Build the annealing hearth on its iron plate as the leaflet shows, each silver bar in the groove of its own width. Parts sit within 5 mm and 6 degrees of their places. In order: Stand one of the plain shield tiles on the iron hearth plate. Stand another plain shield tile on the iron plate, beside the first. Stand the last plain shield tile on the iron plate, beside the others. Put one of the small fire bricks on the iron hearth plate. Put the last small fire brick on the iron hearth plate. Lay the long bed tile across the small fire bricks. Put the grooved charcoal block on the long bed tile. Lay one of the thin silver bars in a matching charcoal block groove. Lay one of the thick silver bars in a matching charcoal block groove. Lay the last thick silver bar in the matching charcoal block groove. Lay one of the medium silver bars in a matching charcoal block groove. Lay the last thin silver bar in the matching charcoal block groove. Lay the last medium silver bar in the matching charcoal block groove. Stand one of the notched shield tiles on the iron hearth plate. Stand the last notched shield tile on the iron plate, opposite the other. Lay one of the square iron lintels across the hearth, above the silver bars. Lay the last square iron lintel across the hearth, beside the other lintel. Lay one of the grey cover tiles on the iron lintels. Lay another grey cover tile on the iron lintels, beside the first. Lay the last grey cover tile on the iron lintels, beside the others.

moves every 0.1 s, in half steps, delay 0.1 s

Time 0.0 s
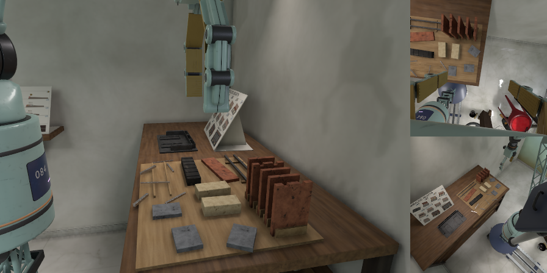C515 R499515357500600500520500402176e420350392

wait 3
Re495506502
R500498500e491510505
Re489514506
Re487514505
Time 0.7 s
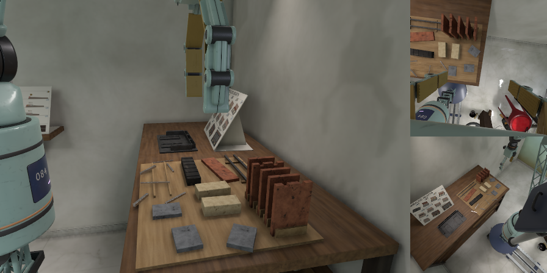C515 R499514357500600500520500402176e418351392

Re486518507
Re484520506
Re483524508
Re481526507
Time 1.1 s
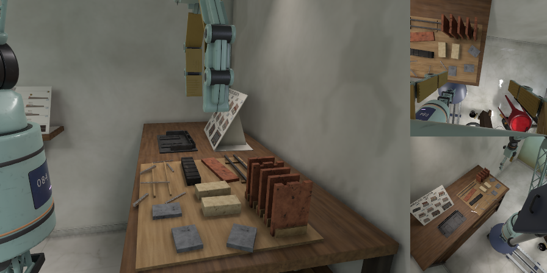C515 R499514357500600500520500402176e415355394

Re481530509
Re481530509
Re481532509
Re481532509
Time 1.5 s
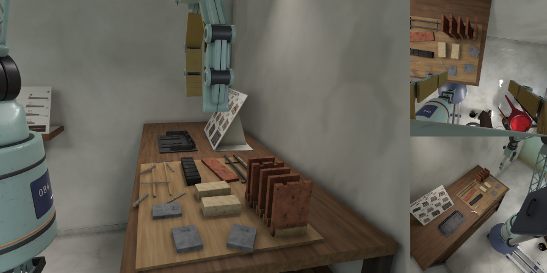C515 R499514357500600500520500402176e412360395

Re481534507
Re481534507
Re481534507
Re483536508
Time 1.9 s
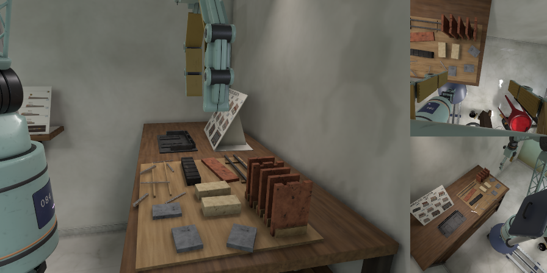C515 R499514357500600500520500402176e406368398

Re483536508
Re484536506
Re486536507
Re486536507
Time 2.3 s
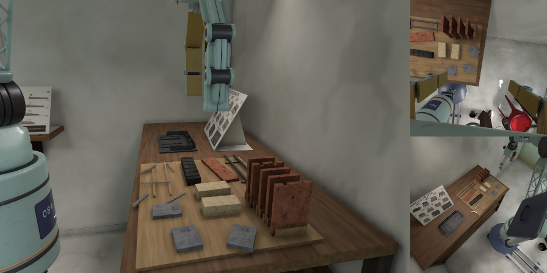C515 R499514357500600500520500402176e402375399

Re487538505
Re487538505
Re487538505
Re489538506
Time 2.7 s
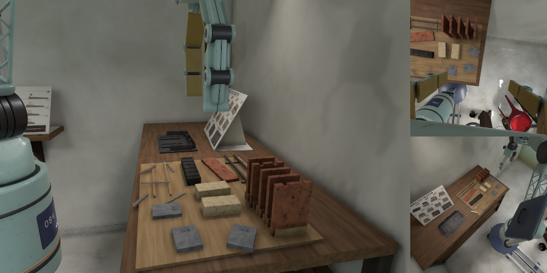C515 R499514357500600500520500402176e399383401

R500502500e489536504
Re492530503
Re495524502
Re497518501
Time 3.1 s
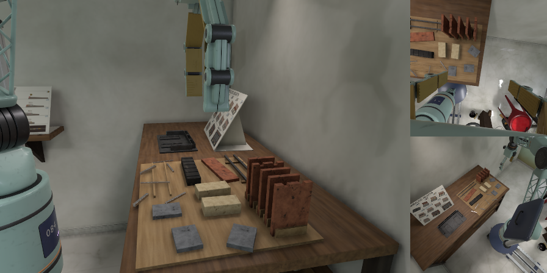C515 R499514357500600500520500402176e397389402

hold
R500502500e499510502
Re500508500
hold
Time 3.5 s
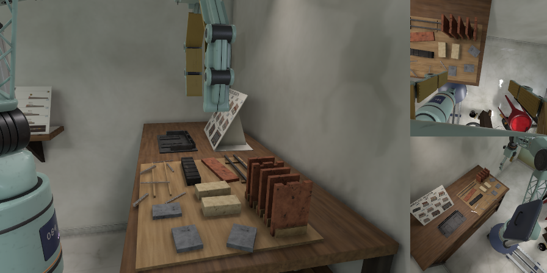C515 R499515357500600500520500402176e397392402

hold
hold
hold
B494500500
B481500500
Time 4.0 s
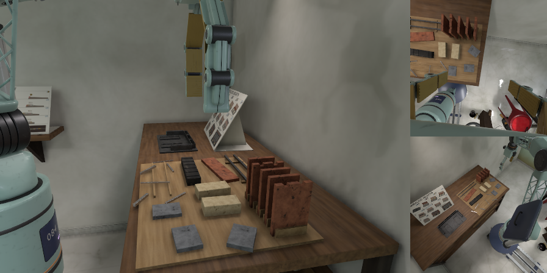C515 R499515357500600500520500402176e396392402

B465500500
B454500500
B452500499
B457500499
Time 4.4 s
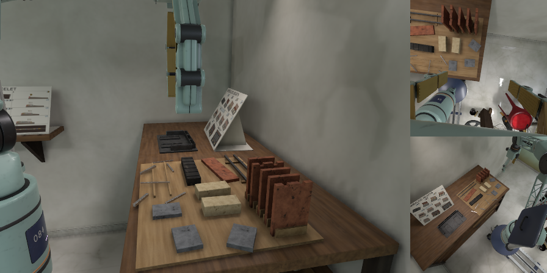C515 R484515354500600500520500402176e380392398

B470500500
B486500500
hold
hold
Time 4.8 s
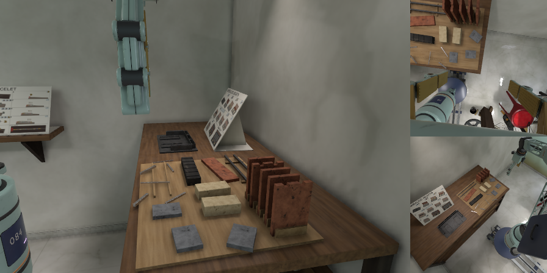C515 R473515351501600500520500402176e371391397

hold
hold
hold
R506488505
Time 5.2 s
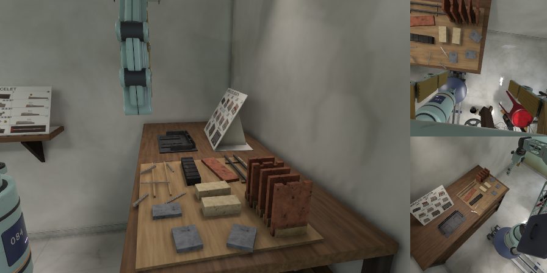C515 R474515352500600500519500402176e372392397

R513478515500500500495
R531486534
R550504553500500500460
R572522570500500500460
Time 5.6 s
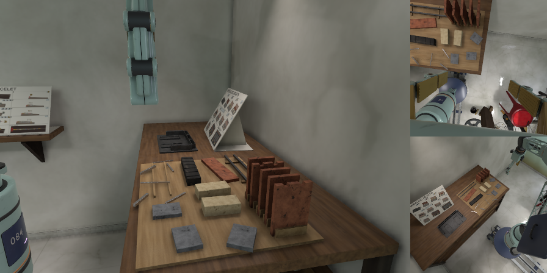C515 R478512356500600500519500402170e375392398

R579532582500498500460
R584538586501498498460
R585542589503498499460
R586544587503498497460
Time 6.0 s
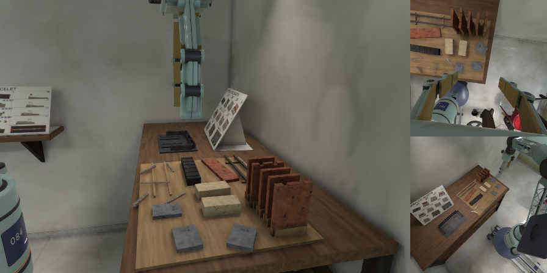C515 R493517371499600499520499402120e385396401

R588546588503498497460
R585546589502498496460
R586548587502498496460
R584550586502498496470
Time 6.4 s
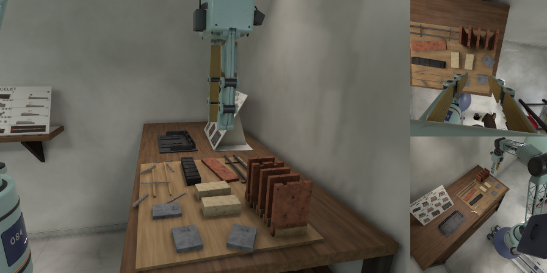C515 R513528391498600499521499402055e406405408

R584550586
R582552585
R580554580
R570554569
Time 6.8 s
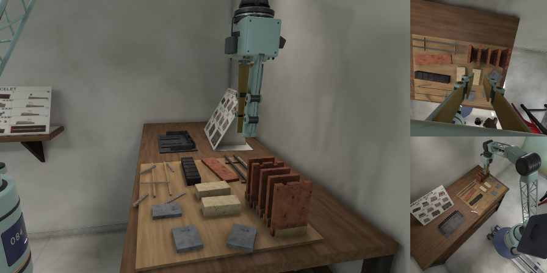C515 R530538409498600498522499402032e422416415

R556550556
R537540539
R522534523
R511518509
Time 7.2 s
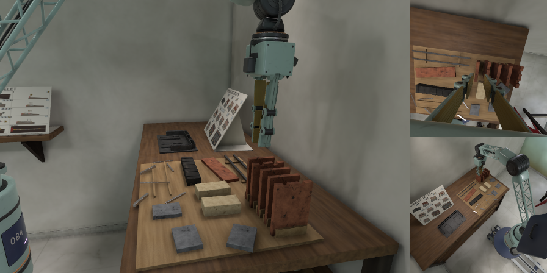C515 R540547419498600499522499402032e431423419

hold
R499500497
hold
R500502500
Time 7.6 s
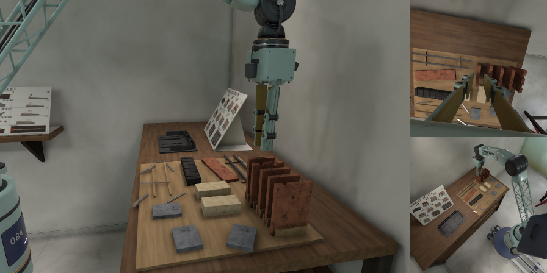C515 R541549420500600499522499402033e431422419

hold
R502500501
hold
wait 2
R499516502500498500491
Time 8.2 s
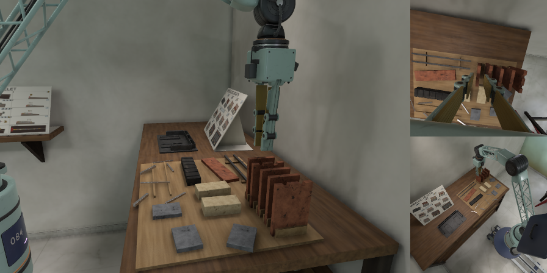C515 R541549420500600500522500402032e431423419

R497532501
R497542501
R498538499
R500536500
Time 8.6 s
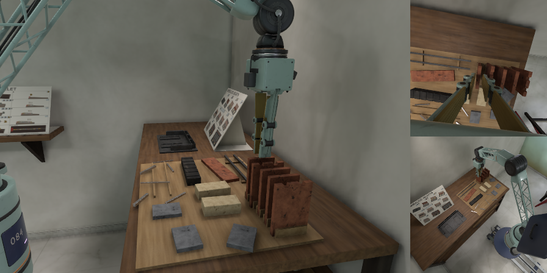C515 R541556420500600500523500403024e433424419

R500536500
R500528500
R500520500
R500512500
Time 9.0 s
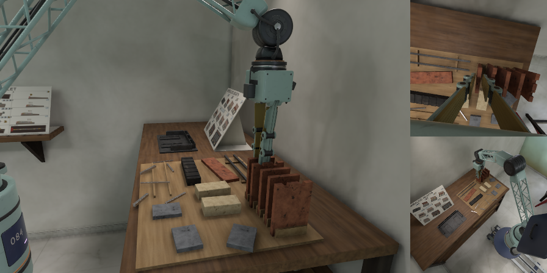C515 R541562420500600500523500403023e435426419

R500508500
R500504500
R500502500501500498477
hold
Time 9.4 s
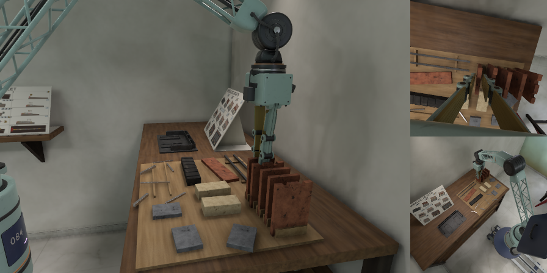C515 R541564420500600500523500403023e435426419

hold
hold
hold
hold
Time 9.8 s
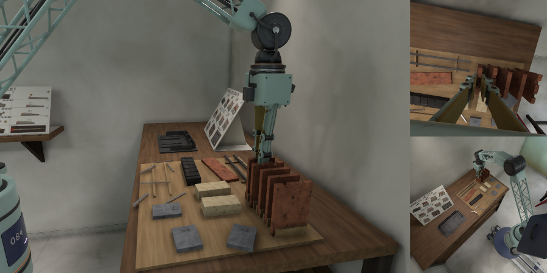C515 R541563420500600500522500403011e435426419

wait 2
R500486500
R500472500
R500460500
R498460505
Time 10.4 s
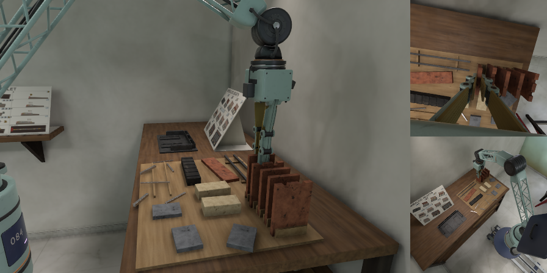C515 R541559420501600500523500403011e433425419

R489460524
R483460547500498500500
R472468577499492502500
R463480602499486502500
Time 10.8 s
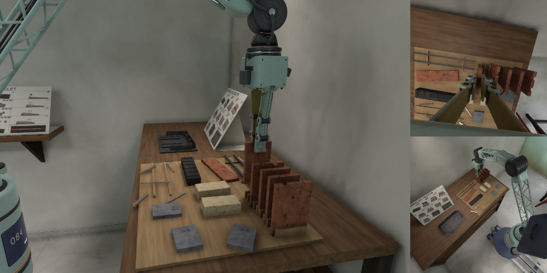C515 R537552429501600500525500403011e428421424

R455488618499476502500
R453494624502468501500
R452496625504462502500
R452496625504462502500
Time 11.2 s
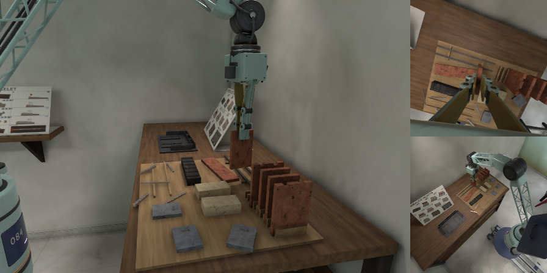C515 R528550454501600499545499411011e421416436

R452496625501462503500
R452498625501462503500
R452498625503462503500
R452498625504462502500
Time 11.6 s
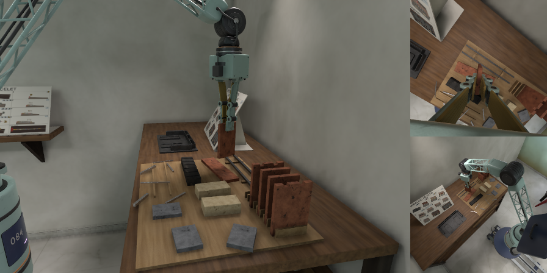C515 R518550481501600498567498426011e416415448

R452498625504462502500
R451496627504462502500
R452496625504462502500
R452498625504460502500
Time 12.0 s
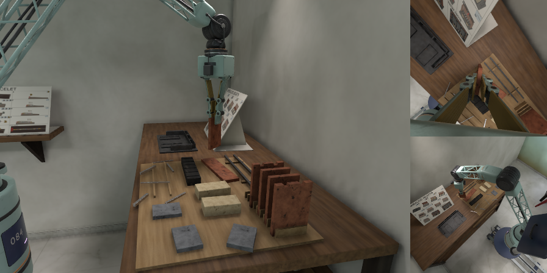C515 R508549507501600499585499447011e411415461

R454498626504462502500
R454498626504462502500
R454498626502462501500
R452498625502462501500
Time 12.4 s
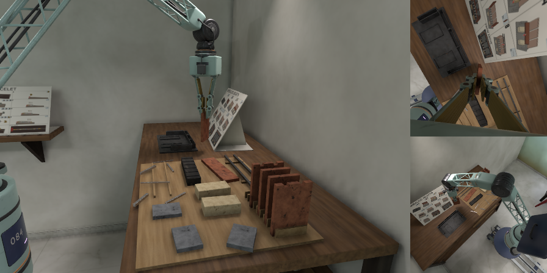C515 R498549533500600499596499473011e408418474

R452498625504462502500
R454498626504462502500
R454500626504462502500
R454498626504462500500
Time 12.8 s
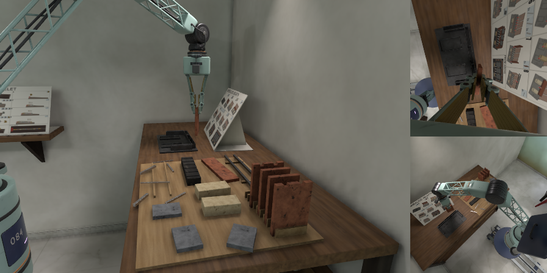C515 R488549559500600498600500500011e405423488

R453500624504466500500
R455504620504472500500
R460512607502482501500
R469518589503490499500
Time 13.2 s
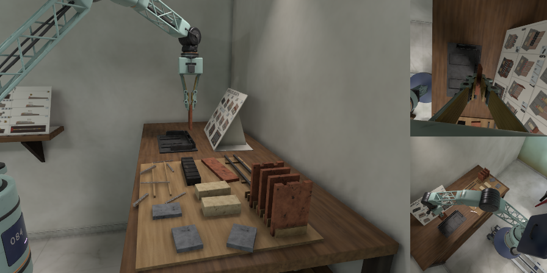C515 R479550584500600498598500521011e402430502

R477526560
R487526534504500500500
R496518514
hold
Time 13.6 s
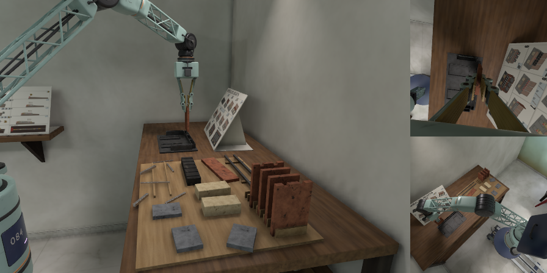C515 R475555593500600499597500523011e402434508

hold
hold
hold
R500500500
R498502499
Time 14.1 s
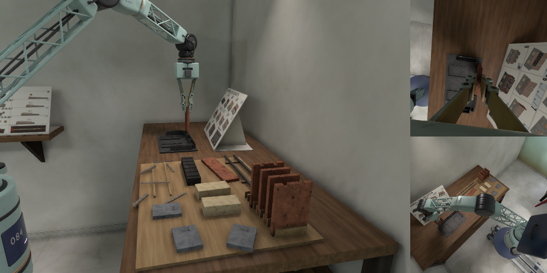C515 R476555593500600500597500522011e402434508

R496506500
R494508499
R496508500
R498508499
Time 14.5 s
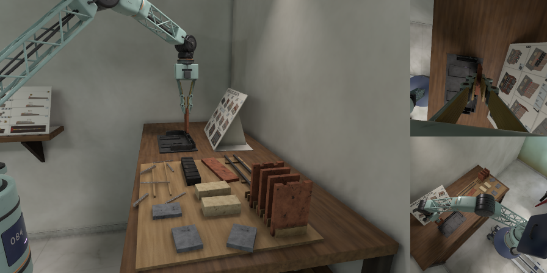C515 R475557593500600500597500522011e402434508

R500510500
R500512500
R500510500
R500510500
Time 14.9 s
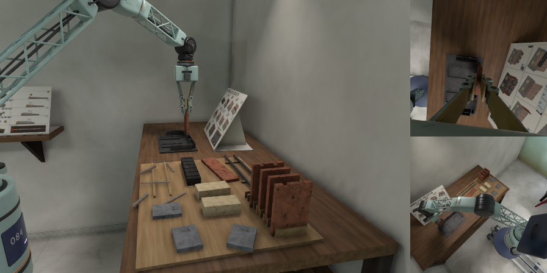C515 R475559593500600500597500522011e402435508

R500510500
R500510500
R500510500
R500510500
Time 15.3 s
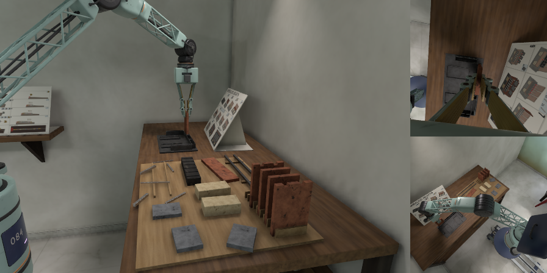C515 R475561593500600500597500522011e402436509

R500510500
R500508500
R500506500
R500504500500500500512
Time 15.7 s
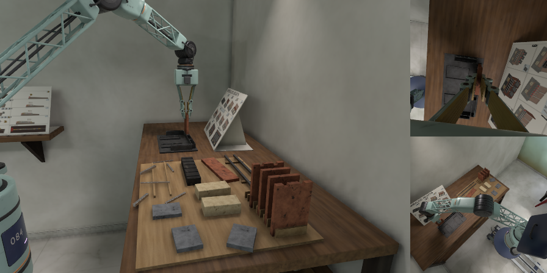C515 R475563593500600500597500522011e403436509

hold
hold
hold
hold
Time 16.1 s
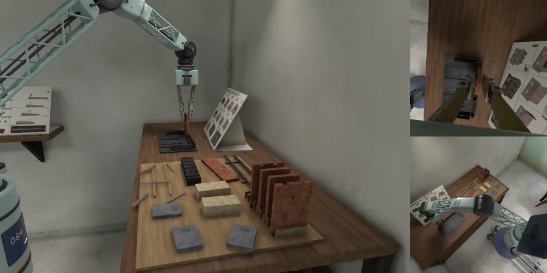C515 R475564593500600500597500522023e403436509

hold
R500488500
R500472500
R500462500
R499462497
R503462488
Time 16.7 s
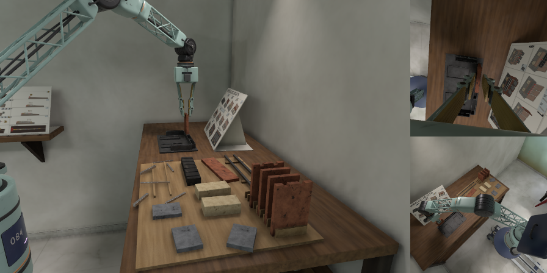C515 R475558593500600500597500522023e402434508

R511460472
R521466444500504500500
R531474417500508500505
R540482393499516502500
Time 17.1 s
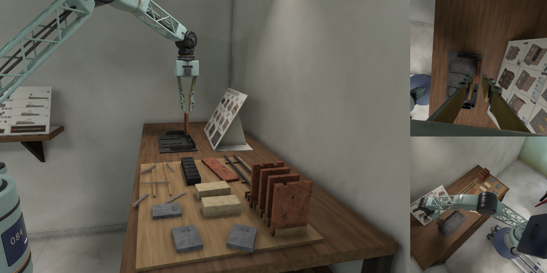C515 R477551585501600500598499521023e401428500

R545488382499522502509
R545494376499530502500
R544492373500532500500
R546496374497534501500
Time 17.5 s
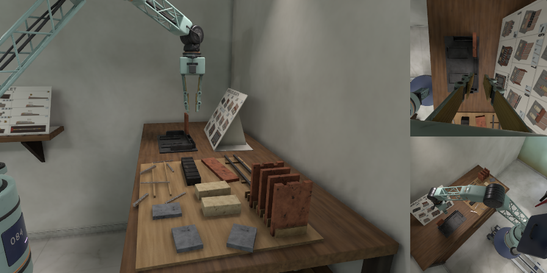C515 R486548560500600502600500503032e404420485

R546494374496534500500
R547496376496534500500
R546494374496534500500
R546494374496534500500
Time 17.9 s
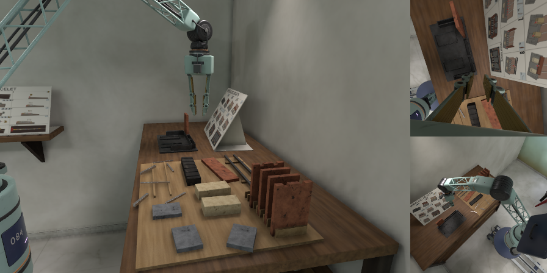C515 R495548537500600502598500482032e406416474

R548496375496534500500
R548496375496534498500
R548496375496534498500
R545496376496532500500
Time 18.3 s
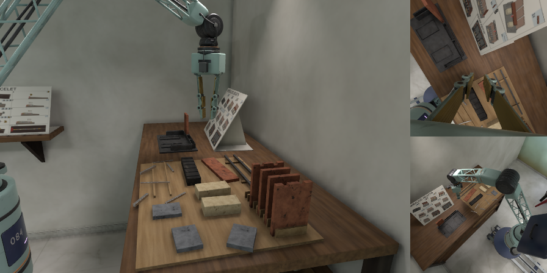C515 R504547511500600502591501458032e409413461

R546496374496532500500
R548496375496534500500
R546496374496534498500
R547496376496534498500
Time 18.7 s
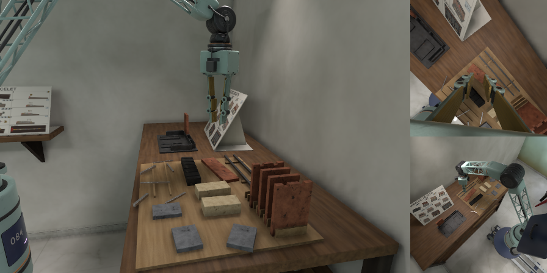C515 R515545482499600502576501435032e414412445

R545496376496534498500
R548496375496534500500
R546498374496534500500
R548496375496534498500
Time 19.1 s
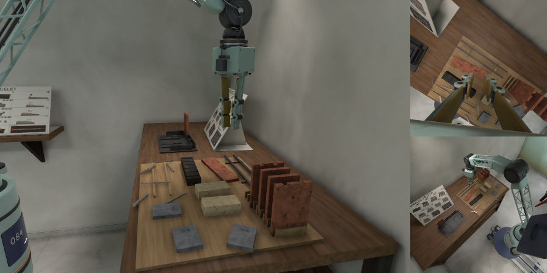C515 R524545456499600501558502419032e419414434

R548496375496534498500
R548496375496532498500
R548498375496532498500
R545500376496528498500
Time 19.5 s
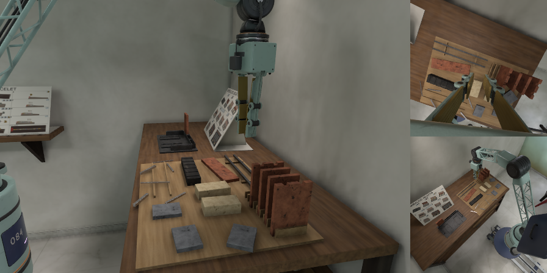C515 R534544430499600502537502407032e425418421

R545502380496524498500
R541510394496514498500
R533518412496508498500
R523526440
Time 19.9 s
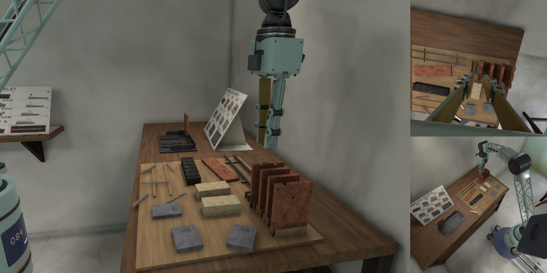C515 R543545406499600502523502403032e432424410

R513528466
R506518487
hold
R501502503
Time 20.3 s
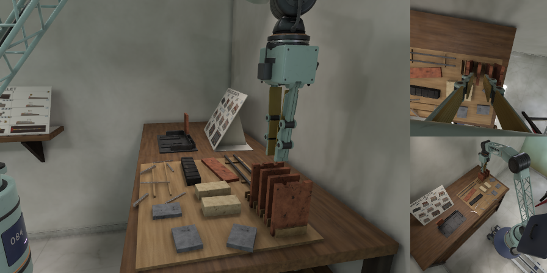C515 R545549399499600501522501402032e434426408

hold
hold
hold
R499514502500500500491
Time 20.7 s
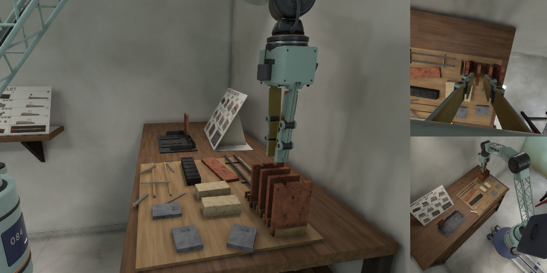C515 R545549399500600500522500402032e434426409

R501530503
R502542501
R500540500
R500536500
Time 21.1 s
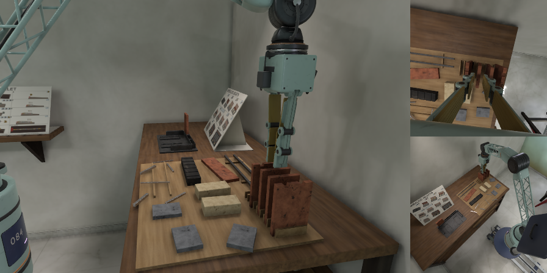C515 R545555400499600500522500402023e436428409

R500534500
R500530500
R500522500
R500512500
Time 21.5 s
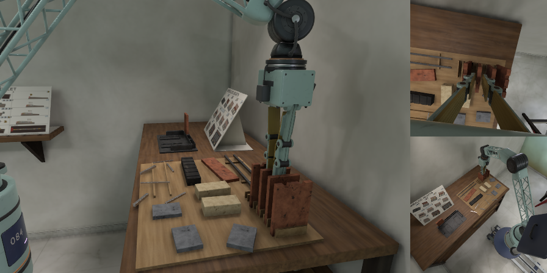C515 R545562400500600500522500402023e438430408

R500508500
hold
hold
hold
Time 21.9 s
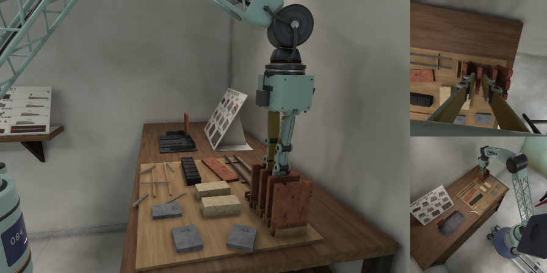C515 R545564400500600500522500402023e438430408

R500500500500500500477
hold
hold
hold
hold
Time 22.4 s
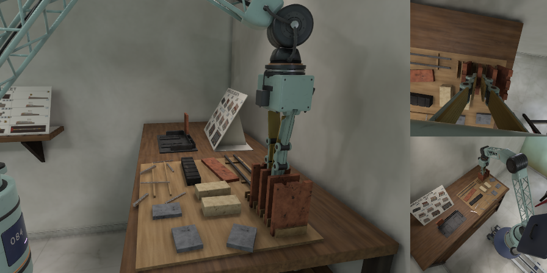C515 R545564400500600500522500402012e438430408

hold
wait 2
R500486500
R500472500
R500460500
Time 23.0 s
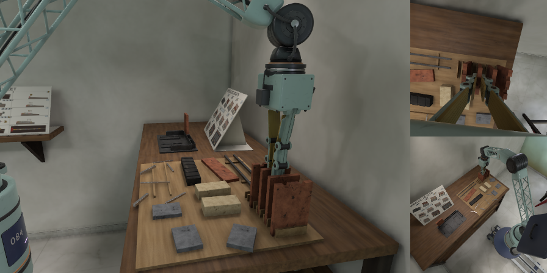C515 R545561400500600500522500402011e438429409

R496458500
R480456495
R457454489500498500500
R422466483500494500500
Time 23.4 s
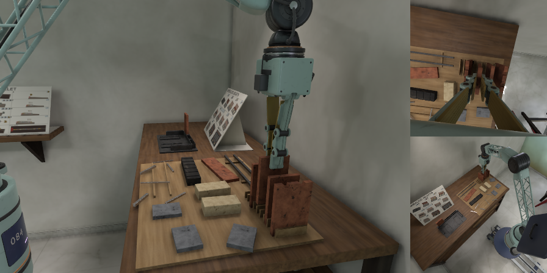C515 R541553399500600500522500403011e432424408

R395482479500488500500
R378492484499480502500
R376494499500474504500
R394494545499470506500
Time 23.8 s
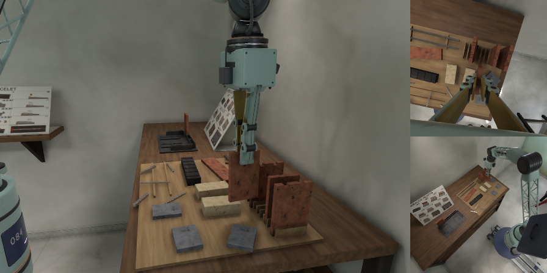C515 R518551396503600500535499406011e412409408

R420496589499468506500
R446496620497466507500
R463498630499466506500
R474498635502466505500
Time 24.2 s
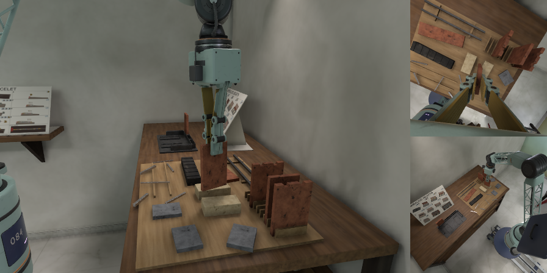C515 R504550417502600498556498417011e403403418

R479498635505466504500
R480496636505466502500
R480498636504466502500
R480498638504468502500
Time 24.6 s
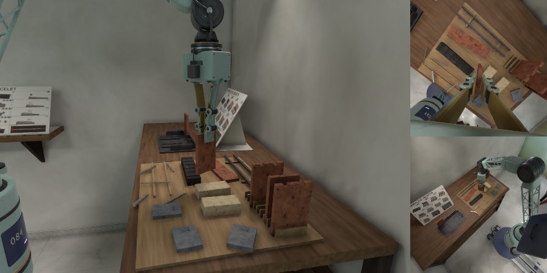C515 R500550445501600498574499433011e401402430

R480498636504468502500
R480498636504466502500
R480498638504466502500
R480500636504466502500
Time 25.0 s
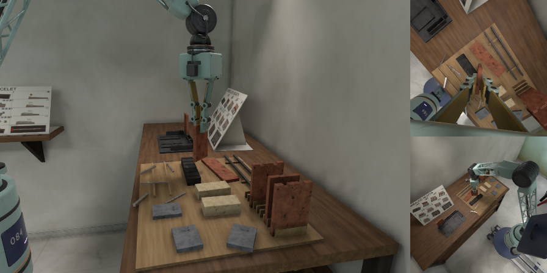C515 R495549472500600498588499453011e399403443

R480498636506466501500
R480498638506466501500
R480498638504468502500
R480498638504468502500
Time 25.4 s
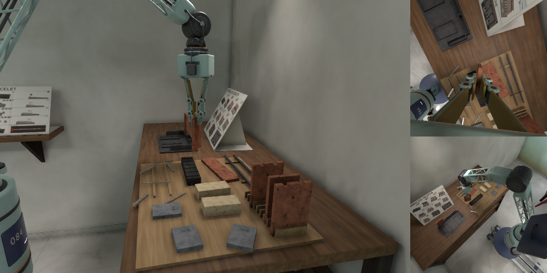C515 R491549500500600498597499475011e399406455

R480498636504466502500
R479498635504466500500
R480500636504466500500
R480500636504468500500
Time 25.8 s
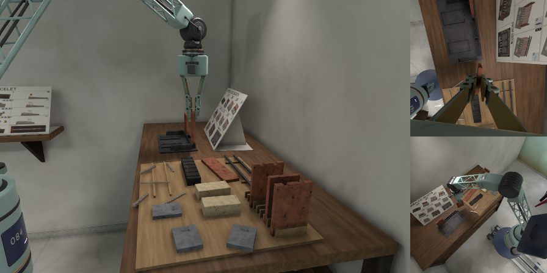C515 R486549528500600498600500499011e400411470

R480500636504468500500
R480504636504472500500
R480508631504478500500
R482512617504486500500
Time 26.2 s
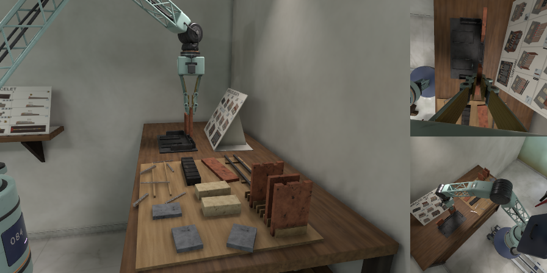C515 R482550555500600498598501519011e401418485

R484518598504492500500
R489524568
R494526543
R500516520
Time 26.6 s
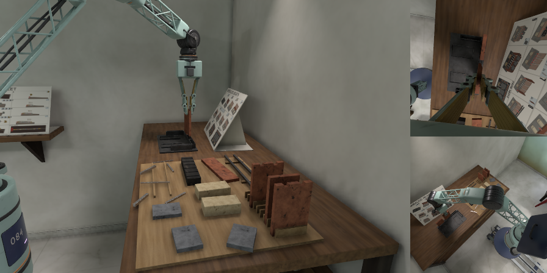C515 R479554570500600499598500522011e402425494

R501504507503500499500
hold
hold
hold
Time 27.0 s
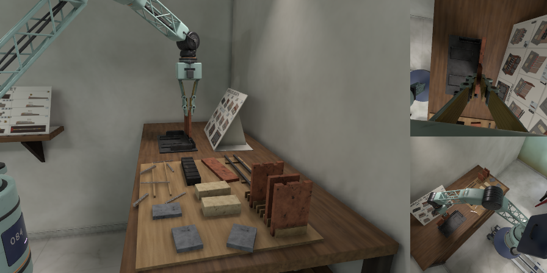C515 R479555571500600500597500522011e402424494

R500502500
R500508500
R500510500
R500510500
R500510500
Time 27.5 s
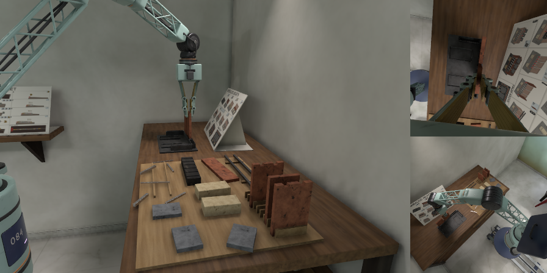C515 R479557571500600500598500522011e402425495

R500512500
R500512500
R500510500
R500510500
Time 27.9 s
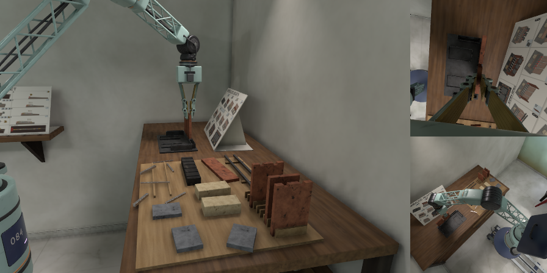C515 R480559571500600500598500522011e403426495

R500510500
R500510500
R500510500
R500510500
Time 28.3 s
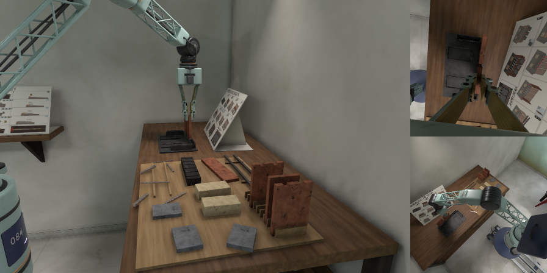C515 R480562571500600500598500522011e403427496

R500510500
R500508500
R500510500500500500512
hold
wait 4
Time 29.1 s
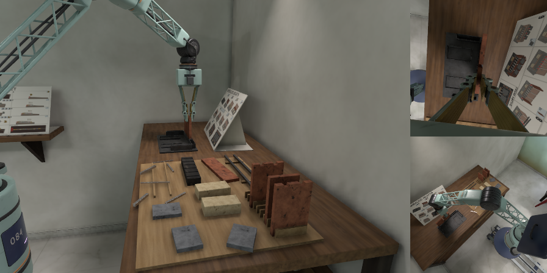C515 R479562571500600500598500522011e404427496

hold
hold
hold
hold
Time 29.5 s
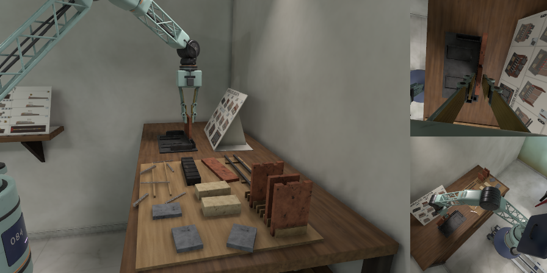C515 R479564571500600500598500522023e404427496

hold
R500484500
R500470500
R500462500
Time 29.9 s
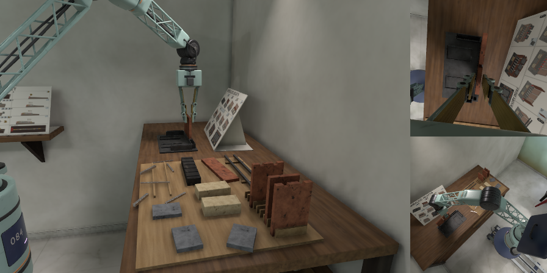C515 R480562571500600500598500522023e403426496

R501464498
R505464489
R511460472
R522466442500504500500
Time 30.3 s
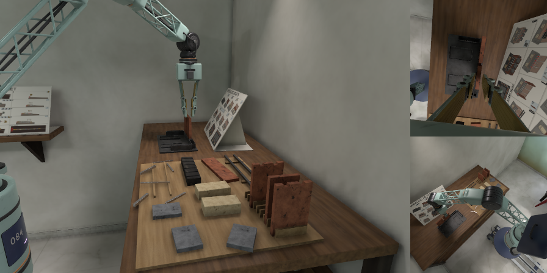C515 R480555570500600500598500522023e402424494

R532472415499508502506
R540482391499518502500
R547488381499526502509
R547494372500532500500
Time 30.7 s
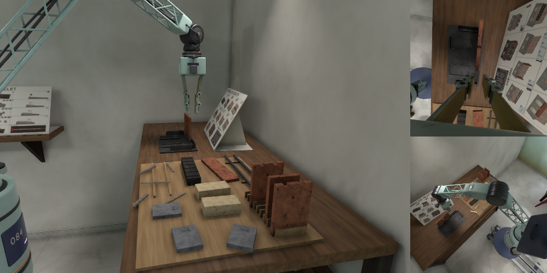C515 R487549551500600500599500513032e403417480

R548496375498536499500
R546494374497536501500
R548496375496536500500
R549494373496536500500
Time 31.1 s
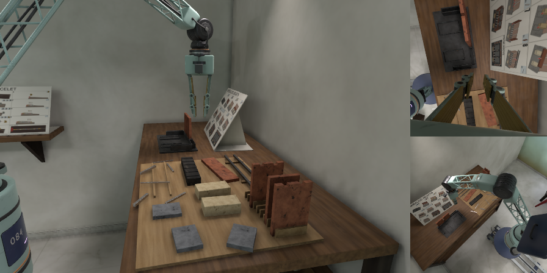C515 R497548525500600502599501488032e406413466

R546496374496536500500
R549496373496536500500
R548496375496536498500
R548496375496536498500
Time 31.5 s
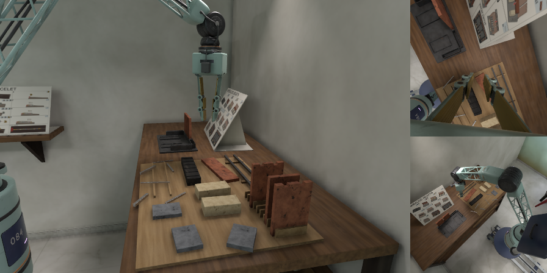C515 R507547499499600501593501463032e410412453

R546496374496536498500
R549496373496536500500
R549494373496536500500
R549496373496536498500
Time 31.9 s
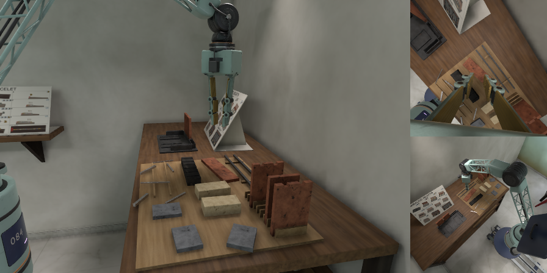C515 R516546472499600501580501440032e414412441

R548496375496536498500
R548496375496536498500
R548498375496536500500
R548496375496536498500
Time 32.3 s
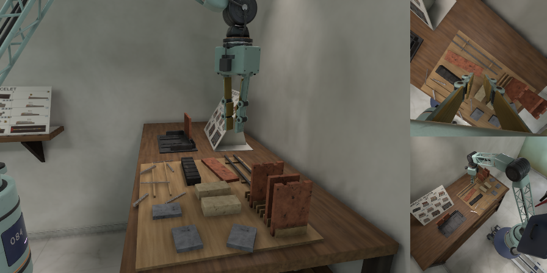C515 R526545446499600502561502421032e420414429

R550496375496536498500
R549496373496536498500
R549498373496536498500
R548500375496532498500
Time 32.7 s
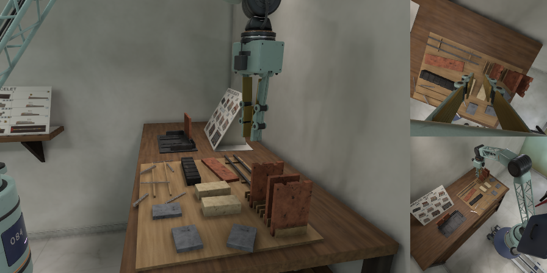C515 R536544420499600502539502408032e427419417

R547502381496526498500
R541510394496518498500
R536518411
R524526441496502498500
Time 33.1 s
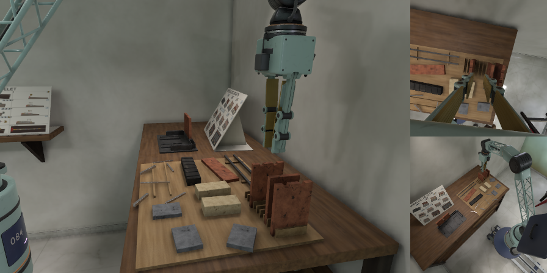C515 R545545396499600502522502403032e434426405

R514530465
R506520487
hold
hold
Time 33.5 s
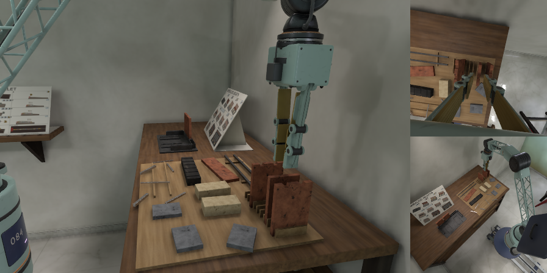C515 R547549389499600501522501402032e437429403

hold
R502516501498500499491
R502530501
R502540501
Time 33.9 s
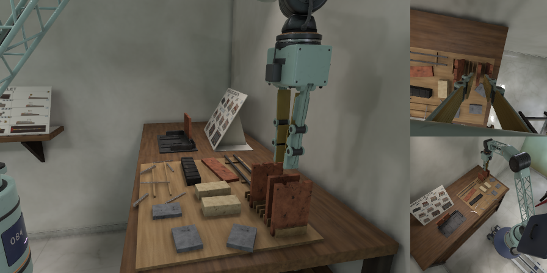C515 R548551389500600500522500403032e437429403

R499538502
R499538502
R500538500
R500528500
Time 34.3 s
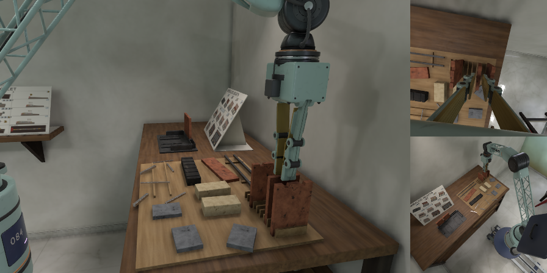C515 R548558390499600500522500403023e439431403

R500520500
R500512500
R500508500
R500504500
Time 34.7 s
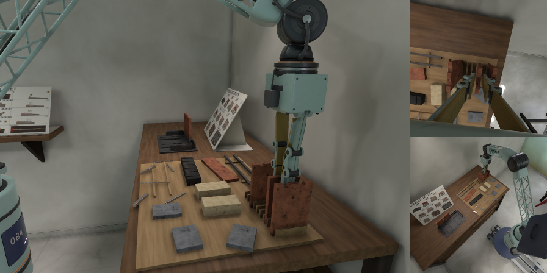C515 R548563389499600500522500403023e440432403

hold
R500500500500500500477
R500500500
hold
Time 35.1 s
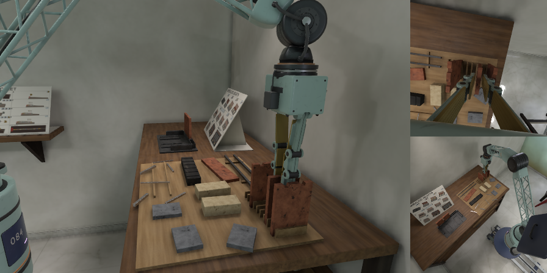C515 R548564389500600500522500403018e440432403

hold
hold
hold
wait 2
R500486500
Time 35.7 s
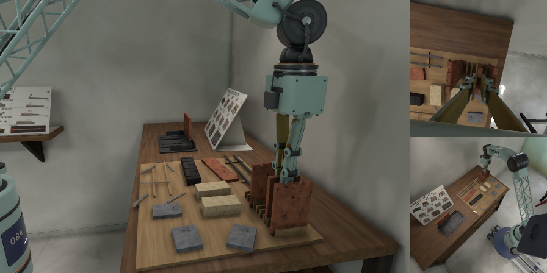C515 R548564389500600500522500403011e440432403

R500472500
R500460500
R496460498
R480458495500500500500
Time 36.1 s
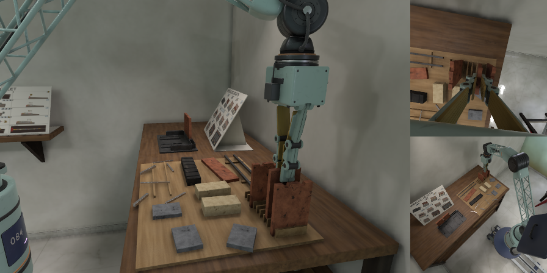C515 R547557389500600500522500403011e438430403

R460456491
R428466485500494500500
R403480482500488500500
R389490507499478502500
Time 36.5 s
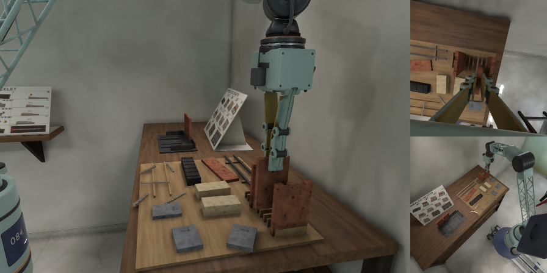C515 R534551387502600500526499404011e426419403

R392492539500470504500
R413494581499466506500
R436496607499466506500
R458496626499464506500
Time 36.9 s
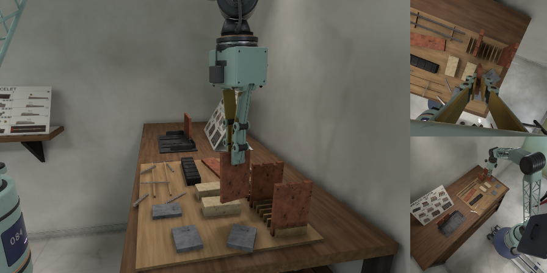C515 R517550397502600500545499411011e413410407

R469498631500464504500
R473498633503464503500
R473498633504464502500
R475496633505464502500
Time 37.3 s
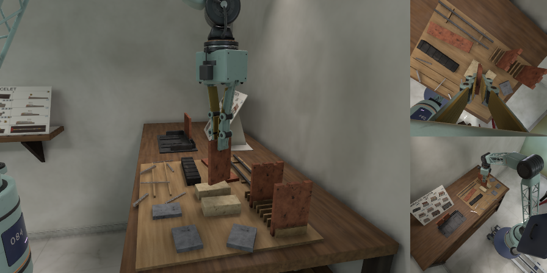C515 R509550427501600498568498427011e406405423

R475498633503464503500
R476498632503464503500
R476498632504464502500
R476498632505464502500
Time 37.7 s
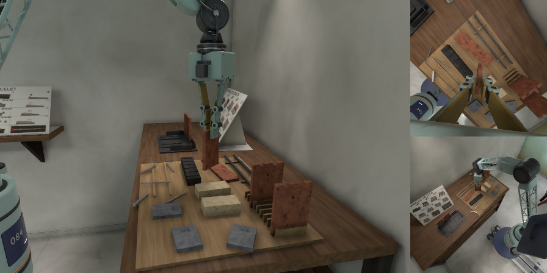C515 R504549454501600498585498447011e404405435

R475498633505464502500
R475498633504464502500
R476498632504464502500
R476498632504462500500
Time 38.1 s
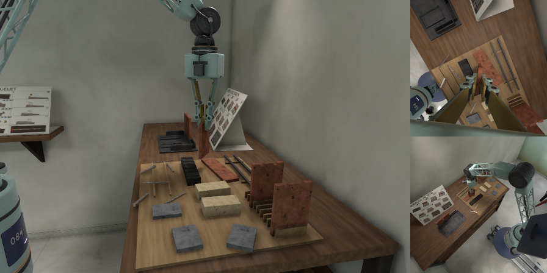C515 R498549481500600498595499470011e402406447

R475498633504462500500
R475496633504464500500
R475498633504464502500
R475500633504464502500
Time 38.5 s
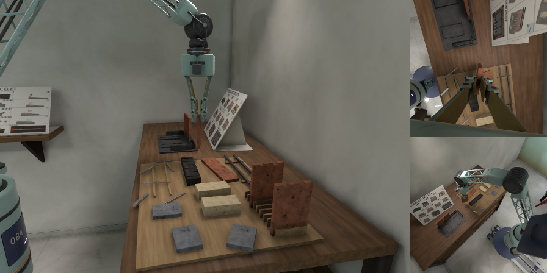C515 R493549508501600499600499496011e401408459

R475502633504466502500
R476502632503470499500
R476508625504474500500
R478512611504482500500
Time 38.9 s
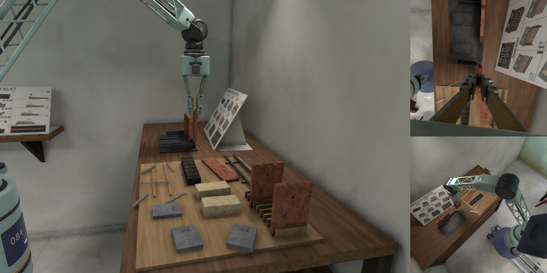C515 R487550534500600498598500518011e401413473

R483518591
R488522565
R493524541
R498516519
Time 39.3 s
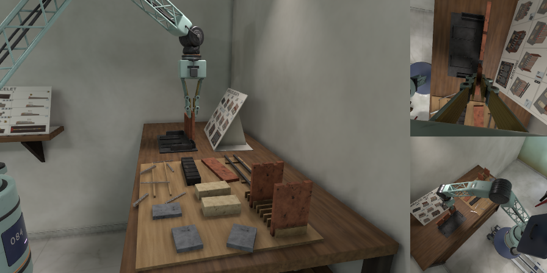C515 R484554549500600499598500522011e402418482

hold
hold
hold
hold
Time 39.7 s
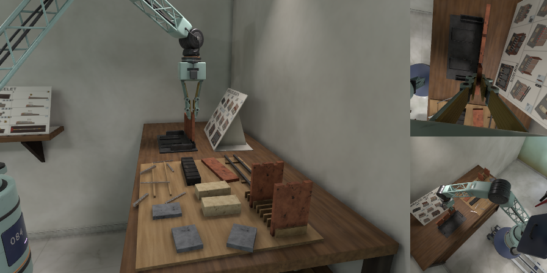C515 R484555549500600500598500522011e402418482

R500500500
R500506500
R500510500
R500512500
R500510500
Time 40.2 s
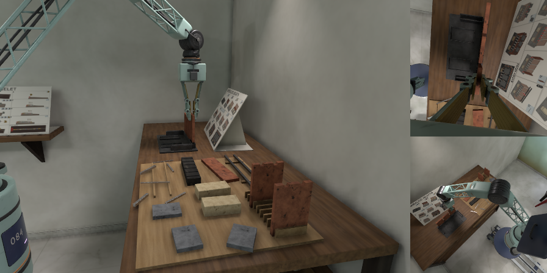C515 R485557549500600500598500522011e403418482

R500510500
R500510500
R500510500
R500512500
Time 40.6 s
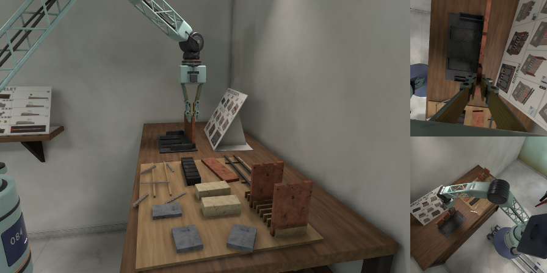C515 R485559549500600500598500522011e404419483

R500512500
R500510500
R500510500
R499510502
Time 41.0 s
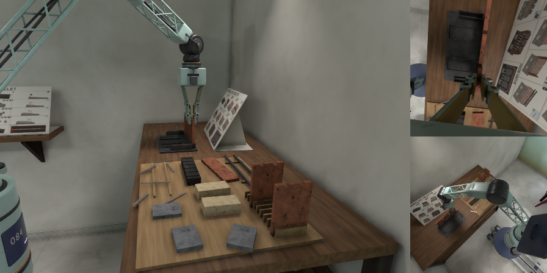C515 R485562549500600500598500522011e404420484

R500510500
R500508500
hold
R500502500500498500512
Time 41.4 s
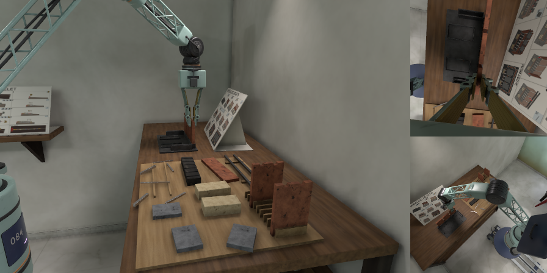C515 R484563549500600500598500522011e405421484

hold
R500502500500500500500
hold
R500500500
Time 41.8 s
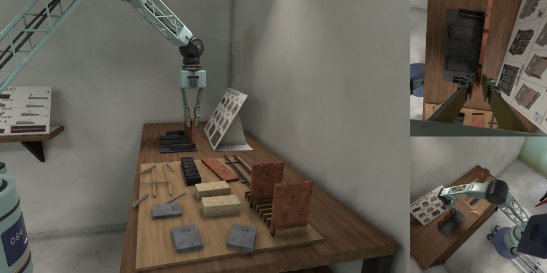C515 R484564549500600500597500522023e405421484

hold
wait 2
R500484500
R500470500
R500460500
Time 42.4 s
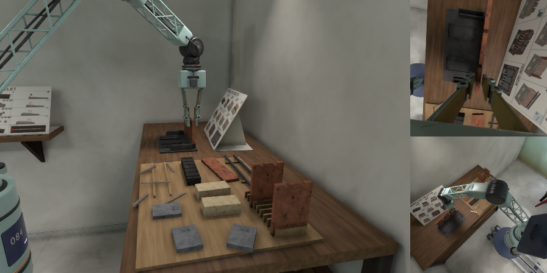C515 R485562549500600500597500522023e404420483

R501464498
R502462486
R506460468500502500511
R511466437500510500500
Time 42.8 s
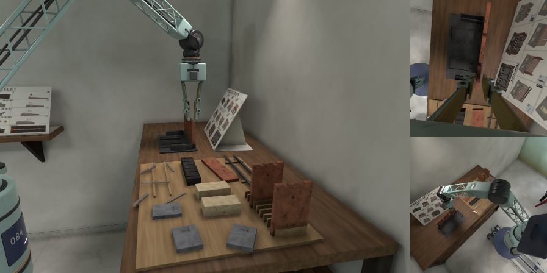C515 R485554547501600500597499522023e402416480

R516480406499522502539
R521494380499536502500
R524502368499548502532
R523512366499554502500
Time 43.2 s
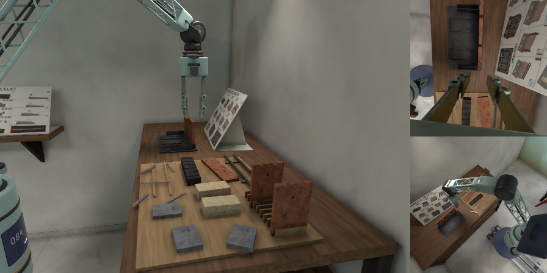C515 R488550527500600501600500503068e401411467

R523516366497556501500
R523520366496556500500
R525522367496554500500
R523524366496554500500
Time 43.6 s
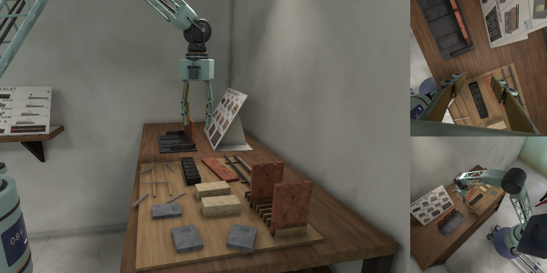C515 R493554499500600502593501463078e403407453

R523526366496556500500
R523524366496556500500
R525526367496554500500
R523528366496554500500
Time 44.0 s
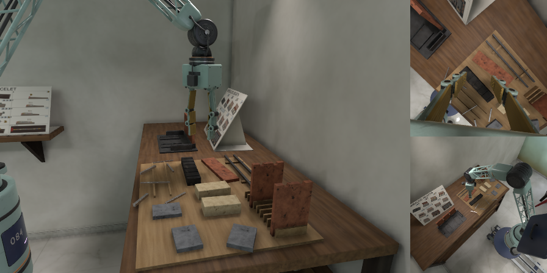C515 R498559472499600502571502430078e406407441

R522530368496554498500
R524532368495554498500
R523534372494550499500
R521536386496534500500
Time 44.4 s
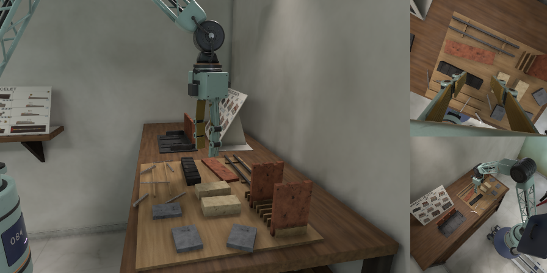C515 R503565444500600502539502408078e411409428

R516534406496518500500
R512532435495508498500
R509532460
R506520483
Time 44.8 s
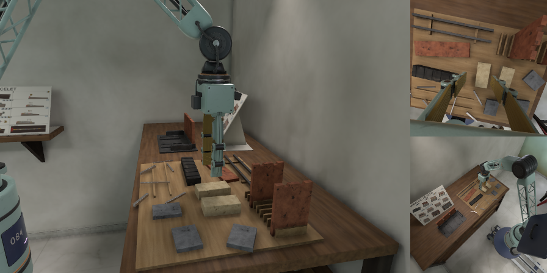C515 R506572427500600502527502404078e416411421

hold
hold
hold
R500520500500500500490
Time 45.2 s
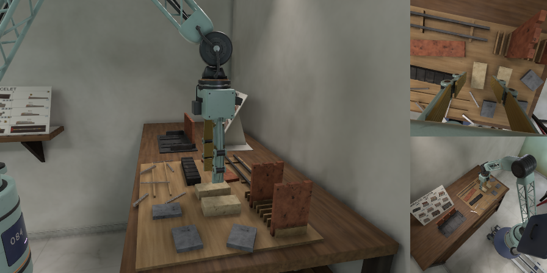C515 R506574425500600500527500404078e417412422

R498536499
R499548497
R498544499
R500536500
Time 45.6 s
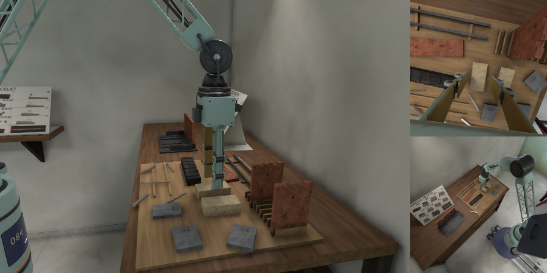C515 R506581425500600500527500404068e422415422

R500524500
R500512500
R500508500
R499504502
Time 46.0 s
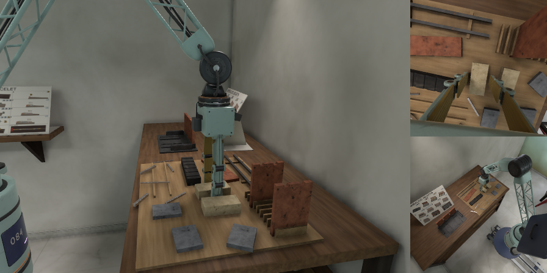C515 R506585425500600500527500404068e423417422

hold
hold
R501500498500500500472
hold
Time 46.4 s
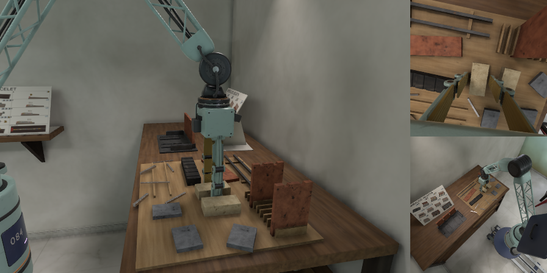C515 R506586425500600500527500404068e424417422

hold
hold
hold
hold
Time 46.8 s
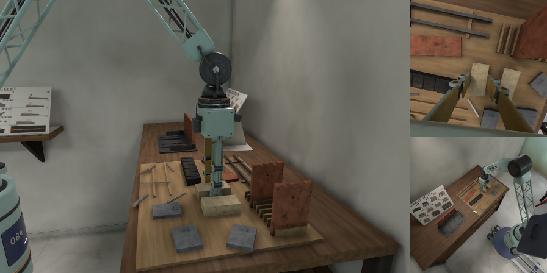C515 R506586425500600500527500404049e424417422

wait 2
R501482503
R499462506
R492440523
R485432544
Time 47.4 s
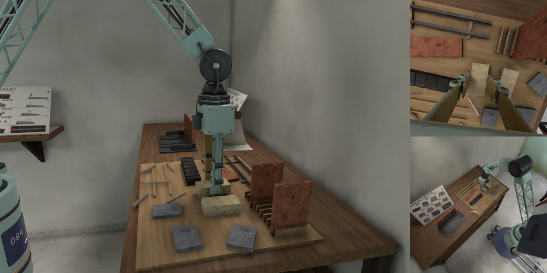C515 R506581426500600500527500404049e419414423

R473428574
R467434597499500502500
R462446614
R460454622
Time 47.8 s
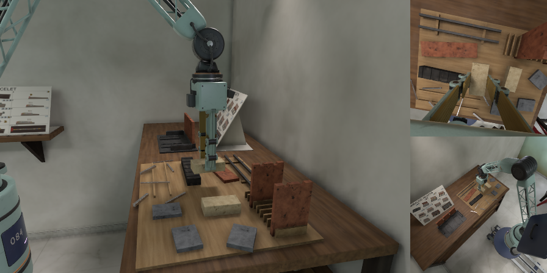C515 R500567442501600499527499404049e408407432

R457462625
R455466629
R455472629504502502500
R457476630
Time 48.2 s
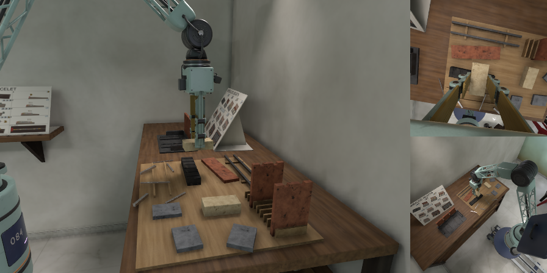C515 R491559468501600498527498404049e399403443

R457478630
R456478632505502504500
R456480632
R456478632
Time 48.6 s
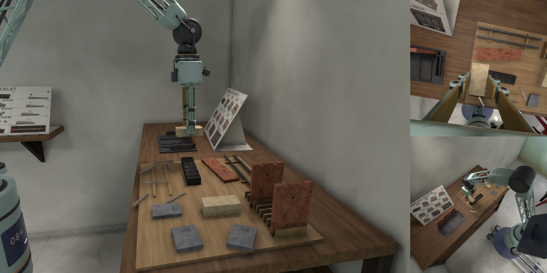C515 R482554495501600498525498403049e394403455

R455480629
R455478629
R456480632
R456480632504502502500
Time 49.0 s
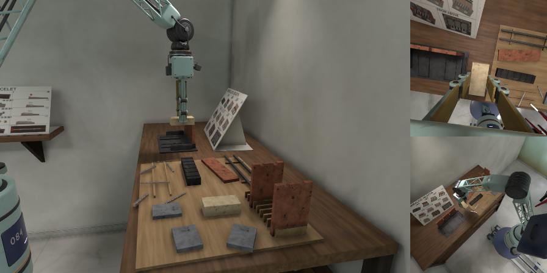C515 R474550518500600498525498403049e391404463

R456484632
R456492632
R456504632
R457518630
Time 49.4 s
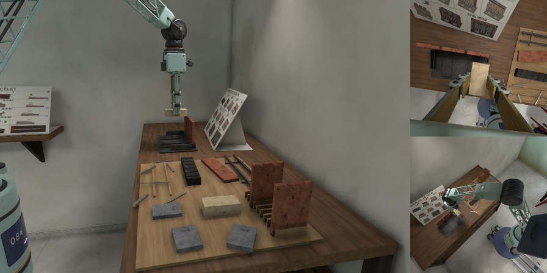C515 R464546549500600498524498403049e387409480

R459538624504502500500
R461560616
R467588597
R475606574
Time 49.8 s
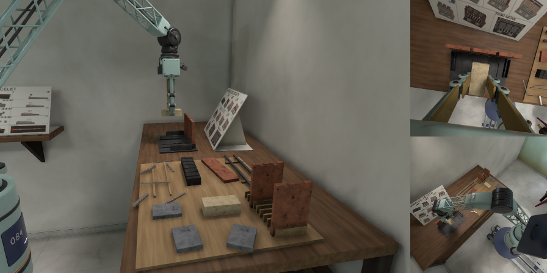C515 R455555574500600497523497403049e388419497

R485608548506500501500
R492598527
R498576510
R499554502
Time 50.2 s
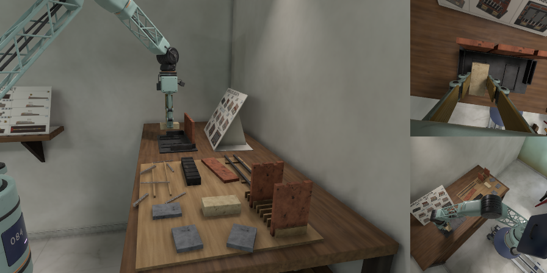C515 R452576583500600498523499403049e393427506

R501528498
R500510500
hold
hold
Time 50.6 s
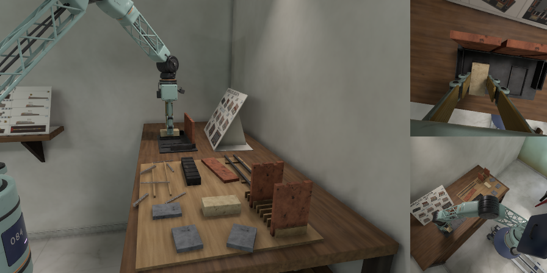C515 R452581583500600500523500403049e393428507

R500500500
R498504499
R499508497
R501510498
R500510500
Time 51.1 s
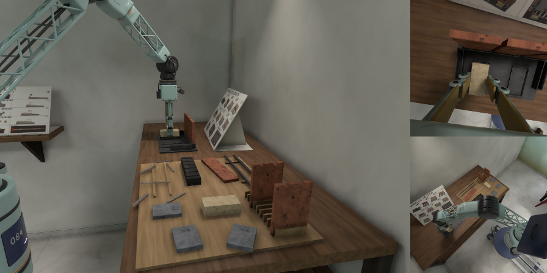C515 R452583583500600500523500403049e394429507

R500510500
R498510499
R500510500
R500510500
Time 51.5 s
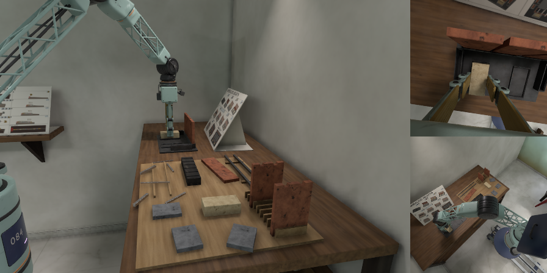C515 R452585583500600500523500403049e394430508

R500508500
R500504500500502500512
hold
hold
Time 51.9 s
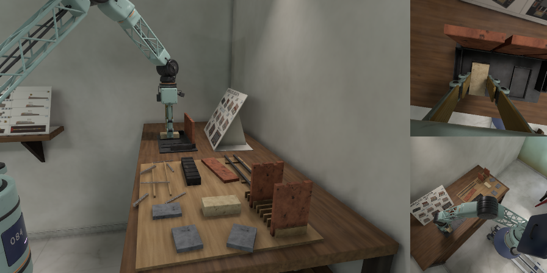C515 R452586583500600500522500402054e395430509

hold
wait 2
R500486500
R500470500
R500460496
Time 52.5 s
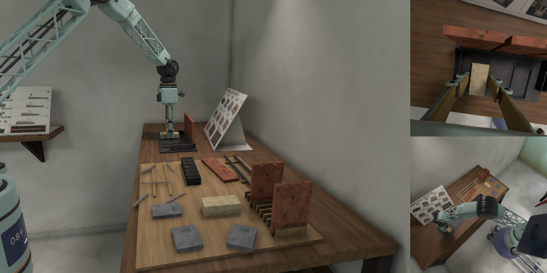C515 R452584583500600500522500402061e394429508

R503462488
R512464464
R522464437500500500508
R531474407
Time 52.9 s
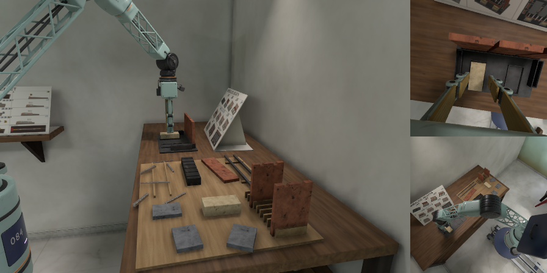C515 R454576578500600500522500402061e393423501

R538482387499500502516
R541490376
R542492372
R542494372
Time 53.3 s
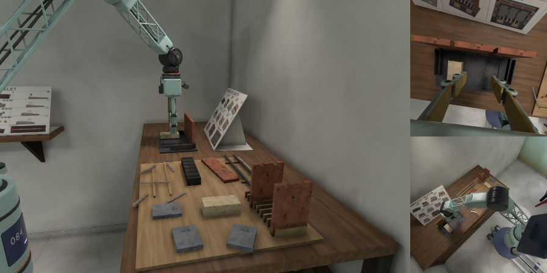C515 R461573555500600501522501402077e395416486

R543496370
R543496370496502500500
R541496369
R543496370
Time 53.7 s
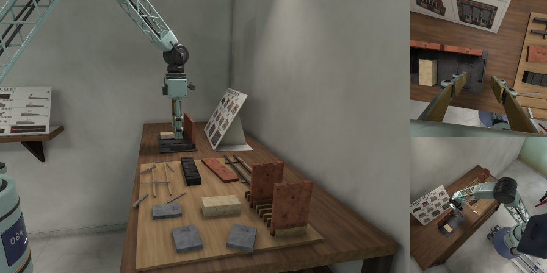C515 R470572528499600502521502402077e399411471

R543494370496502498500
R543496370
R543494370
R542496372
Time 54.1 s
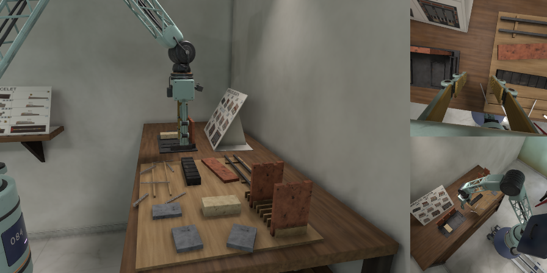C515 R479571501500600502521502402077e401408457

R542496372
R543496370
R543496370494502499500
R543496370
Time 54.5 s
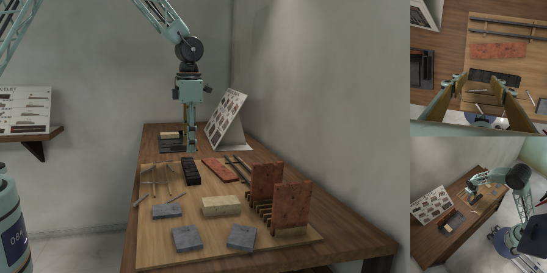C515 R488570474500600502520502402077e405407443

R542496372
R543496370
R543496370496502498500
R545496371
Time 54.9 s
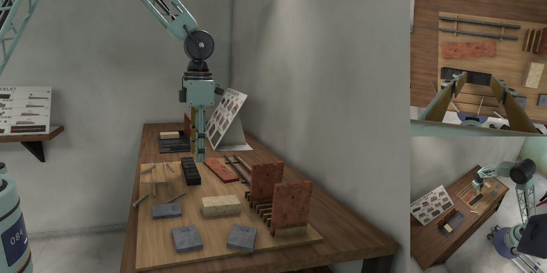C515 R495569451499600502520502402077e408407433

R543496370
R544498373
R543502375
R539510388
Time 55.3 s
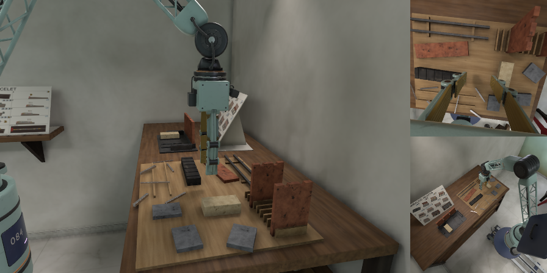C515 R505568421499600502519502402077e414410417

R531518407
R522526437
R512528464
R507520485
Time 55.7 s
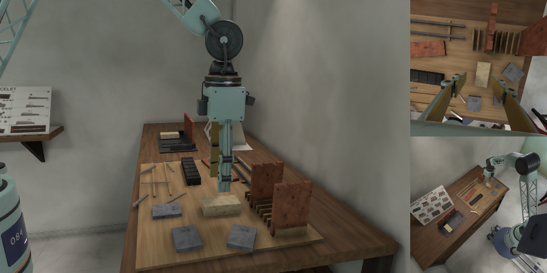C515 R510572404499600502519502402077e420414410

hold
hold
hold
R501518498498502499491
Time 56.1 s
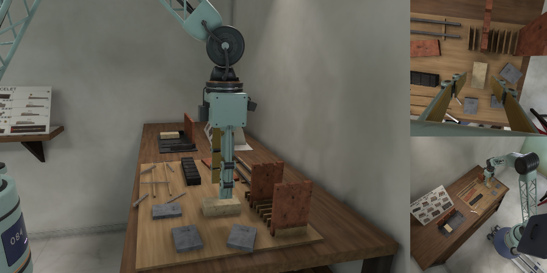C515 R511574403500600500519500402077e420414410

R501536498
R500548500
R500544500
R500534500
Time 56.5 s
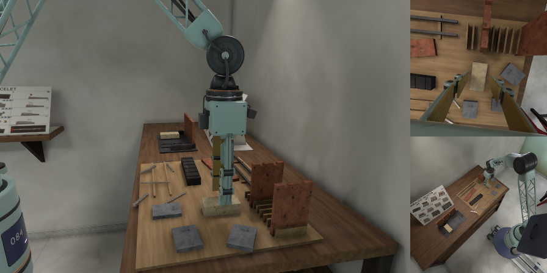C515 R511581403500600500518500402068e424418410

R500524500
R500514500
R500510500
hold
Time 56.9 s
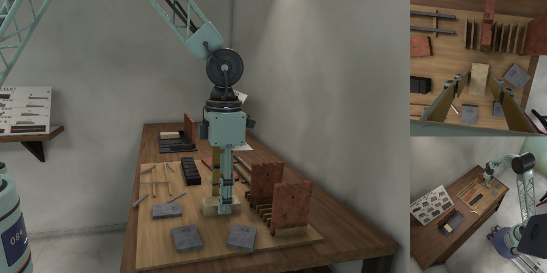C515 R511585403500600500518500402068e426419410

hold
R500500500500500500472
hold
hold
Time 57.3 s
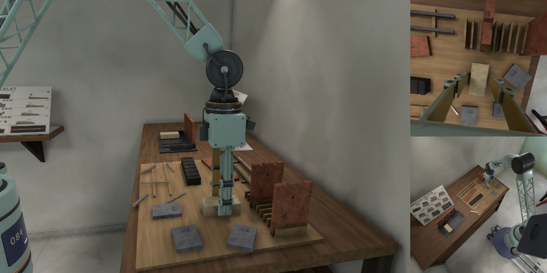C515 R511586403500600500518500402059e426419410

hold
hold
hold
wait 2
R499484502
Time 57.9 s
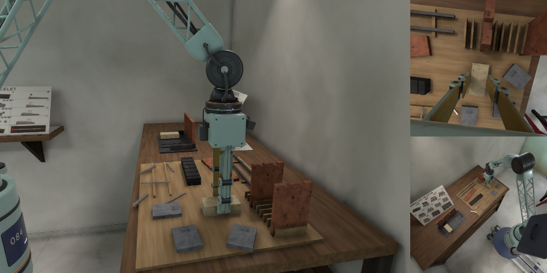C515 R511586403500600500518500402049e426419410

R498466505
R491448525
R482444549
R472452582
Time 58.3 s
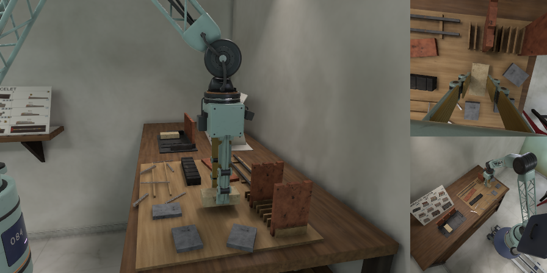C515 R509577408501600500518500402049e420414413

R463468606499498502500
R458484622
R456490627
R455496629
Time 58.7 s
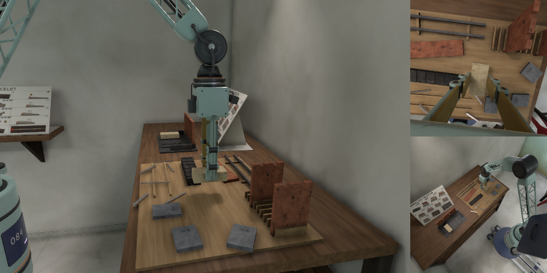C515 R501572432501600498519498402049e412409426

R454498626504498502500
R456498627
R456496627505498502500
R456498627
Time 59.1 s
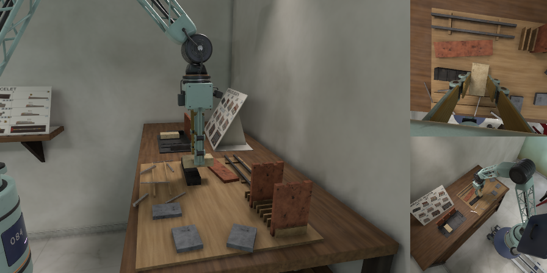C515 R492572458501600497520497402049e407407439

R456498627
R455498629
R455498629504498502500
R456496627
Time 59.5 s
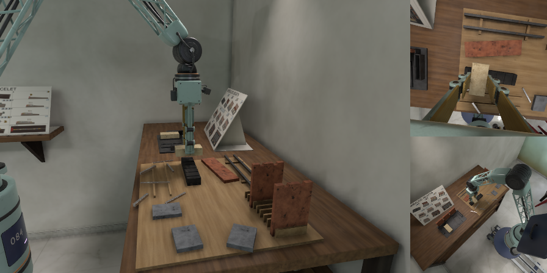C515 R483571481501600498520497402049e403407449

R458498628
R456498627505498502500
R456500627
R456498627
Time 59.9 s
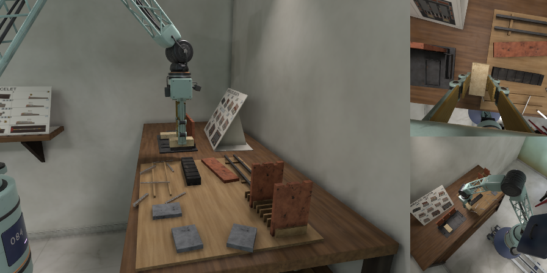C515 R473571510501600498521497402049e398408465

R457500630
R458504628
R458514622504498502500
R464530604
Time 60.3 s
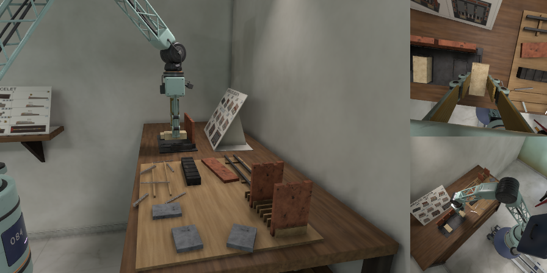C515 R464571536500600497522497402049e395412479

R472542582
R484546550
R494540524
R499524506
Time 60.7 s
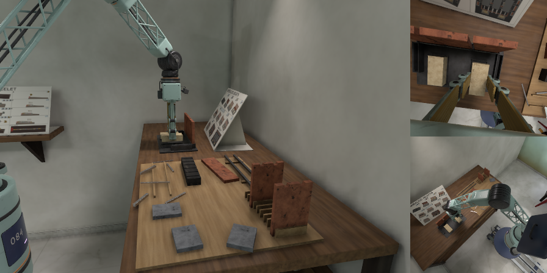C515 R460580548500600498522498402049e396418488

hold
hold
hold
hold
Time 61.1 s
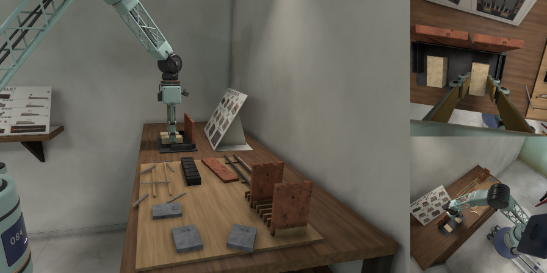C515 R460581548500600499522499402049e397418488

R500504500
R502508501
R502510501
R500510500
R500510500
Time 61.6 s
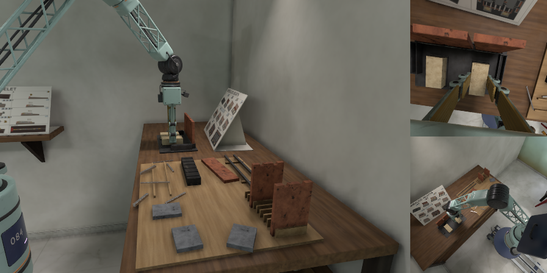C515 R460583548500600499522499402049e398419489

R500510500
R500510500
R500510500
R500508500
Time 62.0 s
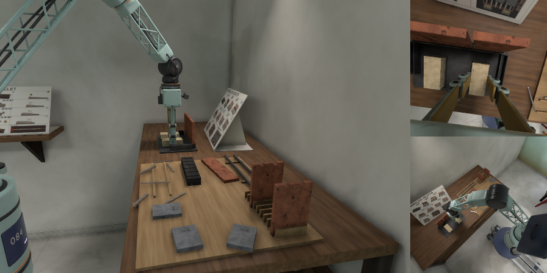C515 R460585548500600499522499402049e398420489

R500504500
R500504500502500501512
hold
R500502500500500500500
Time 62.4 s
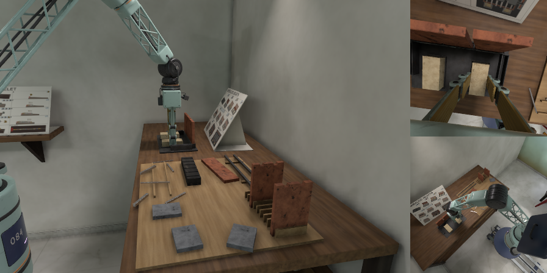C515 R460586548500600500522500402049e399420489

R500502500
hold
hold
hold
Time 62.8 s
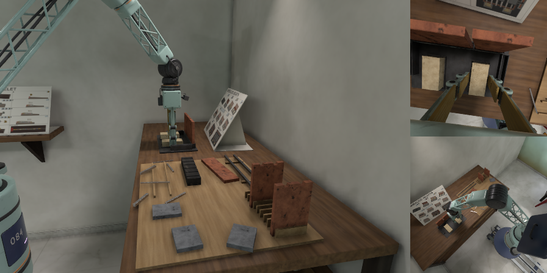C515 R460586548500600500522500402061e399420489

hold
R500486500
R500472500
R500460500
R500458500
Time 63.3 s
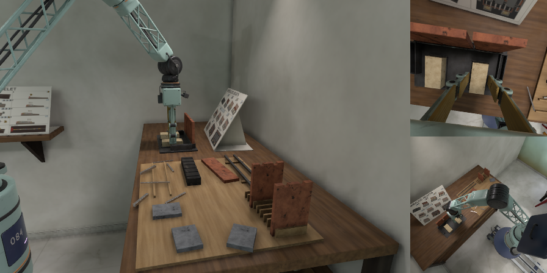C515 R460581548500600500522500402061e397418488

R502442496500504500500
R507424490500508500511
R517406477499522502500
R528398462499538502522
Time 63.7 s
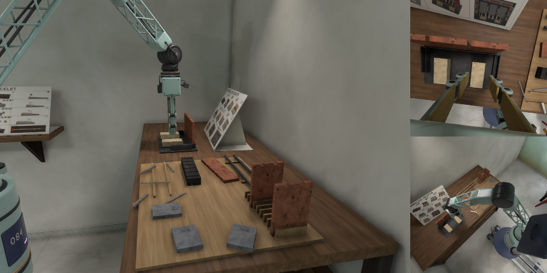C515 R461566546501600500515500401072e392412481

R546408437499550502500
R558430414499554502504
R571462400499554502500
R574486393497554501500
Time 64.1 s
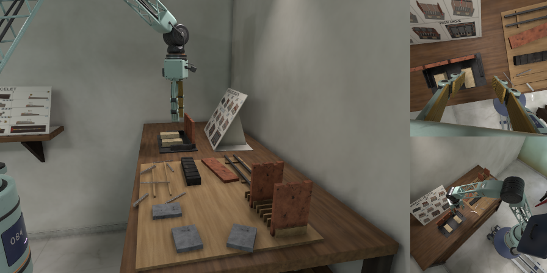C515 R473551530500600501478501402087e392406468

R578510390497556501500
R576522390497556501500
R575534391496556498500
R574538395496554498500
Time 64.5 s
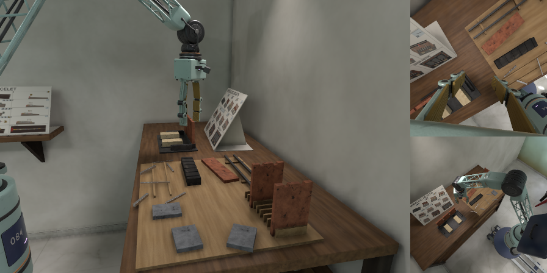C515 R488554508499600501442500419087e401408459

R574544395496554498500
R574546395496554498500
R572552399497554497500
R568556403495550496500
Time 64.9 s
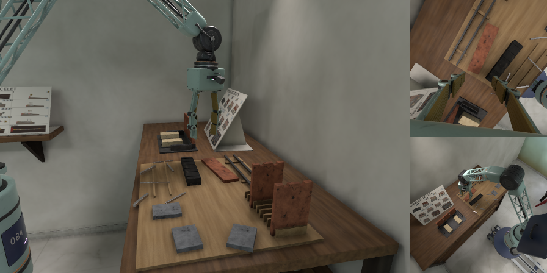C515 R503563487498600502415499447087e413413451

R557560418495536496500
R544560436497520497500
R527552460
R516542479
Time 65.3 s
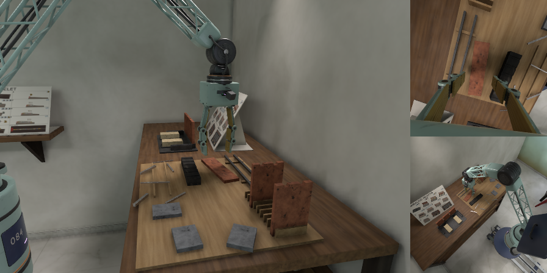C515 R513575473498600502407499463087e423419446

R505526494
hold
hold
hold
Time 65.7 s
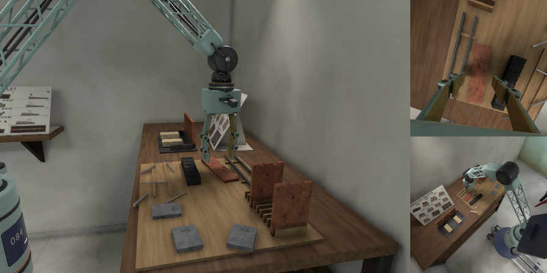C515 R513578472500600501407500463087e424421446

R498514499498500499487
R498528499
R500538500
R500536500500502500500
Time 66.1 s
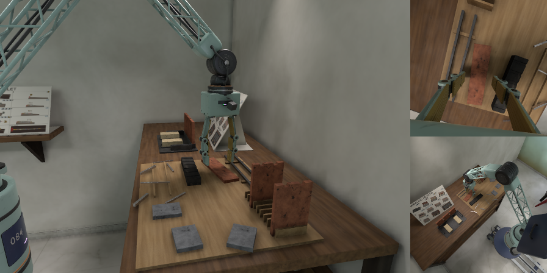C515 R513583472500600500407500463078e426422447

R499528502
R500520500
R500510500
R500508500
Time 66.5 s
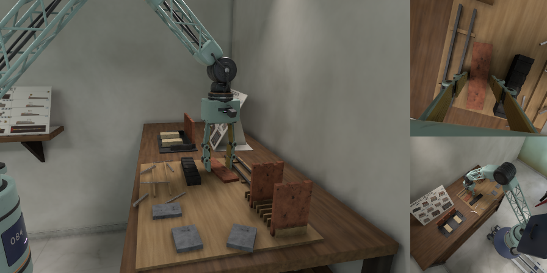C515 R513587472499600500407499464074e429424448

hold
hold
R498500499500500500475
hold
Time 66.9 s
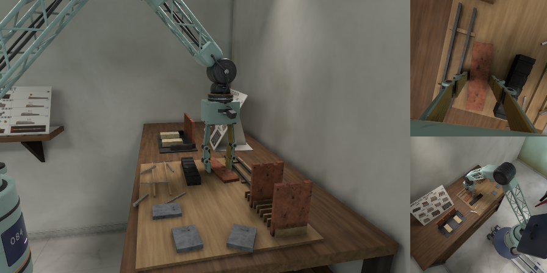C515 R513588472500600500407500464074e429425448

hold
hold
hold
hold
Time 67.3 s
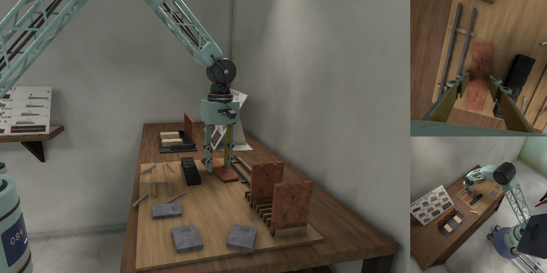C515 R513588472500600500407500464057e429425448

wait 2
R500484500
R499464502
R498436505
R495418511
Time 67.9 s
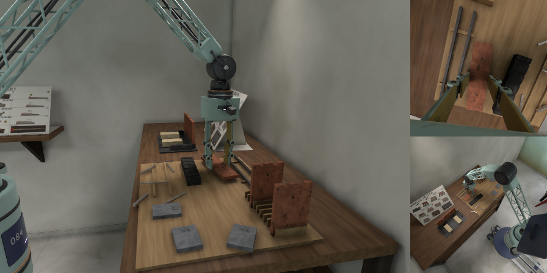C515 R513581473500600500407500464057e425421447

R485400524
R477390540500502500500
R464396561499504502500
R452410577499506502500
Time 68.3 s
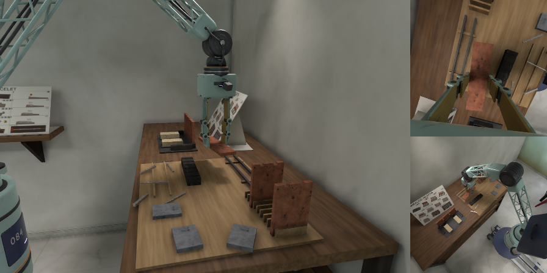C515 R508560480501600500406501465057e413413448

R445428594
R438442604501504503500
R435460609501504503500
R432472612503504503500
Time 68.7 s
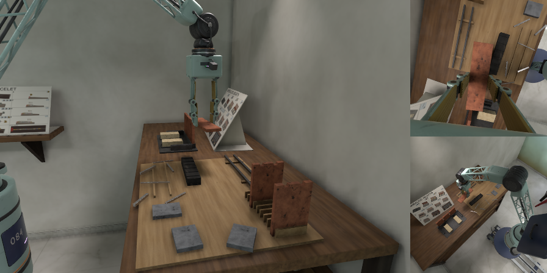C515 R496548500501600499405500469057e401407456

R431484614503504503500
R431492614503506503500
R430498616
R429504613504504502500
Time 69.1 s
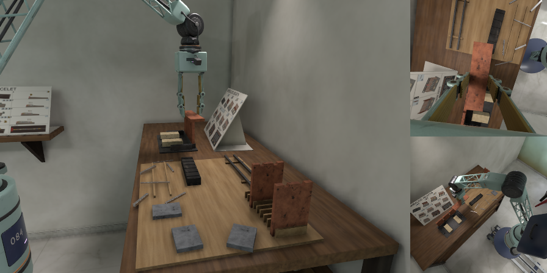C515 R481545524500600498404500472057e395407466

R431514614504504502500
R432522612504504502500
R435536611504504502500
R435550605504504502500
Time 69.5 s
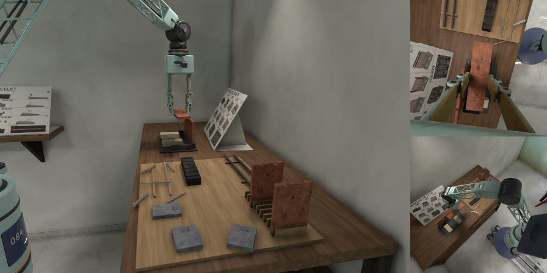C515 R467550547500600498403500475057e390410478

R443570593504504502500
R454586578504504502500
R468590556
R481586533
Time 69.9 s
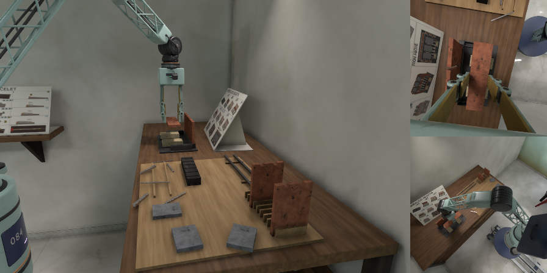C515 R457566563500600498403499478057e391417492

R492568514
R496550505
R500524500
R500508500
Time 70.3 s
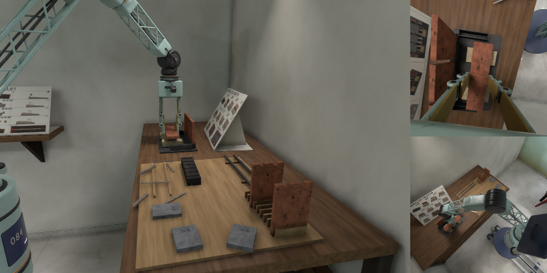C515 R456577566500600500403500478057e394421496

hold
hold
R501506498
R500512500500502500500
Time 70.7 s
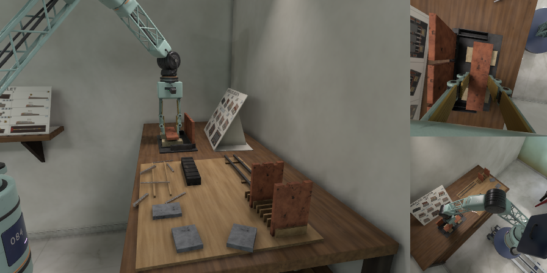C515 R456578565500600500403500478057e394421496

R500516500
R500510500
R500506500
R500504500500500500512
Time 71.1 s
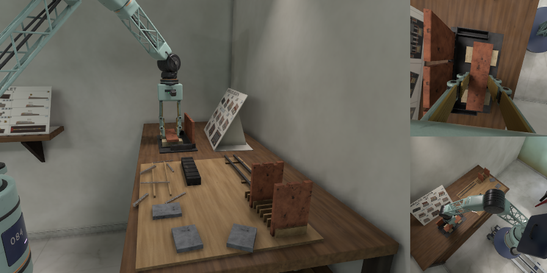C515 R456580566500600500402500478057e395422497

hold
hold
hold
hold
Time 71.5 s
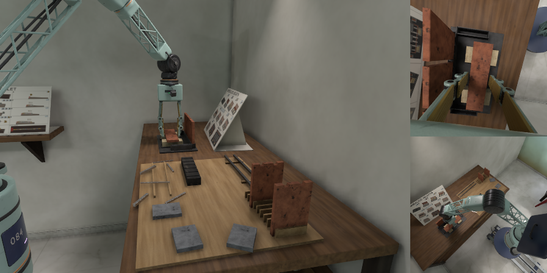C515 R456581565500600500402500478070e395422497

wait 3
R500486500
R500468500
R500446496
R502434490
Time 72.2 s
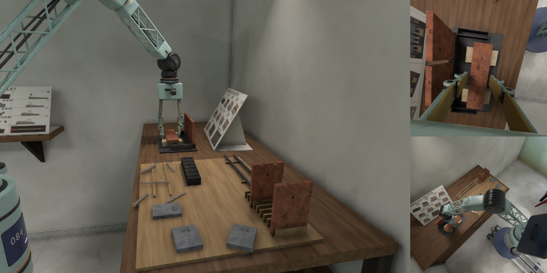C515 R456576565500600500402500478069e393420495

R509416471
R517410448500500500504
R528426414
R535458389497502501500
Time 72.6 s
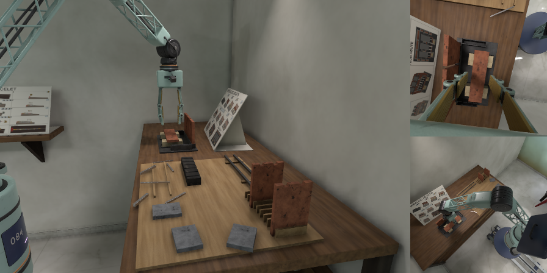C515 R458559558501600501402501478069e388411483

R540492371
R540510369
R542522368497502501500
R543524366
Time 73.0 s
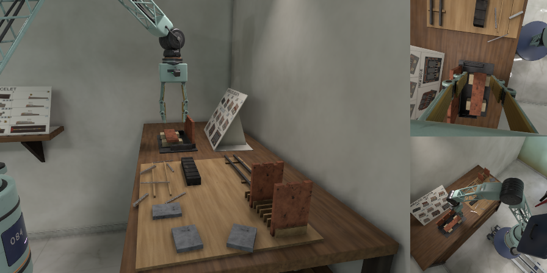C515 R466558532500600501402500479073e391406469

R541522365
R540522367
R540522367496502498500
R542524368
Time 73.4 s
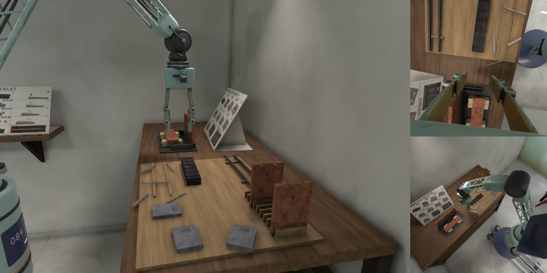C515 R475562504499600502402500480073e395404456

R540524367
R540528373494502499500
R534532386
R529536408
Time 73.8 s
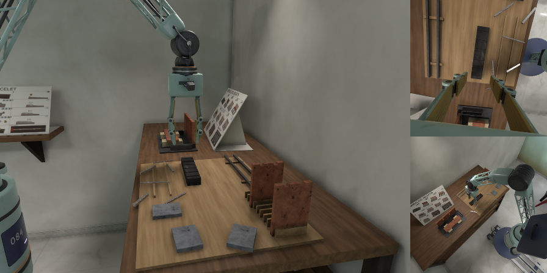C515 R483567478499600502402500481073e401405445

R520538437
R512536464
R505524485
hold
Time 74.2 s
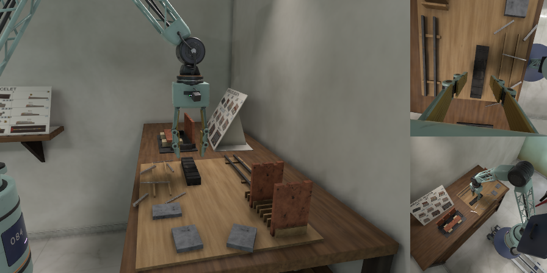C515 R487574466499600501402499482073e406407442

hold
hold
R497518501500500500491
R497536501
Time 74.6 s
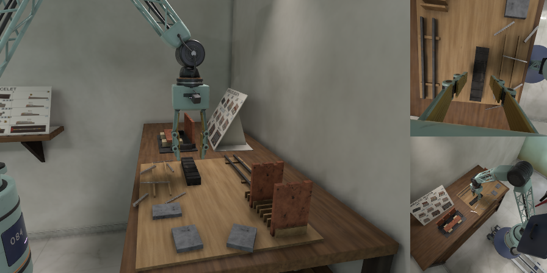C515 R487575466500600500402500482073e407407442

R498546499
R500542500
R500532500
R500524500
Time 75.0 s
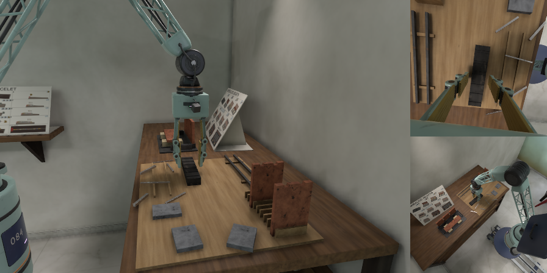C515 R487583466499600500402499482064e412411444

R500512500
R500508500
hold
hold
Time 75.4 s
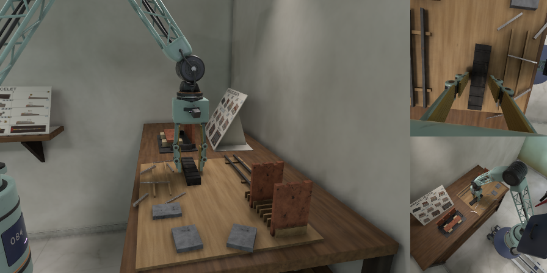C515 R487586466499600500402499482064e413412444

hold
R500500500498500499472
hold
hold
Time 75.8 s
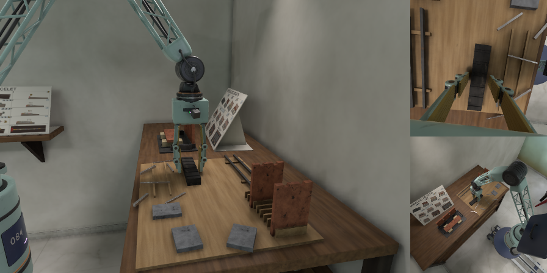C515 R486586466500600499402500482057e413412444

hold
hold
hold
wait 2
R498482504
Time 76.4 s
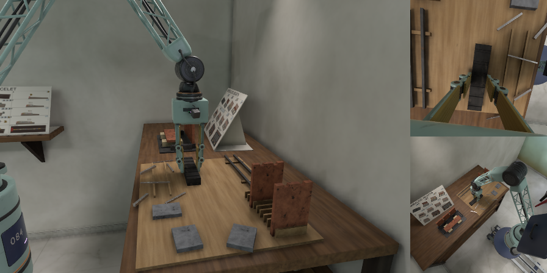C515 R487586466500600499402500482045e413412444

R498466510
R490452531
R483454558
R471458588
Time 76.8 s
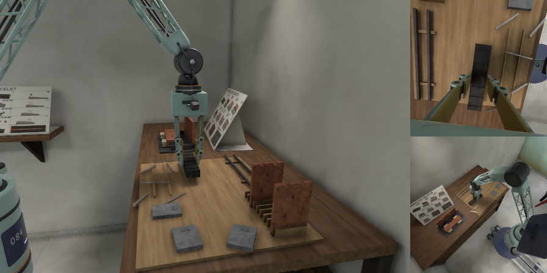C515 R485578472500600499402500482045e407408446

R466464610502498501500
R462472623
R461478630504498502500
R460484631504498502500
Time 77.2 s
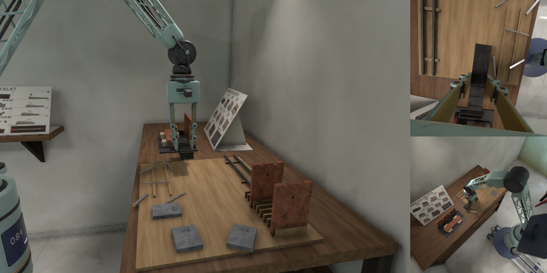C515 R477572496501600498402500481045e400407457

R460488631
R459490629
R461492630504498502500
R461494631
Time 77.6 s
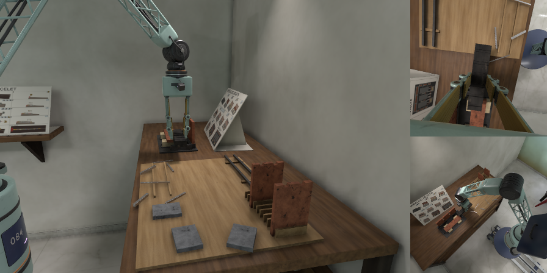C515 R469569523501600498402500480045e395409471

R461498631505498502500
R460500629505498502500
R463502626
R466506614
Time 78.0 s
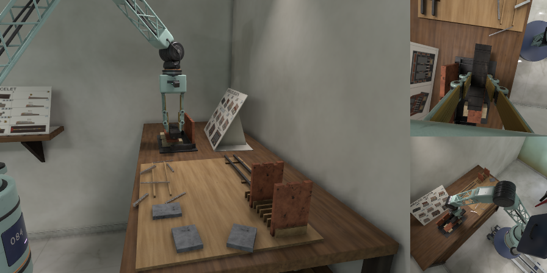C515 R461568550500600498402500479045e393414485

R472514595504498500500
R480520568
R487522543
R496514518
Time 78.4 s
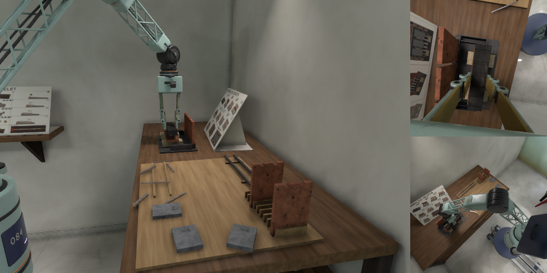C515 R456572565501600498402500478045e392419494

R498506504
hold
R500500500
hold
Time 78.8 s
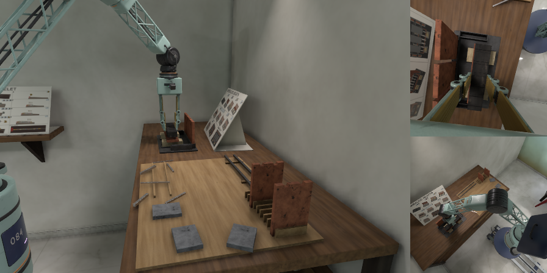C515 R456573565500600500402500478045e392419494

R502506501
R502512501
R500516500
R498512499
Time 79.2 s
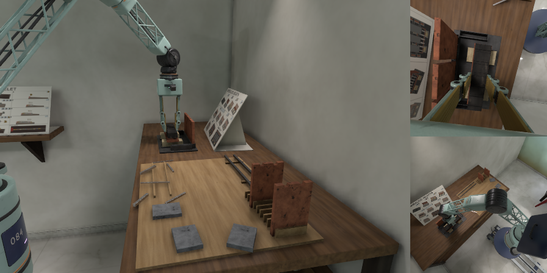C515 R456574566500600500402500478045e393420495

R500506500
R500502500500500500512
hold
R500502500
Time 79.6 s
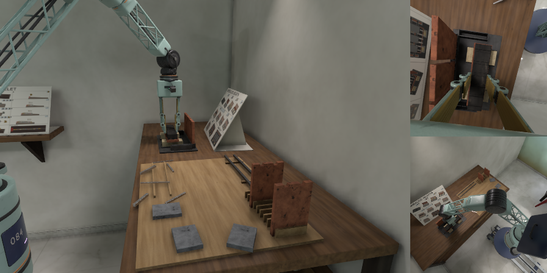C515 R456576566500600499402500478048e393420495

hold
hold
hold
R500486500
R500472500
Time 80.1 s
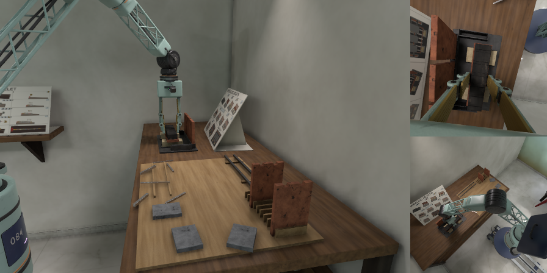C515 R456576566500600499402500478057e393420495

R500460496
R500462489
R498462466499498502500
R497464437499492502489
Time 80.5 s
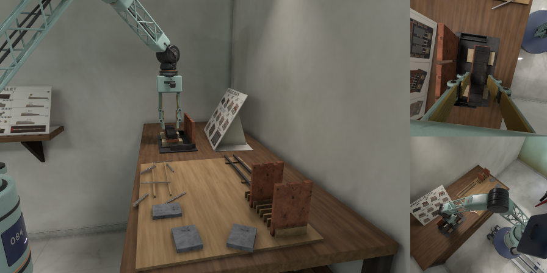C515 R456568564500600500403500478057e390416491

R494472405500480500500
R493484385500466500477
R492494376497458501500
R494500372497454501500
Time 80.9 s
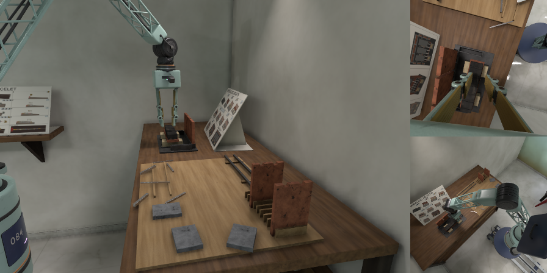C515 R455563544501600501408501461034e386407476

R492504371497452501500
R493506370496450500500
R492510371496450500500
R492512371495452502497
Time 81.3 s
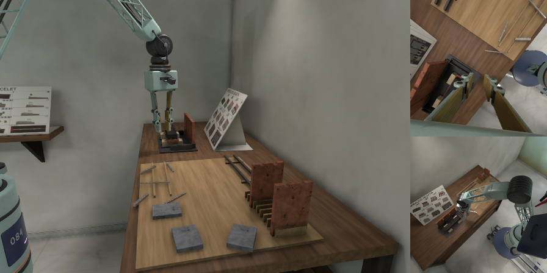C515 R453565517501600502427502431034e383400461

R493512370495452502500
R495514370496452500500
R493514370494452499500
R492516371494452499500
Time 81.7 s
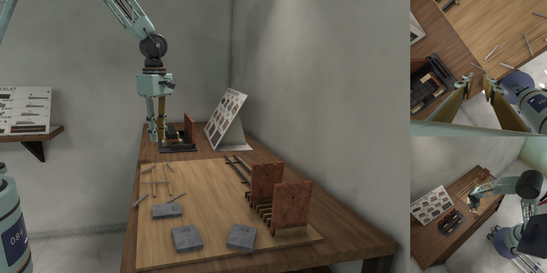C515 R452567490500600502455502411031e381396448

R493518374494452499500
R492518371496452500500
R493520374496454500500
R494522377494460499500
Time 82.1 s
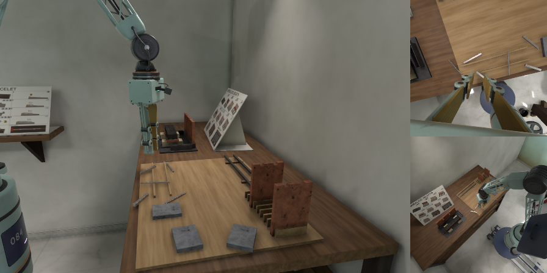C515 R450571464500600503489503401031e380394436

R494526392493472501500
R496526412493486501500
R497528439
R499526462
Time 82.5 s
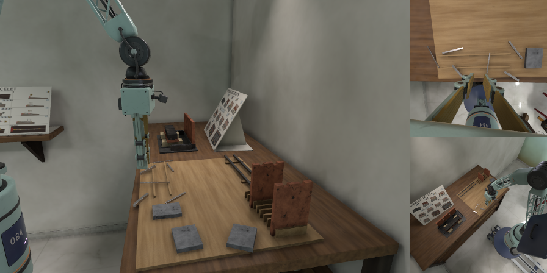C515 R449576443500600503506503400031e384394428

R499518482494500499500
hold
hold
hold
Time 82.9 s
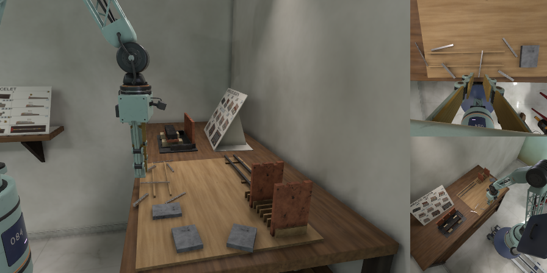C515 R449579440500600501507501400031e385395428

R503518499498500499483
R501534498
R501540498
R498530499
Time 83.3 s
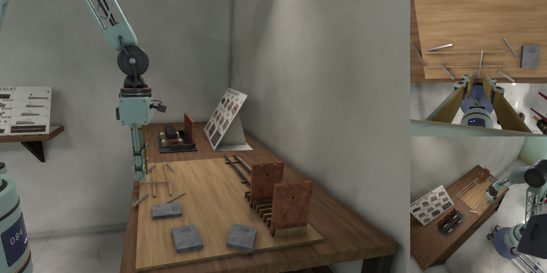C515 R449582440500600500507500400031e389397429

R498520499
R500512500
R500506500
R500504500
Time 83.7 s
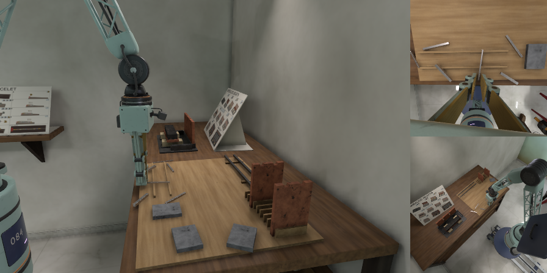C515 R449587440500600500507500400014e393399430

hold
hold
R500500500500500500486
hold
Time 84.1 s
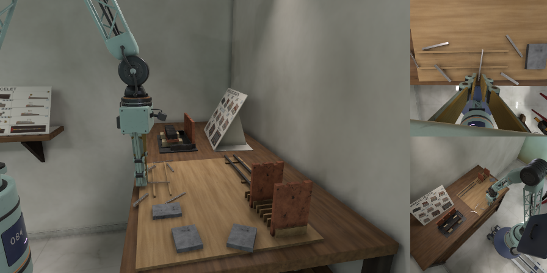C515 R449588440500600500507500400014e394399430

hold
hold
hold
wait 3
R501482503
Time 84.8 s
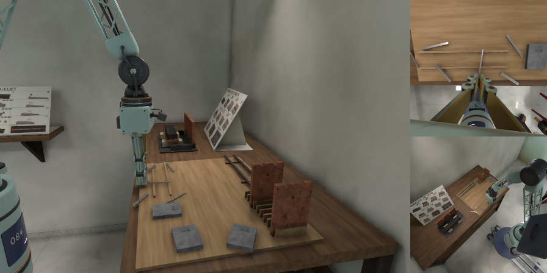C515 R449588440500600500507500400003e394399430

R500466509
R497454531
R497456560
R496456592499498502500
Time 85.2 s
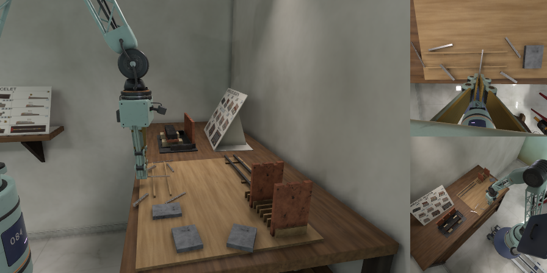C515 R449582442501600500507500400003e388396430

R495462614499496502500
R493472628504494502500
R491478632
R492484635506496501500
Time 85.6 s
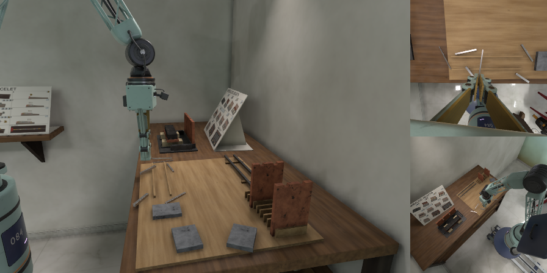C515 R447573467501600497509497400003e380395443

R491486636505494502500
R492488635505494502500
R494490635507494503500
R494492635
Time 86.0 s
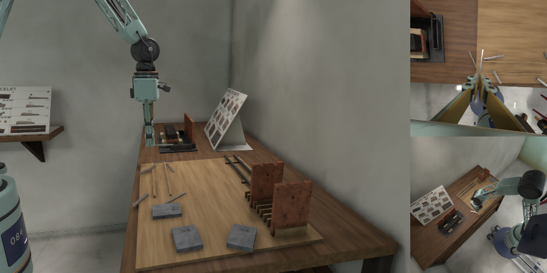C515 R446570495501600497512496401003e380397456

R493492637506494501500
R491492636506494501500
R492492635506494501500
R494494635
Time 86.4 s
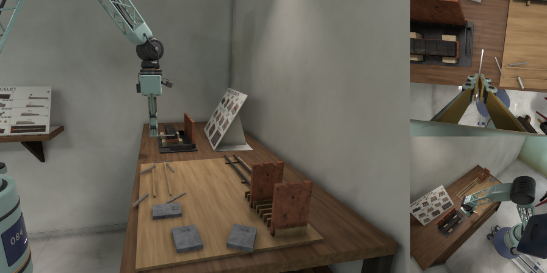C515 R444568523501600497516497401003e380402470

R494494635505496502500
R493494637504494500500
R492496635504494500500
R492498635506494501500
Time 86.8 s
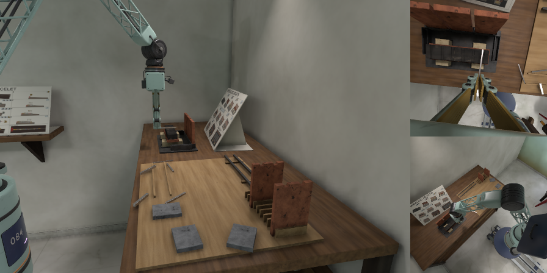C515 R443566547500600497519497402003e381407481

R494504631506496501500
R495508618
R495514599504498500500
R497518569
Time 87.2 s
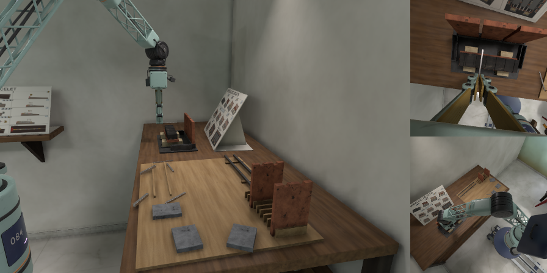C515 R441566576500600497521497402003e383418500

R499522546
R501516522
hold
hold
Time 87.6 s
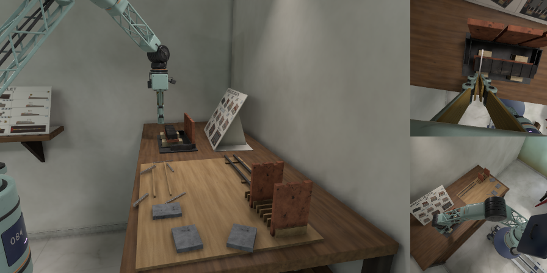C515 R441570584500600499522499403003e384421504

hold
R501506498
R501510498
R501514498
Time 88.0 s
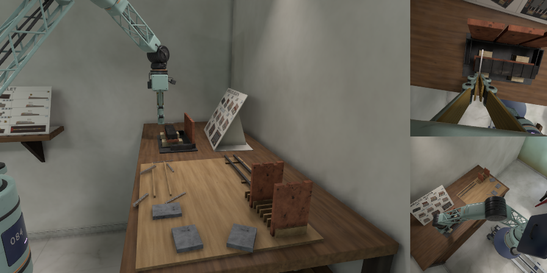C515 R441570584500600500522500403003e384421503

R500512500
R502512501
R500510500
R500506500
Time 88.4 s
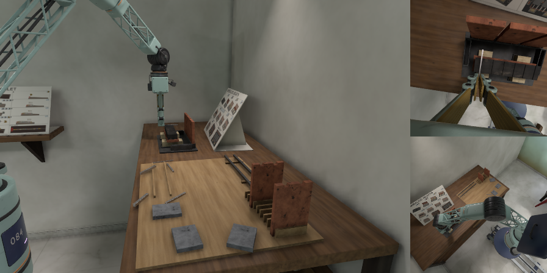C515 R441573584500600499522499403003e385422504

R500504500500500500510
R500502500500500500509
hold
hold
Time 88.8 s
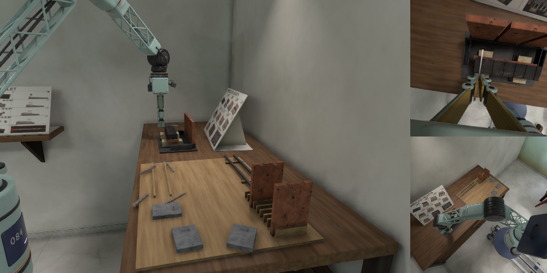C515 R441573584500600500522500402009e385422504

hold
hold
R499484497
R500470489
R502462466
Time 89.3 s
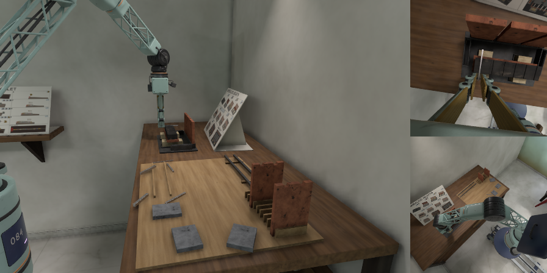C515 R441572583500600499522499403015e384420503

R504470438501498498509
R503482405501490498500
R503492381502484496519
R506500369502480495500
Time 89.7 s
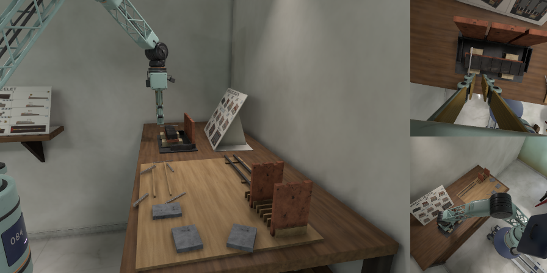C515 R442566569502600501527500404027e381411490

R504504366501478494503
R503504392498482495500
R502502442496490498500
hold
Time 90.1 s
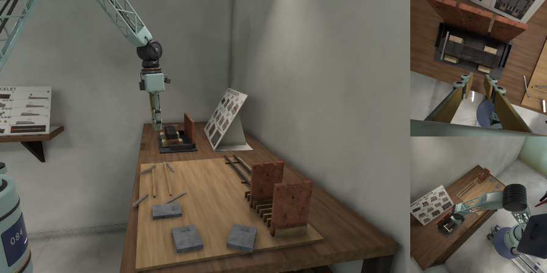C515 R442567544506600505539502408036e378403476

hold
hold
hold
R500502500
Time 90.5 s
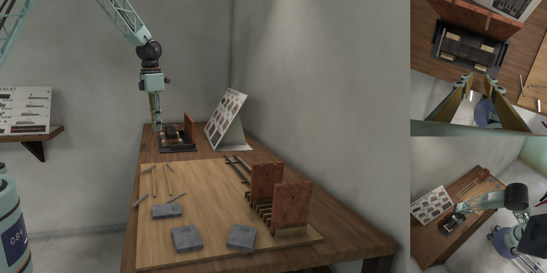C515 R443567544505600503540501408036e379404477

hold
hold
hold
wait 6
R512498483
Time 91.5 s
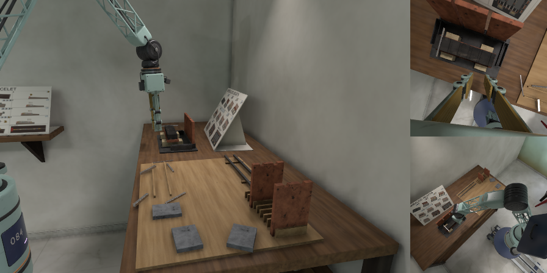C515 R443567544505600502540500408036e379404477

R525496463500498500500
R539494438499492497500
R547494420500488496500
R550494398499484493500
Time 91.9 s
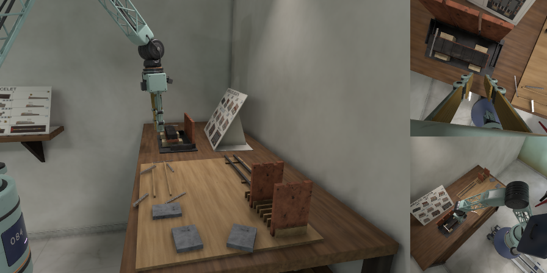C515 R448567535506600503543500410036e381402471

R550496380497480492500
R537498370495478491500
R522500363496480489500
R496504362496480489500
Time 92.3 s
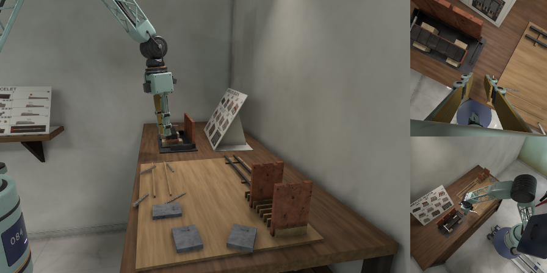C515 R457566510510599504556498417036e380398456

R476508364493480490500
R458514369493478490500
R450522377493480490500
R452532393493486492500
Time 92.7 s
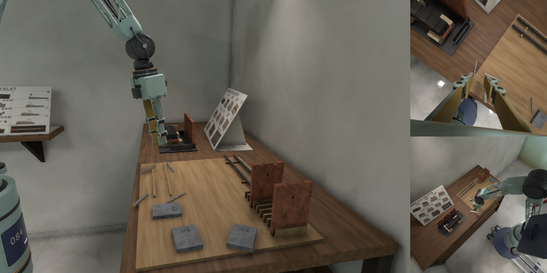C515 R452568483516599506567493426036e372392442

R461540417493492497500
R474542446
R485538471495498502500
R495524491
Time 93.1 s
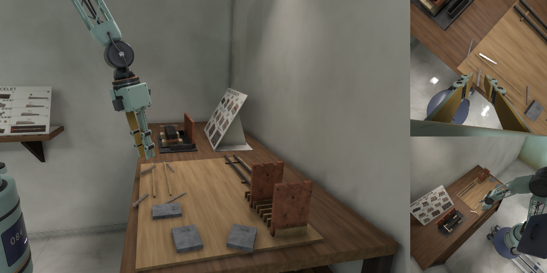C515 R445575468519598506571490430036e373392439

R499510497
hold
hold
R504516500500500500483
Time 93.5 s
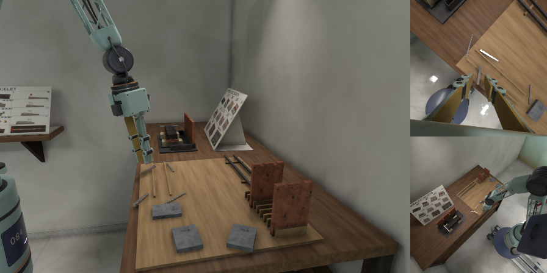C515 R445578467518598504571490431036e376393440

R509532500
R511540500
R504530500
R504520502
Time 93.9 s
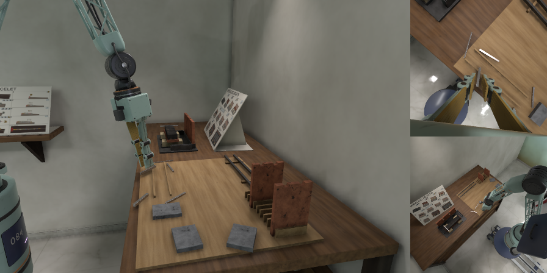C515 R446584467518598504572490431019e383396443

R502512501
R502508501
hold
hold
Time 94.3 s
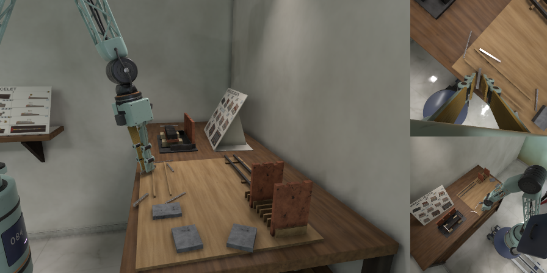C515 R447587467518598504571490431019e385397444

hold
R500500500500500500481
hold
hold
hold
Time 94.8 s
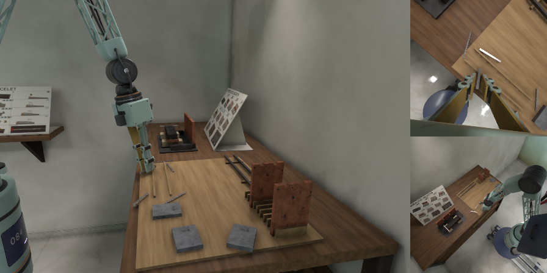C515 R447587467518598504571490431008e385397444

hold
hold
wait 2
R500484504
R503466512
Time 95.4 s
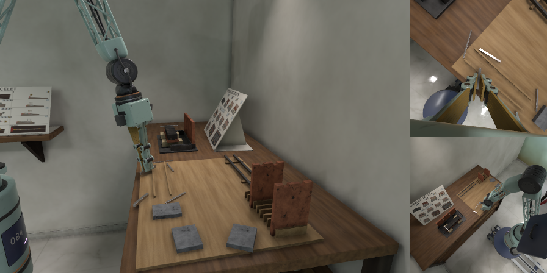C515 R447587467518598504571490431007e385397444

R507456538499502502500
R513458567501506503500
R519462599500512504500
R522464617501518507500
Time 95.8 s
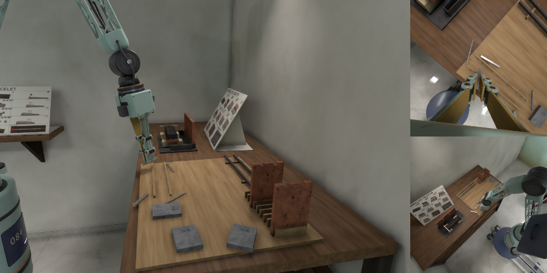C515 R449578477517598503569490428007e378395447

R524472632503522508500
R525474634505524509500
R522476637505524509500
R518476635505524509500
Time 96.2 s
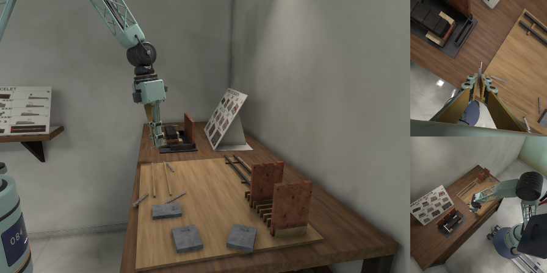C515 R453572500513599499559492419007e380398457

R515474636506526507500
R511474637507526508500
R506472637507524508500
R502474637506524507500
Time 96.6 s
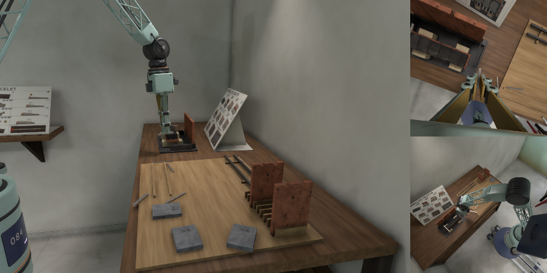C515 R456566531507600498541495409007e385405474

R496476636505524509500
R495484634506524507500
R495502618506516507500
R495524594506510505500
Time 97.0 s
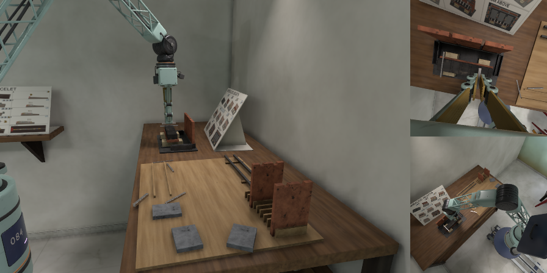C515 R456561558501600497525497403007e388414489

R498540558
R498540530
R500526509505500498500
R502510501
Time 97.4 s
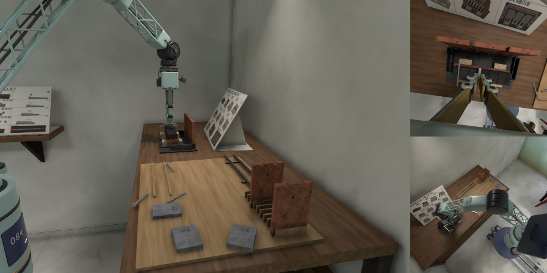C515 R455568569499600499522499402007e391419495

hold
hold
R500506500
R500512500
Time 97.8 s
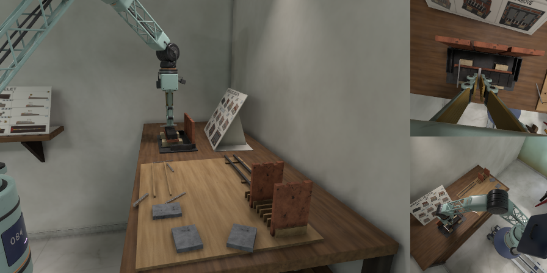C515 R455568569500600500522500402007e391419495

R499516502
R500514500
R500510500
R500508500
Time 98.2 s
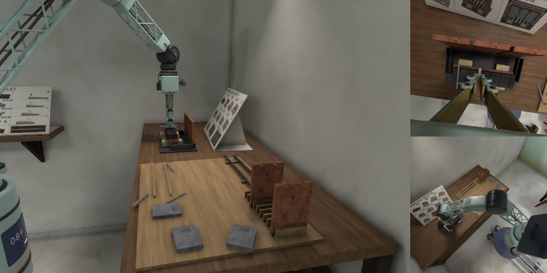C515 R455571569500600500522500402007e392420496

R500506500
R500504500500500500512
R500502500
hold
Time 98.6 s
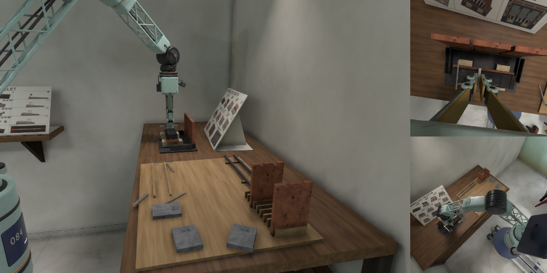C515 R455572569500600500522500402009e392420496

hold
hold
hold
R500488500
R501474494
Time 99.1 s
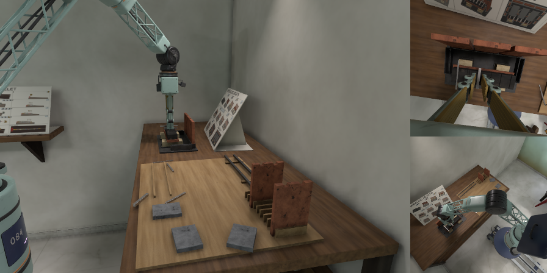C515 R455572569500600500522500402019e392420496

R499460473
R500460447500498500506
R501466415500492500500
R499478390499484502515
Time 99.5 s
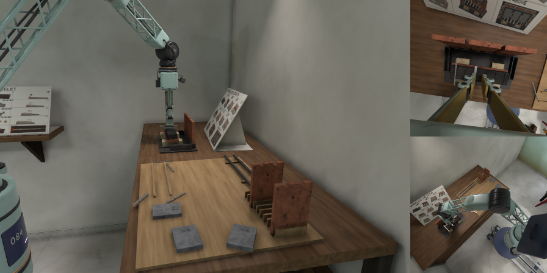C515 R455564562500600500523500403023e388413487

R499490375499478502500
R499496370499474502500
R498502368497472501500
R499506366496472500500
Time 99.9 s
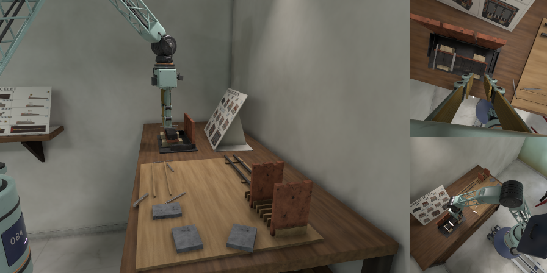C515 R455562536500600502539502408034e385404471

R498510368496472500500
R498512368496472500503
R498512368496472500500
R498512368494472499500
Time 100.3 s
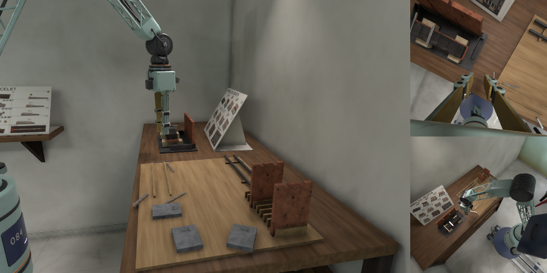C515 R454564509500600503557502418034e383399456

R501512367494472499500
R498512368493472501500
R499512366493472501500
R498512368494472499500
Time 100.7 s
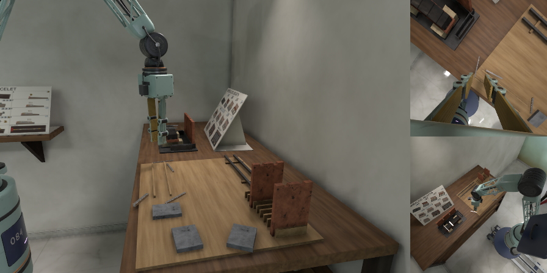C515 R454567481500600502572502431037e382395444

R500514368496472500500
R498514368494472499500
R501516367494472499500
R498516368494472499500
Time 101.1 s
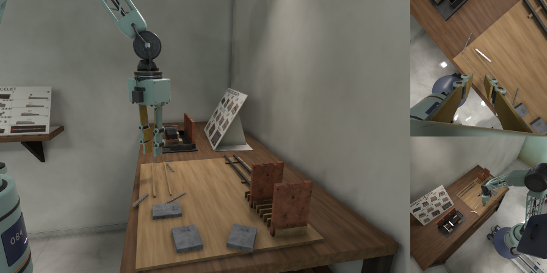C515 R454570454500600503585501447037e381394431

R500520368494474499500
R498524374492478499500
R500526388491484500500
R500526408493492501500
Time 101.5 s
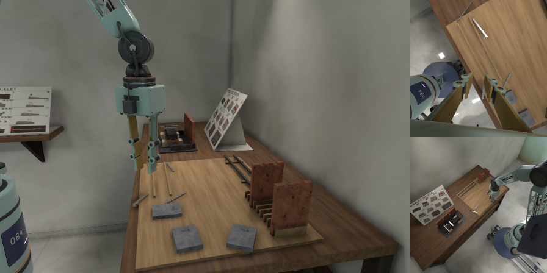C515 R454574428501600503593501463037e384394420

R501526435
R499526458
R501518483
R501508494494500499500
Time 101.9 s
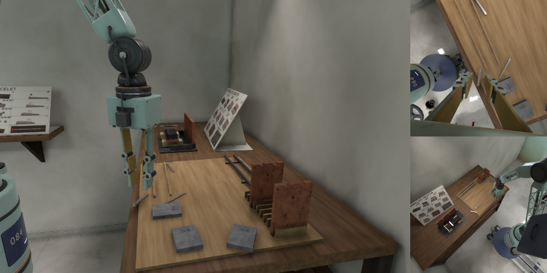C515 R453579416500600502594501465037e389396416

hold
hold
R502518501498500499482
R503534499
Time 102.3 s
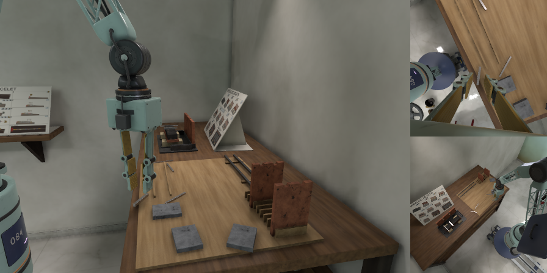C515 R454580415500600500594500465037e390397417

R501540498
R498530499
R500520500
R500512500
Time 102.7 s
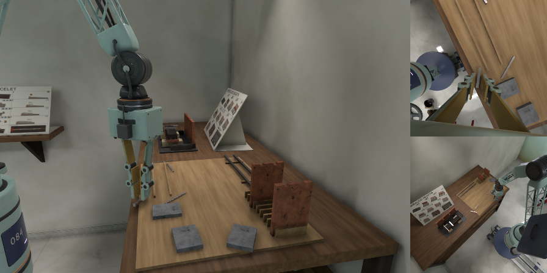C515 R454587415500600500594500465019e396400417

R500506500
R500504500
hold
hold
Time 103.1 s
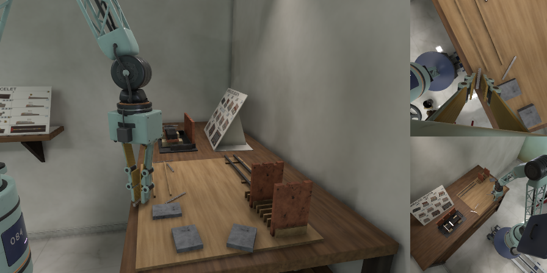C515 R454588415500600500594500465019e397400417

R500500500500500500481
hold
hold
hold
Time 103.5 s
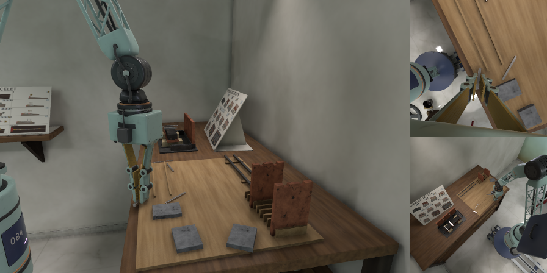C515 R454588415500600500594500465007e397400417

hold
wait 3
R500484504
R500468511
R499458537
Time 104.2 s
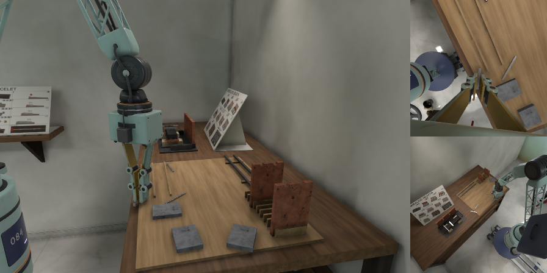C515 R454586416500600500594500465007e394399417

R504462565500504500500
R502466597499512502500
R504472618502520501500
R504478633504526502500
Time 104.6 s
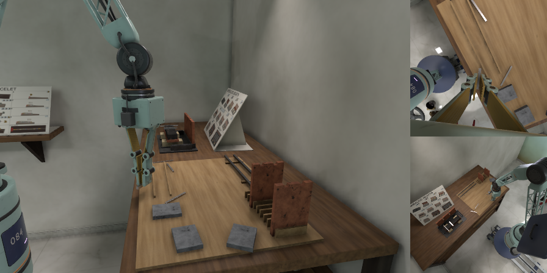C515 R454579428501600498592499461007e389396424

R503484635506528501500
R503486635506530501500
R501484634508530501500
R502484637508530501500
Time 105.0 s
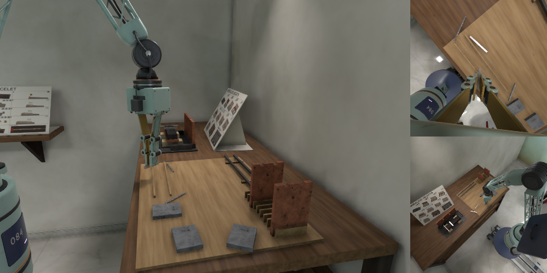C515 R455575455501600496583497444007e386396437

R502484637508530501500
R502484637506530501500
R505484636506532501500
R505486636506532501500
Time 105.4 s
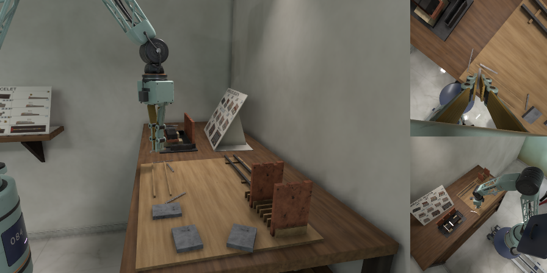C515 R455571486500600497566497425007e386399453

R505486636506530501500
R502486637506530501500
R502484637506530501500
R503484635506530501500
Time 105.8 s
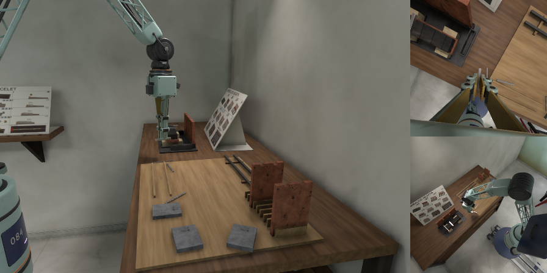C515 R456568514500600497548498412007e387403466

R505486636504530500500
R505488636504530500500
R504492631504526500500
R505500616506518501500
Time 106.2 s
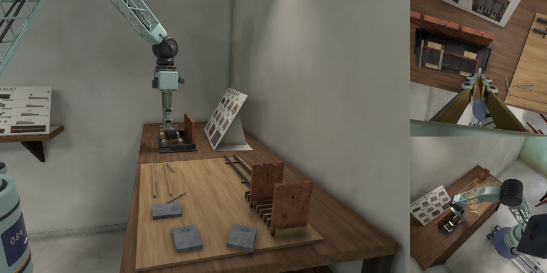C515 R457564542500600497528497404007e389410481

R501508599
R502520569505504498500
R502526540
R503520517
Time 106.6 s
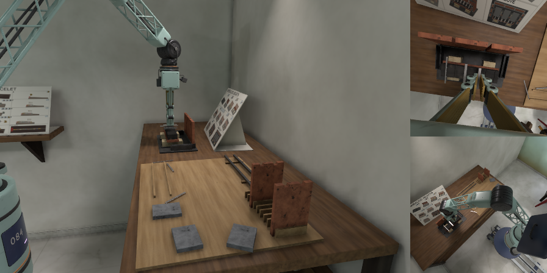C515 R457567560500600498522498402007e391416490

R502508505
hold
hold
R500504500
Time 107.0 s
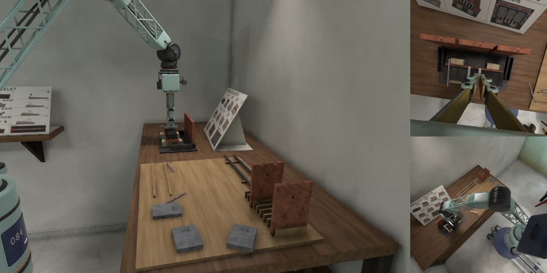C515 R457568561500600500522500402007e391416490

R499510502
R499514502
R500512500
R500510500
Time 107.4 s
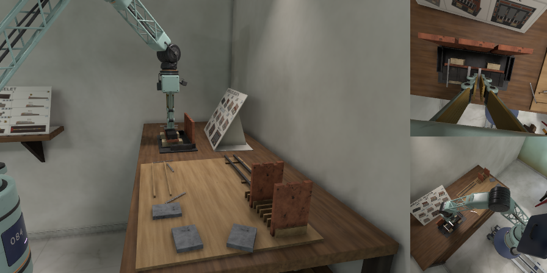C515 R457570561500600499522499402007e392417491

R500508500502500501500
R500506500
R501502498500500500512
R500502500
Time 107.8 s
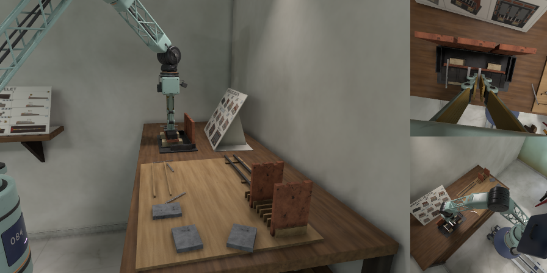C515 R457572561500600500522500402007e393417491

hold
hold
hold
hold
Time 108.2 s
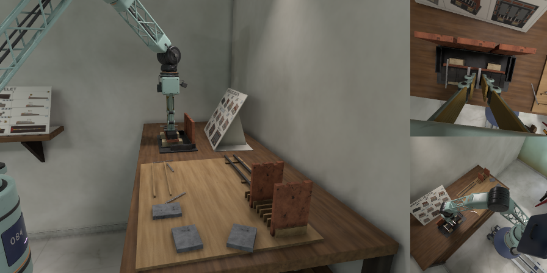C515 R457572561500600500522500402019e392417492

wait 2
R501486498
R501472492
R505466469500498500500
R512472444500498500505
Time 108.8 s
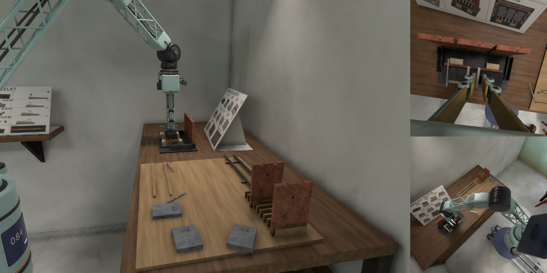C515 R457567559500600500523500403019e391415489

R517482413500494500500
R523490392500488500513
R522502378499484502500
R524508373499480502500
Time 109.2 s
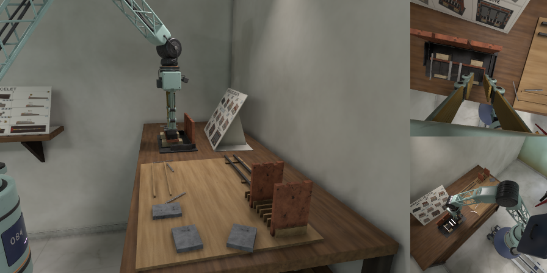C515 R461565538500600501530501405032e391409476

R525508371497478501500
R525508371496478500500
R525510371496480500500
R525510371496480498503
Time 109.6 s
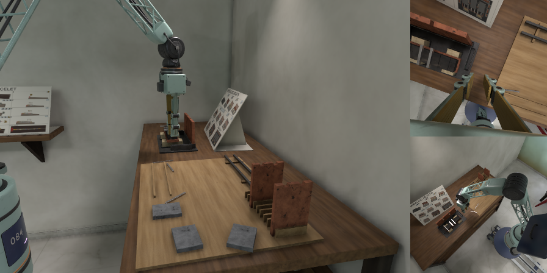C515 R467567511499600502544502410032e393405462

R524510368496480498503
R523508370494480499503
R525510371494480499503
R526510374496478500503
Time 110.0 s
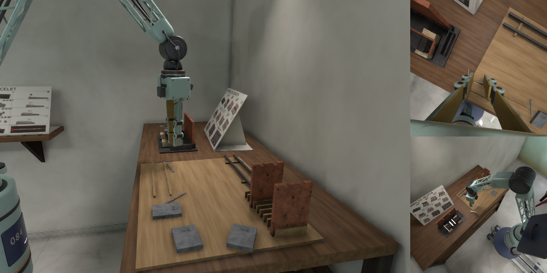C515 R472569484500600502557502418035e395402449

R525510371496478500500
R526510369495480498500
R523510370495480498500
R523510370494480499500
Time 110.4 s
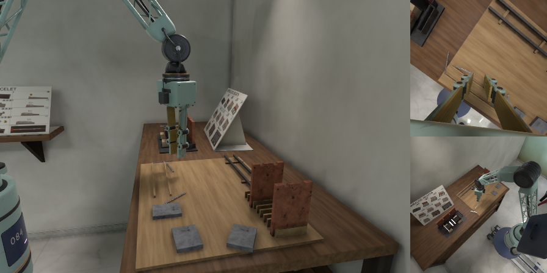C515 R476571458500600502569502428035e398401436

R527512372494480499500
R527516376494482499500
R523522392495488498500
R517528413
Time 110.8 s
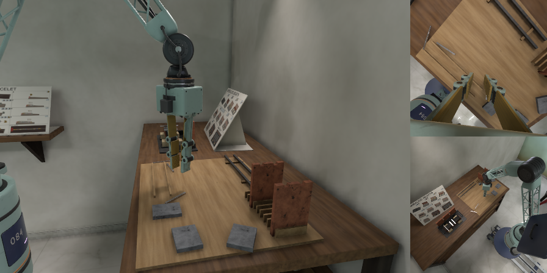C515 R481574432499600502578502437035e402403424

R511530441494498499500
R509530467
R504520486
R502508496
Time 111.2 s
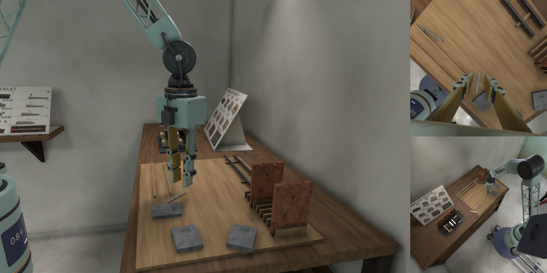C515 R483580424499600501578501438035e407406421

hold
R502500501
R502504501498500499482
R500518500
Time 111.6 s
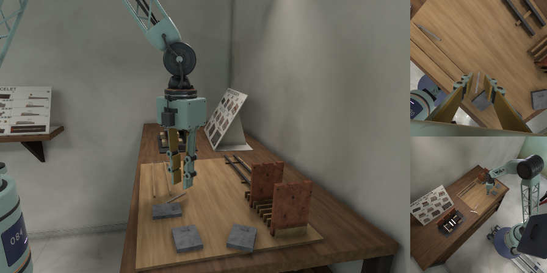C515 R483580424500600500578500438035e407406421

R500532500
R501536498
R500530500
R500520500
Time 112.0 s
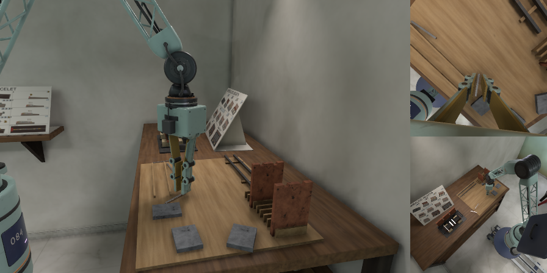C515 R483587424500600499578500438017e412408421

R500514500
R500506500
hold
hold
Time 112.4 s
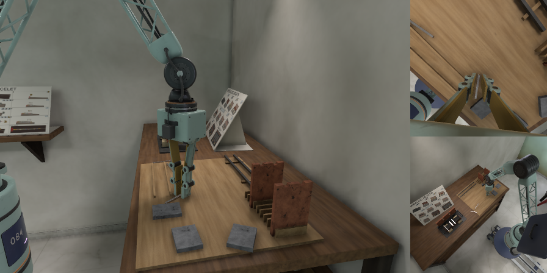C515 R483589424500600499578500438017e413409422

R500500500501500498483
hold
hold
hold
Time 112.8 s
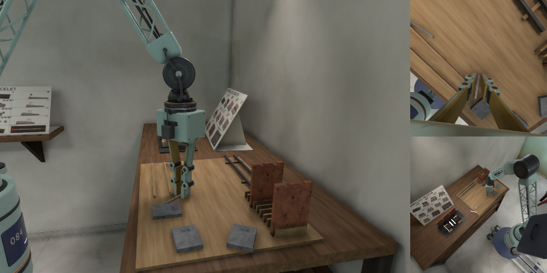C515 R483589424501600500578499438006e413409421

hold
hold
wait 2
R500482500
R500464504
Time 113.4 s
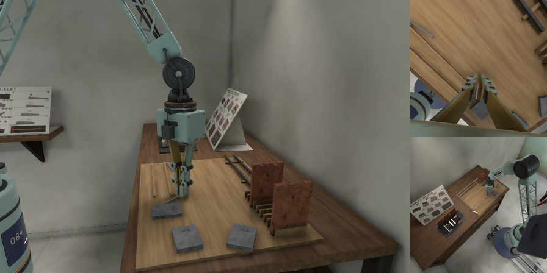C515 R483588424501600500578499438005e412409421

R496442518499502502500
R495436540499504502500
R490446577499508502500
R483468611502510501500
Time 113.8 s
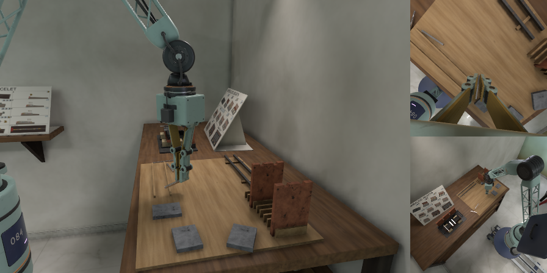C515 R482575432501600499576499435005e403403425

R480486631502514501500
R480488636502516501500
R480490638504518502500
R480490638505518502500
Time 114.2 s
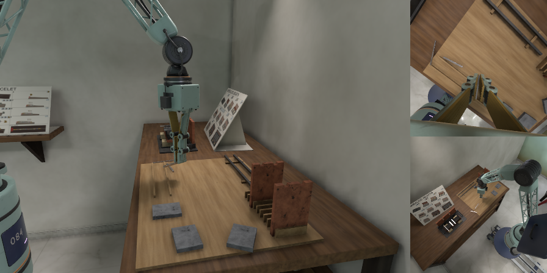C515 R478572459501600497568497427005e399403439

R480490636505520502500
R480490636505520502500
R479490635506518501500
R480490636506518501500
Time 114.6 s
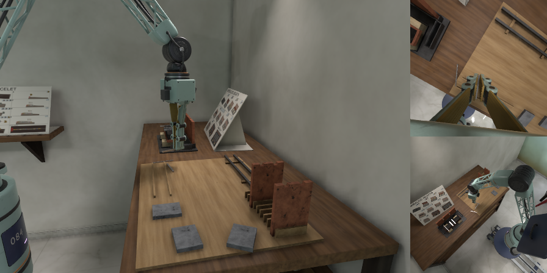C515 R474570487501600497557497418005e396404453

R480490638506518501500
R480492638505518502500
R478492637505518502500
R480490636504518500500
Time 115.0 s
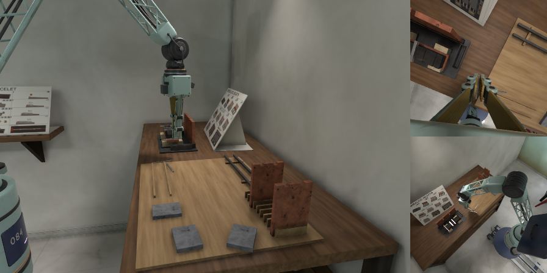C515 R470568516500600498546498411005e395407466

R480490636504518500500
R480492638504518500500
R480492638505520502500
R480492638505520502500
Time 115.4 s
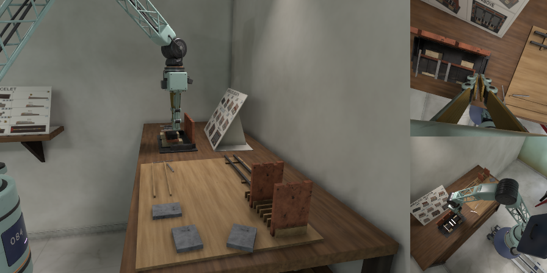C515 R465565543500600497533498406005e394413481

R480490636506518501500
R481492634504514500500
R484500618504510500500
R486512599
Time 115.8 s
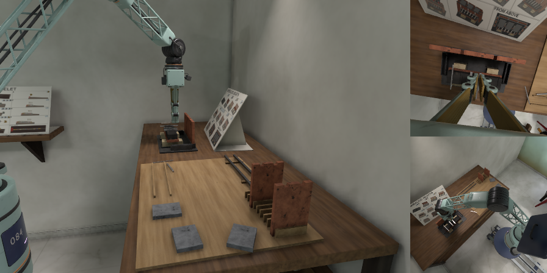C515 R461563570500600497523498403005e393420496

R491526564
R495534535
R501528512
hold
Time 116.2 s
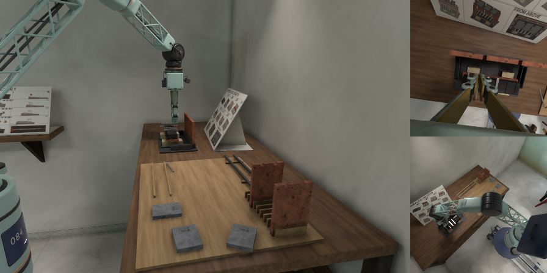C515 R460569580500600499523499403005e395425502

R501500498
hold
hold
R500508500
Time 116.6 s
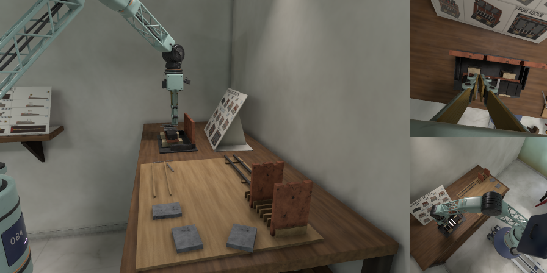C515 R460569579500600500523500403005e395425501

R500514500
R500516500
R500512500
R500508500
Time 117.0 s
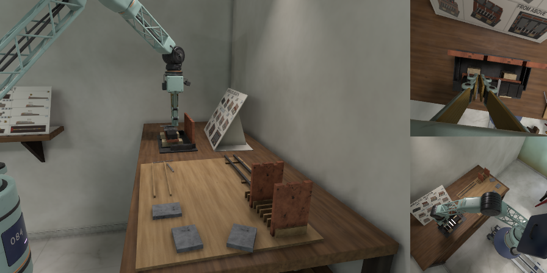C515 R460571579500600500523500403005e395426502

R500506500500502500511
hold
hold
hold
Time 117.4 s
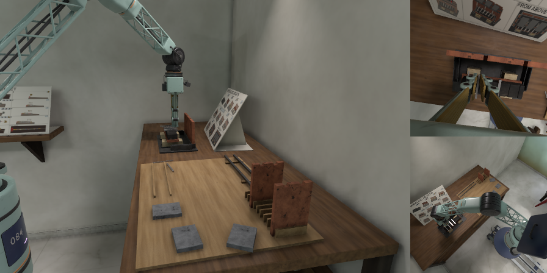C515 R460572579500600500522500402017e395426502

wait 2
R499486497
R499470493
R498454471498498499500
R497454444498494499506
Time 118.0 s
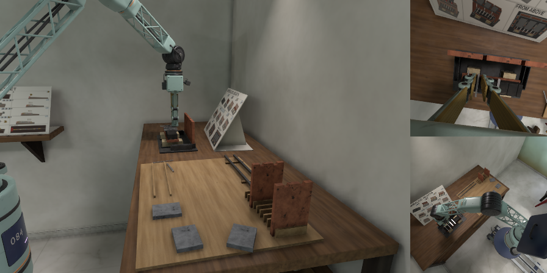C515 R460568578500600500522500402017e394423499

R495462410494488499500
R495476386490482502514
R492490371486478502500
R492496362484478502500
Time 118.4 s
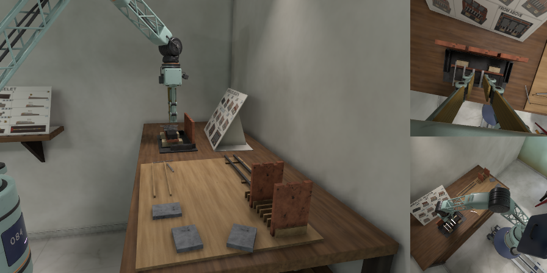C515 R459562562501600497530497405031e390416490

R489502363482476501500
R492508362482476501500
R491514364482476501500
R491522364480478500500
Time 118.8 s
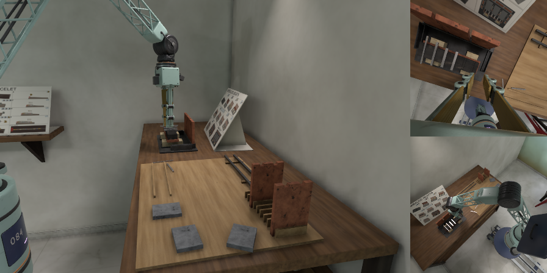C515 R457562531502599488547488412031e386406475

R493534370480478500500
R492546378482478501500
R494558401484482502500
R494564430488490501500
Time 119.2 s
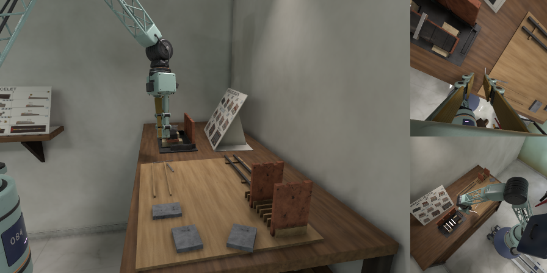C515 R455570504505598480560481422031e387404469

R498560462491496500500
R499548482
R499526497
hold
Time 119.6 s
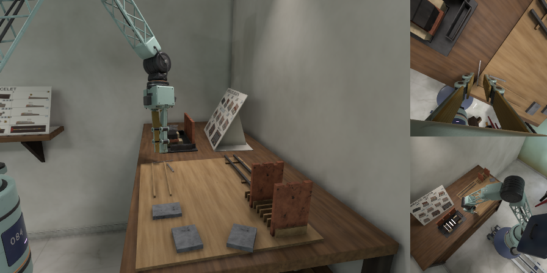C515 R455581497505597476562478425031e392408472

R500500500
hold
R501504498500500500481
R502516496
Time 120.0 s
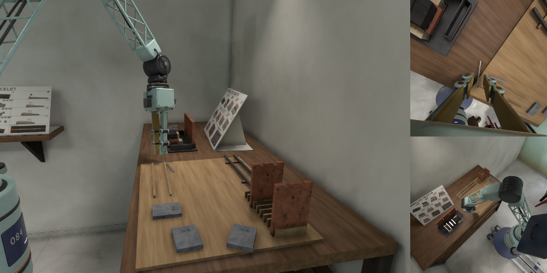C515 R455582497505597475562478425031e393408472

R503530493501498498500
R501534492
R501528492
R501520494
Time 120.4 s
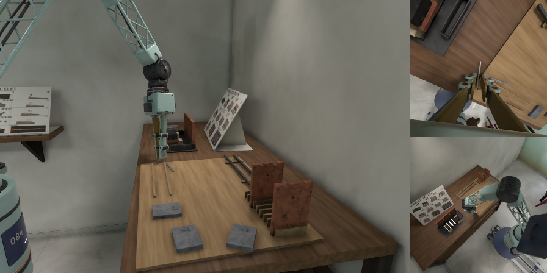C515 R455587496505597475563477426012e396410474

R502512496
R500504500
R500502500
hold
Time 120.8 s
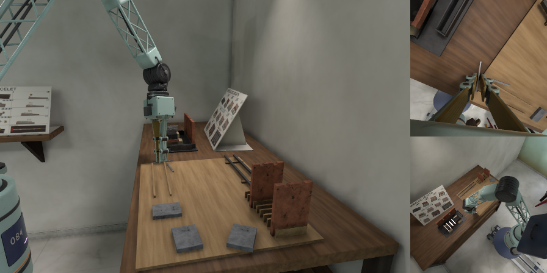C515 R455589495506597475563477426012e397411474

hold
R500502500
R500502500499500502488
hold
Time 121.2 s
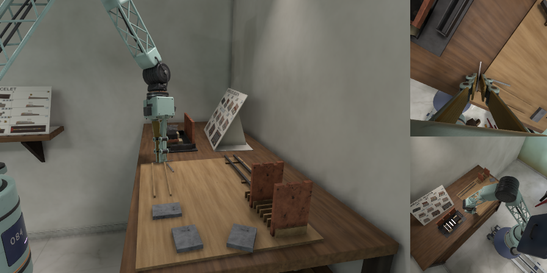C515 R455589495506597475563477426012e397411474

hold
hold
hold
hold
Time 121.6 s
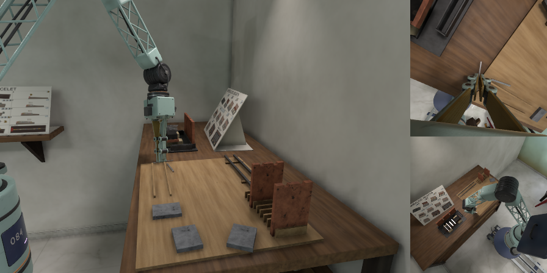C515 R455590495505597475563478426003e397411474

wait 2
R501486503
R501470507
R500454524503504499500
R502450545504510500500
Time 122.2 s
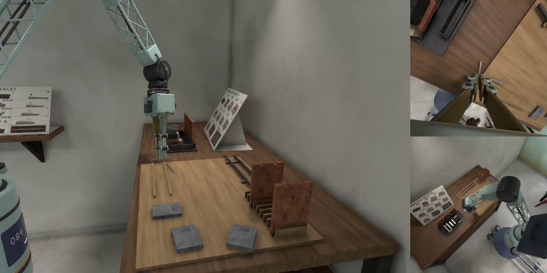C515 R456584497506597476562478425003e394409472

R505444572511520500500
R507442591515528500500
R508442604519534502500
R509446612523536502500
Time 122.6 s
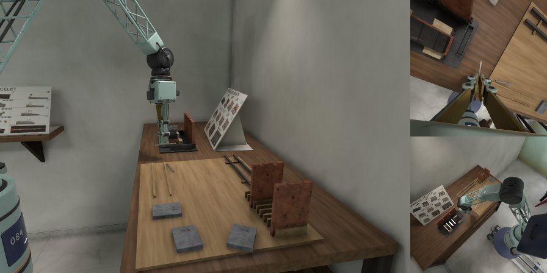C515 R457572514503599483547484413003e389407473

R510452614523536502500
R509462612523534502500
R508484600520526500500
R507506582515516500500
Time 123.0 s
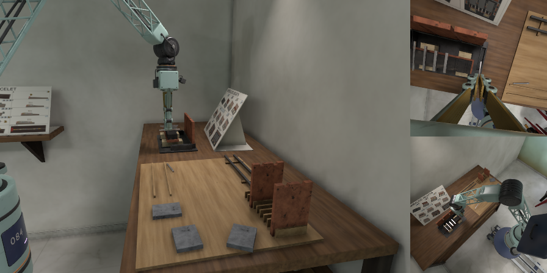C515 R458564537500600496526496403003e389408477

R505524553509508500500
R502530525
R501524507
hold
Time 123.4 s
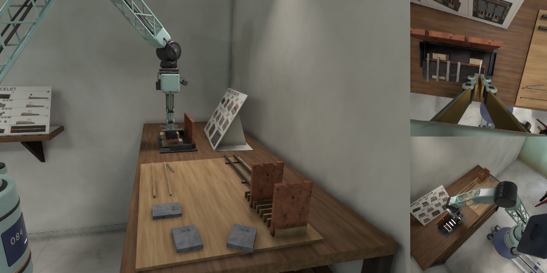C515 R459569544500600499522499402003e391412481

hold
hold
R500506500
R499512502
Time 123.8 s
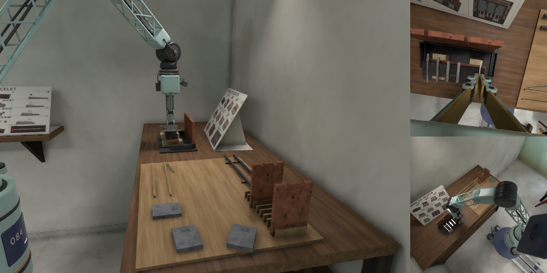C515 R459569544500600500522500402003e392412481

R499516502
R500512500
R500508500
R500504500502500501510
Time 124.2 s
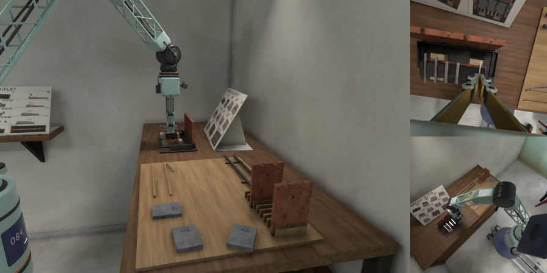C515 R459572544500600499522499402003e392413482

R500502500500500500509
hold
hold
hold
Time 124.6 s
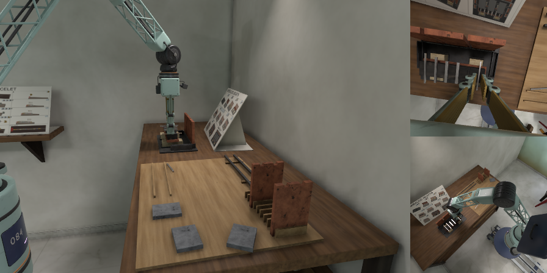C515 R459572544500600500522500402015e392412482

hold
R502488496
R502476490
R507472466500506500500
R510480439500514500505
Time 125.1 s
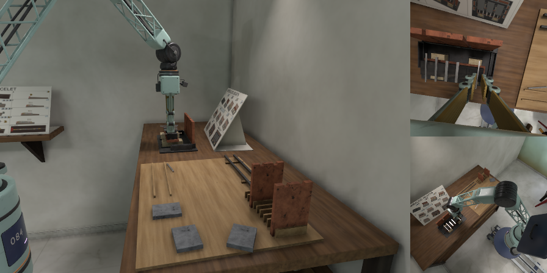C515 R459568541500600499521499402015e391410479

R514490416502530501500
R513496407500546500512
R516502406498556499500
R515506408497558501506
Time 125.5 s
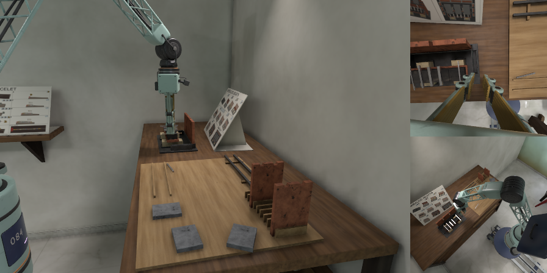C515 R462567523500600501492501400027e391406468

R516510406497558501500
R514510405497556501500
R514512405497556501500
R516512406496558500500
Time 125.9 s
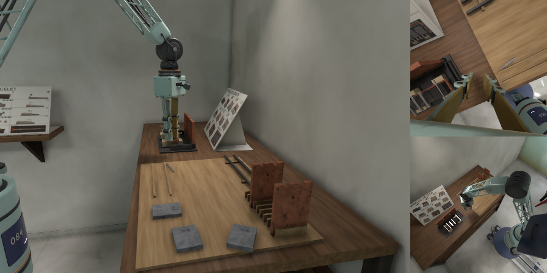C515 R465569504500600502452501412033e392403458

R515514408496558500500
R515514408496556498500
R514518405496556498500
R514520410496554500500
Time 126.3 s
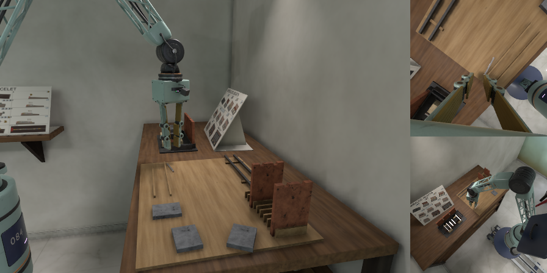C515 R469572484500600502420501439033e394402449

R514526414496542500500
R513528422496528500500
R508530444496514498500
R504528467
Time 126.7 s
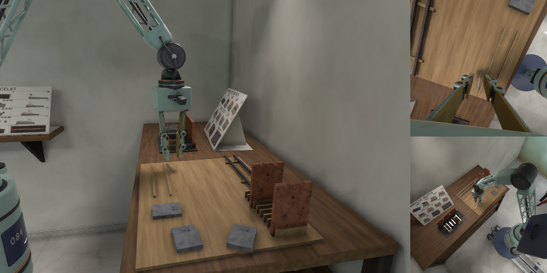C515 R471578469499600501409500460033e399403443

R502518486
hold
hold
hold
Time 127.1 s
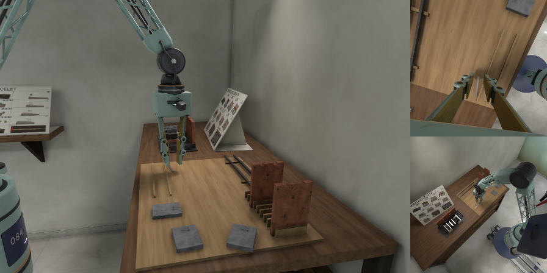C515 R471580467500600500409500459033e400404443

R502516501500500500480
R502532501
R502540501
R500530500
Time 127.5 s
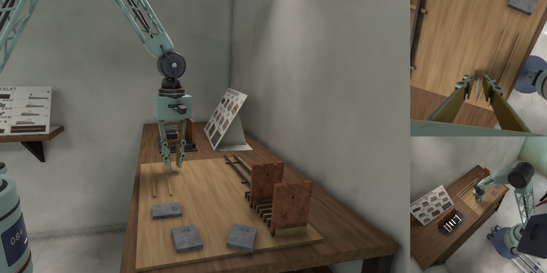C515 R471585467500600500409500459015e404406444

R500520500
R500512500
R500508500
hold
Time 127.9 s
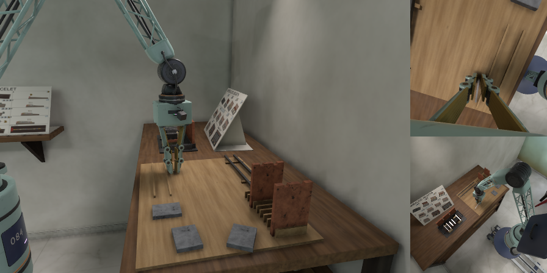C515 R471589467500600500409500459013e407408445

hold
R500500500500500500487
hold
hold
hold
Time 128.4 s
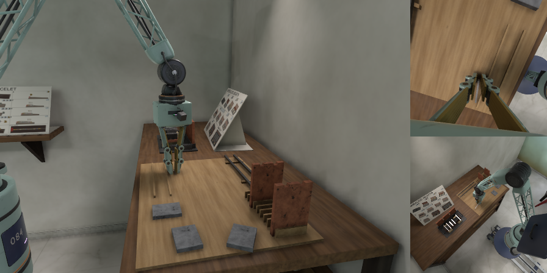C515 R471589467500600500409500459006e407408445

hold
hold
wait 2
R500484504
R500468511500498500500
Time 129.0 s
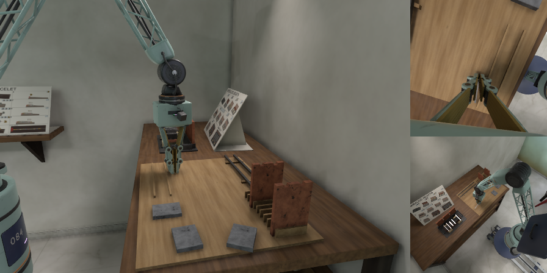C515 R471589467500600500409500459005e406408445

R499456532500494500500
R498458558500486500500
R497462584499470502500
R499468600499454502500
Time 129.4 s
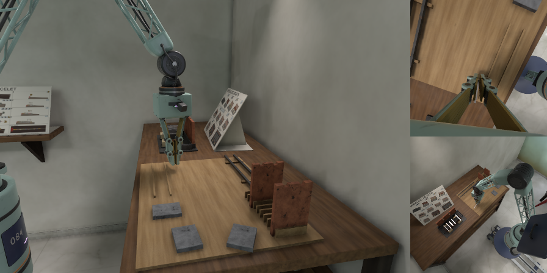C515 R471580475500600500412500453005e400405449

R499474609501444503500
R496476610502442501500
R496478610504442500500
R498478611504442500500
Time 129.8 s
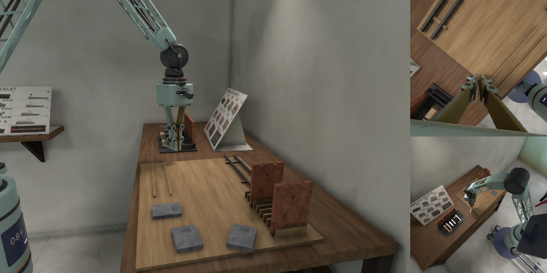C515 R471575495500600498433498426005e398406458

R498478611504442502500
R498478611504442502500
R496480610504442502500
R498480611506442501500
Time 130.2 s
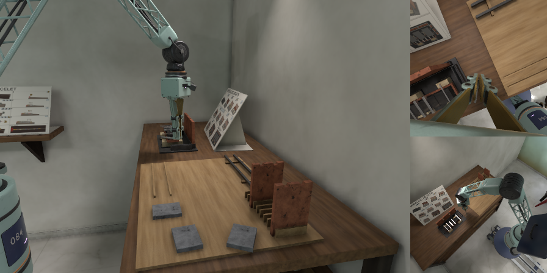C515 R470569521500600498475498403005e396410471

R498482611506442501500
R499484609504444500500
R498492602504458502500
R499502590502474501500
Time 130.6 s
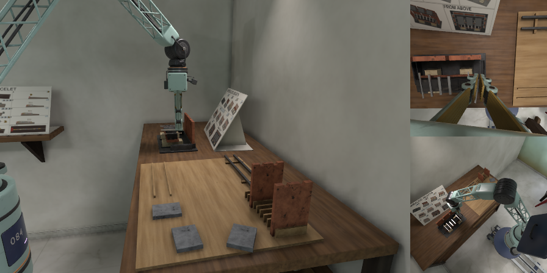C515 R469565543500600498515498401005e396415482

R500516564504488500500
R499522537
R502516516
hold
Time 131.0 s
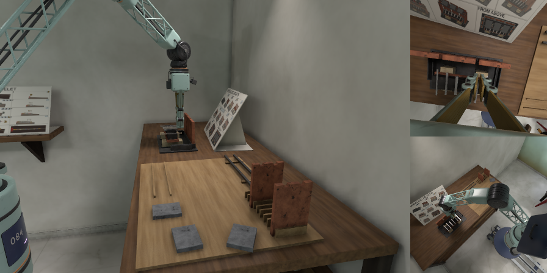C515 R469568555500600499523499403005e398419488

R501500498
hold
hold
hold
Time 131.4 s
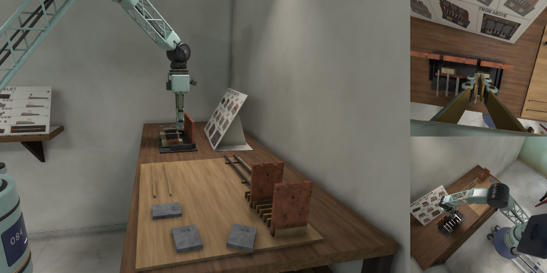C515 R469569555500600500522500403005e398418488

R500506500
R500512500
R500514500
R500512500
R500512500
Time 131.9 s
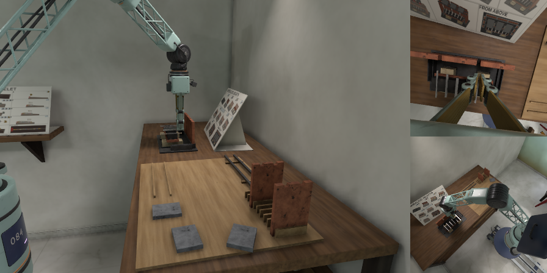C515 R469571555500600500522500403005e399419488

R500510500
R500506500
R500502500500500500511
R500502500
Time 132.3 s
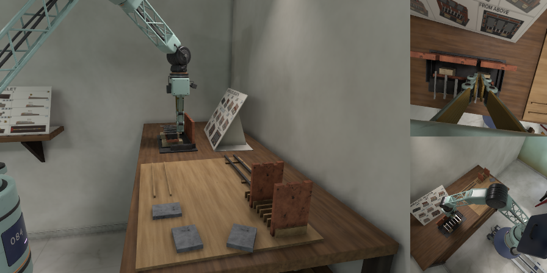C515 R469572555500600500522500403005e399420489

hold
hold
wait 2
R500484500
R501466498
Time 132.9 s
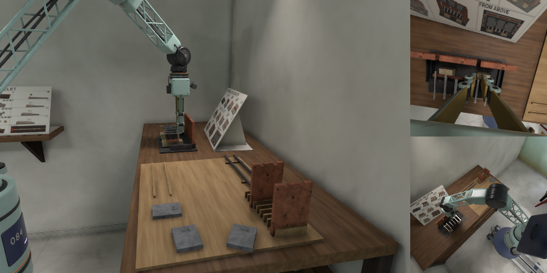C515 R469573555500600500522500403017e399420489

R505442489
R513430477500500500506
R526418452
R537420427499500502512
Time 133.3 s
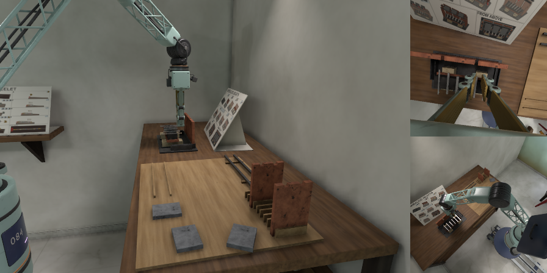C515 R471560552501600500523500403023e395414482

R548432403
R554448390
R559462384
R561474380
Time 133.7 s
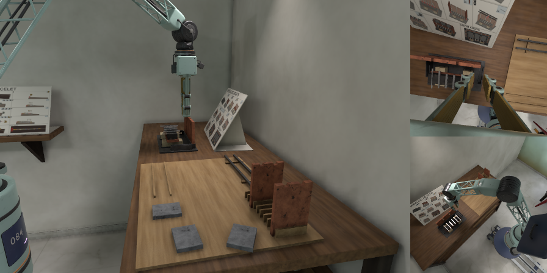C515 R481547532500600501523501403030e396408468

R561482378
R562488377496500498503
R563492379496500498503
R561494378496502498503
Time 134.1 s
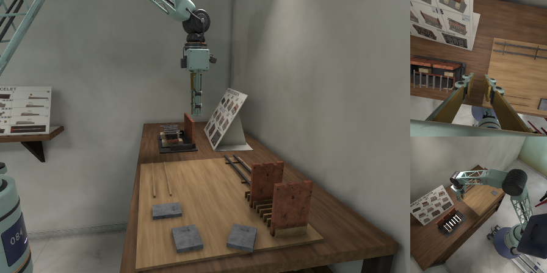C515 R494543507500600502523502403030e400407455

R562496377
R562496377
R561496378
R561496378
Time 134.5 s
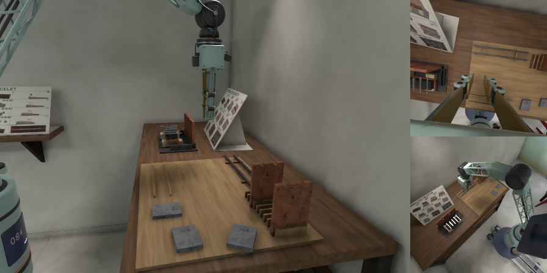C515 R506541482500600502522502402033e406407444

R562496377
R564496377
R563496379
R561498378
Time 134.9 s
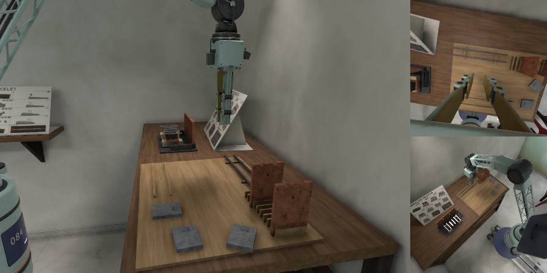C515 R519540457499600502522502402033e413410434

R562502377
R562504377
R563510379
R560516382
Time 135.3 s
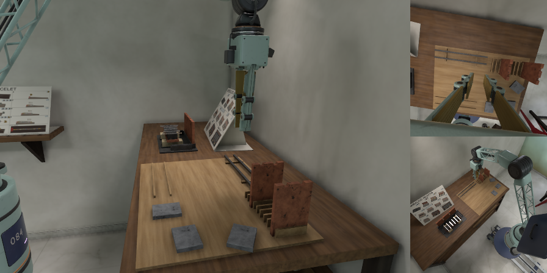C515 R530540435499600502522502402033e420414425

R553526397
R544532417
R528538447495500498500
R516536470
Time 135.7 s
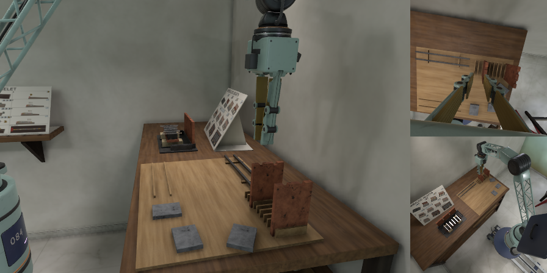C515 R542545412499600502522502402033e431423414

R507524490
hold
hold
hold
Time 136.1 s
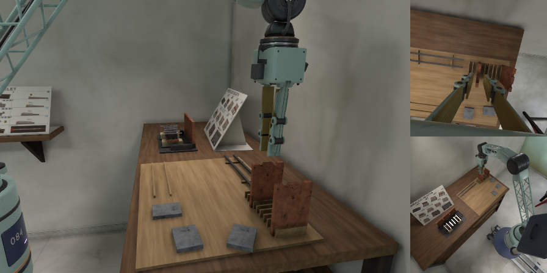C515 R543549410500600500522500402033e432424414

R500518500500500500490
R499532502
R500542500
R499538502
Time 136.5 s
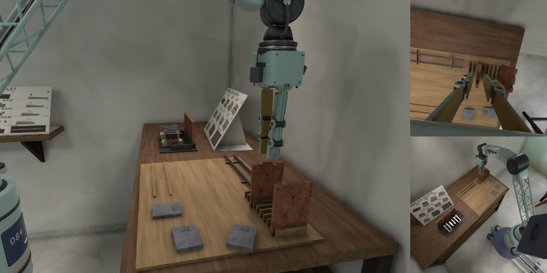C515 R543553410500600500522500402025e434425414

R500540500
R500540500
R500530500
R500518500
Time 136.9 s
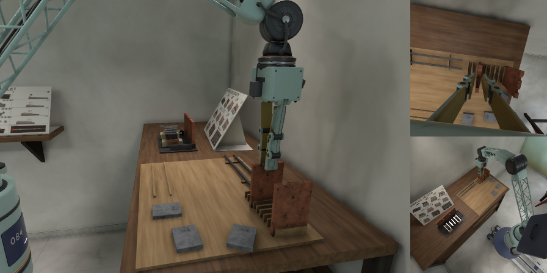C515 R543561410499600500522500402023e436427414

R500512500
R500508500
hold
R500500500
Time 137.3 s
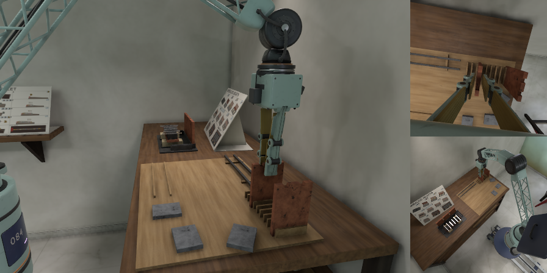C515 R543564410500600500522500402023e437428414

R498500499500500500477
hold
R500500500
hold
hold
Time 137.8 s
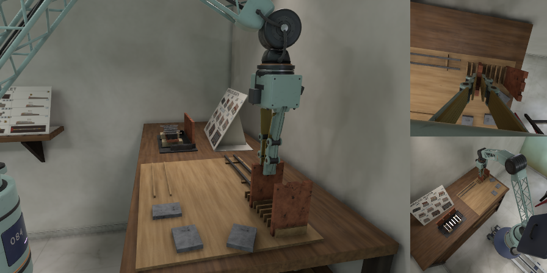C515 R543564410500600500522500402011e437428414

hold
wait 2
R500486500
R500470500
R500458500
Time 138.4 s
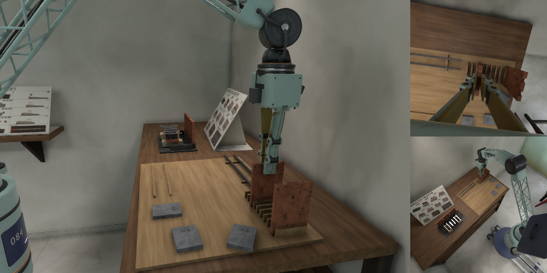C515 R543561410500600500522500402013e436427414

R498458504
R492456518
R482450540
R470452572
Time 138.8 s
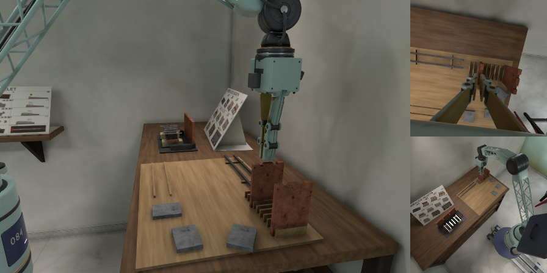C515 R542553412500600500522500402000e433424415

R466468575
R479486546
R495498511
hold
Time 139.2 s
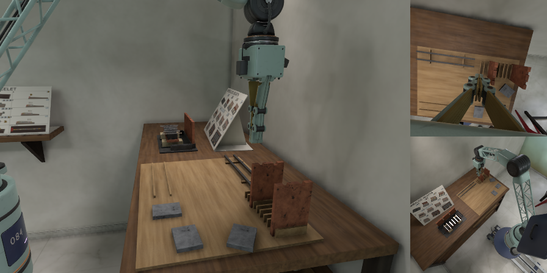C515 R537547424501600499522499402000e426419421

R502500496500500500532
R508500482
R516504465
R524510447502500501500
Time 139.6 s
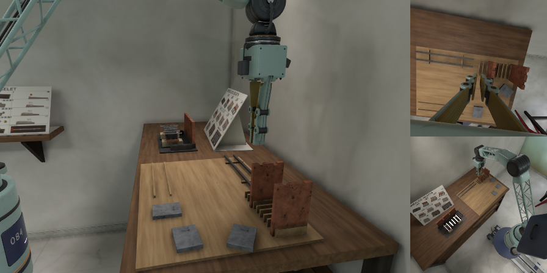C515 R538547420501600499522499402025e428420420

R524510443
R522506451
R516504465500500500500
R507504484
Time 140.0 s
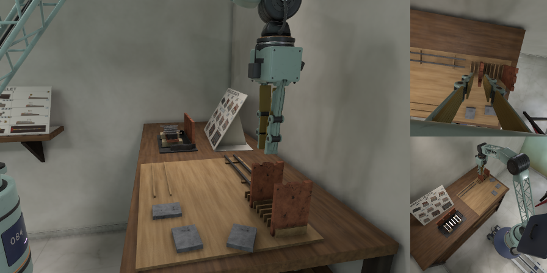C515 R543549410500600500522500402032e432424414

R502502495
hold
hold
hold
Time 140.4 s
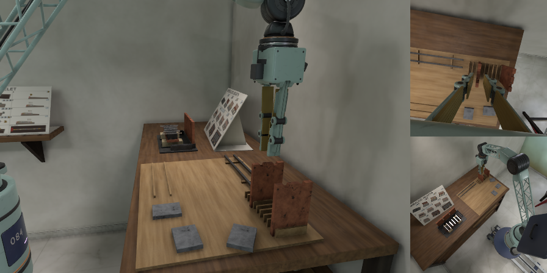C515 R543549410500600500522500402032e432424414

hold
hold
R497498501
hold
hold
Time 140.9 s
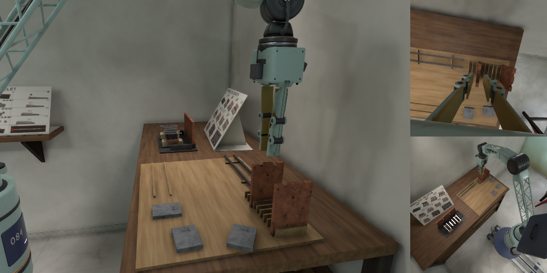C515 R543549410500600500522500402032e432423414

hold
R502518501500500500491
R503532499
R503542499
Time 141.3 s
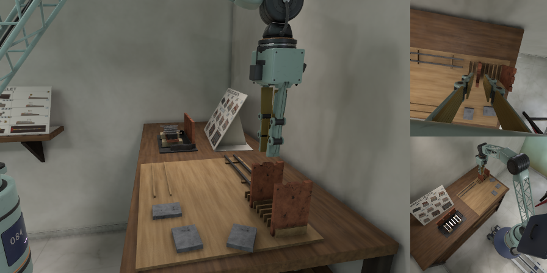C515 R543551410500600500522500402032e432424414

R500538500
R500540500
R500540500
R500530500
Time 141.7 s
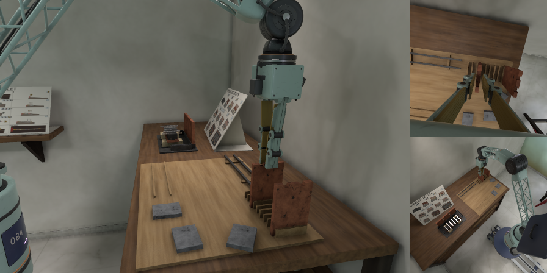C515 R543560410500600500522500402023e436427414

R500520500
R500512500
R500508500
hold
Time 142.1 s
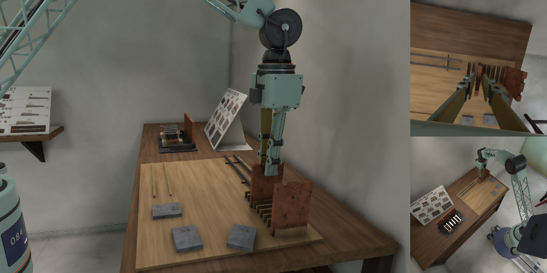C515 R543564410500600500522500402023e437428414

R500502500500500500477
hold
R500500500
hold
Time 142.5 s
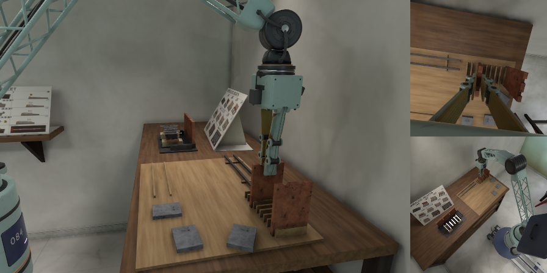C515 R543564410500600500522500402012e437428414

hold
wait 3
R500484500
R500470500
R499458502
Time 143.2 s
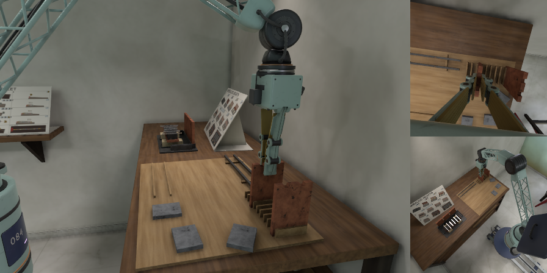C515 R543562410500600500522500402011e436427414

R498456504
R492452518
R483448538
R470452572
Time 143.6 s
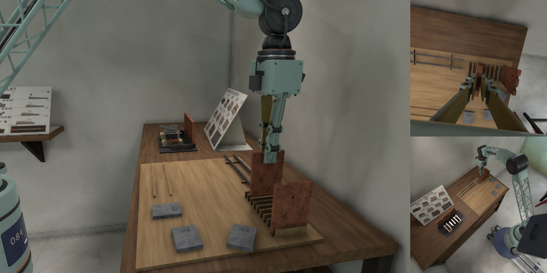C515 R542553412500600500522500402011e431423416

R456458598
R448464615
R446464620
R446466620
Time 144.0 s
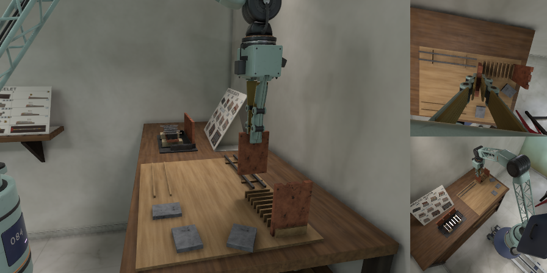C515 R533545433501600499522498402011e421415427

R445468622
R445466622
R447466623
R446466620
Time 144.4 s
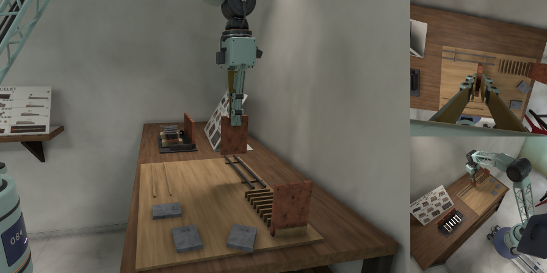C515 R521538458501600498522498402011e412410438

R447468623
R447466623
R447466623
R445468622
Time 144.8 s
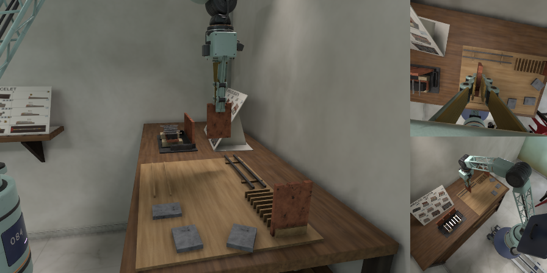C515 R510531483501600499522498402011e404407448

R447468623
R447466623
R447466623
R447466623
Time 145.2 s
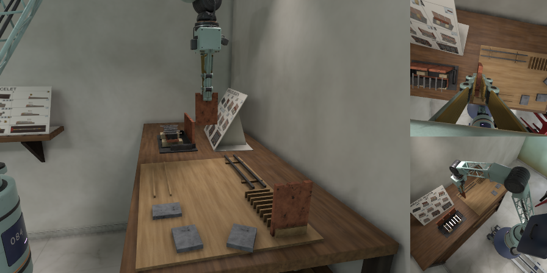C515 R499525509501600498522498402011e398406458

R445468622
R447468623
R447468623
R447468623
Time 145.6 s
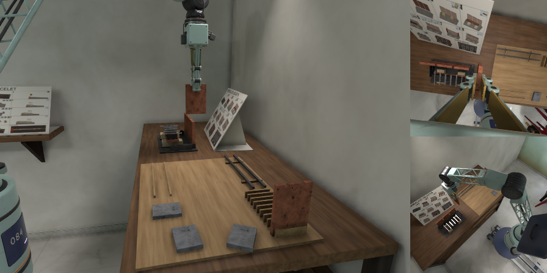C515 R487518534501600499522498402011e393407469

R447468623
R447468623
R447468623
R446468625
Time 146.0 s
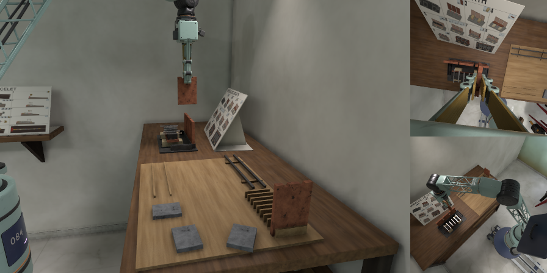C515 R476511559500600499522498402011e390411482

R446470625
R447468623
R448478619
R455518600
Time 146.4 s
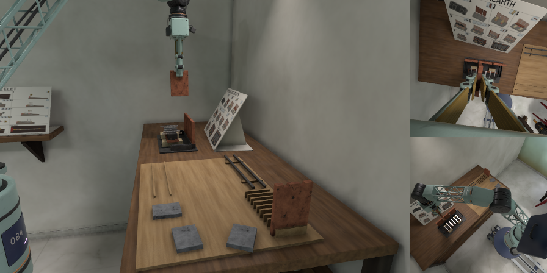C515 R465504585500600498522498402011e389419497

R466568579
R481610551
R490628526
R495636511
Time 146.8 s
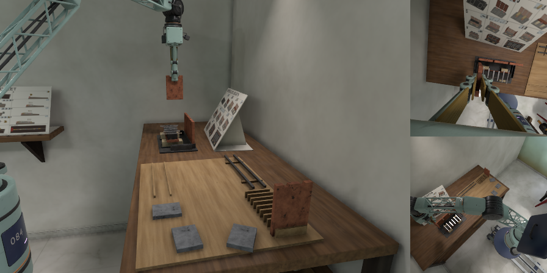C515 R458520600500600498522498402011e389426507

R498632505
R499618502
R500600500
R501574498
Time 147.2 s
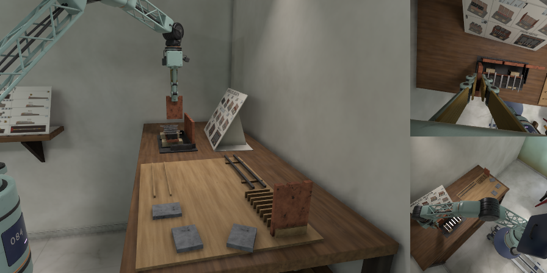C515 R458546601500600499522499402011e391430510

R501552498
R499526497
hold
hold
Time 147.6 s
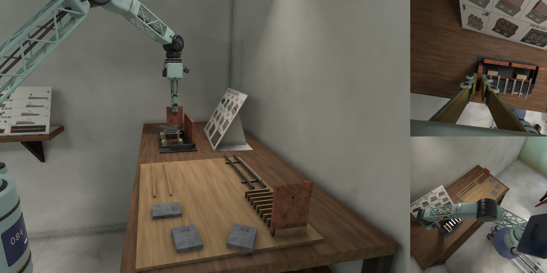C515 R458556601500600500522500402011e392431511

hold
hold
hold
R500500500
R500506500
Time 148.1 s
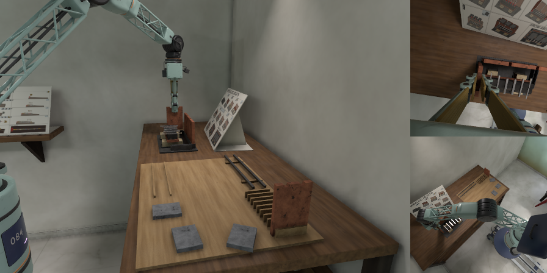C515 R458556601500600500522500402011e392431511

R500510500
R498510499
R498508499
R500508500
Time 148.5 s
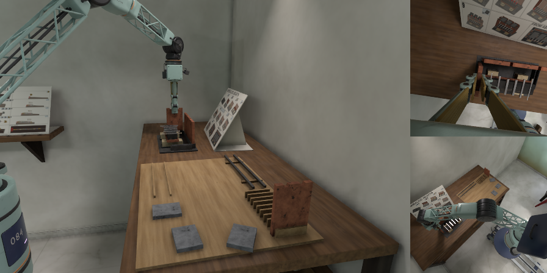C515 R457558601500600500522500402011e393431512

R500510500
R500510500
R500510500
R500510500
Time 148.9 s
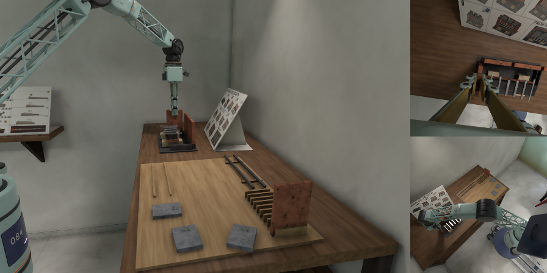C515 R457560601500600500522500402011e393432512

R500510500
R500510500
R500510500
R500510500
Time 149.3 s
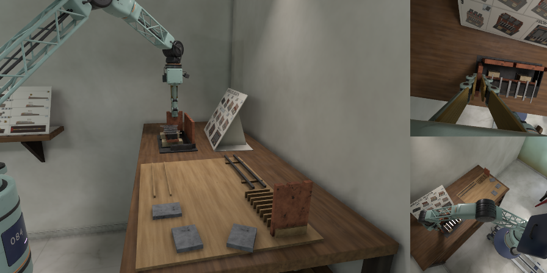C515 R457563601500600500522500402011e393433513

R500508500
R500504500
R500502500500500500512
hold
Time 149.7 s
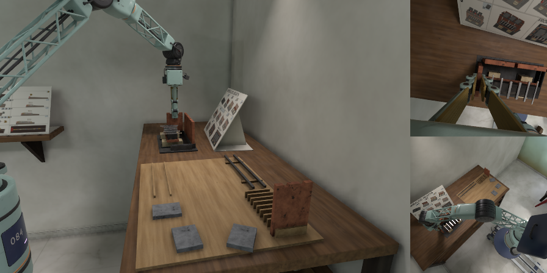C515 R457564601500600500522500402011e394433513

hold
hold
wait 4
R500486500
R500472500
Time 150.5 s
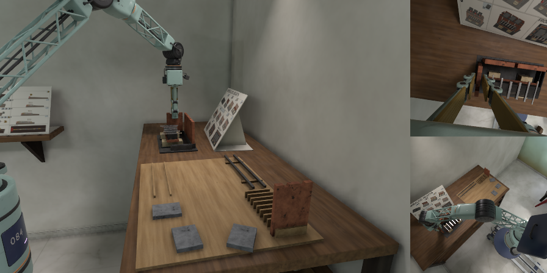C515 R457564601500600500522500402023e394433513

R500460500
R501462498
R503456493
R508448482
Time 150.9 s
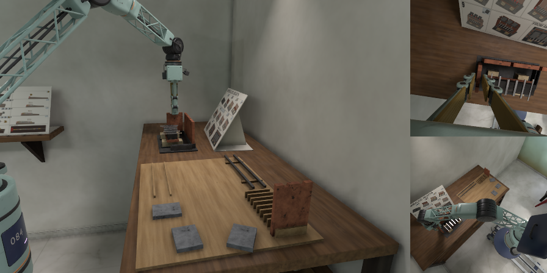C515 R458556601500600500522500402023e392430511

R523448453
R538456425499500502506
R553468397
R559478384499500502509
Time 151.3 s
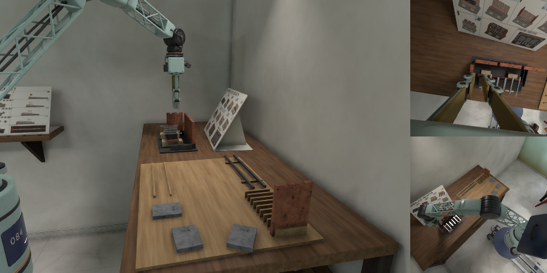C515 R463546590500600500522500402023e393423500

R562490377
R562496377
R562498377
R563498375
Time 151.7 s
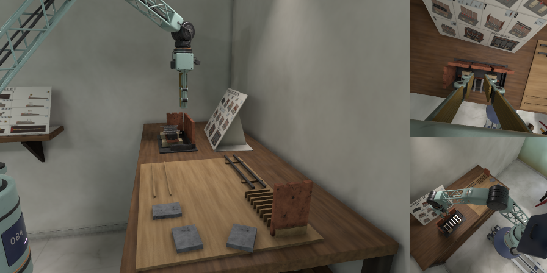C515 R476544564499600501522501403032e397417485

R563498375
R562500377
R562500377
R563498375
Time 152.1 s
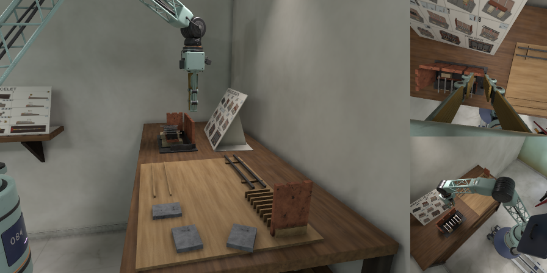C515 R487544542499600501522502403032e401414475

R561498374
R560500376
R559500375
R557500374
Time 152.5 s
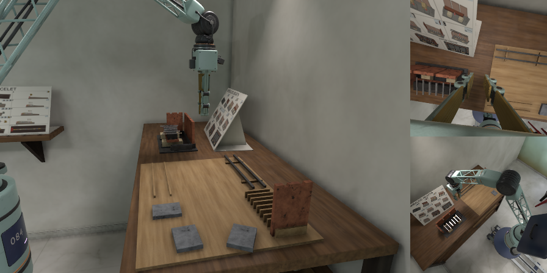C515 R501544513499600501522502403032e407412460

R553498373
R554498371
R554500371
R551500372
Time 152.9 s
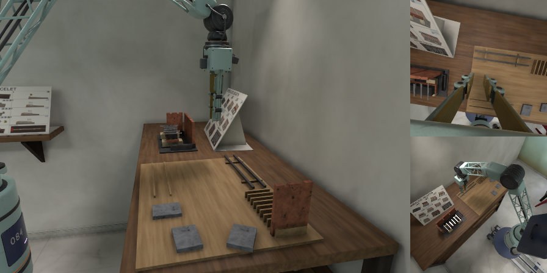C515 R513544486499600501522502403032e412412447

R549500371
R549498371
R550500369
R546500369
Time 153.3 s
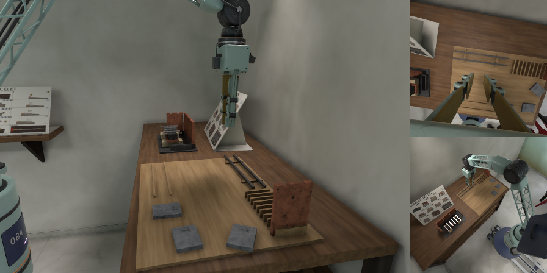C515 R523543459499600501522502403032e418414435

R544500368
R546498369
R547500367
R546502369
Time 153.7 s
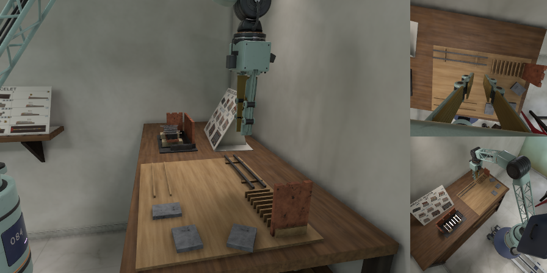C515 R532543432499600501522502403032e424417422

R544502368
R544500368
R546504369
R544506373
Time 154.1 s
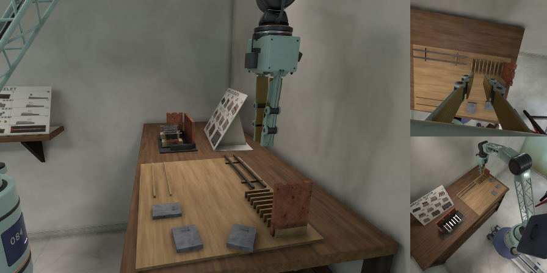C515 R540543408499600501522502403032e429421413

R540514386
R534520406
R524528436
R513528462
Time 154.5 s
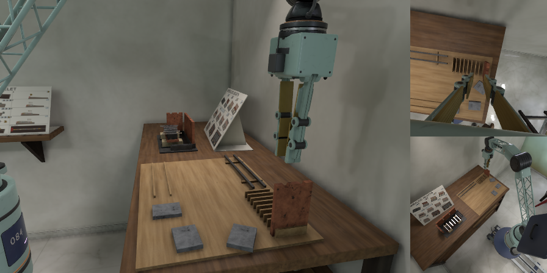C515 R549546382498600501522502403032e438431399

R507520485
hold
hold
hold
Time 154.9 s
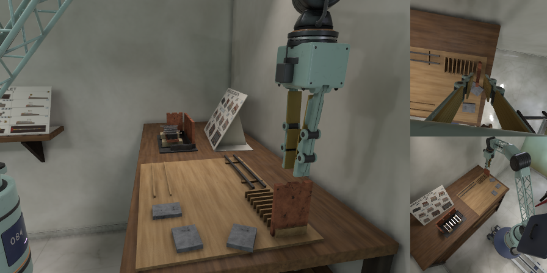C515 R550549379499600500522500402032e439432398

R500516500501500498491
R500532500
R500540500
R502538501498500499500
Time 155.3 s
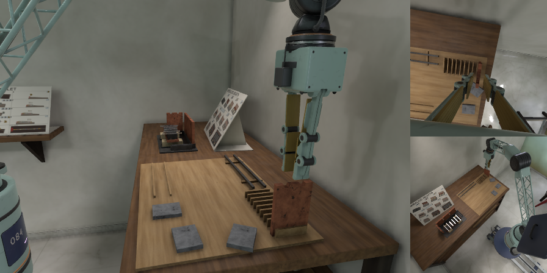C515 R550552379500600500522501402032e439432398

R500538500
R500540500
R500530500
R500520500
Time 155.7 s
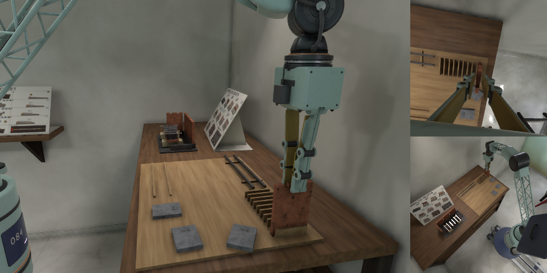C515 R550560379500600500522500403023e441434398

R500510500
R500508500
hold
hold
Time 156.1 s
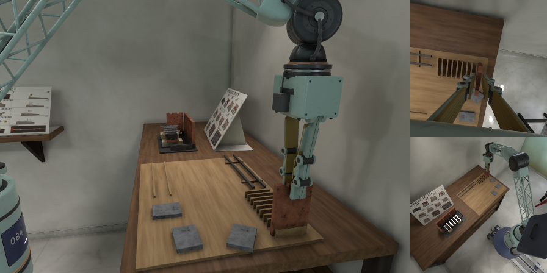C515 R550564379500600500522500402023e442435398

hold
R500500500500500500477
hold
hold
hold
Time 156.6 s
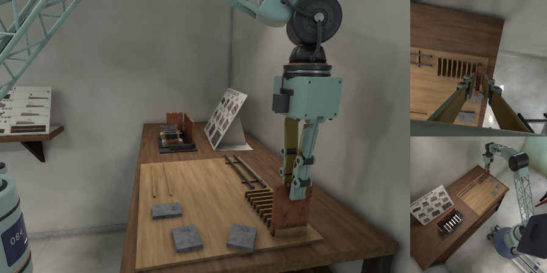C515 R550564379500600500522500402012e442435398

hold
hold
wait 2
R500486500
R500470500
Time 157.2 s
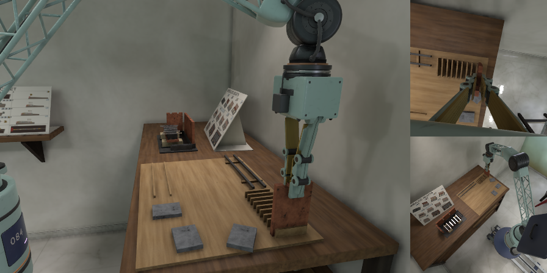C515 R550564379500600500522500402011e442435398

R498458499
R498456504
R491456520
R478454543
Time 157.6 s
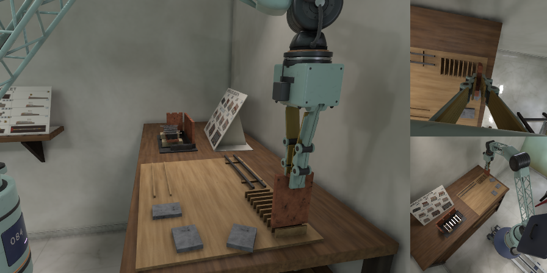C515 R549556380500600500522500402011e439432399

R463458573
R452466597
R445476613
R439484620
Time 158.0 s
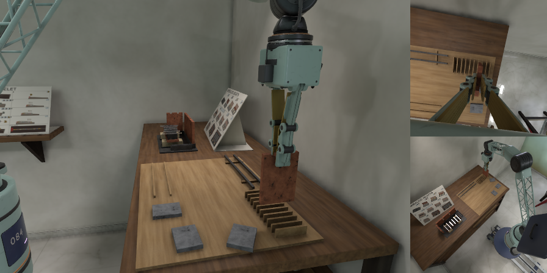C515 R541548396501600499522499402011e429421409

R438490623
R440494622
R439496622
R439498622
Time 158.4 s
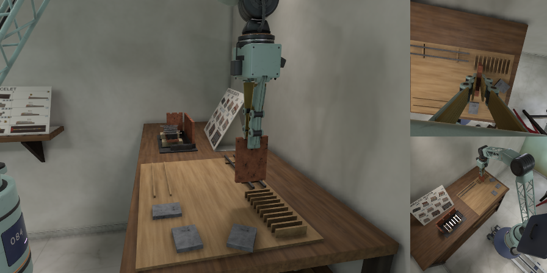C515 R529547421501600498522498402011e419413422

R438500623
R440500624
R440500624
R439500622
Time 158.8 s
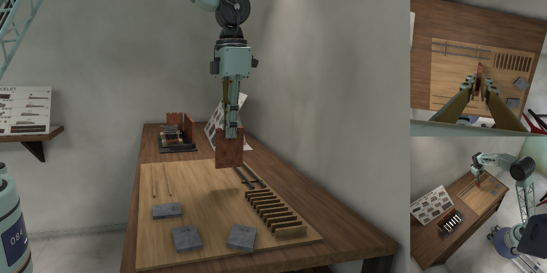C515 R518547443501600498522498402011e412409430

R439502622
R440502622
R440502624
R438500623
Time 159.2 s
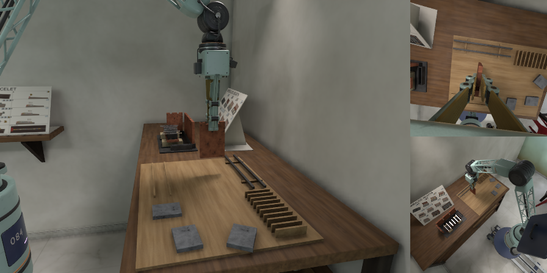C515 R504548472501600498522498402011e403406444

R438500623
R440502622
R440504622
R440508622
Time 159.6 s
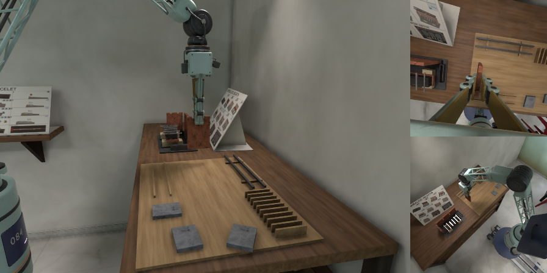C515 R491548497501600498522498402011e397405455

R440510622
R442512619
R448514606
R457518590
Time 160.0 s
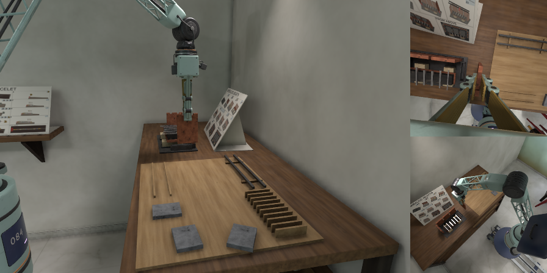C515 R478550522501600498522498402011e393407467

R471522564
R482522540
R492514518
hold
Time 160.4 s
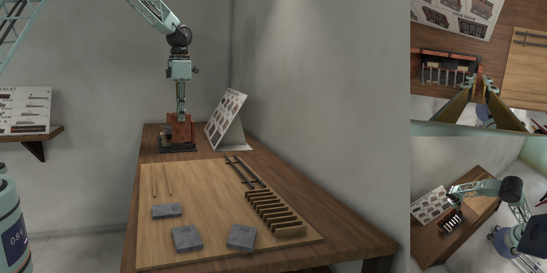C515 R472555533500600499522499403011e393408472

hold
hold
R502500501
R502504501
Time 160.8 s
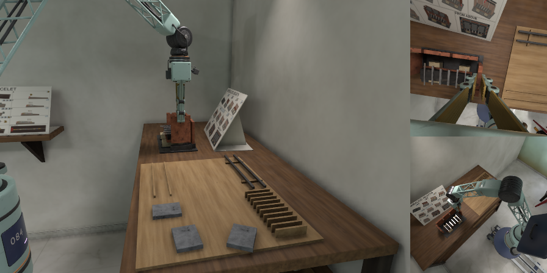C515 R472555534500600500522500402011e393408472

R502508501
R502510501
R500510500
R500510500
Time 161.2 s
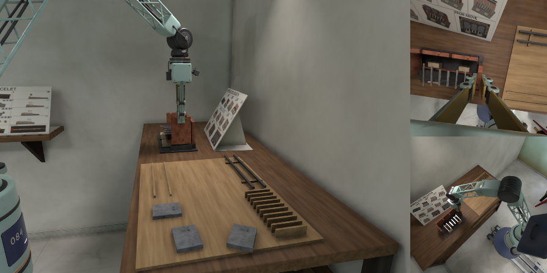C515 R473557534500600500522500402011e394409473

R500510500
R500510500
R498512499
R498512499
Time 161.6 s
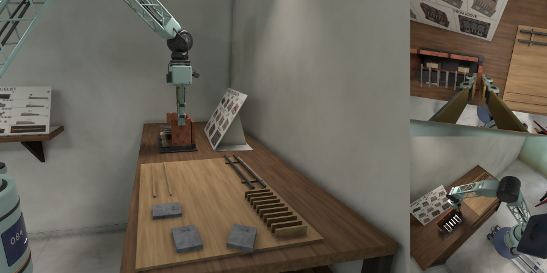C515 R473559534500600500522500402011e395410473

R500510500
R500510500
R500510500
R500510500
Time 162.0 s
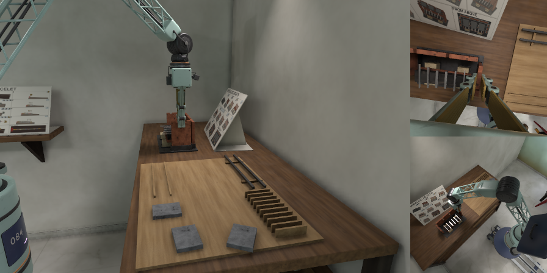C515 R473562534500600500522500402011e396411474

R500508500
R500506500
R500504500500500500512
hold
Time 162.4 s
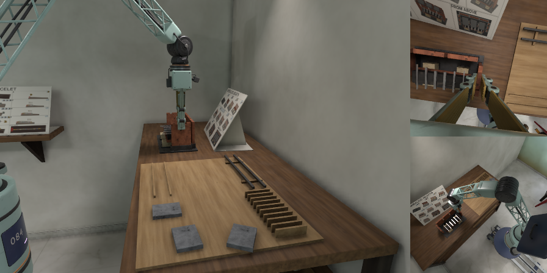C515 R473564534500600500522500402011e397411475

hold
hold
hold
hold
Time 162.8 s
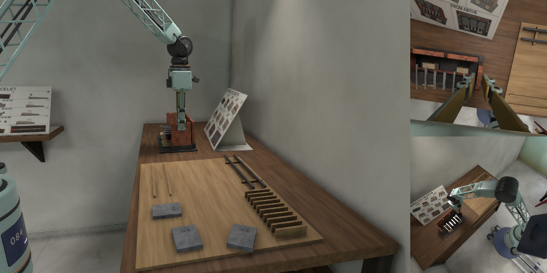C515 R473564534500600500522500402023e397411475

R500486500
R500470500
R500460500
R500462500
R508462493500500500500
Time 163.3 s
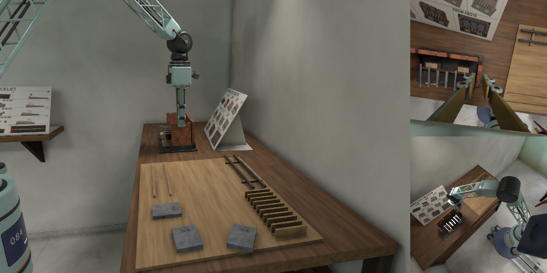C515 R473558534500600500522500402023e394409472

R518458480500496500500
R539466456500484500500
R556482435499470502507
R568500421499454502500
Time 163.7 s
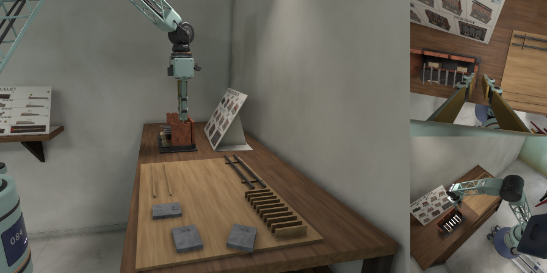C515 R478550528501600500530500405023e395408467

R571510420500444500511
R571516420498440499500
R569520419499438497500
R569524419499438497500
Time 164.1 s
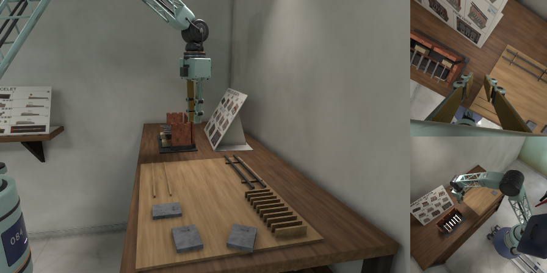C515 R493552511499600501565501424036e404410460

R569526419499438497500
R568526421497440497500
R568528421497440497500
R568532421497440497500
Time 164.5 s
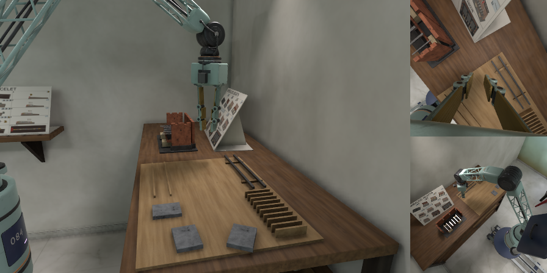C515 R507557495499600501591501460036e414415454

R568536421497438497500
R566538422499438497500
R564542426499442497500
R559552432497456497500
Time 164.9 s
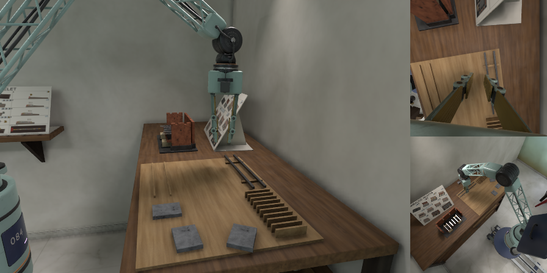C515 R521565479498600501600502503036e426422447

R550556443498470495500
R534552463498486495500
R518542480
R507524494497500497500
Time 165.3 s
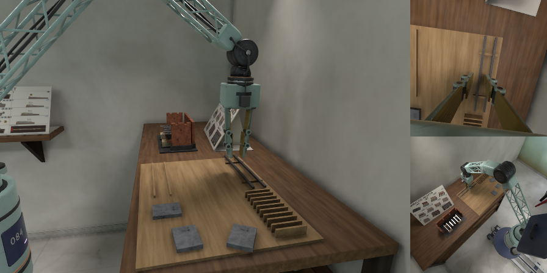C515 R530576468499600501597501522036e434428444

R501508498
hold
hold
R500514500500500500486
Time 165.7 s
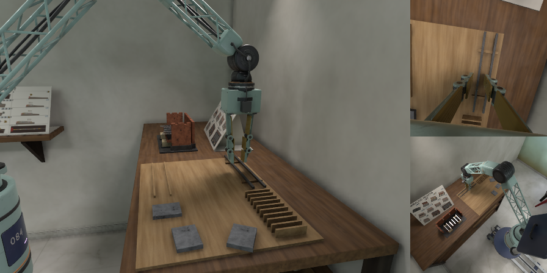C515 R530578468500600500597500522036e434428445

R501530503
R501540503
R499536502
R500526500
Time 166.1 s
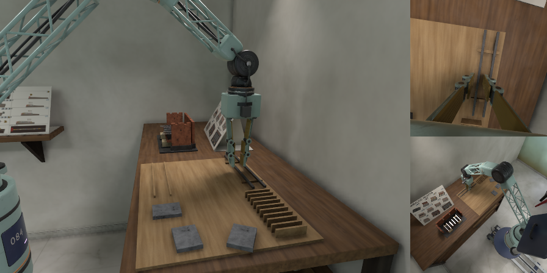C515 R530584468499600500597501522022e437432445

R502518501
R500510500
R500508500
hold
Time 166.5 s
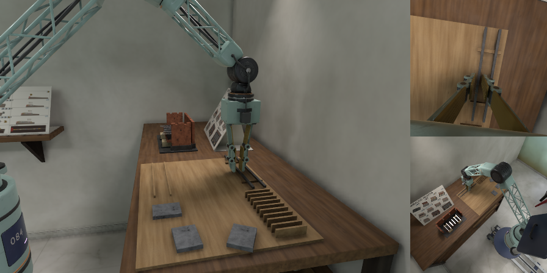C515 R530587468500600500597500522022e438433446

hold
R498500499500500500479
hold
hold
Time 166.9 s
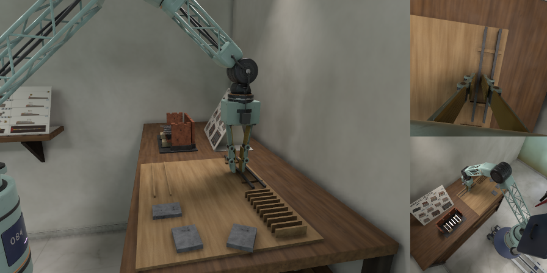C515 R530588468500600500597500522022e438433446

hold
hold
hold
hold
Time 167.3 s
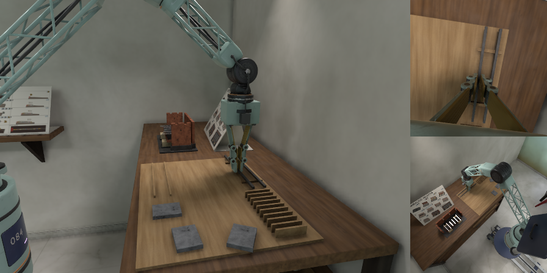C515 R530588468500600500597500522007e438433446

hold
R500482500
R499462502
R495434506
R490418517
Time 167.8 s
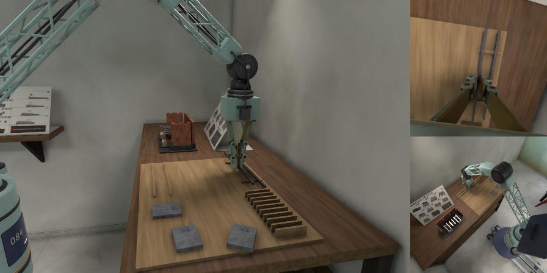C515 R530581469500600500597500522007e435429445

R475404537
R461402557
R445412578
R435428591
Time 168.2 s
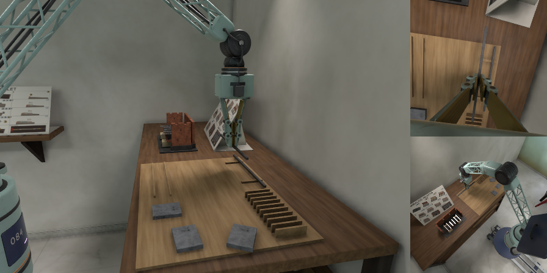C515 R522561479501600500598499522007e423420449

R427446603
R423460608501500503500
R422472610
R421482611
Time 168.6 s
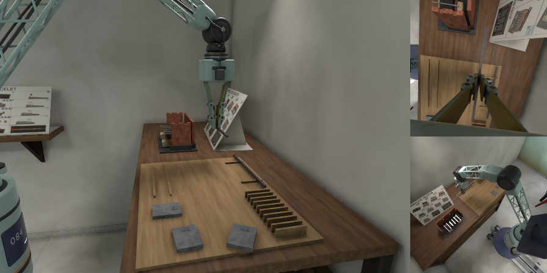C515 R507552501501600499598499522007e410413458

R420488613
R420494613
R420494613
R420496613
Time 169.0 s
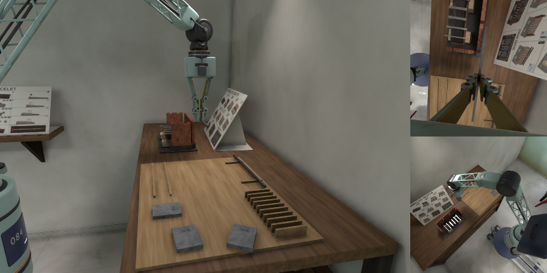C515 R491550524501600499598499522007e401411468

R419496612
R419498612
R419500611
R423506608
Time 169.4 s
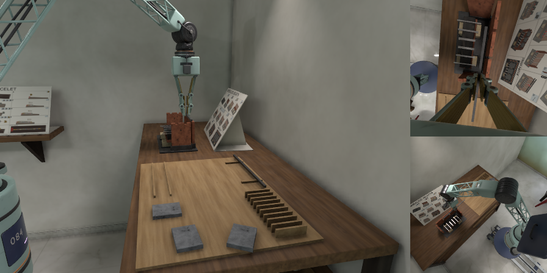C515 R474549547501600499598499522007e394412479

R432510597
R443512582
R460518559
R475522537
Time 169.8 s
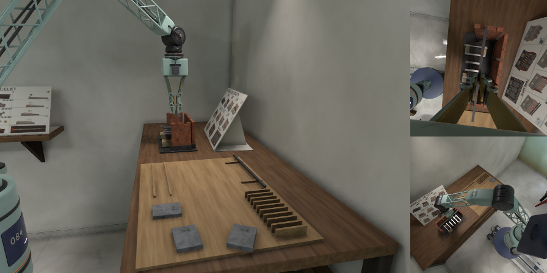C515 R462551563501600498598500522007e390413486

R488518517
R496506505
hold
hold
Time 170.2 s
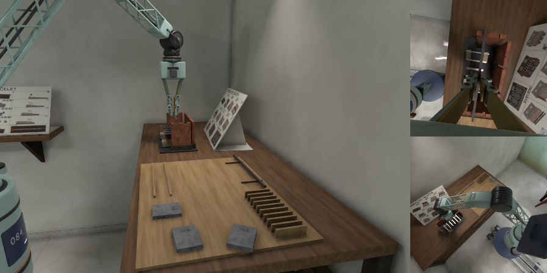C515 R460554566500600500598500522007e390415489

hold
R499504502
R499508502
R500512500
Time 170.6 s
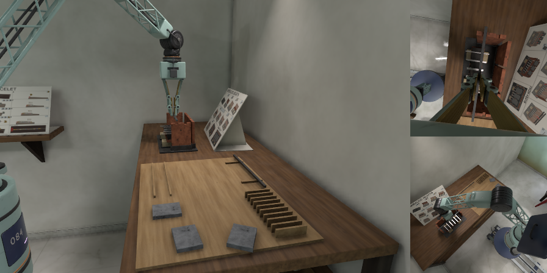C515 R460555567500600500598500522007e390415490

R500510500
R500510500
R500510500
R500510500
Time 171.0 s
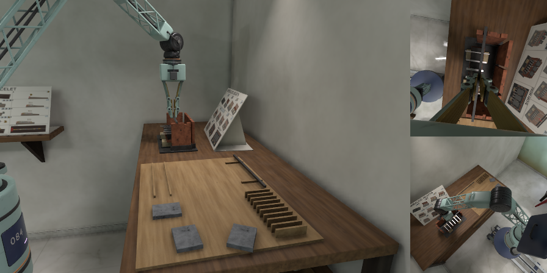C515 R460557567500600500598500522007e390416490

R500510500
R500506500
R500504500500502500512
R500502500
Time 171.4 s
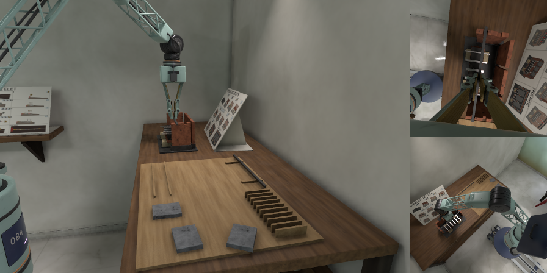C515 R460559567500600500598500522007e391416491

R500502500500500500500
hold
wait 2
R500486500
R501472498
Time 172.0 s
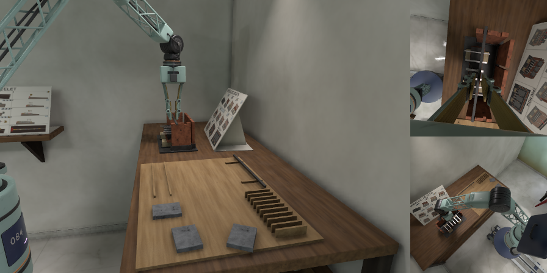C515 R460559567500600500598500522019e391416491

R510460487
R522460475500500500503
R542466451
R557476431500500500510
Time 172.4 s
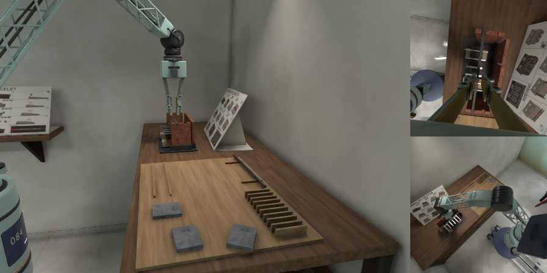C515 R463551563500600500598500522022e390413486

R574490413
R580496405500500500506
R582504401
R583508399
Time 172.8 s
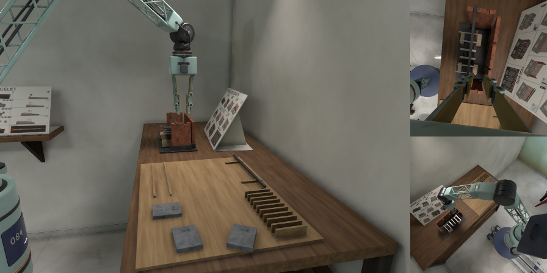C515 R478549545500600501598500522037e398412476

R582512401
R582514401
R582516401
R584518402
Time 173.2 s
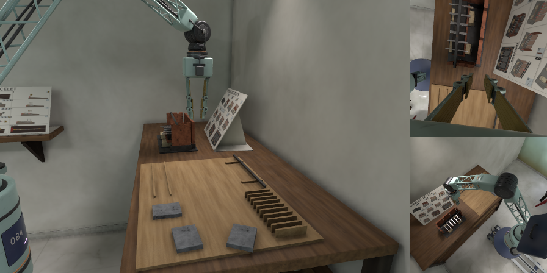C515 R493551527499600502598500522037e405414469

R584516402
R581516403
R582522401
R581526403
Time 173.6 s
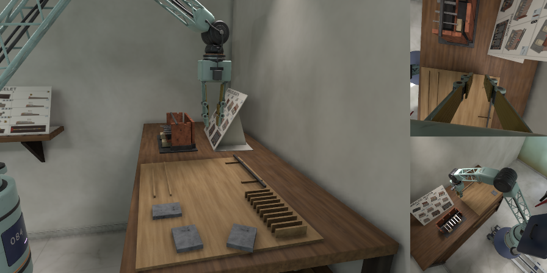C515 R510554506499600501598501522037e415417460

R580530405
R579536406
R576544409
R571554416
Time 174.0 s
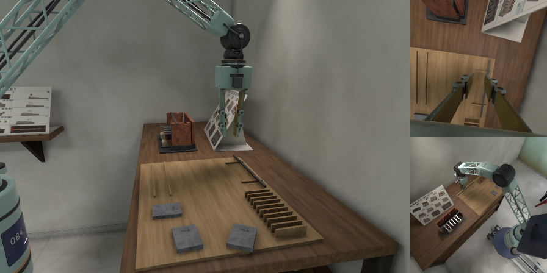C515 R529561484499600501598501522037e430426450

R557560431
R542562451497500497500
R523556473
R512544488
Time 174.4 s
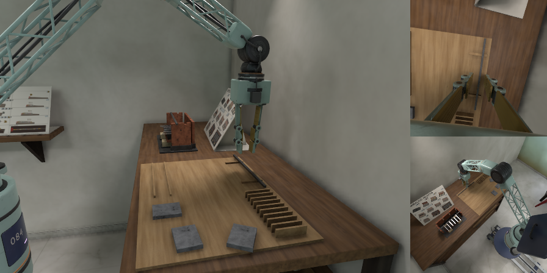C515 R540573471498600501598501522037e440434445

R503524497
hold
hold
R499500502
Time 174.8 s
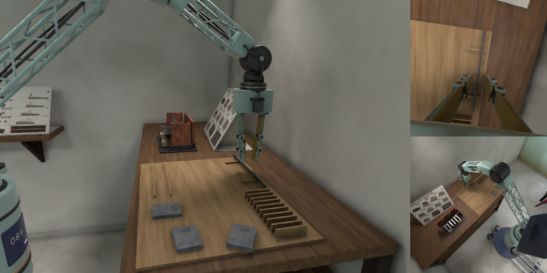C515 R540578470500600500598500522037e441435446

hold
hold
hold
hold
R499516502500500500485
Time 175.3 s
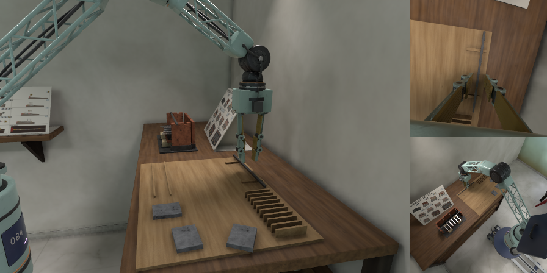C515 R540578470500600500598500522037e440435446

R499530502
R499540502
R500534500
R500528500
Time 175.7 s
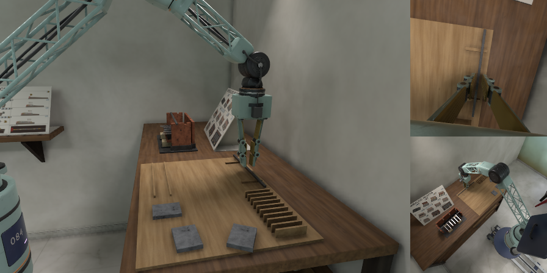C515 R540584470500600500598500522022e443438447

R500520500
R498510499
R498506499
R500504500
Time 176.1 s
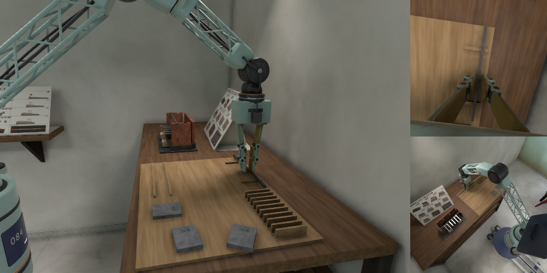C515 R540587470500600500598500522022e444439447

hold
R500500500500500500479
hold
hold
hold
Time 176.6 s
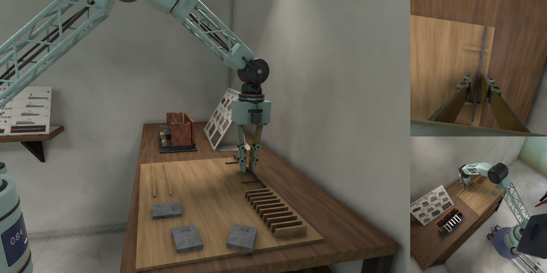C515 R540588470500600500598500522017e444439447

hold
hold
hold
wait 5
R500482500
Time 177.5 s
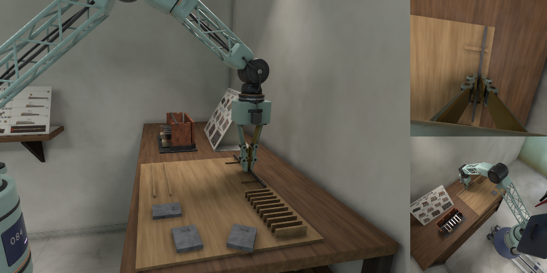C515 R540588470500600500598500522007e444439447

R499462502
R491436509
R483424523
R466414546
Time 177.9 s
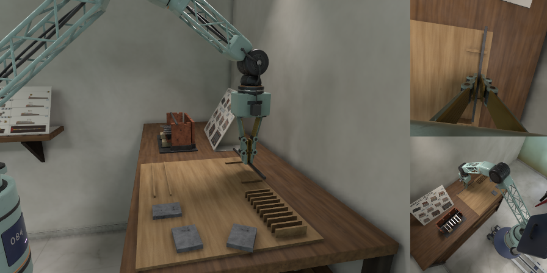C515 R539577472501600500598499522007e439433447

R452412568
R439424587
R432438597
R427452603
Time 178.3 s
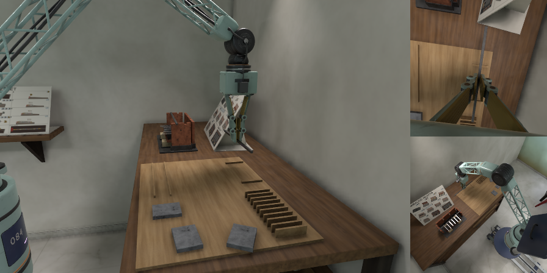C515 R527561489501600500598499522007e426424454

R424460606
R423468608
R424472610
R424478610
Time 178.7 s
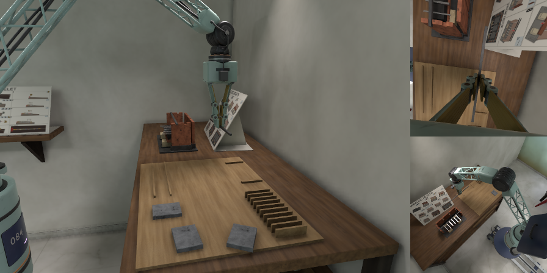C515 R511553511501600499598499522007e415418463

R422482610
R421482611
R421482611
R421486611
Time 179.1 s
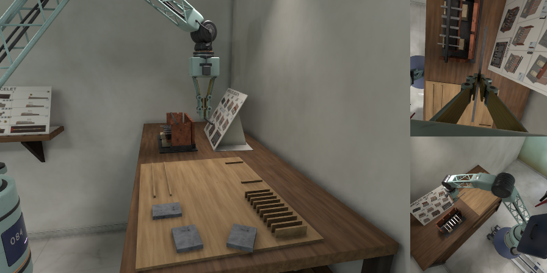C515 R495549534501600499598499522007e405416474

R421490611
R421494611
R424500606
R433510595
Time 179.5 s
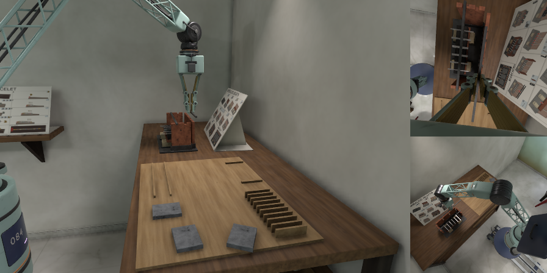C515 R479548556501600499598499522007e398416484

R445520578
R464530552
R481532529
R493522510
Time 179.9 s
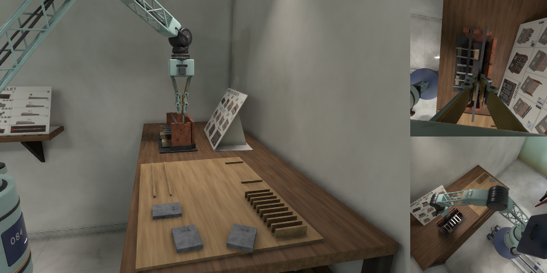C515 R470553568501600499598500522007e395419492

R499510502
hold
hold
hold
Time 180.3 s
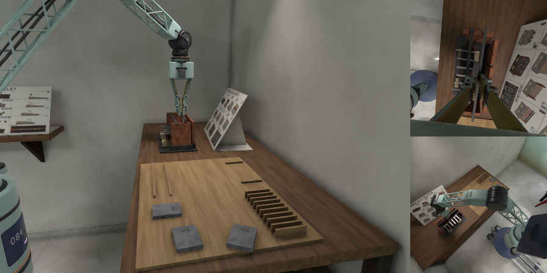C515 R470554569500600500598500522007e396419492

R500504500
R500508500
R502510501
R500510500
R500510500
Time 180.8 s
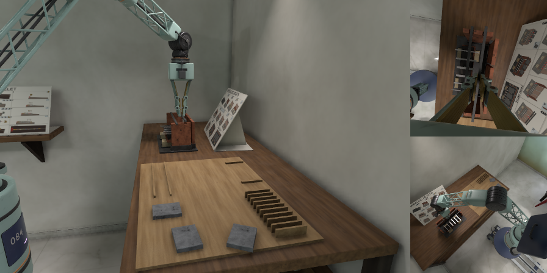C515 R470556569500600500598500522007e396420492

R500510500
R500508500
R500508500
R500506500
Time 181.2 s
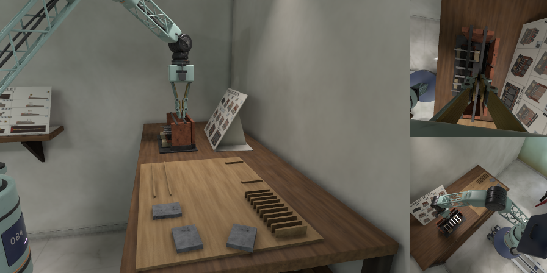C515 R470558569500600500598500522007e397421493

R500504500500502500512
R500502500
R500502500500500500500
hold
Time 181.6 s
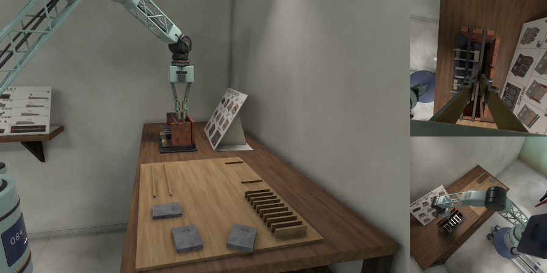C515 R470559569500600500598500521019e397421493

hold
hold
R500484500
R501468498
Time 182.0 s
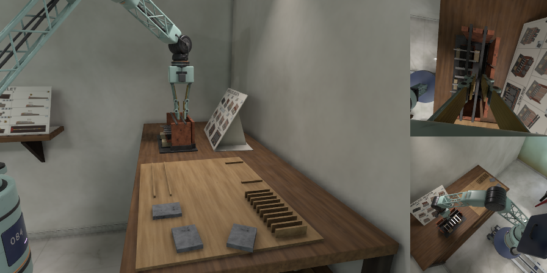C515 R470558569500600500598500522019e397421493

R501450487
R502446470500502500520
R501450435500508500500
R502460402500516500540
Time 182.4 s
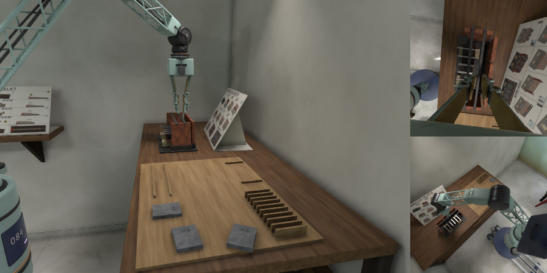C515 R470548562501600500598499519026e393415486

R502480378499528502540
R503494367499536502540
R505508362497540501533
R504514359497542503500
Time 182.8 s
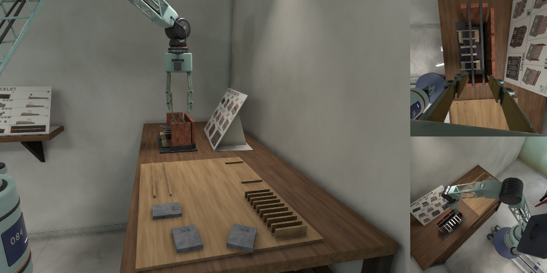C515 R471546536501600502600499496083e389405469

R505520362497542503500
R504524364495542502500
R503526363496542500500
R504528364496540500500
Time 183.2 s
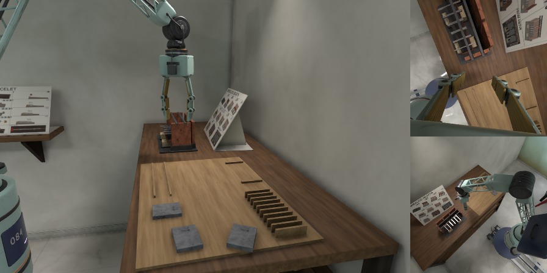C515 R472551507500600502594501466087e387400455

R503526361496540500500
R504528366495542502500
R504528364495542502500
R504528364494542499500
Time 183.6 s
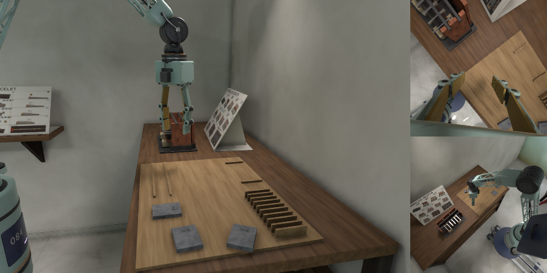C515 R472556479500600503580502440087e387398443

R504528364494542499500
R502528365494542499500
R505528362496540500500
R504528364496540500500
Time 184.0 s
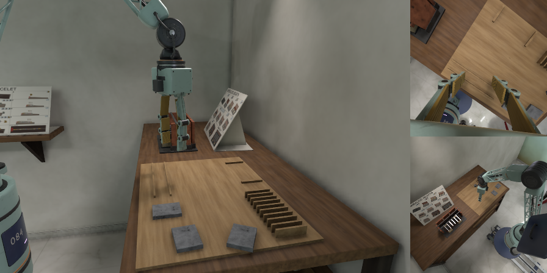C515 R473561454500600502561502421087e388397434

R504530364493542501500
R504532364493542501500
R504534364494538499500
R505536368494532499500
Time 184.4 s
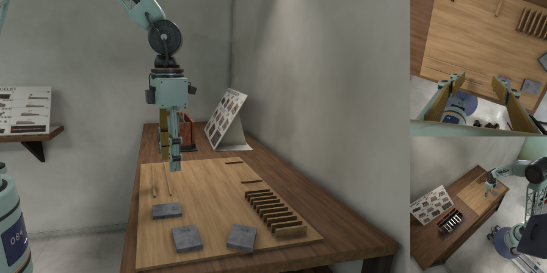C515 R474568423500600503533503406087e393398419

R503538385494522499500
R504538403493512501500
R503536431
R502532457
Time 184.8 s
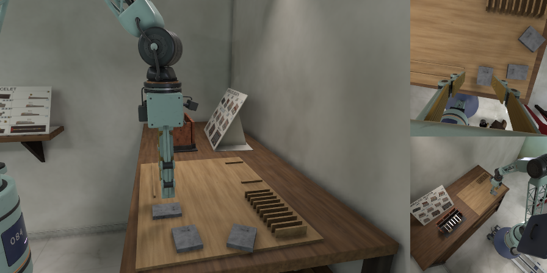C515 R474575404499600503522503402087e397400411

R502518481
R502508495495500498500
hold
hold
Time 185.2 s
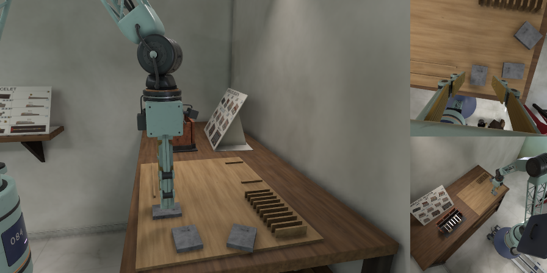C515 R474578400500600500522500402087e401402409

R500514500498500499490
R500528500
R500538500
R500534500
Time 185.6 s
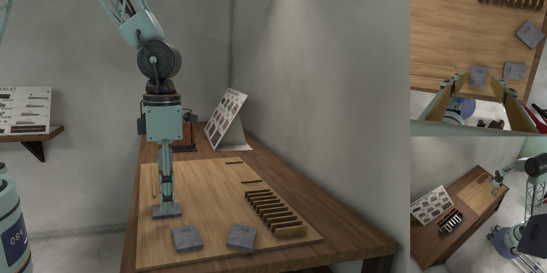C515 R474583400500600500522500402077e404404409

R500526500500500500500
R500518500
R500512500
R501506498
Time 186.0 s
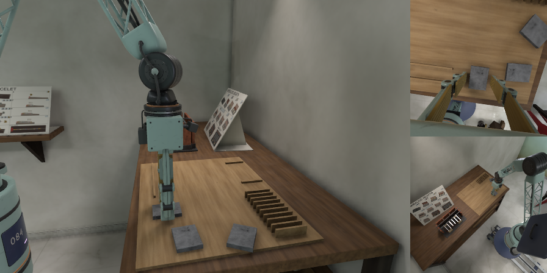C515 R474588400500600500522500402077e408406408

R501504498
R500500500
hold
R500500500500500500472
hold
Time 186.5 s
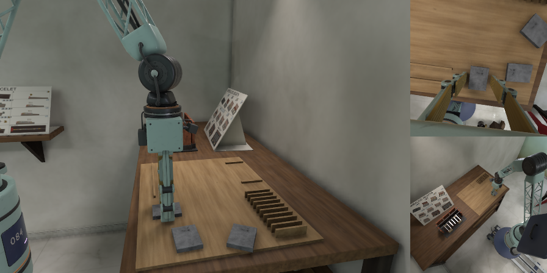C515 R474588400500600500522500402077e408406408

hold
hold
hold
hold
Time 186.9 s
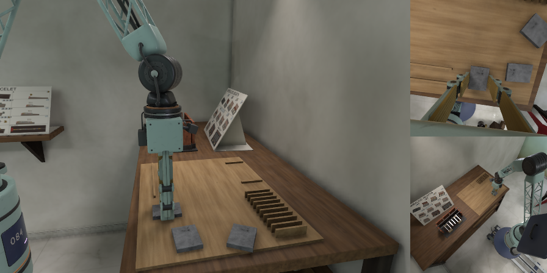C515 R474588400500600500522500402057e408406408

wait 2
R501484503
R500466509
R498450530
R496448553
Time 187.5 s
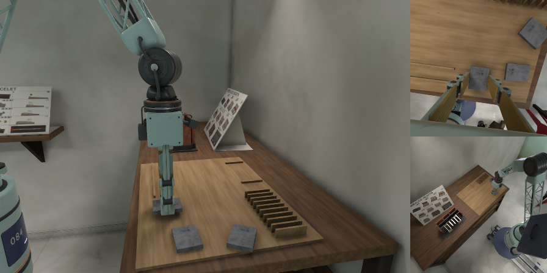C515 R474582402500600500522500402057e403403410

R493446583
R491448603
R490454619
R491460623
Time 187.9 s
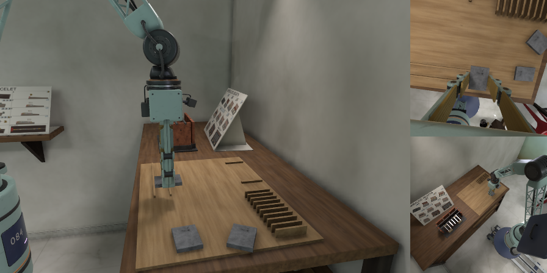C515 R473571422501600498521498402057e394399421

R491466627
R491468627
R490470629
R490472629
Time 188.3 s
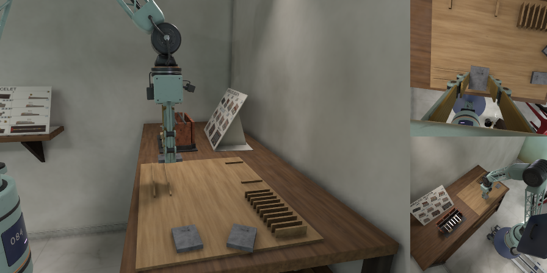C515 R471564449501600497522497402057e388397432

R490474629
R490474629
R490474629
R490474629
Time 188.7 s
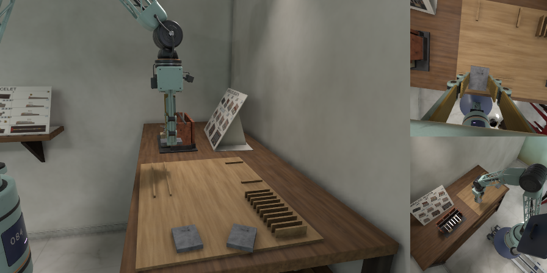C515 R469559475501600497522497402057e386397443

R492474630
R492472630
R492474630
R490474629
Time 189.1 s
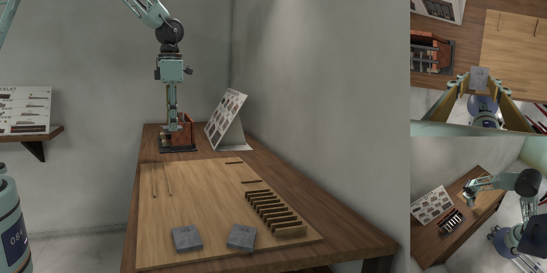C515 R467553502500600498522498402057e385399454

R490474629
R490474629
R492476630
R492476630
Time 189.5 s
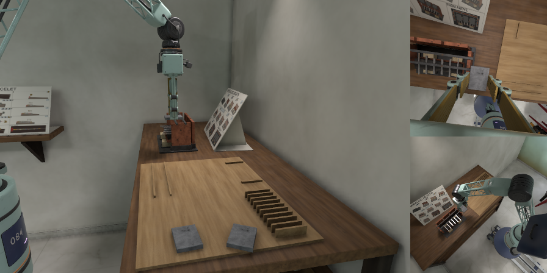C515 R465547528500600498522498402057e385403467

R492478630
R491480632
R491484632
R491490632
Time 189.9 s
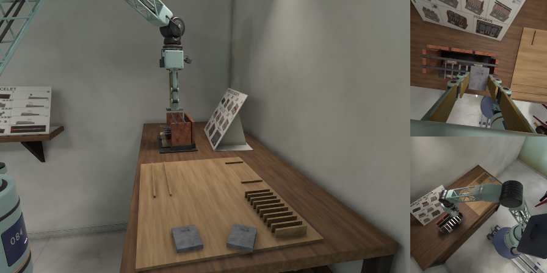C515 R463542555500600498522498402057e387409481

R494500631
R493512626
R494530607
R494544581
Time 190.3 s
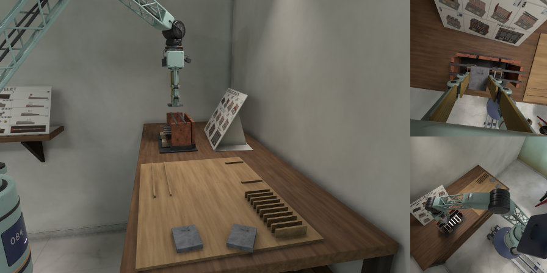C515 R461544581500600497522498402057e390420497

R498550548
R501542522
R502526505
hold
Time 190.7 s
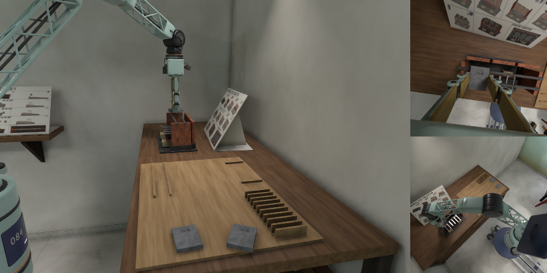C515 R460552587500600499522499402057e392424502

hold
hold
R500508500
R498514499500498500500
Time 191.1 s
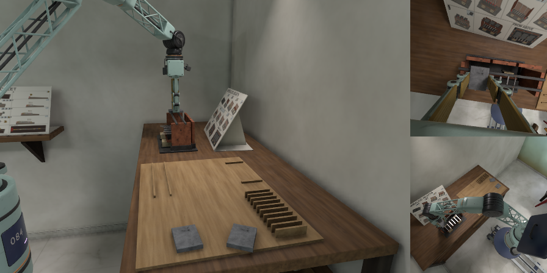C515 R461552587500600500522500402057e392424502

R498516499
R500512500
R500508500
R500506500500500500510
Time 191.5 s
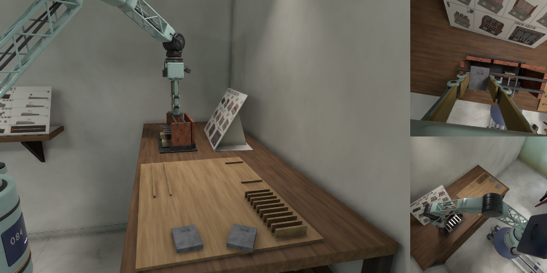C515 R460555587500600500523500403057e392424502

hold
hold
hold
hold
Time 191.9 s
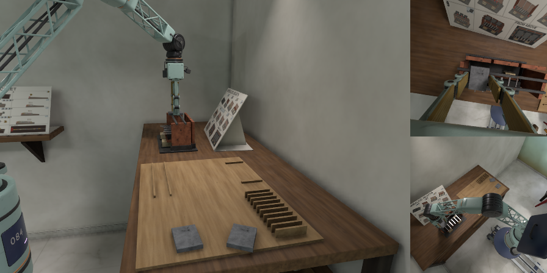C515 R460556587500600500523500403067e392424502

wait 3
R500486500
R501470498
R502458481
R507460461500502500505
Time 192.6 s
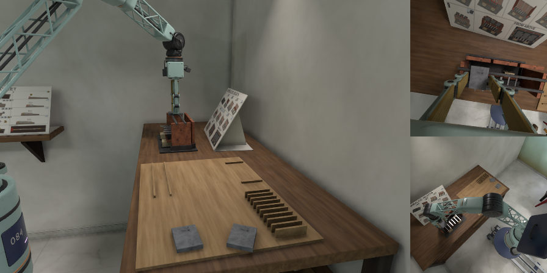C515 R460552587500600500523500403067e391422500

R510468430499504502500
R513476403499508502514
R517488380499516502500
R518494372500522500505
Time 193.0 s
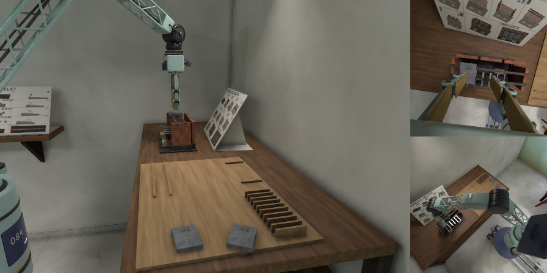C515 R463546570500600501518501402081e389414487

R517504370497528501500
R518506368496530500500
R520512369496530500500
R518514368496530500500
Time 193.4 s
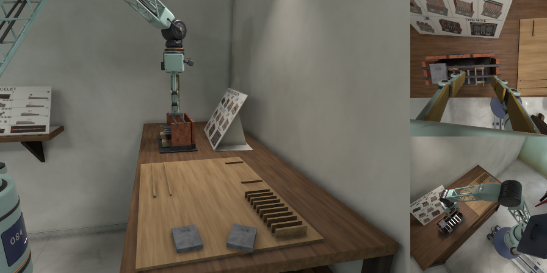C515 R466547544500600502499502400086e388406472

R518514368496530500500
R517516370496530500500
R519514370496530500500
R519516370495530502500
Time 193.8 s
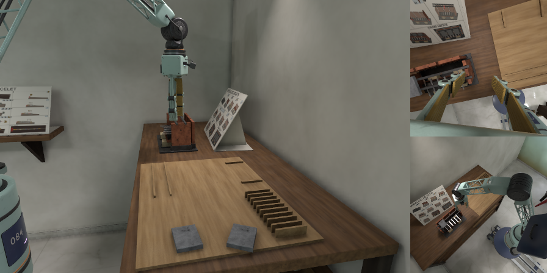C515 R470550516500600502477502403086e387401458

R519516370495530502500
R518516368496530500500
R518516368496530500500
R518514368496530500500
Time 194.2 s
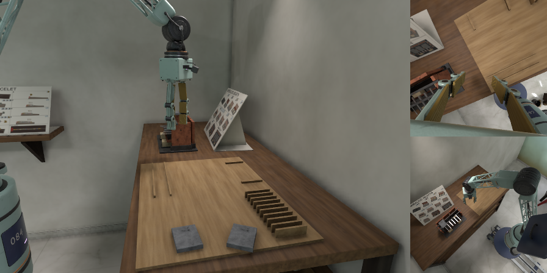C515 R473553493499600502459502409086e388399449

R519516370494532499500
R519516370494530499500
R519516370494530499500
R520518369494530499500
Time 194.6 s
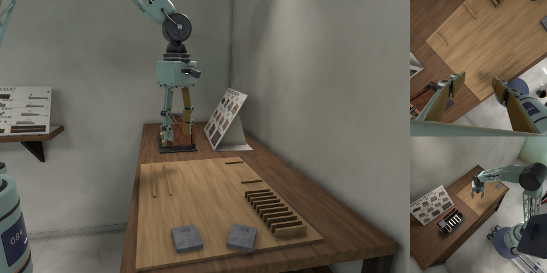C515 R477556462499600502438501421086e389397434

R520516369494530499500
R520516369496530500500
R520516369496530500500
R520518369494530499500
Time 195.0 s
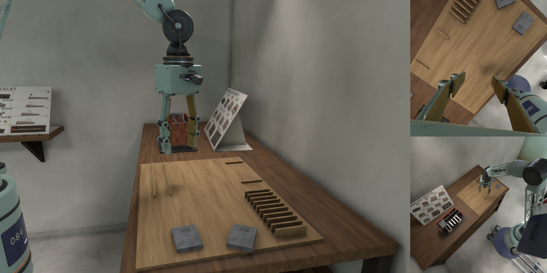C515 R480559439499600503424501435086e392398426

R520520369494532499500
R520520369494532499500
R520522369494530499500
R519526370494528499500
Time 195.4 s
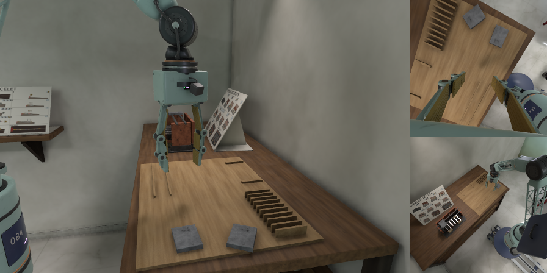C515 R485563408499600503410501456086e398401411

R520532373494524499500
R518536378494520499500
R515542395494512499500
R514544416494506499500
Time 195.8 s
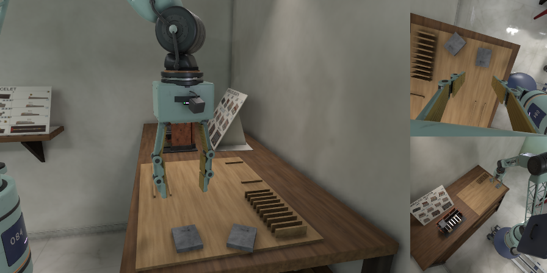C515 R488570383499600502404500471086e405406399

R511544446
R507538470
R503524488
R502508496496500498500
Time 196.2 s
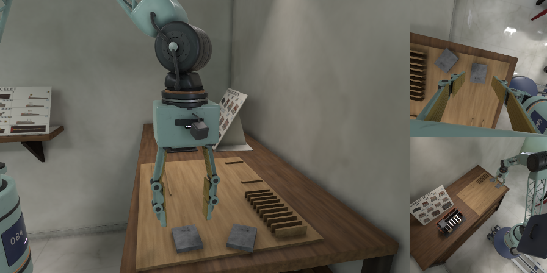C515 R489578373499600501404499472086e410410394

hold
hold
R502516501498500499490
R502530501
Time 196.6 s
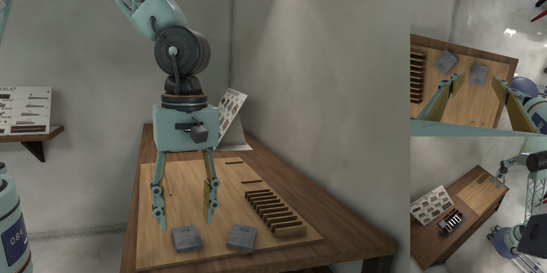C515 R490578372500600500404500472086e411410394

R500538500
R500534500
R500526500
R500518500
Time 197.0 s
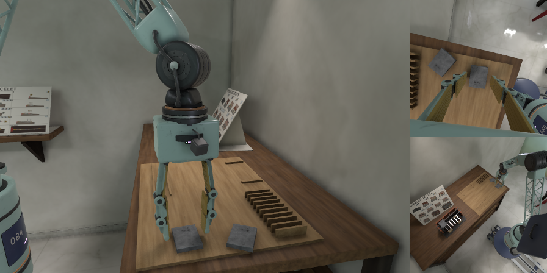C515 R490586372500600500404499472076e415413393

R500512500
R500508500
hold
hold
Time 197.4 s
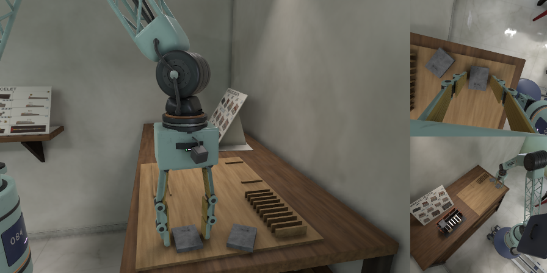C515 R490588372500600500404500472076e416414393

R500500500500500500472
hold
hold
hold
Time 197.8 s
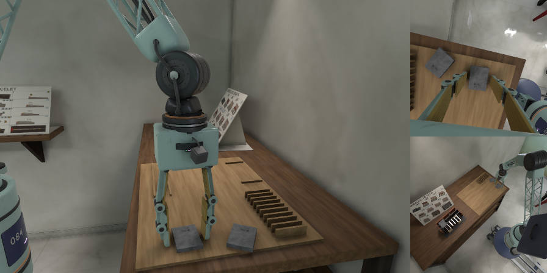C515 R490588372500600500404500472067e416414393

hold
hold
hold
hold
R499484502
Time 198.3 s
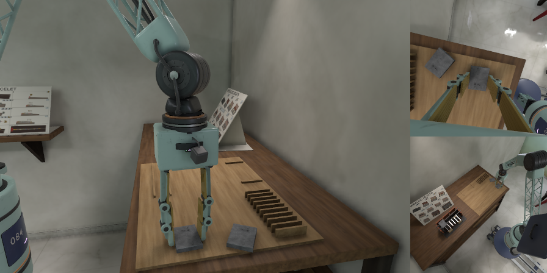C515 R490588372500600500404500472057e416413393

R499466508
R495450531500498500500
R494448557500496500500
R489448587500490500500
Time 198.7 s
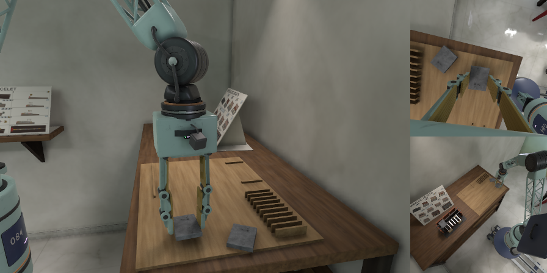C515 R489579378501600500404500471057e410409398

R486452610501484503500
R483458624501476503500
R486464628504468502500
R483470630505466502500
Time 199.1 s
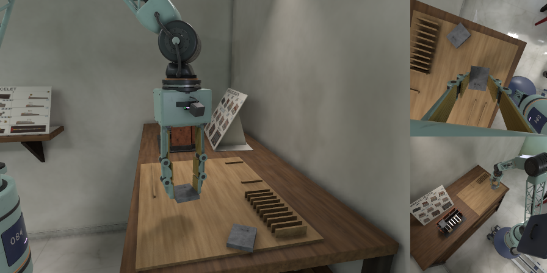C515 R486570403501600497410499456057e402403412

R482472632505466502500
R484474633505466502500
R485474631504466502500
R484476633505466502500
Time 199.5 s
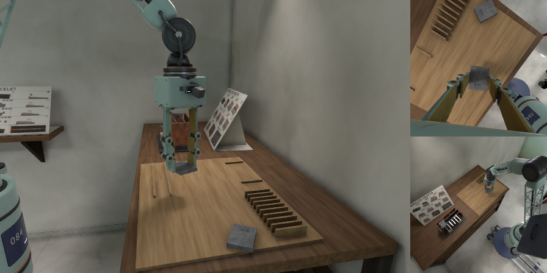C515 R482565430500600497424499436057e396400424

R484478633505466502500
R484478633506466501500
R484478633506466501500
R482476632505466502500
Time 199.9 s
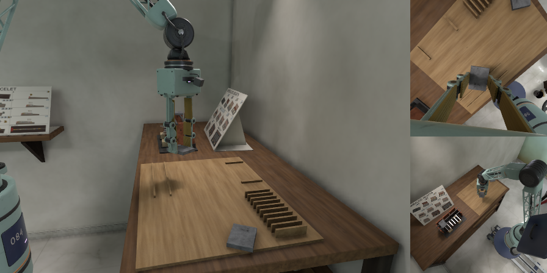C515 R479560457501600498441499419057e392399436

R484478633505466502500
R484478633505466502500
R484478633505466502500
R484476633505466502500
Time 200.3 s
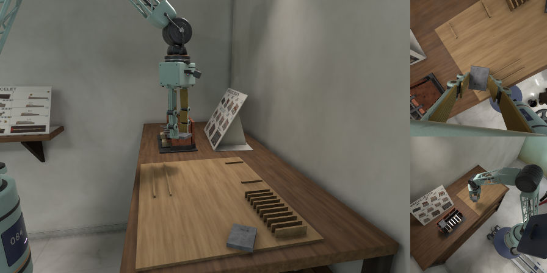C515 R475555484500600498463498407057e389399447

R485478636505466502500
R484478633504466500500
R484480633504466500500
R484478633505466502500
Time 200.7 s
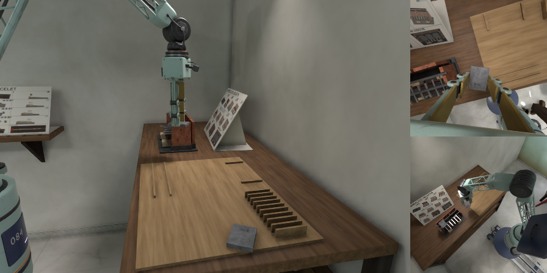C515 R472550512501600498486498401057e388402459

R483480635505466502500
R483484635504466502500
R483486635504468500500
R486494634504472500500
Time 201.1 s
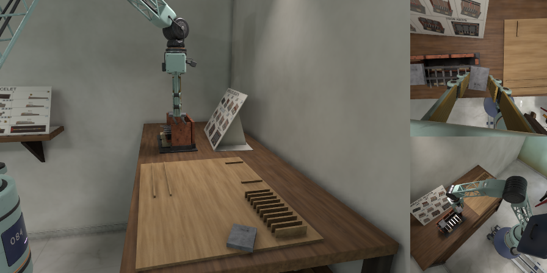C515 R468546539500600498510498401057e389407473

R485498629504476500500
R487510617504484500500
R488520595504492502500
R493530565506496501500
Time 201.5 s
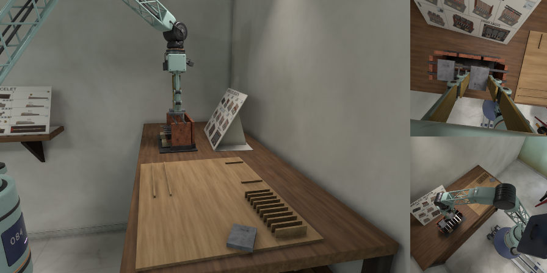C515 R465548563500600497522497402057e391414487

R498532534
R501520513
hold
hold
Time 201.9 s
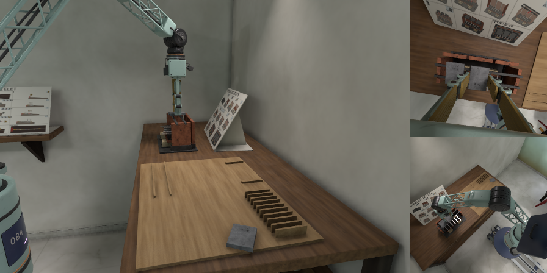C515 R465552568500600500523500403057e392416490

hold
R500508500
R500514500
R500518500
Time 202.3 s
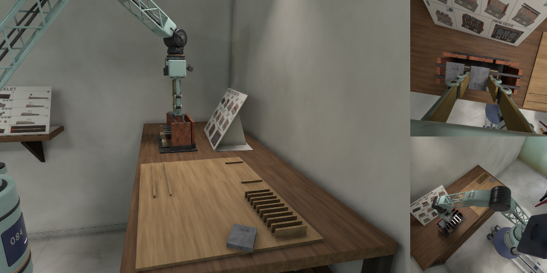C515 R465553567500600500523500403057e392416490

R500512500
R500508500
R500504500500502500510
hold
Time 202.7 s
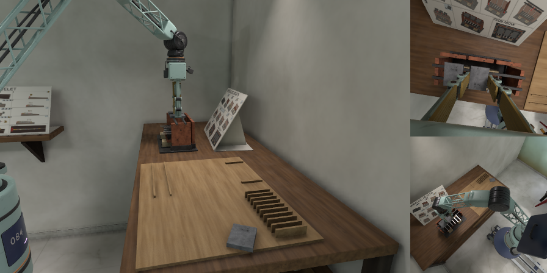C515 R465555567500600500522500402057e393417491

hold
hold
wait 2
R500484500
R502470496
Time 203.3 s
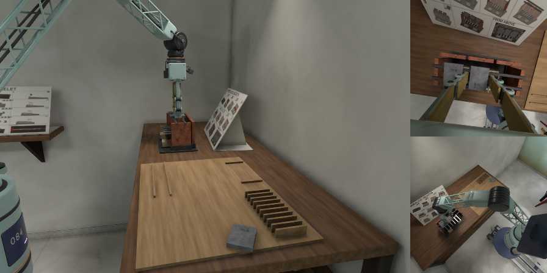C515 R465555567500600500522500402067e392417490

R505458478
R513460456500498500506
R522470422499494502500
R532482394499492502516
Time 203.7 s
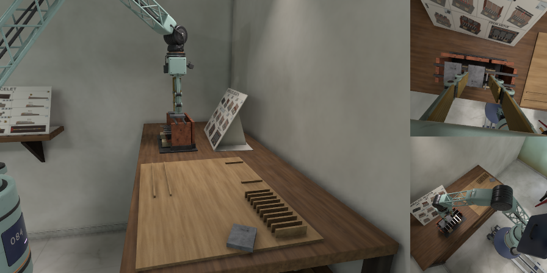C515 R467547561501600500523500403067e391412483

R538496377499486502500
R537502370498482499503
R538510368498478499500
R538514366497478501500
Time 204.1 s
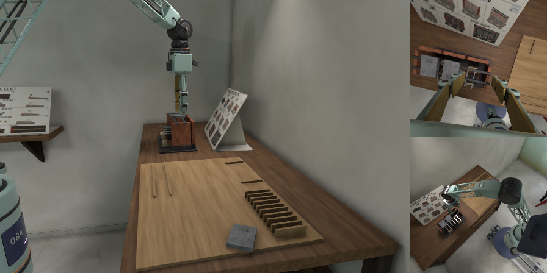C515 R474547536500600501533501406086e392406469

R540518367496478500500
R540520369496478498500
R539520369496476498500
R540522367496476498500
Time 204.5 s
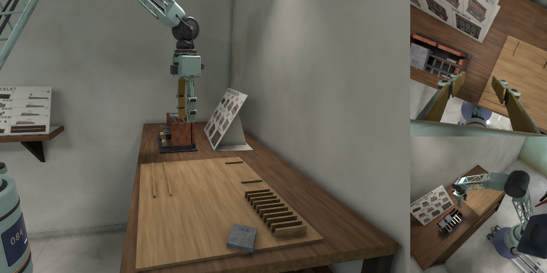C515 R482550509500600502549502413086e395404456

R540522369494478499500
R538520368495478498500
R539520369495478498500
R539520366496478498500
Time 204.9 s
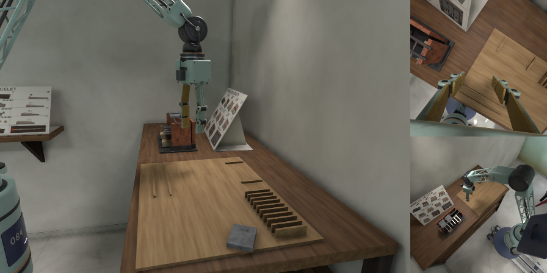C515 R490555481500600502563502422086e400404444

R540522369496476498500
R540522367495476498500
R540522369495478498500
R539522369495478498500
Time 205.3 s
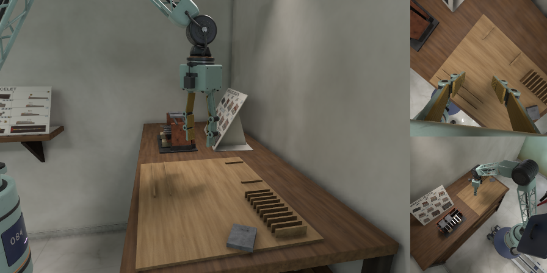C515 R498559454500600502575502434086e405405432

R540522367496478498500
R540522367495478498500
R540522367495478498500
R539522369495476498500
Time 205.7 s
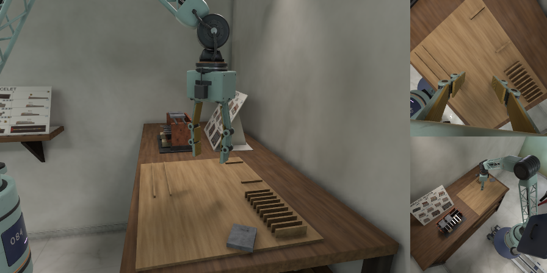C515 R506564426500600502585501447086e413409419

R542524368496476498500
R540528369496478498500
R539530369495482498500
R540530373495484498500
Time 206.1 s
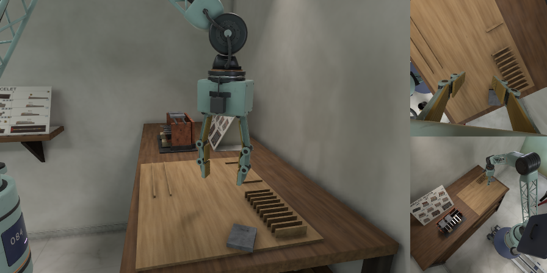C515 R514569399499600502593502462086e421415406

R536532387495490498500
R529534406495494498500
R521532435
R514530458
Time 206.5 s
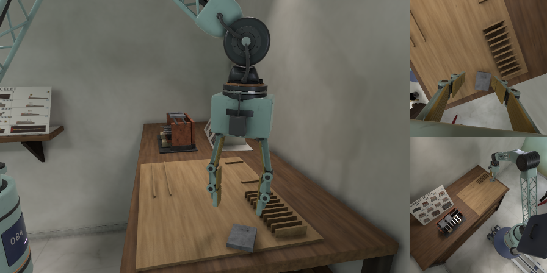C515 R520575377499600502595501469086e428422395

R508518482
R504508495
hold
hold
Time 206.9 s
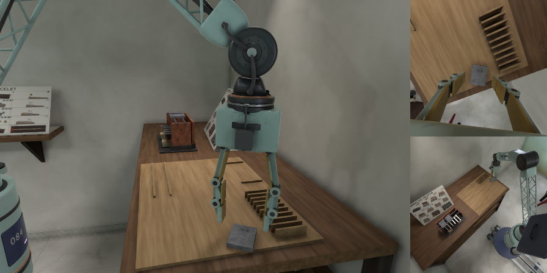C515 R521578373500600501595501469086e429424394

R502514501498500499490
R502528501
R502538501500500500500
R500534500
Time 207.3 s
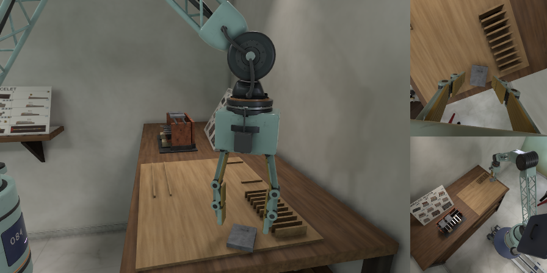C515 R522582373500600500595500469078e431425394

R500526500
R500520500
R500512500
R500508500
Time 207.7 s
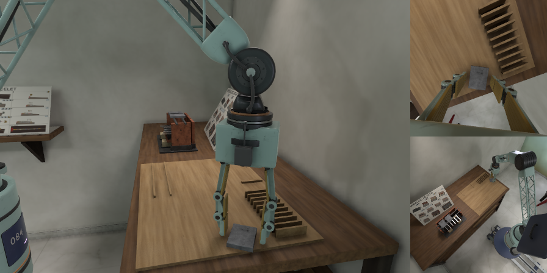C515 R522587373500600500595500469076e433427393

R500504500
hold
R500500500500500500472
hold
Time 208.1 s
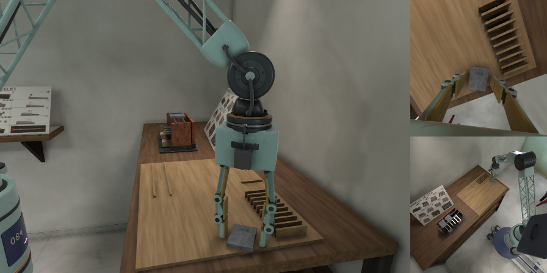C515 R522588373500600500595500469076e434427393

hold
hold
hold
hold
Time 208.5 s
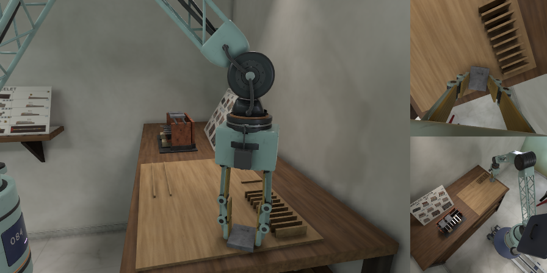C515 R522588373500600500595500469057e434427393

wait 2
R498484505
R496470514
R489460539
R483462562500502500500
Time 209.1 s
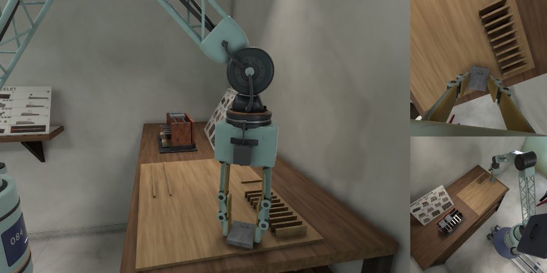C515 R521584375501600500595499469057e430424396

R472460591499508502500
R467458608501514503500
R464462618501518503500
R463466621501522503500
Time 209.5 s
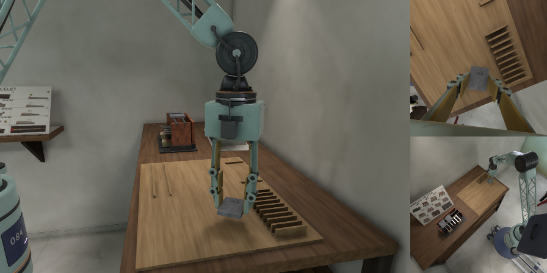C515 R515576395501600499592498462057e422416408

R461468625504524502500
R463470626504524502500
R461470625505524502500
R463472626505524504500
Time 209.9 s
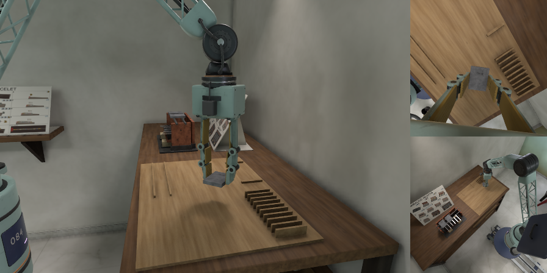C515 R508569420502600498585497447057e414410422

R461472625505524504500
R463472626504524502500
R463472626504526502500
R463472626505526502500
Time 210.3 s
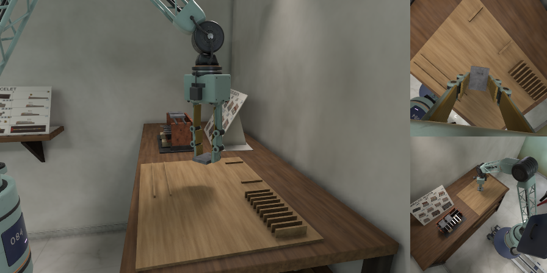C515 R500563446501600498574498433057e406406434

R463472626505524502500
R463472626505524502500
R463474626504524502500
R463472626504524502500
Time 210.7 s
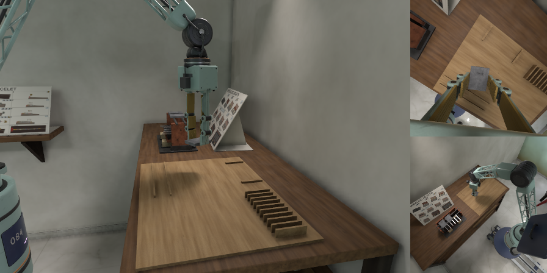C515 R492558472501600498560498420057e400404445

R463472626504524502500
R463472626505524502500
R463474626505524502500
R464474629504524502500
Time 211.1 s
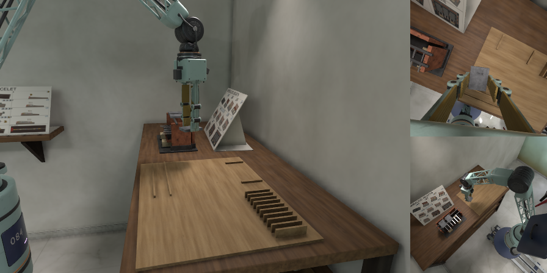C515 R485553495501600498548498412057e396404453

R464478629504524502500
R462480628504524502500
R463486626505522502500
R464494624504518502500
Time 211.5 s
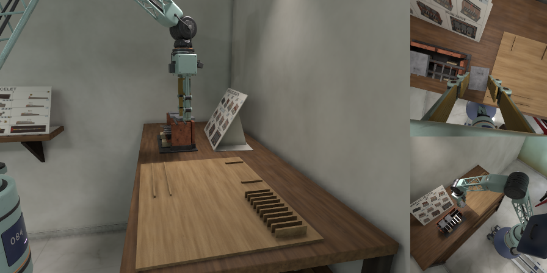C515 R476547524501600498529498404057e391406467

R470504610504512502500
R474514591
R484526561
R491530533
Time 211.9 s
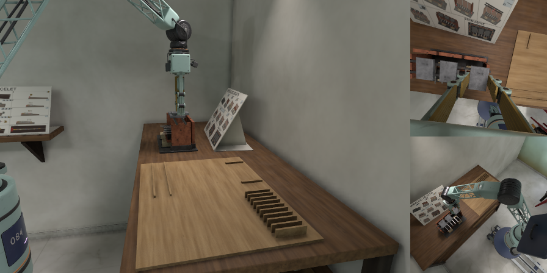C515 R470548545500600498522498403057e392410478

R499520513
R501508503
hold
R500500500
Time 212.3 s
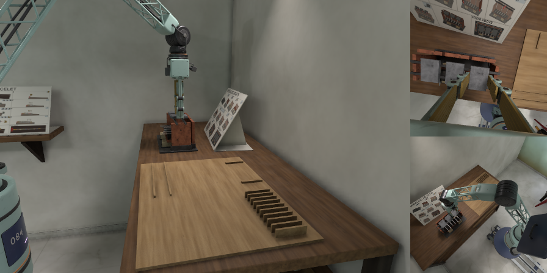C515 R469552548500600499523500403057e392411479

hold
R500508500
R500514500
R500516500
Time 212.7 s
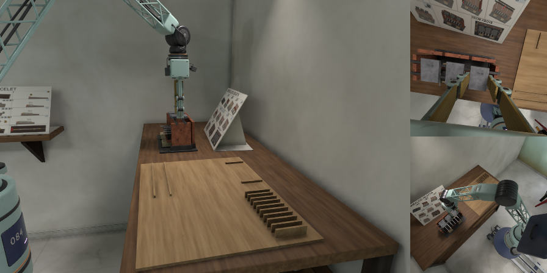C515 R469553548500600500523500403057e393411479

R500512500501502498500
R500506500
R500504500500500500510
hold
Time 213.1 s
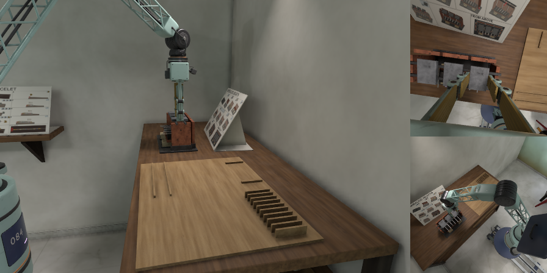C515 R469555548500600500522500402057e393412480

hold
hold
hold
hold
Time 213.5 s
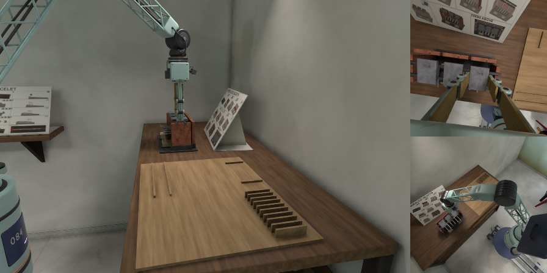C515 R469555548500600500522500402059e393412480

hold
hold
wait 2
R500486500
R500472500
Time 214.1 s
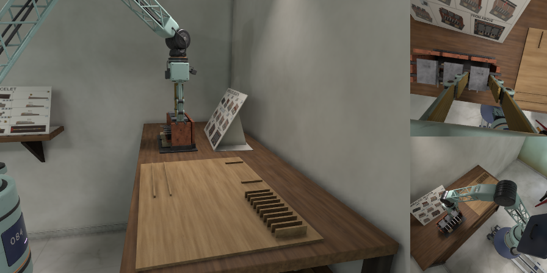C515 R469555548500600499522500402067e393412480

R500456500
R501448498500500500523
R503432488
R508420473500500500540
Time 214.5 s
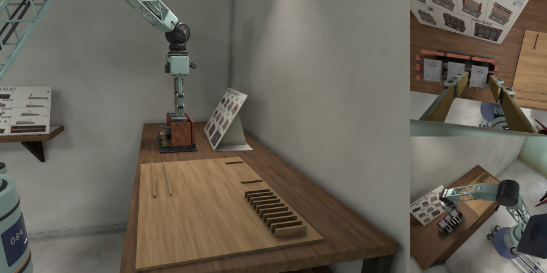C515 R469546548500600500522500402067e390408476

R515420452500500500540
R520432437499500502540
R521448428499500502540
R520462430499500502540
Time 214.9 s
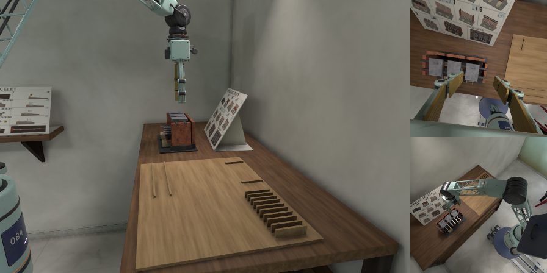C515 R473530537500600501522500403112e386403466

R517478444497500501540
R514488460497500501540
R506496481497500501529
R501498492
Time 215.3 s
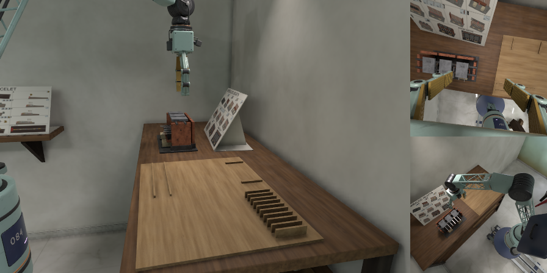C515 R475526527500600501522501403162e385401462

hold
hold
hold
R500500500
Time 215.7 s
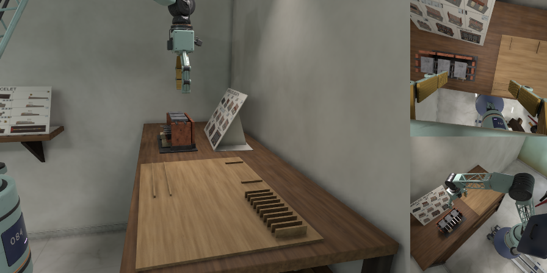C515 R476526526500600500522500403176e385401462

hold
hold
hold
hold
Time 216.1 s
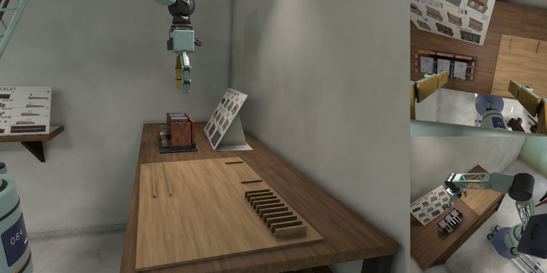C515 R476526526500600500522500403176e385401462

hold
hold
hold
hold
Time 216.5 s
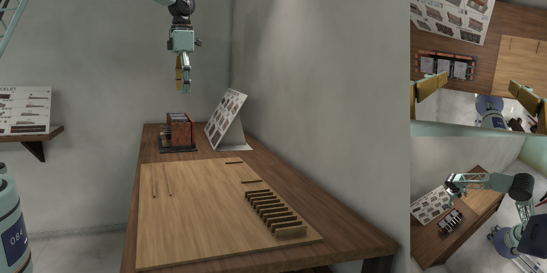C515 R476526526500600500522500403176e385401462

done
